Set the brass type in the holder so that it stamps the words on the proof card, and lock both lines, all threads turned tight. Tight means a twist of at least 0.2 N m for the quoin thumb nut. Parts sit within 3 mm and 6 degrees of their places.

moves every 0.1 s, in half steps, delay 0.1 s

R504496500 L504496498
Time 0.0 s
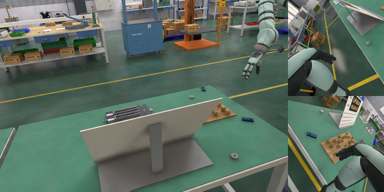C527 R629601487500600500415500448081t513490603i518589604m503590605e670510552 L636570380500600500585500552081t513510603i518411604m503411605e711571369

B500498499
B501493498
B502485496
B503478494
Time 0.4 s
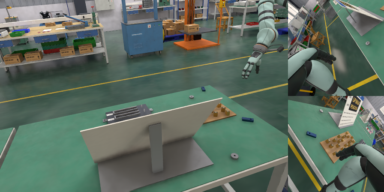C527 R628600489500600500414500449081t513490603i518589604m503590605e669510555 L634570382500600500586500551081t513510603i518411604m503411605e709570372

R497500508 L497498508 B505471492
B506463490
B506457489
B506452487
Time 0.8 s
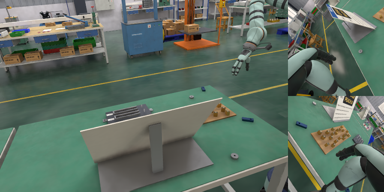C527 R620601503500600500413500451081t513490603i518589604m503590605e664510565 L624570395500600500587500549081t513510603i518411604m503411605e700570381

B507447485
B508442484
B509437483
B509435482
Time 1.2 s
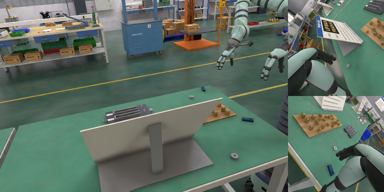C527 R608601528500600500411500455081t513490603i518589604m503590605e655510587 L606570420500600500589500545081t513510603i518411604m503411605e683571402

B509433482
B509431482
B509430481
B509430481
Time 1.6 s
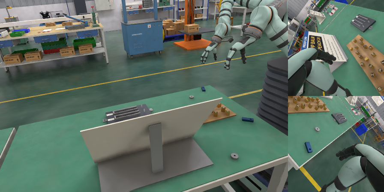C527 R593601560500600500408500460081t513490603i518589604m503590605e644510615 L586570453500600500592500540081t513510603i518411604m503411605e662571429

B510431481
B510433482
B509436483
B508439483
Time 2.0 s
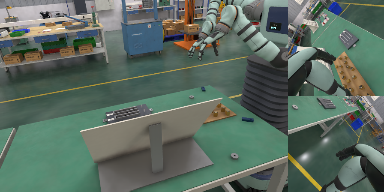C527 R581601592500600500406500465081t513490603i518589604m503590605e635510645 L568570486500600500594500535081t513510603i518411604m503411605e642571458

B507443484
B507448486
B507453487
B506459489
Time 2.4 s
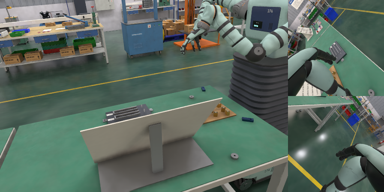C527 R573601619500600500405500469081t513490603i518589604m503590605e629510671 L555570514500600500595500530081t513510603i518411604m503411605e627571483

B505466491
B504473493
B503480494
B501487496
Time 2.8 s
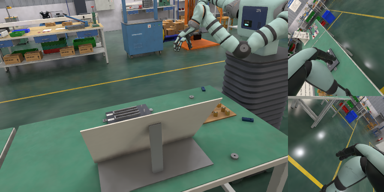C527 R568601635500600500404500472081t513490603i518589604m503590605e626510686 L547570530500600500596500528081t513510603i518411604m503411605e618571499

hold
B500497503
B500495509
B500491516
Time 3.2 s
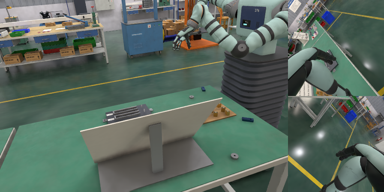C527 R568601637500600500404500472081t513490603i518589604m503590605e625510690 L547570532500600500596500528081t513510603i518411604m503411605e617571502

B501487522
B501483529
B501480535
B501476541
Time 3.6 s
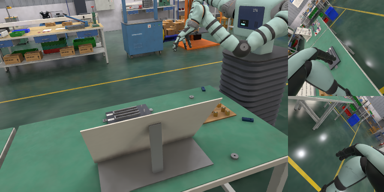C527 R560601635500600500406500465081t513490603i518589604m503590605e615510692 L547570528500600500594500535081t513510603i518411604m503411605e619570504

B501472547
B501469553
B502466558
B502463562
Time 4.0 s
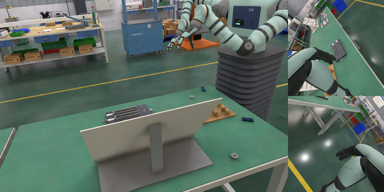C527 R548601629500600500413500451081t513490603i518589604m503590605e594510693 L551570521500600500587500549081t513510603i518411604m503411605e625571508

B502461567
B503459571
B503456574
L502498499 B503454576
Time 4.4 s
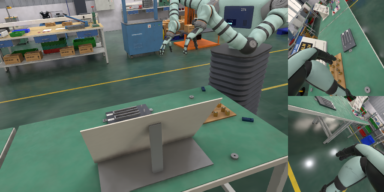C527 R531601617500600500425500434081t513490603i518589604m503590605e564510690 L556570513500600500575500566081t513510603i518411604m503411605e632570515

B503453579
B504452581
B504451583
B504451584
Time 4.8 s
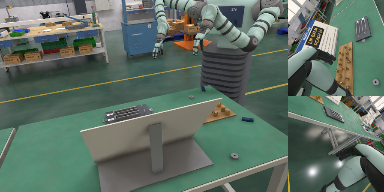C527 R515601600500600500443500418081t513490603i518589604m503590605e530510678 L565570505500600500557500582081t513510603i518411604m503411605e637571524

B504451584
B504451583
B503452582
B503453581
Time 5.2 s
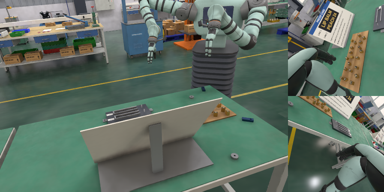C527 R504601577500600500466500406081t513490603i518589604m503590605e498510657 L576570498500600500534500594081t513510603i518411604m503411605e641571536

B503453580
B503454577
B503456574
B503459570
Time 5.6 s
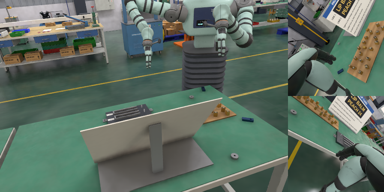C527 R499601555500600500490500401081t513490603i518589604m503590605e474510631 L588570495500600500511500599081t513510603i518411604m503411605e642571548

B503461566
B502463561
B502466557
B502470552
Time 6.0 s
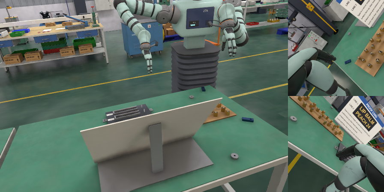C527 R498601535500600500509500400081t513490603i518589604m503590605e459510604 L597570494500600500491500600081t513510603i518411604m503411605e640571557

B501473547
B501476540
B501479534
B500484528
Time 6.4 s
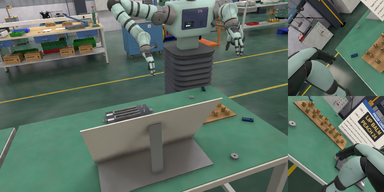C527 R500601522500600500523500403081t513490603i518589604m503590605e452510584 L604570495500600500477500597081t513510603i518411604m503411605e638571563

B500488522
B500491515
B500495508
B500497502
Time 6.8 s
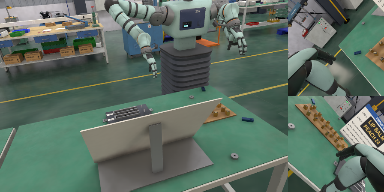C527 R502601517500600500529500404081t513490603i518589604m503590605e449510574 L607570496500600500472500596081t513510603i518411604m503411605e637571567

B501492497
B501484494
B501475491
B501466487
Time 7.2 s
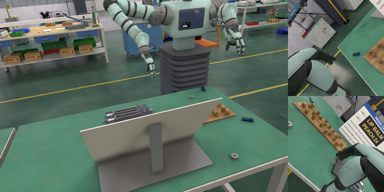C527 R498600516499600500528500404081t513490603i518589604m503590605e445510573 L603570494499600500473500596081t513510603i518411604m503411605e633571565

B502457484
B502450482
B502444480
B502440478
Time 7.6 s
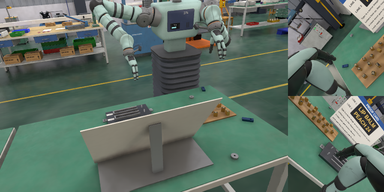C527 R472601513500600500523500403081t513490603i518589604m503590605e426510573 L576570486500600500477500597081t513510603i518411604m503411605e613571556

B502437477
B502434477
B502432476
B502433476
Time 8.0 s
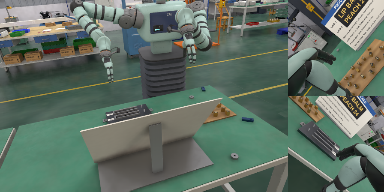C527 R438601512500600500516500401081t513490603i518589604m503590605e397510575 L539570478500600500484500599081t513510603i518411604m503411605e582571545

B502435476
B502439478
B502443480
B502448481
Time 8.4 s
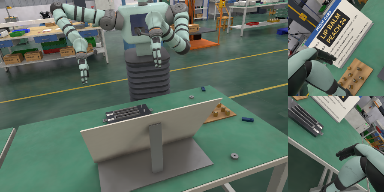C527 R399601513500600500508500400081t513490603i518589604m503590605e360510580 L498570471500600500492500600081t513510603i518411604m503411605e542571534

B502455483
B502462486
B501470490
B501479493
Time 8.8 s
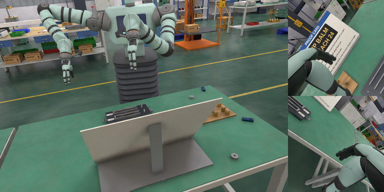C527 R380601515500600500504500400081t513490603i518589604m503590605e345510583 L477570469500600500496500600081t513510603i518411604m503411605e525571531

B501488496
hold
hold
hold
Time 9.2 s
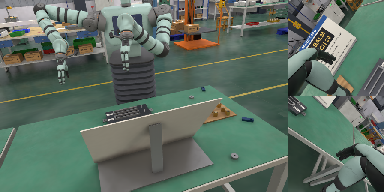C527 R375601516500600500503500400081t513490603i518589604m503590605e338510584 L471570469500600500497500600081t513510603i518411604m503411605e518571530

hold
hold
hold
hold
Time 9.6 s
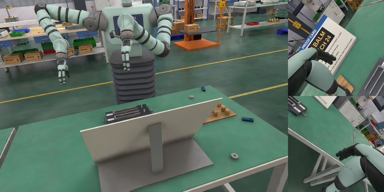C527 R375601516500600500503500400081t513490603i518589604m503590605e338510584 L472570469500600500497500600081t513510603i518411604m503411605e518571530

hold
hold
hold
R501500502e499504498 L501502502e510496494
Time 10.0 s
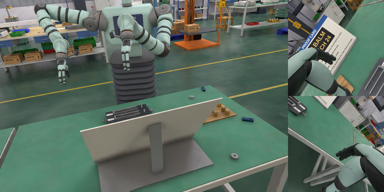C527 R375601516500600500503500400081t513490603i518589604m503590605e338510584 L472570469500600500497500600081t513510603i518411604m503411605e518571530

R499514503e503510492 L501516502e535496479
R502532504e505520485 L503532501e551498468
R504544500e503536486 L504546498e551506466
R502548499e500542485 L504548498503500501500e529526477
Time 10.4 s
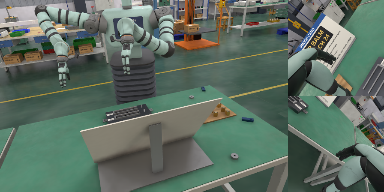C527 R375608516500600500503500400081t513490603i518589604m503590605e339515582 L472578469501600500497500600081t513510603i518411604m503411605e527571524

R501540502e506528482 L503540501e507540486
R502530504e512514482 L500528504e506536484
R502518504e519500483 L500514506498500501500e511522476
R502502504e512496493 L502500506e510506483
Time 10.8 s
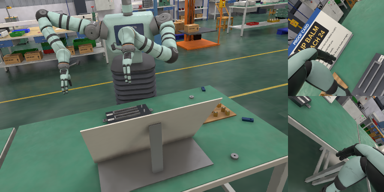C527 R375616516500600500503500400081t513490603i518589604m503590605e340519579 L471585469500600501497499600081t513510603i518411604m503411605e529577522

hold
hold
hold
hold
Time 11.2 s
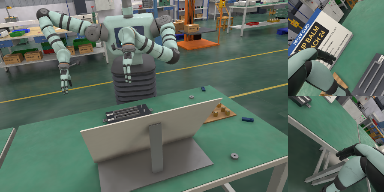C527 R375616516500600500503500400081t513490603i518589604m503590605e342518578 L472585469500600500497500600081t513510603i518411604m503411605e530578519

hold
Li499500500m500508500
L503498503i497500500m500529494
Li496500500m501546476
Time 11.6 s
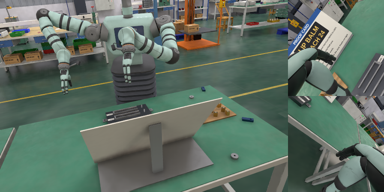C527 R375616516500600500503500400081t513490603i518589604m503590605e342518578 L472585469500600500497500600081t513510603i517411604m503415605e530578519

Li496500500m502542464
Lm503523467
hold
Lm500502493
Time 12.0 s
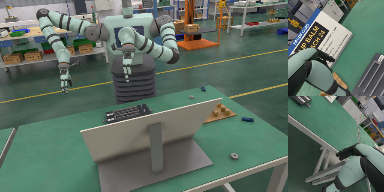C527 R375616516500600500503500400081t513490603i518589604m503590605e342518578 L472585469500600500497500600061t513510603i513412604m505462569e530578519

Lm500501495
R498496505 L507498501t500497501i500504501m500500497
R486492514 L519498503t500491501i500510501
R473488522 L538498503t500489501i500512500
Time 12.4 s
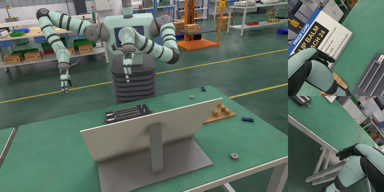C527 R374616516500600500503500400081t513490603i518589604m503590605e342518578 L472585469500600500497500600057t513509604i513416605m505463563e530578520

R463482531 L571498503t500488500i500509499
R458480535 L597498503t500489500i500509500
R463482531 L617498505t500488500i500511500
R473488524 L630500504t500487500i500512500
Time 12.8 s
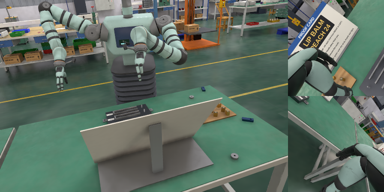C527 R366613522500600500503500400081t513490603i518589604m503590605e346509582 L489585469500600500497500600036t513494605i513429606m505463563e542581522

R485494515 L633500503t500489500i500510500
L634500500t500492500i500505500e580514547
L633500501t500496499i500507499m500500499e573514550
L633500503t500502500i500501500e570508553
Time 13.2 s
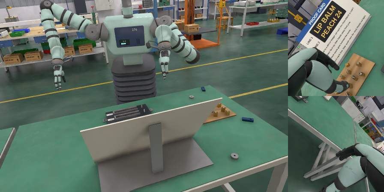C527 R363612524500600500503500400081t513490603i518589604m503590605e347507585 L518586469499600500497500600018t513482605i513440605m505463563e561584531

L634500504t500501500i500501500e564504554
L630500504t501487497i502512497m500500499e554504551
L614500504t500497500i500499500m500500501e541502541
L596500501m500500501
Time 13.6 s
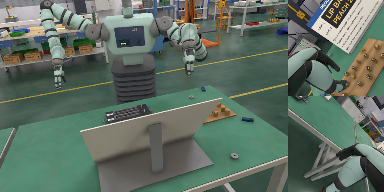C527 R363612524500600500503500400081t513490603i518589604m503590605e347507585 L546586469499600500497500600009t513477603i514448604m505463561e576585543

L565500501
L538498502
hold
L503498503t500501500
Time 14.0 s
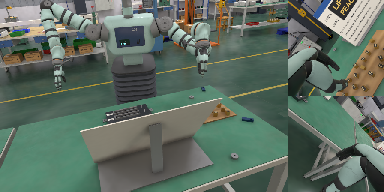C527 R363612524500600500503500400081t513490603i518589604m503590605e347507585 L559587469500600500497500600015t513480604i513441605m505463562e581585548

hold
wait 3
R501494502 L499494503
L500494504
R500496504
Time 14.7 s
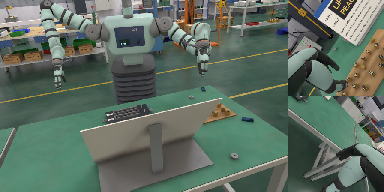C527 R363611524500600500503500400081t513490603i518589604m503590605e348506585 L559587469500600500497500600016t513480604i513441605m505463562e581585548

hold
hold
L499504492500512500500
L497514482500524500500
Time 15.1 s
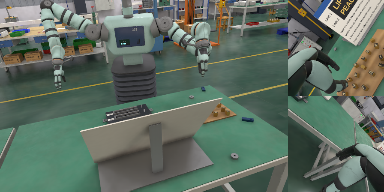C527 R363611525500600500503500400081t513490603i518589604m503590605e348506586 L559587469500600500498500600016t513480604i513441605m505463562e581585548

L496522476498530501500
L497526473498534501500
L498522475500532500500
R501496502 L498516479500526500500
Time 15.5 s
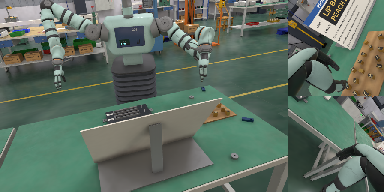C527 R363611524500600500503500400081t513490603i518589604m503590605e348506586 L558591464500600500519500598016t513480604i513441605m505463562e578587546

L498508490497516499500
hold
hold
hold
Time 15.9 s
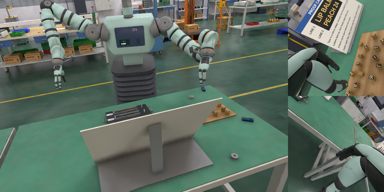C527 R363611524500600500503500400081t513490603i518589604m503590605e348506586 L558594461500600500531500595016t513480604i513441605m505463562e576587544

B501500499
B507503490
B517507473
B527511456
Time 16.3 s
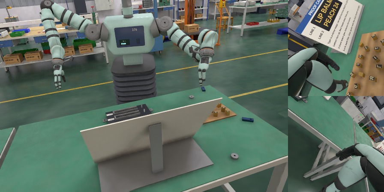C527 R363611525500600500502500400081t513490603i518589604m503590605e348506586 L556593459500600499532501595016t513480604i513441605m505463562e576587542

B535513445
B538514441
B535513445
B528511456
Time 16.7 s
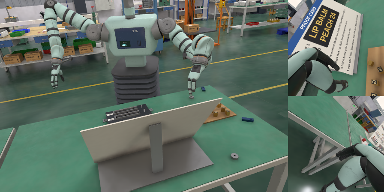C527 R358611528500600500487500401081t513490603i518589604m503590605e352506591 L539594433500600500546500589016t513480604i513441605m505463562e571587512

B517507473
hold
hold
hold
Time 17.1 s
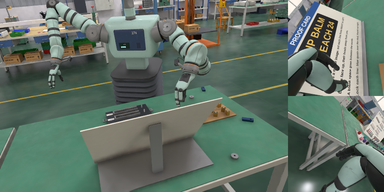C527 R355611529500600500478500403081t513490603i518589604m503590605e355506594 L526594419500600500554500584016t513480604i513441605m505463562e566587496

hold
hold
hold
hold
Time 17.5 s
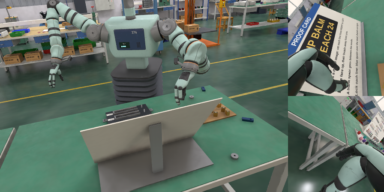C527 R355611530500600500478500402081t513490603i518589604m503590605e355506593 L526594420500600500554500584016t513480604i513441605m505463562e566587496

hold
hold
hold
L503502507500514500500
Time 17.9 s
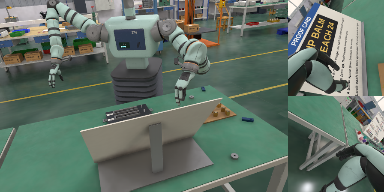C527 R355611530500600500478500402081t513490603i518589604m503590605e355506593 L527594420500600499554500584016t513480604i513441605m505463562e566587496

L505506517500532500500
L510510535500554500500
L515516550500576500500e516504513
L517524562500590500500e514502512
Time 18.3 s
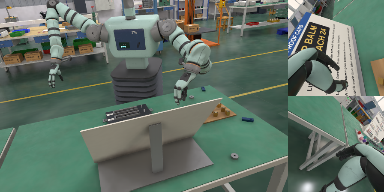C527 R355611530500600500478500402081t513490603i518589604m503590605e355506593 L527596423501600499572500569016t513480604i513441605m505463562e568587498

L520532568502596499500e515498509
L520534568502596499500e515492505
L520536568502596499500e514488503
L520536568502598499500e515482500
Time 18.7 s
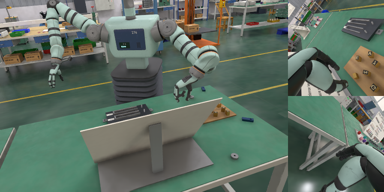C527 R355611530500600500478500402081t513490603i518589604m503590605e355506593 L531603437501600498600500507016t513480604i513441605m505463562e572588500

L518536568502598499500e528466499
L518538568504598498500e538448497
L519538566504594498500e537438495
L517538556502582499500e523450493
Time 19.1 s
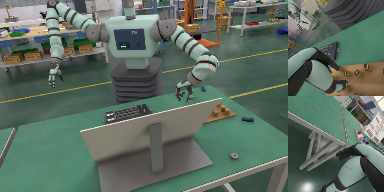C527 R355611530500600500478500402081t513490603i518589604m503590605e355506593 L535611452500600498578499438016t513480604i513441605m505463562e578581501

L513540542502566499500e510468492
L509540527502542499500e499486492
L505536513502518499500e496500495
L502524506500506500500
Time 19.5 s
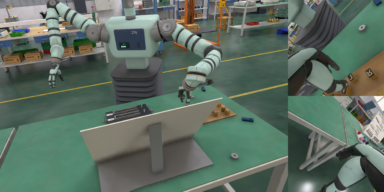C527 R355611530500600500478500402081t513490603i518589604m503590605e355506593 L538621461500600499540499408016t513480604i513441605m505463562e581574500

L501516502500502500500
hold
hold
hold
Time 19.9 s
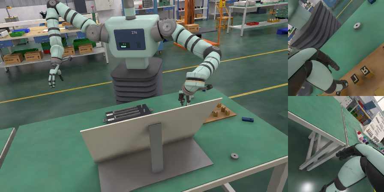C527 R355611530500600500478500402081t513490603i518589604m503590605e355506593 L538625461500600500537500407016t513480604i513441605m505463562e580575500

L501494502
L501488502
L503482501
L506480500
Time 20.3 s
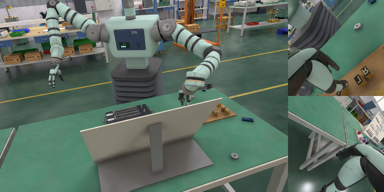C527 R355611530500600500478500402081t513490603i518589604m503590605e355506593 L538624461500600500537499407016t513480604i513441605m505463562e581575500

L514484496
L523492493
L526498489
L526504489
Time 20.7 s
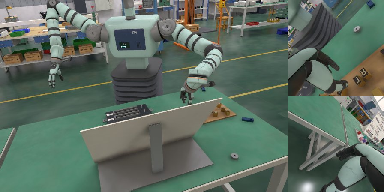C527 R355611530500600500478500402081t513490603i518589604m503590605e355506593 L541621460500600500537500407016t513480604i513441605m505463562e582572500

L519508494
L510512498
L503510501
L501506502
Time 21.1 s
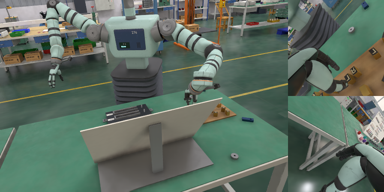C527 R355611530500600500478500402081t513490603i518589604m503590605e355506593 L545623458500600500537500407016t513480604i513441605m505463562e581572500

L501502502
hold
hold
L501504502
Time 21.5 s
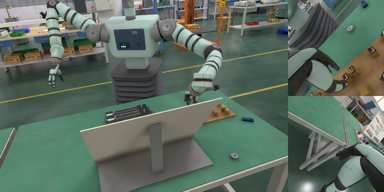C527 R355611530500600500478500402081t513490603i518589604m503590605e355506593 L545625458500600500537500407016t513480604i513441605m505463562e581573500

L501510502
L501516502
L500518500
L500518500
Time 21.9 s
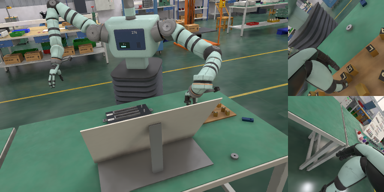C527 R355611530500600500478500402081t513490603i518589604m503590605e355506593 L545627458500600500537500407016t513480604i513441605m505463562e580575500

L499514503
L501508502
L501504502
hold
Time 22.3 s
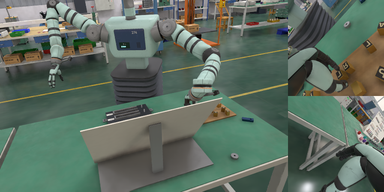C527 R355611530500600500478500402081t513490603i518589604m503590605e355506593 L545631458500600500537500407016t513480604i513441605m505463562e579577500

hold
hold
Lt500495500i500505500
hold
hold
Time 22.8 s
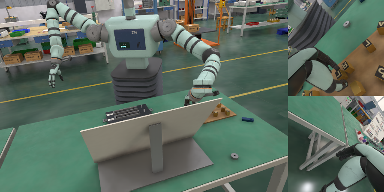C527 R355611530500600500478500402081t513490603i518589604m503590605e355506593 L545631458500600500537500407013t513478604i513443605m505463562e579578500

Lt500499500
Lt500496499i500505499m500500499
Lt501491498i501509498m500500497
Lt501490497i501510497
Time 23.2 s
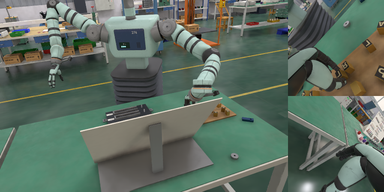C527 R355611530500600500478500402081t513490603i518589604m503590605e355506593 L545631458500600500537499407007t513475604i513447605m505463562e579578500

Li501510497m500500497
L501490502t500491497m500500497
L501480502
L501466502500498500500m500500497
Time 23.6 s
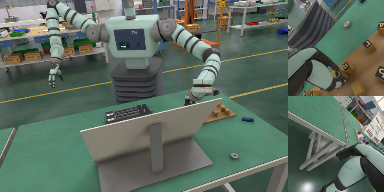C527 R355611530500600500478500402081t513490603i518589604m503590605e355506593 L545630458500600500537499407006t513474604i513448605m505463558e579577500

L501454502t501491498
L493456503500490500500
L479470502501476502500m500500498
L461482501501456502500e501512508
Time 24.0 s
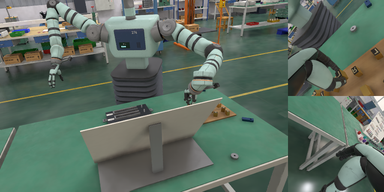C527 R355611530500600500478500402081t513490603i518589604m503590605e355506593 L544622458500600499543499409006t513474604i513448605m505463556e582572500

L442492501500434500500e503528518
L422496500500418500500m500499498
L407498500499406503500
L398498499499402503500
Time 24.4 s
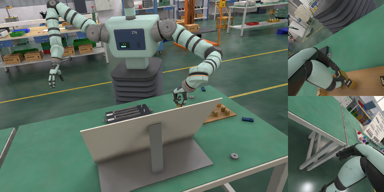C527 R355611530500600500478500402081t513490603i518589604m503590605e355506593 L529621458501600500582499443006t513474604i513448605m505462553e583576503

L393498499499400503500
L392498500498400501500e488538514
L392496500496400502500e475540502
L390498501497400503500e457542490
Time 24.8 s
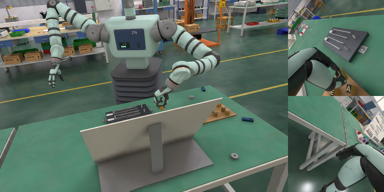C527 R355611530500600500478500402081t513490603i518589604m503590605e355506593 L506621457503600501599497514006t513474604i513448605m505462553e582583507

L390496501497400503500e430550477
L390496501496400502500e398558469
L390494501496400502500e369562466
L392494500494400502500e340560476
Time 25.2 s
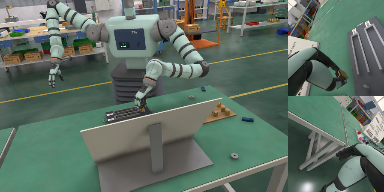C527 R355611530500600500478500402081t513490603i518589604m503590605e355506593 L482622457501600502562498578006t513474604i513448605m505462553e567594502

L395496498496398500500
L407494500496406500500
L424494504496420500500e347512518
L448498505497440499500e390498516
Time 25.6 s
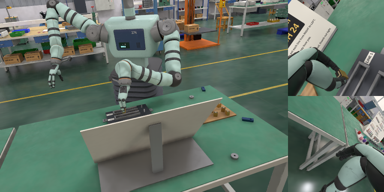C527 R354611530500600500478500402081t513490603i518589604m503590605e355506593 L461621456499600501496499600006t513474604i513448605m505462553e530605501

L469502504497462499500e430496514
L486510502497480499500
L496514502
L501516502
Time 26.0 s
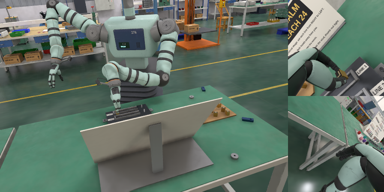C527 R354611530500600500478500402081t513490603i518589604m503590605e355506593 L454623457500600500470500595006t513474604i513448605m505462553e514605504

L503512501
L503506501
hold
hold
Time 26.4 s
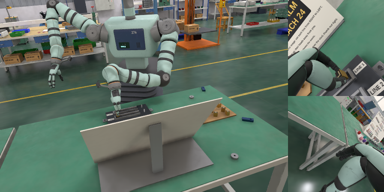C527 R354611530500600500478500402081t513490603i518589604m503590605e355506593 L454626457500600500470500596006t513474604i513448605m505462553e515605504

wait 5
L503498501
L503500501
L503500501
L501502502
L501506502
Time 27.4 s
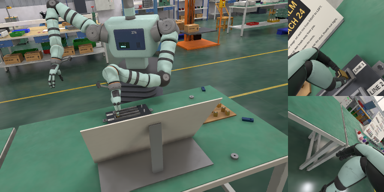C527 R354611530500600500478500402081t513490603i518589604m503590605e355506593 L455627456500600500471500596006t513474604i513448605m505462553e515605504

L501506502
L503506501t500490497
L502506499
L500502500
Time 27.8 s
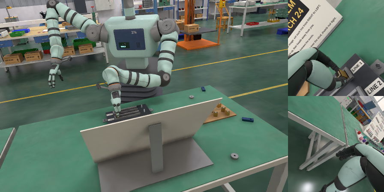C527 R354611530500600500478500402081t513490603i518589604m503590605e355506593 L454629457500600500471500596006t513474604i513448605m505462553e516605504

L500498500
L500498500
hold
hold
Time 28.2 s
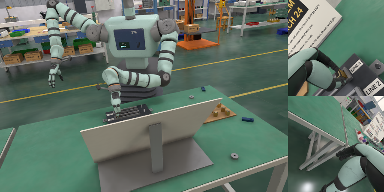C527 R354611530500600500478500402081t513490603i518589604m503590605e355506593 L454629456500600500471500596007t512474604i513448605m505462553e516605504

Lt500493498i501506498
Lt500498499i500502499
Lt500501500i500499500
Lt500501500i500499500
L503498501t500502500i500498500
Lt500502500i500497500
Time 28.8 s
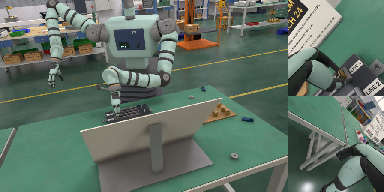C527 R354611530500600500478500402081t513490603i518589604m503590605e355506593 L454629456500600500471500596009t512476604i513447605m505462553e515605504

Lt500504500i500496500
Lt500503500
Li500497500m500501504
Lm500500505
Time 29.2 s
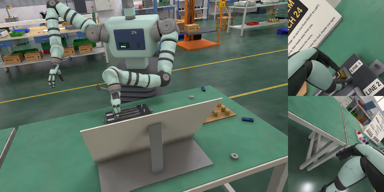C527 R354611530500600500478500402081t513490603i518589604m503590605e355506593 L454629456500600500471500596014t512479604i513443605m505462553e516605504

L501496502t501501500m500500505
L503488501m500500505
L503478501
L505466502500502500500m500501503
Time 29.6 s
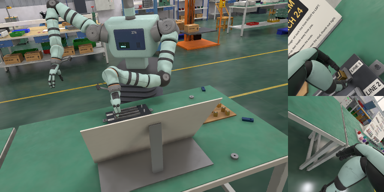C527 R354611530500600500478500402081t513490603i518589604m503590605e355506593 L454629456500600500471500596016t513480604i513441605m505463558e515605504

L514462503500504500500m500500502e503498497
L542470502500512500500
L572480500500520500500m500500501
L604488500500528500500e616506493
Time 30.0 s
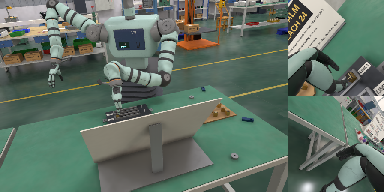C527 R354611530500600500478500402081t513490603i518589604m503590605e355506593 L458622456500600500475500597016t513481604i513441605m505463562e518605504

L626494499500534500500e651492493
L636498499500534500500e666476504
L639500500502534499500e669460520
L639498500502536499500
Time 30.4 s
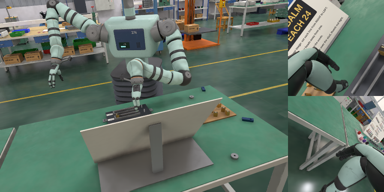C527 R355611530500600500478500402081t513490603i518589604m503590605e355506593 L483621456499600499498501600016t513481604i513441605m506463562e549604503

L639496500502536499500
L639498500502536499500
L633498501500534500500
L611500501500530500500
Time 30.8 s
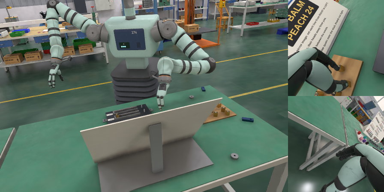C527 R355611530500600500478500402081t513490603i518589604m503590605e355506593 L513621456500600500525500597016t513481604i513441605m506463562e583591515

L585504501500526500500
L550508501499516498500
L523512499499506498500
L506512500
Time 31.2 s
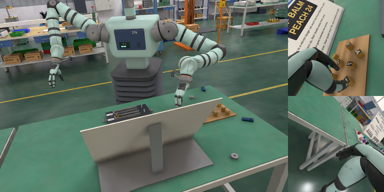C527 R355611530500600500478500402081t513490603i518589604m503590605e355506593 L531622456500600500543500590016t513481604i513441605m506463562e597579526

L501508502
hold
hold
hold
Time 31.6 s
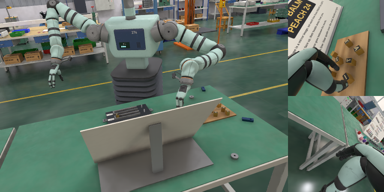C527 R355611530500600500478500402081t513490603i518589604m503590605e355506593 L532625455500600500543500590016t513481604i513441605m506463562e597580527

hold
hold
hold
L498498501
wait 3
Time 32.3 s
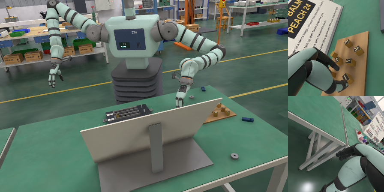C527 R355611530500600500478500402081t513490603i518589604m503590605e355506593 L532625455500600500543500590016t513481604i513441605m506463562e596580527

L503504503
L503510503
L502516504500498500500
L501518502
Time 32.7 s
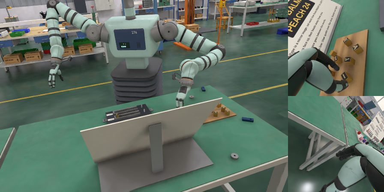C527 R355611530500600500478500402081t513490603i518589604m503590605e355506593 L532627455501600500543500590016t513481604i513441605m506463562e596581527

L501518502
L501514502
L501508502
L501504502
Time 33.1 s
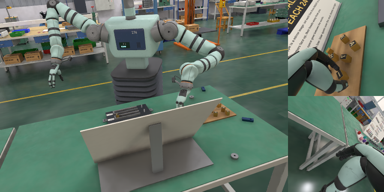C527 R355611530500600500478500402081t513490603i518589604m503590605e355506593 L532631455501600500542500591016t513481604i513441605m506463562e595583528

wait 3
Lt500496500i500503500
hold
Lt500496500i500503500
Lt500496500i500503500
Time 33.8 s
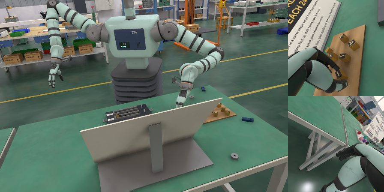C527 R355611530500600500478500402081t513490603i518589604m503590605e355506593 L532631456501600500542500591012t513478604i513443605m506463562e595584528

L501498502t500499500i500502500
Lt500497499i500503499
Lt500494498i501507498m500500498
Lt500491498i501510498m500500497
L501490502
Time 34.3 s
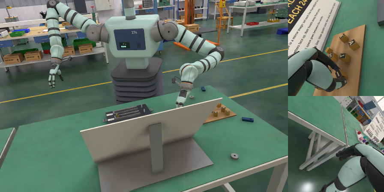C527 R355611530500600500478500402081t513490603i518589604m503590605e355506593 L532631456501600500542500591007t513474604i513446604m506463562e595584528

L501480502t501492498i501508498m500500497
L499466503t501490497i501509497m500500497
L499454503e506482493
L483456501501494502500m500500497e495494483
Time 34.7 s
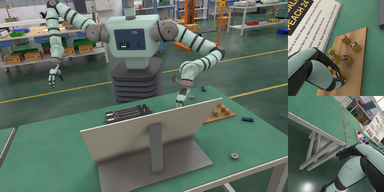C527 R355611530500600500478500402081t513490603i518589604m503590605e355506593 L532628456501600500542500591006t513474604i513448605m506463558e596581528

L453470502501484502500
L417484504500474500500
L382490504500466500500m500500498
L361494504500462500500e374580416
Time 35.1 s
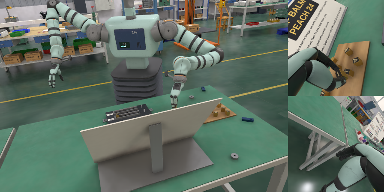C527 R355611530500600500478500402081t513490603i518589604m503590605e355506593 L522621456500600500532500595005t513473604i513448605m506463555e590585521

L354496505500460500500e346578423
L353496505498460501500m500499499e328568437
L353494507497462499500e318554459
L358496508499462498500e315538482
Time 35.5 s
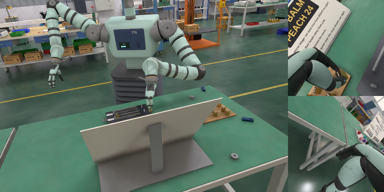C527 R355611530500600500478500402081t513490603i518589604m503590605e355506593 L491621457500600500503500600006t513473604i513448605m506463553e559601504

L366496506500462500500e323518503
L392502506498468501500e361504510
L431506507498478501500e414496508
L469514504501488502500
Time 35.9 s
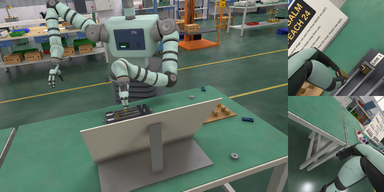C527 R354611530500600500478500402081t513490603i518589604m503590605e355506593 L462621458501600500476500597006t513473604i513447605m506462553e522606504

L494518500
L503518501
L504514500
L503508501
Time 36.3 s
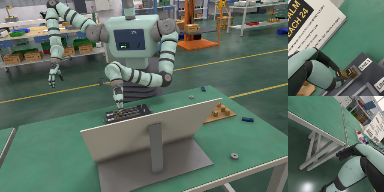C527 R355611530500600500478500402081t513490603i518589604m503590605e355506593 L458625458500600500471500596006t513473604i513447605m506462553e518606504

hold
hold
hold
hold
hold
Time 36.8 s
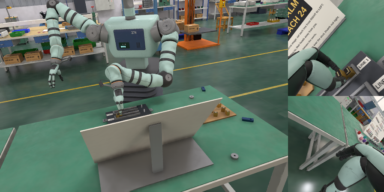C527 R354611530500600500478500402081t513490603i518589604m503590605e355506593 L458626458500600500471500596006t513473604i513447605m506462553e518606504

hold
L505498502
hold
L503496501
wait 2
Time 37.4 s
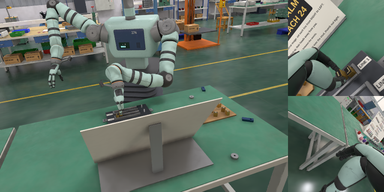C527 R354611530500600500478500402081t513490603i518589604m503590605e355506593 L458626458500600500471500596006t513473604i513447605m506462553e519606504

L501498502
hold
L500500500
L500502500
L501506502
L501506502
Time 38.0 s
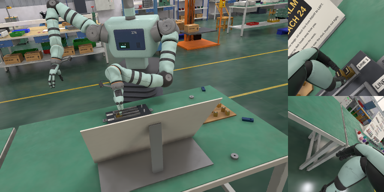C527 R354611530500600500478500402081t513490603i518589604m503590605e355506593 L458627458500600500471500596006t513473604i513447605m506462553e519606504

L501506502
L501504502
hold
L500498500
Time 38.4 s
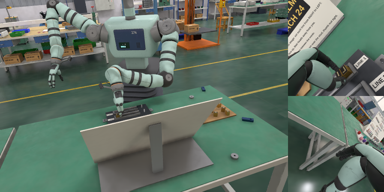C527 R354611530500600500478500402081t513490603i518589604m503590605e355506593 L457629458500600500471500596006t513473604i513447605m506462553e519606503

L500498500
hold
hold
L503498501t501495499i501505499
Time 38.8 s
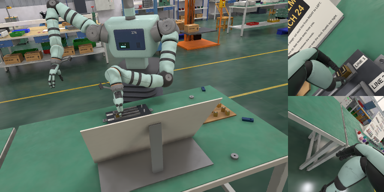C527 R354611530500600500478500402081t513490603i518589604m503590605e355506593 L457629458500600500471500596006t513473604i513447605m506462553e519605503

Lt500501500i500501500
Li500499500
Lt500501500i500498500
Lt500501500i500497500
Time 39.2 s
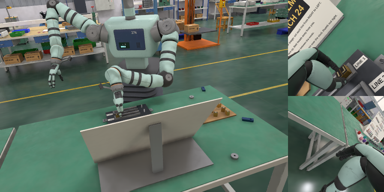C527 R354611530500600500478500402081t513490603i518589604m503590605e355506593 L457629458500600500471500596008t513475604i513446605m506462553e519605503

Lt500502500i500497500
Lt500503500
hold
Lt500502500i500498500m500501504
Lt500502500m500502506
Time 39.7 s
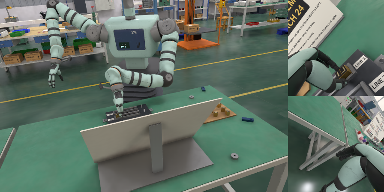C527 R354611530500600500478500402081t513490603i518589604m503590605e355506593 L457629458500600500471500596013t513478604i513443605m506462553e519605503

L501492502m500501506
L501482502i500499500m499500505
L505472502m499499504e495496498
L507464501m500500502
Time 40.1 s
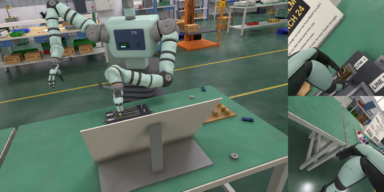C527 R354611530500600500478500402081t513490603i518589604m503590605e355506593 L457628458500600500471500596014t513479604i513441605m506464559e518606503

L522466500497506499500t500501500m500500502
L546474500497516499500m500500501
L575486499500526500500
L607494496502534499500e636486484
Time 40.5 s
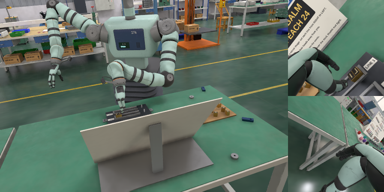C527 R354611530500600500478500402081t513490603i518589604m503590605e355506593 L464621457500600499479501598015t513480604i513441605m505464562e528606503

L628498496502538499500e667470491
L641498495502540499500e678456512
L646496495502540499500e678442536
L646496495500540500500e667430558
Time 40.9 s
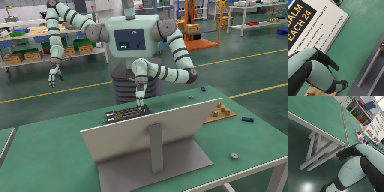C527 R355611530500600500478500402081t513490603i518589604m503590605e355506593 L492621456500600499508501600016t513480604i513441605m505464562e566597505

L646498495501542502500e650420574
L647498495503542501500e630410582
L646498495502540499500e606402581
L646498495500540500500e582400576
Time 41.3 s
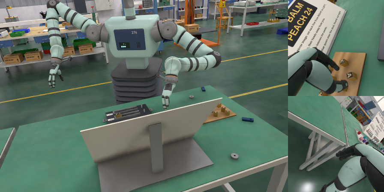C527 R355611530500600500478500402081t513490603i518589604m503590605e355506593 L519621455500600500535500594016t513480604i513441605m505464562e590583518

L641496495500542500500e559404564
L632494494500540500500e535428546
L612496494498536501500
L585502497498530501500
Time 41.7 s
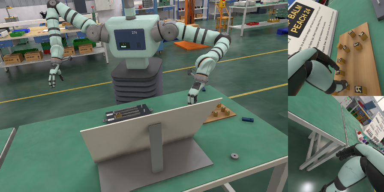C527 R355611530500600500478500402081t513490603i518589604m503590605e355506593 L550621454500600500561500579016t513480604i513441605m505464562e603564532

L556508498499520498500
L526512500499510498500
L509512501
L503508503
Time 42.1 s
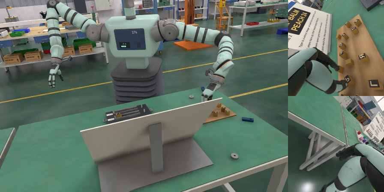C527 R355611530500600500478500402081t513490603i518589604m503590605e355506593 L563623452499600499573501568016t513480604i513441605m505464562e604564535

L499504503
hold
hold
hold
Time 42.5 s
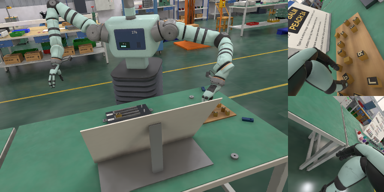C527 R355611530500600500478500402081t513490603i518589604m503590605e355506593 L564625452500600499573501568016t513480604i513441605m505464562e604566535

hold
hold
L499498503
L497498503
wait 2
L501496502
hold
L501502502500502500500
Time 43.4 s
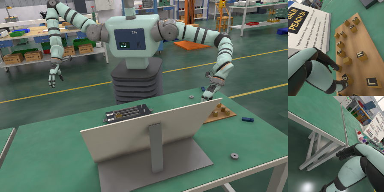C527 R355611530500600500478500402081t513490603i518589604m503590605e355506593 L563625453500600499573501568016t513480604i513441605m505464562e604566535

L503510501
L502516499
L500520500
L501518502
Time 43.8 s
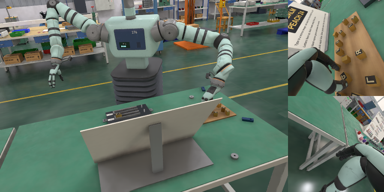C527 R355611530500600500478500402081t513490603i518589604m503590605e355506593 L564627452500600499574500568016t513480604i513441605m505464562e603568534

L501514502
L501508502
L501502502
hold
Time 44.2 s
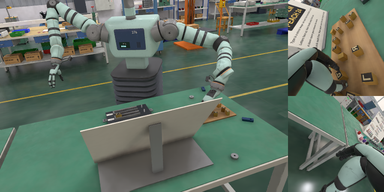C527 R355611530500600500478500402081t513490603i518589604m503590605e355506593 L564631452500600499574501568016t513480604i513441605m505464562e603570534

hold
Lt500498500i500502500
Lt500496500i500504500
Li500504500
Li500504500
Lt500497500i500504500
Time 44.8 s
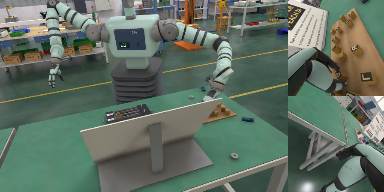C527 R355611530500600500478500402081t513490603i518589604m503590605e355506593 L564631452500600499574500568011t513477604i513444605m505464562e603571534

Lt500501500i500501500
Lt500496500i500504499m500500499
Lt501492498i501509497m500500497
Lt501490498i501510497
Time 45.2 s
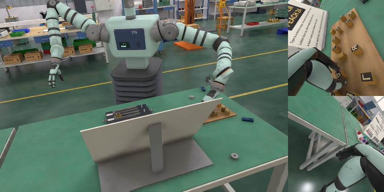C527 R355611530500600500478500402081t513490603i518589604m503590605e355506593 L564631452500600499574501568008t513476604i513446605m505464562e603571534

Lm500500497
Lm500500497
L499486503t500491498i501509498
L499472503m500500497
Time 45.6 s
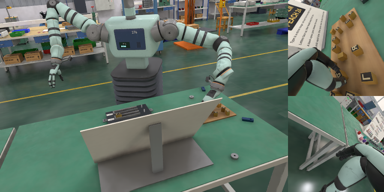C527 R355611530500600500478500402081t513490603i518589604m503590605e355506593 L564631452500600499574500568006t513474604i513448605m505464558e603571534

L498460501
L494454502502504499500
L480460504500514500500t501493498i501507498m500500498
L460474504500526500500t501495498i501505498
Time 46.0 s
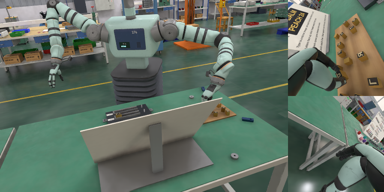C527 R355611530500600500478500402081t513490603i518589604m503590605e355506593 L563623453501600500575500566006t512474604i513448605m505463555e604565534

L432488504500544500500t501496499i501504499m500499499
L405494507500558500500t500497499i500503499m500499501
L384496507500566500500t501493498i501507498
L369496509501572502500t501490497i502509497m500499500
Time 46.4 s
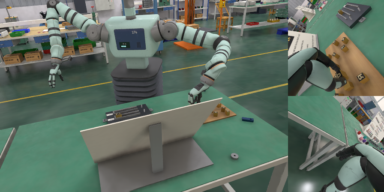C527 R355611530500600500478500402081t513490603i518589604m503590605e355506593 L546621454501600499594500535007t513475604i513448605m505463555e600569527

L363496510501572502500i502510497m500500499
L365496509500572500500m500500498
L365496509500572500500
L366496511500572500500
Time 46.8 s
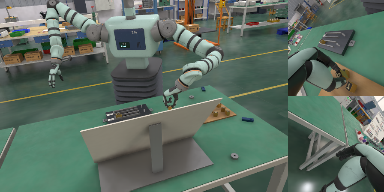C527 R355611530500600500478500402081t513490603i518589604m503590605e355506593 L516621455500600500598499480006t513474604i514448605m505462554e586577507

L366496511500570500500
L365494509500570500500
L366494511500572500500
L372496510499570503500
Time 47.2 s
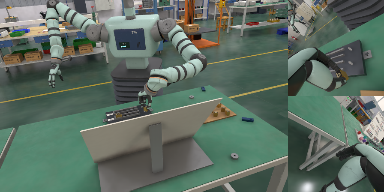C527 R355611530500600500478500402081t513490603i518589604m503590605e355506593 L486621457501600500573500432006t513474604i514448605m505462553e559580489

L391496509499564503500
L414496508498554501500
L444500506498536501500
L469506504498520501500
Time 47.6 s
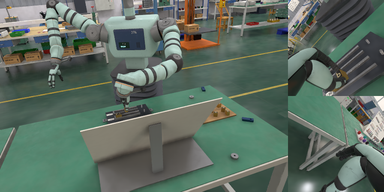C527 R354611530500600500478500402081t513490603i518589604m503590605e355506593 L464621459500600500536500407006t513474604i514448605m505462553e528576481

L490512502498510501500
L501516502
L503514503
L503510501
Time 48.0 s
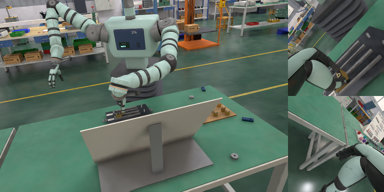C527 R355611530500600500478500402081t513490603i518589604m503590605e355506593 L461625459500600500529500404006t513474604i514448605m505462553e521576481

hold
hold
hold
hold
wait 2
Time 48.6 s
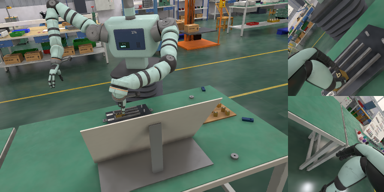C527 R354611530500600500478500402081t513490603i518589604m503590605e355506593 L461626459500600500529500404006t513474604i514448605m505462553e521577482

L505496502
hold
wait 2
L501498502500498500500
L499500503500496500500
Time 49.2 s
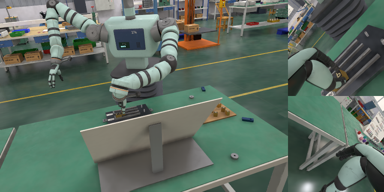C527 R354611530500600500478500402081t513490603i518589604m503590605e355506593 L461626459500600500529500404006t513474604i514448605m505462553e521577482

L499502503500496500500
L501504502
L501504502
L501506502
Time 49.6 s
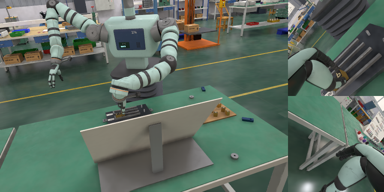C527 R354611530500600500478500402081t513490603i518589604m503590605e355506593 L461627459500600500532500405006t513474604i514448605m505462553e521577482

L501506502
L501504502
hold
L501498502
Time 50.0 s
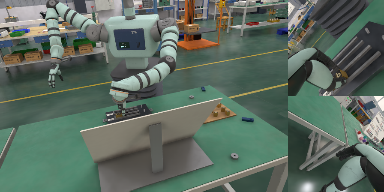C527 R354611530500600500478500402081t513490603i518589604m503590605e355506593 L461629459500600500532500405006t513474604i514448605m505462553e520578482

L500498500
Lt502490498
L503498501
hold
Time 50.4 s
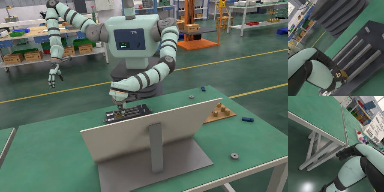C527 R354611530500600500478500402081t513490603i518589604m503590605e355506593 L460629459500600500532500405006t513474604i514448605m505462553e519578482

hold
Lt501493498i500507498
Lt500498499i500502499
Lt500501500i500499500
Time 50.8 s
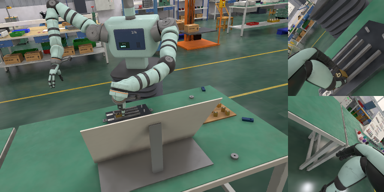C527 R354611530500600500478500402081t513490603i518589604m503590605e355506593 L460629459500600500532500405006t513474604i513448605m505462553e519578482

Lt500501500
Lt500502500i500498500
Lt500503500i500498500
Lt500505500i500495500m500500501
Li500496500m500501505
Lm500500505
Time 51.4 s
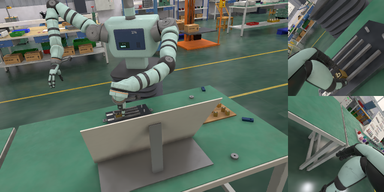C527 R354611530500600500478500402081t513490603i518589604m503590605e355506593 L460629459500600500532500405012t513478604i513444605m505462553e519578482

Lm500500505
Lm500500505
L501488502
L503478503m500500502
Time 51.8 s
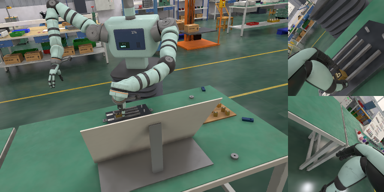C527 R354611530500600500478500402081t513490603i518589604m503590605e355506593 L460629459500600500532500405016t513480604i513441605m505463559e519578482

L505468502500498500500m500500501
L509462501500492500500m500500501
L524468501500474500500
L543480499500454500500
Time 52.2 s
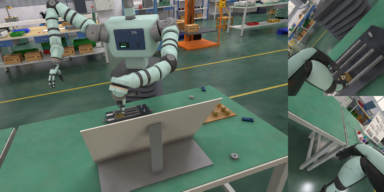C527 R354611530500600500478500402081t513490603i518589604m503590605e355506593 L461623459500600499534499406016t513480604i513441605m505463562e522576481

L566490496501432502500e611532516
L585496495501414502500e634538535
L602498494501404502500
L612498492501400502500
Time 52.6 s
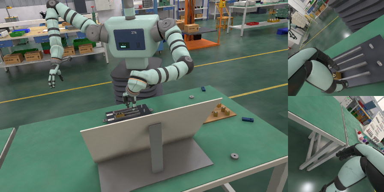C527 R355611530500600500478500402081t513490603i518589604m503590605e355506593 L474621458501600499575499433016t513480604i513441605m505463562e546581485

L614498491501398502500
L612500494501398502500
L612500494500400500500e605486586
L614498491502398499500e589478584
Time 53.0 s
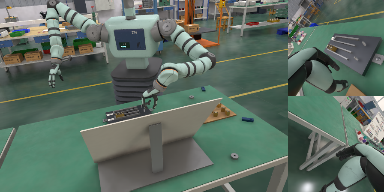C527 R355611530500600500478500402081t513490603i518589604m503590605e355506593 L501621455500600499599500514016t513480604i513441605m505463562e582581506

L612498492501398502500e574472579
L612498492500398500500e559472573
L612498492500398500500e543478562
L610498493500400500500e531486552
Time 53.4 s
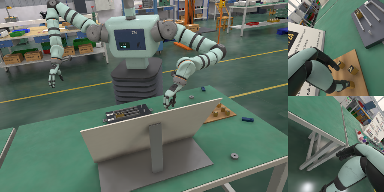C527 R355611530500600500478500402081t513490603i518589604m503590605e355506593 L523621453500600500568500573016t513480604i513441605m505463562e594576518

L602500494499400498500e515500537
L592500492499404498500
L571504494499422498500
L553510497501442497500
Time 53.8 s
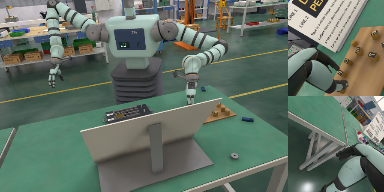C527 R355611530500600500478500402081t513490603i518589604m503590605e355506593 L545621452499600500501500600016t513480604i513441605m505463562e599574527

L532516499501466497500
L513520501501484497500
L504516500
L501510502
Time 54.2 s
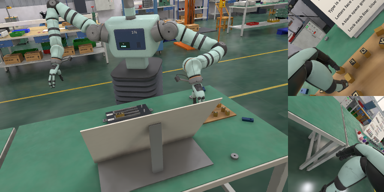C527 R355611530500600500478500402081t513490603i518589604m503590605e355506593 L552624451499600499472500596016t513480604i513441605m505463562e598578528

hold
L501500502
hold
hold
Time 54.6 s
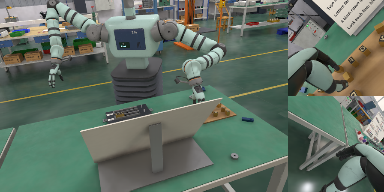C527 R355611530500600500478500402081t513490603i518589604m503590605e355506593 L552626451500600500472500596016t513480604i513441605m505463562e597579528

hold
hold
L499498503
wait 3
L500502500
L499510498
L499514498
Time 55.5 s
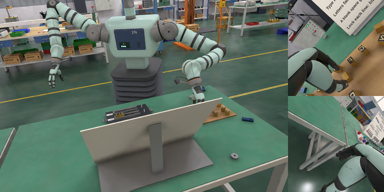C527 R355611530500600500478500402081t513490603i518589604m503590605e355506593 L552626451500600500472500596016t513480604i513441605m505463562e597579528

L500516500
L501516502
L501512502
L501506502
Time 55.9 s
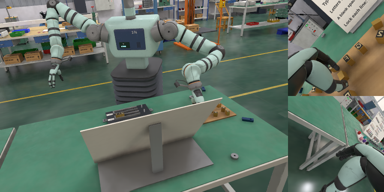C527 R355611530500600500478500402081t513490603i518589604m503590605e355506593 L552630450500600500472500596016t513480604i513441605m505463562e596582528

L501504502
hold
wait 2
Lt500495500i500504500
hold
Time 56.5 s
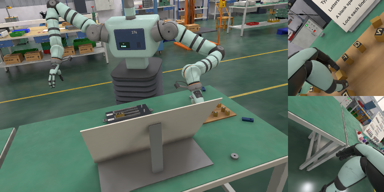C527 R355611530500600500478500402081t513490603i518589604m503590605e355506593 L552632450500600500472500596016t513480604i513441605m505463562e596582528

Li499504500
Lt499500500i499500500
Lt500496499i500504499m500500499
Lt500499500i500502500m500500501
Lt500499500m499500500
Lt500495499i501505499m500500499
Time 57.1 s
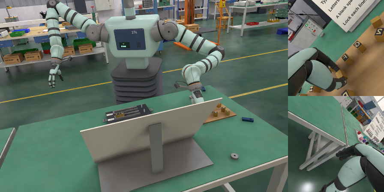C527 R355611530500600500478500402081t513490603i518589604m503590605e355506593 L552632450500600500472500596008t513475604i513446605m505463562e596582528

Lt501491497i502509497m500500497
Li502509497
L501490502t501491497i501510497m500500497
L501478502m500500497
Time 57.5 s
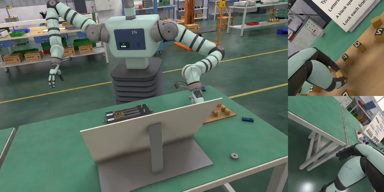C527 R355611530500600500478500402081t513490603i518589604m503590605e355506593 L552632450500600500472500596006t513474604i514448605m505463560e596582528

L501466502t501491498
L498454501m500500497
L488454503
L469466504
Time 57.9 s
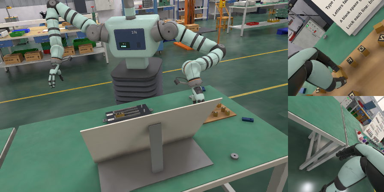C527 R355611530500600500478500402081t513490603i518589604m503590605e355506593 L551624450500600500472500596006t513474604i513448605m505463556e597578527

L442482507m500500498
L411492511
L390496511
L377496512m500499498
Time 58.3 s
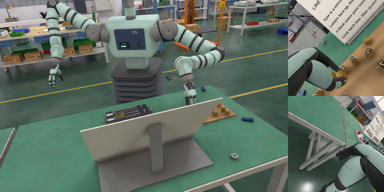C527 R355611530500600500478500402081t513490603i518589604m503590605e355506593 L539621452500600500472500596006t513474604i513448605m505463554e592583521

L370496516
L370496516
L370498516501500502500
L370498516
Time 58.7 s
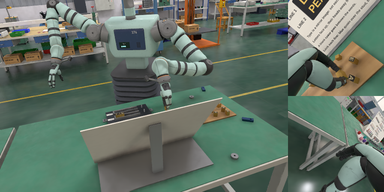C527 R355611530500600500478500402081t513490603i518589604m503590605e355506593 L511621454500600500472500596006t513474604i513448605m505462552e571595507

L370496516e371532467
L372496517500498500500e373522475
L382498515
L400496514
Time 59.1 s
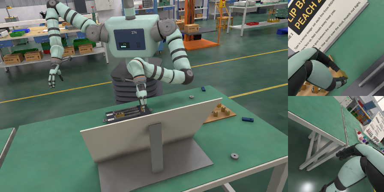C527 R354611530500600500478500402081t513490603i518589604m503590605e355506593 L483621458500600500471500596006t513474604i513448605m505462552e543603500

L425498512
L456504508
L480512504e493488488
L496518502
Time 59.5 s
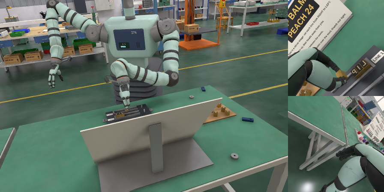C527 R354611530500600500478500402081t513490603i518589604m503590605e355506593 L465622460501600500470500596006t513474604i513448605m505462552e526604500

L503518501
L503514501
L503508501
hold
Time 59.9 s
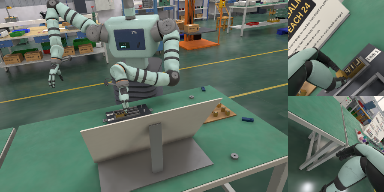C527 R355611530500600500478500402081t513490603i518589604m503590605e355506593 L464626460500600500471500596006t513474604i513448605m505462552e527602499

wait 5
L503496501
hold
hold
L503498503498502501500
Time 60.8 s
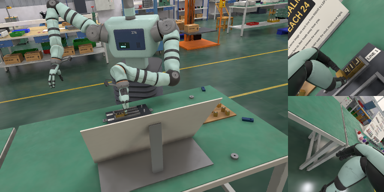C527 R354611530500600500478500402081t513490603i518589604m503590605e355506593 L464627460500600500471500596006t513474604i513448605m505462552e528602498

L503498503498504501500
L503500501
L503504501
L501506502
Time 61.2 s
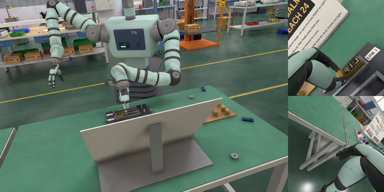C527 R354611530500600500478500402081t513490603i518589604m503590605e355506593 L464627460500600499472501596006t513474604i513448605m505462552e529602498

L501506502
L502504499
L502504499
L500502500
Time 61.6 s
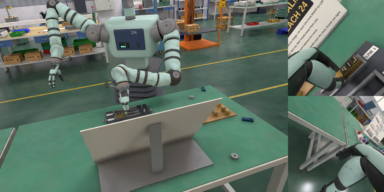C527 R354611530500600500478500402081t513490603i518589604m503590605e355506593 L464629460500600500472500596006t513474604i513448605m505462552e529602498

Lt500490497i501508498
hold
L500500500
hold
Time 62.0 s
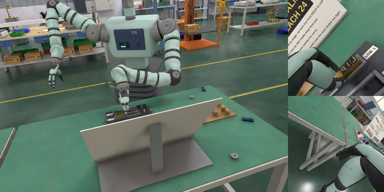C527 R354611530500600500478500402081t513490603i518589604m503590605e355506593 L464629460500600499472501596006t513474604i513448605m505462552e529602498

hold
Lt501493498i501506498
Lt500498499i500502499
Lt500501500i500499500
Lt500501500i500499500
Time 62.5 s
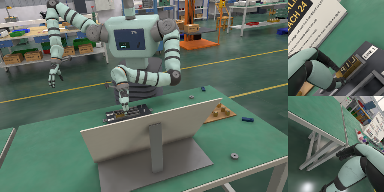C527 R354611530500600500478500402081t513490603i518589604m503590605e355506593 L464630459500600500472500596008t513475604i513447605m505462552e529602498

Lt500502500i500498500
Lt500502500i500497500
Lt500504500i500495500
Lt500504500
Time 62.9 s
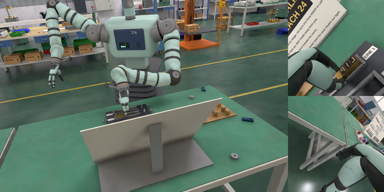C527 R354611530500600500478500402081t513490603i518589604m503590605e355506593 L464630459500600500472500596011t512477604i513445605m505462552e529602498

Lt500504500
Lt500501500
Lm500501504
L502488504i500499500m500502506
L503476503m500501507
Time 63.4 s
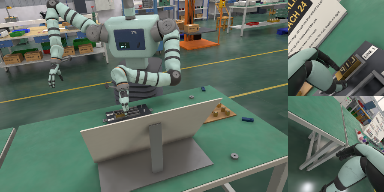C527 R354611530500600500478500402081t513490603i518589604m503590605e355506593 L464630459500600500472500596016t512480604i513442605m505463553e529602498

L505466502m500500505e495496498
L513462501500502500500m500499504
L535468501500504500500m500500502
L561480500499506498500m500500502
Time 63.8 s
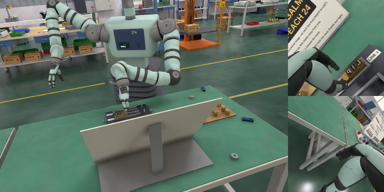C527 R354611530500600500478500402081t513490603i518589604m503590605e355506593 L465623460500600500473500596016t512480604i513441605m505464560e529602498

L592490503500510500500
L618496503500512500500e627484508
L638498503502512499500e648466518
L647498504502514499500
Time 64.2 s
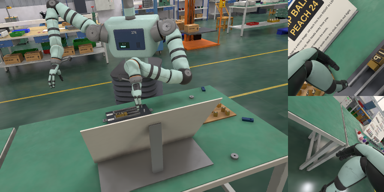C527 R354611530500600500478500402081t513490603i518589604m503590605e355506593 L483621460500600499480501598015t512480604i513441605m506464562e548601499

L649496503502514499500
L647498504499514498500
L647498504499514498500
L647496504502512499500
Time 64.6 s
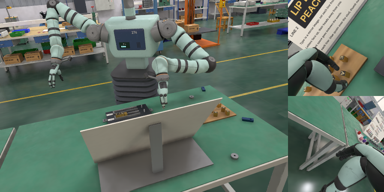C527 R355611530500600500478500402081t513490603i518589604m503590605e355506593 L519621460500600499492501600015t512480604i513441605m506464562e589583516

L649498503502512499500
L644498502500514500500
L638496503500514500500
L624496502500512500500
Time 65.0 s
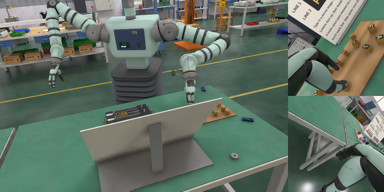C527 R355611530500600500478500402081t513490603i518589604m503590605e355506593 L548621460500600500501500600015t512480604i513441605m506464562e604563531

L598500502498512501500
L571506503500508500500
L540510503500504500500
L519512503
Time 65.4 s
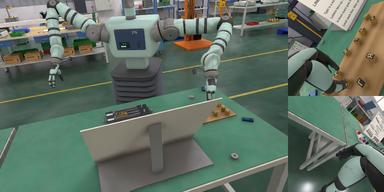C527 R355611530500600500478500402081t513490603i518589604m503590605e355506593 L571622460500600500510500600015t512480604i513441605m506464562e607543539

L508510503
L502508504
hold
hold
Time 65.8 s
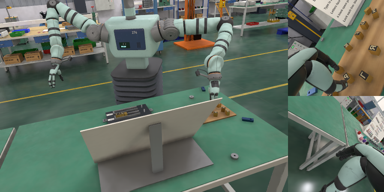C527 R355611530500600500478500402081t513490603i518589604m503590605e355506593 L572625460500600500510500600015t512480604i513441605m506464562e607545540

hold
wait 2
L499498503
hold
L498496501
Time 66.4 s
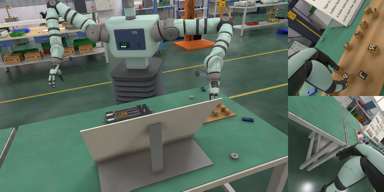C527 R355611530500600500478500402081t513490603i518589604m503590605e355506593 L572625460500600500510500600015t512480604i513441605m506464562e607546540

hold
hold
L501504502
L501510502
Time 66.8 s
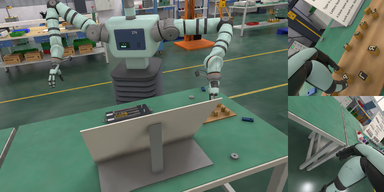C527 R355611530500600500478500402081t513490603i518589604m503590605e355506593 L572625460500600500510500600015t512480604i513441605m506464562e607546540

L501516502
L502520504
L501516502
L501514502
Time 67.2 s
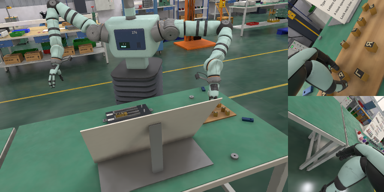C527 R355611530500600500478500402081t513490603i518589604m503590605e355506593 L572629460500600500510500600015t512480604i513441605m506464562e607550540

L500508500
L501504502
hold
hold
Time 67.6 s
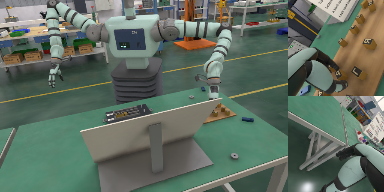C527 R355611530500600500478500402081t513490603i518589604m503590605e355506593 L572631460500600500510500600015t512480604i513441605m506464562e607553540

hold
Lt501496500i500504500
hold
Li500504500
Lt500497500i500504500
Lt499500500i500501500
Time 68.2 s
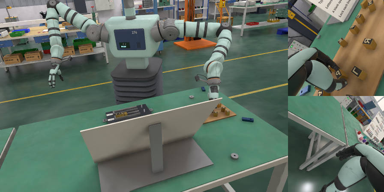C527 R355611530500600500478500402081t513490603i518589604m503590605e355506593 L572631460500600500510500600010t513476604i513445605m506464562e607553541

Lt500496499i500505499m500500499
Lt501491498i501509498m500500497
Lt501490498i501510497
L501490502m500500497
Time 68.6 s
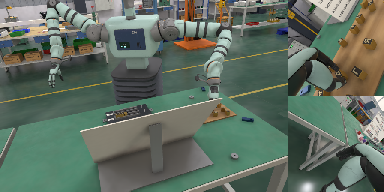C527 R355611530500600500478500402081t513490603i518589604m503590605e355506593 L572631460500600500510500600006t513474604i513448605m506464560e607553541

L501478502i502509497m500500497
L499466503t501490497
L497456503m500500497
L488458503500498500500
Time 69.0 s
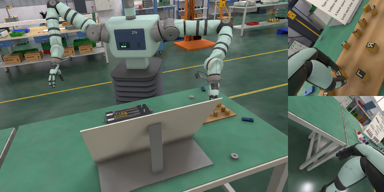C527 R355611530500600500478500402081t513490603i518589604m503590605e355506593 L572626460500600500510500600006t513474604i514448605m506464557e607549540

L471468503500496500500
L448482505500494500500m500500498
L422492506500492500500
L397496508500490500500
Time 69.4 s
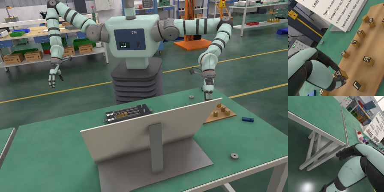C527 R355611530500600500478500402081t513490603i518589604m503590605e355506593 L563621461500600500506500600005t513474604i514448605m506463555e607546539

L374496509500488500500m500499499
L359496509501488502500
L354496509501488502500
L354494509500488500500
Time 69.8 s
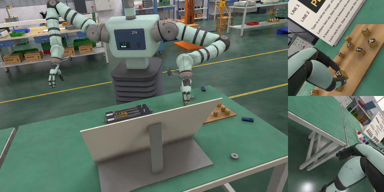C527 R355611530500600500478500402081t513490603i518589604m503590605e355506593 L535621463500600500497500600006t513474604i514448605m506463553e601569527

L357494510499488498500
L357496510500488500500
L357496510500488500500
L358496512498488501500
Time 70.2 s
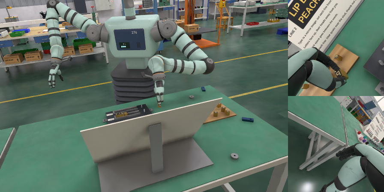C527 R355611530500600500478500402081t513490603i518589604m503590605e355506593 L499621465500600501486499599006t513473604i514448605m506463553e567596504

L359496511498488501500
L359496511500486500500
L364496512500486500500e335536515
L383498510498488501500e357520527
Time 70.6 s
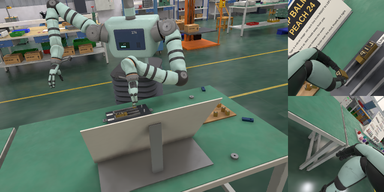C527 R354611530500600500478500402081t513490603i518589604m503590605e355506593 L471621467500600501478499597006t513473604i514448605m506463553e539604501

L406498509498490501500e395500518
L436500507499492503500e435486501
L465504504e468484492
L486512502498498501500e492488486
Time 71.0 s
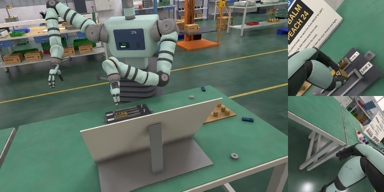C527 R354611530500600500478500402081t513490603i518589604m503590605e355506593 L452621469500600500471500596006t513473604i514448605m506463553e514606505

L496518502e506488484
L503518501e512492486
L504512500501500502500e511492489
L503508501e506496493
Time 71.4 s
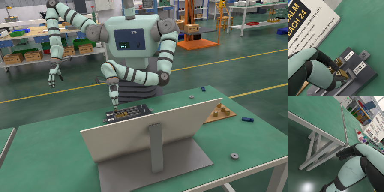C527 R354611530500600500478500402081t513490603i518589604m503590605e355506593 L451625469500600499471501596006t513473604i514448605m506463553e514604503

Le500496496
hold
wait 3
L504496500
hold
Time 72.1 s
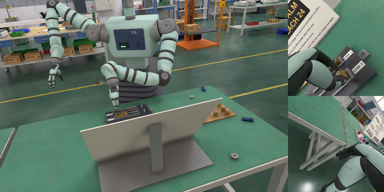C527 R354611530500600500478500402081t513490603i518589604m503590605e355506593 L451626468500600500471500596006t513473604i514448605m506463553e515603502

L505496502
hold
hold
L501498502500496500500
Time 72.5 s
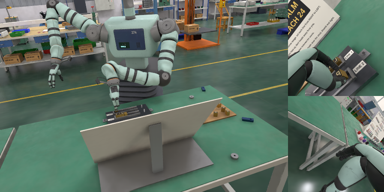C527 R354611530500600500478500402081t513490603i518589604m503590605e355506593 L451626468500600500471500596006t513473604i514448605m506463553e516603502

hold
L500500500500496500500t502491498i500509498m500500499
L500502500500498500500
L501504502
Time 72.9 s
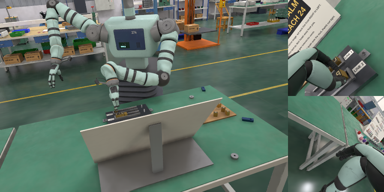C527 R354611530500600500478500402081t513490603i518589604m503590605e355506593 L451627468500600500468500595006t513473604i513447605m506463553e514604503

L501506502
L501506502t501493498i501506498
L501504502t501495499i501504499m500500501
L500502500t500497499i500503499m500500502
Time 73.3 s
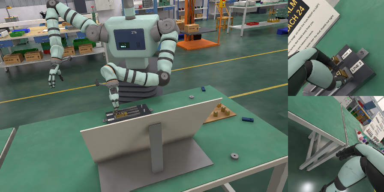C527 R354611530500600500478500402081t513490603i518589604m503590605e355506593 L450629468500600500468500595006t514474604i513447605m506463552e515603502

Lt500498499i500503499m500500503
hold
Lt501495499i501505499m500500502
L501498502t501491498i501508498
Lt501490497i501509497m500500499
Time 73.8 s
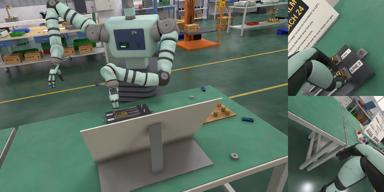C527 R354611530500600500478500402081t513490603i518589604m503590605e355506593 L450629468500600500468500595007t513474604i513447605m506463556e515603502

L503498501t501489497i501510497m500500498
Lt501490497
Lt501493498i501507498
Lt500498499i500502499m500500501
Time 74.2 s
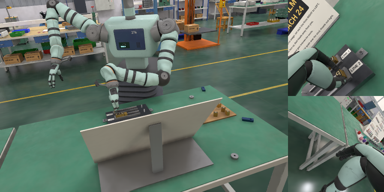C527 R354611530500600500478500402081t513490603i518589604m503590605e355506593 L450629468500600500468500595006t513473604i513447605m506463554e515603502

Lt500501500i500499500
Lt500501500i500498500
Lt500501500i500498500
Lt500502500i500497500
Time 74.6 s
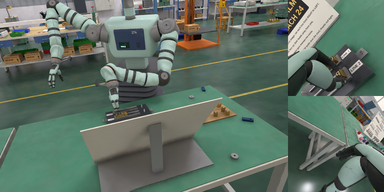C527 R354611530500600500478500402081t513490603i518589604m503590605e355506593 L450629468500600500468500595009t513475604i513446605m506463555e515603502

Lt500504500i500496500
hold
Lm500501503
Lt500502500i500499500m500500505
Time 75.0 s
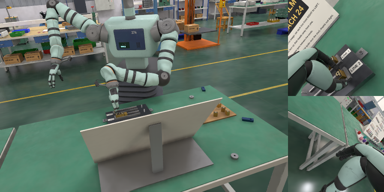C527 R354611530500600500478500402081t513490603i518589604m503590605e355506593 L450629468500600500468500595014t513479604i513442605m506463555e515603502

L501496502m499500505
L501488502m499500504
L503478501
L504468500500504500500m500500502e497498499
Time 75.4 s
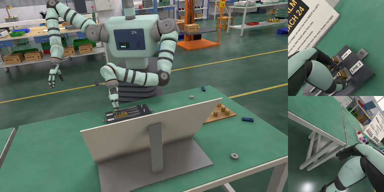C527 R354611530500600500478500402081t513490603i518589604m503590605e355506593 L450628468500600500468500595015t513480604i513441605m505463561e514603502

L508462499500512500500e507494491
L525468492498532501500e552474459
L544480486500556500500
L565490475502580499500
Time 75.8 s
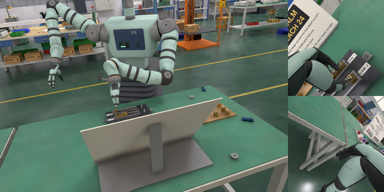C527 R354611530500600500478500402081t513490603i518589604m503590605e355506593 L455621466500600499492501600015t513480604i513441605m505463562e525598495

L582496468503598501500
L590496467503606501500
L592494466503608501500
L589494465501606502500
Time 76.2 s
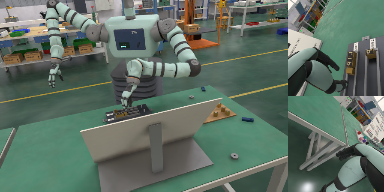C527 R355611530500600500478500402081t513490603i518589604m503590605e355506593 L473622459502600501563498577015t513480604i513441605m505463562e560583490

L589494463501604502500
L590496462501600502500
L590496460502600504500
L588494461503602503500
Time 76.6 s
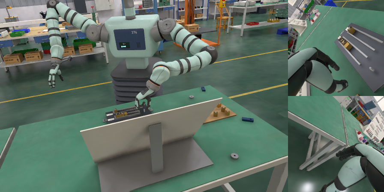C527 R355611530500600500478500402081t513490603i518589604m503590605e355506593 L492621451502600499599498512015t513480604i513441605m505463562e574572493

L584494463503604501500
L570498471501594502500
L554502479501576502500
L534508488500550500500
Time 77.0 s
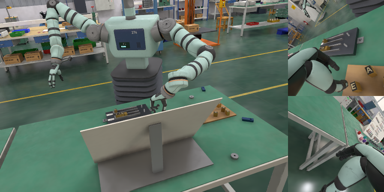C527 R355611530500600500478500402081t513490603i518589604m503590605e355506593 L506621444500600499587500451015t513480604i513441605m505463562e569571490

L517510495501524497500
L506510500501508497500
L503508501
hold
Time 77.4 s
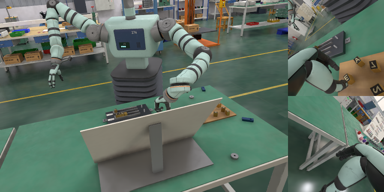C527 R355611530500600500478500402081t513490603i518589604m503590605e355506593 L509624443500600500578500437015t513480604i513441605m505463562e564571487

hold
L501498502
hold
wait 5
L501504502500504500500
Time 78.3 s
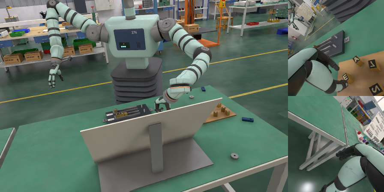C527 R355611530500600500478500402081t513490603i518589604m503590605e355506593 L509625443500600500578500437015t513480604i513441605m505463562e564571487

L501510502500506500500
L500516500498506501500
L501518502498506501500
L501516502
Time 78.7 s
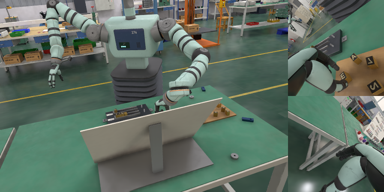C527 R355611530500600500478500402081t513490603i518589604m503590605e355506593 L509628443500600500575500434015t513480604i513441605m505463562e562573486

L501514502
L501510502
L501504502
hold
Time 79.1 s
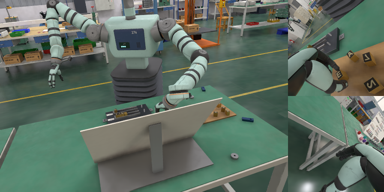C527 R355611530500600500478500402081t513490603i518589604m503590605e355506593 L509631443500600500574500433015t513480604i513441605m505463562e561575487

hold
Lt500498500i500502500
Lt500496500i500504500
Li500504500
Lt500496500i500504500
Lt500499500i500502500
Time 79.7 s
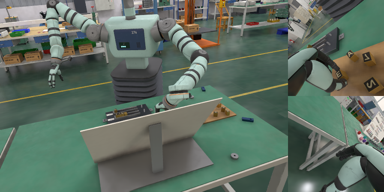C527 R355611530500600500478500402081t513490603i518589604m503590605e355506593 L509631443500600500574500433010t513477604i513444605m505463562e561575487

Lt500497499i500504499
Lt500493498i501508498m500500498
Lt500490497i501510497m500500497
L501496502
L501486502t501491498m500500497
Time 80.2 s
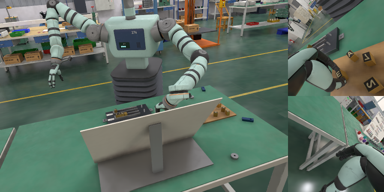C527 R355611530500600500478500402081t513490603i518589604m503590605e355506593 L509631443500600500574500433006t513474604i513448605m505463560e561575487

L502472504
L502460504m500500497
L493454505500502500500
L466462517500512500500
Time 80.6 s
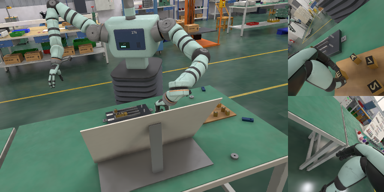C527 R355611530500600500478500402081t513490603i518589604m503590605e355506593 L509626443500600499574500433006t513474604i513448605m505463557e562572486

L435476532502520499500m500500498
L403488547502528499500
L381494558500532500500
L372496562501534502500m500499498
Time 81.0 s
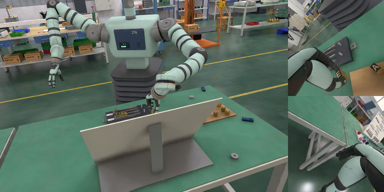C527 R355611530500600500478500402081t513490603i518589604m503590605e355506593 L496621449501600500564500423006t513474604i513448605m505463555e556571483

L370496563501534502500
L374496561500534500500
L383498558500532500500
L415502544499524503500
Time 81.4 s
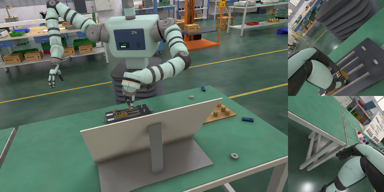C527 R354611530500600500478500402081t513490603i518589604m503590605e355506593 L464621464501600500539500408006t513474604i513448605m505462553e528573479

L451506527499516503500
L479512513
L495516504
L503514501
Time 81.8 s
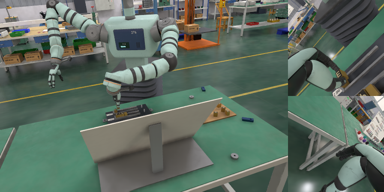C527 R354611530500600500478500402081t513490603i518589604m503590605e355506593 L454623469501600500530500404006t513474604i513448605m505462553e521574480

L503508501
L501502502
hold
hold
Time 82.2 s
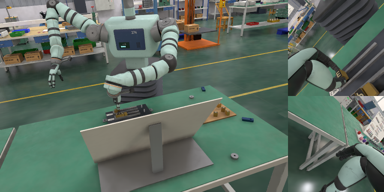C527 R354611530500600500478500402081t513490603i518589604m503590605e355506593 L454626469500600500530500405006t513474604i513448605m505462553e521576481

hold
hold
hold
L504498500
hold
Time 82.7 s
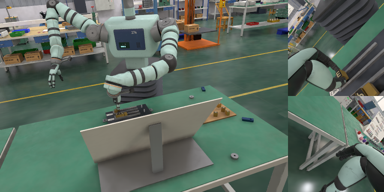C527 R354611530500600500478500402081t513490603i518589604m503590605e355506593 L454626469500600500530500405006t513474604i513448605m505462553e521576481

hold
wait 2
L502498504
L502500504
L502504504
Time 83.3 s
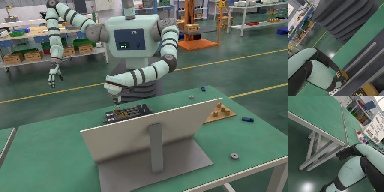C527 R354611530500600500478500402081t513490603i518589604m503590605e355506593 L454626469500600500530500405006t513474604i513448605m505462553e521576481

L501506502
L503506501
L503506501
L501504502
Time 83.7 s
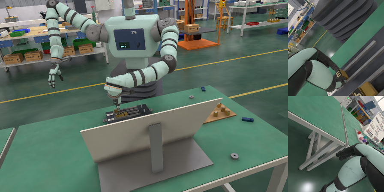C527 R354611530500600500478500402081t513490603i518589604m503590605e355506593 L454628469500600500530500405006t513474604i513448605m505462553e520577482

L501502502
L501500502
hold
L501496502
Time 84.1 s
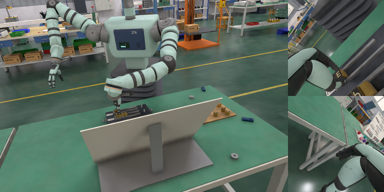C527 R354611530500600500478500402081t513490603i518589604m503590605e355506593 L453629469500600500530500405006t513474604i513448605m505462553e520577482

hold
L501498502
hold
hold
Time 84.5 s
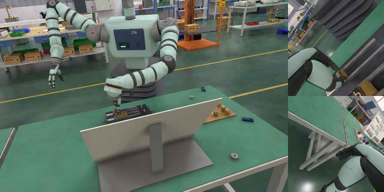C527 R354611530500600500478500402081t513490603i518589604m503590605e355506593 L453629469500600500530500405006t513474604i513448605m505462553e520577482

Lt501493498i501506498
Lt500498500i500502500
Lt500501500i500499500
Lt500501500i500499500
Lt500502500i500498500
Lt500502500i500497500
Lt500503500i500497500
Lm500500501
Lt500502500i500498500m500501505
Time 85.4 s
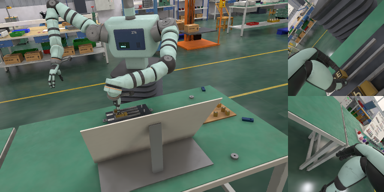C527 R354611530500600500478500402081t513490603i518589604m503590605e355506593 L453629469500600500530500405012t513478604i513444605m505462553e520577482

Lt500502500i500498500m500500505
L503496501m500500505
L503488501i500499500m500500502
L503478501m500500502
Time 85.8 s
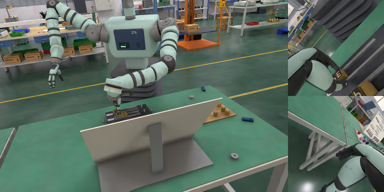C527 R354611530500600500478500402081t513490603i518589604m503590605e355506593 L453629469500600500530500405015t513480604i513442605m505463558e520577482

L505468502i500499500m500500502
L512462502500504500500
L531468502500508500500m500500502
L555480503500514500500
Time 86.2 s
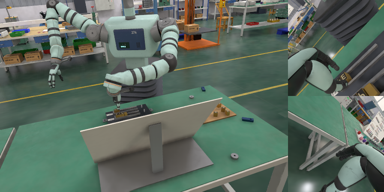C527 R354611530500600500478500402081t513490603i518589604m503590605e355506593 L454623469500600500529500404016t513480604i513441605m505463560e521574480

L584490504500522500500
L611494506502530499500m500500501
L632498505502532499500
L643498505502532499500
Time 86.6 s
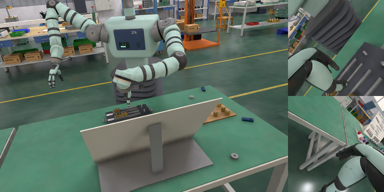C527 R354611530500600500478500402081t513490603i518589604m503590605e355506593 L471621470500600499514499401016t513480604i513441605m505463562e536573479

L648498507502534499500
L650500506501534497500
L650500506501534497500
L650498506501534497500
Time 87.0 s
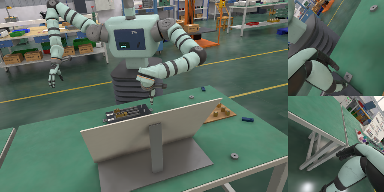C527 R355611530500600500478500402081t513490603i518589604m503590605e355506593 L503621470499600499489499401016t513480604i513441605m505463562e559569484

L650498506501534497500e584454541
L648498507501534497500e577446544
L648498507501534497500
L648498505501534497500
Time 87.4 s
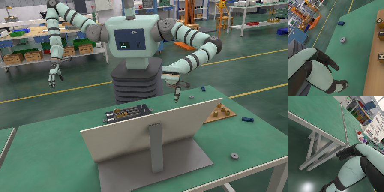C527 R355611530500600500478500402081t513490603i518589604m503590605e355506593 L535621471499600499465499406016t513480604i513441605m505463562e579560493

L637498506501534497500
L622498505501532497500
L596502505501526497500
L569506504499518498500
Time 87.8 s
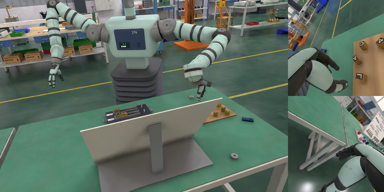C527 R355611530500600500478500402081t513490603i518589604m503590605e355506593 L564621472499600500443499418016t513480604i513441605m505463562e592554506

L540510503499510498500
L518512501
L505510502500502500500
L503506501
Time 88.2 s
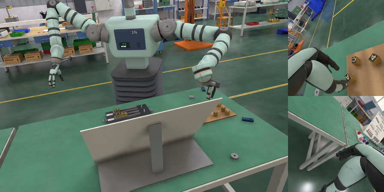C527 R355611530500600500478500402081t513490603i518589604m503590605e355506593 L574623472500600500436500423016t513480604i513441605m505463562e595555511

L501502502
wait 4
L499498503
hold
L499498503
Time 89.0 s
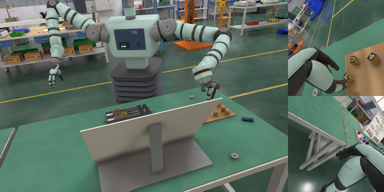C527 R355611530500600500478500402081t513490603i518589604m503590605e355506593 L574625472500600500436500423016t513480604i513441605m505463562e595555511

hold
hold
L500504500
L500510500
L501516502
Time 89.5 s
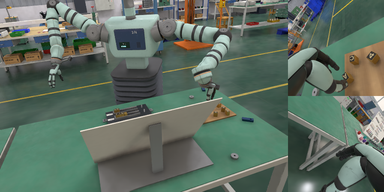C527 R355611530500600500478500402081t513490603i518589604m503590605e355506593 L574626472500600500436500423016t513480604i513441605m505463562e595557511

L501520502
L501518502
L501514502
L501508502
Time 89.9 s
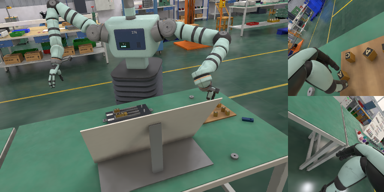C527 R355611530500600500478500402081t513490603i518589604m503590605e355506593 L574630472500600500436500423016t513480604i513441605m505463562e595559511

L501502502
L501500502
hold
hold
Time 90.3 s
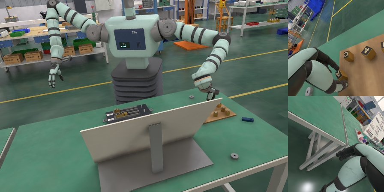C527 R355611530500600500478500402081t513490603i518589604m503590605e355506593 L574631472500600500436500423016t513480604i513441605m505463562e594560511

hold
Lt500496500i500503500
hold
Li500503500
Lt500497500i500503500
Lt500497500i500503500
Li500503500
hold
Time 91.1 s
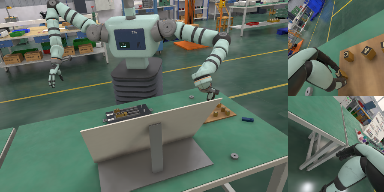C527 R355611530500600500478500402081t513490603i518589604m503590605e355506593 L574631472500600500436500423008t513475604i513446605m505463562e594560511

Lt500494498i500506498m500500498
Lt500491497i501509497m500500497
hold
L501490502t501491498m500500497
L501480502i501508498
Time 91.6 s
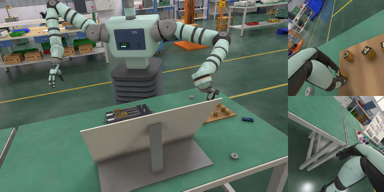C527 R355611530500600500478500402081t513490603i518589604m503590605e355506593 L574631472500600500436500423006t513473604i513447604m506463559e594560511

L499466503m500500497
L498454501
L489456500500498500500i502510497m500500497
L474470500500492500500
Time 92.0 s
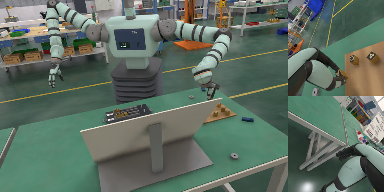C527 R355611530500600500478500402081t513490603i518589604m503590605e355506593 L573624472500600499436499423005t513473604i513447605m506463556e595555511

L451482501500486500500
L424492499500478500500m500500498
L400498499500472500500
L380498498500470500500
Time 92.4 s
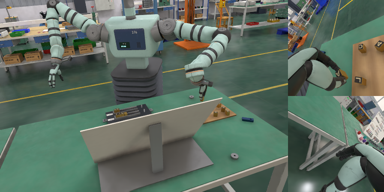C527 R355611530500600500478500402081t513490603i518589604m503590605e355506593 L560621472500600499446500416006t513473604i514447605m506463554e592554506

L367496499501468502500
L361496500501468502500
L361498500501468502500e424532443
L360498498501466502500e421534451
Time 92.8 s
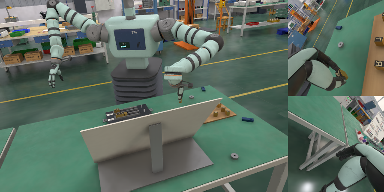C527 R355611530500600500478500402081t513490603i518589604m503590605e355506593 L531621472501600500467500405006t513473604i514447605m506463553e579558493

L360498498499466503500
L361496500499468503500
L361496500499468503500
L361498500499466503500
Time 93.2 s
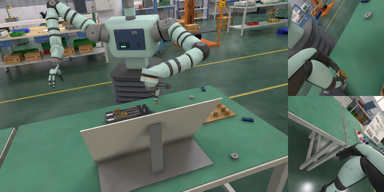C527 R355611530500600500478500402081t513490603i518589604m503590605e355506593 L500621471501600500492500400006t513473604i514447605m506463553e560564482

L365498498499466503500
L369498498499466503500
L384498499497470503500
L407498500497474503500
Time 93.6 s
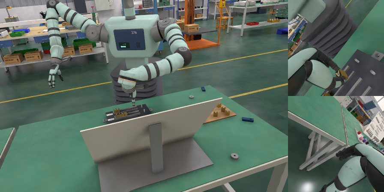C527 R354611530500600500478500402081t513490603i518589604m503590605e355506593 L471621471502600501516500401006t513473604i514447605m506463553e538568478

L433500500499480503500
L461504499499486503500
L480510500
L496516500
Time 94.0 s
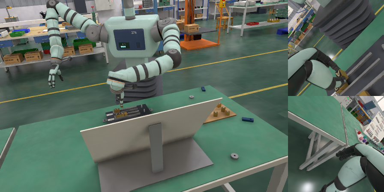C527 R354611530500600500478500402081t513490603i518589604m503590605e355506593 L458623470501600500529500404006t513473604i514447605m506463553e525570478

L501516502499498503500
L503514501
L503508501
hold
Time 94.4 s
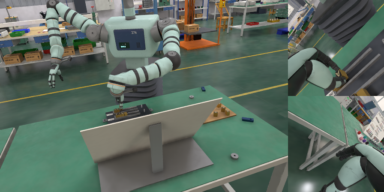C527 R354611530500600500478500402081t513490603i518589604m503590605e355506593 L457626470500600500530500405006t513473604i514447605m506463553e525572479

hold
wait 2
Lt502491497i501509497m500499499
L505496502
hold
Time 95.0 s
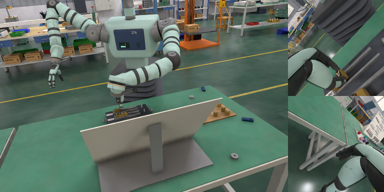C527 R354611530500600500478500402081t513490603i518589604m503590605e355506593 L457626470500600500530500405006t513473604i513447605m506462553e525572479

hold
hold
L500498500500504500500
L500500500500508500500
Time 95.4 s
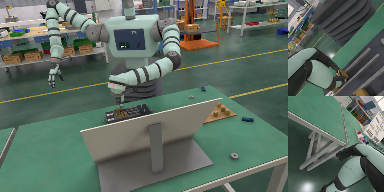C527 R354611530500600500478500402081t513490603i518589604m503590605e355506593 L458626470500600500529500404006t514473604i513447605m506462552e526572479

L501502502
L499504503
L501506502
L501506502
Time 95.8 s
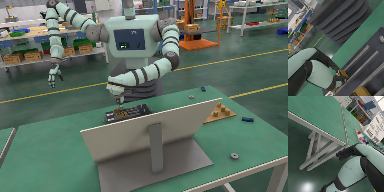C527 R354611530500600500478500402081t513490603i518589604m503590605e355506593 L457627470500600500526500404006t514473604i513447605m506462552e524573479

L501504502498500501500
L501504502
hold
L500500500
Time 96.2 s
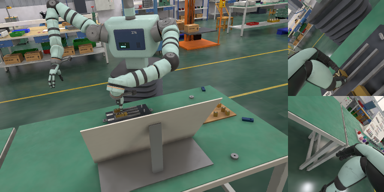C527 R354611530500600500478500402081t513490603i518589604m503590605e355506593 L457629470500600500526499404006t514473604i513447605m506462552e523574480

Lt500491497i501508498
hold
hold
Lt500495499i501504499
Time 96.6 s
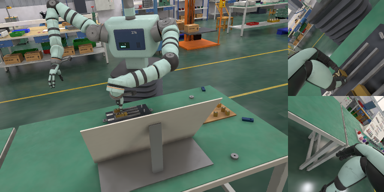C527 R354611530500600500478500402081t513490603i518589604m503590605e355506593 L457629470500600500526500404006t514473604i513447605m506462552e523574480

Lt501500500i500501500
Lt500501500i500499500
Lt500502500i500498500
Lt500502500i500498500
Lt500503500i500497500
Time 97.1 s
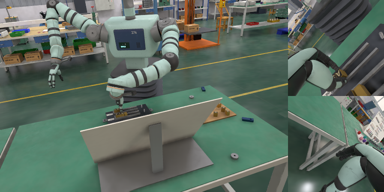C527 R354611530500600500478500402081t513490603i518589604m503590605e355506593 L457629470500600500526500404010t514476604i513445605m506462552e523574480

Lt500503500m500500501
Lt500503500m500501505
Lt499503500i500498500
Lm500500505
L503492501m500500505
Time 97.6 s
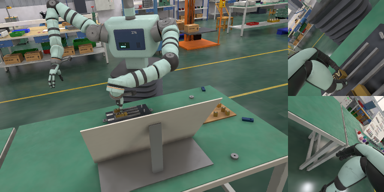C527 R354611530500600500478500402081t513490603i518589604m503590605e355506593 L457629470500600500526500404014t514479604i513442605m506463556e523574480

L503484501
L503472503m499501504
L505462502
L518464501500494500500
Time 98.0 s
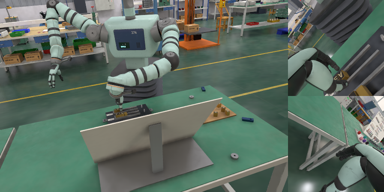C527 R354611530500600500478500402081t513490603i518589604m503590605e355506593 L457626470500600500526499404015t513480604i513441605m506463561e524572479

L538476502500484500500
L562486502501474502500
L588492502503466501500
L611496501502458499500
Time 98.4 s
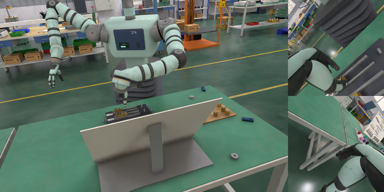C527 R354611530500600500478500402081t513490603i518589604m503590605e355506593 L464621470500600499537499407015t513480604i513441605m505464562e536570478

L629498502502454499500
L640500504503454501500
L644500502502452499500
L644498502502452499500
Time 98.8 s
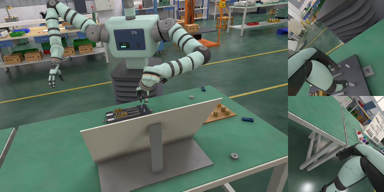C527 R355611530500600500478500402081t513490603i518589604m503590605e355506593 L491621470500600499566500425015t513480604i513441605m505464562e566569487

L644498502500452500500
L642498503500452500500
L640498504502454499500e576432588
L642498503502454499500
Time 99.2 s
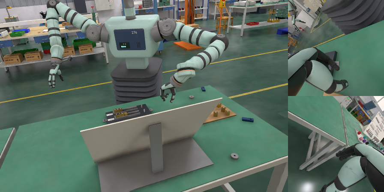C527 R355611530500600500478500402081t513490603i518589604m503590605e355506593 L522621470500600499589500454015t513480604i513441605m505464562e592560507

L642498501502454499500
L640498502500454500500
L640498502500452500500
L621498504501458497500
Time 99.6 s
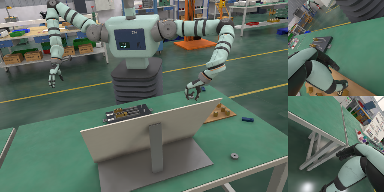C527 R355611530500600500478500402081t513490603i518589604m503590605e355506593 L553621470499600500599501488015t513480604i513441605m505464562e602544524

L586498503501468497500e505476528
L564498502499474498500e511506530
L557500502500476500500e513518536
L556502505500478500500e511516530
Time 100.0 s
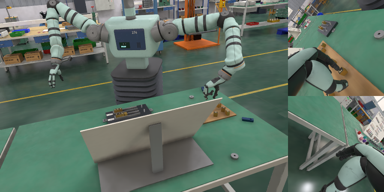C527 R355611530500600500478500402081t513490603i518589604m503590605e355506593 L576621470500600500599500517015t513480604i513441605m505464562e604538533

L549506503500480500500e508516525
L531508502499486498500e507520517
L514512503
L503510503
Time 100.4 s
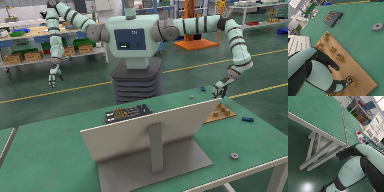C527 R355611530500600500478500402081t513490603i518589604m503590605e355506593 L584622470500600500596500529015t513480604i513441605m505464562e606542536

L501506502500500500500e502516506
L501502502e502514506
hold
hold
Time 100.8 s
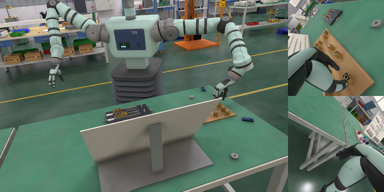C527 R355611530500600500478500402081t513490603i518589604m503590605e355506593 L585625470500600500596500530015t513480604i513441605m505464562e606545537

hold
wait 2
L499496503
L497496503
hold
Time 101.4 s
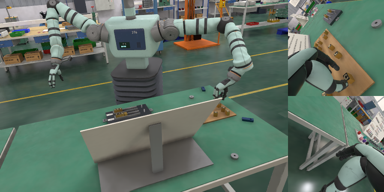C527 R355611530500600500478500402081t513490603i518589604m503590605e355506593 L585625470500600500596500530015t513480604i513441605m505464562e606545537

hold
L501504502
L501512502500502500500e502522504
L501516502e503532503
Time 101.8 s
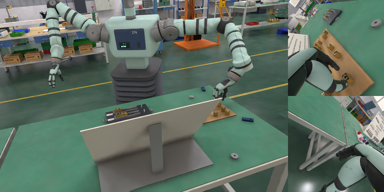C527 R355611530500600500478500402081t513490603i518589604m503590605e355506593 L585626470500600500596500529015t513480604i513441605m505464562e606545537

L501518502500502500500e501536502
L499518503e500532506
L499514503e500526504
L501508502e500520504
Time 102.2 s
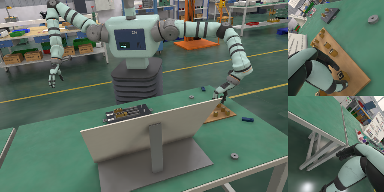C527 R355611530500600500478500402081t513490603i518589604m503590605e355506593 L585630470500600500596500528015t513480604i513441605m505464562e607553538

L501504502e500514504
Le500508500
hold
hold
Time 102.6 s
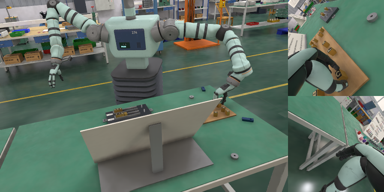C527 R355611530500600500478500402081t513490603i518589604m503590605e355506593 L585631470500600500596500528015t513480604i513441605m505464562e607556539

hold
L499496503t500496500i500504500
hold
hold
Lt500497500i500504500
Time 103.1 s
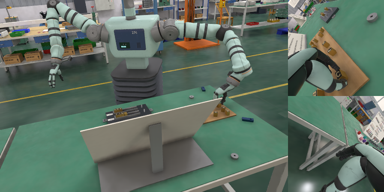C527 R355611530500600500478500402081t513490603i518589604m503590605e355506593 L585631471500600500596500528011t513477604i513444605m505464562e607556539

Lt500499500i500501500
Lt500495499i500505499m500500498
Lt499498500i499502500m501500500
Li500503499
Lt500495499i501507498m500500499
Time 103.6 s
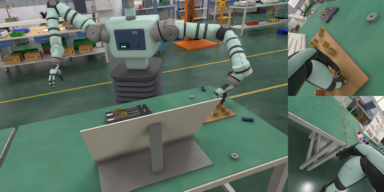C527 R355611530500600500478500402081t513490603i518589604m503590605e355506593 L585631470500600500596500528007t513475604i513446605m505464562e607556539

Lt501491497i502510497m500500497
L501490502i501508497
L501480502t501490497i501509497m500500497e501494508
L499466503m500500497e503490512
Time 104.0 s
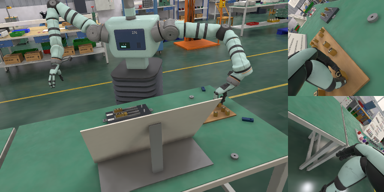C527 R355611530500600500478500402081t513490603i518589604m503590605e355506593 L585630470500600500596500528006t513474604i513448604m506464559e607555539

L499454503e504486514
L490456502500504500500m500500497e502492510
L475468502500512500500e500498500
L455482501500520500500
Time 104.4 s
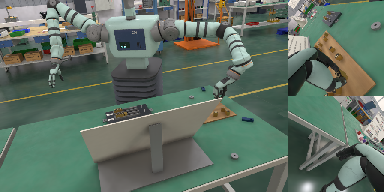C527 R355611530500600500478500402081t513490603i518589604m503590605e355506593 L584622470500600500597500526006t513474604i513448604m506464556e607553542

L434492502500528500500m500500498
L409494501500536500500
L388496501500542500500
L373496501501544502500i501508498m500499499
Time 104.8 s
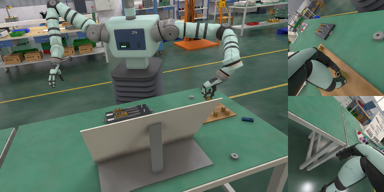C527 R355611530500600500478500402081t513490603i518589604m503590605e355506593 L564621471501600500600499498006t513474604i513448604m506464554e605556534

L366496502501546502500
L364496503499546503500
L363496503499546503500
L364496503500544500500
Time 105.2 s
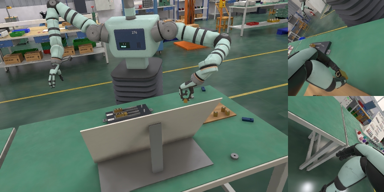C527 R355611530500600500478500402081t513490603i518589604m503590605e355506593 L534621471500600500593500464006t513474604i513448605m506463553e597568518

L364496501500546500500
L364496501499546503500
L366496502499544503500
L364494503498544501500
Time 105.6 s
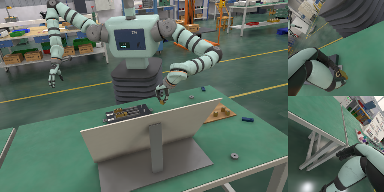C527 R355611530500600500478500402081t513490603i518589604m503590605e355506593 L508621471500600500578500438006t513474604i513448605m506463553e583576503

L364494503498544501500
L371496502501544502500
L380496503501544502500
L395496503498540501500
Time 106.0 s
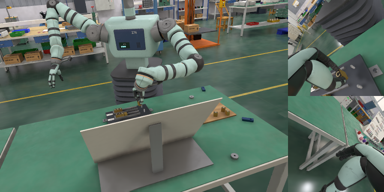C527 R354611530500600500478500402081t513490603i518589604m503590605e355506593 L479621471501600501553500415006t513474604i513448605m506463553e555579486

L416496502499534503500
L442500502499524503500
L468504502499514503500
L487510501498508501500
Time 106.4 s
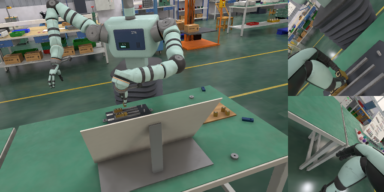C527 R354611530500600500478500402081t513490603i518589604m503590605e355506593 L462621471501600501531500405006t513474604i513448605m506463553e532577481

L496518502
L501518502
L503512501
L503508501
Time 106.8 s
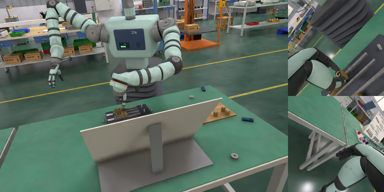C527 R355611530500600500478500402081t513490603i518589604m503590605e355506593 L461625471501600500529500404006t513474604i513448605m506463553e528579482

hold
hold
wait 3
L505496502
hold
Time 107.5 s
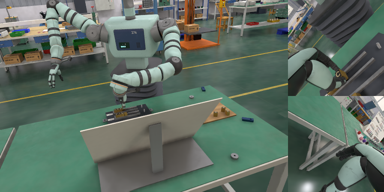C527 R354611530500600500478500402081t513490603i518589604m503590605e355506593 L461626471501600500529500404006t513474604i513448605m506463553e528580482

hold
hold
L501498502501498502500
Li502510497
L501500502
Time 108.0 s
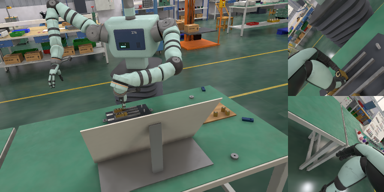C527 R354611530500600500478500402081t513490603i518589604m503590605e355506593 L461626471500600500530500405006t513474604i513448605m506463553e529580482

L501502502
L501504502
L501506502
L500506500
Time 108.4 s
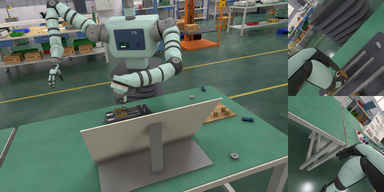C527 R354611530500600500478500402081t513490603i518589604m503590605e355506593 L461627471500600500530500405006t513474604i514448605m506463553e528581483

L500506500
hold
hold
L501498502
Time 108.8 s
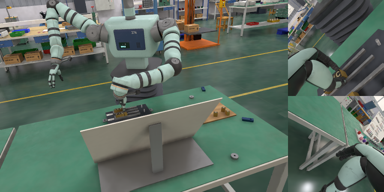C527 R354611530500600500478500402081t513490603i518589604m503590605e355506593 L460629471500600500530500405006t513474604i514448605m506463553e527581483

hold
hold
Lt500493498i500507498
Lt500498499i500502499
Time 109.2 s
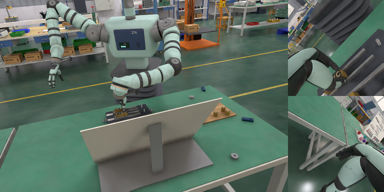C527 R355611530500600500478500402081t513490603i518589604m503590605e355506593 L460629471500600500530500405006t513474604i514448605m506463553e527581483

Lt500501500i500499500
Lt500501500i501499500
L503498501t500502500i501498500
Lt500502500i500498500
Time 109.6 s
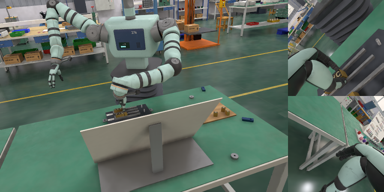C527 R354611530500600500478500402081t513490603i518589604m503590605e355506593 L460629471500600500530500405008t513475604i513446605m506463553e527581483

Lt500503500i500497500
Li500497500m500500502
Lt500503500i500497500m500500505
Li499498500m500501506
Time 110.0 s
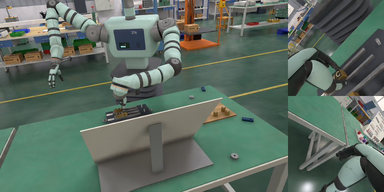C527 R354611530500600500478500402081t513490603i518589604m503590605e355506593 L460629471500600500530500405013t513478604i514443605m506463554e527581483

L501496502m500501506
L501488502m500500505
L503478501
L506468500500498500500t500501501
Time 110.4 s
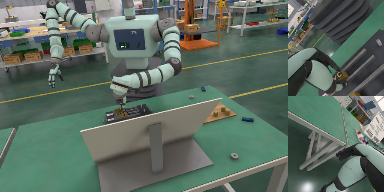C527 R354611530500600500478500402081t513490603i518589604m503590605e355506593 L460627471500600500530500405015t513480604i513442605m506463562e528580482

L513462499500496500500
L530468498500492500500
L552480494500484500500
L580490488500476500500e581508512
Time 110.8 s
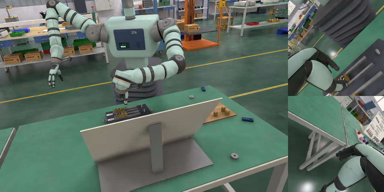C527 R354611530500600500478500402081t513490603i518589604m503590605e355506593 L464622471500600500535500406016t513481605i513441605m506463562e532578481

L605494482500470500500
L623498479500466500500
L636500478502466499500
L640498478502466499500
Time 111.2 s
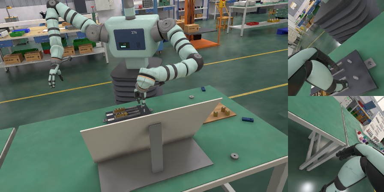C527 R355611530500600500478500402081t513490603i518589604m503590605e355506593 L492621465500600499559500419016t513481605i513441605m506463562e561578488

L640498478500466500500
L640498478502466499500
L638498477502466499500
L638498477500466500500
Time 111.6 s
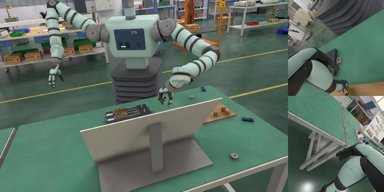C527 R355611530500600500478500402081t513490603i518589604m503590605e355506593 L519621461499600500576500435016t513481605i513441605m506463562e578574497

L638498477499466498500
L638498477501464497500
L636498478501464497500
L626498480499466498500
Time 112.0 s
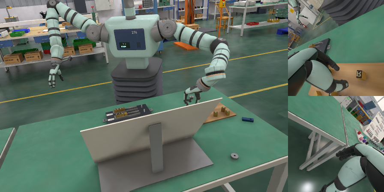C527 R355611530500600500478500402081t513490603i518589604m503590605e355506593 L549621455500600500591500458016t513481605i513441605m506463562e591567509

L610498484500470500500
L586502488500474500500
L561506490499480498500
L533510495499490498500
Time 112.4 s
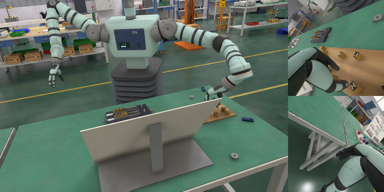C527 R355611530500600500478500402081t513490603i518589604m503590605e355506593 L573622451499600500598501480016t513481605i513441605m506463562e595564514

L513512499499496498500
L504510500
L501506502
L499502503
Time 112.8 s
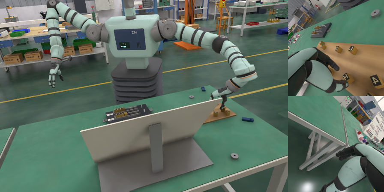C527 R355611530500600500478500402081t513490603i518589604m503590605e355506593 L575624450500600500598500482016t513481605i513441605m506463562e595566514

hold
hold
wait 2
L496496502
hold
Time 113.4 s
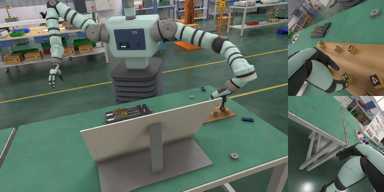C527 R355611530500600500478500402081t513490603i518589604m503590605e355506593 L574625450500600500598500482016t513481605i513441605m506463562e595566514

hold
hold
L501504502
L501510502
L499516503
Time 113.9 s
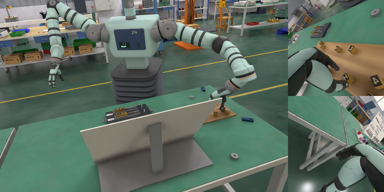C527 R355611530500600500478500402081t513490603i518589604m503590605e355506593 L574625450500600500598500481016t513481605i513441605m506463562e595566514

L499518503
L501518502
L501514502
L501508502
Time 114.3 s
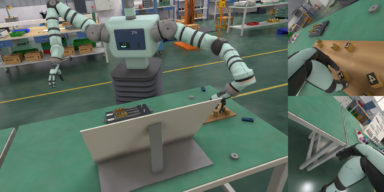C527 R355611530500600500478500402081t513490603i518589604m503590605e355506593 L574630450500600500598500482016t513481605i513441605m506463562e594569513

L501502502
hold
L498498501
hold
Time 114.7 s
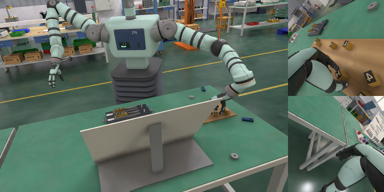C527 R355611530500600500478500402081t513490603i518589604m503590605e355506593 L574631450500600500598500482016t513481605i513441605m506463562e593570513

hold
Lt500496500i500502501
Lt500494500i500504501
Lt500494500i500505500
Lt500496499i500504499
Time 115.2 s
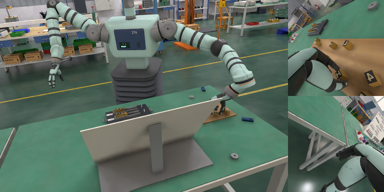C527 R355611530500600500478500402081t513490603i518589604m503590605e355506593 L574631450500600500598500482012t513478605i513443606m506463562e593570513

L501494502t500492498i501508498m500500499
L501484502t501489497i502511497m500500497
L499472503500502500500t501489497i502511497
L499460503m500500497
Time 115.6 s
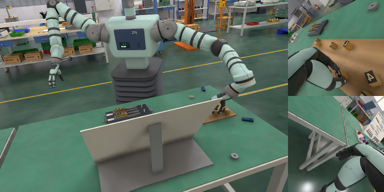C527 R355611530500600500478500402081t513490603i518589604m503590605e355506593 L574630450500600500598500482006t513474604i513447605m506463561e594569513

L495454504m500500497
L482462508500506500500t501491497i501509497
L464476508500512500500t501492498i501508498m500500497
L440486512500520500500
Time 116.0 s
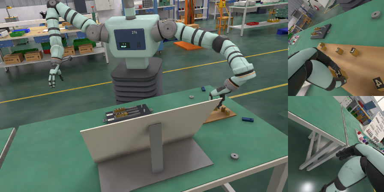C527 R355611530500600500478500402081t513490603i518589604m503590605e355506593 L572622451500600500598500479005t513473604i514448605m506463557e595565514

L416494518500526500500m500500498
L395496523501530502500t501493498i500507498m500500498
L378496525501534502500t501495499i500505499m500499498
L370498526501536502500t501497499i500504499m499500500
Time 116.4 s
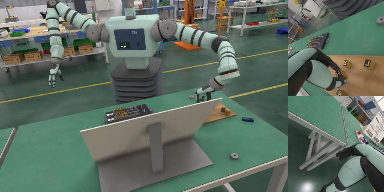C527 R355611530500600500478500402081t513490603i518589604m503590605e355506593 L555621454500600500592499461006t513473604i514447605m506463555e593566512

L368498527501534502500t500498499i500503499m500500502
L368496527500534500500i500503499m500501503
L368496527500534500500i500502499m500500503
L370496526501534502500t500495499i500505499
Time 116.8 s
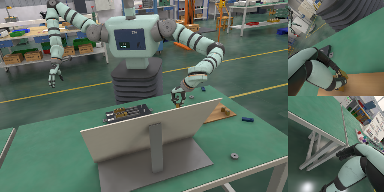C527 R355611530500600500478500402081t513490603i518589604m503590605e355506593 L526621460501600500579499438007t513475604i513447605m506463556e584572502

L370496526501534502500t501491498i502509497m500499500
L368496527499534503500t501490498i502511497m500500498
L371496528499534503500
L375496527501534502500i501509497m500500498
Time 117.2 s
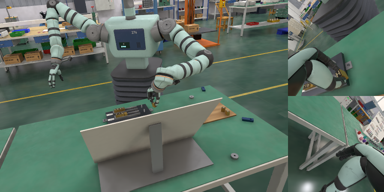C527 R355611530500600500478500402081t513490603i518589604m503590605e355506593 L497621466501600500560500420006t513474604i513448605m506463556e565577490

L383496525500534500500t501492498i501508498m500500498
L403496521498530501500t500494498i500505498
L424496516499524503500t500496499i500504499
L453502511499516503500t500497499i500503499m500500501
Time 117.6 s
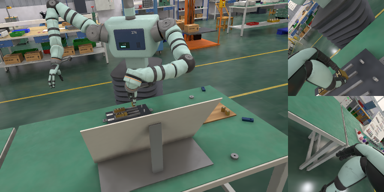C527 R354611530500600500478500402081t513490603i518589604m503590605e355506593 L472621471501600500538500407006t513474604i513448605m506463554e541578482

L475508508499510503500m500500502
L491512504t500496499
L499516503t500495499i501505499m500500502
L501516502t500493498i501507498
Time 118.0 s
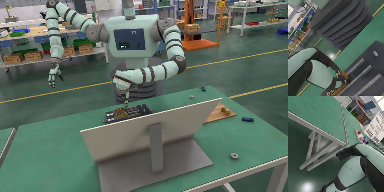C527 R354611530500600500478500402081t513490603i518589604m503590605e355506593 L464623472500600500529500404007t513474604i513447605m506463555e532579482

L503510501m500500499
L503504501
hold
hold
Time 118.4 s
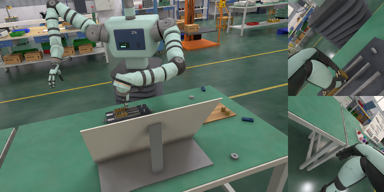C527 R354611530500600500478500402081t513490603i518589604m503590605e355506593 L464626472500600500530500404006t513474604i513447605m506463555e532580483

Lt501493498i501507498m500500499
Li501508498
Lm500499499
L504496500
L507496501
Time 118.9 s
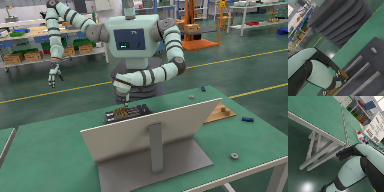C527 R354611530500600500478500402081t513490603i518589604m503590605e355506593 L464626472500600500530500404006t513474604i513447605m506463554e532580483

Lt500494498i501506498
L503498501t500494499
Lt500495499m500501501
Lt500492498i501507498
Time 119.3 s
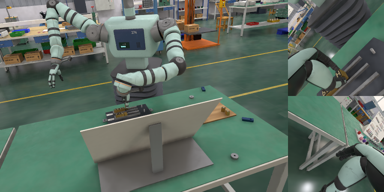C527 R355611530500600500478500402081t513490603i518589604m503590605e355506593 L464626472500600500530500404007t513474604i513448605m506462554e532580483

Lt501491498i501508498
L499498503i501507498m500499499
L499500503500502500500t501493498
L501502502t501495498i501506498
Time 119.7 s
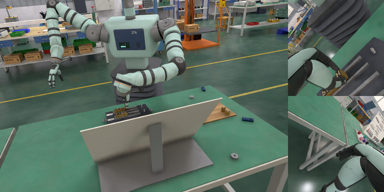C527 R354611530500600500478500402081t513490603i518589604m503590605e355506593 L464626472500600500530500404006t513474604i513447605m506463554e532581483

L501504502t500496499i500504499m500501501
L501506502t500496499m500501502
L501506502t500492498i501507498
L501506502t500491498i501509498m499500500
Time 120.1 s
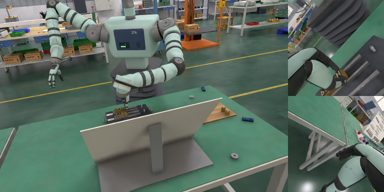C527 R354611530500600500478500402081t513490603i518589604m503590605e355506593 L464628472500600500529500404007t513474604i513447605m506463554e531581483

Li501508498m500499499
L501500502t501493498
Lt501495498i501506498
L501498502t501496499i501504499m500500501
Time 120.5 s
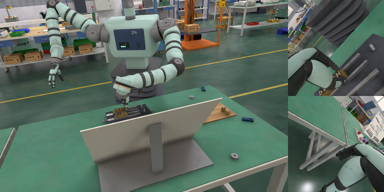C527 R354611530500600500478500402081t513490603i518589604m503590605e355506593 L463629472500600500529500404006t513474604i513448605m506462554e531582483

Lt500497499i500503499m500501502
Lt500494499i500504499
Lt500493498i501505498
Lt500492498i501506498
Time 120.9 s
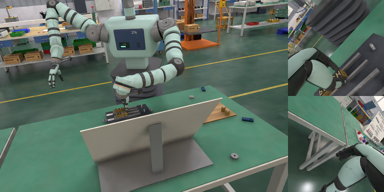C527 R354611530500600500478500402081t513490603i518589604m503590605e355506593 L463629472500600500529500404007t513474604i513448605m506463556e531582483

Lt500493498m500500499
L503498501t500497499i500503499
Lt500501500i500500501m500500501
Lt500501500i500499500m500500501
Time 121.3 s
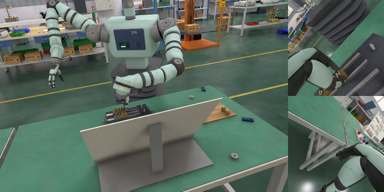C527 R354611530500600500478500402081t513490603i518589604m503590605e355506593 L463629472500600500529500404007t513475604i513447605m506463555e531582483

Lt500502500i500498500
Lt500502500i500498500
Lt500503500i500497500
Lt500504500i500496500
Li500497500
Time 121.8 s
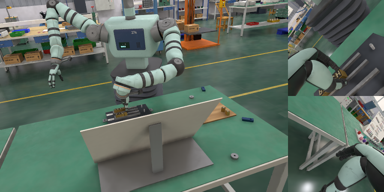C527 R354611530500600500478500402081t513490603i518589604m503590605e355506593 L463629472500600500529500404012t513478604i513444605m506463556e531582483

Lm500500503
Li500499500m500500504
L501492502m499500505
L501484502
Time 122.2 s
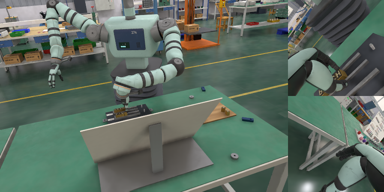C527 R354611530500600500478500402081t513490603i518589604m503590605e355506593 L463629472500600500529500404015t513480604i513442605m506463559e531582483

L504472500500498500500
L509462496500496500500m500500501
L528464484500486500500m500500501
L557474465500468500500
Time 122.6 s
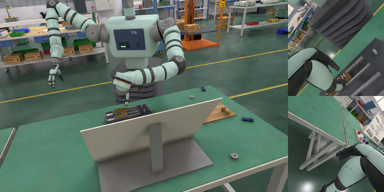C527 R354611530500600500478500402081t513490603i518589604m503590605e355506593 L465623471500600500531500405015t513480604i513441605m505463562e532579482

L583486446500452500500e583502511
L608494431500444500500e591502520
L619496422500442500500e591496525
L621496421500442500500
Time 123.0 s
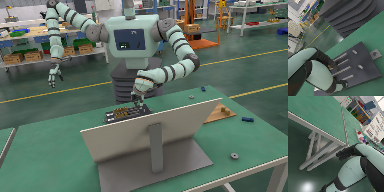C527 R355611530500600500478500402081t513490603i518589604m503590605e355506593 L484621458500600500564500423015t513480604i513441605m505463562e549578484

L619500422500440500500
L619498422500440500500
L611500428500444500500
L594504439499448498500
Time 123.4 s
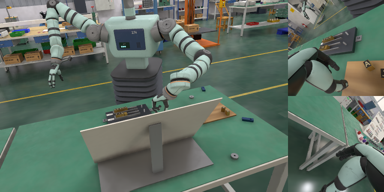C527 R355611530500600500478500402081t513490603i518589604m503590605e355506593 L510621440500600501591501459015t513480604i513441605m505463562e566576489

L567510457497462499500
L535514479497480499500
L512516493499492498500
L502512499
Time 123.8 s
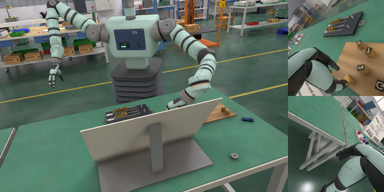C527 R355611530500600500478500402081t513490603i518589604m503590605e355506593 L522624432500600500598500481015t513480604i513441605m505463562e570575492

L499506503
L499502503
hold
hold
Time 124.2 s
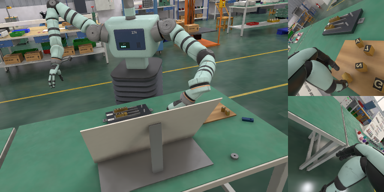C527 R355611530500600500478500402081t513490603i518589604m503590605e355506593 L522626432500600500598500482015t513480604i513441605m505463562e570576492

L501496502
hold
hold
L499496503
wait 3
L501504502
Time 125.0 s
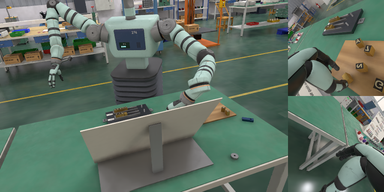C527 R355611530500600500478500402081t513490603i518589604m503590605e355506593 L522625432500600500598500482015t513480604i513441605m505463562e570576492

L501510502
L501514502
L501516502
L501514502
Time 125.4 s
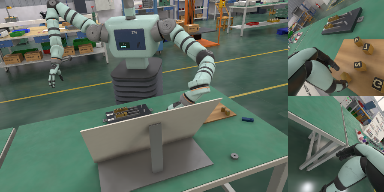C527 R355611530500600500478500402081t513490603i518589604m503590605e355506593 L522628432500600500598500482015t513480604i513441605m505463562e569577492

L501512502
L501508502
hold
L501498502
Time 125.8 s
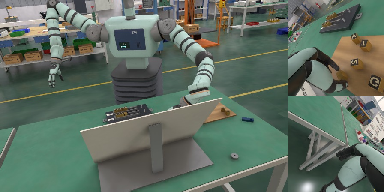C527 R355611530500600500478500402081t513490603i518589604m503590605e355506593 L522631432500600500598500482015t513480604i513441605m505463562e568579492

L501498502
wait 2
Lt500498500i500503500
Lt500495500i500505500
hold
Lt500496500i500504500
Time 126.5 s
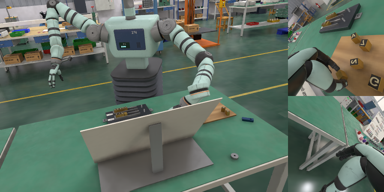C527 R355611530500600500478500402081t513490603i518589604m503590605e355506593 L522631432500600500598500482011t513477604i513444605m505463562e568579492

Li500503499
Lt500494498i501507498m500500498
Lt500490497i501511497m500500497
hold
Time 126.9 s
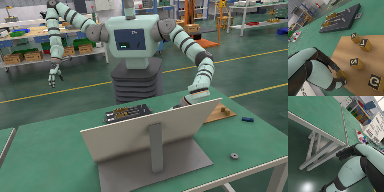C527 R355611530500600500478500402081t513490603i518589604m503590605e355506593 L522631432500600500598500482006t513474604i513448605m505463560e568579492

L501494502t501491498m500500497
L501484502
L501472502m500500497
L499460503
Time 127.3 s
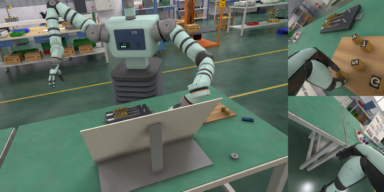C527 R355611530500600500478500402081t513490603i518589604m503590605e355506593 L522630432500600500598500482006t513474604i513448605m505463558e568578492

L494452507500504500500
L478460520501516502500t501492498i501508498m500500498
L455476536501530502500t501493498i501507498m500500498
L426488557500544500500m500500498
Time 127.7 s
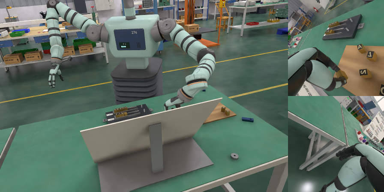C527 R355611530500600500478500402081t513490603i518589604m503590605e355506593 L518622435500600500596500473006t513474604i513448605m505463555e570575492

L405494573500554500500t500494498i501506498m500499498
L397496580500558500500t500495499i501505499
L394498583500558500500m500499500
L392496584503558501500t501493498i501507498
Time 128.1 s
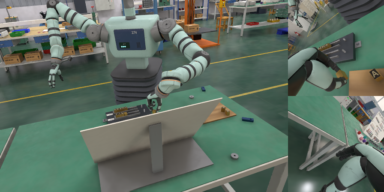C527 R355611530500600500478500402081t513490603i518589604m503590605e355506593 L495621453501600499575499434007t513474604i513448605m505462553e560578488

L393496582503558501500t501494498i501506498
L400498577500556500500t501494499
L410498570500552500500t500495499
L435502553501540502500t501491498i501509498
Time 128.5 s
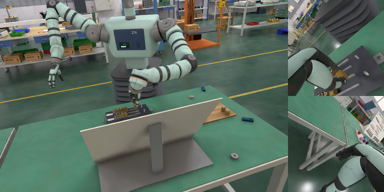C527 R354611530500600500478500402081t513490603i518589604m503590605e355506593 L475621467501600499545499411007t513474604i513448605m505462554e547579484

L464506533501524502500
L486514514501510502500
L500518504t501494499i501507498
L503516501t500495499i500505498
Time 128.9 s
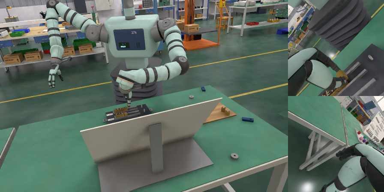C527 R355611530500600500478500402081t513490603i518589604m503590605e355506593 L467624473500600500530500405007t513474604i513448606m505462554e536581483

L503510501500500500500t500497499i500504499m500501502
L501504502i500503499m500501503
Lt500498499i500502499m500501503
L503496501m500500503
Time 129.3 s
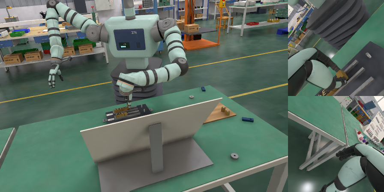C527 R354611530500600500478500402081t513490603i518589604m503590605e355506593 L467626473500600500530500405007t513475604i513447606m505463556e536582483

Lm500500503
Lt500494499i501506499m500500502
Lt501490497i502510497m500500499
L503498501t501489497i502511497m500500497
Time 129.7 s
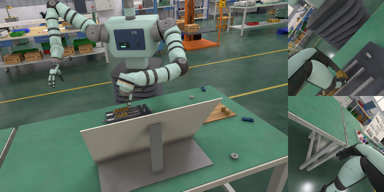C527 R355611530500600500478500402081t513490603i518589604m503590605e355506593 L467626473500600500530500405006t513474604i513448605m505463559e536582483

hold
Lt501491498i501509497m500500497
Lt501492498
Lt501493498i501507498m500500498
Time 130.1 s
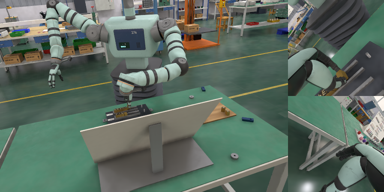C527 R354611530500600500478500402081t513490603i518589604m503590605e355506593 L467626473500600500530500405006t513474604i513448605m505463555e536582483

Lt501494498i501506498m500499499
Lt500494499i500505499
L503498503500502500500m500500501
Lt500493498i501507498
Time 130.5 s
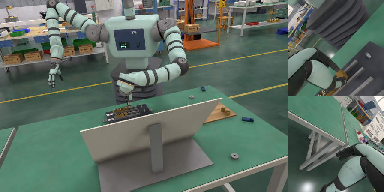C527 R354611530500600500478500402081t513490603i518589604m503590605e355506593 L467626473500600500530500405007t513474604i513448605m506462554e536582483

L501502502t500494498i501507498
L501504502t501496499i501505499
L501506502t500497499i500504499m500500502
L501506502
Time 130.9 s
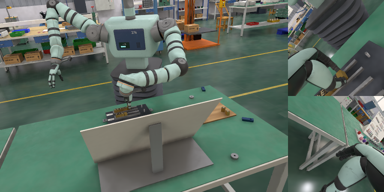C527 R354611530500600500478500402081t513490603i518589604m503590605e355506593 L467628473500600500529500404007t513474604i513448606m506463555e535582484

L501506502t500498500i500503499m500500503
L501504502
L500500500m500500502
L500498500
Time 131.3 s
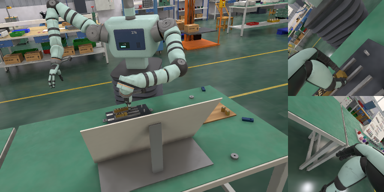C527 R354611530500600500478500402081t513490603i518589604m503590605e355506593 L467629473500600500529500404007t513475605i513448605m506463558e535583484

Li500502499m500500502
hold
Lt500498500i500502500
L501498502t501496499i501504499
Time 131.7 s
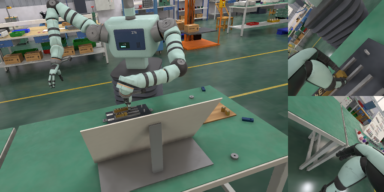C527 R354611530500600500478500402081t513490603i518589604m503590605e355506593 L467629473500600500529500404007t513475605i513447605m506463559e534583484

Lt501494499i501506499m500500499
Lt501495499i501505499
L503498501t500498500i500502500
Lt500501500i500499500m500500501
hold
Lt500502500i500498500
Lt500503500i500497500
Lt500504500i500497500
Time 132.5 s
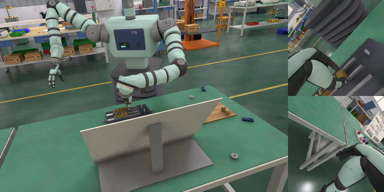C527 R354611530500600500478500402081t513490603i518589604m503590605e355506593 L467629473500600500529500404009t513476605i513446606m506463560e534583484

Lt500505500i500494500m500500501
Li500496500m500500502
Lt500502500
hold
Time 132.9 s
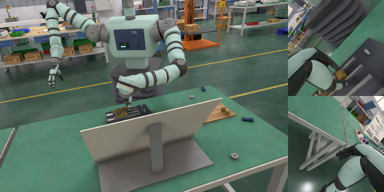C527 R354611530500600500478500402081t513490603i518589604m503590605e355506593 L467629473500600500529500404016t513481605i513441606m506463561e534583484

L503492501i500501500
L503482501
L504472500500502500500t500499500
L508464499500506500500m500500501
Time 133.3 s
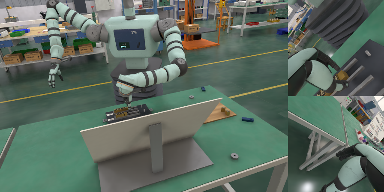C527 R354611530500600500478500402081t513490603i518589604m503590605e355506593 L467626473500600500528500404016t513481605i513441606m506463562e535581483

L528464488500516500500
L556474472500534500500
L583484459500548500500
L606492447500556500500
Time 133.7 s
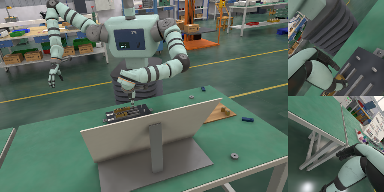C527 R354611530500600500478500402081t513490603i518589604m503590605e355506593 L475621469500600500511500401015t513480605i513441606m506463562e537577481

L618498440500562500500e529448486
L621498436499564498500e529436486
L621496436499562498500e528436488
L622496438499562498500e530446494
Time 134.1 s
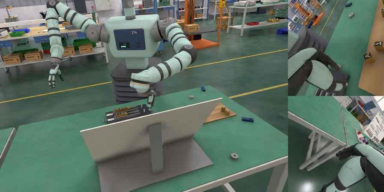C527 R355611530500600500478500402081t513490603i518589604m503590605e355506593 L500621455499600500466500406015t513480605i513441606m506463562e544566478

L613498444499560498500e528460499
L597502453499556498500e525476503
L570506466499542498500e519496505
L540512481499524498500
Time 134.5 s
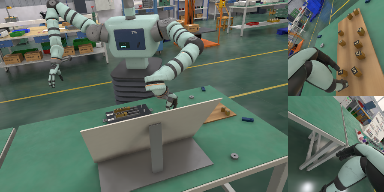C527 R355611530500600500478500402081t513490603i518589604m503590605e355506593 L522622444499600500430500428015t513480605i513441606m506463562e551557478

L517512493
L504508500
L501504502
L501502502
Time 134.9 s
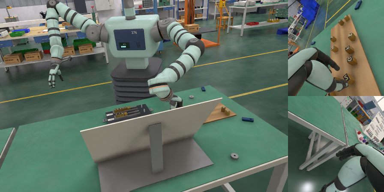C527 R355611530500600500478500402081t513490603i518589604m503590605e355506593 L525624442500600500426500433015t513480605i513441606m506463562e552559479

hold
hold
hold
L501504502
L501510502
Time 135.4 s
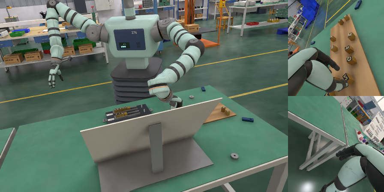C527 R355611530500600500478500402081t513490603i518589604m503590605e355506593 L525625442500600500426500433015t513480605i513441606m506463562e552559479

L501516502
L501518502
L503518501
L503514501
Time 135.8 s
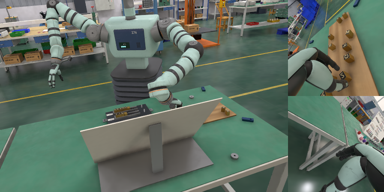C527 R355611530500600500478500402081t513490603i518589604m503590605e355506593 L525628442500600500426500433015t513480605i513441606m506463562e551562479

L501508502
L501504502
hold
hold
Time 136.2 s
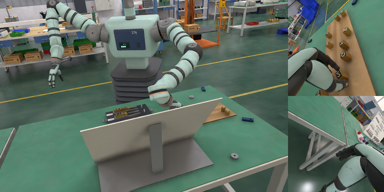C527 R355611530500600500478500402081t513490603i518589604m503590605e355506593 L525631442500600500426500433015t513480605i513441606m506463562e551564479

hold
Lt500494500i500506500
hold
Lt500497499i500502499
Lt500493498i500506498m500500499
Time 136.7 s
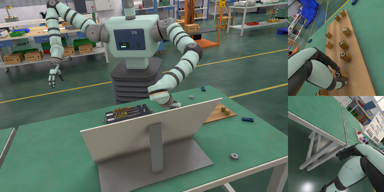C527 R355611530500600500478500402081t513490603i518589604m503590605e355506593 L525631442500600500426500433009t513476605i513446606m506463562e551564479

L501492502t500499500i500502500m499500500
L501480502t500498500i500503500
L501466502t500494498i501506498m500500498
L499454503t501490497i502510497m500500497
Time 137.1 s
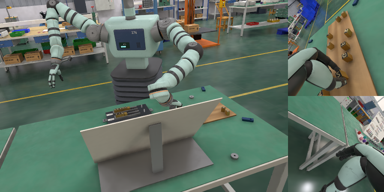C527 R355611530500600500478500402081t513490603i518589604m503590605e355506593 L525629442500600500426500433007t513475605i513447605m505463562e551563479

L482456514500486500500t501492498i501507498
L452468531500466500500t501491497i501508497m500500497
L421482550500448500500i501509497
L393492566500436500500t501490497m500500497
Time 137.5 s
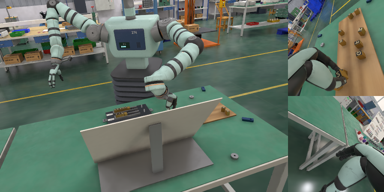C527 R355611530500600500478500402081t513490603i518589604m503590605e355506593 L518621446500600499438500422006t513474604i513448605m505463559e551556478

L378496575501428502500
L373498579501426502500m500500497
L375498579501426502500
L378498577502426504500
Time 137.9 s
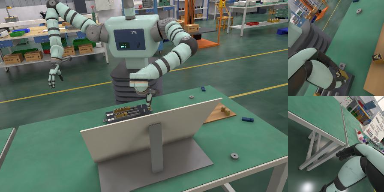C527 R354611530500600500478500402081t513490603i518589604m503590605e355506593 L491621462501600499486499401006t513474604i513448605m505463555e544555476

L397500565502436504500m500499498
L432504544502454504500
L463510526502472504500
L488516512
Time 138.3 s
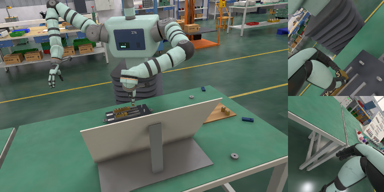C527 R354611530500600500478500402081t513490603i518589604m503590605e355506593 L472622474501600499526499404006t513474604i513448605m505462553e540559476

L499518503
L501514502
L501506502
hold
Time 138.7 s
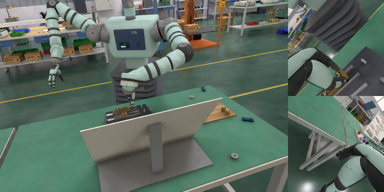C527 R355611530500600500478500402081t513490603i518589604m503590605e355506593 L471626475500600500529500404006t513474604i513448605m505462553e540562477

L503498501
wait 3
L501498502
L501502502
L501504502e493498499
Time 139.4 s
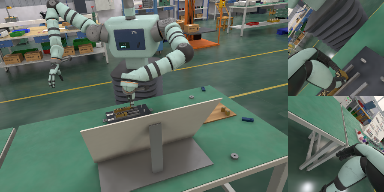C527 R354611530500600500478500402081t513490603i518589604m503590605e355506593 L471626475500600500529500404006t513474604i513448605m505462553e540563477

L503504501
L503506501
L501506502
L501504502
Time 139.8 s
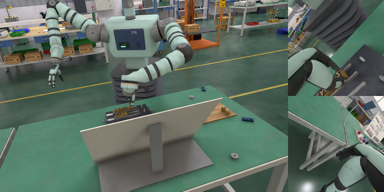C527 R354611530500600500478500402081t513490603i518589604m503590605e355506593 L471628475500600500529500404006t513474604i513448605m505462553e539563477

L500502500
L500500500
hold
L501498502
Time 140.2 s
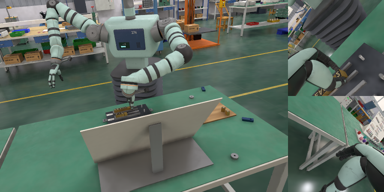C527 R354611530500600500478500402081t513490603i518589604m503590605e355506593 L470629474500600500529500404006t513474604i513448605m505462553e539564477

hold
hold
Lt501493498i501507498
Lt500498499i500502499
Lt500501500i500499500
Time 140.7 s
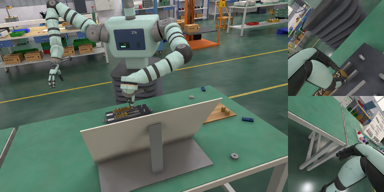C527 R354611530500600500478500402081t513490603i518589604m503590605e355506593 L470629474500600500529500404007t513474604i513447605m505462553e538564477

Lt500501500i500499500
Lt500502500i500498500
Lt500502500i500498500
Lt500503500i500497500
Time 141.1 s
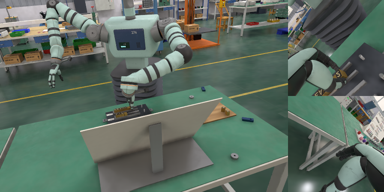C527 R354611530500600500478500402081t513490603i518589604m503590605e355506593 L470629474500600500529500404010t513476604i513445605m505462553e538564477

Lt500503500m500501503
Lt500503500i500498500m500501506
Li500498500m500501506
L503496501m500500505
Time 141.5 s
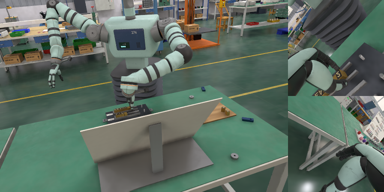C527 R354611530500600500478500402081t513490603i518589604m503590605e355506593 L470629474500600500529500404014t513479604i513443605m505463557e538564477

L503488501m500501503
L503478501m500500502
L503468501500498500500m500500502
L507462501500494500500
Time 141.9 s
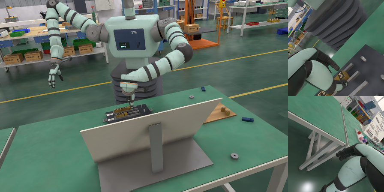C527 R354611530500600500478500402081t513490603i518589604m503590605e355506593 L470626474500600500529500404015t513480604i513441605m505464561e539563477

L520470500500482500500
L532480499500466500500
L550490496500448500500i499500500
L566496492501430502500
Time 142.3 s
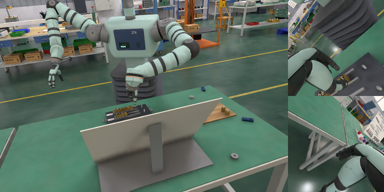C527 R354611530500600500478500402081t513490603i518589604m503590605e355506593 L475621474500600499547499412015t513480604i513441605m505464562e547559477

L583496491501416502500e620478547
L596498490500408500500e624464563
L605498491500404500500e619458576
L608498489501404502500e605452584
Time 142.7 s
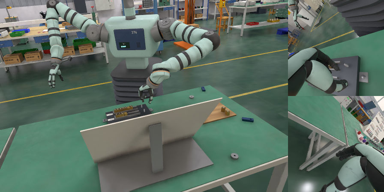C527 R355611530500600500478500402081t513490603i518589604m503590605e355506593 L497621471501600499595499468015t513480604i512441605m505464562e579551492

L609498487501402502500
L608498487500402500500
L608498489500404500500
L608496489498404501500
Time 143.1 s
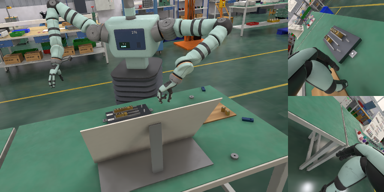C527 R355611530500600500478500402081t513490603i518589604m503590605e355506593 L518621468501600500595499532015t513480604i512441605m505464562e592542506

L608496489500402500500
L608498487500402500500
L609498485498402501500
L609496485497402499500
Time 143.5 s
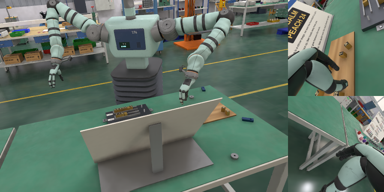C527 R355611530500600500478500402081t513490603i518589604m503590605e355506593 L542621466500600501549499587015t513480604i512441605m505464562e600534522

L609496485499400498500
L609496485499400498500
L607498486498400496500
L600498486498402496500
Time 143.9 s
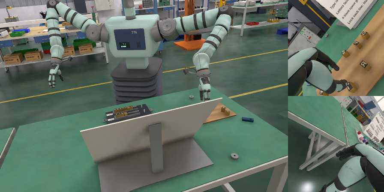C527 R355611530500600500478500402081t513490603i518589604m503590605e355506593 L568621462499600500468500595015t513480604i512441605m505464562e601530527

L587498490499410498500
L570498492501422497500
L554502495501440497500
L537506495501456497500
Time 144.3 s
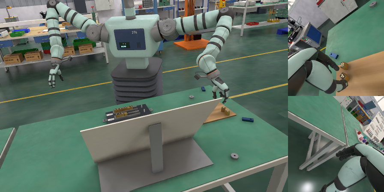C527 R355611530500600500478500402081t513490603i518589604m503590605e355506593 L583621460499600499424500565015t513480604i512441605m505464562e601532525

L521510498501474497500
L509512501501490497500
L503510501
L501506502
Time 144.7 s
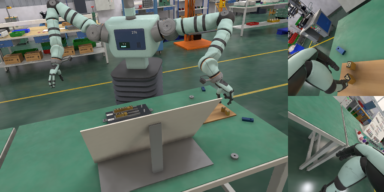C527 R355611530500600500478500402081t513490603i518589604m503590605e355506593 L587623460500600500414500552015t513480604i512441605m505464562e600536523

hold
hold
hold
L500498500500498500500
L500500500
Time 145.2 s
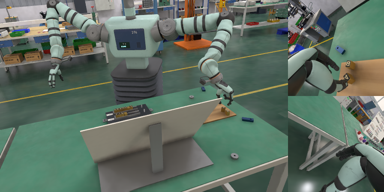C527 R355611530500600500478500402081t513490603i518589604m503590605e355506593 L587624460500600500414500551015t513480604i512441605m505464562e600536522

L498504501
L499510503
L499516503
L499520503
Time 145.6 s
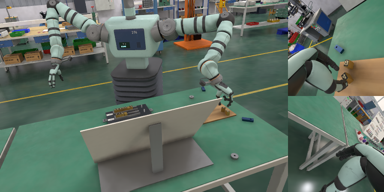C527 R355611530500600500478500402081t513490603i518589604m503590605e355506593 L587626459500600500414500551015t513480604i512441605m505464562e600538521

L499518503
L501514502
L501508502e497502493
L501504502
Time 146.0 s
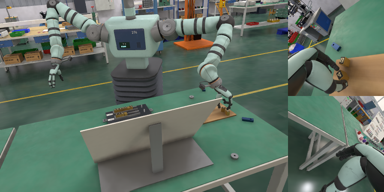C527 R355611530500600500478500402081t513490603i518589604m503590605e355506593 L587631459500600500414500551015t513480604i512441605m505464562e600540520

L500500500
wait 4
L499498503
hold
L499496503
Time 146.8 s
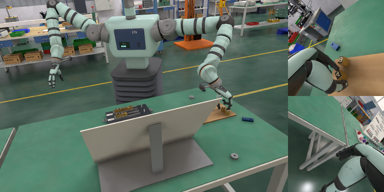C527 R355611530500600500478500402081t513490603i518589604m503590605e355506593 L586631459500600500414500551015t513480604i512441605m505464562e600541519

L499496503
hold
hold
Lt500496500i500504500
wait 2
Lt499497500i500504500
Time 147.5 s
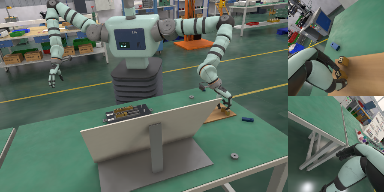C527 R355611530500600500478500402081t513490603i518589604m503590605e355506593 L586631459500600500414500551010t513477604i513444605m505464562e600541519

Lt500499500i501502500
Lt500495499i501506499m500500498
Lt501491497i502510497m500500497
Lt501491498
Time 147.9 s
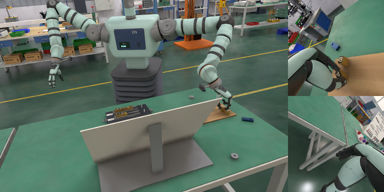C527 R355611530500600500478500402081t513490603i518589604m503590605e355506593 L586631459500600500414500551007t513474604i513447605m505464561e600541519

L501492502t501491498m500500497
L501480502
L499466503m500500497
L499454503
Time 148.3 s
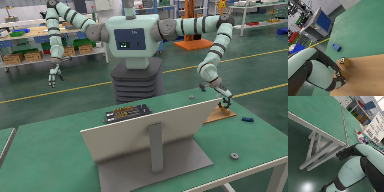C527 R355611530500600500478500402081t513490603i518589604m503590605e355506593 L586629460500600500414500551005t513474604i514448605m505464558e600540520

L494456502500506500500
L484468502500518500500m500500497
L472482505500534500500
L457492507500550500500
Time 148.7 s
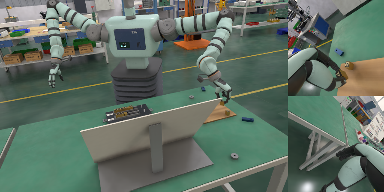C527 R355611530500600500478500402081t513490603i518589604m503590605e355506593 L584621460500600500419500559005t513474604i514448605m505464555e600534523

L441496510500568500500
L425496512500582500500m500499499
L411498516501592502500
L402498515501598502500
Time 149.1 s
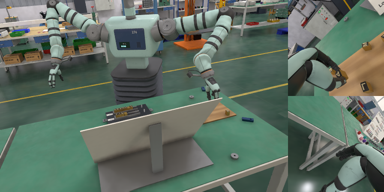C527 R355611530500600500478500402081t513490603i518589604m503590605e355506593 L570621462501600500461500592006t513473604i514448605m505463553e601531526

L398498515501598502500
L396498515501598502500
L396498515501598502500
L396496515501598502500
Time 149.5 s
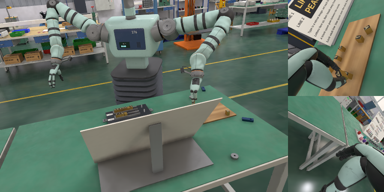C527 R355611530500600500478500402081t513490603i518589604m503590605e355506593 L547621465502600500533499594006t513474604i514448605m505463553e601532525

L394496516499598503500
Re502500499 L396496515500598504500e473522435
L396498515501598502500
L393496514501598502500
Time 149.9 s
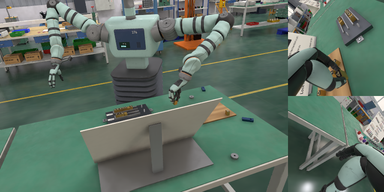C527 R355611530500600500478500402081t513490603i518589604m503590605e355506593 L525621468501600499588499548006t513474604i514448605m505463553e597537515

L391496515503598501500
L392496517503598501500
L395496518501598502500
L398494517501598502500
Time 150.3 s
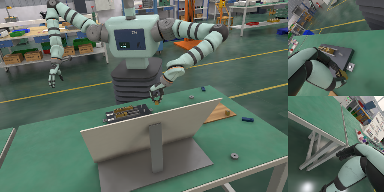C527 R355611530500600500478500402081t513490603i518589604m503590605e355506593 L502621471501600500597499475006t513474604i514448605m505463553e585548497

L404496514500594500500e381534422
L415496514500590500500e375522435
L431496512500580500500
L446496510498564501500
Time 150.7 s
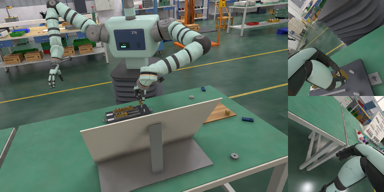C527 R354611530500600500478500402081t513490603i518589604m503590605e355506593 L480621474500600501552500415006t513474604i514448605m505463553e554557479

L463500509498546501500
L481504506499528498500
L492510501499512498500
L498516501498504501500
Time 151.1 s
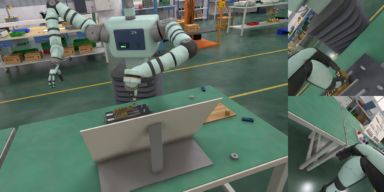C527 R354611530500600500478500402081t513490603i518589604m503590605e355506593 L474622475501600500530500405006t513474604i514448605m505463553e544558477

L503518501
L503512501
L503506501
hold
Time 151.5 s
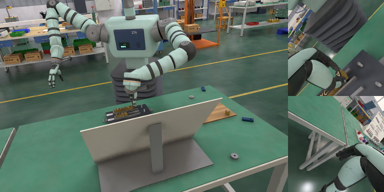C527 R355611530500600500478500402081t513490603i518589604m503590605e355506593 L474626475500600500529500404006t513474604i514448605m505463553e543561477

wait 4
L503498503
hold
hold
hold
L504496500500496500500
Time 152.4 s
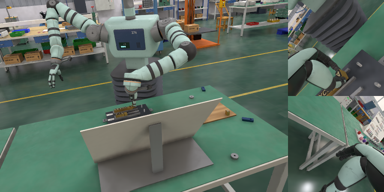C527 R354611530500600500478500402081t513490603i518589604m503590605e355506593 L474626475500600500529500404006t513474604i514448605m505463553e543561477

L505498502500494500500
L505500502
L503502501
L500506500
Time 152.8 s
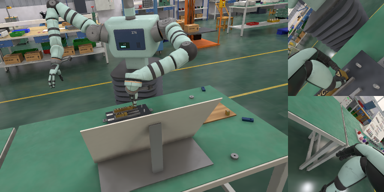C527 R355611530500600500478500402081t513490603i518589604m503590605e355506593 L475626475500600500532500405006t513474604i514448605m505463553e544561477

L500506500
L501506502
L501504502
L501502502t502491497
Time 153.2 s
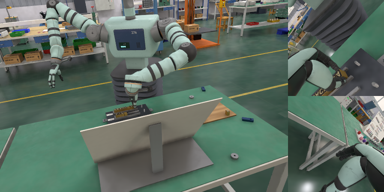C527 R354611530500600500478500402081t513490603i518589604m503590605e355506593 L474628475500600500532500405006t513473604i514447605m505463553e543563477

L500500500
hold
L501498502
hold
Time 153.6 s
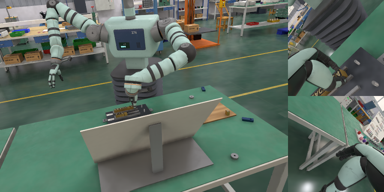C527 R354611530500600500478500402081t513490603i518589604m503590605e355506593 L474629475500600500532500405006t514473604i514447605m505463553e543563477

hold
Lt500494498i500506498
Lt500498500i500502500
Lt500501500i500499500
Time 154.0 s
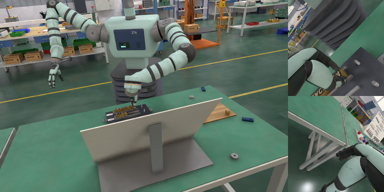C527 R354611530500600500478500402081t513490603i518589604m503590605e355506593 L474629475500600500532500405006t514473604i513447605m505463553e543563477

Lt500501500
Lt500502500i500498500
Lt500502500i500498500
Lt500502500i500498500
Lt500503500i500498500m500501503
Lt500503500i500498500m500500505
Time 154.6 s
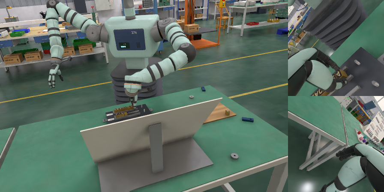C527 R354611530500600500478500402081t513490603i518589604m503590605e355506593 L474629475500600500532500405011t513477604i513444605m505463553e543563477

Li500498500m500500505
L503496501t499502500m500500505
L503488501i499499500m500500505
L503478501
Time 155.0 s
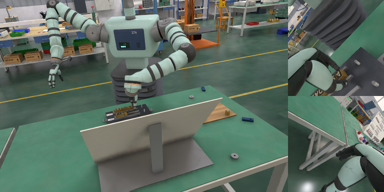C527 R354611530500600500478500402081t513490603i518589604m503590605e355506593 L474629475500600500532500405014t513479604i513442605m505463559e543563477

L504468500500498500500
L511462500500492500500
L529470497500476500500e544474506
L552480494501456502500
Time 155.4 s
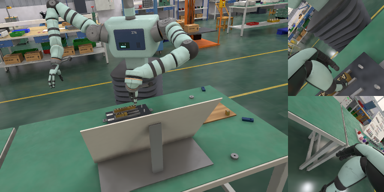C527 R354611530500600500478500402081t513490603i518589604m503590605e355506593 L475622475500600499537499407015t513480604i512441605m506463562e545559477

L583490485501434502500
L607496481502418499500
L625498478502408499500
L637498475500404500500e628454594
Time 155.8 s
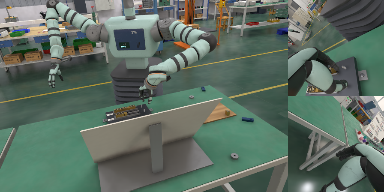C527 R355611530500600500478500402081t513490603i518589604m503590605e355506593 L498621470501600500585499447015t513480604i512441605m506463562e576553490

L641498475500404500500e607448600
L641496474500404500500e586446601
L639496474500404500500e564444597
L639498474500402500500e544446584
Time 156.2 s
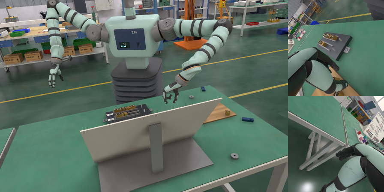C527 R355611530500600500478500402081t513490603i518589604m503590605e355506593 L525621465500600500600500509015t513480604i512441605m506463562e592544506

L639498474498404501500e528446571
L639498474498404501500
L629498476499412498500
L616498477499420498500
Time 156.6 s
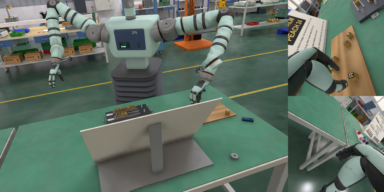C527 R355611530500600500478500402081t513490603i518589604m503590605e355506593 L556621459500600500568500573015t513480604i512441605m506463562e600532523

L606498479500424500500
L594496482500428500500
L585496482499432498500
L575498482498438496500
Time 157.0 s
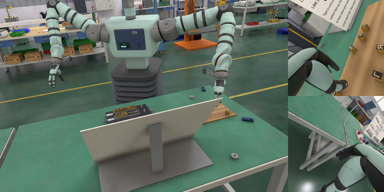C527 R355611530500600500478500402081t513490603i518589604m503590605e355506593 L580621454499600501512499599015t513480604i512441605m506463562e601528529

L561504485498448496500
L539508490498464496500
L517512495499482498500
L506510498
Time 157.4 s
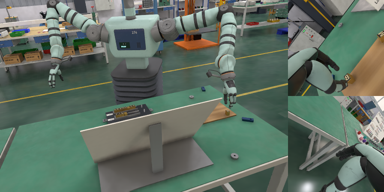C527 R355611530500600500478500402081t513490603i518589604m503590605e355506593 L589623452499600500485500599015t513480604i512441605m506463562e601529528

L502508499
hold
hold
hold
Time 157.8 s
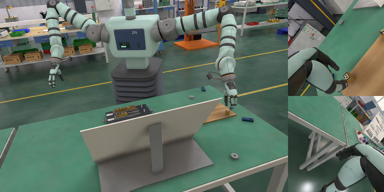C527 R355611530500600500478500402081t513490603i518589604m503590605e355506593 L589624452500600500484500599015t513480604i512441605m506463562e601530527

hold
hold
L496498502
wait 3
L501502502
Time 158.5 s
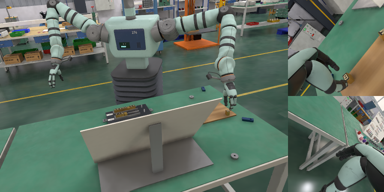C527 R355611530500600500478500402081t513490603i518589604m503590605e355506593 L589624452500600500484500599015t513480604i512441605m506463562e601530527

L501510502
L499516503
L499520503
L501518502
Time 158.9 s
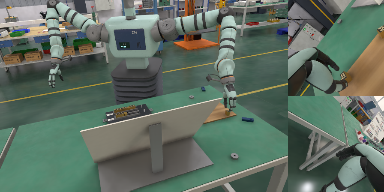C527 R355611530500600500478500402081t513490603i518589604m503590605e355506593 L589628452500600500484500599015t513480604i512441605m506463562e601532526

L501514502
L500508500
L500504500
hold
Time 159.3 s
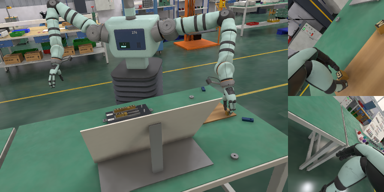C527 R355611530500600500478500402081t513490603i518589604m503590605e355506593 L589631452500600500484500599015t513480604i512441605m506463562e601534524

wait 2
Lt500496500i500504500
hold
Li500504500
Lt500497500i500504500
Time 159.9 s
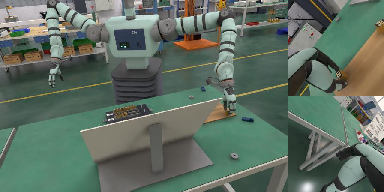C527 R355611530500600500478500402081t513490603i518589604m503590605e355506593 L589631452500600500484500599012t513477604i513444605m506463562e601535524

Lt500499500i500502500
Lt500495499i501506499m500500499
Lt501491498i502510497m500500497
Lt501491498
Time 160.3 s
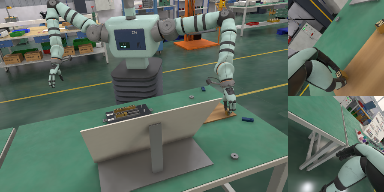C527 R355611530500600500478500402081t513490603i518589604m503590605e355506593 L589631452500600500484500599007t513475604i513447605m506463562e601535524

L499490503t501490497i501509497m500500497
L499478503m500500497
L499466503
L497456503t501491498m500500497
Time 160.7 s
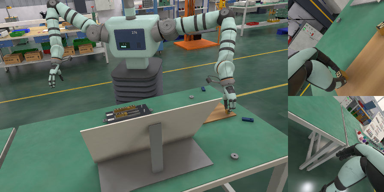C527 R355611530500600500478500402081t513490603i518589604m503590605e355506593 L589628452500600500484500599006t513474604i513448605m506463558e601533525

L488456503
L471468503500498500500
L448482505m500500498
L422492506500496500500
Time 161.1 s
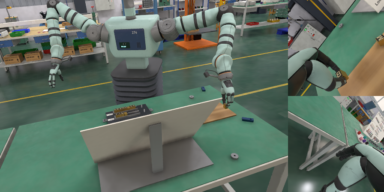C527 R355611530500600500478500402081t513490603i518589604m503590605e355506593 L584621452500600500483500599006t513474604i513448605m506463555e601529528

L395496509
L372496510498496501500m500499498
L359498511498496501500
L355498511500496500500e471550421
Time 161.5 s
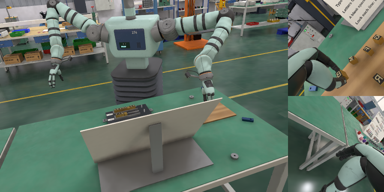C527 R355611530500600500478500402081t513490603i518589604m503590605e355506593 L560621454500600500480501598006t513474604i513448605m506462553e600533522

L357496510500496500500e453552409
L357496510500496500500
L358498512500496500500
L358496512500496500500
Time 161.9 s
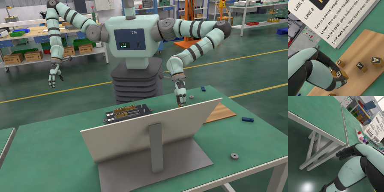C527 R355611530500600500478500402081t513490603i518589604m503590605e355506593 L528621456500600500477500597006t513474604i513448605m506462552e590545504

L356498513500496500500e388548408
L358498512500496500500e370538418
L359496511500496500500e364530434
L364496512500496500500
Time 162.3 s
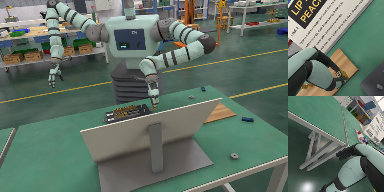C527 R355611530500600500478500402081t513490603i518589604m503590605e355506593 L496621458500600500474500597006t513474604i513448605m506462552e566556484

L379496512500496500500
L402496511
L431500507499498503500
L461504505
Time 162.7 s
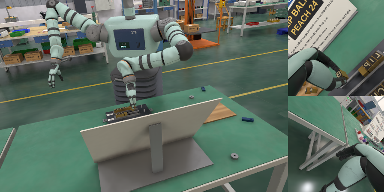C527 R354611530500600500478500402081t513490603i518589604m503590605e355506593 L472621460501600500471500596006t513474604i513448605m506462552e539560476

L482510503
L496516502
L503516501
L503512501
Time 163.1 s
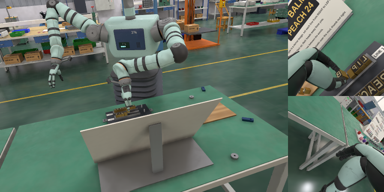C527 R355611530500600500478500402081t513490603i518589604m503590605e355506593 L468624461500600500471500596006t513474604i513448605m506462552e533562476

L503508501
hold
hold
hold
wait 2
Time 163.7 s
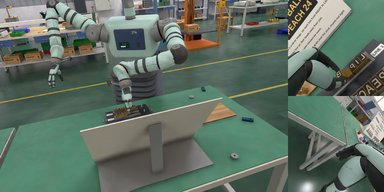C527 R354611530500600500478500402081t513490603i518589604m503590605e355506593 L468626461500600500471500596006t513474604i513448605m506462552e533564477

L503496503
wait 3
L503498501
L503500501
L503502501
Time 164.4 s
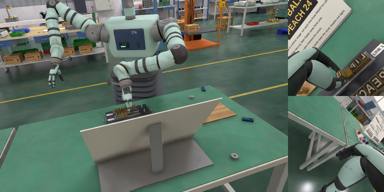C527 R354611530500600500478500402081t513490603i518589604m503590605e355506593 L468626461500600500471500596006t513474604i513448605m506462552e533564477

L501502502
L501504502
L501506502
L501506502
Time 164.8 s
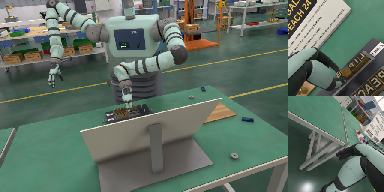C527 R354611530500600500478500402081t513490603i518589604m503590605e355506593 L468627461500600500471500596007t513474604i513448605m506462552e533565477

L502506499
L502502499
L500500500
hold
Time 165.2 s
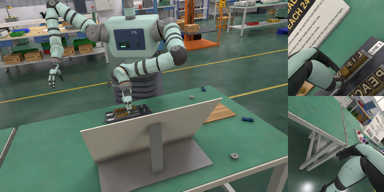C527 R354611530500600500478500402081t513490603i518589604m503590605e355506593 L467629461500600500471500596007t513474604i513448605m506462552e533566477

Lt501490497i501508498
hold
hold
Lt501495499i501504499
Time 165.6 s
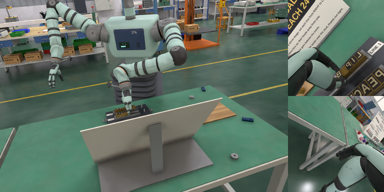C527 R354611530500600500478500402081t513490603i518589604m503590605e355506593 L467629461500600500471500596007t513474604i513448605m506462552e533566477

Lt500501500i500500499
Li500499500
Lt500502500i500498500
Lt500502500i500498500
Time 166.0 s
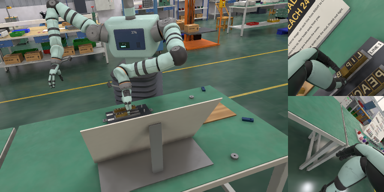C527 R354611530500600500478500402081t513490603i518589604m503590605e355506593 L467629460500600500471500596009t513476604i513447605m506462552e533566477

Lt500502500i500497500
Lt500503500i500497500
Li500497500m500501503
Lt500502500m500501505
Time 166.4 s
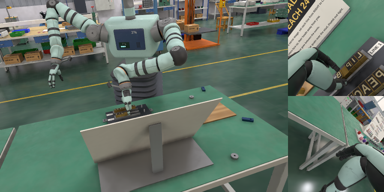C527 R354611530500600500478500402081t513490603i518589604m503590605e355506593 L467629460500600500471500596013t513478604i513444605m506462552e533566477

Li500498500
L501492502t500501500m500500505
L501484502m499500505
L503474501500502500500
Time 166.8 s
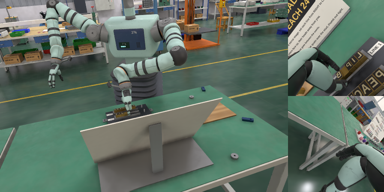C527 R354611530500600500478500402081t513490603i518589604m503590605e355506593 L467629460500600500471500596015t513480604i513442605m506463557e532566477

L505464502500504500500
L512464502500516500500m500500502
L522474500500536500500
L535486496500558500500
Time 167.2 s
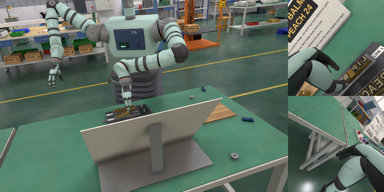C527 R354611530500600500478500402081t513490603i518589604m503590605e355506593 L468622460500600500480500598015t513480604i513441605m505463562e539562477

L550494494500578500500
L559498495501590502500
L562498493501594502500e619464541
L562496493500594500500e600448543
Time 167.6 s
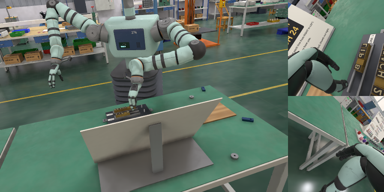C527 R355611530500600500478500402081t513490603i518589604m503590605e355506593 L477621459501600500530500595016t513480604i513441605m505463562e558560481

L563498495502594499500
L559498495503586501500e548432527
L552496494502574504500
L544494490501562502500
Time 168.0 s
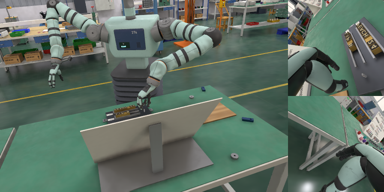C527 R355611530500600500478500402081t513490603i518589604m503590605e355506593 L491621458502600500584498554016t513480604i513441605m505463562e575548489

L546496490500564500500e520512516
L555498492502578499500e520546516
L561498496503590501500
L557496496503594503500
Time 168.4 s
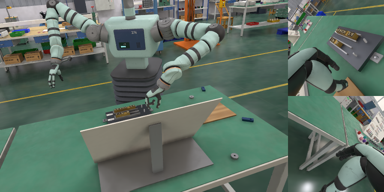C527 R354611530500600500478500402081t513490603i518589604m503590605e355506593 L501621456502600499600498504016t513480604i513441605m505463562e579547492

L550498494503588501500
L538502497503572501500
L527506497502552499500
L515510500501528497500
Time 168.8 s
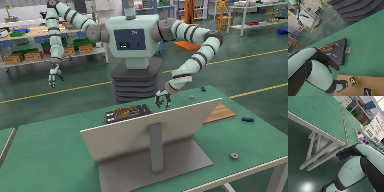C527 R355611530500600500478500402081t513490603i518589604m503590605e355506593 L512621455499600499583500444016t513480604i513441605m505463562e576554490

L507512501501512497500
L503510503
L501506502
hold
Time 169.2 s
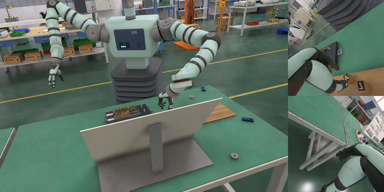C527 R355611530500600500478500402081t513490603i518589604m503590605e355506593 L514624454500600500575500433016t513480604i513441605m505463562e574556488

hold
hold
L501504502498502501500
L503510501498504501500
L503516501
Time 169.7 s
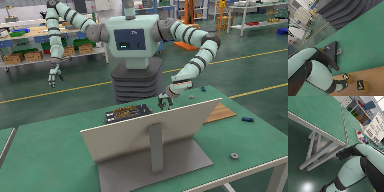C527 R355611530500600500478500402081t513490603i518589604m503590605e355506593 L514625454500600500574500433016t513480604i513441605m505463562e573557488

L501520502500502500500
L499518503
L501514502e491504495
L501508502
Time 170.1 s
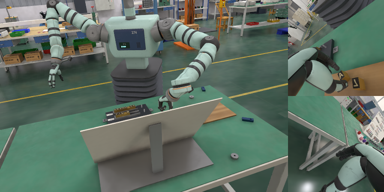C527 R355611530500600500478500402081t513490603i518589604m503590605e355506593 L514629454500600500573500432016t513480604i513441605m505463562e572559488

L501502502
L501500502
hold
hold
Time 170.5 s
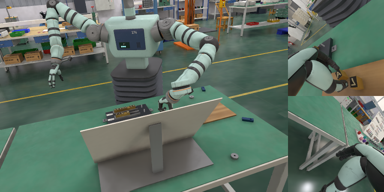C527 R355611530500600500478500402081t513490603i518589604m503590605e355506593 L514631454500600500573500432015t513480604i513441605m505463562e571559488

Lt500498500i500501500
Lt500495500i500503500
hold
Lt500496500i500504500
Li500503500
Li500504500
Lt500497499m500500499
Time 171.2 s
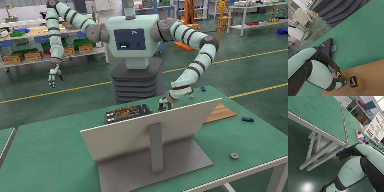C527 R355611530500600500478500402081t513490603i518589604m503590605e355506593 L514631454500600500573500432008t513475604i513445605m505463562e571559488

Lt501492498i501506498m500500497
L501496502t501490497i501509497
L501486502m500500497
L501474502m500500497
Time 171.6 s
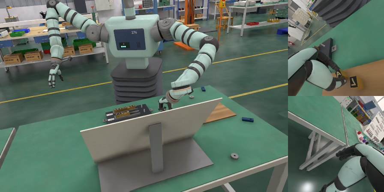C527 R355611530500600500478500402081t513490603i518589604m503590605e355506593 L514631454500600500573500432006t513473604i513447605m505463560e571559488

L502460504
L499452503500496500500i501509498m500500497
L491462504500478500500
L481476506500456500500
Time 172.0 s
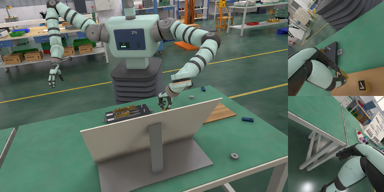C527 R355611530500600500478500402081t513490603i518589604m503590605e355506593 L513622454500600499578499437005t513473604i513447605m505463556e575554489

L466488508500432500500m500500498
L454496510500410500500e528476521
L448498511500404500500e518466512
L446496510498406501500t500491498m500499498e499458498
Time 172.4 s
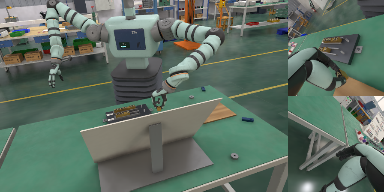C527 R355611530500600500478500402081t513490603i518589604m503590605e355506593 L504621456502600500600498493005t513473604i513447605m505463554e579549492

L450496510497416503500e484452487
L456494514498430505500e481478486
L460496514500438504500e493530494
L457498511501430502500t500494498i501506498e491570495
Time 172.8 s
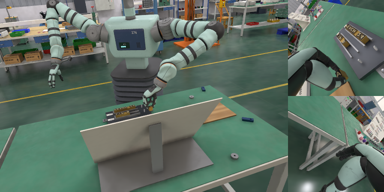C527 R354611530500600500478500402081t513490603i518589604m503590605e355506593 L495621458501600501591499542006t512473604i513447605m505462553e577543491

L451498507498412501500t500495498i501505498e464582481
L442496507496398500500t501496499i501504499m500500501
L435494510496392500500t501494498i501506498
L437494511496396500500t501491498i501509498
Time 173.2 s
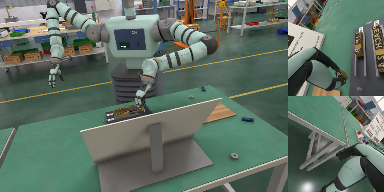C527 R355611530500600500478500402081t513490603i518589604m503590605e355506593 L483621460500600502544498590007t512473604i513446605m505462553e569558486

L446496510497404499500i501509497
L458498509497420499500i502510497m500500499
L473502509497446497500t501490497
L488508507498470496500
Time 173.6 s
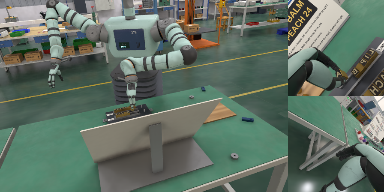C527 R354611530500600500478500402081t513490603i518589604m503590605e355506593 L472621462499600500480500598006t512473604i513447605m505462553e544566478

L497514503499486498500i501510497
L501518502
L503514501
L503508501
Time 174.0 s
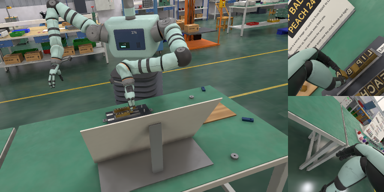C527 R355611530500600500478500402081t513490603i518589604m503590605e355506593 L471625462500600500470500595006t513473604i513447605m505462552e538568478

hold
hold
hold
L502500504
L502502504
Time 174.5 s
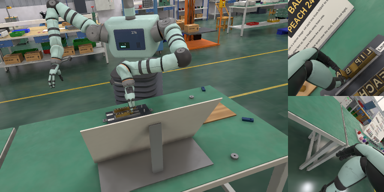C527 R354611530500600500478500402081t513490603i518589604m503590605e355506593 L471626462500600500470501596006t513473604i513447605m505462552e538569478

L501502502
L501502502
L501504502
L500506500
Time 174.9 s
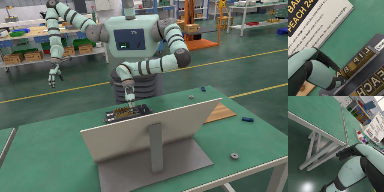C527 R354611530500600500478500402081t513490603i518589604m503590605e355506593 L471627462500600500470500596006t513473604i513447605m505462552e537570478

L500506500
L501506502
hold
L501500502
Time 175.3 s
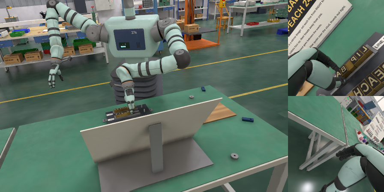C527 R354611530500600500478500402081t513490603i518589604m503590605e355506593 L471629462500600500470500596006t513473604i513447605m505462552e537571479

L500498500
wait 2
Lt501492498i501507498
Lt500497499i500502499
Lt500501500i500499500
Lt500501500i500499500
Lt500502500i500498500
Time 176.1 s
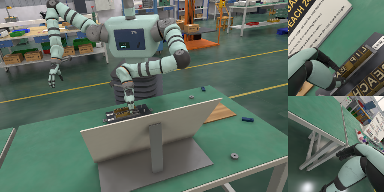C527 R354611530500600500478500402081t513490603i518589604m503590605e355506593 L470629462500600500470501596008t512474604i513446605m505462552e537571479

Lt500502500i500498500
Lt500504500i500496500
Li500498500
Lt501504500i500498500m500501504
Lm500500505
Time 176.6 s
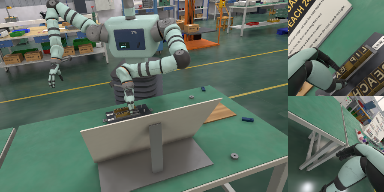C527 R354611530500600500478500402081t513490603i518589604m503590605e355506593 L470629462500600500470501596014t512478604i513442605m505462553e537571479

Lm500500506
L503488501i500499500m500500505
L503478503m500500502
L505468502m500500502
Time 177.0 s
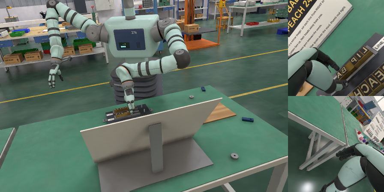C527 R354611530500600500478500402081t513490603i518589604m503590605e355506593 L470628462500600499470501596016t513480604i513441605m505463559e537571479

L513462501m500500502
L536468504
L565480505500502500500
L598490507500504500500m500500501
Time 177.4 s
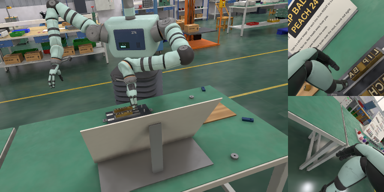C527 R354611530500600500478500402081t513490603i518589604m503590605e355506593 L476621462500600499471501596016t513480604i513441605m505463561e541566478

L625496508502504499500
L638498509502504499500
L643498510500506500500
L643498510500506500500
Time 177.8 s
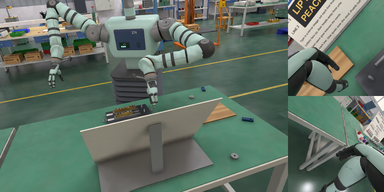C527 R355611530500600500478500402081t513490603i518589604m503590605e355506593 L503621463499600500474500597016t513480604i513441605m505463562e566562485

L643498510501504497500e613434594
L643498510501504497500e596418601
L641498510500506500500
L638498509500506500500
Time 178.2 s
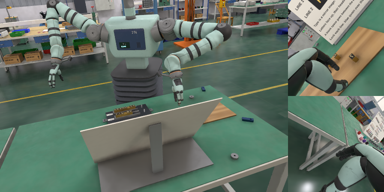C527 R355611530500600500478500402081t513490603i518589604m503590605e355506593 L534621465500600500478500598016t513480604i513441605m505463562e592548506

L629496509500504500500
L605500508500502500500
L578504506500502500500
L547510504500502500500
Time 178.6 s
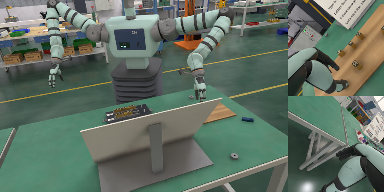C527 R355611530500600500478500402081t513490603i518589604m503590605e355506593 L561622467500600499482501598016t513480604i513441605m505463562e601530527

L520512502
L505510502
L501506502
L499502503
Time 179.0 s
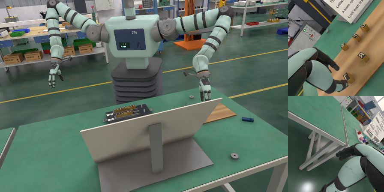C527 R355611530500600500478500402081t513490603i518589604m503590605e355506593 L564624467500600500483500598016t513480604i513441605m505463562e601531528

hold
hold
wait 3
L498498501
hold
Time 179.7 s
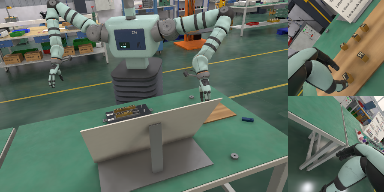C527 R355611530500600500478500402081t513490603i518589604m503590605e355506593 L564625467500600500482500598016t513480604i513441605m505463562e601531527

hold
hold
L501502502
L501510502
L501516502
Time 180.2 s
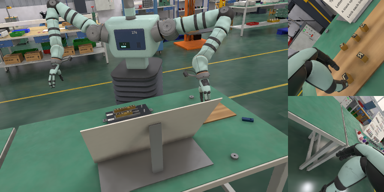C527 R355611530500600500478500402081t513490603i518589604m503590605e355506593 L564625467500600500482500598016t513480604i513441605m505463562e601532527

L501520502
L503518501
L501514502
L499508503
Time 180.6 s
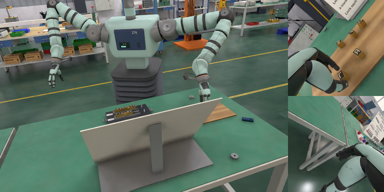C527 R355611530500600500478500402081t513490603i518589604m503590605e355506593 L564630467500600500482500598016t513480604i513441605m505463562e601535525

L501502502
L501500502
hold
hold
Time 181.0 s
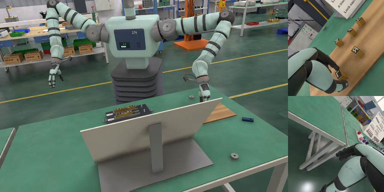C527 R355611530500600500478500402081t513490603i518589604m503590605e355506593 L564631467500600500482500598016t513480604i513441605m505463562e601536524

hold
Lt500496500i500504500
hold
Lt500496500
Lt500496500i500504500
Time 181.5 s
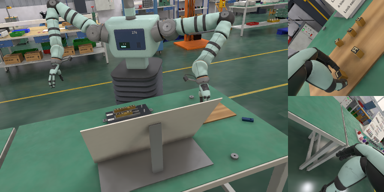C527 R355611530500600500478500402081t513490603i518589604m503590605e355506593 L564631467500600500482500598011t513477604i513444605m505463562e601536524

Lt500498500i500502500
Lt500494499i501506499m500500498
Lt500491497i501510497m500500497
Li501509497
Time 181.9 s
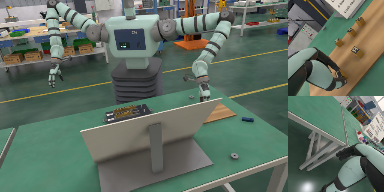C527 R355611530500600500478500402081t513490603i518589604m503590605e355506593 L564631467500600500482500598007t513474604i513447605m505463561e601536524

L501490502t501491497i501509497m500500497
L501480502
L498466501m500500497
L498454501
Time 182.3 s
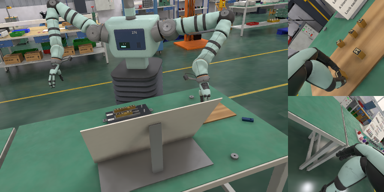C527 R355611530500600500478500402081t513490603i518589604m503590605e355506593 L564629467500600500482500598006t513473604i513448605m506463558e601535525

L492456501500508500500
L479468502500524500500m500500498
L462482498500544500500
L443492498501566502500
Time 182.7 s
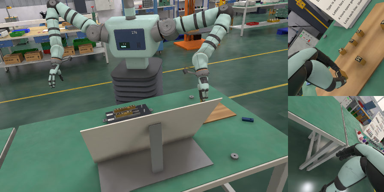C527 R355611530500600500478500402081t513490603i518589604m503590605e355506593 L559621466501600500500500600006t513473604i513448605m506463555e601529528

L423496498501582502500m500499498
L408498497500592500500
L402498498500594500500
L401496496501590502500
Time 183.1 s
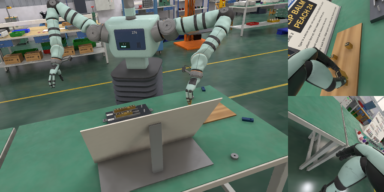C527 R355611530500600500478500402081t513490603i518589604m503590605e355506593 L543621466501600500554499584006t513473604i513448605m506462553e601532525

Re500498500 L403496495501588502500e470524428
L398498495501594502500
L393496497501598502500
L389494499501598502500
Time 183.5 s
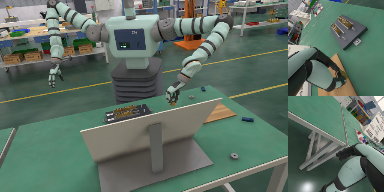C527 R355611530500600500478500402081t513490603i518589604m503590605e355506592 L521621465501600500595499530006t513473604i513448605m506462553e595539510

L391496498499598503500
L393496497499598503500
L393496497500598500500
L397496498500598500500e363534421
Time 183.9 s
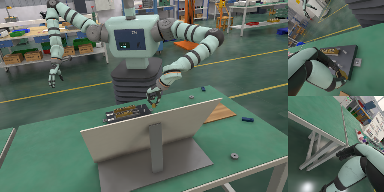C527 R355611530500600500478500402081t513490603i518589604m503590605e355506593 L494621464500600500586500448006t513473604i513448605m506462553e571554486

L407496500500592500500e358520436
L422496500497582499500
L444498500497564499500
L466502501500542500500
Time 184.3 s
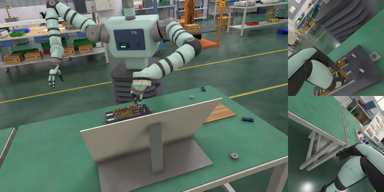C527 R354611530500600500478500402081t513490603i518589604m503590605e355506593 L478621463500600500544500410006t513473604i513448605m506462553e549557477

L484508502500524500500
L496514502
L501518502497502499500
L503516501
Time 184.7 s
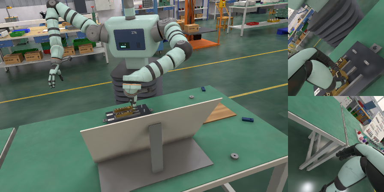C527 R355611530500600500478500402081t513490603i518589604m503590605e355506593 L474624463500600501530501404006t513473604i513448605m506462553e538560476

L503510501
hold
hold
hold
hold
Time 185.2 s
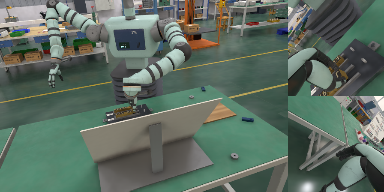C527 R354611530500600500478500402081t513490603i518589604m503590605e355506593 L474626463500600500530500404006t513473604i513448605m506462553e537561476

hold
L505498502
hold
hold
L503496501500502500500
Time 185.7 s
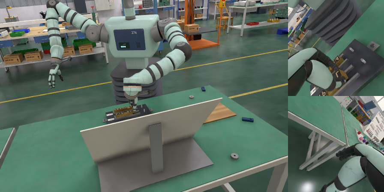C527 R354611530500600500478500402081t513490603i518589604m503590605e355506593 L475626463500600500530500404006t513473604i513448605m506462553e538561476

L500498500
L500500500
L501502502
L503506501
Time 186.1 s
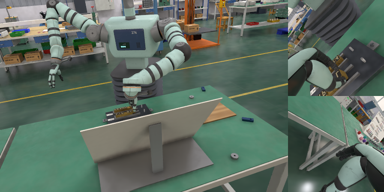C527 R354611530500600500478500402081t513490603i518589604m503590605e355506593 L474626463500600500529500404006t513473604i513448605m506462553e537562476

L503506501
L501506502
L500504500
L500502500
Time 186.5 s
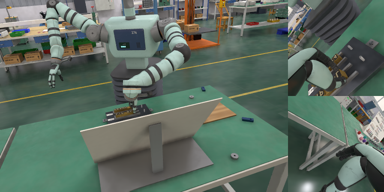C527 R355611530500600500478500402081t513490603i518589604m503590605e355506593 L474629463500600500529500404006t513473604i513448605m506462553e536563476

hold
L501498502
hold
hold
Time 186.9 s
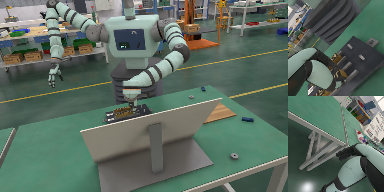C527 R354611530500600500478500402081t513490603i518589604m503590605e355506593 L474629463500600500529500404006t513473604i513448605m506462553e536563476

Lt500493498i501507498
Lt500498500i500502500
Lt500501500i500499500
Lt500501500i500499500
Lt500502500i500498500
Lt500502500i500498500
Lt500502500i500498500
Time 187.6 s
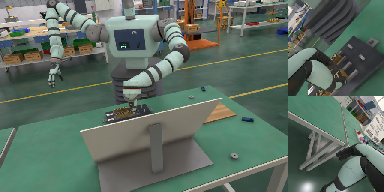C527 R354611530500600500478500402081t513490603i518589604m503590605e355506593 L474629463500600500529500404010t513476604i513445605m506462553e536563476

L503498501t500503500i500498500m500501503
Lt500503500i500498500m500501506
Li500498500m500502506
L501496502t500502500m500501506
L501488502i500499500m500500502
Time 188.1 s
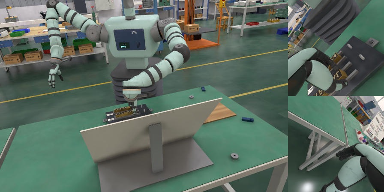C527 R354611530500600500478500402081t513490603i518589604m503590605e355506593 L474629463500600500529500404014t513479604i513442605m506464559e536563476

L503478501m500500502
L507468501m500500502
L513462499501496502500
L534470494501486502500e537476500
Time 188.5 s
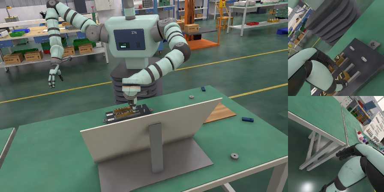C527 R354611530500600500478500402081t513490603i518589604m503590605e355506593 L474625463500600500529500404015t513480604i513441605m506464561e537561476

L560482488500476500500
L587490481500464500500
L611496475500456500500
L624496474500454500500
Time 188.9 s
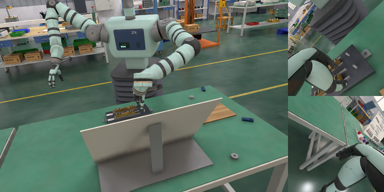C527 R354611530500600500478500402081t513490603i518589604m503590605e355506593 L486621460500600500545500411015t513480604i513441605m506464562e551557478

L627498473502456499500
L629498472502456499500e582482546
L627498473500454500500e574480547
L627498471500454500500e563484547
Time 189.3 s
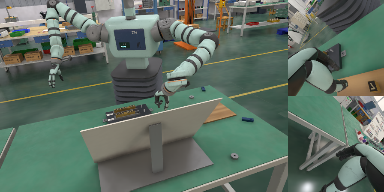C527 R355611530500600500478500402081t513490603i518589604m503590605e355506593 L513621453500600500573500432015t513480604i513441605m506464562e572554487

L625498472500454500500e550486542
L623496472500454500500e544496542
L617498475500456500500e539516542
L595502479499462498500e529526533
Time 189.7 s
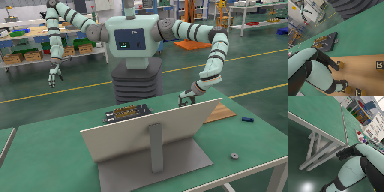C527 R355611530500600500478500402081t513490603i518589604m503590605e355506593 L541621446499600500592501461015t513480604i513441605m506464562e585551498

L570506486499470498500e518524523
L540508492500482500500e507520512
L516512498500492500500e500518504
L504510500e497516499
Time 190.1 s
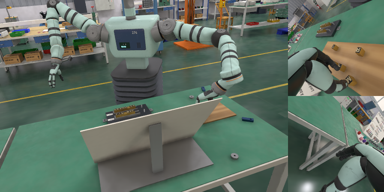C527 R355611530500600500478500402081t513490603i518589604m503590605e355506593 L557622443499600500599501483015t513480604i513441605m506464562e590556503

L501506502e498512501
Le498508501
hold
hold
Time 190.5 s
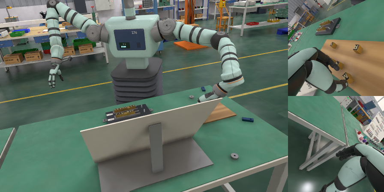C527 R355611530500600500478500402081t513490603i518589604m503590605e355506593 L558625442500600500599500484015t513480604i513441605m506464562e590558504

hold
hold
L498498501
L496496502
hold
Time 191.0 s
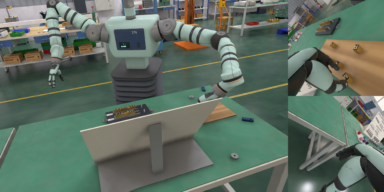C527 R355611530500600500478500402081t513490603i518589604m503590605e355506593 L558625442500600500599500484015t513480604i513441605m506464562e590558504

hold
hold
L501504502500498500500
L501512502
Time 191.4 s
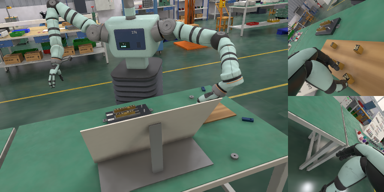C527 R355611530500600500478500402081t513490603i518589604m503590605e355506593 L557625442500600500599500484015t513480604i513441605m506464562e590558504

L501516502498498501500
L501518502497496499500
L501518502499498498500e496522502
L501514502e496524500
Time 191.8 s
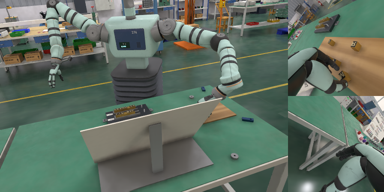C527 R355611530500600500478500402081t513490603i518589604m503590605e355506593 L557629442500600500599500486015t513480604i513441605m506464562e589560504

L501508502
L501502502
hold
hold
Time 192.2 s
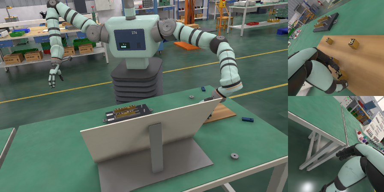C527 R355611530500600500478500402081t513490603i518589604m503590605e355506593 L558631442500600500599500486015t513480604i513441605m506464562e589563504

hold
Lt500496500i500504500
hold
Li500504500
Lt500497500i500504500
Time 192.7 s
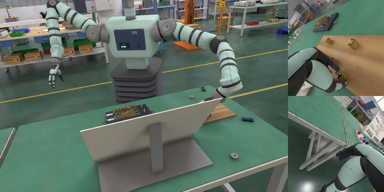C527 R355611530500600500478500402081t513490603i518589604m503590605e355506593 L558631442500600500599500486010t513477604i513444605m506464562e589563504

Lt500500501i500501500
Lt500496499i500505499m500499499
Lt500492498i501508498m500500497
Lt501490497i502510497
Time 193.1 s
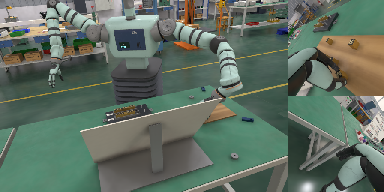C527 R355611530500600500478500402081t513490603i518589604m503590605e355506593 L557631442500600500599500486007t513475604i513447605m506464562e589563504

L499492503m500500497
L499480503t501491498i501509497m500500497
L499466503
L499454503m500500497
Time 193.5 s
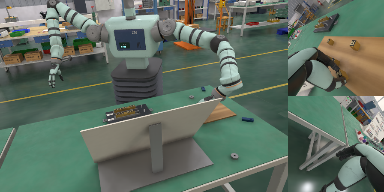C527 R355611530500600500478500402081t513490603i518589604m503590605e355506593 L557629442500600500599500486006t513474604i513448605m506464558e589562504

L484456504500506500500
L463468511500518500500
L432482520501532502500m500500498
L399492527501542502500
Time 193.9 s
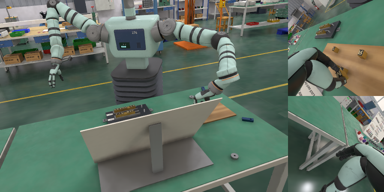C527 R355611530500600500478500402081t513490603i518589604m503590605e355506593 L552621444500600499597500477006t513474604i513448605m506464555e590559504

L378496534500548500500
L370496537500552500500m500499499e450516454
L368496538500552500500
L366496537500552500500
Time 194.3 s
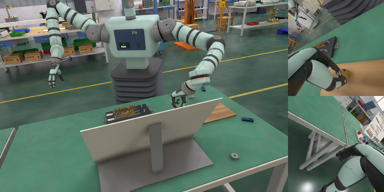C527 R355611530500600500478500402081t513490603i518589604m503590605e355506593 L521621452500600499579499439006t513474604i513448605m506463553e579563494

L366496537501552502500
L366496537501552502500
L372496536500550500500
L386496533500548500500
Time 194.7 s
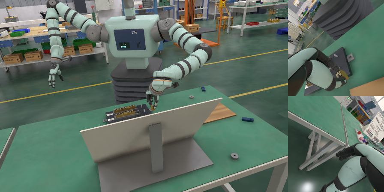C527 R355611530500600500478500402081t513490603i518589604m503590605e355506593 L495621459500600500553500415006t513474604i513448605m506463553e563567485

L411498526500538500500
L444504517498526501500
L473510509499514503500
L493516505
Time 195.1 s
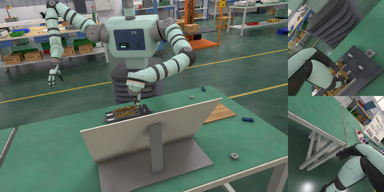C527 R354611530500600500478500402081t513490603i518589604m503590605e355506593 L478622464501600500530499405006t513474604i513448605m506463553e544569479

L503516503
L503512503
L501506502
hold
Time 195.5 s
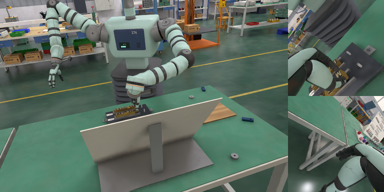C527 R355611530500600500478500402081t513490603i518589604m503590605e355506593 L478626464500600500529500404006t513474604i513448605m506463553e542571479

L503498501
hold
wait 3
L505498502
hold
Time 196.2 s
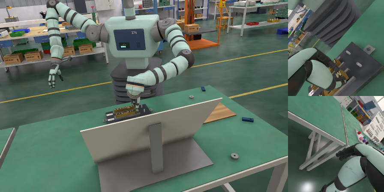C527 R354611530500600500478500402081t513490603i518589604m503590605e355506593 L478626464500600500529500404006t513474604i513448605m506463553e542571479

hold
hold
L501496502
L499498503
L499500503
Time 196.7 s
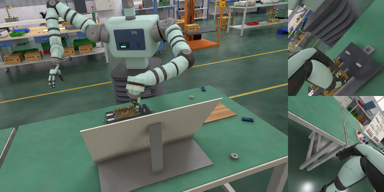C527 R354611530500600500478500402081t513490603i518589604m503590605e355506593 L478626464500600500529500404006t513474604i513448605m506463553e542571480

L501502502
L503504501
L503506501
L501506502
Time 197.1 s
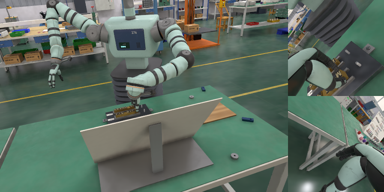C527 R354611530500600500478500402081t513490603i518589604m503590605e355506593 L478627464500600500529500404006t513474604i513448605m506463553e542572480

L501506502
hold
L500498500
L500498500
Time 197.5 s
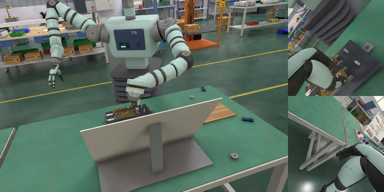C527 R354611530500600500478500402081t513490603i518589604m503590605e355506593 L477629464500600500529500404006t513474604i513448605m506463553e541573480

hold
L501498502
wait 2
Lt500493498i501506498m500500499
Lt500498499i500502499m500500499
Lt500501500i500499500m500500501
Lt500501500i500499500m500500501
Lt500502500i500498500
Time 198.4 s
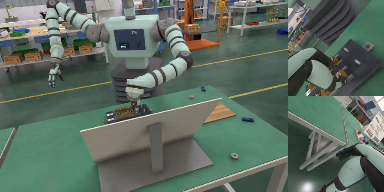C527 R354611530500600500478500402081t513490603i518589604m503590605e355506593 L477629464500600500529500404008t513475604i513447605m506463553e541573480

Lt500502500i500498500
Lt500503500i500497500
Lt500503500i500497500m500501503
Lt500503500m500500505
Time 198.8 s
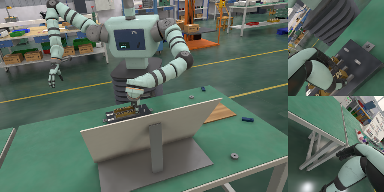C527 R354611530500600500478500402081t513490603i518589604m503590605e355506593 L477629464500600500529500404012t513478604i513444605m506463554e541573480

Li500498500m499501506
L503496501m499500505
L503490501m500501503
L503480503m500500502
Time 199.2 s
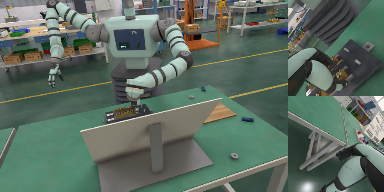C527 R354611530500600500478500402081t513490603i518589604m503590605e355506593 L477629464500600500529500404015t513480604i513441605m505464560e541573480

L503472503m500500502
L503468501
L501470502
L501476502
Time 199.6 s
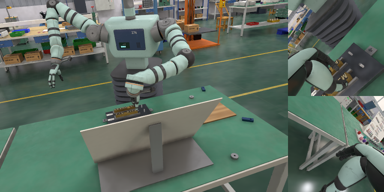C527 R354611530500600500478500402081t513490603i518589604m503590605e355506593 L477623464500600500529500404015t513480604i513441605m505464562e542570479

L503486501
hold
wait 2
Lt500504501i500495501m500500503
Lt500513502i500486502m499498517
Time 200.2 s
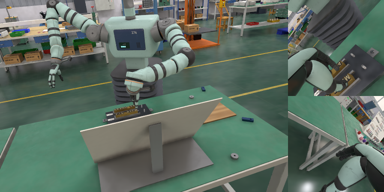C527 R354611530500600500478500402081t513490603i518589604m503590605e355506593 L477621464500600500529500404015t513480604i513441605m505464562e542569479

Lt500523501i503479502m498480536
Lt500525498i505478499m500453538
Lt500519497i505484497m500454524
Li505491497m502465507
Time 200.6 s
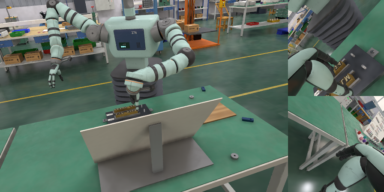C527 R354611530500600500478500402081t513490603i518589604m503590605e355506593 L477621464500600500529500404055t513500606i515420607m504447598e542569479

Lm501484500
hold
hold
L513496499500494500500t500498501i500501500m500503500
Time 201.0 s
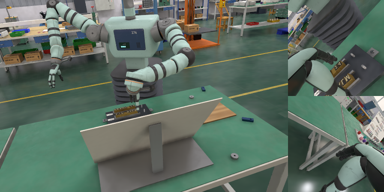C527 R354611530500600500478500402081t513490603i518589604m503590605e355506593 L477621464500600500529500404081t513511603i520414605m505411605e542569479

L525496498500486500500t500492501i500507500m500509500
L548496495500472500500t500489501i500509500m500512500
L570498490500458500500t500488501m500512500e580492521
L596498486500444500500i500508499m500512500
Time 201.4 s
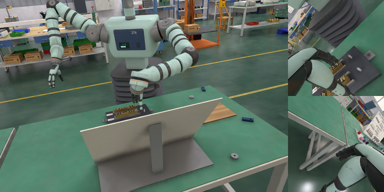C527 R354611530500600500478500402081t513490603i518589604m503590605e355506593 L482621463500600500540500409072t513505604i520422606m505419605e549569480

L616496482500434500500t500494499i500509499m500512500
L630498478501432502500t500496499i500510500m500512500
L636498478501432502500t500493499i500510500m500505500
L640498478502430499500t500491500i500505500m500505500
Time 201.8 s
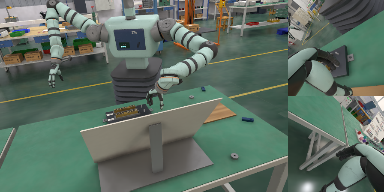C527 R355611530500600500478500402081t513490603i518589604m503590605e355506593 L506621458500600499578500437049t513495605i520432605m505434605e574565491

L639498479502430499500t500491500i500504500m500503500
L638498477500430500500t500499500
L640498476500430500500t500496499i500505499m500505499e552452567
L640498478500430500500t500496500i500501500m500501500e541452561
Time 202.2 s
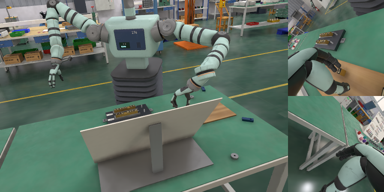C527 R355611530500600500478500402081t513490603i518589604m503590605e355506593 L537621453500600500599500486035t513486605i520438605m505439605e593558508

L640498478499430498500t500496500i500501500m500501500e531456554
L636498478499430498500t500493499i500502500m500502499
L637496475499430498500t500499500i501500500m500499500
L638498477500430500500i500499500e512492530
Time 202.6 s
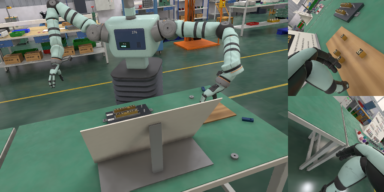C527 R355611530500600500478500402081t513490603i518589604m503590605e355506593 L571621447500600500589500545027t513481604i520441605m505442605e601547521

L632498479500430500500e512512528
L618498481499434498500e509516520
L600500484499440498500e504512516
L576508490499452498500
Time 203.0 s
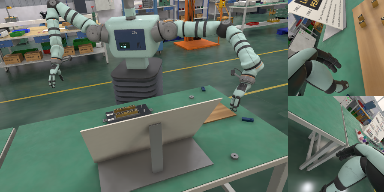C527 R355611530500600500478500402081t513490603i518589604m503590605e355506593 L596621442499600500561500580030t513482605i520440605m505440605e603549525

L552516494499466498500
L526526495499480498500
L508534499499490498500
L503530501
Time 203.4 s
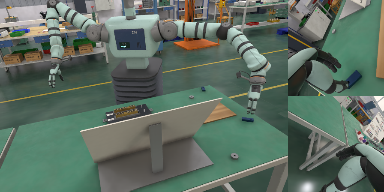C527 R355611530500600500478500402081t513490603i518589604m503590605e355506592 L609624440500600500536500593030t513482605i520440605m505440605e603552525

L499520503500500500500
L497510503
hold
hold
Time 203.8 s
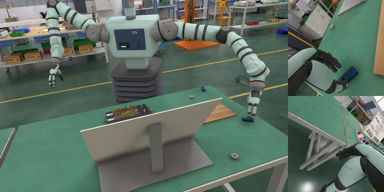C527 R355611530500600500478500402081t513490603i518589604m503590605e355506592 L609630440500600500535500594030t513482605i520440605m505440605e602556525

hold
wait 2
L498494501
hold
hold
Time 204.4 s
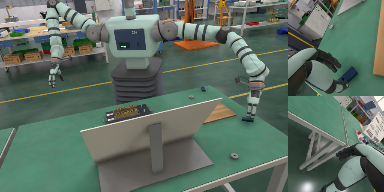C527 R355611530500600500478500402081t513490603i518589604m503590605e355506592 L609629440500600500535500594030t513482605i520440605m505440605e602556525

hold
L499502503
L499510503
L499514503
L499516503
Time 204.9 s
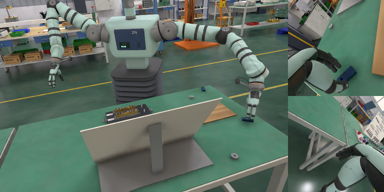C527 R355611530500600500478500402081t513490603i518589604m503590605e355506592 L609631440500600500535500594030t513482605i520440605m505440605e602557525

L499516503
L500512500
L500506500
L499502503
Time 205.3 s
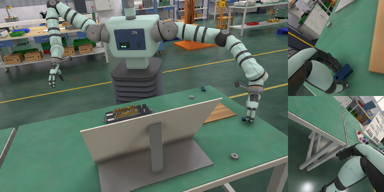C527 R355611530500600500478500402081t513490603i518589604m503590605e355506592 L609635440500600500535500594030t513482605i520440605m505440605e601560524

hold
hold
Lt500497500i500502500m500503500
Lt500494500i500504500m500505500
Li500504500
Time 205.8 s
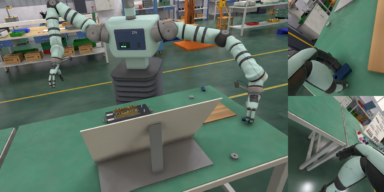C527 R355611530500600500478500402081t513490603i518589604m503590605e355506592 L609635440500600500535500594028t513481605i520441605m505441605e601560524

Lt500495500i500504500m500505500
Lt500496500i500505500m500504500
Lt500498500i500501500m500501500
Lt500492498i500503499m500503499
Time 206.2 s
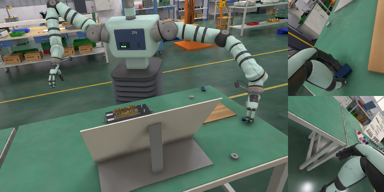C527 R355611530500600500478500402081t513490603i518589604m503590605e355506592 L609635440500600500535500594017t513475605i520446605m505446605e601560524

Lt501487495i499505498m500506497
Lt501484495i499507498m500508497
Lt501486495
L501492502i499507498
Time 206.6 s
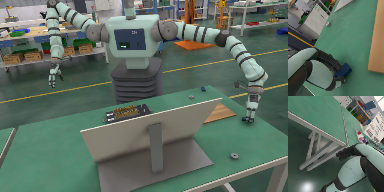C527 R355611530500600500478500402081t513490603i518589604m503590605e355506592 L609635440500600500535500594013t513473604i520447605m505447605e601561524

L499478503
L498464501
L499446503
L495434504
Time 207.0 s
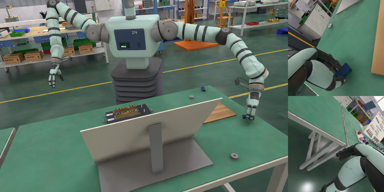C527 R355611530500600500478500402081t513490603i518589604m503590605e355506592 L609630440500600500535500594013t513473604i519447605m505447605e602558525

L483444505500498500500
L466464508500494500500
L445484514500490500500
L423494519500486500500
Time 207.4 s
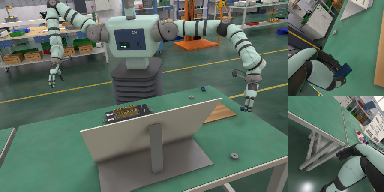C527 R355611530500600500478500402081t513490603i518589604m503590605e355506592 L604621441501600500532500595013t513473604i519447605m505447605e603547527

L409496521500486500500
L401496522501486502500
L393496525501484502500
L390496527501484502500
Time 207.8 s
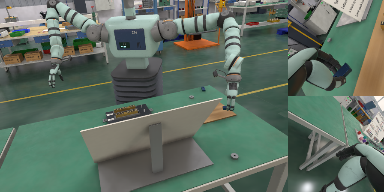C527 R355611530500600500478500402081t513490603i518589604m503590605e355506592 L584621446501600500521499598013t513472604i519447605m505447605e602536527

L387496526499484503500
L381498526498482501500
L373496527498480501500
L368494527499480503500e487576458
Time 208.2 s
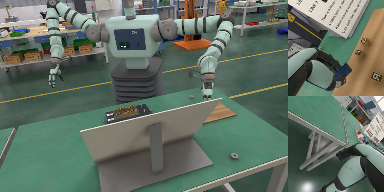C527 R355611530500600500478500402081t513490603i518589604m503590605e355506592 L554621452501600500507500600013t513472604i519447605m505447605e602544524

L366496528501480502500e472594443
L366496528500480500500e454606431
L367496530500480500500e433608422
L368498532500482500500e409602417
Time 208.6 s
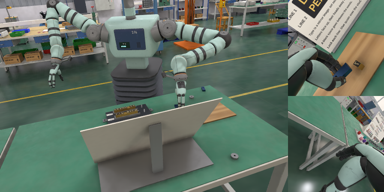C527 R355611530500600500478500402081t513490603i518589604m503590605e355506592 L528621457500600500493500600013t513472604i519447605m505447605e596560514

L370498531500482500500e391592420
L377496528500480500500e378574425
L389496525499482498500e377554439
L409496521499486498500
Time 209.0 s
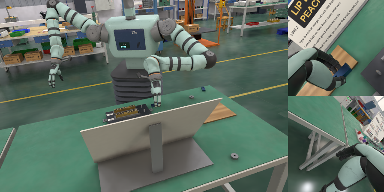C527 R355611530500600500478500402081t513490603i518589604m503590605e355506592 L500621464499600500479500598013t513472604i519447605m505447605e574580497

L431498516500488500500
L457504511500492500500
L479508507500494500500
L494514502t501488496m499508496
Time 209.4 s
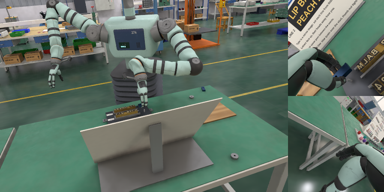C527 R354611530500600500478500402081t513490603i518589604m503590605e355506593 L487622467501600500472500596013t513472604i519447605m505447605e555585489

L501518502
L503516503
L503510501
hold
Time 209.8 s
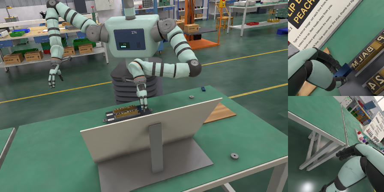C527 R355611530500600500478500402081t513490603i518589604m503590605e355506593 L486626467500600500471500596013t513473604i519447605m505448604e554587490

hold
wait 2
L503498503
L505498502
hold
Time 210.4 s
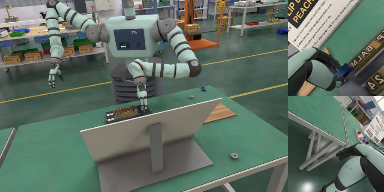C527 R354611530500600500478500402081t513490603i518589604m503590605e355506593 L486626467500600500471500596013t513473604i519447605m505448604e554588491

hold
hold
L498498501498504501500
L496498500498508501500
L496500502
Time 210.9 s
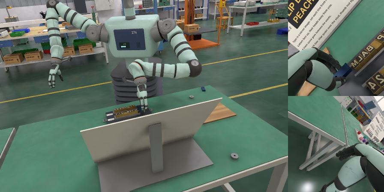C527 R354611530500600500478500402081t513490603i518589604m503590605e355506593 L486626466500600500472500596013t513473604i519447605m505448604e554588491

L501502502
L501504502t500487496i500507498m500507498
L503504501
L503504501
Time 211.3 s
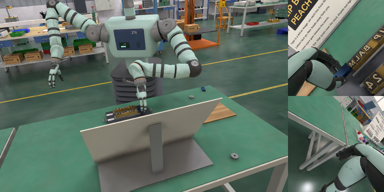C527 R354611530500600500478500402081t513490603i518589604m503590605e355506593 L485628466500600500474501597013t513473604i520447605m505448604e554588491

L501506502
L501508502
L503508501
L503506501
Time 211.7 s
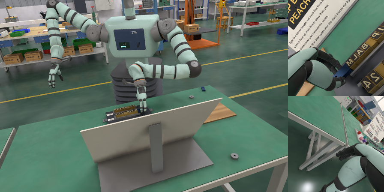C527 R354611530500600500478500402081t513490603i518589604m503590605e355506593 L485630466500600499474501597013t513473604i520447605m505447605e554589492

L503504501
L503502501
L501500502t500488496i499506498
hold
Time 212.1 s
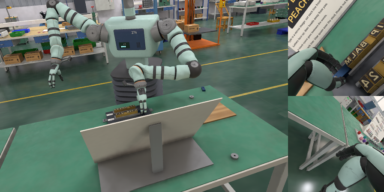C527 R354611530500600500478500402081t513490603i518589604m503590605e355506593 L485631466500600499474501597013t513473604i520447605m505448605e554590492

Li499505498m500506497
hold
Lt501488496
Lt501490497i499504499m500505498
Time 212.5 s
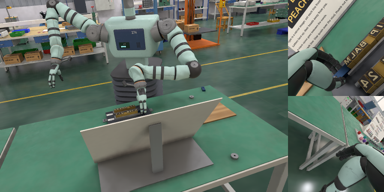C527 R354611530500600500478500402081t513490603i518589604m503590605e355506593 L485631466500600499474501597013t512473604i520447604m505448605e554590492

Lt500497499i500502499m500502499
Lt500501500i500499500m500499500
L503498501t500501500i500499500
Lt500502500i500498500m500498500
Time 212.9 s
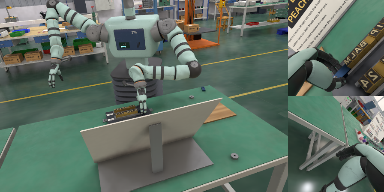C527 R354611530500600500478500402081t513490603i518589604m503590605e355506593 L485631466500600499474501597016t512475604i520446605m505446605e554590492

Lt500502500i500498500m500498500
Lt500506500i500494500m500494500
Lt500506500
hold
Lt500504500
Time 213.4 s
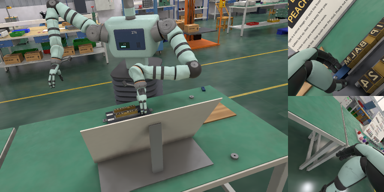C527 R354611530500600500478500402081t513490603i518589604m503590605e355506593 L485631466500600499474501597027t512480604i520440605m505441605e554590492

R503492501500496500500 L503494501t500501500m500499500
R503468501500474500500 L503474503
R503440501500450500500 L502450504i500500501
R502410504500430500500 L501416502e495458472
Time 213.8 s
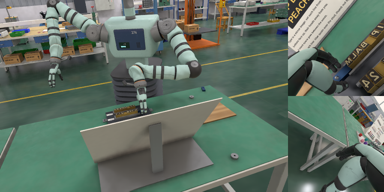C527 R355609530500600500486500401081t513490603i518589604m503590605e356504594 L485629466500600499474501597030t512482604i520440605m505440605e554589492

R500392504500420500500 L501386502e496400443
R500402504500426500500e516502539 L501372502502502499500e497342430
R501426502499438498500 L502376499e497322445
R502456499499464498500 L502402499502498499500e497356471
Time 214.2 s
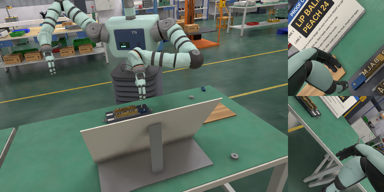C527 R355589530499600500539500408081t513490603i518589604m503590605e362503607 L485608467500600499475501597030t512482604i520440606m505439605e554569482

L501432502e497404488
R503494503502498499500 L503464503e498452496
R503496503
R503496501
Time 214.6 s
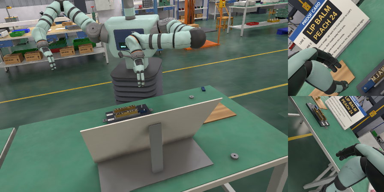C527 R354584530500600500553500415081t513490603i518589604m503590605e362504607 L485593467500600500474500597030t512482604i520440606m505439605e553547478

hold
hold
hold
R503502501 L503500501e497490499
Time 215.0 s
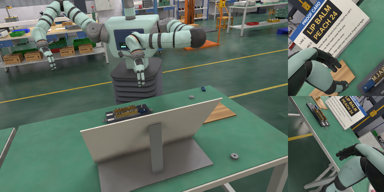C527 R354584530500600501553500415081t513490603i518589604m503590605e362504607 L485593467500600500474500597030t512482604i520440606m505439605e553546478

R503514501e504502483 L502514499e496474495
R502528499e512506471 L502530499e492474492
R502540499e513516469 L502542499502500499500e489484489
R502550499e508524468 L502552499e488498488
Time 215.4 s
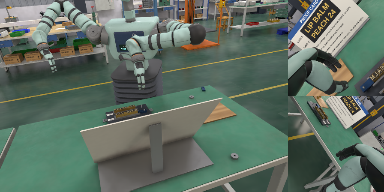C527 R354589530500600501553501415081t513490603i518589604m503590605e363504604 L485598466500600500474500597030t512482604i520440606m505439605e552542477

R503542501500500500500e509526475 L502542499e491506489
R503534503e513526479 L501534502e491510489
R502534504e512528478 L502536504e491514489
R501536502e507536486 L503536503e491516489
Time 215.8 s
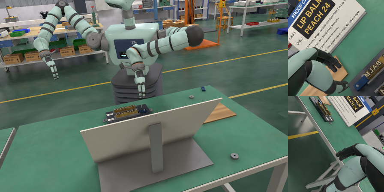C527 R354599530500600501553501415081t513490603i518589604m503590605e366509599 L485608466501600501474500597030t512482604i520440606m505439605e549543474

R503532501e502550506 L503532501e491514489
R503530503e496570528 L501530502e491514489
R502532506e486604554 L502532504e489512489
R501534502e478630561 L502530506e486506493
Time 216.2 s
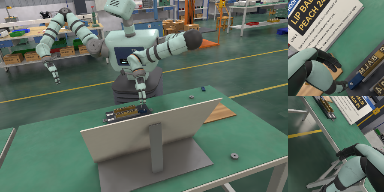C527 R354608530500600501553501415081t513490603i518589604m503590605e367520600 L485617466500600501474499597030t512482604i520440606m505439605e547547472

R501530497502500499500e489602531 L502518504498500501500e488498498
R501514497e499546503 L502502504e491486504
Re498510496 Le495486504
hold
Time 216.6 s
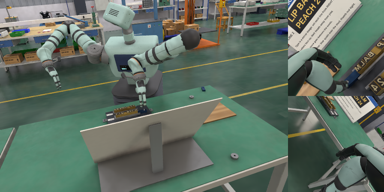C527 R354613529501600502553501415081t513490603i518589604m503590605e365540609 L485620466500600500474500597030t512482604i520440606m505439605e545546471

hold
hold
L510500494t500503500i500497500m500498500
L524500485500502500500m500497500
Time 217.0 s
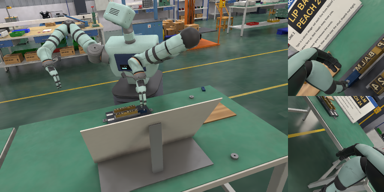C527 R354613530501600502553501415081t513490603i518589604m503590605e365540609 L486620466500600500474500597030t512482604i520440606m505439605e544545472

L546500474500504500500
L564498462500504500500
L586498447500506500500
L601500436500508500500
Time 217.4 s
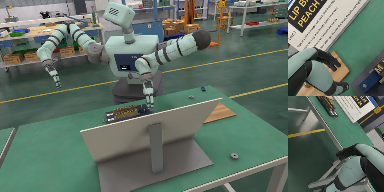C527 R354613529501600502553501415081t513490603i518589604m503590605e365540609 L496620459500600500477500597035t512485604i520437606m505436605e558548475

L611500428498508501500
L612500421498506501500
L610498417499506498500
L607498414499508498500
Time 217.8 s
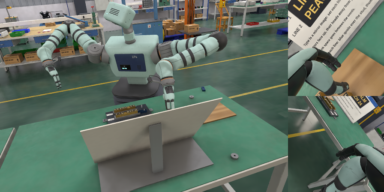C527 R354613529501600501553501415081t513490603i518589604m503590605e365540609 L520620442500600501482499598036t512485604i520437606m505436605e582555490

L601498410498508501500
L597500405498508501500
L593500402498508501500
L590498399497508499500e487504479
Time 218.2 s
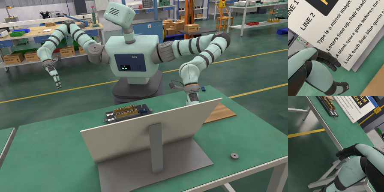C527 R354613529501600502553501415081t513490603i518589604m503590605e365540609 L542621422500600501489499599036t512485604i520437606m505436605e589557499

L586498395497506499500
L581496392498506501500
L571498401498508501500
L561500412497506499500
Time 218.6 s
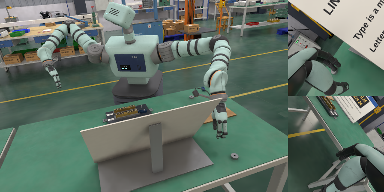C527 R354613529501600502553501415081t513490603i518589604m503590605e365540609 L561621399500600501494499600036t512485604i520437606m505436605e585560492

L545506431497504499500
L528516453497504499500
L513526473
L502534488
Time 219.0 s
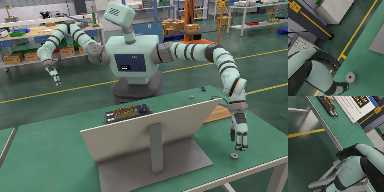C527 R354613529501600502553501415081t513490603i518589604m503590605e365540609 L571624385500600501498499600036t512485604i520437606m505436605e577567482

L497530497498500501500
L496520500
L496510502
hold
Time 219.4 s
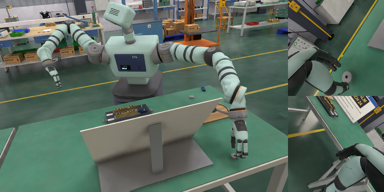C527 R355613529501600502553501415081t513490603i518589604m503590605e365540609 L571630384500600500498500600036t512485604i520437606m505436605e575571480

hold
hold
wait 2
L497496503
hold
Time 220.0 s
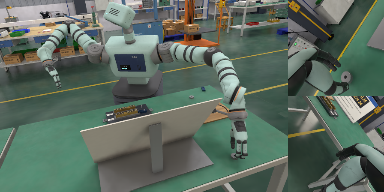C527 R354613529501600502553501415081t513490603i518589604m503590605e365540609 L571630384500600500498500600036t512485604i520437606m505436605e575571480

L499496503
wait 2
L499502503
L499508503
L501512502
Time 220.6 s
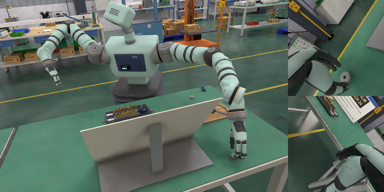C527 R354613529501600502553501415081t513490603i518589604m503590605e365540609 L570631384500600500498500600036t512485604i520437606m505436605e575571480

L501514502
L500514504
L500512504
L499506503
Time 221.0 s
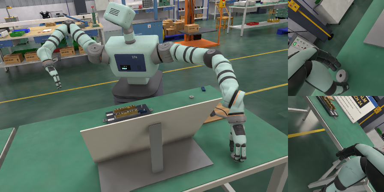C527 R354613529501600502553501415081t513490603i518589604m503590605e365540609 L571634384500600500498500600036t512485604i520437606m505436605e575573479

L499502503
hold
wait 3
Lt501495500i500506499m500505500
Li500506500m500510500
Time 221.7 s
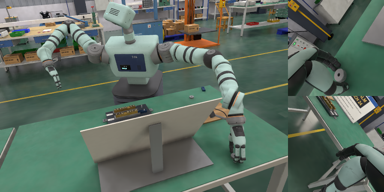C527 R354613529501600502553501415081t513490603i518589604m503590605e365540609 L570635385500600500498500600036t512485604i520437606m505436605e575573479

Lm500505500
Lt500496500i500504500m500505500
Li500505500m500503500
Lt500497500
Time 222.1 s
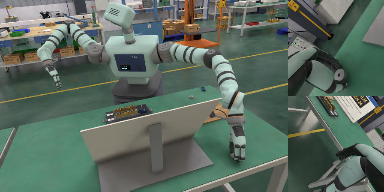C527 R354613529501600502553501415081t513490603i518589604m503590605e365540609 L570635385500600500498500600024t513480604i520442605m505443605e575573479

Lt500498500i500501500
Lt501491498i499503499m500504498
Lt501484496i499506498m500508497
Lt501482494i499508497m499508496
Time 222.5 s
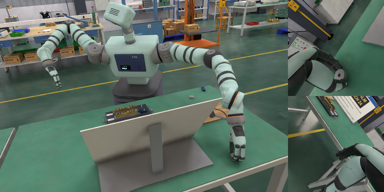C527 R354613529501600502553501415081t513490603i518589604m503590605e365540609 L570635385500600500498500600021t513479604i520445605m505445605e575573479

L501496502t501482494i499509497m499510496
Lt501488497i499506499m500507498
L501486502
L499470503
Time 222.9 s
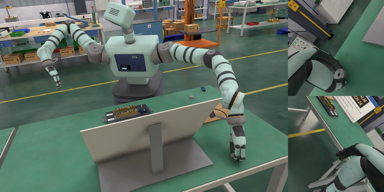C527 R354613529501600502553501415081t513490603i518589604m503590605e365540609 L570635384500600500498500600018t513477604i520446605m505445605e575573479

L499452503t500488497
L499434503500502500500t500489497
L501436502500510500500t500490498i499505499m499506498
L500454504500522500500t500491498
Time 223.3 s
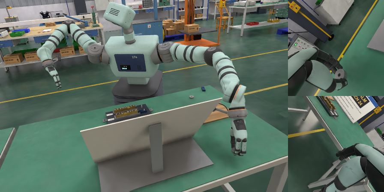C527 R355613529501600502553501415081t513490603i518589604m503590605e365540609 L570626384500600500498500600019t513477604i520446606m506446605e576569480

L499474503500530500500i499504499
L501488502500530500500t500491498m500505499
L501496502500522500500
L501498502500510500500m500505498
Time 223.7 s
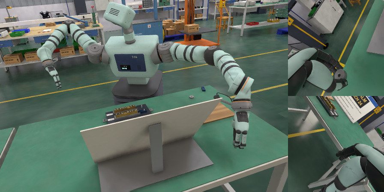C527 R354613529501600502553501415081t513490603i518589604m503590605e365540609 L570620384500600500518500598019t513478604i520446606m505446606e575570480

Lt500493498i500503499m500504498
Lt500494499
Li500502499
R501492502 L500488504t500492498i499503499e494490496
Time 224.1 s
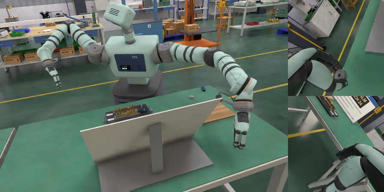C527 R354613529501600502553501415081t513490603i518589604m503590605e365540609 L570620384500600500522500598020t513478604i520446606m505446605e575571480

R502476504e494482500 L500470504498500501500t500490498e491474499
R500458506498500501500e490466506 L500450504t500490497i499504499m500505498e485464500
R500448506e485456506 L500440506t500489497e477460497
R500446504e484454502 L500444506e472462495
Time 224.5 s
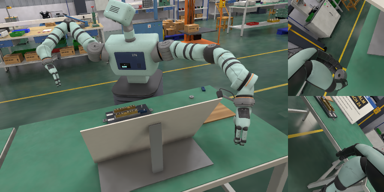C527 R355608529500600501553501415081t513490603i518589604m503590605e365536610 L571614384500600499522501597020t513478604i520446605m505446605e574565480

R498454501e482458499 L499456503i500505499m500506498e468468492
R499462498e481462497 L497466499t500488497i500506498e463474489
R499472498502500499500e478464494 L497478499t501486496m500507497e455482486
R500488500e481476491 L498494501502500499500t501485496i499507498m500508497e457496485
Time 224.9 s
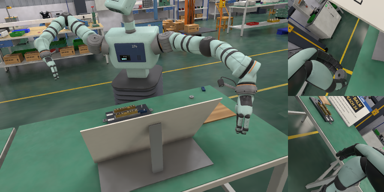C527 R355597530501600501553501415081t513490603i518589604m503590605e361525611 L571603384500600499522501597019t513477604i521446605m505446605e565556479

Re491494493 L499502503
Lt501484495
Lt501489498i499504499m500506498
Lt501490498
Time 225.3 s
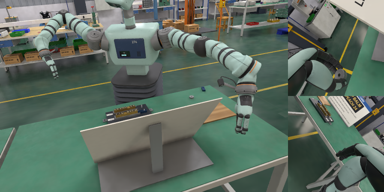C527 R354597529501600502553501415081t513490603i518589604m503590605e360524611 L570604384500600500522500597019t513477604i521447605m506446605e562557477

L500492506t501491498
L496492512499498498500i499503499m499505498
R501496502 L490496524t500492498
L483500546498496501500
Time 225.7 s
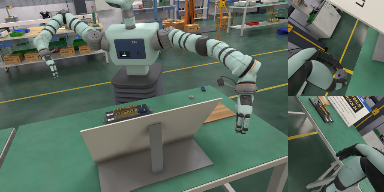C527 R354597529501600502553501415081t513490603i518589604m503590605e360524611 L570604385501600500522500598019t513478605i520446605m506446605e565556479

L474502567499494503500t500490498i499504499
L462502590501492502500t501488496i499506498m500507497
L450506608503490501500t501486496
L439508619501490502500
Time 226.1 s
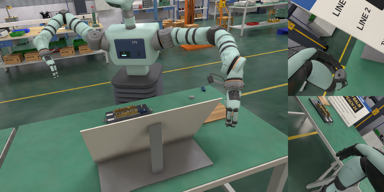C527 R355597529501600502553501415081t513490603i518589604m503590605e360524611 L565605398501600499517501598019t513477604i520446605m505446605e582547492

L433510619501490502500t501485495i499507498m500508497
L427512615503490501500t501483495m500509497
L422514609503490501500
L414514601503490501500i498508498
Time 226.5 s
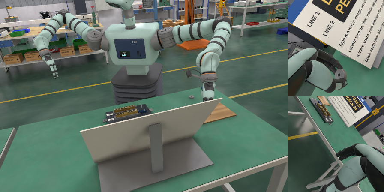C527 R354597529501600502553501415081t513490603i518589604m503590605e360524611 L550608423501600499509501600018t513477604i520446605m505446605e591540506

L408514595503490501500t501484495e490496487
L400514587503490501500t501485496i499507498e476498464
L394514579501490502500t500487496m500508497e458504442
L386514574500490500500i499506498m500507497
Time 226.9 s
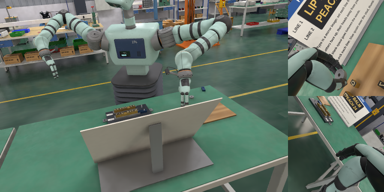C527 R355597529501600502553501415081t513490603i518589604m503590605e360524610 L528612446500600500500500600018t513477604i520446605m505446606e588540501

L383512568502490499500t500488497
L385512561503490501500i499505499
L391514555501490502500
L406514546500490500500e386506431
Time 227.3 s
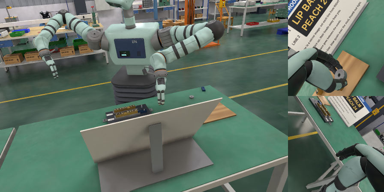C527 R354597529501600502553501415081t513490603i518589604m503590605e360524610 L506615459500600500494500600019t513477604i520446605m505446605e573542486

L428512535500492500500e402502452
L453512522t501488497m500506497e432508472
L473516513501498502500t501489497
L490522506m500506498
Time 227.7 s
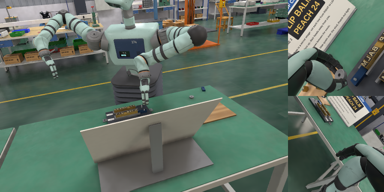C527 R354597529501600502553501415081t513490603i518589604m503590605e360524611 L488620467501600500488500599019t513477604i520446606m505446605e550545474

L501524502t500491498i499504499m500505499
L503520501t500492498i499503499
L503514501m500505498
hold
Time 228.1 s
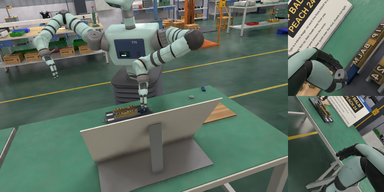C527 R354597529501600502553501415081t513490603i518589604m503590605e360524611 L487624467500600500488500599019t513478604i520446606m505446606e549548473

hold
hold
Lt500491498i499504499
Lt500490498
L505498502
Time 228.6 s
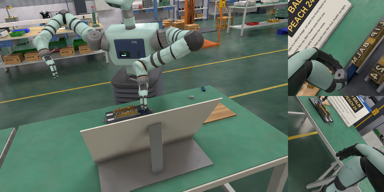C527 R354597529501600502553501415081t513490603i518589604m503590605e360524611 L487625467500600500488500599019t513478604i520446605m505446605e549549473

hold
hold
hold
L500500500
L500502500500498500500
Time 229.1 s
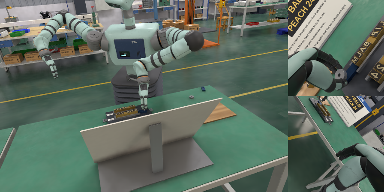C527 R354597529501600502553501415081t513490603i518589604m503590605e360524611 L488626467500600500488500599019t513478604i520446605m505446605e550549473

L501504502
L501504502
L501502502
L503502501498504501500t500491498
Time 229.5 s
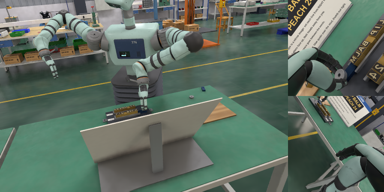C527 R354597529501600502553501415081t513490603i518589604m503590605e360524611 L487627467500600500487500599019t513478604i520446605m505446605e549550473

L503500501498518501500
L502498504500536500500
L502496504500564500500
L503496503500588500500e582494535
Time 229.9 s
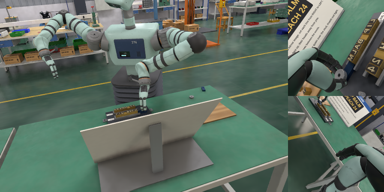C527 R354597529501600502553501415081t513490603i518589604m503590605e360524611 L487628467500600500507500600019t512477604i520446606m505445605e553551474

L503496503501600502500
L503496503501604502500t501489497i500505499m500507498
L504498505500604500500t501488496i500506498m500507497e536460528
L502498506501600502500
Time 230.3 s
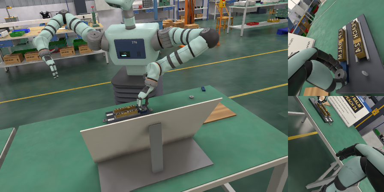C527 R354597529501600502553501415081t513490603i518589604m503590605e360524611 L488628467501600500573499568019t513477604i520445606m505445606e569549482

L502496504503578503500t500490497i499506498m500508497
L502496504501554502500t501488497i498507498m500510497
L500498504501542502500t502484495i498508498m500511496
L500496500498540501500t502483495e383410484
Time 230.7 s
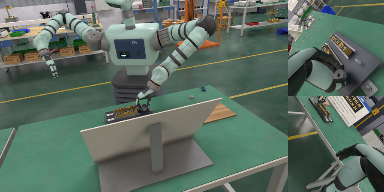C527 R354597529501600502553501415081t513490603i518589604m503590605e360524611 L488628468500600500598500521019t512477604i520447605m505445605e565536483

L499494498497544499500e409440490
L501494502499560498500e440478491
L503496503501572497500t500484495i499506498m499507497e452498488
L503496503501584497500t500487496i500504498m499506497e461514484
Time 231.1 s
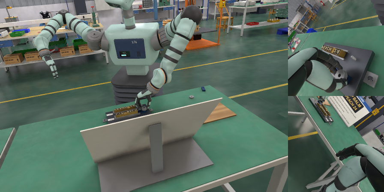C527 R354597529501600502553501415081t513490603i518589604m503590605e360524611 L488628467499600499598501481018t514478604i520447605m506446605e547523480

L503496503499594498500t499488497m500506498e476534480
L503496503499600498500t499489497i499504499e481548475
Re496500495 L503496501499602498500t500486496i499505499m500507497e479556476
L503498501499600498500t500485496i499506499m500508497e471554477
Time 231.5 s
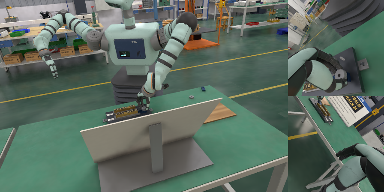C527 R354597529501600502553501415081t513490603i518589604m503590605e360524611 L488628467499600500561500421019t513477604i520446605m505446606e542529476

L503498501499600498500
L502496499500586500500t501487496i499505498
L503496501500562500500t501488497m500507497
L503498501500536500500t501489497
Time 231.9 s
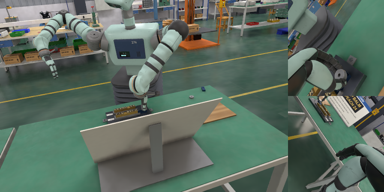C527 R354597529501600502553501415081t513490603i518589604m503590605e360524611 L488628467499600500498500400019t513477604i520446605m506445606e532536473

L503496501500514500500i499505499
Lt501486496i499506498m499509496
Lt501484495i499507498
Lt501485495
L503496501499500498500t500492498i499503499m500505498
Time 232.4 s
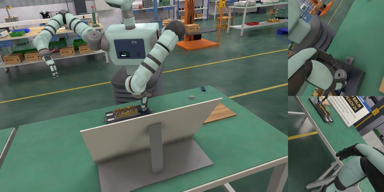C527 R354597529501600502553501415081t513490603i518589604m503590605e360524611 L488628467500600500487500401018t513477604i520446605m505446605e529536473

Lt500501500i500499500m501500500
L501494502500490500500m501499500
L501494502501476502500t500502500i500499500m500498500
L501494502500452500500t500502500i500498500m500498500
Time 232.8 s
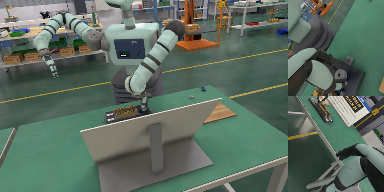C527 R354597529501600502553501415081t513490603i518589604m503590605e360524611 L488627467500600500490500401021t513478604i520445605m505444606e529536473

L501496502500426500500t500503500i500497500m500498500
L503498501499410503500t500505500i500494500m500495500
L503498503499404503500t500504500
L503496503501404502500t500502500e564486519
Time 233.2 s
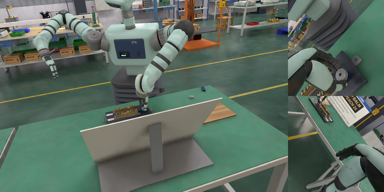C527 R354597529501600502553501415081t513490603i518589604m503590605e360524611 L488627467500600499539499408028t513481604i520441605m505441606e541536474

L503496501501404502500
L501498502500404500500
L501498502500404500500
L503498501499416503500
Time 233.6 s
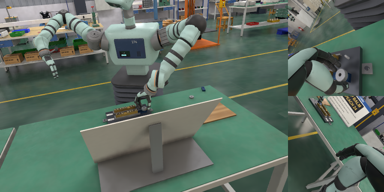C527 R354597529501600502553501415081t513490603i518589604m503590605e360524611 L488627467501600500590499457033t513483604i520438605m505438606e553532478

L503500503499440503500
L503500503500466500500
L503500501500486500500
hold
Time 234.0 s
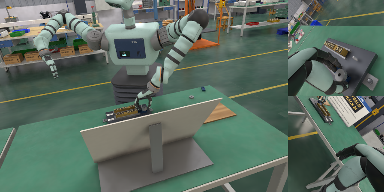C527 R354597529501600502553501415081t513490603i518589604m503590605e360524611 L488628467500600500600500504033t513483604i520438605m505438606e555528481

hold
hold
Lt500495500i500505500m500506500
hold
Lt500495500i500505500m500506500
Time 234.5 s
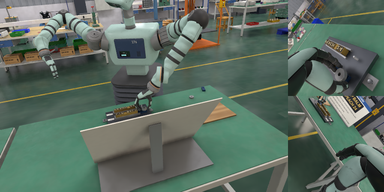C527 R354597529501600502553501415081t513490603i518589604m503590605e360524611 L488628467500600500600500504031t513483604i520439605m505439606e555528481

Lt500496500i500504500
Li499502500m500502499
Lt501489497i499506498m500506497
Lt502483494i499508497m500509496
Lt502484495m500508497
L501496502500508500500t502484495i499509498m500509497
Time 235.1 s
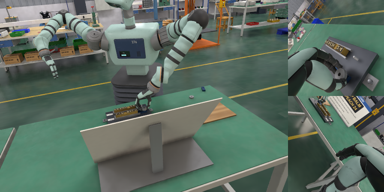C527 R354597529501600502553501415081t513490603i518589604m503590605e360524611 L488628467500600500600500504019t513477604i520444605m505445605e555528481

L500496504500524500500t502483495
L500496504500550500500
L502496504500576500500
L501498502500592500500
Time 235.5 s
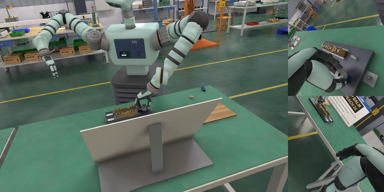C527 R354597529501600502553501415081t513490603i518589604m503590605e360524611 L488628467500600500599500484019t513477604i520446605m505446605e555530480

L501498502500596500500t501486496i499506498m500507498
L502496504500598500500t500488497i499505499m500505498
L502498504500598500500t500490497
L502498504500598500500t500491498i499504499m500504499
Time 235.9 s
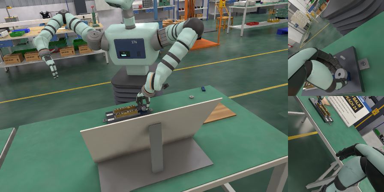C527 R354597529501600502553501415081t513490603i518589604m503590605e360524611 L488628467500600500556500417019t513477604i520445605m505446605e544537474

L502498504499600498500t500492498i499503499e415502488
L502498504499598498500t500493498m500503499
L501498502499598498500
L503498501499600498500
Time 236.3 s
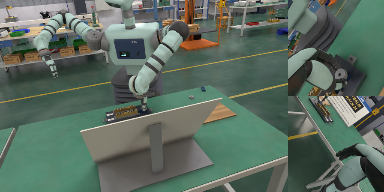C527 R354597529501600502553501415081t513490603i518589604m503590605e360524611 L488628467499600500494500400020t513478604i520445605m505446605e531537473

L503498501499600498500t499490498i499505499m500504499
L503498501497598499500t499487497i499506499m500506498e433478515
L503496501498598501500t500486496i499507498
L503498503500600500500t500488497
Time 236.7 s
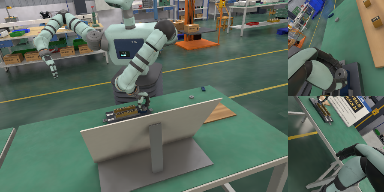C527 R354597529501600502553501415081t513490603i518589604m503590605e360524611 L488628467500600500428500431019t513477604i520444605m505446605e516534475

L503498503497600499500t500490497i499505498m500505498
L503496501497598499500t499491498
L501496502500596500500t499492498i500504499m500504499
L501498502500582500500t499491497
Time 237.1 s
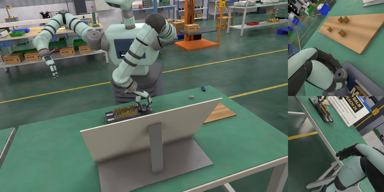C527 R354597529501600502553501415081t513490603i518589604m503590605e360524611 L488628467500600500400500499019t513477604i520445605m505446605e508527479

L501498502500560500500t499490497m500505498
L501496502500536500500i499505499e489486511
hold
L503498501t500489497i499506498m500506497
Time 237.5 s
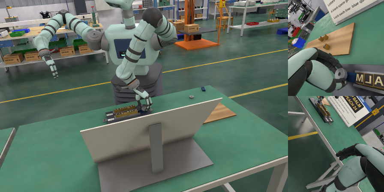C527 R354597529501600502553501415081t513490603i518589604m503590605e360524611 L488628467500600500411500545019t513476604i521444605m505445605e505522483

hold
Lm500507498
L501496502t500494498i499503499m500503499
Lt499500500i500500501m500500501
L503494501498492501500t500501500i500499500m500499500
L503494501498476501500t500502500i500499500m500498500
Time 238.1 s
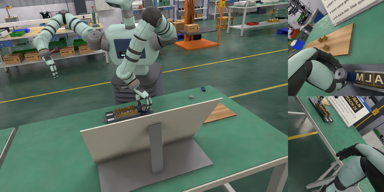C527 R354597529501600502553501415081t513490603i518589604m503590605e360524611 L488628467500600500411500546020t513477604i521444605m505445605e505522483

L503496501500452500500t500502500i500498500
L503496501500424500500t500502500i500497500m500497500
L503496501500408500500t500504500i500496500m500495500
L503498501501404502500
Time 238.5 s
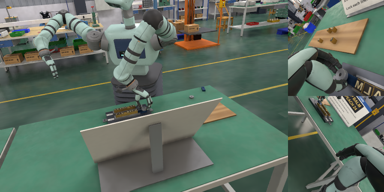C527 R354597529501600502553501415081t513490603i518589604m503590605e360524611 L488627467500600499401500511025t512479604i521442605m505442606e506525481

L503500501501402502500i499498500
L503498501501402502500
L503498501500404500500
L503498503500404500500e552524485
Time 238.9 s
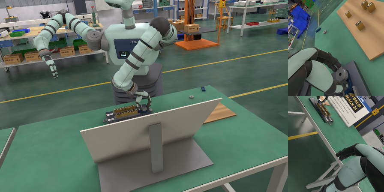C527 R354597529501600502553501415081t513490603i518589604m503590605e360524611 L488627467500600499419500441032t512483604i520439605m506438606e514532476

L503498503501402502500
L503498501501402502500
L503498501501402502500
L503498501501402502500e575504503
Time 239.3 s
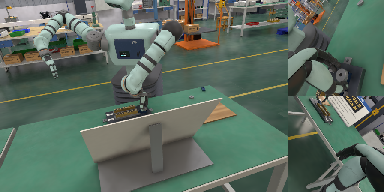C527 R354597529501600502553501415081t513490603i518589604m503590605e360524611 L487627467501600500481500402032t512483604i520439605m506438606e528537473

L503496501499402503500
L503496503498402501500
L503498503501402502500
L503498501499402503500
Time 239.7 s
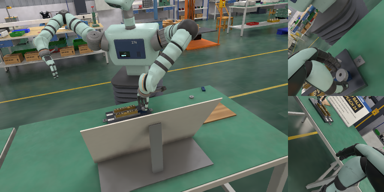C527 R354597529501600502553501415081t513490603i518589604m503590605e360524611 L488627467501600500553499415032t512483604i520438605m506438606e544536475

L503498501498402501500
L502496504499404503500
L502496504499418503500
L502500504498440501500
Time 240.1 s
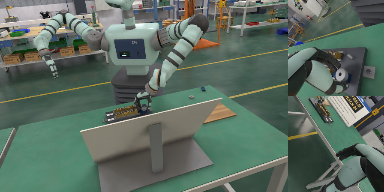C527 R354597529501600502553501415081t513490603i518589604m503590605e360524611 L488627467500600501597500474032t512483604i520438605m506438606e556532480

L502502504498464501500
hold
hold
hold
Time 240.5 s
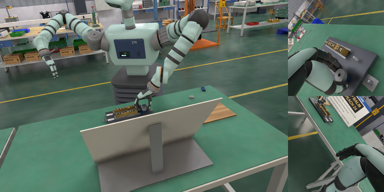C527 R354597529501600502553501415081t513490603i518589604m503590605e360524611 L488628467500600500600500504032t512483604i520438605m506438606e556528481

Lt500496501i500505500m500506500
hold
Lt500496500i500505500m500506499
Li500501500m500502500
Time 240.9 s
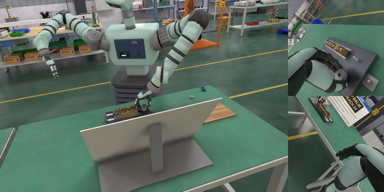C527 R354597529501600502553501415081t513490603i518589604m503590605e360524611 L488628467500600500600500504025t512480605i520443605m506443606e556528481

Lt501492498i500504499m500504498
Lt502482495i499508498m499508497
Lt503474491i498513496m499513495
Lt503475490
L501496502500508500500t502476491
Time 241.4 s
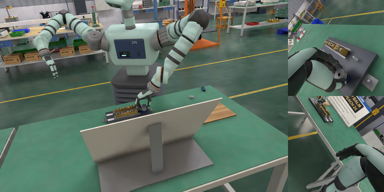C527 R354597529501600502553501415081t513490603i518589604m503590605e360524611 L488628467500600500600500504018t513476604i520445605m505446605e556528481

L501496502500524500500t502479493i499510497m500510496
L501496502500548500500t501482494i499509498m500508497
L501496502500576500500t501485495i500507498m500507497e491530484
L501498502500592500500t500489497i500505499m500505499
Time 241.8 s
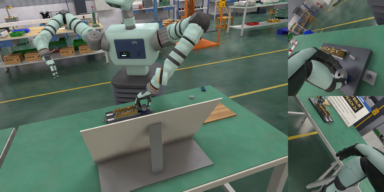C527 R354597529501600502553501415081t513490603i518589604m503590605e360524611 L488628467500600500597500477018t513476604i520445605m505446605e556531480

L501498502500596500500t499492498i500503499m501503499
L501498502500598500500t499494498i499502499
L501498502499598498500t499495499m501502499
L501498502499598498500m500503499
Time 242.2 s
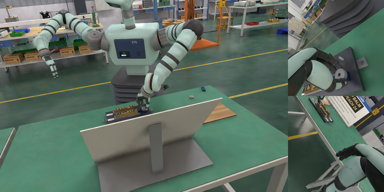C527 R354597529501600502553501415081t513490603i518589604m503590605e360524611 L488628467500600500556500417020t513477604i520445605m505445605e548537475

L501498502500600500500t500491498i499504499m500504498e412502487
L501498502500600500500t500487497i499506499m500506498
L501498502497600499500t500486496
L501496502497600499500m500506498
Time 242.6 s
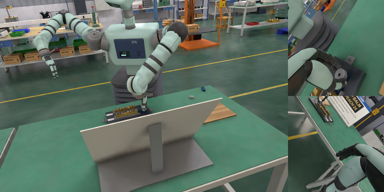C527 R354597529501600502553501415081t513490603i518589604m503590605e360524611 L488628467499600500485500401019t513477604i520445605m506445605e531538472

L502498504499598498500t500488496
L502498504499600498500t499489497
L501496502497600499500t499490498i500505499m500505499
L503496501497600499500t499491498m500504499e442468522
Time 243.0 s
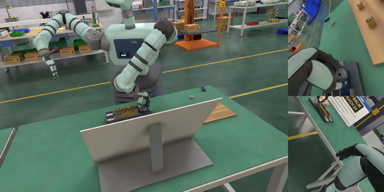C527 R354597529501600502553501415081t513490603i518589604m503590605e360524611 L488628467500600500421500438019t513477604i520445605m506445605e517535474

L503498503497600499500t499492498i499504499
L501498502500600500500t499493498i499503499m500503499
L501498502500598500500t499495499i499502499
L503498503498584501500t499496499m500502499
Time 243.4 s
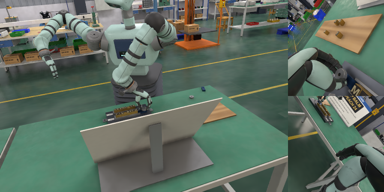C527 R354597529501600502553501415081t513490603i518589604m503590605e360524611 L488628467500600500400500508020t513477604i520445605m506445606e508527479

L503496503500560500500t499495499m500504499
L501496502500536500500t499493498i500504499
Lt499491498i499505499m500505499
Lm500505498
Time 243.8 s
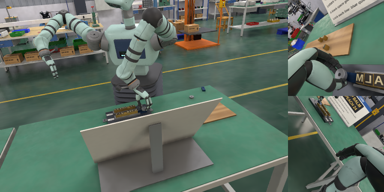C527 R354597529501600502553501415081t513490603i518589604m503590605e360524611 L488628467500600500411500546020t513477604i520445605m506445606e505522482

L503498501500500500500
Lt499493498
Lt500496499i500502499m500502499
L501496502t500499500i500499500m500500501
L501494502500492500500t500501500m500499500
L503494501500476500500t500501500i500498500m500498500
L503496501498450501500t500502500i500498500m500498500
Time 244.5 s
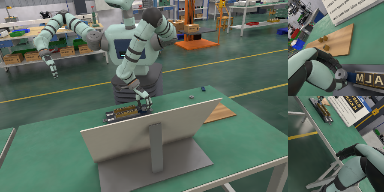C527 R354597529501600502553501415081t513490603i518589604m503590605e360524611 L488628467500600500410500544022t513478605i520443605m506444606e505522482

L503496501498424501500t500503500i500497500m500497500
L503498501501408502500t500506500i500495500m500495500
L503498503501404502500t500504500
L503498501500402500500i500498500
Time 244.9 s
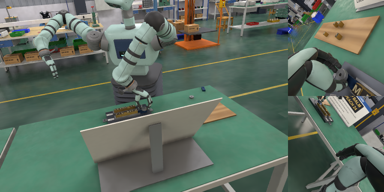C527 R354597529501600502553501415081t513490603i518589604m503590605e360524611 L488627467500600499400500493028t513481605i520440605m506440606e508527479

L503498501500402500500
L503498501501402502500
L503498501501404502500m500500499
L503498503501402502500e560520488
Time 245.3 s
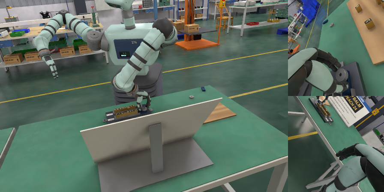C527 R354597529501600502553501415081t513490603i518589604m503590605e360524611 L487627467500600499432500427033t513483605i520438605m506438606e517534474

L503498503501402502500
L504498500501402502500
L503498501501402502500
L503498501498402501500
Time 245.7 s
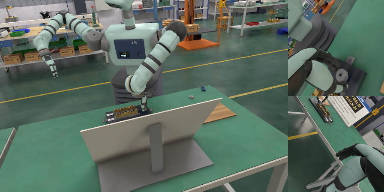C527 R354597529501600502553501415081t513490603i518589604m503590605e360524611 L488627467500600500499500400033t513484605i520438605m506438605e532537473

L503496503498402501500e573494515
L503496503499402503500
L503498503499402503500
L503500503499402503500
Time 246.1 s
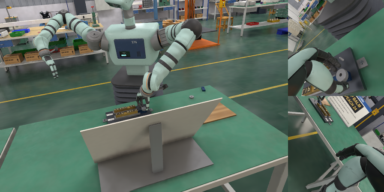C527 R354597529501600502553501415081t513490603i518589604m503590605e360524611 L488627467501600500568499427033t513484605i520438605m506438605e549536476

L501496502499404503500
L501496502499418503500
L502500504498440501500
L502500504498464501500
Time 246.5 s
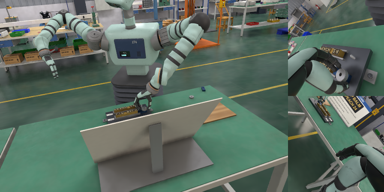C527 R354597529501600502553501415081t513490603i518589604m503590605e360524611 L488627467500600500599500488033t513484605i520438605m506438605e557530480

hold
hold
hold
Lt500495500i500505500m500504500
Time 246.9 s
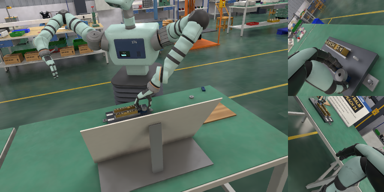C527 R354597529501600502553501415081t513490603i518589604m503590605e360524611 L488628467500600500600500504033t513484605i520438605m506438605e556528481

hold
Lt500495500i500505500m500504500
Lt500496500i500504500m500504500
Lt500497499i500502500m500501500
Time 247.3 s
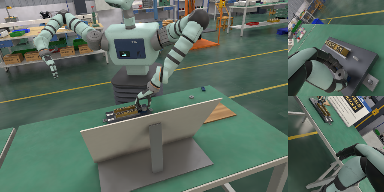C527 R354597529501600502553501415081t513490603i518589604m503590605e360524611 L488628467500600500600500504024t513479605i520443605m506442605e556528481

Lt501487496i499506498m499505498
Lt502482494i499509497m499507497
hold
L501498502500508500500t502482495i499510498m500507498
L501498502500524500500t502482494i498510497m500507498
L501498502500548500500
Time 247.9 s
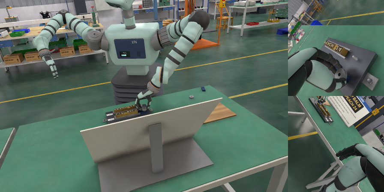C527 R354597529501600502553501415081t513490603i518589604m503590605e360524611 L488628467500600500600500499018t513476604i520445605m505445604e556529481

L501498502500576500500t501484495i498508497m500506498
L501498502500592500500e471536477
L501498502500598500500
L499498503500598500500
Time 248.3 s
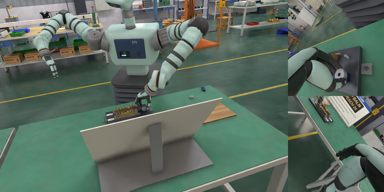C527 R354597529501600502553501415081t513490603i518589604m503590605e360524611 L488628467500600500583500444018t513476604i519445605m505445604e555535478

L501498502499598498500
L501498502499600498500
L501498502500600500500
L501498502500600500500e413496493
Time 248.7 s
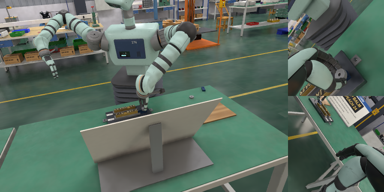C527 R354597529501600502553501415081t513490603i518589604m503590605e360524611 L488628467500600500522500402018t513476604i519445605m505445604e541539473

L502498504499600498500
L502498504497598499500
L502498504499600498500
L502498504499600498500
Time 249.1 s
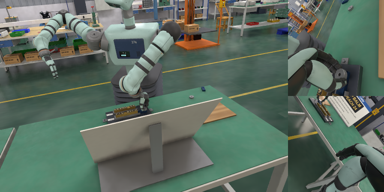C527 R354597529501600502553501415081t513490603i518589604m503590605e360524611 L488628467499600500450500413018t513476604i519445605m505445604e524537473

L502498504497600499500
L503498503497600499500t499484495m500505498
L503498503499600498500
L503498501500600500500e459462526
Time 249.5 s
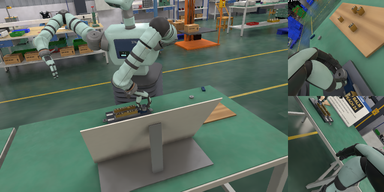C527 R354597529501600502553501415081t513490603i518589604m503590605e360524611 L488628467500600500404500471019t513476604i519445605m505445604e512532476

L503498501500598500500
L503498503499584498500
L503498503500560500500
L503498503500536500500
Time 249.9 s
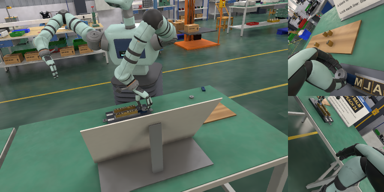C527 R354597529501600502553501415081t513490603i518589604m503590605e360524611 L488628467500600500408500540018t512476604i519445605m505445604e506523482

L503498503500516500500
Lt501483495i499509498m500506498
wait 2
Lt500491498i499505499m500503499
L503496501500496500500t499500500i500500499m500501500
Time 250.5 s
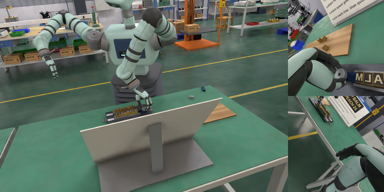C527 R354597529501600502553501415081t513490603i518589604m503590605e360524611 L488628467500600500412500547018t512476604i520445605m505445604e505522482

L503494501500482500500t500501500i500499500m500499500
L503496501498466501500t500501500i500498500m500498500
L503496501498438501500t500502500i500498500m500498500
L503496501500414500500t500502500i500497500m500497500
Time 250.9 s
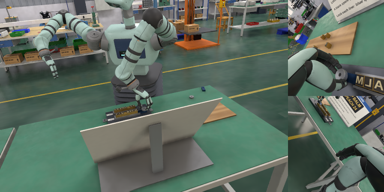C527 R354597529501600502553501415081t513490603i518589604m503590605e360524611 L488628467500600500406500534022t512478604i520443605m505443605e506523482

L503498501501404502500t500504500i500497500m500497500
L503498501501404502500
L503498501500402500500t501503500i500498500m500498500
L503498501500402500500i500498500
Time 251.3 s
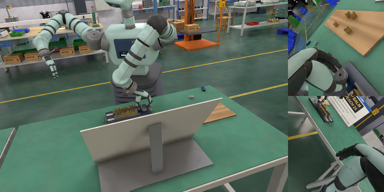C527 R354597529501600502553501415081t513490603i518589604m503590605e360524611 L488627467500600499406500466029t512482604i520440605m505440605e511530477

L503498501501404502500m500498500
L503498503501402502500
L503498503501402502500
L504498500501402502500
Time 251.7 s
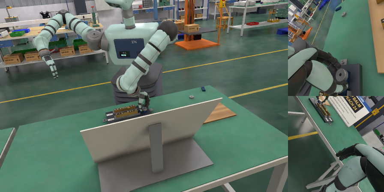C527 R354597529501600502553501415081t513490603i518589604m503590605e360524611 L488627467500600500455500411032t513483604i520438605m505438605e523536473

L504498500500402500500e572504502
L503498501498402501500
L501498502499402503500
L502496504499402503500
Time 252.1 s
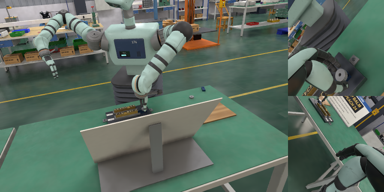C527 R354597529501600502553501415081t513490603i518589604m503590605e360524611 L488628467501600500528499404032t513483604i520438605m505438605e539538473

L503496503499402503500
L503496501499402503500
L501496502499404503500
L502498504499408503500
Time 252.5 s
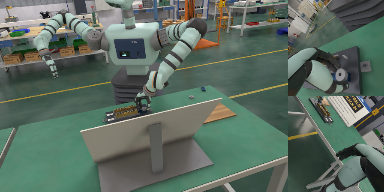C527 R354597529501600502553501415081t513490603i518589604m503590605e360524611 L488628467501600500586499449032t513483604i520438605m505438605e554535478

L502498504498428501500
L502500504498452501500
L502500504498476501500
L501498502
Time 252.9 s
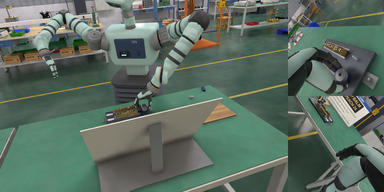C527 R354597529501600502553501415081t513490603i518589604m503590605e360524611 L488628467500600500600500501032t513483604i520438605m505438605e556529481

hold
hold
hold
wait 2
L499498503
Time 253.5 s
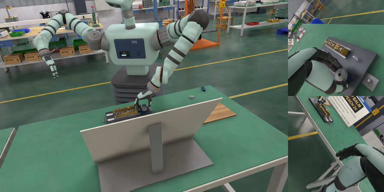C527 R354597529501600502553501415081t513490603i518589604m503590605e360524611 L488628467500600500600500504032t513483604i520438605m505438605e556528481

hold
Lm500500501
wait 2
Lt500495500i500505500m500505500
hold
Lt500495500i500505500m500505500
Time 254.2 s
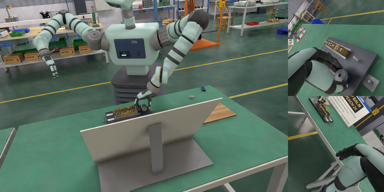C527 R354597529501600502553501415081t513490603i518589604m503590605e360524611 L487628467500600500600500504031t513482604i520439605m505439605e555528481

Lt500499500i500500499m500501500
Lt501493498i500502499m500502498
Lt501484495i499506498m500506497
Lt502476491i499511497m500510495
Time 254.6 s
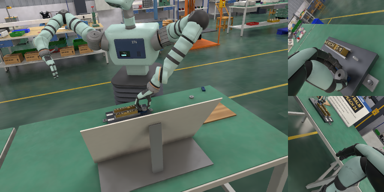C527 R354597529501600502553501415081t513490603i518589604m503590605e360524611 L488628467500600500600500504022t513478604i520444604m505444604e555528481

L501496502t502476491m500510497
L501496502500508500500t503476491i499510497
L501496502500524500500m500510496
L501496502500548500500
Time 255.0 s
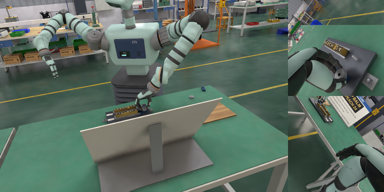C527 R354597529501600502553501415081t513490603i518589604m503590605e360524611 L488628467500600500600500499018t513476604i520446604m505445604e556529481

L501496502500576500500t502478492i498509498m500510496
L501496502500592500500t502480493i498508498m499509497e476534480
L501496502500596500500t502481494
L501498502500598500500t501483495i499508498m500508497
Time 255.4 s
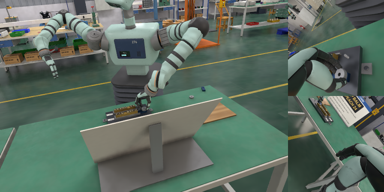C527 R354596529501600502553501415081t513490603i518589604m503590605e360524611 L488628467500600500583500444018t513476604i520445605m505445604e555535478

L501498502500598500500t501485495i499507498m500507497
L502496504499600498500t500486496i499506499m500506498
L502498504499600498500t500488496m500505498
L501498502499598498500i499505498
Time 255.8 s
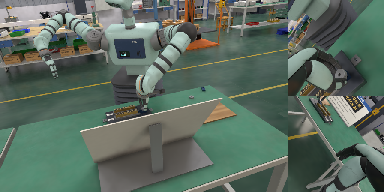C527 R354597529501600502553501415081t513490603i518589604m503590605e360524611 L488628467500600500522500402019t513476604i520445605m505445604e541539473

L502498504497598499500i500505498e415488499
L502496504497600499500t500488497
L501496502499600498500t501484496i499506499m500506498
L501498502499600498500t501481494i499507498m500507497
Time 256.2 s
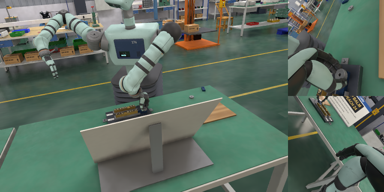C527 R354597529501600502553501415081t513490603i518589604m503590605e360524611 L488628467500600500450500413019t513477604i520446604m505446604e524537473

L503498503497600499500i499508498
L503496503498600501500i499509497m500509497
L503496503500600500500m500508498
L503498501499600498500t500483495i499508498
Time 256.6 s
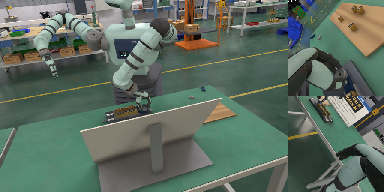C527 R354597529501600502553501415081t513490603i518589604m503590605e360524611 L488628467500600500404500471018t514476604i520445605m505446604e513532476

L503498501497598499500t499484495m500507497
L503496503498584501500t499485496i499507499
L503496503500560500500t499487497i499505499m500506498
L503498501500536500500t499489497m500505498
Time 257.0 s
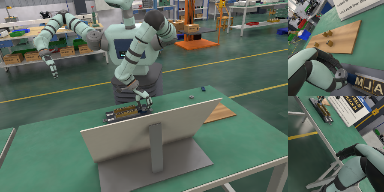C527 R354597529501600502553501415081t513490603i518589604m503590605e360524611 L488628467500600500407500537018t513476604i521445605m505446605e507525480

Lt499491498i499504499m500504499
Lt499493498i499503499m500503499
Lt499495498i499502499m500502499
Lt499496499
Lt499494498
Lt499494499
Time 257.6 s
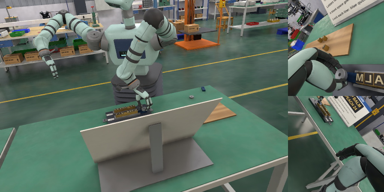C527 R354597529501600502553501415081t513490603i518589604m503590605e360524611 L488628467500600500411500546020t513478604i520445605m505445605e507523481

L501496502t500498500i500501500m500501500
L501494502500498500500t500501500i500499500m500499500
L501494502500484500500t500502500i500499500m500499500
L503494501501464502500t500502500i500498500m500498500
L503496501501438502500t500503500i500498500m500498500
L503498501500416500500t500504500i500495500m500495500
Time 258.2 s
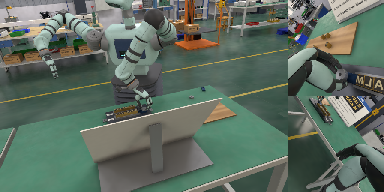C527 R354597529501600502553501415081t513490603i518589604m503590605e360524611 L488627467500600500406500534024t513479604i520443605m505443605e507524481

L503498501500406500500i500496500
L503498501500402500500e521532483
L503498501500402500500
L503498503500402500500
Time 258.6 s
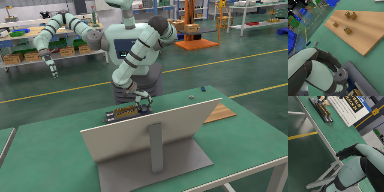C527 R354597529501600502553501415081t513490603i518589604m503590605e360524611 L488627467500600500406500466032t513483604i520439605m505439605e512531477

L503498503501402502500
L503498501501402502500
L504498500501402502500
L503498501501402502500
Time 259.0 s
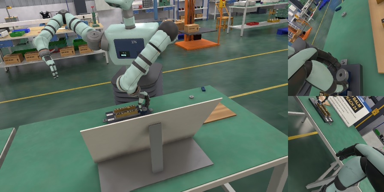C527 R354597529501600502553501415081t513490603i518589604m503590605e360524611 L488627467500600500454500411032t513483604i520438605m505438605e523537473

L503498501498402501500
L503498503498402501500e577498509
L503496501499402503500
L503496501501402502500
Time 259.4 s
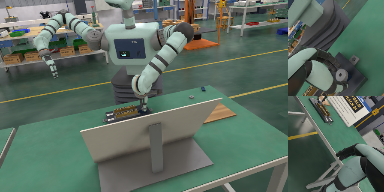C527 R354597529501600502553501415081t513490603i518589604m503590605e360524611 L488628467501600499527499404032t513483604i520438605m505438605e540539473

L503496501499402503500
L503498503499402503500
L502498504499402503500
L502496504499408503500
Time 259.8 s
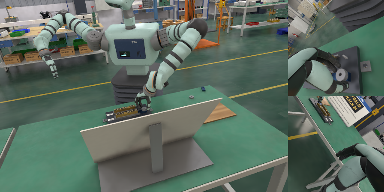C527 R354597529501600502553501415081t513490603i518589604m503590605e360524611 L488628467501600500586499448032t513483604i520438605m505438605e555536478

L502498504498428501500
L502500504498452501500
L501500502498476501500
hold
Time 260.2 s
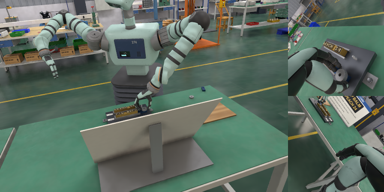C527 R354597529501600502553501415081t513490603i518589604m503590605e360524611 L488628467500600500600500501032t513483604i520438605m505438605e556529481

hold
hold
Lt500496500i500502500m500502500
Lt500494500i500505500m500505500
hold
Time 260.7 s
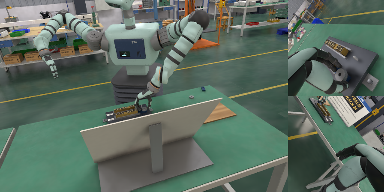C527 R354597529501600502553501415081t513490603i518589604m503590605e360524611 L488628467500600500600500504031t513482604i520439605m505439605e556529481

Lt500496500i500505500m500505500
Lt500497499i500501500m500501500
Lt500489497i499503499m500503498
Lt501480493i499508497m500507496
Lt502475491i498511497m500510496
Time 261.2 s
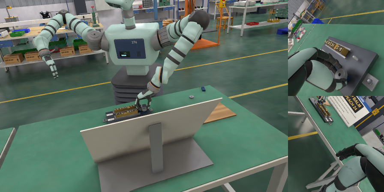C527 R354597529501600502553501415081t513490603i518589604m503590605e360524611 L488628467500600500600500504019t513476604i520444605m505444604e556529481

L501496502500502500500t502477491
L501496502500516500500t502476491i498512497m499511497
L499496503500536500500t502477491
L499498503500564500500t502479492i499511496m500510496
Re497500499 L501498502500586500500t502481493i499508497m501507497e490540480
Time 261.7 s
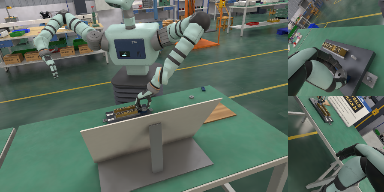C527 R354597529501600502553501415081t513490603i518589604m503590605e360524611 L488628467500600500600500491018t513476604i519445605m504445605e557531480

L501498502500596500500t501485495i500505498m501505498
L499498503500598500500t501489497i499504499m500504499
L502498504500598500500
L502498504500598500500t500489497
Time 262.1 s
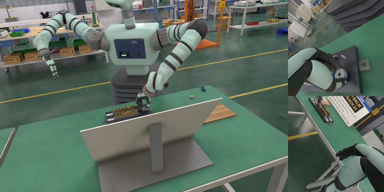C527 R354597529501600502553501415081t513490603i518589604m503590605e360524611 L488628467500600500571500429019t513476604i520445605m505445605e552538476

L502498504499600498500
L502498504499600498500t501486496i500506499m500505498
L500498504499600498500t501485496e406492494
L502498504499598498500m500505498
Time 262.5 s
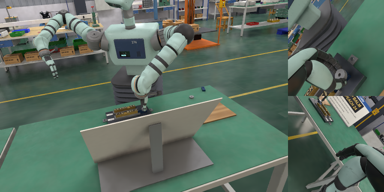C527 R354597529501600502553501415081t513490603i518589604m503590605e360524611 L488628467499600500503500400019t513477604i520445605m505445605e536540472

L502498504499598498500
L502498504499600498500t500487496i499504498
L503498503497600499500t500488497m500503499
L503498503497600499500t500489497i499504499
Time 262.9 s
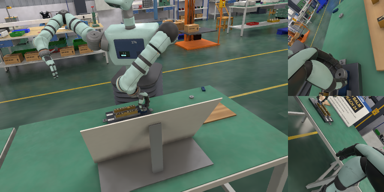C527 R354597529501600502553501415081t513490603i518589604m503590605e360524611 L488628467500600500435500424019t514476604i520445605m505445604e520536473

L503498503499600498500t500487496i499505499m500504499
L503498503500600500500t500485495i499506498m500505498
L503498503500598500500
L503498503498594501500
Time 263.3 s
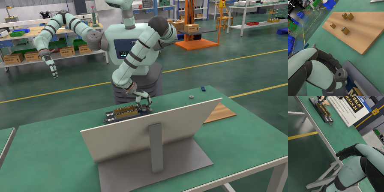C527 R354597529501600502553501415081t513490603i518589604m503590605e360524611 L488628467500600500401500490019t514476604i520445605m505445605e511530477

L503496503498574501500t499484495i499507498m500506498
L503496503500548500500t500483494i499508498e485478515
L503498503500526500500t500482494i499509498m500507497
Lt500481494m500508497
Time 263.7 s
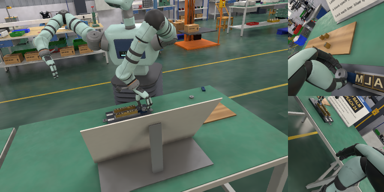C527 R354597529501600502553501415081t513490603i518589604m503590605e360524611 L488628467500600500410500543018t514476604i520444605m505445605e507524481

Lt499482494
hold
Lt499487496i499506498m500505498
L503496501t500496499i500502499m500502499
L503494501500496500500t500501500i500499500m500499500
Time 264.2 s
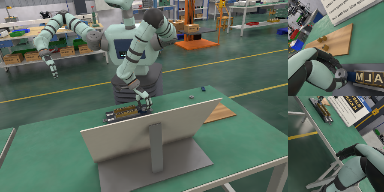C527 R354597529501600502553501415081t513490603i518589604m503590605e360524611 L488628467500600500412500547018t514476604i520445605m505445604e507523481

L503494501500482500500t500501500i500499500m500499500
L503494501500464500500t500501500i500498500m500498500
L503496501500438500500t500502500i500497500m500498500
L503498501500416500500t500505500i500495500m500495500
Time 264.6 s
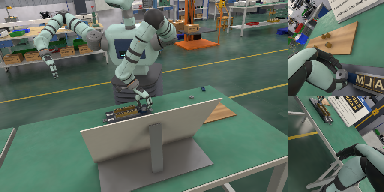C527 R354597529501600502553501415081t513490603i518589604m503590605e360524611 L488627467500600500404500528023t514478604i521442605m505443605e508525480

L503498501498406501500t500506500
L503498501500402500500t499504500i499498500
L503498501501402502500
L503498501501402502500
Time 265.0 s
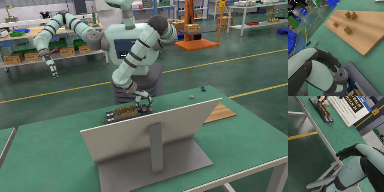C527 R354597529501600502553501415081t513490603i518589604m503590605e360524611 L488628467500600500406500466032t513483604i521438605m505439605e512531476

L503498501500402500500
L503498501500402500500
L503498501501402502500
L504498500499402503500
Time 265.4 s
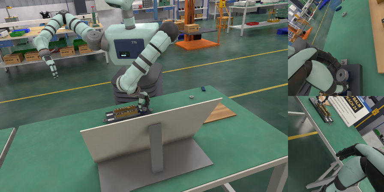C527 R354597529501600502553501415081t513490603i518589604m503590605e360524611 L488628467501600500455500411033t513484604i520438605m505439605e524538473

L504498500498402501500e574510501
L503498503501402502500
L502498504501402502500
L503498503499402503500
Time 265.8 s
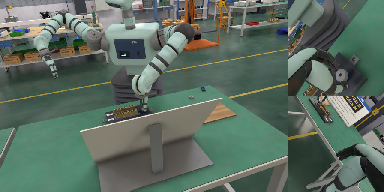C527 R354597529501600502553501415081t513490603i518589604m503590605e360524611 L488628467501600500528500404033t513484604i520438605m505438605e541540473

L503496501499402503500e567482524
L502496504499404503500
L502496504498404501500
L502498504498408501500
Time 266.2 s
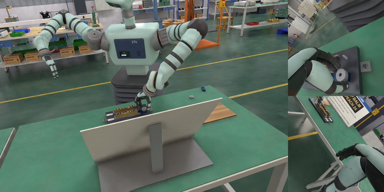C527 R354597529501600502553501415081t513490603i518589604m503590605e360524611 L488628467501600500590499456033t513484604i520438605m505438605e557534479

L501498502499428503500
L501500502499452503500
L502500504498476501500
hold
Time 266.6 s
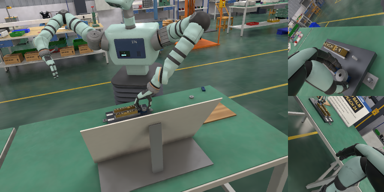C527 R354597529501600502553501415081t513490603i518589604m503590605e360524611 L488628467500600501600500501033t513484604i520438605m505438605e557530481

hold
hold
Lt500494500i500504500m500504500
hold
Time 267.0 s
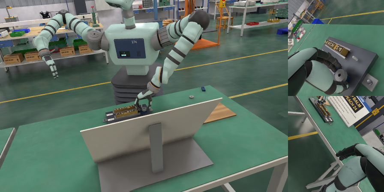C527 R354597529501600502553501415081t513490603i518589604m503590605e360524611 L488628467500600500600500504033t513484604i520438605m505439605e556529481

Li500504500
Lt500496500i500504500m501504500
Lt500497499i500501500m500501500
Lt501489497i500504499m500504499
Lt502480493i499508498m499508497
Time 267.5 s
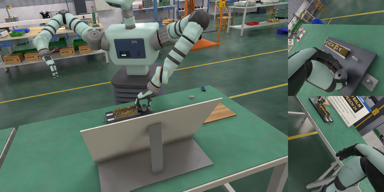C527 R354597529501600502553501415081t513490603i518589604m503590605e360524611 L488628467500600500600500504020t513477604i520444605m505443605e556529481

Lt502475491i499511497m500511496
L500496500500508500500t502477491
L500496500500524500500t502476491i498511497m500512496
L500498500500550500500t502477492m500511496
L501498502500576500500t501479492i498509497m499510496
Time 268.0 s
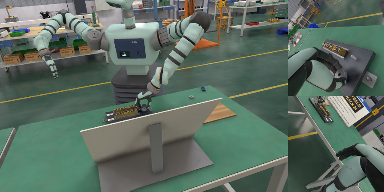C527 R354597529501600502553501415081t513490603i518589604m503590605e360524611 L488628467500600500600500490018t513476604i520445605m505445605e557530481

L501498502500592500500t501482494i499507498m500507497
L500498500500598500500t500486496i499505499m500506498
L501498502500598500500t500488497i500504499m500505499
L499498503500600500500t500490497m500505498
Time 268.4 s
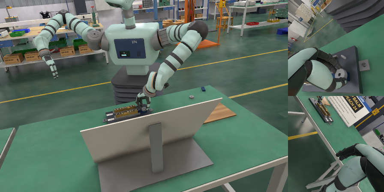C527 R354597529501600502553501415081t513490603i518589604m503590605e360524611 L488628467500600500571500429019t514476604i520445605m505444605e554539477

L499498503500600500500t499491498i500504499m500504499
L501498502499600498500t499491498i499503499
L501498502499600498500t499490497e409494490
L502498504499600498500m500504498
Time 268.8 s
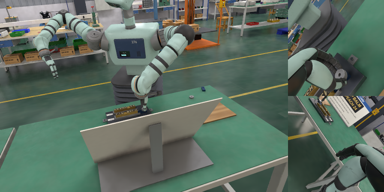C527 R354597529501600502553501415081t513490603i518589604m503590605e360524611 L488628467500600500503500400019t513477604i520445605m505444605e539541472

L500498504499600498500
L502498504499600498500t500487496i500505499m500505498
L502498504500600500500t500484495i499506498m500506498
L502498504500600500500t500481494i499507498m500507497
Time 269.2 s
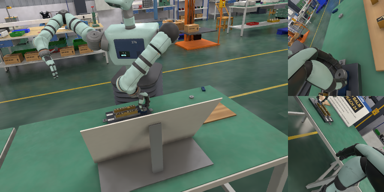C527 R354597529501600502553501415081t513490603i518589604m503590605e360524611 L488628467499600500428500431019t514476604i520445605m505445604e519537473

L502498504499600498500t500482494e443468520
L502498504497600499500
L503496503497600499500
L503496503500598500500
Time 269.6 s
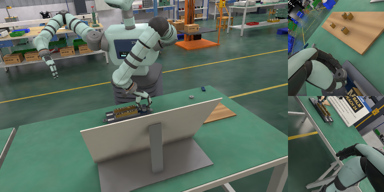C527 R354597529501600502553501415081t513490603i518589604m503590605e360524611 L488628467500600499400500499018t514476604i520445605m505445604e510529478

L503498503500584500500
L503498503499562498500
L503496503499538498500
L503496503500516500500
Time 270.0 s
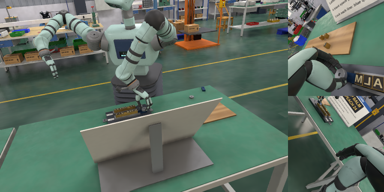C527 R354597529501600502553501415081t513490603i518589604m503590605e360524611 L488628467500600500411500545018t514476604i520445605m505445604e507524481

hold
Lt499482494i499509497m500508497
hold
Lt499491498i499504499m500504499
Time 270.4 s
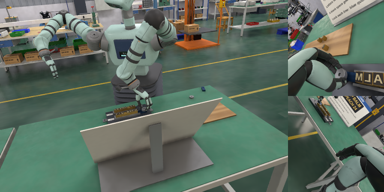C527 R354597529501600502553501415081t513490603i518589604m503590605e360524611 L488628467500600500411500547018t514476604i520445605m505445604e508524481

Lt501500500i499500500m499500500
L503494503500492500500t500501500i500499500m500499500
L503494501500476500500t500501500i500498500m500498500
L503496501500452500500t500501500i500498500m500498500
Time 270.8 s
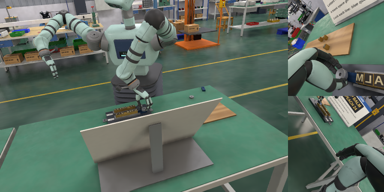C527 R354597529501600502553501415081t513490603i518589604m503590605e360524611 L488628467500600500408500539022t514478604i520443605m505443605e508524480

L503496501500426500500t500502500i500497500m500497500
L502498499500410500500t500503500i500497500m500497500
L503498501501404502500t500503500
L503498501501402502500t500503500
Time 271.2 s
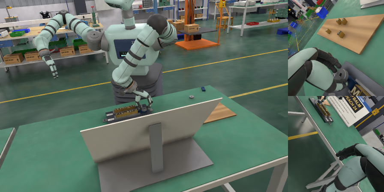C527 R354597529501600502553501415081t513490603i518589604m503590605e360524611 L488628467500600500401500485027t514480604i520440605m505440605e510529478

L503498501500402500500i500499500m500499500
L503498503500404500500t499502500i500499500m501498500
L503498503500404500500i500499500
L503498501501402502500e561524490
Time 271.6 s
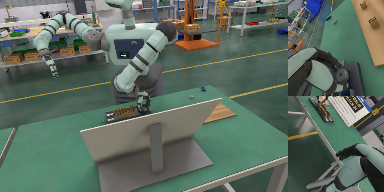C527 R354597529501600502553501415081t513490603i518589604m503590605e360524611 L488628467500600500437500422031t513483604i520439605m505439605e519536473

L503498501501402502500
L504498500498404501500
L504498500498404501500
L503498501501402502500
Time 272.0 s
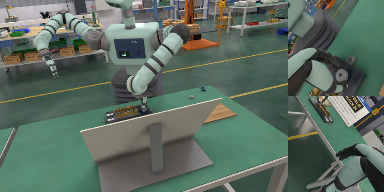C527 R354597529501600502553501415081t513490603i518589604m503590605e360524611 L488628467501600499506499400033t513483604i520438605m506438605e534540472

L503498503499402503500e576496516
L503498503499404503500
L502496504499404503500
L501496502499404503500
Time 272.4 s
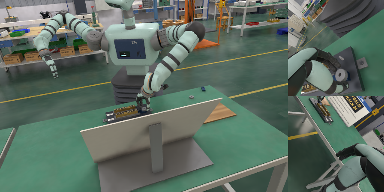C527 R354597529501600502553501415081t513490603i518589604m503590605e360524611 L488628467501600500572499431033t513483604i520438605m506438605e551539475

L502496504499404503500
L502498504499418503500
L502500504498440501500
L501500502498466501500
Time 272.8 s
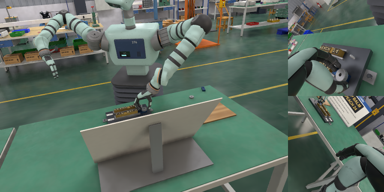C527 R354597529501600502553501415081t513490603i518589604m503590605e360524611 L488628467500600501599500490033t513483604i520438605m506438605e559533480

L501498502498486501500
hold
Lm500500501
hold
Lt500494500i500505500m500505500
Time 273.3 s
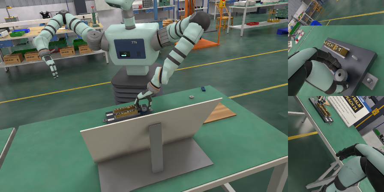C527 R354597529501600502553501415081t513490603i518589604m503590605e360524611 L488628467500600500600500500033t513483604i520438605m506438605e557530481

Lt500490500i500510500m500510500
Lt500495499i500501500m500503499
Lt501483495i499507498m499508497
Lt503471488i498512496m499513494
Lt504464482i498517494m499517492
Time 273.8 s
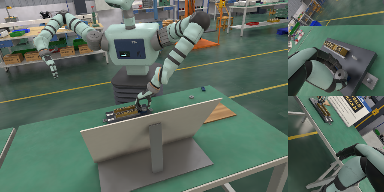C527 R354597529501600502553501415081t513490603i518589604m503590605e360524611 L488628467500600500600500500021t513477604i520444605m506444605e557530481

L501496502500508500500t504466483
L499496503500522500500t504465482i497518493m499518492
L498496501500542500500
L500496500500564500500i497517494
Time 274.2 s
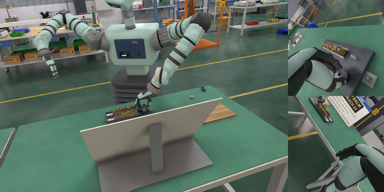C527 R354597529501600502553501415081t513490603i518589604m503590605e360524611 L488628467500600500600500492017t513475604i520446604m505445604e558532481

L500496500500578500500
L500498500500582500500
L499498503500572500500t502467483m501516492
L499496503500552500500t501468484i498517494m501515493
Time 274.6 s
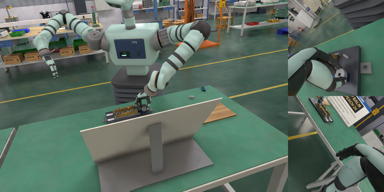C527 R354597529501600502553501415081t513490603i518589604m503590605e360524611 L488628467500600500582500442017t515475604i519445605m503446605e556539477

L501496502500534500500t501468485i498516494
L502496504498520501500t500469485m500514493
L502498504498518501500t499470486i498516494m500514494
L502498504500522500500i498515494
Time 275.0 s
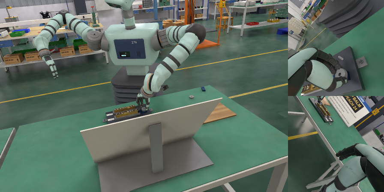C527 R354597529501600502553501415081t513490603i518589604m503590605e360524611 L488628467500600500562500422017t515475604i520445605m504446605e551541475

L501496502500526500500
L502498504500526500500
L502498504500526500500e471500493
L502496504500528500500t498469485i499516494
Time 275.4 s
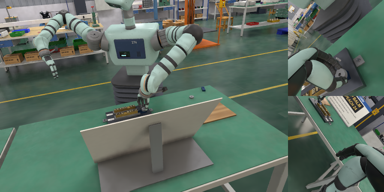C527 R354597529501600502553501415081t513490603i518589604m503590605e360524611 L488628467500600500548500412017t515475604i519445605m504446605e548542474

L499496503500528500500
L499498503500528500500t497469485m501515493
L499498503500528500500
L499496503499528498500
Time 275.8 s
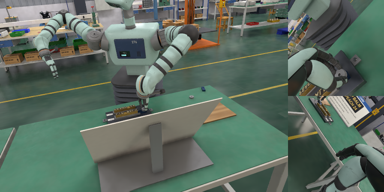C527 R354597529501600502553501415081t513490603i518589604m503590605e360524611 L488628467500600500527501404016t517475604i520446604m503446605e541542473

L499496503497528499500t495469485i497514495m501514493
L502498504498528501500
L502498504500528500500t493470485
L501498502500528500500
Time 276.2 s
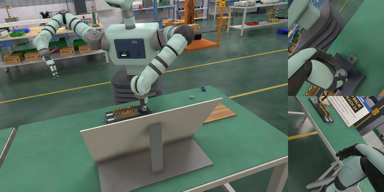C527 R354597529501600502553501415081t513490603i518589604m503590605e360524611 L488628467500600500509500400016t517475604i520446604m503446605e538541472

L501498502500524500500
L502498504500518500500t494469484
L502498504500512500500
hold
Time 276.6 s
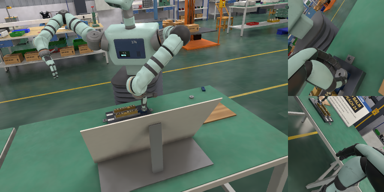C527 R354597529501600502553501415081t513490603i518589604m503590605e360524611 L488628467500600500493500400017t515475604i519445605m504447605e534541472

hold
L503496503t498476491i499512496m501511495
Lt497491498i500504499m501504499
Lt500501500i500499500m500499500
L503496503498500501500t499501500m500498500
L503498503498488501500t499501499i500498500m500497500
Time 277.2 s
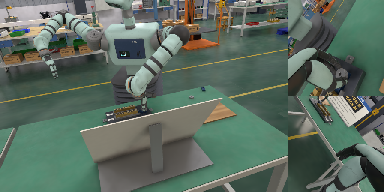C527 R354597529501600502553501415081t513490603i518589604m503590605e360524611 L487628467500600500491500400019t516477604i520444605m504446605e533541472

L502498504500474500500t499501500i500498500m500497500
L503498501500454500500t499506500i500494500m500494500
L503498501500436500500t498506500i500495500m501495500
L503498501500428500500t498505500i500498500m501496500
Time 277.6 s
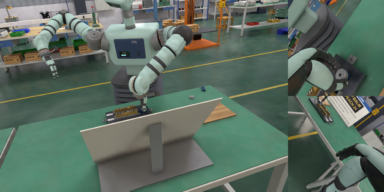C527 R354597529501600502553501415081t513490603i518589604m503590605e360524611 L488628467500600500517500402028t515481604i520440605m504441605e541542473

L503498501501428502500t498502500e553496513
L503498501501444502500t499500500i500500501m501499500
L503496501500464500500
L501496502500482500500
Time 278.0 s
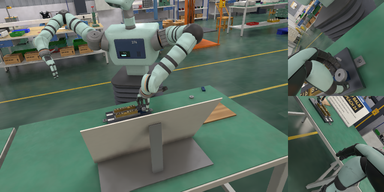C527 R354597529501600502553501415081t513490603i518589604m503590605e360524611 L488629467501600500559500420034t513484604i520438606m505438605e550541475

hold
hold
Lt500498500i500505499m500502500
Lt500492500i500510499m500508500
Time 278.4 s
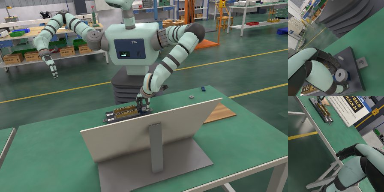C527 R354597529501600502553501415081t513490603i518589604m503590605e360524611 L488628467501600500563500423033t513484604i520438606m505438605e551541475

Lt500488500i500512499m500511500
Lt499489500i500505500m500510500
Lt500502500i500498500m500502500
Lt501485495i499508497m500506497
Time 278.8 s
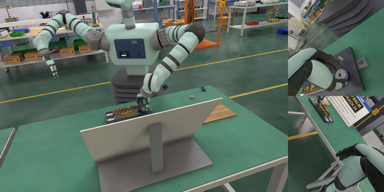C527 R354597529501600502553501415081t513490603i518589604m503590605e360524611 L488628467500600500563500423021t513479605i520445606m505446606e551541475

Lt503470487i498516494m499513493
Lt503470487i498516494
Lt504470487i497516494m499514493
L503496501498502501500
L503496501498508501500
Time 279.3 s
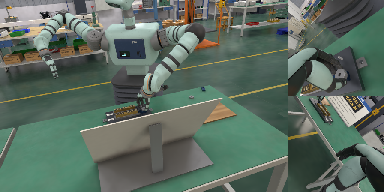C527 R354597529501600502553501415081t513490603i518589604m503590605e360524611 L488629467500600500563500422017t513476604i521447605m505446605e551541475

L501496502500514500500
L501496502500520500500
L501496502500524500500
L503496501500524500500
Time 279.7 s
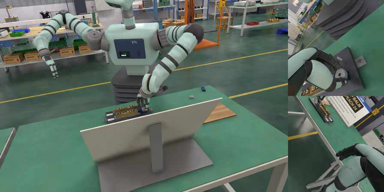C527 R354597529501600502553501415081t513490603i518589604m503590605e360524611 L488628467500600500553500415017t514476604i520446605m504447605e548541474

L503496501500522500500
L503496503500524500500t500468485i497520493m500515493
L503496503498524501500t500465482i497522492m500517492
L503496503500524500500t500462478i497524489m501518490
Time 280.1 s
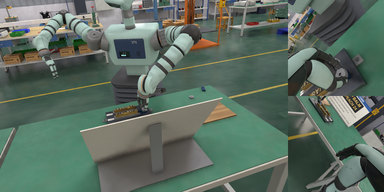C527 R354597529501600502553501415081t513490603i518589604m503590605e360524611 L488628467500600500539500408017t517476604i519445605m503448605e545542473

L503496501500524500500
L501496502500524500500t499462479
L499496503498524501500t499464480i495522490m505517490
L499496503498524501500
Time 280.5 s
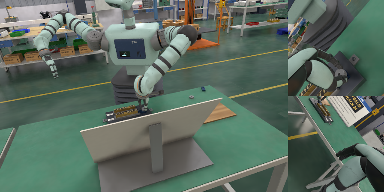C527 R354597529501600502553501415081t513490603i518589604m503590605e360524611 L488628467500600500522500402013t517474604i521447605m499450604e541542472

L500496504499524498500t497465480m505517490
L500496506499524498500t495468482i491517492
L500496506500524500500t493470484i490515493
L502496506500524500500t491472486m505516491
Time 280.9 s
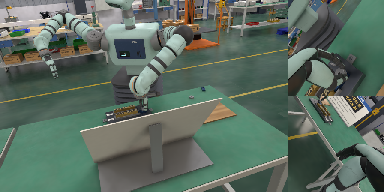C527 R354597529501600502553501415081t513490603i518589604m503590605e360524611 L488628466500600500505500400009t520472603i527451604m500449604e537542472

L502496506499518498500t490474487
L500496506499512498500i495520492m505517490
Lt489471485i497524490m505518489
L502496506t489470483i497525489
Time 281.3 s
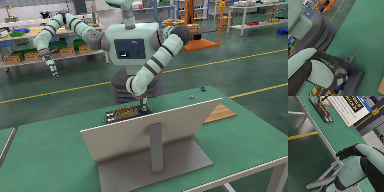C527 R354597529501600502553501415081t513490603i518589604m503590605e360524611 L488628467500600500492500400012t521472603i520445606m500450604e534541472

Lt488469484i493523490m503517490
Lt486471485i491519492m503516491
Lt491477490i497517494m503513493
Lt495492498i501508498m501504498
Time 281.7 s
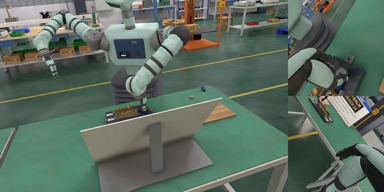C527 R354597529501600502553501415081t513490603i518589604m503590605e360524611 L487628467500600500492500400014t521473604i520445606m501449605e534541472

Lt500501500i500500499m500499500
Li501499500m499498500
L503498503500502500500t499501500i501499500m499497500
Lt499501500i500498500m500498500
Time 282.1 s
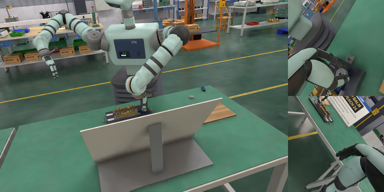C527 R354597529501600502553501415081t513490603i518589604m503590605e360524611 L488628467500600500491500400017t522476604i523445605m501448605e534541472

Lt498505500i500495500m500494500
Lt494509500i498493500m502491500
Lt492508500m503493500
Lt494504500i497497499m503496500
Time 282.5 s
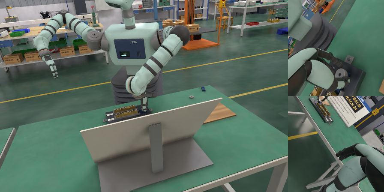C527 R354597529501600502553501415081t513490603i518589604m503590605e360524611 L488628467500600500491500400027t520480604i523440606m501442605e533541472

Lt497500500m503499500
Lt498499500i499500500
hold
hold
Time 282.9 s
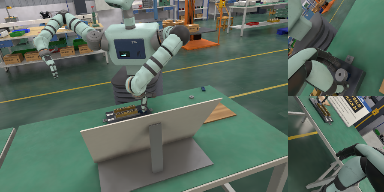C527 R354597529501600502553501415081t513490603i518589604m503590605e360524611 L488628467500600500491500400033t513484604i520438605m505438605e533541472

L503496501500488500500
L503496501500474500500
L503498501500458500500
L503498501500442500500
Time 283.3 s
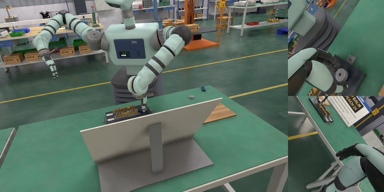C527 R354597529501600502553501415081t513490603i518589604m503590605e360524611 L488628467500600500504500400033t513484604i520438605m505438605e536542472

L503498501498434501500
L503496503499436503500e550496511
L503496503501450502500
L503496501501466502500
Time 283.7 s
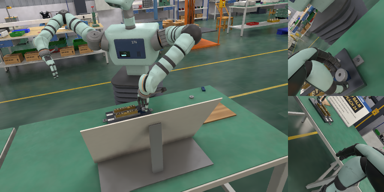C527 R354597529501600502553501415081t513490603i518589604m503590605e360524611 L488628467500600499549499413033t513484604i520438605m505438605e546542474

L502498499501484502500
L503498501500496500500
hold
hold
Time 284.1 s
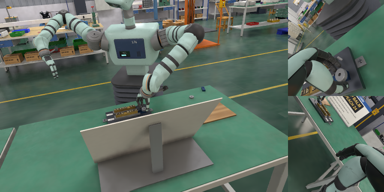C527 R354597529501600502553501415081t513490603i518589604m503590605e360524611 L488628467500600500558500419033t513484604i520438605m505438605e550541475

Lt500498500i500503500m500502500
Lt500492500i500509500m500508500
Lt500489500i500512500m500511500
Lt500489500i500506500m500510500
Lt500501500i499502499m500500499
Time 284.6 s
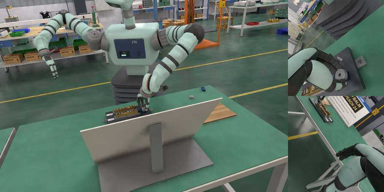C527 R354597529501600502553501415081t513490603i518589604m503590605e360524611 L488628467500600500558500418020t513478605i521445606m505445606e550541475

Lt502485495i498508497m500506496
Lt504470486i497516493m499514492
Lt506461478i497521491m499519490
Lt505463479
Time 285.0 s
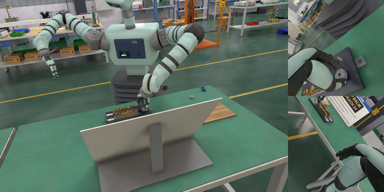C527 R354597529501600502553501415081t513490603i518589604m503590605e360524611 L488628467500600500558500418017t512476604i521446605m505445604e550541475

L499496503500504500500t506463479i495521491m500520490
L499496503500508500500
L499496503500514500500
L499496503498520501500
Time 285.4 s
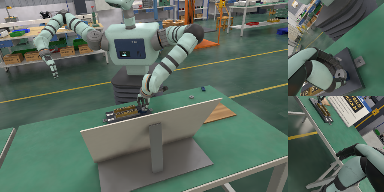C527 R355596529501600502553501415081t513490603i518589604m503590605e360524611 L488628467500600500554500416016t512475604i520447605m504446604e549541474

L499496503500524500500
L499498503500524500500
L499498503500524500500
L501496502500524500500
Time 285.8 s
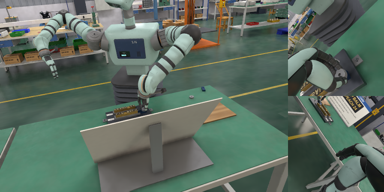C527 R354597529501600502553501415081t513490603i518589604m503590605e360524611 L488628467500600500539500408016t515475604i519446605m503447604e546542473

L501496502500526500500
L502498504499526498500t500463479i497523490m501518491
L502498504497524499500
L503496503498524501500
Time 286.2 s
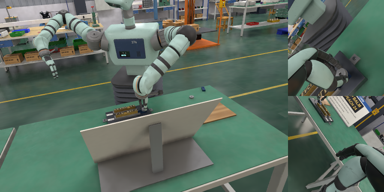C527 R354597529501600502553501415081t513490603i518589604m503590605e360524611 L487628467500600500521500402015t520475604i522446605m504448604e541542472

L508496503500526500500
L508498503500526500500t493463480i492521491m499515492
L508498503499524498500t492465481m500514492
L508496503499524498500t491466482i493520492
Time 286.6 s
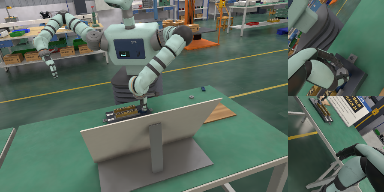C527 R354597529501600502553501415081t513490603i518589604m503590605e360524611 L487628467499600500503500400013t522474603i523447605m502450604e537542472

L503498503499520498500t491467482
L508498503499514498500t490467483i494521491
Lt488468483m500512493
Lt486468484i494521492m500511494
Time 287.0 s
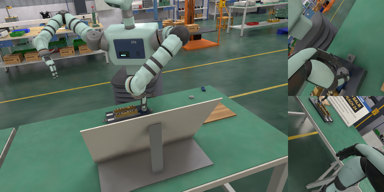C527 R354597529501600502553501415081t513490603i518589604m503590605e360524611 L487628467499600500492500400015t523475603i521445606m505450604e534542472

hold
Lt487465481i497524490m501513493
Lt491472487i495517493m501511494
Lt495491497i497505498m501504498
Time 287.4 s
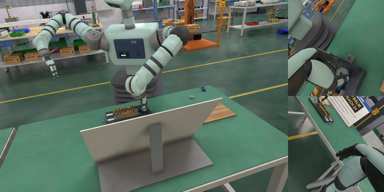C527 R354597529501600502553501415081t513490603i518589604m503590605e360524611 L487628467499600500492500400014t522474603i524446606m504449604e534542472

Lt500501500i499499500m500499500
Lt500502500i500498500
Lt500502500i499498500m500498500
Lt499502500i499497500m500497500
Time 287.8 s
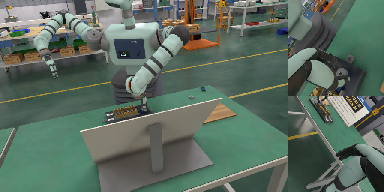C527 R354597529501600502553501415081t513490603i518589604m503590605e360524611 L487628467500600500491500400018t523477604i522443606m503449604e534542472

Lt498505500i499495500m501493500
Lt494507501i499494500m501490501
Lt493505501i499496500m502491501
Lt493503501i500499500m502496501
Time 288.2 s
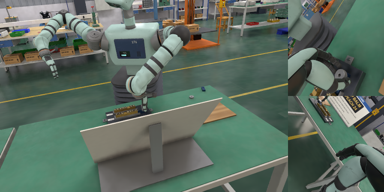C527 R354597529501600502553501415081t513490603i518589604m503590605e360524611 L488628467500600500491500400031t519482604i520438606m504440605e534542472

Lm501500500
Lt497500500
hold
hold
L501488502t499501500i499499500m500498500
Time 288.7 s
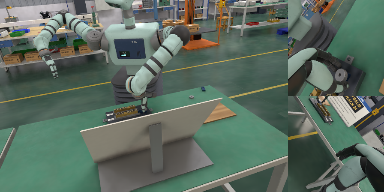C527 R354597529501600502553501415081t513490603i518589604m503590605e360524611 L488628467500600500491500400033t513484605i521438606m505438605e534542472

L501476502
L503466501
L503464501t500501500
L501470502
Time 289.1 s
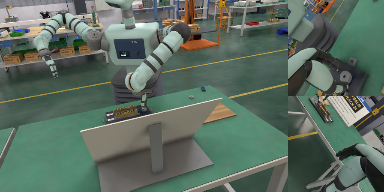C527 R354597529501600502553501415081t513490603i518589604m503590605e360524611 L488623467500600500491500400035t513484605i520437606m505436605e535539472

L502480504
L503490501
hold
hold
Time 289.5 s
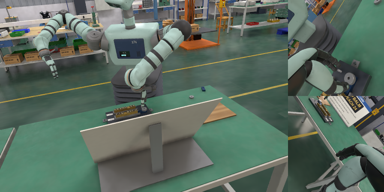C527 R354597529501600502553501415081t513490603i518589604m503590605e360524611 L488620467500600500491500400036t513485605i520437606m505436605e535536473

hold
R503490503e502480488 L502490504
R502474504e508442477 L502474504e509494505
R502458504e511416469 L503458503498500501500e516492506
R503452503e510412468 L505452502e515488509
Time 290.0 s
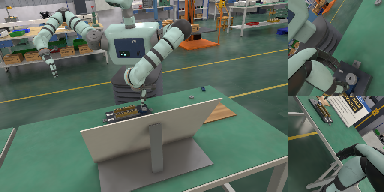C527 R354594529501600502553501415081t513490603i518589604m503590605e361518609 L487618467500600500491500400036t513485605i520437606m505436605e536535474

R503456503e507422469 L503458503e508490508
R503468501e500436470 L501470502e503494507
R501486497e498456468 Le502508504
Re500480478 L502498499502500499500
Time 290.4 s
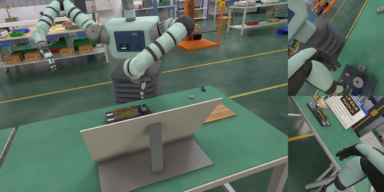C527 R355585530501600502553501415081t513490603i518589604m503590605e363501603 L488609467500600499491499400036t513485605i520437606m505436605e539532476

L502502499
hold
hold
L503494503
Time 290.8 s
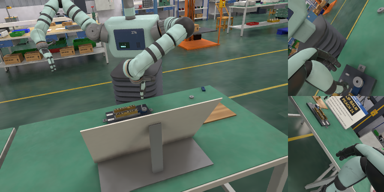C527 R354586529501600502553501415081t513490603i518589604m503590605e364498600 L487609467501600500491500400036t513485605i520437606m505436605e539534476

B495497509
B486493525
B478488538
B475487541
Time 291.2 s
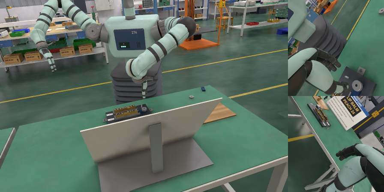C527 R356586527501600502556501417081t513490603i518589604m503590605e362498599 L491610469500600500494500400036t513485605i520437606m505436605e542534481

L499494509498500501500 B480490533
B490495517
hold
hold
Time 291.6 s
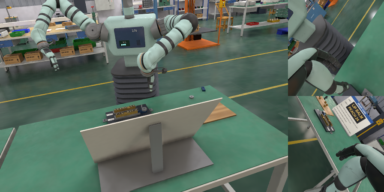C527 R358585527501600501564500423081t513490603i518589604m503590605e358498597 L498608483500600499504499400036t513485605i520437606m505436605e548534496

hold
L502494506
hold
hold
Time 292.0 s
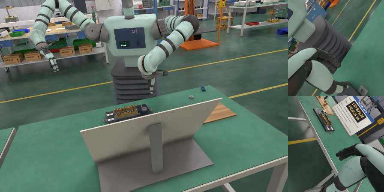C527 R358586524500600502564501423081t513490603i518589604m503590605e358498597 L499609480500600500503500400036t513485605i520437606m505436605e549534496

hold
R501498497
hold
hold
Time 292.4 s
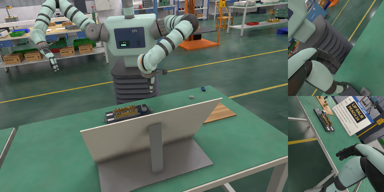C527 R358585525501600502564501423081t513490603i518589604m503590605e358498597 L498609481500600500503500400036t513485605i520437606m505436605e548534496

L500496504499498503500
L494496507499494509500
L486496508501488517500e515500505
L475494508500478526500e522500506
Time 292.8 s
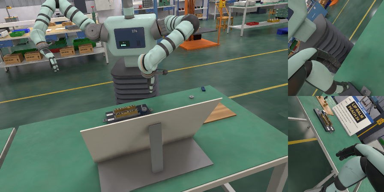C527 R358585526501600502564501423081t513490603i518589604m503590605e358498597 L498609481497600499505500400036t513485605i520437606m505436605e550534496

L466490506501468534500e532500510
L460482502502458540500e540504513
L454468493501448545500e550500520
L456456482505434548500e556502524
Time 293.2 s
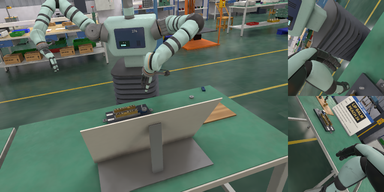C527 R358585525501600502564501423081t513490603i518589604m503590605e358498597 L489607482475597497528504404036t513485605i520437606m505436605e557534498

L463448468509422546500e563506530
L479442450511412543500e565504536
L502438432516402539500e565498542
L531446424523394534500e565502546
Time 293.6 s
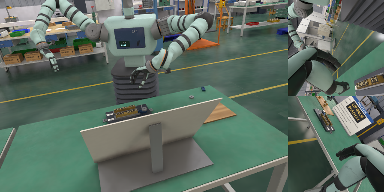C527 R358585526501600502564501423081t513490603i518589604m503590605e359498597 L480596474451585480570525434036t513485605i520437606m505436605e569533505

L560460425528392525500e562502550
L588478435533394517500e559502553
L608498453539396510500e555500555
L620516476543402504500e549502555
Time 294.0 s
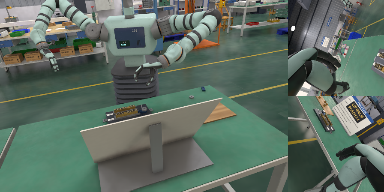C527 R358585526501600502564501423081t513490603i518589604m503590605e358498597 L492588457461583461588546509036t513485605i520437606m505436605e582532515

L621528499545412499500e542498554
L616532523545422494500e533496549
L607534542544432490500e528490547
L589530552540446487500e520490537
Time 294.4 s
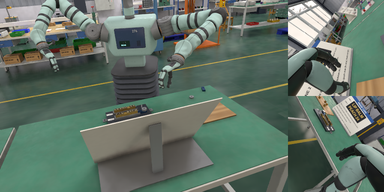C527 R358585525501600502564501423081t513490603i518589604m503590605e358498597 L518594456485595473559531574036t513485605i520437606m505436605e592531527

L572526552534458488500e515492531
L554518547528468490500e513492525
L537512537521478493500e506498515
L520504522511488495500e503500507
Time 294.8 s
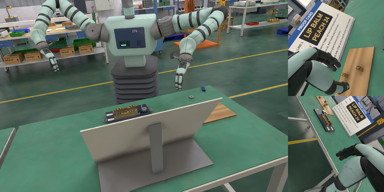C527 R358585526501600502564501423081t513490603i518589604m503590605e358498597 L534600467498600495532506595036t513485605i520437606m505436605e596529535

hold
hold
L503498503500502500500t500499500i500502500m500501500
L512500514500512500500t500497500
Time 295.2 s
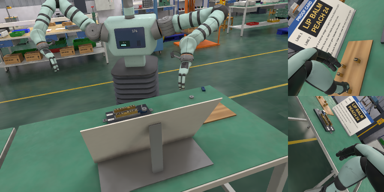C527 R358585526500600502564501423081t513490603i518589604m503590605e358498597 L537601470500600500527500596036t513485605i520437606m505436605e597529536

L525504533500524500500t501488498i500507499m500506499
L543510556502540499500t500497499i500503499m500502499
L560514575502552499500t500501500i501500500m500502500
L564514581500556500500i500498500
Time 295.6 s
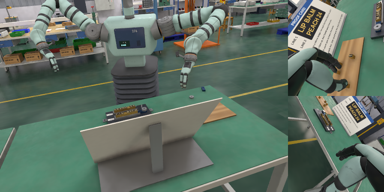C527 R358585525501600502564501423081t513490603i518589604m503590605e358498597 L544603479501600501549499587025t513478604i520442605m505440605e601527550

L564518580501554502500
L566522579501554502500i500499500
L571524587502558499500
L577526596502564499500
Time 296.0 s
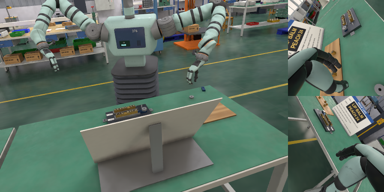C527 R358585526500600502564501423081t513490603i518589604m503590605e358498597 L557608494501600500576500565029t513482604i520440605m505440605e603524562

L582526602501568502500
L582528602502570504500
L571536592503566501500
L559546573502556499500
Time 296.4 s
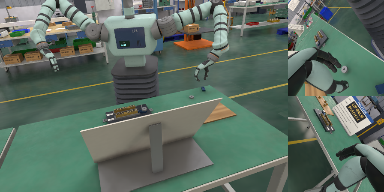C527 R358585526500600502564501423081t513490603i518589604m503590605e358498597 L576615517500600499599501515030t513482604i520439605m505440605e603524572

L537552547504536498500
L516554522504518498500
L506544508
L502530504
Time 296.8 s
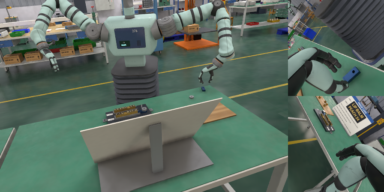C527 R358585526500600502564501423081t513490603i518589604m503590605e358498597 L583625525500600500600500492030t513482604i520439605m505440605e603526566

L499514503
hold
hold
hold
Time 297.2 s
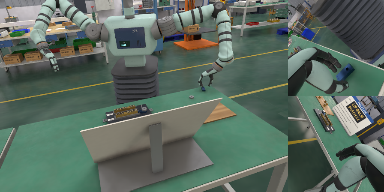C527 R358585526500600502564501423081t513490603i518589604m503590605e358498597 L583630526500600500600500491030t513482604i520439605m505440605e604527563

L500498500500488500500
L500500500500478500500
L500502500499472498500
L499502503499468498500
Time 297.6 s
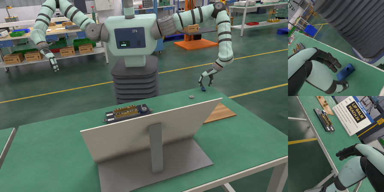C527 R358585525500600502564501423081t513490603i518589604m503590605e358498597 L583630525500600500600500500030t513482604i520439605m505440605e604528565

L499502503500472500500
L499500503500486500500
hold
hold
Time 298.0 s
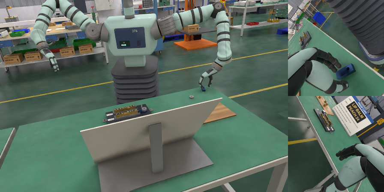C527 R358585526500600502564501423081t513490603i518589604m503590605e358498597 L583631526501600501598499518030t513482604i520439605m505440605e604528569

L500498500
hold
L499494503
L499478503
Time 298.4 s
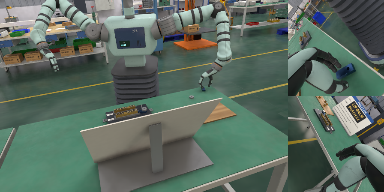C527 R358585526500600502564501423081t513490603i518589604m503590605e358498597 L583631525501600501598499518030t513482604i520439605m505440605e604528569

L498458501
L499438503
L499426503
L499434503
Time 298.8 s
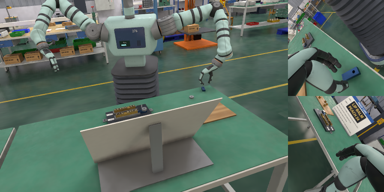C527 R358585525500600502564501423081t513490603i518589604m503590605e358498597 L583623525501600500598499518030t513482604i520439605m505440605e603527577

L499448503
L501472502500500500500
L500490500
L500496500
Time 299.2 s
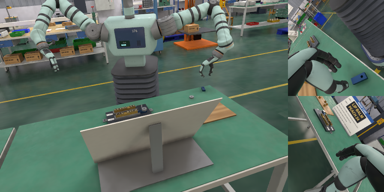C527 R358585526500600502564501423081t513490603i518589604m503590605e358498597 L583612526502600500598498518030t513482604i520439605m505440605e601525585

hold
hold
L501496502
L502494499501502497500
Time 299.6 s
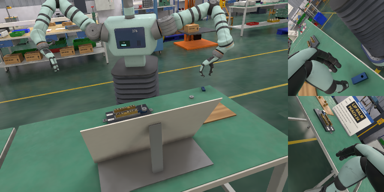C527 R358585526500600502564501423081t513490603i518589604m503590605e358498597 L583612525501600500598499518030t513482604i520439605m505440605e601525585

L505492496502506495500
L506488493503510492500e500488480
L504486490505514491500e501482471
L500486485506518489500e501482461
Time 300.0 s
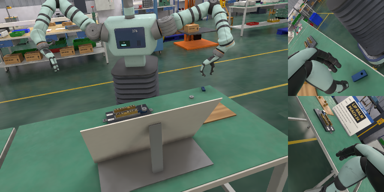C527 R358585526500600502564501423081t513490603i518589604m503590605e358498597 L584611524506600502599494513030t513482604i520439605m505440605e601524583

L497486482506520489500e499482457
L490490480509524490500e501488452
L482494477510528492500e502492447
L473500477508528494500e502502443
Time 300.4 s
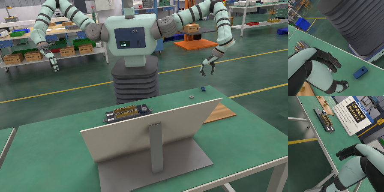C527 R358585526500600502564501423081t513490603i518589604m503590605e358498597 L583609520515599506599486495030t513482604i520439605m505440605e601521573

L463508479509530496500e504514442
L456512482508530499500e504524442
L448518485509528505500
L446520490506526510500e507550456
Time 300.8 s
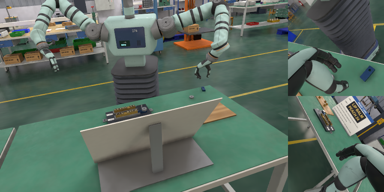C527 R358585525500600502564501423081t513490603i518589604m503590605e358498597 L574611515518598509595485472030t513482604i520439605m505440605e602523561

L444522495505524511500e508556468
L444522502502518514500e510566483
L451518503501512517500e512568497
Re497498497 L464514507500504520500e512570514
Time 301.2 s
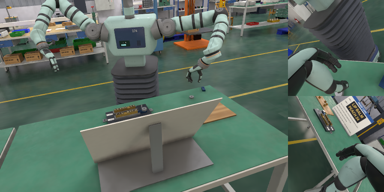C527 R358585525500600502564501423081t513490603i518589604m503590605e358498597 L562617514510599511590495457030t513482604i520439605m505440605e604535553

L476508510497498519500e513568531
L490504513495494515500e511560543
L505498513494488511500e509556557
L520494516495484509500e506548567
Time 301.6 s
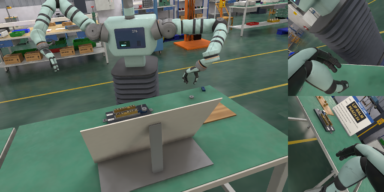C527 R358586526500600502564501423081t513490603i518589604m503590605e359498597 L557619516498600509591506458030t513482604i520439605m505440605e606549559

L535492520495482504500e504534572
L542492523494480502500e501526569
R501498502 L549486523495478498500e498516568
L553484523496478495500e497502564
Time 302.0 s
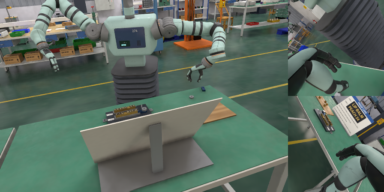C527 R358585526501600502564501423081t513490603i518589604m503590605e358498596 L565617520493600503596508472030t513482604i520439605m505440605e607558575

L552484526497482493500e495496556
L546484526499484492500
L540484522500486494500
L531486517500490494500
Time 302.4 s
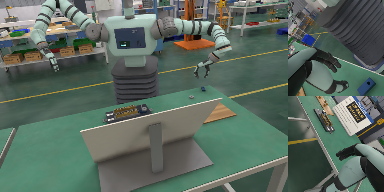C527 R359585526500600502564501423081t513490603i518589604m503590605e359498596 L576614525497600500599503487030t513482604i520439605m505440605e606558588

L521490513500494496500
L509494507
hold
hold
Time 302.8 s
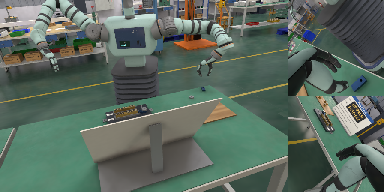C527 R359585526500600502564501423081t513490603i518589604m503590605e359498596 L580613527500600500600500490030t513482604i520439605m505440605e606557593

hold
hold
L499514503
L499534503
L500550500
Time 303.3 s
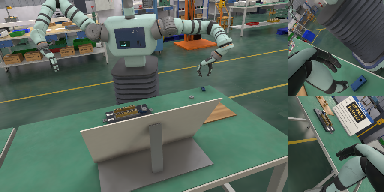C527 R358585526500600502564501423081t513490603i518589604m503590605e359498596 L580614527500600501600500490030t513482604i520439605m505440605e605557592

L500560500
L500554500
L499540503499498498500
L499520503
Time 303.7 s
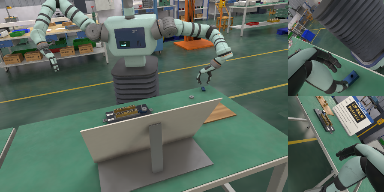C527 R359585526500600502564501423081t513490603i518589604m503590605e359498596 L580627527499600501600501490030t513482604i520439605m505440605e605565591

hold
hold
hold
L499502503
L499510503498498501500
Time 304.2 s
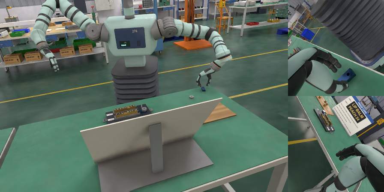C527 R358585526500600502564501423081t513490603i518589604m503590605e359498596 L580630527500600500600500491030t513482604i520439605m505440605e604567591

L500514500
L500516500500498500500
L500514500
L501512502
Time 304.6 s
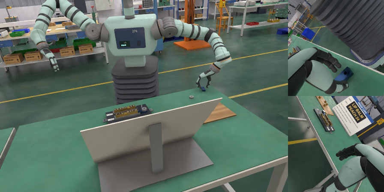C527 R358585526500600502564501423081t513490603i518589604m503590605e359498596 L580633527500600500600500492030t513482604i520439605m505440605e603569591

L501508502
hold
hold
L499498503
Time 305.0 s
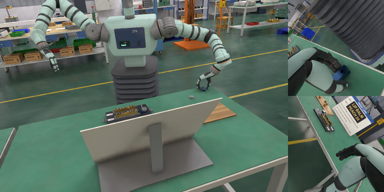C527 R358585526500600502564501423081t513490603i518589604m503590605e359498596 L580635527500600500600500493030t513482604i520439605m505440605e603571591

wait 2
Lt500497500i500503500m500503500
Lt500495500i500505500m500505500
Li500505500m500505500
Lt500496500i500505500m500505500
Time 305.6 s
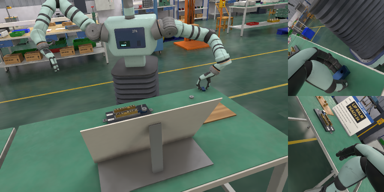C527 R358585526500600502564501423081t513490603i518589604m503590605e359498596 L580635527500600500600500493023t513479604i520443605m505443605e603571591

Lt500496500i500504500m500504500
Li500503500
hold
Lt500493498i499504499m500504498
Lt501487496i499507498m500507497
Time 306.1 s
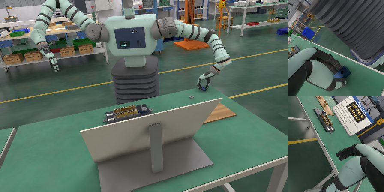C527 R358585526500600502564501423081t513490603i518589604m503590605e359498596 L580635527500600500600500493016t513476605i520447605m505447605e603571591

Lt501485495m500507497
Lt501485495i499508497m500508497
hold
L500494500
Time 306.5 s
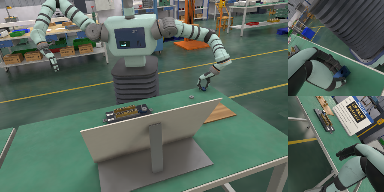C527 R359585526500600502564501423081t513490603i518589604m503590605e359498596 L580635527500600500600500493013t513474604i520448605m506448605e603571591

L500480500t501486496i499507498
L498464501
L498446501t501487496i499506498m499507497
L496434500500502500500t501488497m499506498
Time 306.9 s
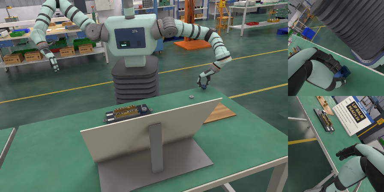C527 R359585526500600502564501423081t513490603i518589604m503590605e359498596 L580628527500600500600500493013t513474604i520448605m506448605e604566592

L482446492500508500500t501490497i499505499m499505498
L462468481500516500500t501491497
L434484467500526500500i499504499
L409494454501534502500t501493498m500504499
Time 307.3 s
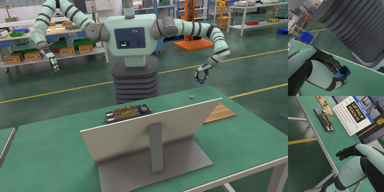C527 R358585526500600502564501423081t513490603i518589604m503590605e359498596 L574621524500600500599499484014t513474604i520448605m505448605e606561589

L390496444501540502500e501520383
L379496438498542501500t500492498e486540367
L373494436498542501500m500504498e465562361
L371494435499542503500
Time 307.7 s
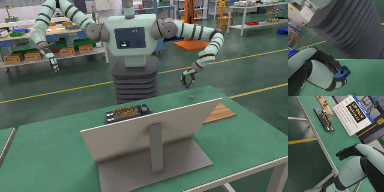C527 R359585525500600502564501423081t513490603i518589604m503590605e358498596 L550621512501600501589499455014t513475604i520448605m505448605e605565564

L368494434499544503500
L369496436499544503500
L369496436496542502500
L369494436496542502500
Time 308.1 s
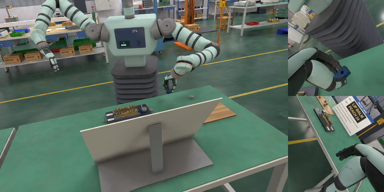C527 R358585525500600502564501423081t513490603i518589604m503590605e359498596 L521621497500600501570501429014t513475604i520448605m505448605e590578532

L370494438498544501500
L375496440498544501500e355502407
L393496447496538502500
L414496460496532502500
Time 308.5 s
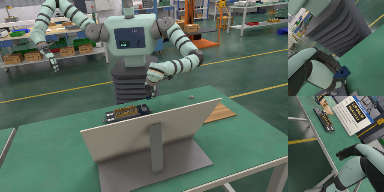C527 R358585525500600502564501423081t513490603i518589604m503590605e359498597 L494621483501600501544501410014t513475604i520448605m505448605e561580508

L442500475498524501500
L469508487498514501500
L487514495
L498518501
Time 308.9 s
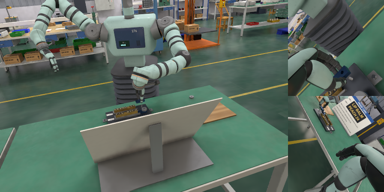C527 R358586526501600502564501423081t513490603i518589604m503590605e359498597 L483622478501600501530501405014t513475604i520448605m505448605e543578501

L501516502
L501512502
hold
hold
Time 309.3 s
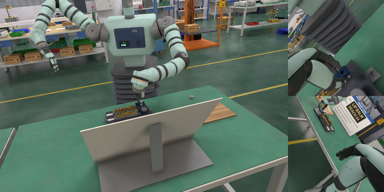C527 R358585526501600502564501423081t513490603i518589604m503590605e359498597 L483626478501600500530500405014t513475604i520448605m505448605e541581502

hold
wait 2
L499498503498502501500
L497500503
hold
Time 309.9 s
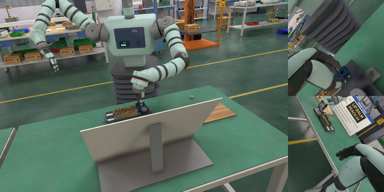C527 R358585526501600502564501423081t513490603i518589604m503590605e359498597 L483626478500600500529500404014t513475604i520448605m505448605e541581502

L501500502
L501504502
L501506502
L501506502
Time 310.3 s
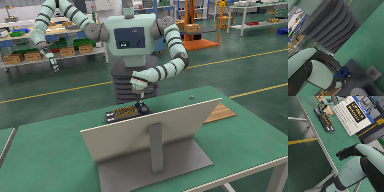C527 R358585526501600502564501423081t513490603i518589604m503590605e359498597 L482628478500600499529499404014t513475604i520448605m505448605e540582502

L501506502
L502506504
L503506503
L503506501
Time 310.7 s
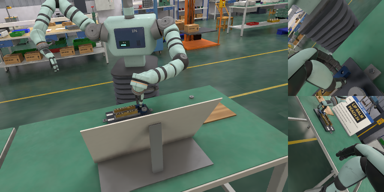C527 R358585526501600502564501423081t513490603i518589604m503590605e359498597 L482629478500600500529500404014t513475604i520448605m505448605e540582503

L503504501
L503502501
hold
L501498502
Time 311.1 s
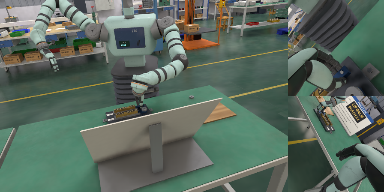C527 R358585526501600502564501423081t513490603i518589604m503590605e359498597 L482631478500600499529499404014t513475604i520448605m505448605e539583503

Lt501491498i500504499
hold
hold
Lt500495499i500502499m500502499
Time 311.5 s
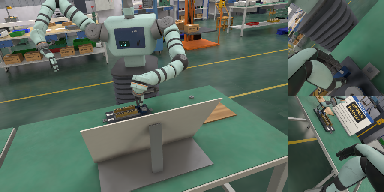C527 R358585526501600502564501423081t513490603i518589604m503590605e359498597 L482631478500600499529499404014t513475604i520448605m505448605e539583503

Lt499500500i499500500m500501500
Lt500501500i499499500m500499500
Lt500502500i500498500m500498500
Lt500502500i500498500m500497500
Lt500503500i500497500m500497500
Lt500508500i500491500m500491500
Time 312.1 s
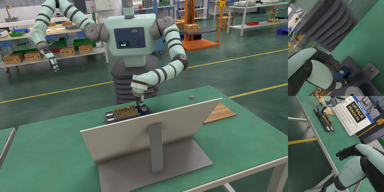C527 R358585526501600502564501423081t513490603i518589604m503590605e359498597 L482631478500600499529499404019t513477605i520446605m505446605e539583503

Li500491500
hold
Lm500497500
hold
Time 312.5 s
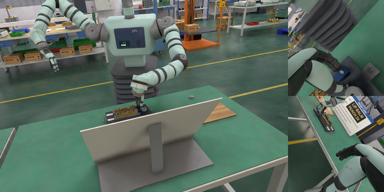C527 R358585526501600502564501423081t513490603i518589604m503590605e359498597 L482631478500600499529499404034t513484605i520437605m506438605e539583503

hold
L503492501
L503480501
L503466503
L509454505503496501500
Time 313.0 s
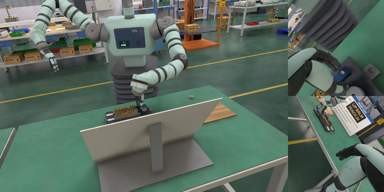C527 R358585526501600502564501423081t513490603i518589604m503590605e359498597 L482630478500600499529499404036t513485605i520436605m506436605e540582503

L526456511503480501500
L553470519500458500500
L583484528500438500500e617522553
L611492538501424502500e641526582
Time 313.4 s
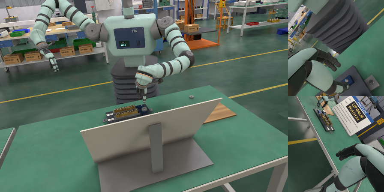C527 R358586525501600502564501423081t513490603i518589604m503590605e359498597 L488622480500600499544499410036t513485605i520436605m506436605e551580504

L627498544503416501500e650516609
L632500546503414501500e640500628
L631500545502414499500e627482642
L630500545502414499500e608466650
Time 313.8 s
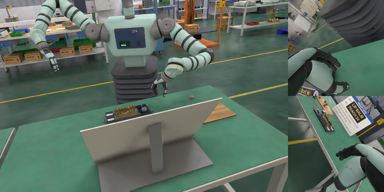C527 R359585526501600502564501423081t513490603i518589604m503590605e359498597 L517621490500600500591500459036t513485605i520436605m506436605e589582535

L630500545500416500500e587452656
L630498545500416500500e566442659
L617504540502420499500e542448641
L596512533502430499500e519470618
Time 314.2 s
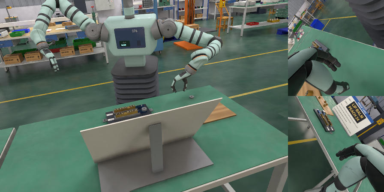C527 R358585526501600502564501423081t513490603i518589604m503590605e358498597 L541621498499600499599501514036t513485605i520436605m506436605e603573560

L568522522500448500500e504492581
L535532511499472498500e496510543
L513534505501488497500
L505526502
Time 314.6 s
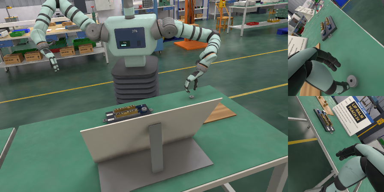C527 R358585526500600502564501423081t513490603i518589604m503590605e358498596 L556626503499600500586501550036t513485605i520436605m506436605e605571578

L503514503
L502504504
hold
hold
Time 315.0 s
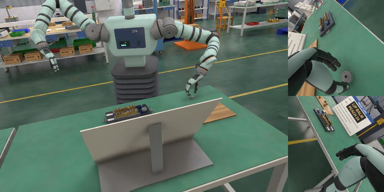C527 R358585525500600502564501423081t513490603i518589604m503590605e359498596 L557630503500600500585500552036t513485605i520436605m506436605e604573579

hold
L498502501
L499508503
L499514503
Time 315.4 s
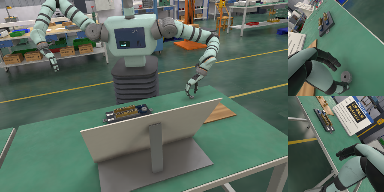C527 R358585526500600502564501423081t513490603i518589604m503590605e359498596 L557631503500600500585500552036t513485605i520436605m506436605e604574579

L499516503
L501514502
L501510502
L501506502
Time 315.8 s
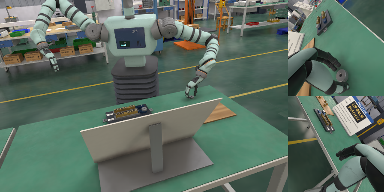C527 R358585526500600502564501423081t513490603i518589604m503590605e359498596 L557634503500600500586500552036t513485605i520436605m506436605e603576579

L501502502
L501500502
hold
hold
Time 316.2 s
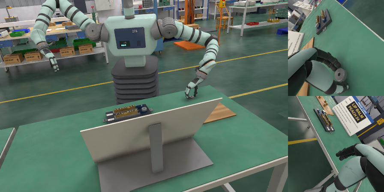C527 R358585526500600502564501423081t513490603i518589604m503590605e359498596 L557635503500600500585500552036t513485605i520436605m506436605e603577579

Lt500496500i500503500m500503500
Lt500494500i500505500m500509500
Lt500494500i500505500m500505500
Lt500495500i500505500m500505500
Lt500495500i500505500m500504500
Lt500497499i500502499m500502499
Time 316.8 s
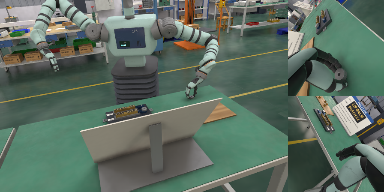C527 R358585526500600502564501423081t513490603i518589604m503590605e359498596 L557635503500600500585500552024t513479605i520442605m506442605e603577579

Lt501490497i500504499m500505498
Lt501483495i499507498m499508497
Lt501482494i499508498m499508497
Li499509498m500509497
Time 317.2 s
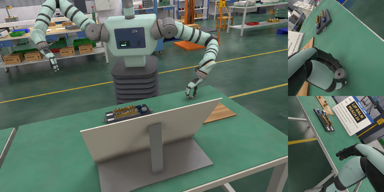C527 R358585526500600502564501423081t513490603i518589604m503590605e359498596 L557635503500600500586500552019t513476604i520444605m505444605e603577579

L499492503
L499480503t501484495m500510497
L501464502i498510497
L500446500
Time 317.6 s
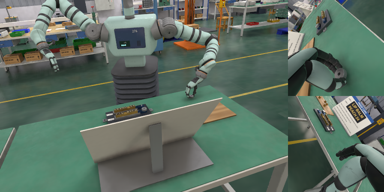C527 R358585526500600502564501423081t513490603i518589604m503590605e359498596 L557634503500600500586500552018t513475604i520444605m506444605e603576579

L494436500500496500500
L476448495500486500500
L454466484500476500500e504490479
L425484475500462500500e495520457
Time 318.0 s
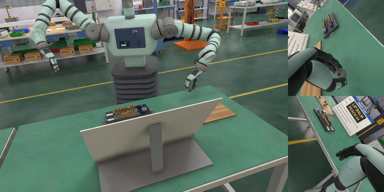C527 R358585526500600502564501423081t513490603i518589604m503590605e359498596 L554623502500600500583500556018t513476604i520445605m505445605e606567578

L400494468500452500500e483552433
L384496462499446503500e464586413
L376496459499444503500e437610396
L376496457498444501500e407616383
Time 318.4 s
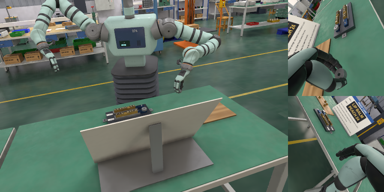C527 R358585526500600502564501423081t513490603i518589604m503590605e358498596 L534621496501600501560499580018t513476604i520445605m505445605e602578564

L376494457497446499500e381608381
L374492457497446499500e353594388
L375494459498446501500e335578406
L384494466498448501500
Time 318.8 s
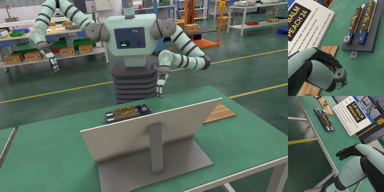C527 R358585525500600502564501423081t513490603i518589604m503590605e358498596 L504621485500600501517499599018t513476604i520445605m505445605e567605535

L399496471497452499500
L430500482497466499500
L460508493497480499500
L484514498
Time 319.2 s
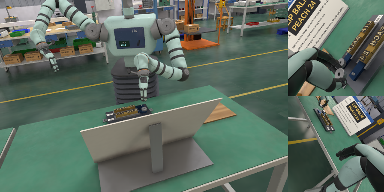C527 R358586525501600502564501423081t513490603i518589604m503590605e359498597 L486621479500600501488499599018t513476604i520445605m505445605e545611530

L498520501500498500500
L503518501
L501512502
hold
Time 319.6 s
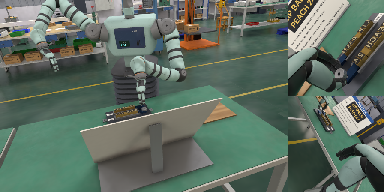C527 R358585526500600502564501423081t513490603i518589604m503590605e359498597 L484625479500600500484500599018t513476604i520445605m505445605e543611530

hold
hold
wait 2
L503498501
L503500501
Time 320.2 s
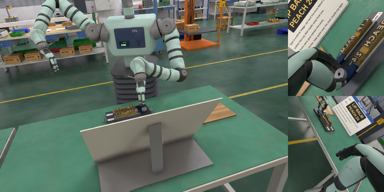C527 R358585526501600502564501423081t513490603i518589604m503590605e359498597 L484626479500600500484500599018t513476604i520445605m505445605e543611530

L502502504
L502502504
L501502502
L503502501500502500500
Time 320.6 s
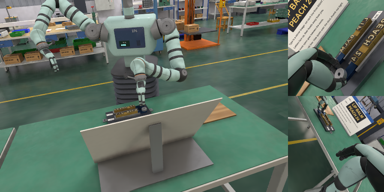C527 R358585526501600502564501423081t513490603i518589604m503590605e358498597 L484627479500600500484500599018t513476604i520445605m505445605e544611530

L503500501500518500500e532482482
L503498501500538500500t499483495i499509498m500509496
L503498501501564502500
L503498501501588502500
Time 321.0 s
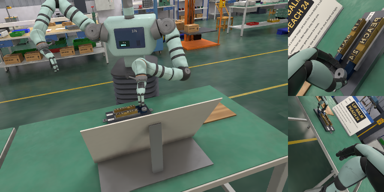C527 R358585526501600502564501423081t513490603i518589604m503590605e359498597 L484628479501600500498500600018t514476604i520445605m505446605e550608527

L503498503501600502500
L503498503501604502500t500484495i499507498m500508497
L503498501501606502500t500486496m500508497
L504498500501604502500i499506498m500508497
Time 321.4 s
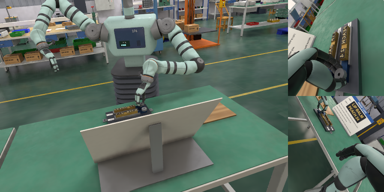C527 R358585526501600502564501423081t513490603i518589604m503590605e359498597 L484628479501600500563499577018t512476604i520445605m505445605e568594522

L504498500501604502500t501487496m500507497
L503498501501604502500e484470468
L503498501501602502500m499508497
L503498501501604502500t501484495i498508497m499509496
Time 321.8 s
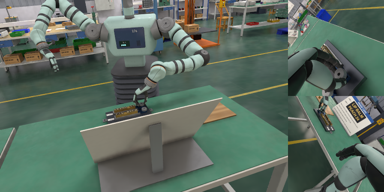C527 R358585526501600502564501423081t513490603i518589604m503590605e359498597 L484628479501600500599499510019t512476604i520445605m506445605e570583515

L500498500500604500500m499510496
L500498500500604500500t501484495i499509498
L501498502500602500500i499509498
L501496502500602500500
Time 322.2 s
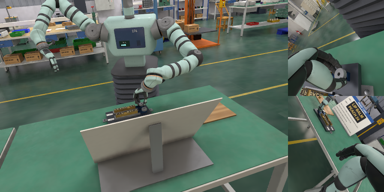C527 R358585526500600502564501423081t513490603i518589604m503590605e359498597 L484628478500600500578500437018t513476604i520445605m505445605e558580506

L501498502499604498500
L501498502499604498500
L501498502499604498500
L501498502497604499500
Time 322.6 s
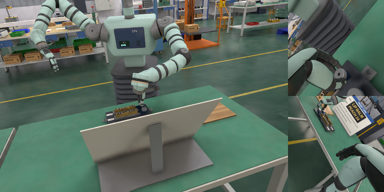C527 R358585525500600502564501423081t513490603i518589604m503590605e359498597 L484628478499600500511500401018t513476604i520445605m505446605e540574499

L499498503497602499500e442466485
L499498503497602497500e452450483
L501496502498604496500e462452488
L501496502499604498500e475460491
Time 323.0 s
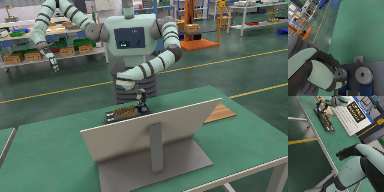C527 R358585526500600502564501423081t513490603i518589604m503590605e359498597 L484628478499600500438499421018t514476604i520445605m505446604e528567496

L501498502500602500500e491472495
L503498503498598501500t499483494m501508497e503486497
L502498504498576501500
L501498502499550498500
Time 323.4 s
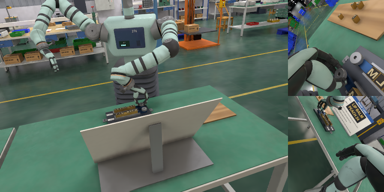C527 R358585526501600502564501423081t513490603i518589604m503590605e359498597 L484628479500600500401500486018t513476604i520445605m505446605e526560494

L501498502500526500500
hold
hold
L503496501t500487496i499507498m500507498
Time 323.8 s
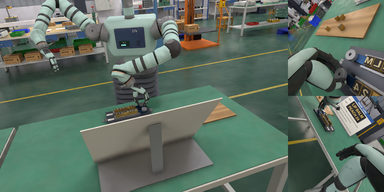C527 R358585526501600502564501423081t513490603i518589604m503590605e359498597 L484628479500600500401500510018t513476604i520445605m506445605e528561495

L503496501500496500500t500496499i500502499m500502499
L503494501500482500500t500501500i500499500m500499500
L503494501500464500500t500501500i500498500m500499500
L503496501500436500500t500501500i500498500m500498500
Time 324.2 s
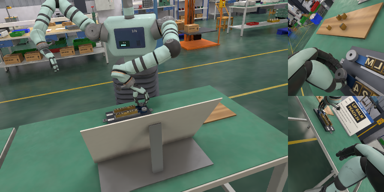C527 R358585526501600502564501423081t513490603i518589604m503590605e359498597 L484628479500600500400500504021t513477604i521444605m506444605e528561494

L503496503500412500500t501501500i500498500m500498500
L503496503500400500500t501504500i500495500m500495500
L503496501500398500500t501505500
L503496501500398500500
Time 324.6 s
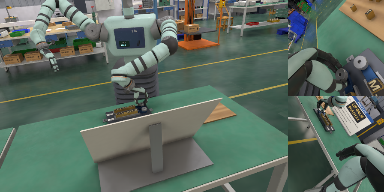C527 R358585526501600502564501423081t513490603i518589604m503590605e359498597 L484628479500600500416500446026t513480604i521441605m506441605e524557494

L503496501500398500500t500502500
L503498501499398503500
L503498501499398503500m499500500
L503498503501398502500e578520511
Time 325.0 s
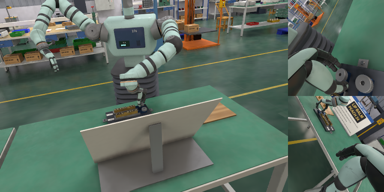C527 R358585525501600502564501423081t513490603i518589604m503590605e359498597 L484627478500600499478500402033t513483604i520438605m506438605e532557494

L503496503501398502500
L503496503501398502500
L503496501501398502500
L503498503499398503500
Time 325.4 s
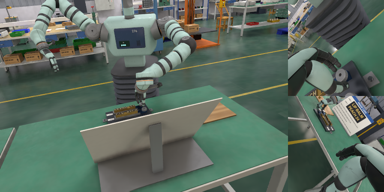C527 R358585525501600502564501423081t513490603i518589604m503590605e359498597 L484627478501600500553499415033t513484604i520438605m505438605e549559497

L503498503498398501500e574476526
L503498503498398501500
L503498501498400501500
L502496504497414503500
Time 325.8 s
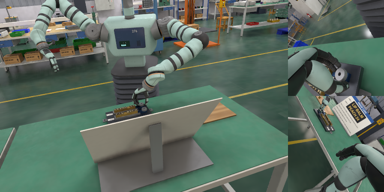C527 R358585526501600502564501423081t513490603i518589604m503590605e359498597 L484628478502600500597498477033t513484604i520438605m505438605e565554501

L500494506500430504500
L498496510502438504500e521518513
L499498507500424500500e537578526
L503496501497406499500
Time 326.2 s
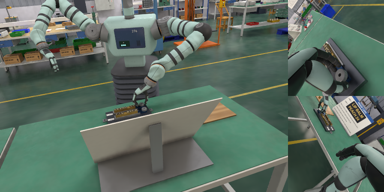C527 R358586526501600502564501423081t513490603i518589604m503590605e359498597 L484628479501600501594499533033t513484604i521438605m505438605e568548503

L504494498496396502500
L502496499496394502500
L500496500498396501500
L499496503497400499500e432544478
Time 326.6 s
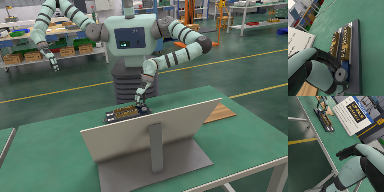C527 R358585526500600502564501423081t513490603i518589604m503590605e359498597 L484627479500600501547499589033t513484604i520438605m505438605e568564505

L500500504497420497500
L501500502498444496500
L503500503499470498500
hold
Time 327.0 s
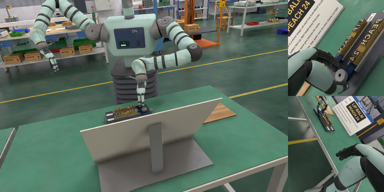C527 R358586525501600502564501423081t513490603i518589604m503590605e359498597 L484628478499600500488500599033t513484604i520438605m505438605e556571502

hold
hold
L501498502t500498500i499502500m500502500
Lt500495500i499505500m500505500
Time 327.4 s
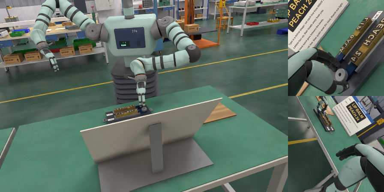C527 R358585526500600502564501423081t513490603i518589604m503590605e359498597 L484628479500600499484501599033t513484604i521438605m505438605e555572502

Li500505500
Lt500496500i500505500m500505500
Lt500496500i500504500
Lt500495499i500502500m500502499
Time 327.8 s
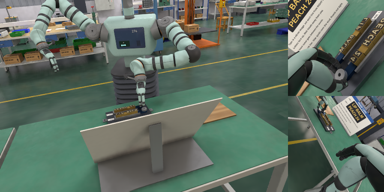C527 R358585526501600502564501423081t513490603i518589604m503590605e359498597 L484628479500600499484500599024t513479604i520443605m505443605e555572502

Lt501486496i499505498m500506497
Lt502477492i499510497m500510496
Li499510497m500510496
L501496502500514500500t501477492i499511497m500511496
L501496502500532500500t501478492
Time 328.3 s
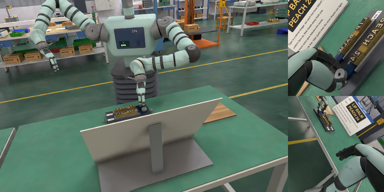C527 R358585526501600502564501423081t513490603i518589604m503590605e359498597 L484628479500600500485500599018t514476604i520446605m505445604e555572502

L501498502500558500500t501481494i498509498m500509497
L501498502500584500500t501488497i498505499m500506499e561464516
L503498501500600500500t502489497m500505498
L503498503503604501500t502490497i499504498m500505498
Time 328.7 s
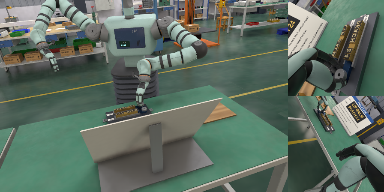C527 R358585526501600502564501423081t513490603i518589604m503590605e359498597 L484628479501600500535500594019t513477604i520445605m506445605e563568504

L502498504503602501500t501492498i500503499m500504499
L502500504503600501500i500504499m499505499
L502498504501588502500t501488497i499506499m499507498e477414477
L501496502501572502500t501487496i499507498m500509497e466424475
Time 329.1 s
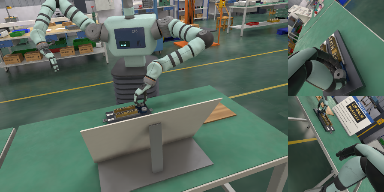C527 R358585525500600502564501423081t513490603i518589604m503590605e359498597 L484628479501600501590499544020t513476604i520445605m505444605e570555505

L501496497500564500500m500508497e480486489
L502498499500572500500t500488497
L503498501501590502500t499488497i499505499m500506498
L501496502501602502500
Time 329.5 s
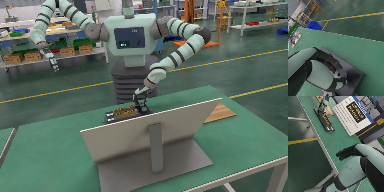C527 R358585526501600502564501423081t513490603i518589604m503590605e358498597 L484628479502600499600498491019t515476604i520445605m505445605e566550502

L501496502503606501500t498489497
L501498502503604501500t497490497m500505498
L499496503500604500500t497492497
L499496503499604498500t497492498i499504499m500504498e409502475
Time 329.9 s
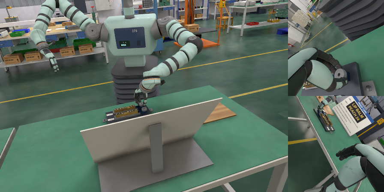C527 R358585525500600502564501423081t513490603i518589604m503590605e358498597 L484628479499600500565501424019t515477604i520445605m505445605e556560499

L499498503499604498500t497492498
L499496503499606498500t498489497i499504498m500505498
L501496502499606498500t498487496i499505498
L501496502499606498500t498486496i500506498e431494496
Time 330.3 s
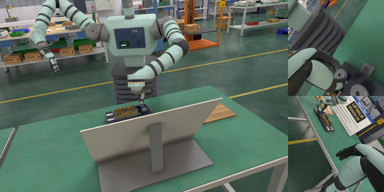C527 R358585525500600502564501423081t513490603i518589604m503590605e359498597 L484628479499600500492500400020t514477604i520445605m505445605e537561495

L500496504497604499500t498484495i499508498m500507497
L500496504497604499500t498482495i499509498m500508497e459490500
L502496504499604498500
L502496504499604498500
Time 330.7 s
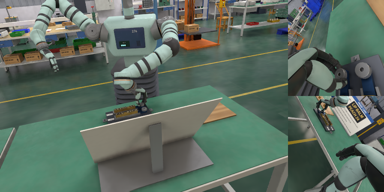C527 R358585525501600502564501423081t513490603i518589604m503590605e359498597 L484628478499600500425500434018t514476604i520445605m505446605e526559494

L502496504497604499500t498485496i499507498m500507498
L501496502497588499500t497488496i499506498m500505498e512510502
L501496502498564501500t497490497i499505498m500504498
L502496504500540500500t497493498i499504499m501503499
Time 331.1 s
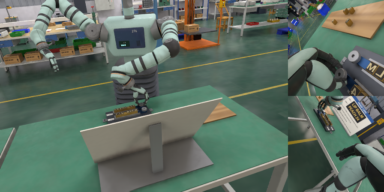C527 R358585525501600502564501423081t513490603i518589604m503590605e359498597 L484628479500600500400500497019t513476604i521445605m505445605e527560494

Lt497494498
L501496502497504499500t497492498i499505499m500504499
Lt498492498
hold
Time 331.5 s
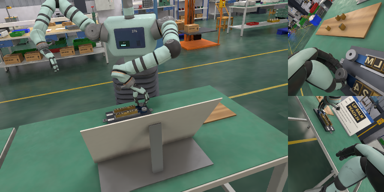C527 R358585525501600502564501423081t513490603i518589604m503590605e359498597 L484628479500600501400500509019t513477604i521444605m505445605e528561494

Lt499496499i499503499m500502499
L503494501t500501500i499500500m501500500
L503494501498492501500i500499500m500499500
L501494502498476501500t500501500i500498500m500498500
L500494500500450500500t500502500i500498500m500497500
L502496499500422500500t500503500i500497500m500497500
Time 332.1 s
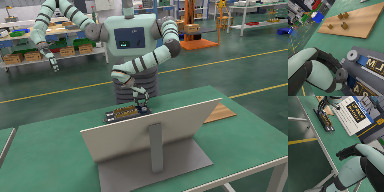C527 R358585526501600502564501423081t513490603i518589604m503590605e359498597 L484628479500600500400500501023t513479604i521443606m505444605e527560494

L503496501500406500500t500505500i500495500m500495500
L503496501500400500500i500496500
L503496501500398500500
L503496501500398500500t500501500
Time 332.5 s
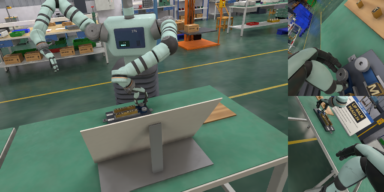C527 R358586525501600502564501423081t513490603i518589604m503590605e359498597 L484627479500600500421500438031t512483604i521438606m505439605e525557494

L503496503498398501500
L503498503498398501500
L503498501501398502500e570518507
L503498501501400502500
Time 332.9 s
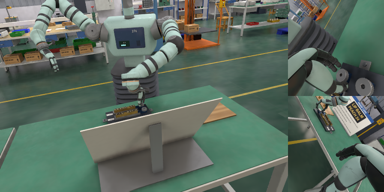C527 R358585526501600502564501423081t513490603i518589604m503590605e359498597 L484627479501600499488499401033t512484604i521437606m505438605e533557494

L505498502501398502500
L505498502499398503500
L503498503499398503500
L503498503499398503500
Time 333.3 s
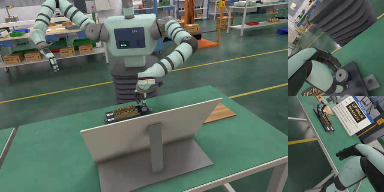C527 R358585525501600502564501423081t513490603i518589604m503590605e359498597 L484627478501600500561499421033t512484604i521437606m505438605e552559497

L503496503498398501500e567472524
L503498503498398501500
L502498504498406501500
L500496504499424503500
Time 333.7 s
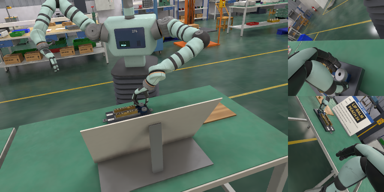C527 R358585526501600502564501423081t513490603i518589604m503590605e359498597 L484628478502600500600498496033t512484604i521437606m505438605e566549502

L499494509499436503500e511484506
L499496509501432502500e531552522
L502498504498414501500e528586525
L504496498498400501500
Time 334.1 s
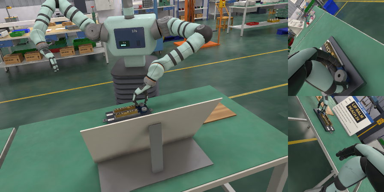C527 R358586525501600502564501423081t513490603i518589604m503590605e359498597 L484628479501600501591498541033t512484604i521437606m505438605e569551504

L501494497496396502500
L500496500496396500500
L501498502497398499500
L501498502497408499500e433538480
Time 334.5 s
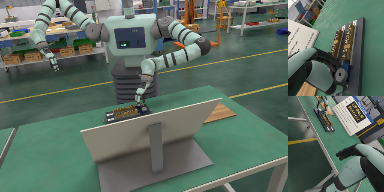C527 R358585526500600502564501423081t513490603i518589604m503590605e359498597 L484627479500600501538499593033t512484604i521437606m505438605e566566505

L499500503499432498500
L501500502498458496500
L502500504499482498500
hold
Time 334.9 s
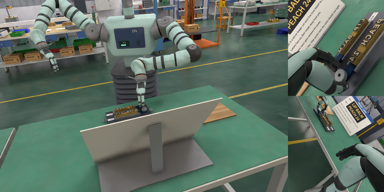C527 R358586525501600502564501423081t513490603i518589604m503590605e359498597 L484628478499600500486500599033t512484604i521437606m505438605e555572502

L503498503499500498500
hold
hold
Lt500496500i499505500m500505500
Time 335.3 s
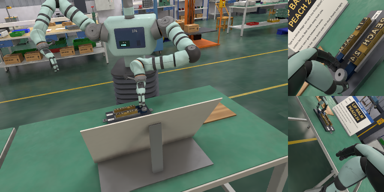C527 R358585526500600502564501423081t513490603i518589604m503590605e359498597 L484628479500600500484500599033t512484604i521437606m505438605e554572502

Lt500495500i499506500
Lt500495500i500506500m500505500
Lt500496500i500504500m500504500
Lt500499500i500501500m500501500
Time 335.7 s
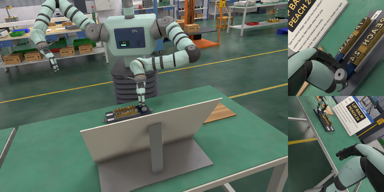C527 R358585526501600502564501423081t513490603i518589604m503590605e359498597 L484628479500600500484500599023t513479604i520443606m505443606e554572502

Lt501491498i499505499m500505498
Lt502481494i499510497m499509496
Lt502477492i499512496m499511495
L501496502500506500500t502480493i499510496
L501496502500522500500i498511496m500510496
L503496501500544500500t501482494i498510497m500509497
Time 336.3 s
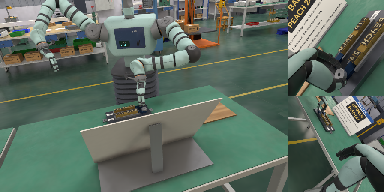C527 R358585526501600502564501423081t513490603i518589604m503590605e359498597 L484628479500600500488500599018t513476604i521446605m504445605e555572502

L503496501501572502500t501484495i498509498
L501496502501592502500t501485496m500508498e563458517
L503496503500602500500t501486496i499508498m501507498
L503498503500604500500t501488497i499507498m501506498
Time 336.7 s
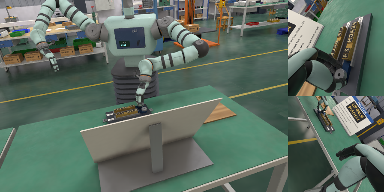C527 R358585526501600502564501423081t513490603i518589604m503590605e359498597 L484628479501600500543499590019t513476604i520445605m504445605e565567505

L502498504503602501500t500491498i499506498m501505498
L502498506503596503500t500494499i499504499m500504499e493418483
L502498504502582504500
L502496499499570503500m500505498e473456481
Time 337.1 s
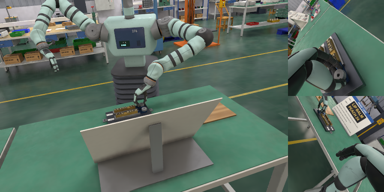C527 R358585525500600502564501423081t513490603i518589604m503590605e359498597 L484628479501600500595499530020t511477604i520445605m505444606e568548503

L504496498500568500500e490520496
L503496501500582500500t501494498i500503499
L503498501501598502500m500503499
L501498502501604502500
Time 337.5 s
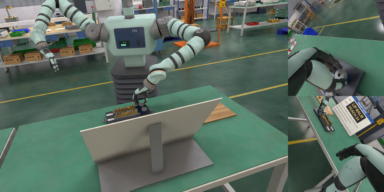C527 R358585526500600502564501423081t513490603i518589604m503590605e359498597 L484628479501600500598499480020t513477604i520445605m506444605e566553502

L501496502501604502500t500491498i499505499m499505499
L501496502500604500500t500486496i499508498m499508497
L499496503499604498500t500483495i499509498m499509497e408504471
L499496503499604498500
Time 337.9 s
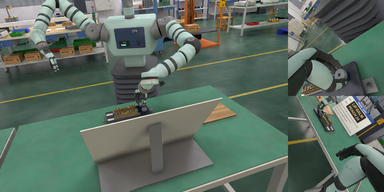C527 R358585525500600502564501423081t513490603i518589604m503590605e359498597 L484628479499600500555501416019t513477604i520446605m505445605e553561498

L501496502499604498500t500485496i499507498m500507498
L501496502497604499500t499487496i499506498m501505498
L499496503497604499500t499489497i499505498e426492494
L499496503497604497500t498491498i499504499m500504498
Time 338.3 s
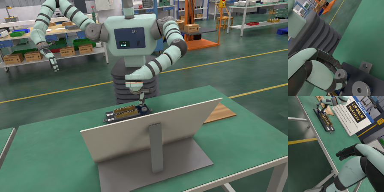C527 R358585525500600502564501423081t513490603i518589604m503590605e359498597 L484628479499600501480500402019t514478604i521446605m505446605e536561495

L502496504497602497500t498492498i499503499m500503499
L501496502497604499500t498493498e468492501
L501496502497604499500t498492498
L502496504497602499500t498492498i499505499
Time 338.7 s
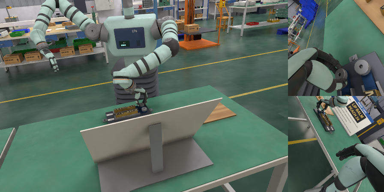C527 R358585525501600502564501423081t513490603i518589604m503590605e359498597 L484628479499600501417500444020t514478604i520445605m506445606e526559494

L501496502497596499500t498490498m500505498
L501496502497574499500t498489497i499506498
L501496502497548499500
L501496502498524501500t498491497
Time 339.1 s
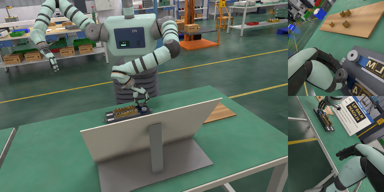C527 R358585526501600502564501423081t513490603i518589604m503590605e359498597 L484628479500600501400500503020t513477604i520445605m506445605e528562495

L501496502498508501500
hold
Lt499488497i499507498m499506498
Lt500490498i499506499m499505498
Lt500497500i500502500m500501500
L501494502498496501500t500501500i500499500m501499500
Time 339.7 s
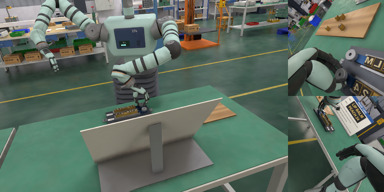C527 R358585525501600502564501423081t513490603i518589604m503590605e359498597 L484628479500600501400500510020t512477604i520445605m505445605e529563495

L503492501498480501500t500502500i500499500m501499500
L503494501498460501500t500502500i500498500m500498500
L501496502500434500500t500503500i500498500m500498500
L503496501500410500500t500504500i500495500m500495500
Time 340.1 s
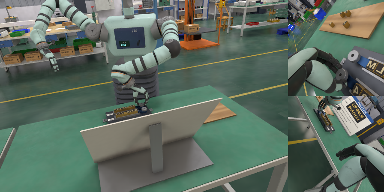C527 R358585526501600502564501423081t513490603i518589604m503590605e359498597 L484628479500600500400500494024t512479604i521443606m506443606e527561494

L503496501500400500500
L503496501500398500500m499497499
L503496501500400500500
L503496501500400500500
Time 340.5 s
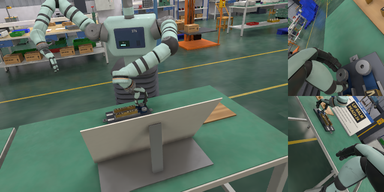C527 R358586525501600502564501423081t513490603i518589604m503590605e359498597 L484628479500600500429500429032t512483604i521438606m506438606e525557494

L503498503500398500500
L503498503501398502500
L503498501499398503500
L503498501498398501500
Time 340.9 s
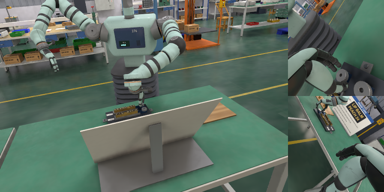C527 R358585526501600502564501423081t513490603i518589604m503590605e359498597 L484627479501600500499500400033t512483604i521438606m505438605e536558494

L503496503501398502500
L505496502501398502500
L505498502499398503500
L503498503499398503500
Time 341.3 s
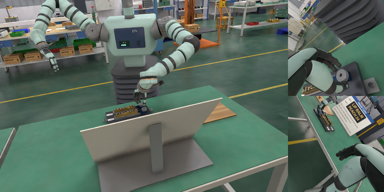C527 R358585526501600502564501423081t513490603i518589604m503590605e359498597 L484627478501600500570499428033t512483604i521438606m505438605e554559498

L503498503498398501500
L503498503498402501500e532440510
L500496504496414502500
L499496509499430503500e508470503
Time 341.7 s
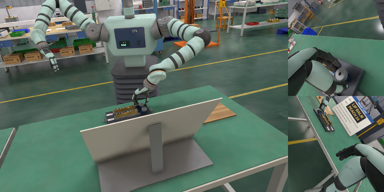C527 R358585526500600502564501423081t513490603i518589604m503590605e359498597 L484628478502600501600498498033t512483604i521438606m505438605e566551502

L498496512501434502500e532542519
L502498506500420500500e535582527
L504496498498404501500
L501494497496396502500
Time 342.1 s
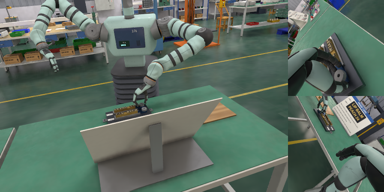C527 R358586526501600502564501423081t513490603i518589604m503590605e359498597 L484628479502600502586498551033t512483604i521438606m505438605e570555505

L500496500496396500500
L499496503497398499500
L499498503497402499500e432542478
L501498502497424499500
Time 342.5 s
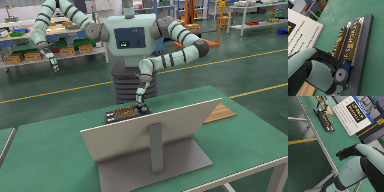C527 R358585526500600502564501423081t513490603i518589604m503590605e359498597 L484628479499600501525499597033t512483604i521438606m505438605e564568504

L502500504498450496500
L502500506498474496500
L502498504499492498500
hold
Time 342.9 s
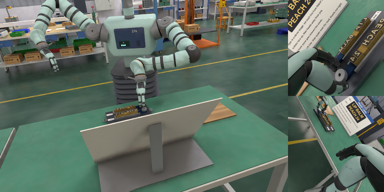C527 R358585525501600502564501423081t513490603i518589604m503590605e359498597 L484628479500600500484500599033t512483604i521438606m505438605e555572502

hold
Lt500497500i499504499m500502500
Lt500495500i499506499m500504500
Li500505500m500504500
Lt500496500i500504500m500504500
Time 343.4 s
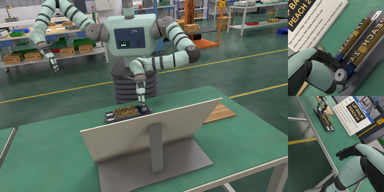C527 R358585526501600502564501423081t513490603i518589604m503590605e359498597 L484628479500600500483500599028t512481604i520441605m505440605e554573502

Lt500501500i500499500m500499500
Lt501493498i499503499m500503499
Lt502483495i499508498m500508497
Lt503474490i499513496m500513495
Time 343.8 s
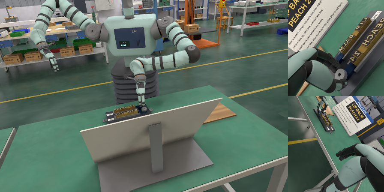C527 R358585526501600502564501423081t513490603i518589604m503590605e359498597 L484628479500600500483500599021t513477604i520444605m505443604e554572502

L503498501500502500500t502476491
L503498501500518500500m499511496
L503498501500538500500
L503498501500564500500
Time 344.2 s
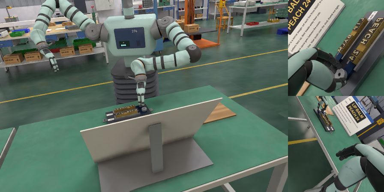C527 R358585526501600502564501423081t513490603i518589604m503590605e359498597 L484628479500600500493500600018t513475604i521446605m505444604e556572502

L504498500500588500500t502479492i498510497m500509497e564462519
L504498500501600502500t502480493i498509497
L503498501501604502500t502482494i498509498m500508498
L503500503501602502500t501483495i498508498
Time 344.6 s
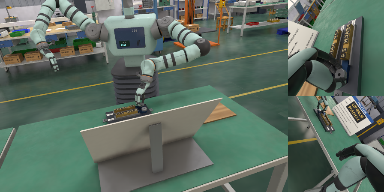C527 R358585526501600502564501423081t513490603i518589604m503590605e359498597 L484628479501600500556499583018t513475604i520445605m505444604e567565505

L502500504501600502500t501484495m500507498e501422487
L502500504501588502500t501486496i499508498
L502498499501572502500t502488496i499507498m501506497
L501498497500566500500t502489497m501506498e485502491
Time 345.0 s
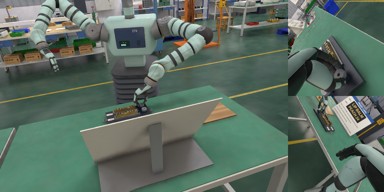C527 R358585525500600502564501423081t513490603i518589604m503590605e358498597 L484628479501600500596499528018t512475604i520445605m505444605e569550504

L502498499500578500500t501488496
L501498502503594501500t499485495
L501498502503602501500i499508498m500507498
L499498503501604502500t500484495m500507497
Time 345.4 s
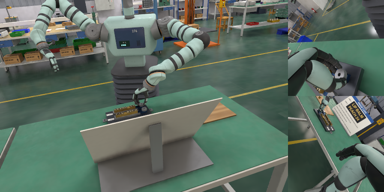C527 R358585526500600502564501423081t513490603i518589604m503590605e359498597 L485628479501600500590499457018t513475604i520445605m505444605e562558501

L499498503501604502500
L500498504502604499500t501485495e410508472
L500498504499604498500t501485496
L500498504499604498500
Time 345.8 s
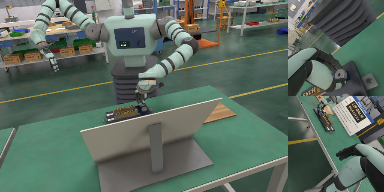C527 R358585525500600502564501423081t513490603i518589604m503590605e359498597 L484628478500600500543500410018t512476604i520446605m505444604e550561497

L500498504500604500500
L500498504500604500500t502485495i499506498m500505498
L502498504499604498500e433492496
L502498504499604498500t501485496m500504499
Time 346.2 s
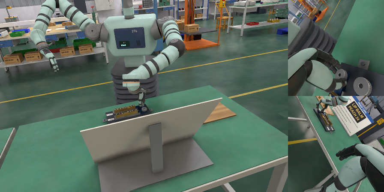C527 R358585525500600502564501423081t513490603i518589604m503590605e359498597 L484628478499600500467500406019t513477604i520446605m506445604e533561494

L502498504499604498500e461492499
L502498504499604498500t500484495m500505498
L502498504499602498500
L502498504500600500500
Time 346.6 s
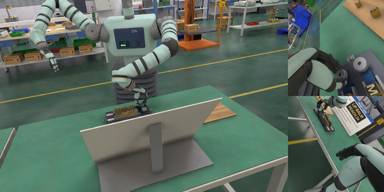C527 R358585526501600502564501423081t513490603i518589604m503590605e359498597 L484628478500600500410500456019t513476604i520446605m506445604e525559494

L502498504500582500500e514510503
L503498503500556500500
L503498503500532500500
hold
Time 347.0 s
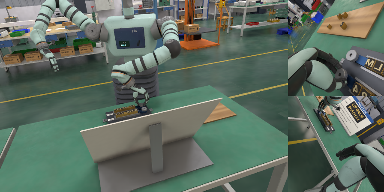C527 R358585526501600502564501423081t513490603i518589604m503590605e359498597 L484628479500600501400500507019t514476604i520445605m506445604e528561495

hold
L503496503t500487496i499506498
L503496503498496501500t500494499i499502500m500502500
L503494503498482501500t500501500i500499500m500499500
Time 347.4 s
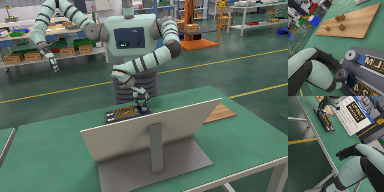C527 R358585525501600502564501423081t513490603i518589604m503590605e359498597 L484628479500600500400500509019t514476604i520445605m506445604e529562495

L502494504500464500500t500501500i500499500
L502496504500436500500t500501500i500498500m500498500
L503496503500412500500t500501500i500498500m500497500
L503496501500400500500t501504500i500496500m500495500
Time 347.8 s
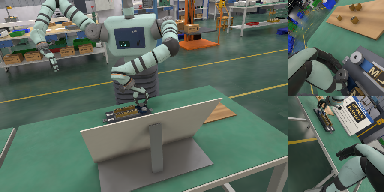C527 R358585526500600502564501423081t513490603i518589604m503590605e359498597 L484628479500600500404500473024t513479604i520443605m506443604e526559494

L502496499500398500500t500504500i500496500
L503496501500398500500
L503498501500398500500i500498500m500499501
L503498501501398502500
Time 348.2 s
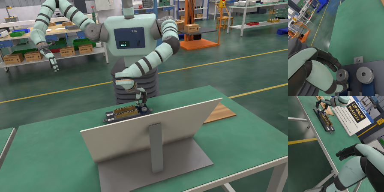C527 R358585525501600502564501423081t513490603i518589604m503590605e359498597 L484628479501600499451500413032t513483605i520439605m506439604e527557494

L503496503501398502500
L503496503501398502500e577518509
L503498501501398502500
L503498501501398502500
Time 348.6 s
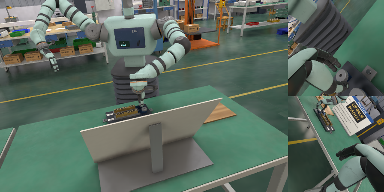C527 R358585526501600502564501423081t513490603i518589604m503590605e359498597 L484628479501600500526500403033t513484605i520438605m506438605e540559495

L503496503498396501500
L503496503498396501500
L503496503499398503500e573480528
L503498503499398503500
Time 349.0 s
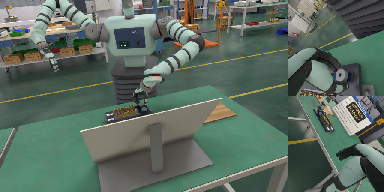C527 R358585526501600502564501423081t513490603i518589604m503590605e359498597 L484628479502600500587498450033t513484605i520438605m506438605e558559499

L503498501498400501500
L501498502499412503500
L499496507499428503500
L498496510499436503500e523524514
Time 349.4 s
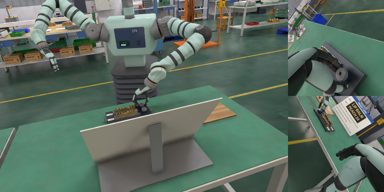C527 R358585526500600502564501423081t513490603i518589604m503590605e358498597 L485628478502600500598498518033t513484605i520438605m506438605e566548502

L500496506501422502500e535580527
L504498500498404501500
L504496498496396502500
L500494500496394502500
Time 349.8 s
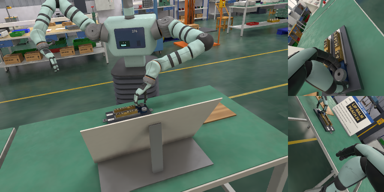C527 R358585526500600502564501423081t513490603i518589604m503590605e359498597 L485628479501600502569498572033t513484605i520438605m506438605e571559506

L498496501497396499500
L499498503499402498500e431542479
L501500502498422496500
L501500502498448496500
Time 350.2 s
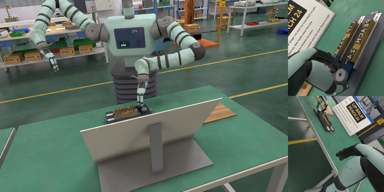C527 R358585525501600502564501423081t513490603i518589604m503590605e359498597 L484628479499600501496499600033t513484605i520438605m506438605e558572503

L502500504499474498500
L503498503499490498500
hold
hold
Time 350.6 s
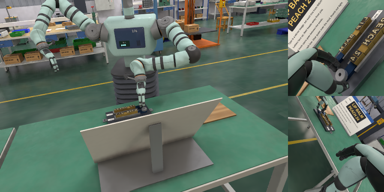C527 R358585526500600502564501423081t513490603i518589604m503590605e359498597 L484628479500600500483500599033t513484605i520438605m506438605e555573502

Lt500497500i500502500m500503500
Lt500494500i500505500m500505500
Lm500505500
Lt500495500i500505500m500505500
Lt500497499i499501500m500502499
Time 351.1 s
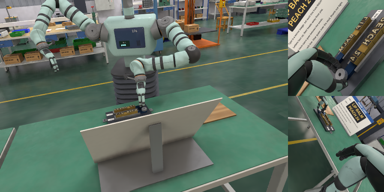C527 R358585526501600502564501423081t513490603i518589604m503590605e359498597 L484628479500600500483500599023t513479605i520443605m506443605e555573502

Lt501488497i499505499m499506498
Lt502479493i498509497m499510496
Lt502475491i499512496m499512495
L501498502500502500500
L501498502500516500500t502478492i499511497
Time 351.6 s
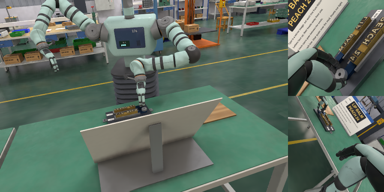C527 R358585526501600502564501423081t513490603i518589604m503590605e359498597 L484628479500600500484500599018t512476604i520445605m505445605e555573502

L501496502500534500500t503480493i498509497m500510496
L503498501500562500500t502482494i498508498m500509497
L503498501501586502500t502484495i499507498m500508497e563464517
L501498502501600502500t501486496m500506498
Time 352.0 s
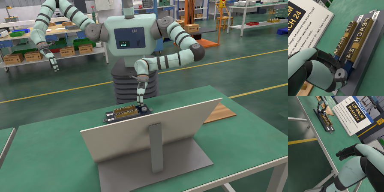C527 R358585526501600502564501423081t513490603i518589604m503590605e359498597 L484628479501600500519499598018t513476604i520445605m505446605e560571504

L502498504501604502500t500487496i499506498
L502498504501602502500t500488497i499505499m500505498e529438503
L500498504503600501500t500489497
L500498504501588502500t501487496i499507498m500507497e477418477
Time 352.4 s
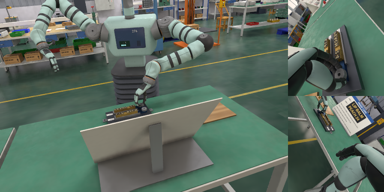C527 R358585525500600502564501423081t513490603i518589604m503590605e359498597 L484628479502600500582499557019t513476604i520444605m505445605e571560506

L501498502501574502500t501486496m501508497e468438476
L502496499500566500500t502486496e485496491
L502498499500576500500t502485495
L501498502501594502500
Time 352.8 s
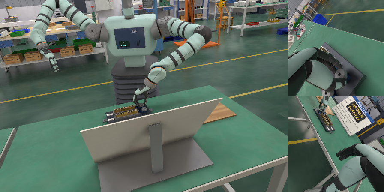C527 R358586526501600502564501423081t513490603i518589604m503590605e359498597 L484628478502600500600498505019t513476604i520445605m505445605e567549502

L500496504502602504500t500485495i498507498
L500496504501604502500
L500498504500604500500
L500496504499606498500e410510472
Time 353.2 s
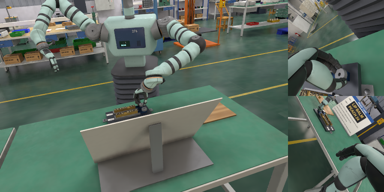C527 R358585525500600502564501423081t513490603i518589604m503590605e359498597 L484628478500600500576500435019t513476604i520445605m506445605e559560500

L500496504499604498500
L502498504499604498500
L502498504499604498500
L502496504499606498500e421492492
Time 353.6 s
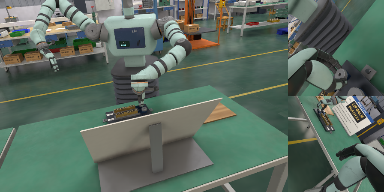C527 R358585525500600502564501423081t513490603i518589604m503590605e359498597 L484628478499600500508500400019t514477604i520445605m506446605e541562495

L502496504499604498500
L502496504497604499500
L502496504497606499500t498484495m500506498e461492501
L503496503497604499500
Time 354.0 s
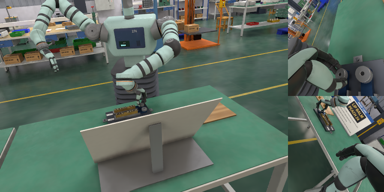C527 R358585525501600502564501423081t513490603i518589604m503590605e359498597 L484628479499600501428500431019t514477604i520445605m506446605e526560494

L503496503497602499500
L502496504497602499500
L502496504497584499500e509510501
L503496501497560499500t498485495i499507498
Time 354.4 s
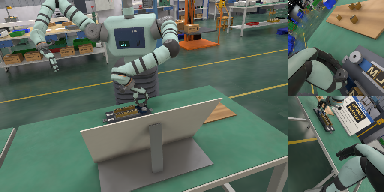C527 R358586525501600502564501423081t513490603i518589604m503590605e359498597 L484628479500600501401500488019t514476604i520445605m506446605e527561495

L503496501497534499500e504500500
Lt497486496m500505498
hold
Li499506498
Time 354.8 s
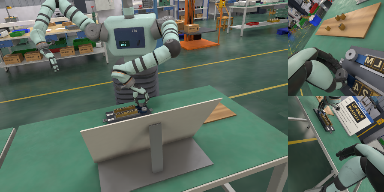C527 R358585526501600502564501423081t513490603i518589604m503590605e359497597 L484628479500600501400500509019t514476604i520445605m506446605e528561495

Lt498488497i499506499
L503496501498502501500t499494499i500502500m500502500
L503494501t501500500i500499500m500499500
L503494501498488501500t500501500
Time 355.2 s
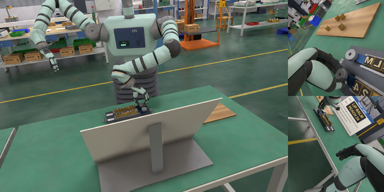C527 R358585525501600502564501423081t513490603i518589604m503590605e359498597 L484628479500600501400500510020t513477604i520444605m506445605e528561495

L503494501498472501500t500501500i500498500m500498500
L503494501499448498500t500502500i500498500m500498500
L501496502500422500500t500503500i500496500m500496500
L500496500498408501500t500504500m500495500
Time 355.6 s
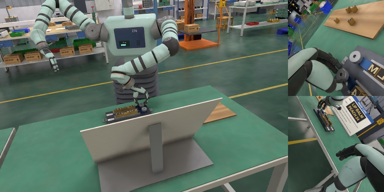C527 R358585526500600502564501423081t513490603i518589604m503590605e359498597 L484628479500600500402500480025t514480605i520442605m506443605e526559494

L503496501500406500500t499504500
L504496500500406500500t499502500i500498500
L503496501500404500500
L503498503500404500500
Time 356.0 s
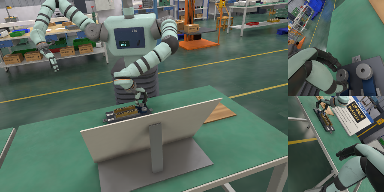C527 R358585525501600502564501423081t513490603i518589604m503590605e359498597 L484628479501600500440500420032t513483605i520439605m506438605e525556494

L503498503501404502500
L503498501499406503500
L503498501498404501500e576518510
L503496503500404500500
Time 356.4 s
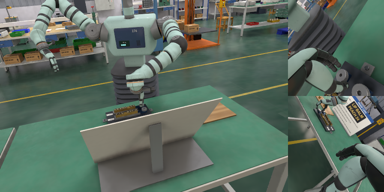C527 R358585525501600502564501423081t513490603i518589604m503590605e359498597 L484628479501600499509499400033t513483605i520438605m506438605e536557494

L503496503501406502500
L503498503499406503500
L503498503499404503500e577488524
L503498503499404503500
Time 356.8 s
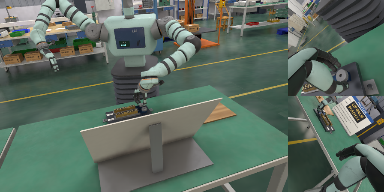C527 R358585525501600502564501423081t513490603i518589604m503590605e359498597 L484628479501600500573499432033t513483605i520438605m506438605e553559498

L503496501498406501500
L503496503498414501500
L502496504498424501500e517444504
L502498504498432501500
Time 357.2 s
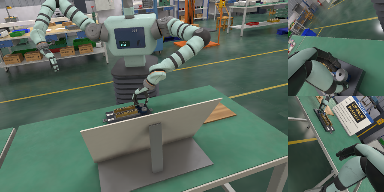C527 R358585526500600502564501423081t513490603i518589604m503590605e359498597 L484628478502600500600498501033t513483605i520438605m506438605e565549502

L500498504499446503500
L499498507499460503500
L500498504499476503500
L503498501
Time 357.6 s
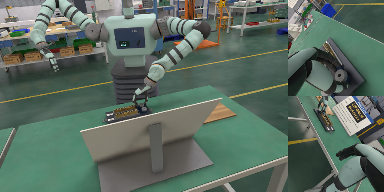C527 R358586526501600502564501423081t513490603i518589604m503590605e359498597 L484628479501600500595499531033t513483605i520438605m506438605e565543501

L503500501500498500500
L503498501
Lt500497500i500502500m500502500
Lt500494500i500507500m500505500
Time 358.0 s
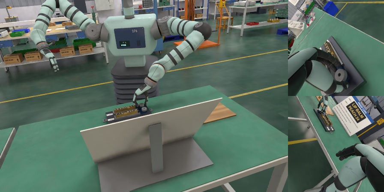C527 R358585525500600502564501423081t513490603i518589604m503590605e359498597 L484628479500600500594500533033t513483605i520438605m506438605e566545502

Li500510500
Lt500495500i500505500m500505500
Lt500496500i500505500m500505500
Lt500496499i499503499m500502499
Lt502482494i498510497m499508496
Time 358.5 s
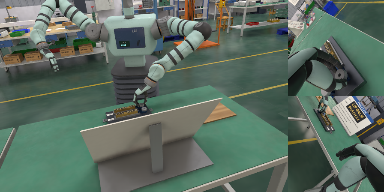C527 R358585526501600502564501423081t513490603i518589604m503590605e359498597 L484628479500600500595500533021t513478605i521445606m506444606e566544502

Lt503473489i497514495m499512494
L501498502500502500500m499512495
L501498502500514500500t502474489i498515495m500513495
L503498501500526500500t503472488i498516494
L502498499499538498500t502475490i498515495e489500494
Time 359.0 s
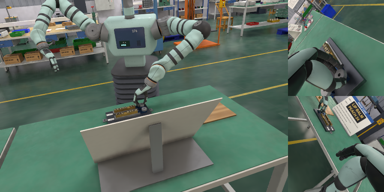C527 R358585526500600502564501423081t513490603i518589604m503590605e359498597 L484628479500600500597500526017t513475604i521446605m505445605e565543501

L500498500499548498500t503474489
L503498501501554502500t502471487i496516494m499514494
L503498501501566502500t503469486
L503498501500578500500t503471487i497516494
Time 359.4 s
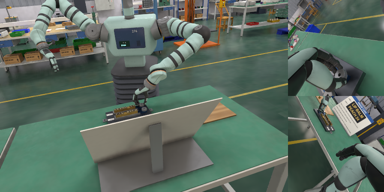C527 R358585526501600502564501423081t513490603i518589604m503590605e359498597 L484628479500600500599500489017t513476604i520446605m506445605e565548501

L501498502500584500500t502472488i498516494
L501498502500582500500e444524480
L501498502500566500500t502473489i497515495m499512495
L501496502500548500500t502474489i497514495
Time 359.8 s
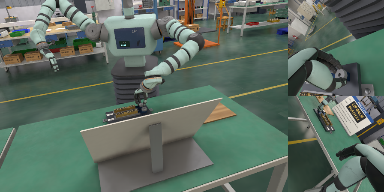C527 R358585525500600502564501423081t513490603i518589604m503590605e359498597 L484628479500600500572500431017t513476604i521447605m506445605e555557498

L501496502500530500500t502475490i497513495
L501498502499518498500t502476490m499511495
L502498504499518498500t501476491m499510496
L502498504500522500500m500510496
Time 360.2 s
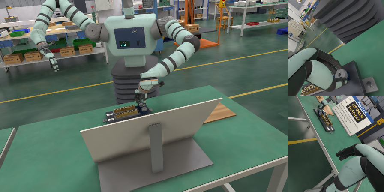C527 R358585525500600502564501423081t513490603i518589604m503590605e359498597 L484628479500600500560500420017t514476604i520446605m505446605e552558497

L501498502500526500500t500474489i498514495m500511496
L501496502499526498500
L502498504497526499500
L502498504500528500500
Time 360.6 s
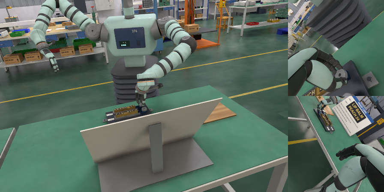C527 R358585525500600502564501423081t513490603i518589604m503590605e359498597 L484628479500600500544500410017t514476604i520446605m504446605e547559496

L501498502500528500500
L501498502499528498500
L502498504499528498500t498475490m501510496
L503498503499528498500e474496496
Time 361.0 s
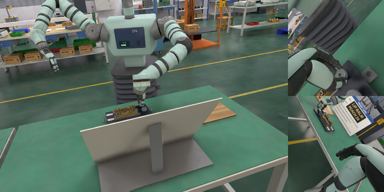C527 R358585526500600502564501423081t513490603i518589604m503590605e359498597 L484628479500600500525500403017t515476604i520446605m504447605e542559495

L503498503500526500500
L503498503498526501500
L503498503497528499500t496475490i498513495m499509496
L503498501499528498500
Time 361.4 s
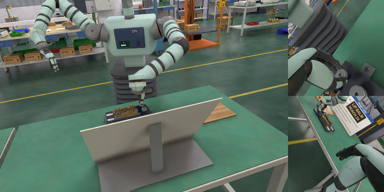C527 R358585526501600502564501423081t513490603i518589604m503590605e359498597 L484628479500600500505500400017t516476604i520446605m506446605e538559494

L501498502500522500500
L499498503500514500500t495475490m500510496
L499498503500508500500t495474489i498513496m501511495
hold
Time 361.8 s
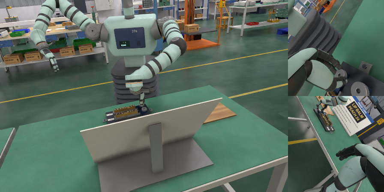C527 R358585525500600502564501423081t513490603i518589604m503590605e359498597 L484628478500600500492500400016t516476604i521447605m504446605e535559494

hold
L501496502t496483494i498508497m500507497
Lt499497499i499501499m499501499
Lt500501500i500499500m499499500
L502496504t499501500i500499500m500499500
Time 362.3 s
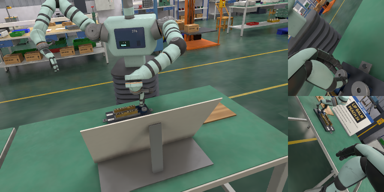C527 R358585525501600502564501423081t513490603i518589604m503590605e359498597 L484628478500600500491500400018t517476604i521447605m505446605e534559494

L501496502500488500500t499502500i500499500m500498500
L501498502500472500500t499502500i500498500m500497500
L501498502500452500500t498506500i500493500m500494500
L503498501500436500500t496506500i499492500e546496507
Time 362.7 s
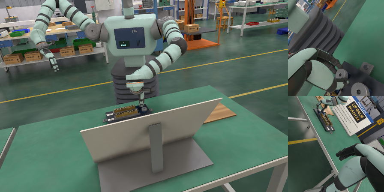C527 R358585526501600502564501423081t513490603i518589604m503590605e359498597 L484628479500600500501500400023t517479604i522444605m504443605e536559494

L503498503500428500500t497504500i499495500m501496500
L503498503498430501500t498501500
L503498501499446503500t499500500i499500500
L503498501501462502500
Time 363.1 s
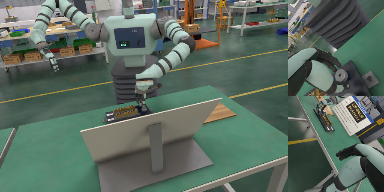C527 R358585526501600502564501423081t513490603i518589604m503590605e359498597 L484628479501600500549499413034t514484604i521438605m505438605e548559496

L503498501500480500500
hold
hold
hold
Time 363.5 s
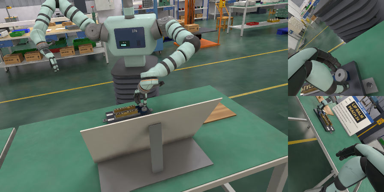C527 R358585526501600502564501423081t513490603i518589604m503590605e359498597 L484629479501600500564499423034t513484604i520438605m505438605e552559497

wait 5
Lt499494500i500506500m500505500
Lt499489500i500511500m500511500
Lt500488500i500512500m500512500
Lt500496499i500502499m500501499
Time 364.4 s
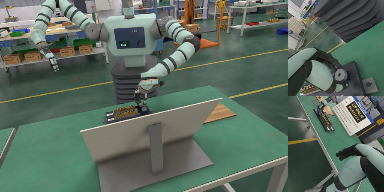C527 R358585526501600502564501423081t513490603i518589604m503590605e359498597 L484629479501600500564500423021t513478605i520445606m505444605e552559497

Lt502481493i499507497m499506496
Lt504467484i497514493m499513492
Lt505462479i497519492m499518491
L502496504
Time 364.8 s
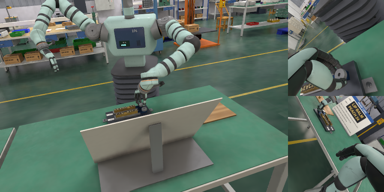C527 R358585525501600502564501423081t513490603i518589604m503590605e359498597 L484629478501600500564500423018t513476604i520445605m505445604e552559497

L502494504500502500500t505463479i497521491m500519491
L501494502501506502500i497521492
L501494502501512502500
L502494504500518500500
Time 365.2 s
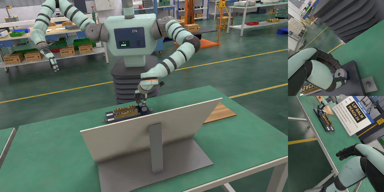C527 R358586525501600502564501423081t513490603i518589604m503590605e359498597 L484629478500600500562500422017t514475604i521446605m507444604e552559497

L502496504498522501500t503463479i493517493m496520490
L502496504500524500500
L502496504500524500500e473494492
L498496501500524500500
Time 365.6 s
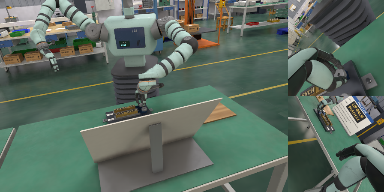C527 R358585526500600502564501423081t513490603i518589604m503590605e359498597 L485629479500600500550500413015t515474604i521448605m502446604e549560496

L496494502499524498500i497519492
L497494503497524499500
L499496503498524501500
L499494503500524500500t499464480m505517491
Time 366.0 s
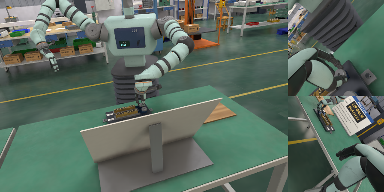C527 R358585525500600502564501423081t513490603i518589604m503590605e359498597 L485629478500600500533500406013t517474603i523449605m500448604e544559495

L498494505500524500500t498466480i493516492m505519490
L498494505500524500500
L500494504500524500500t496466481i494516492m502519490
L497494503498524501500
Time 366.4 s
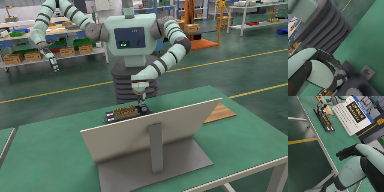C527 R358585525500600502564501423081t513490603i518589604m503590605e359498597 L485629479500600501514501401013t518472603i519449605m502446605e539559495

L494494502498524501500t495466481m502520489
L494494502500524500500
L494494500500520500500t494466481i498516493m499519490
L492494501500514500500t500467480m496518491
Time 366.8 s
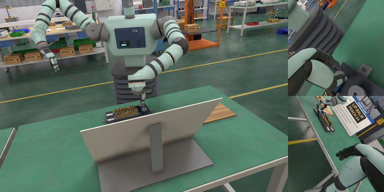C527 R359585526500600502564501423081t513490603i518589604m503590605e359498597 L486629479500600500498500400010t519471603i519451604m509446604e536559494

L488494503498508501500
L486494504498504501500t499472483i498512495m496520491
Lt496482489i498513495
Lt496483490i498512495m495517492
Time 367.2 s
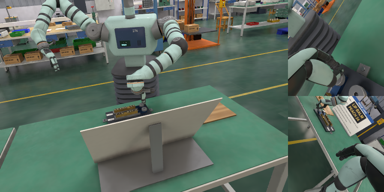C527 R359585526500600502564501423081t513490603i518589604m503590605e358498597 L486629479500600500490500400000t522457598i519455603m509448604e535559494

Lt495485492i498511495m496516493
L490494498t494489495i497510496m496514494
Lt492503501i499500499m497506497
Lt491520506i500490501m499495500
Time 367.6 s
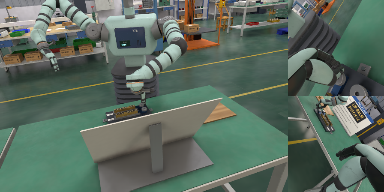C527 R359585526500600502564501423081t513490603i518589604m503590605e358498597 L486629479500600500490500401000t523457598i521453604m507447605e535559494

Lt490527506i501486501m500491500
Lt489531506i501488501m500490500
Lt487535506i499493500m500494500
Lt486534504i499497500
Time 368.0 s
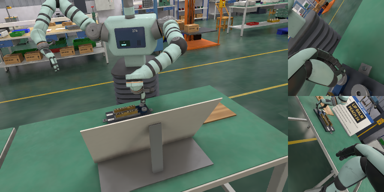C527 R359585526500600502564501423081t513490603i518589604m503590605e358498596 L485628479500600500490500400011t524464600i521441605m506440605e535559494

Lt484524499
Lt496500500
Lt502490500
Lt505488501
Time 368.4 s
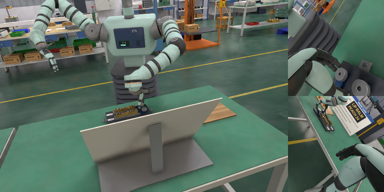C527 R358586525501600502564501423081t513490603i518589604m503590605e358498597 L484629478500600500490500400046t508496603i520438605m506437605e534559494

Lt503492500
hold
Lt501498500
hold
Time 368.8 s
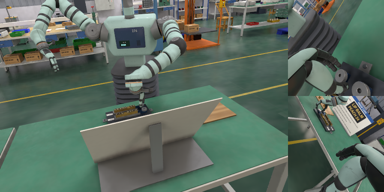C527 R358585526500600502564501423081t513490603i518589604m503590605e358498597 L484628479500600500491500400034t512484604i520438605m506437605e534559494

hold
hold
L501498502500488500500
L501498502500474500500
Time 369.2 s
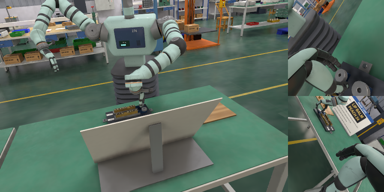C527 R358585526501600502564501423081t513490603i518589604m503590605e359498597 L484628479500600500491500400033t513484604i520438605m506437605e535559494

L503496501500456500500
L503496501500442500500e543496504
L503498501500436500500
L503498501501436502500
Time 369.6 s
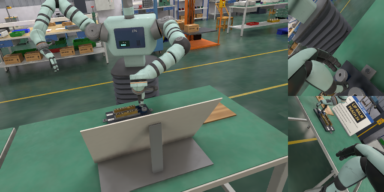C527 R358585525501600502564501423081t513490603i518589604m503590605e359498597 L484628478501600500522500402033t513484604i520438605m506437605e541559495

L501496502501450502500
L502496504501466502500
L501498502498482501500
L503498501
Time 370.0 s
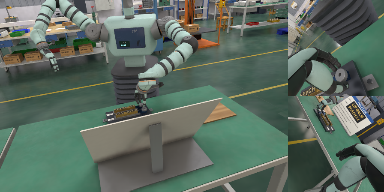C527 R358585526501600502564501423081t513490603i518589604m503590605e359498597 L484628479500600500556500417033t513484604i520438605m506437605e550559497

hold
hold
Lt500498500i500502500m500502500
Lt500492500i500508500m500508500
Lt500489500i500512500m500511500
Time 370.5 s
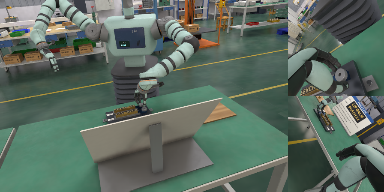C527 R358585526501600502564501423081t513490603i518589604m503590605e359498597 L484628478500600500558499419032t513483604i520439605m506438605e551559497

Lt500489500i500511500m500511500
Lt501490497i499504498m499503498
Lt503474489i498510495m499510494
Lt505461478i497517492m499517490
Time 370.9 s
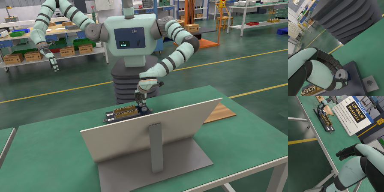C527 R358585526501600502564501423081t513490603i518589604m503590605e359498597 L484628479500600500558499419020t513477605i521445605m505445605e551559497

Li497518492
Lt504462479i496521492m499520491
L499496503500504500500m498520490
L501496502500510500500
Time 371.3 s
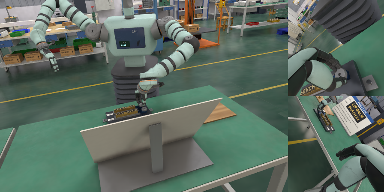C527 R358585525501600502564501423081t513490603i518589604m503590605e359498597 L484628478500600500558500419018t514475604i520446605m509444605e551559497

L503496503500516500500t503461478i497520492m494520490
L503496503500522500500e478496494
L501496502500524500500
L501496502500524500500
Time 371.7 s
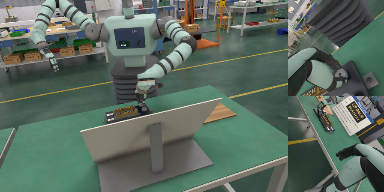C527 R358585525500600502564501423081t513490603i518589604m503590605e359498597 L484628478500600500547500412018t516476604i519445605m509445605e548559496

L502496504500526500500
L503496503500526500500
L503496503500526500500
L503496503500524500500
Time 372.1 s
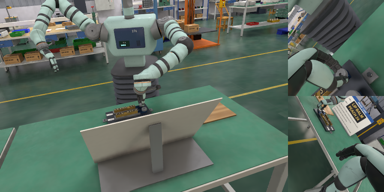C527 R358586525501600502564501423081t513490603i518589604m503590605e359498597 L484628478500600501530501405018t518475604i519445605m508445605e543559495

L503496503500524500500t497461478
L503496503497526499500
L503496503497526499500
L503496503500526500500
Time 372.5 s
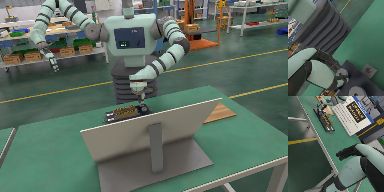C527 R358585525501600502564501423081t513490603i518589604m503590605e359498597 L484628479500600500510500401017t520475604i519445605m507446605e538559495

L503496503500526500500t495462478
L503496503500524500500
L505496502500518500500
L505496502499514498500t492462478m497518491
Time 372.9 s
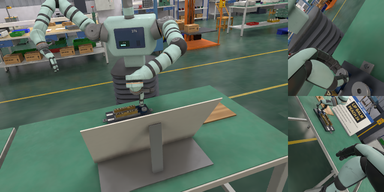C527 R358586525501600502564501423081t513490603i518589604m503590605e359498597 L484628479499600501495501400017t521475604i519445605m507446605e536560494

hold
hold
Lt494464479
hold
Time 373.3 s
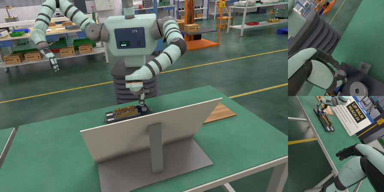C527 R359585525500600502564501423081t513490603i518589604m503590605e359498597 L485628478500600501491501400014t517473604i519447605m500447604e534560494

Lt498472487i499515495m505514493
Lt497490497i500505499m502505499
Lt499500500i500499500m499500500
Lt498501500i499499500m498499500
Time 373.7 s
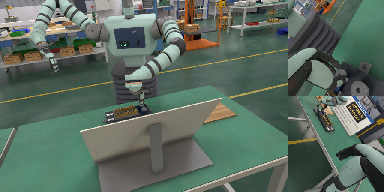C527 R358585525501600502564501423081t513490603i518589604m503590605e359498597 L484628478501600500491501400016t518475604i519446605m502447605e534560494

Li499498500m499498500
Lt499500499i499498500m499497500
Lt497505499i500494499m500493500
Lt496507500i501493500m502493501
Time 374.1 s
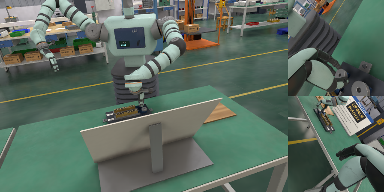C527 R358585526501600502564501423081t513490603i518589604m503590605e359498597 L484628478500600500490500400022t518478604i518443605m500444605e534559494

Lt495507500i501495500m504495500
Lt497503500i501499500m503498500
Lt499500500m503499500
hold
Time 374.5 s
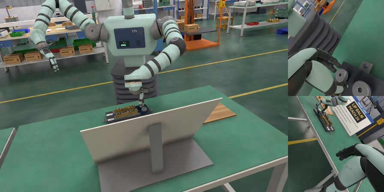C527 R358585526501600502564501423081t513490603i518589604m503590605e359498597 L484628479500600500491500400034t513484604i519438605m503438605e534559494

L501498502m502500500
Lm501500500
hold
L503496501498498501500
L503496501498488501500
L501498502500476500500e511496500
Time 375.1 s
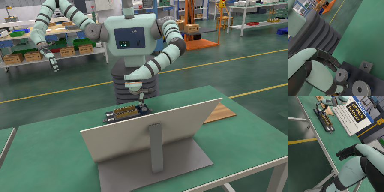C527 R358585526501600502564501423081t513490603i518589604m503590605e359498597 L484628478500600500492500400033t513483604i520438605m505438605e535559494

L501498502501458502500
L503496501501442502500
L504496500500434500500
L503498501500436500500
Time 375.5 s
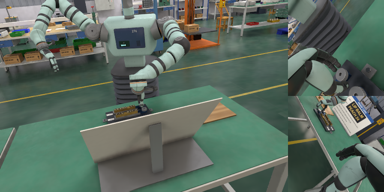C527 R358585525501600502564501423081t513490603i518589604m503590605e359498597 L484628478500600500521500402033t513483604i520438605m505438605e541559495

L501498502501450502500e541496509
L503498503501466502500
L503496501500482500500
hold
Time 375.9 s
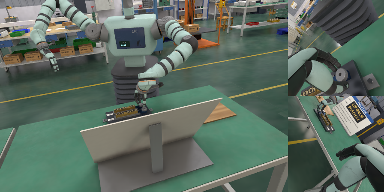C527 R358585526501600502564501423081t513490603i518589604m503590605e359498597 L484628478500600500556500417033t513483604i520438605m505438605e550558496

hold
hold
Lt499496500i500505500m500505500
Lt499490500i500510500m500511500
Lt500489500i500511500m500512500
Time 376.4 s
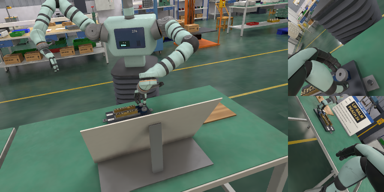C527 R358585526501600502564501423081t513490603i518589604m503590605e359498597 L484628478500600500558500419031t513483604i520439605m505439605e550558496

Lt500491500i500503500m500505500
Lt501495499i499504499m500503498
Lt503478492i498511496m499510495
Lt505465482i497519492m499518490
Lt505462479i497521491m499519490
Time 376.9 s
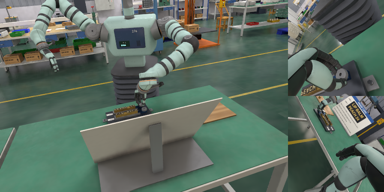C527 R358585526501600502564501423081t513490603i518589604m503590605e359498597 L484628478500600500558500419018t513476604i520445605m505446605e550558496

L502498504500502500500t506462478i497523490m499521489
L502498504500506500500
L502498504500512500500
L503498503500518500500
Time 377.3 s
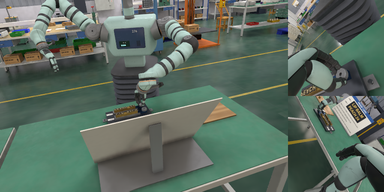C527 R358586525501600502564501423081t513490603i518589604m503590605e359498597 L484628478500600500556500417017t513476604i519445605m506447605e550558496

L504498505498524501500
L504498505498526501500
L506498504500526500500
L506498504500524500500t500461478m498519490
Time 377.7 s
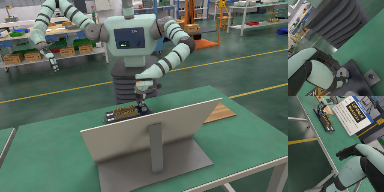C527 R358586525501600502564501423081t513490603i518589604m503590605e359498597 L483628478499600500541500409017t517476604i518445605m506448605e546559496

L507498506499524498500
L507498506499526498500
L506498504500526500500
L508498503500526500500t496461478m499517490
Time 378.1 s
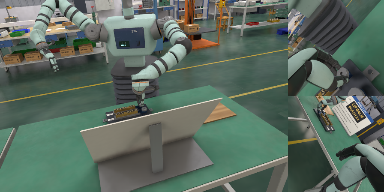C527 R358586525501600502564501423081t513490603i518589604m503590605e359498597 L483628478499600500524500403016t520476604i518445605m505450605e542560495

L509498505499526498500
L509498505499526498500
L510498504499526498500t492461478m499515491
L510498504499526498500e475494497
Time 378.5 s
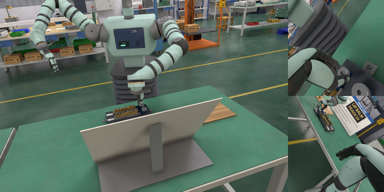C527 R358586525501600502564501423081t513490603i518589604m503590605e359498597 L483628478499600500504500400015t523476604i518445605m505451605e537560494

L512498504499524498500t489462479m499514492
L514498503499518498500t501462479i499522491m498516490
L515496500499510498500t511470484i498523491m498515492
Lt510485492i498518493m498512494
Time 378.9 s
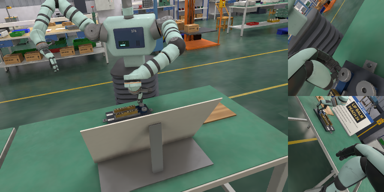C527 R358585526501600502564501423081t513490603i518589604m503590605e359497597 L483628480500600500492500400000t506457597i519450604m506455602e534559494

Lt509487494i497515495m499512495
Lt509492497i497513496m499511495
Lt509497501i501511497m500509497
Lt508500501i499509496m502508496
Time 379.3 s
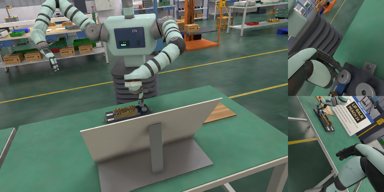C527 R358585526501600502564501423081t513490603i518589604m503590605e359498596 L483628480500600501491501400000t505455597i520451605m502452605e534559494

Lt506511505i499501499m502501498
Lt505523507i500491500m501490500
Lt505528507i501488500m500487500
Lt507533507i500488499
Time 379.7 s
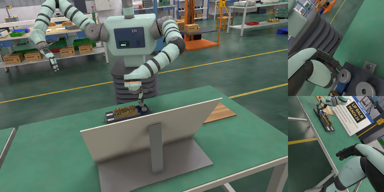C527 R358585526501600502564501423081t513490603i518589604m503590605e359498596 L483628480500600501491501400000t505456597i520446605m505446605e534559494

Lt508536507i500494500
Lt511533504
Lt510518501i500501500
Lt502498500i500501500
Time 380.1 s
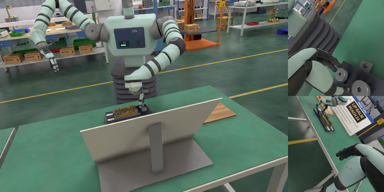C527 R358585525500600502564501423081t513490603i518589604m503590605e359498596 L484629478500600501491501400043t513493605i520437605m505438605e534559494

Lt499490500
Lt498489500
hold
Lt499497500
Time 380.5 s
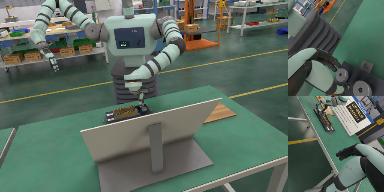C527 R358585526501600502564501423081t513490603i518589604m503590605e359498597 L484628479500600500491500400035t513485605i520438605m505438605e534559494

hold
hold
hold
L503498501498490501500
L503498501498476501500
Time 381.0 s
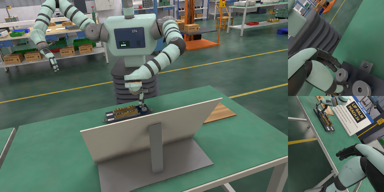C527 R358585526501600502564501423081t513490603i518589604m503590605e359498597 L484628479500600500491500400033t513484605i520438605m505438605e534559494

L503498501500456500500
L503496503501440502500
L505496502501434502500
L503498501500436500500e549496508
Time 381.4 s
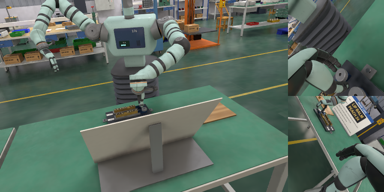C527 R358585525501600502564501423081t513490603i518589604m503590605e359498597 L484628479500600500522500402033t513484605i520438605m505438605e541559495

L501498502500450500500
L503496501501468502500
L503496501501484502500
hold
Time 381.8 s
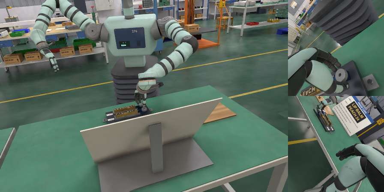C527 R358585526501600502564501423081t513490603i518589604m503590605e359498597 L484628479500600500556500417033t513484605i520438605m505438605e550559496

L501498502
hold
Lt500497500i500503500m500503500
Lt500492500i500508500m500509500
Lt500488500i500512500m500512500
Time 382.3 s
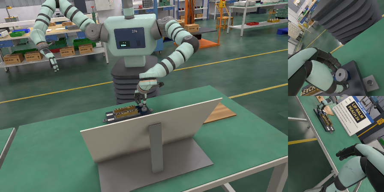C527 R358585526501600502564501423081t513490603i518589604m503590605e359498597 L484628478500600500558500419030t513482605i520439605m505440605e550559497

Lt500496499i500502499m500502499
Lt502483494i499507497m500506496
Lt504468485i497514494m499513492
Lt505461479i497520493m499518491
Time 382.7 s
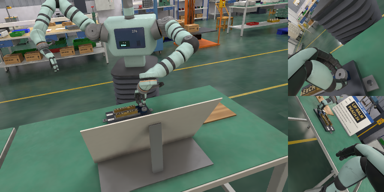C527 R358585525501600502564501423081t513490603i518589604m503590605e359498597 L484629478500600500558500419018t513476604i520445605m505446604e550559497

L502496504500504500500i497519493
L502496504500508500500i497520492m499519491
L502496504500516500500t506463479
L500496504498522501500
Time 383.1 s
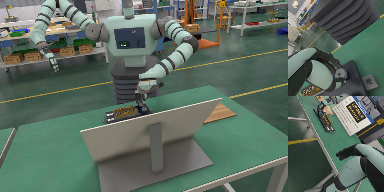C527 R358585525501600502564501423081t513490603i518589604m503590605e359498597 L484629478500600500554500416016t512475604i521446605m501447604e550559496

L500496504498524501500
L500496504500524500500t504463479i495520492m505514493
L500496504500524500500
L503496507500526500500t501463479i494522491
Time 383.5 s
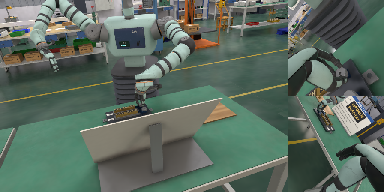C527 R358586525501600502564501423081t513490603i518589604m503590605e359498597 L483628478500600500539500408014t518474604i524445605m503450604e546559496

L510496509499526498500m500512493
L512496508499526498500t494464480i492522490m499510494
L514496507500526500500t493465482i492521491m499508496
L514496507500526500500t496466483i494518493m499510494e477494497
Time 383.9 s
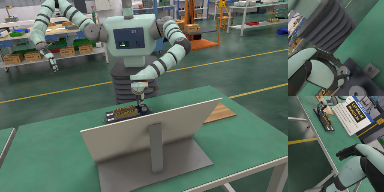C527 R358586525501600502564501423081t513490603i518589604m503590605e359497597 L482629478499600500522500402014t522475604i522444605m505452603e541560495

L511496506499526498500t496466482i497520492
L511496506499526498500t496465481i498521492m501510493
L511496506499526498500
L511496506499526498500
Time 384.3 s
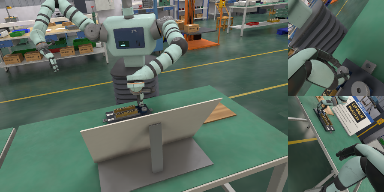C527 R358586525501600502564501423081t513490603i518589604m503590605e359497597 L482629478499600500504500400012t525473603i520443606m504454603e537559494

L516496506499520498500
L515494505500514500500
L517494504t491467483i497520492m499507495
hold
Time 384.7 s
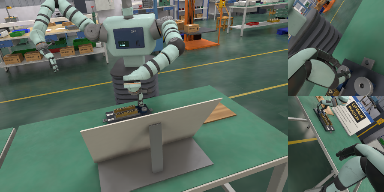C527 R358586525501600502564501423081t513490603i518589604m503590605e359497597 L482629478499600500491500400011t529473602i520444605m505456602e534560494

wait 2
Lt494475489i499515495m501505496
Lt497491498i500505499m501502499
Lt500501500i500499500m500499500
Lt500501500i500499500m500498500
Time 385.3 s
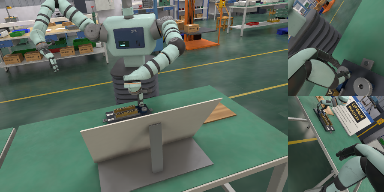C527 R358586525501600502564501423081t513490603i518589604m503590605e359497597 L483629478499600500491500400011t528473603i519443605m503456602e534559494

Lt500501500i500498500m500497500
Lt499501499i500498500m500496500
Lt497505500i500494500m500490501
Lt490509501i500493500m500482502
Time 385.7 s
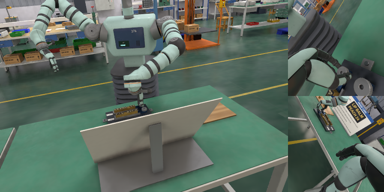C527 R358586525501600502564501423081t513490603i518589604m503590605e359497597 L483629478499600500491500400015t528476603i519441605m503455602e534559494

Lt488508502i500496500m502479503
Lt490504501i501500500m503486502
Lt494501501i501503500m502497501
Lt496500500m501502500
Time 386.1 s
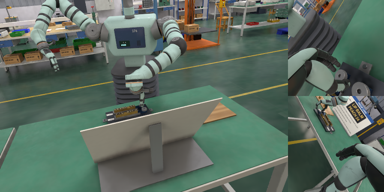C527 R359585526500600502564501423081t513490603i518589604m503590605e359498597 L485628479499600500491500400036t517484604i520436605m504435605e535559494

Li500501500m500504500
hold
hold
L503498503500488500500
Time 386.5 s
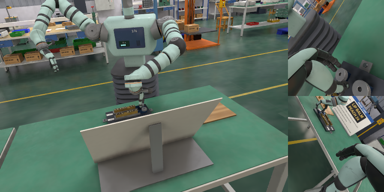C527 R358586525501600502564501423081t513490603i518589604m503590605e359498597 L484628479500600500491500400033t513484604i520438605m505438605e534559494

L503498501500474500500
L503496501500456500500
L501496502500442500500
L503498501500436500500e549498508
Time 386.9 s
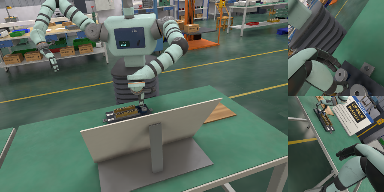C527 R358585525501600502564501423081t513490603i518589604m503590605e359498597 L484628479500600500510500401033t513484604i520438605m505438605e538559495

L503498501500436500500
L503496501501450502500
L503496501501466502500
L501498502501482502500
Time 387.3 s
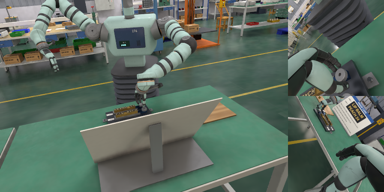C527 R358585526501600502564501423081t513490603i518589604m503590605e359498597 L484628478500600500552500414033t513484604i520438605m505438605e548559496

hold
hold
hold
Lt500498500i500503500m500502500
Lt500492500i500509500m500508500
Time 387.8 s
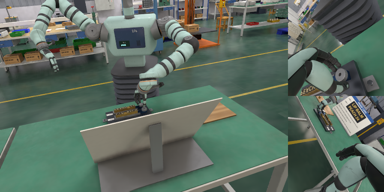C527 R358585525501600502564501423081t513490603i518589604m503590605e359498597 L484629478500600501558501419033t513484604i520438605m505438605e550559497

Lt500489500i500513500m500511500
Lt500489500i500506500m500510500
Lt500502500i500501499m500502500
Lt501485495i498509497m500506497
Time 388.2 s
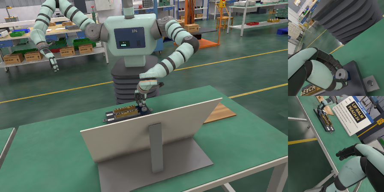C527 R358585526501600502564501423081t513490603i518589604m503590605e359498597 L484628478500600501558501419020t513478605i521445606m505446606e550559497

Lt503470487i497517494m499513493
Lt503469487i497517494
Li497518493m500514493
L503496503498504501500
L503496503497510499500
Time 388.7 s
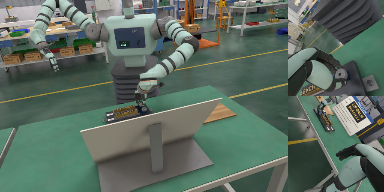C527 R358585525501600502564501423081t513490603i518589604m503590605e359498597 L484629478500600501558501419017t512476604i521447605m505447605e550559497

L503496503499516498500t504468485i496518493m499515493
L505496502500522500500t505465482i496520492m498517492
L505496502500524500500t505462479i496522490m498518490
L503496503500524500500t504461478i495523490m499519490
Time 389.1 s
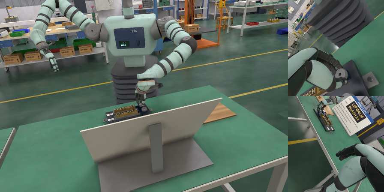C527 R358586525501600502564501423081t513490603i518589604m503590605e359498597 L484629478500600500547500412016t514476604i521447606m503447605e548560496

L502496504500524500500t503466483i497521491m502516492
L501496502500524500500t503463480i498523490m502518491e475494493
L506496504497526499500t501462479i492521491m499518490
L503496503497526499500t500465481i492518492
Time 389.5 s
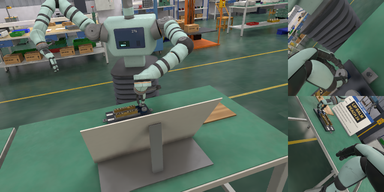C527 R358586525501600502564501423081t513490603i518589604m503590605e359498597 L484628478500600500530501405015t517475604i522447605m504447605e544559495

L503496503500524500500t499466483m499517491
L503496501500524500500m497518491
L500496500500526500500
L498496501500524500500t499464480i501523490m501518490
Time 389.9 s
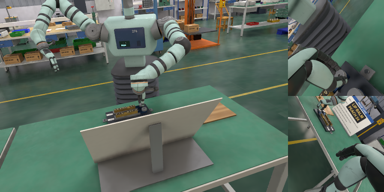C527 R358585526500600502564501423081t513490603i518589604m503590605e359498597 L485628479500600500512500401016t517475604i515446605m504447605e540559495

L498496501497524499500t498463480m500519490
L500496500497524499500t496462479
L503496501500518500500
L499496503500512500500t494464480
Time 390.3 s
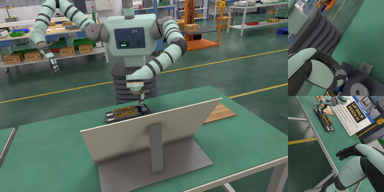C527 R358585526500600502564501423081t513490603i518589604m503590605e359498597 L485629479500600500494500400014t519474604i518447605m502447605e536559494

hold
Lt493465481
hold
Lt492466481i499521491
Lt494472487i500517493m503515492
Lt496490497i500506498m501505498
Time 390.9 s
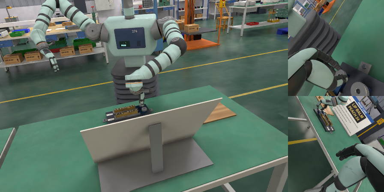C527 R358585525500600502564501423081t513490603i518589604m503590605e359498597 L485629479500600500491500400014t519474604i518447605m502448605e535559494

Lt500501500i499499500m499500500
L501496502i498499500m499499500
Lt499501500i499499500m499498500
Lt498501500i499498500m499497500
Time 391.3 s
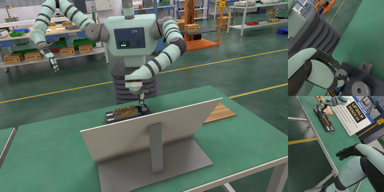C527 R358585526501600502564501423081t513490603i518589604m503590605e359498597 L484628479500600500491500400018t521476604i519445606m502447605e534559494

Lt497506500i499495500m499494500
Lt494508500i500492499m502492500
Lt492508500i501493499m502494500
Lt495503500i502497500m503497500
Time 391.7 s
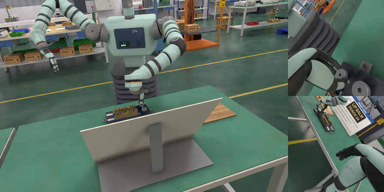C527 R358585526501600502564501423081t513490603i518589604m503590605e359498597 L484628479500600500491500400028t518481604i518440606m501441605e534559494

Lm502499500
Lt499499500i501501500m502500500
hold
Lm501500500
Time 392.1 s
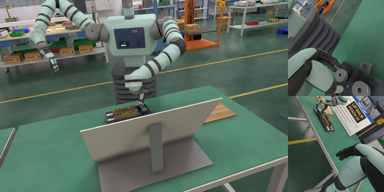C527 R358585526501600502564501423081t513490603i518589604m503590605e359498597 L484628479500600500491500400034t513484604i520438605m505438605e534559494

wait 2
L503498501500490500500
L503498501500474500500
L501496502500456500500
L501496502501442502500e542496506
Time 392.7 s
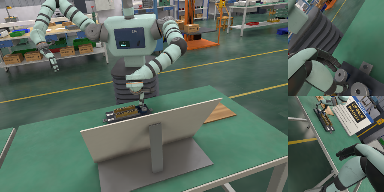C527 R358585526501600502564501423081t513490603i518589604m503590605e359498597 L484628478501600500500500400034t513484604i520438605m505438605e536560494

L503498501501436502500
L503498501498436501500
L503496501498450501500
L503496503501466502500
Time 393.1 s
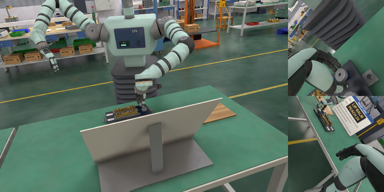C527 R358585526501600502564501423081t513490603i518589604m503590605e359498597 L484628478501600500545499411034t513484604i520438605m505438605e547559496

L501498502501482502500
hold
hold
hold
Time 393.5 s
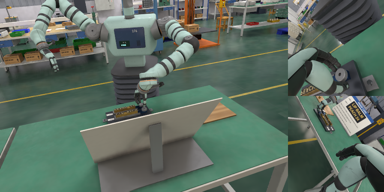C527 R358585526501600502564501423081t513490603i518589604m503590605e359498597 L484628478500600500559500419034t513484604i520438605m505438605e551559497

L503496503t500495500i500505500m500505500
Lt500489500i500510500m500511500
Lt500489500i500511500m500512500
Lt500496500i500502500m500502500
Lt502483494i499506497m499507496
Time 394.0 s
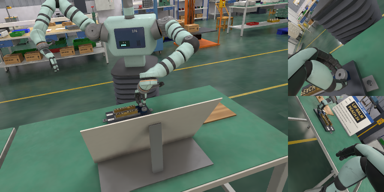C527 R358585526501600502564501423081t513490603i518589604m503590605e359498597 L484628479500600500558500419020t512478605i520445606m506445606e551559497

Lt504468485i498514494m499514492
Lt505462479i497519492m499518490
Lt505464480i497518493
L502496504500502500500t506463479i497521492m499521489
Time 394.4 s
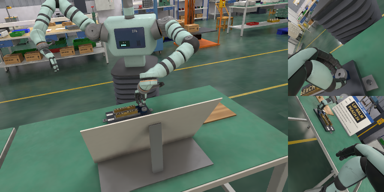C527 R358585525501600502564501423081t513490603i518589604m503590605e359498597 L484628478500600500558500419017t512475604i520445605m505445605e551559497

L500496504500506500500i497521492
L500496504500512500500i496520492
L502496504500518500500
L502496504500524500500
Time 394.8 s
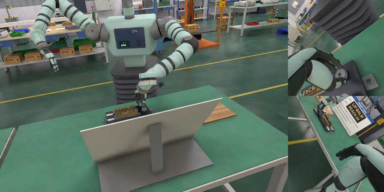C527 R358585525501600502564501423081t513490603i518589604m503590605e359498597 L484628478500600500554500416016t513475604i522447605m505446605e550559497

L502496504500526500500
L502496504500524500500
L502496504500524500500
L504496505498526501500e475494493
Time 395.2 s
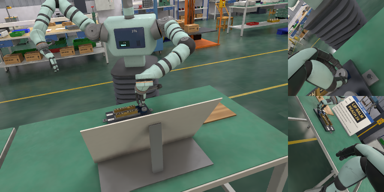C527 R358586525501600502564501423081t513490603i518589604m503590605e359498597 L484628478500600500539500408016t516475604i521446605m504447605e545560496

L504496505498526501500t500462478m500518490
L504496505499526498500
L506496504499526498500
L509496505500526500500t495462478m499516491
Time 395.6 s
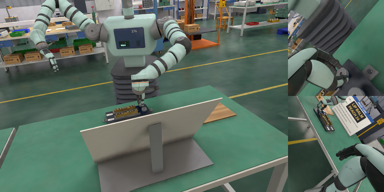C527 R358586525501600502564501423081t513490603i518589604m503590605e359498597 L483628478500600500521500402016t521475604i521445605m506448604e541559495

L510496504500526500500
L512496504499526498500
L512496504499526498500t490462478m498514492
L514496503499522498500
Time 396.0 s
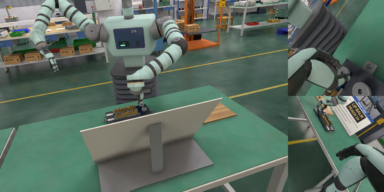C527 R358586525501600502564501423081t513490603i518589604m503590605e359497597 L482628479499600500504500400015t525475604i521445605m507450604e537559494

L514496503499518498500t495462479m498515491
L514496503499512498500
hold
L513496501
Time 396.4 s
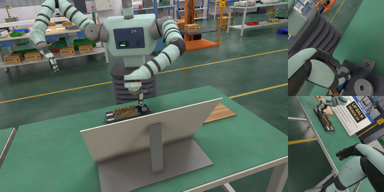C527 R358586525501600502564501423081t513490603i518589604m503590605e359497597 L483629479499600500492500400014t527474603i520446605m506451604e534560494

hold
L513496501499502498500
Lt496480493i498510497m499507496
Lt499500500i500501500m500499500
Lt500501500i500499500
Lt500501500i501498500m501498500
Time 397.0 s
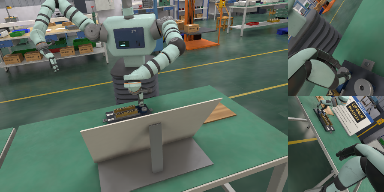C527 R358586525501600502564501423081t513490603i518589604m503590605e359497597 L483629479499600500491500400015t527475603i520445605m505451604e534560494

Lt500501500i500498500m501497500
Lt500502500i500497500m501496500
Lt494508500i500493500m501487501
Lt490507501m501485501
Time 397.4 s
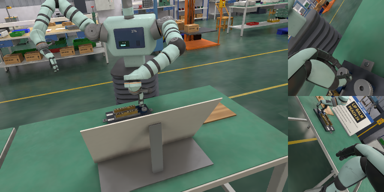C527 R358586525501600502564501423081t513490603i518589604m503590605e359498597 L483629479500600500491500400021t527478604i520442605m505448604e534560494

Lt489505501i500497500m500489501
Lt492501500m500497500
Lt495500500i500501500m500501500
hold
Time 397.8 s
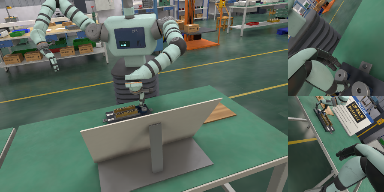C527 R358585525500600502564501423081t513490603i518589604m503590605e359498597 L484628479500600500491500400035t515484604i520437605m506436605e534559494

Lt498500500m500502500
hold
hold
L503496501500488500500
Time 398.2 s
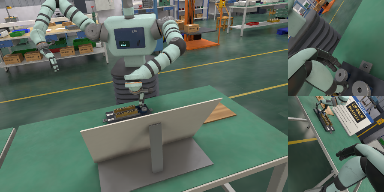C527 R358585526501600502564501423081t513490603i518589604m503590605e359498597 L484628479500600500491500400033t513484604i520438605m506438605e534559494

L503496501500474500500
L503498501500458500500
L502498504500442500500
L503496503501434502500e551496507
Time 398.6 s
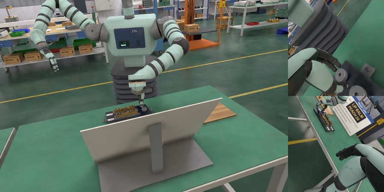C527 R358586525501600502564501423081t513490603i518589604m503590605e359498597 L484628479501600500515500401033t513484604i520438605m506438605e538560494

L503496501499436503500
L503498501498450501500
L503498501501466502500
L501496502501484502500
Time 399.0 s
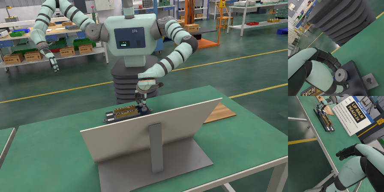C527 R358585526501600502564501423081t513490603i518589604m503590605e359498597 L484628479500600500554499416033t513484604i520438605m506438605e549559496

hold
L501498502500500500500
hold
L503498503t500498500i500502500m500502500
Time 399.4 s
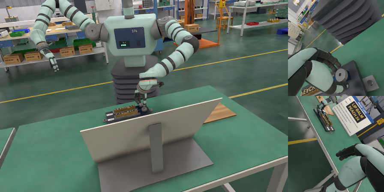C527 R358585525501600502564501423081t513490603i518589604m503590605e359498597 L484628478500600500558500419033t513484604i520438605m506438605e551559497

Lt500492500i500508500m500508500
Lt500489500i500512500m500511500
Lt500489500i500511500m500510500
Lt500495499i499501499m499501499
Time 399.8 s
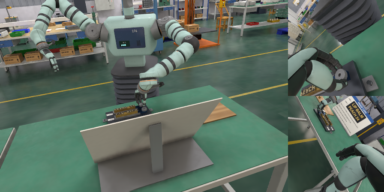C527 R358585526501600502564501423081t513490603i518589604m503590605e359498597 L484628479500600500558500418020t513478605i521445606m506445606e551559497

Lt502480493i498506497m499507496
Lt504467484i497514494m499514492
Lt505462479i497518492m499518490
Lt506462479i497520492m499520490
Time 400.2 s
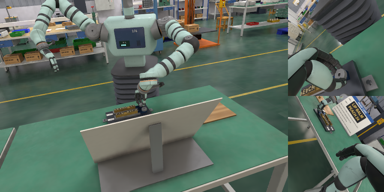C527 R358585525500600502564501423081t513490603i518589604m503590605e359498597 L484629478500600500558500418017t512475604i520446605m505445605e551559497

L499496503500504500500i496521492m499521490
L499496503500508500500
L502496504500514500500t506462478
L503498503500520500500
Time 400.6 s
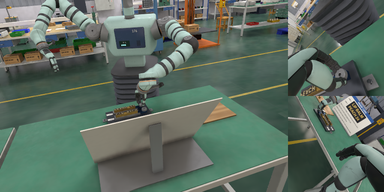C527 R358586525501600502564501423081t513490603i518589604m503590605e359498597 L484628478500600500553500415018t514476604i516445605m507446605e549559496

L503498503500524500500
L503496503500526500500
L504496505500524500500t502461478i501522491
L506498504498524501500
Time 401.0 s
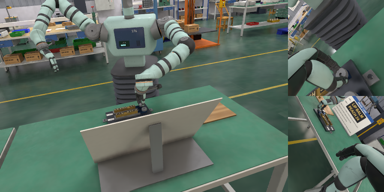C527 R358586525501600502564501423081t513490603i518589604m503590605e359498597 L484628478500600501539501408018t517476604i516445605m507446605e546560496

L506498504497526499500
L508496503499526498500t498461478
L508498503500526500500
L510498502500526500500t495462478i498521491m497517490
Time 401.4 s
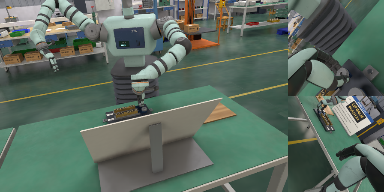C527 R358586525501600502564501423081t513490603i518589604m503590605e359498597 L483628478499600500522500402017t521476604i519445605m507447605e542560495

L510496504499526498500t493462479e474492494
L506496504499526498500
L500496504499526498500
L500496504500524500500
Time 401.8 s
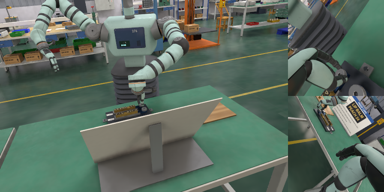C527 R359585525500600502564501423081t513490603i518589604m503590605e359498597 L484628478500600500503500400014t518474604i519446605m499449604e537559494

L502496504500520500500t494464480i498522491m505516492
L502496506500514500500t492465479i498522490
hold
Lt490465479m505516490
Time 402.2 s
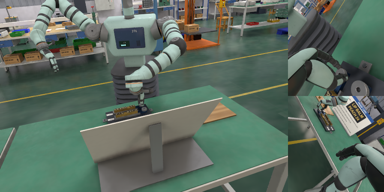C527 R358585525501600502564501423081t513490603i518589604m503590605e359498597 L484628478500600501492501400012t520473603i519445605m500450604e535559494

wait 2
Lt496481493i499512497m504510495
Lt500499500i500500501m500500501
Lt499501500i500499500m500499500
Lt498501500i500498500m499498500
Lt498501499i500498499m499497499
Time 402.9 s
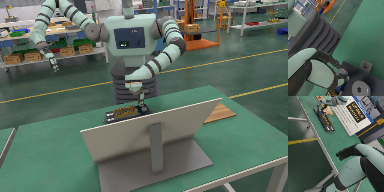C527 R358585526501600502564501423081t513490603i518589604m503590605e359498597 L484628479500600501491501400016t522475604i519444606m500450605e534559494

Lt498502500i500497500m499497500
Lt494508500i500493500m501490501
Lt491509500i500495500m504491501
Li501498500
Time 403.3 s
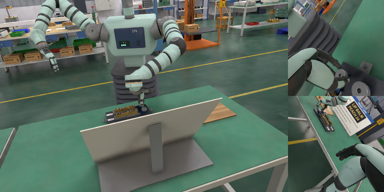C527 R358585526500600502564501423081t513490603i518589604m503590605e359498597 L484628479500600501491501400024t520479604i519440606m499445604e534559494

Lt496502501m504498501
Lt499499501m503499501
Lm502499500
hold
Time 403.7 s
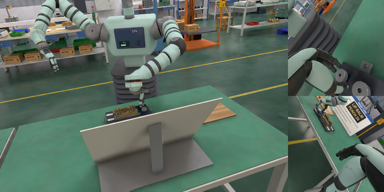C527 R358585526501600502564501423081t513490603i518589604m503590605e359498597 L484628479500600501491501400034t513485604i520438606m504438606e534559494

hold
L501482502t500501500i500498500m500499500
L503466501
L503450503
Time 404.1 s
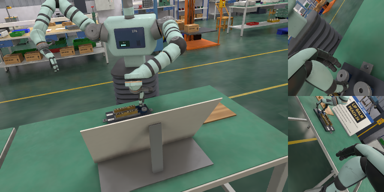C527 R358585525501600502564501423081t513490603i518589604m503590605e359498597 L484626479500600500491500400034t513484605i520438606m505437605e535558494

L509442507
L540452513
L572470522
L599486530500500500500e593478520
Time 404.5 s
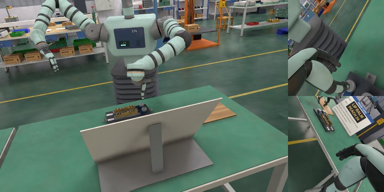C527 R358586526501600502564501423081t513490603i518589604m503590605e359498597 L490616480500600500491500400035t513485605i520436606m505437605e541551494

L619494535e605480532
L625498539e604484541
L618500537
L596500531
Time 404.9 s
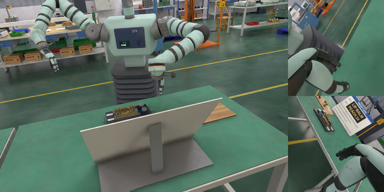C527 R358585526501600502564501423081t513490603i518589604m503590605e359498597 L517615488499600499491499400035t513485605i520436606m505437605e569546503

L568498522
L535498511
hold
hold
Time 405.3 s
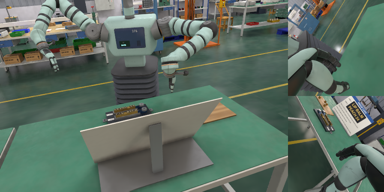C527 R358585526500600502564501423081t513490603i518589604m503590605e359498597 L527615491499600500491500400035t513485605i520436606m505437605e575545508

L501498502
hold
hold
hold
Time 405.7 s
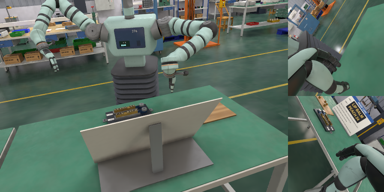C527 R358585525501600502564501423081t513490603i518589604m503590605e359498597 L527615491500600500491500400035t513485605i520436606m505437605e575545508

hold
L501498502
hold
hold
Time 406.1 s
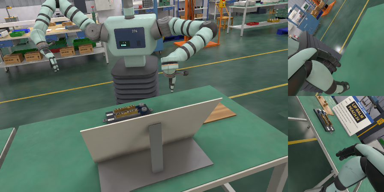C527 R358585525500600502564501423081t513490603i518589604m503590605e359498597 L527615491500600500491500400035t513485605i520436606m505437605e575545508

done
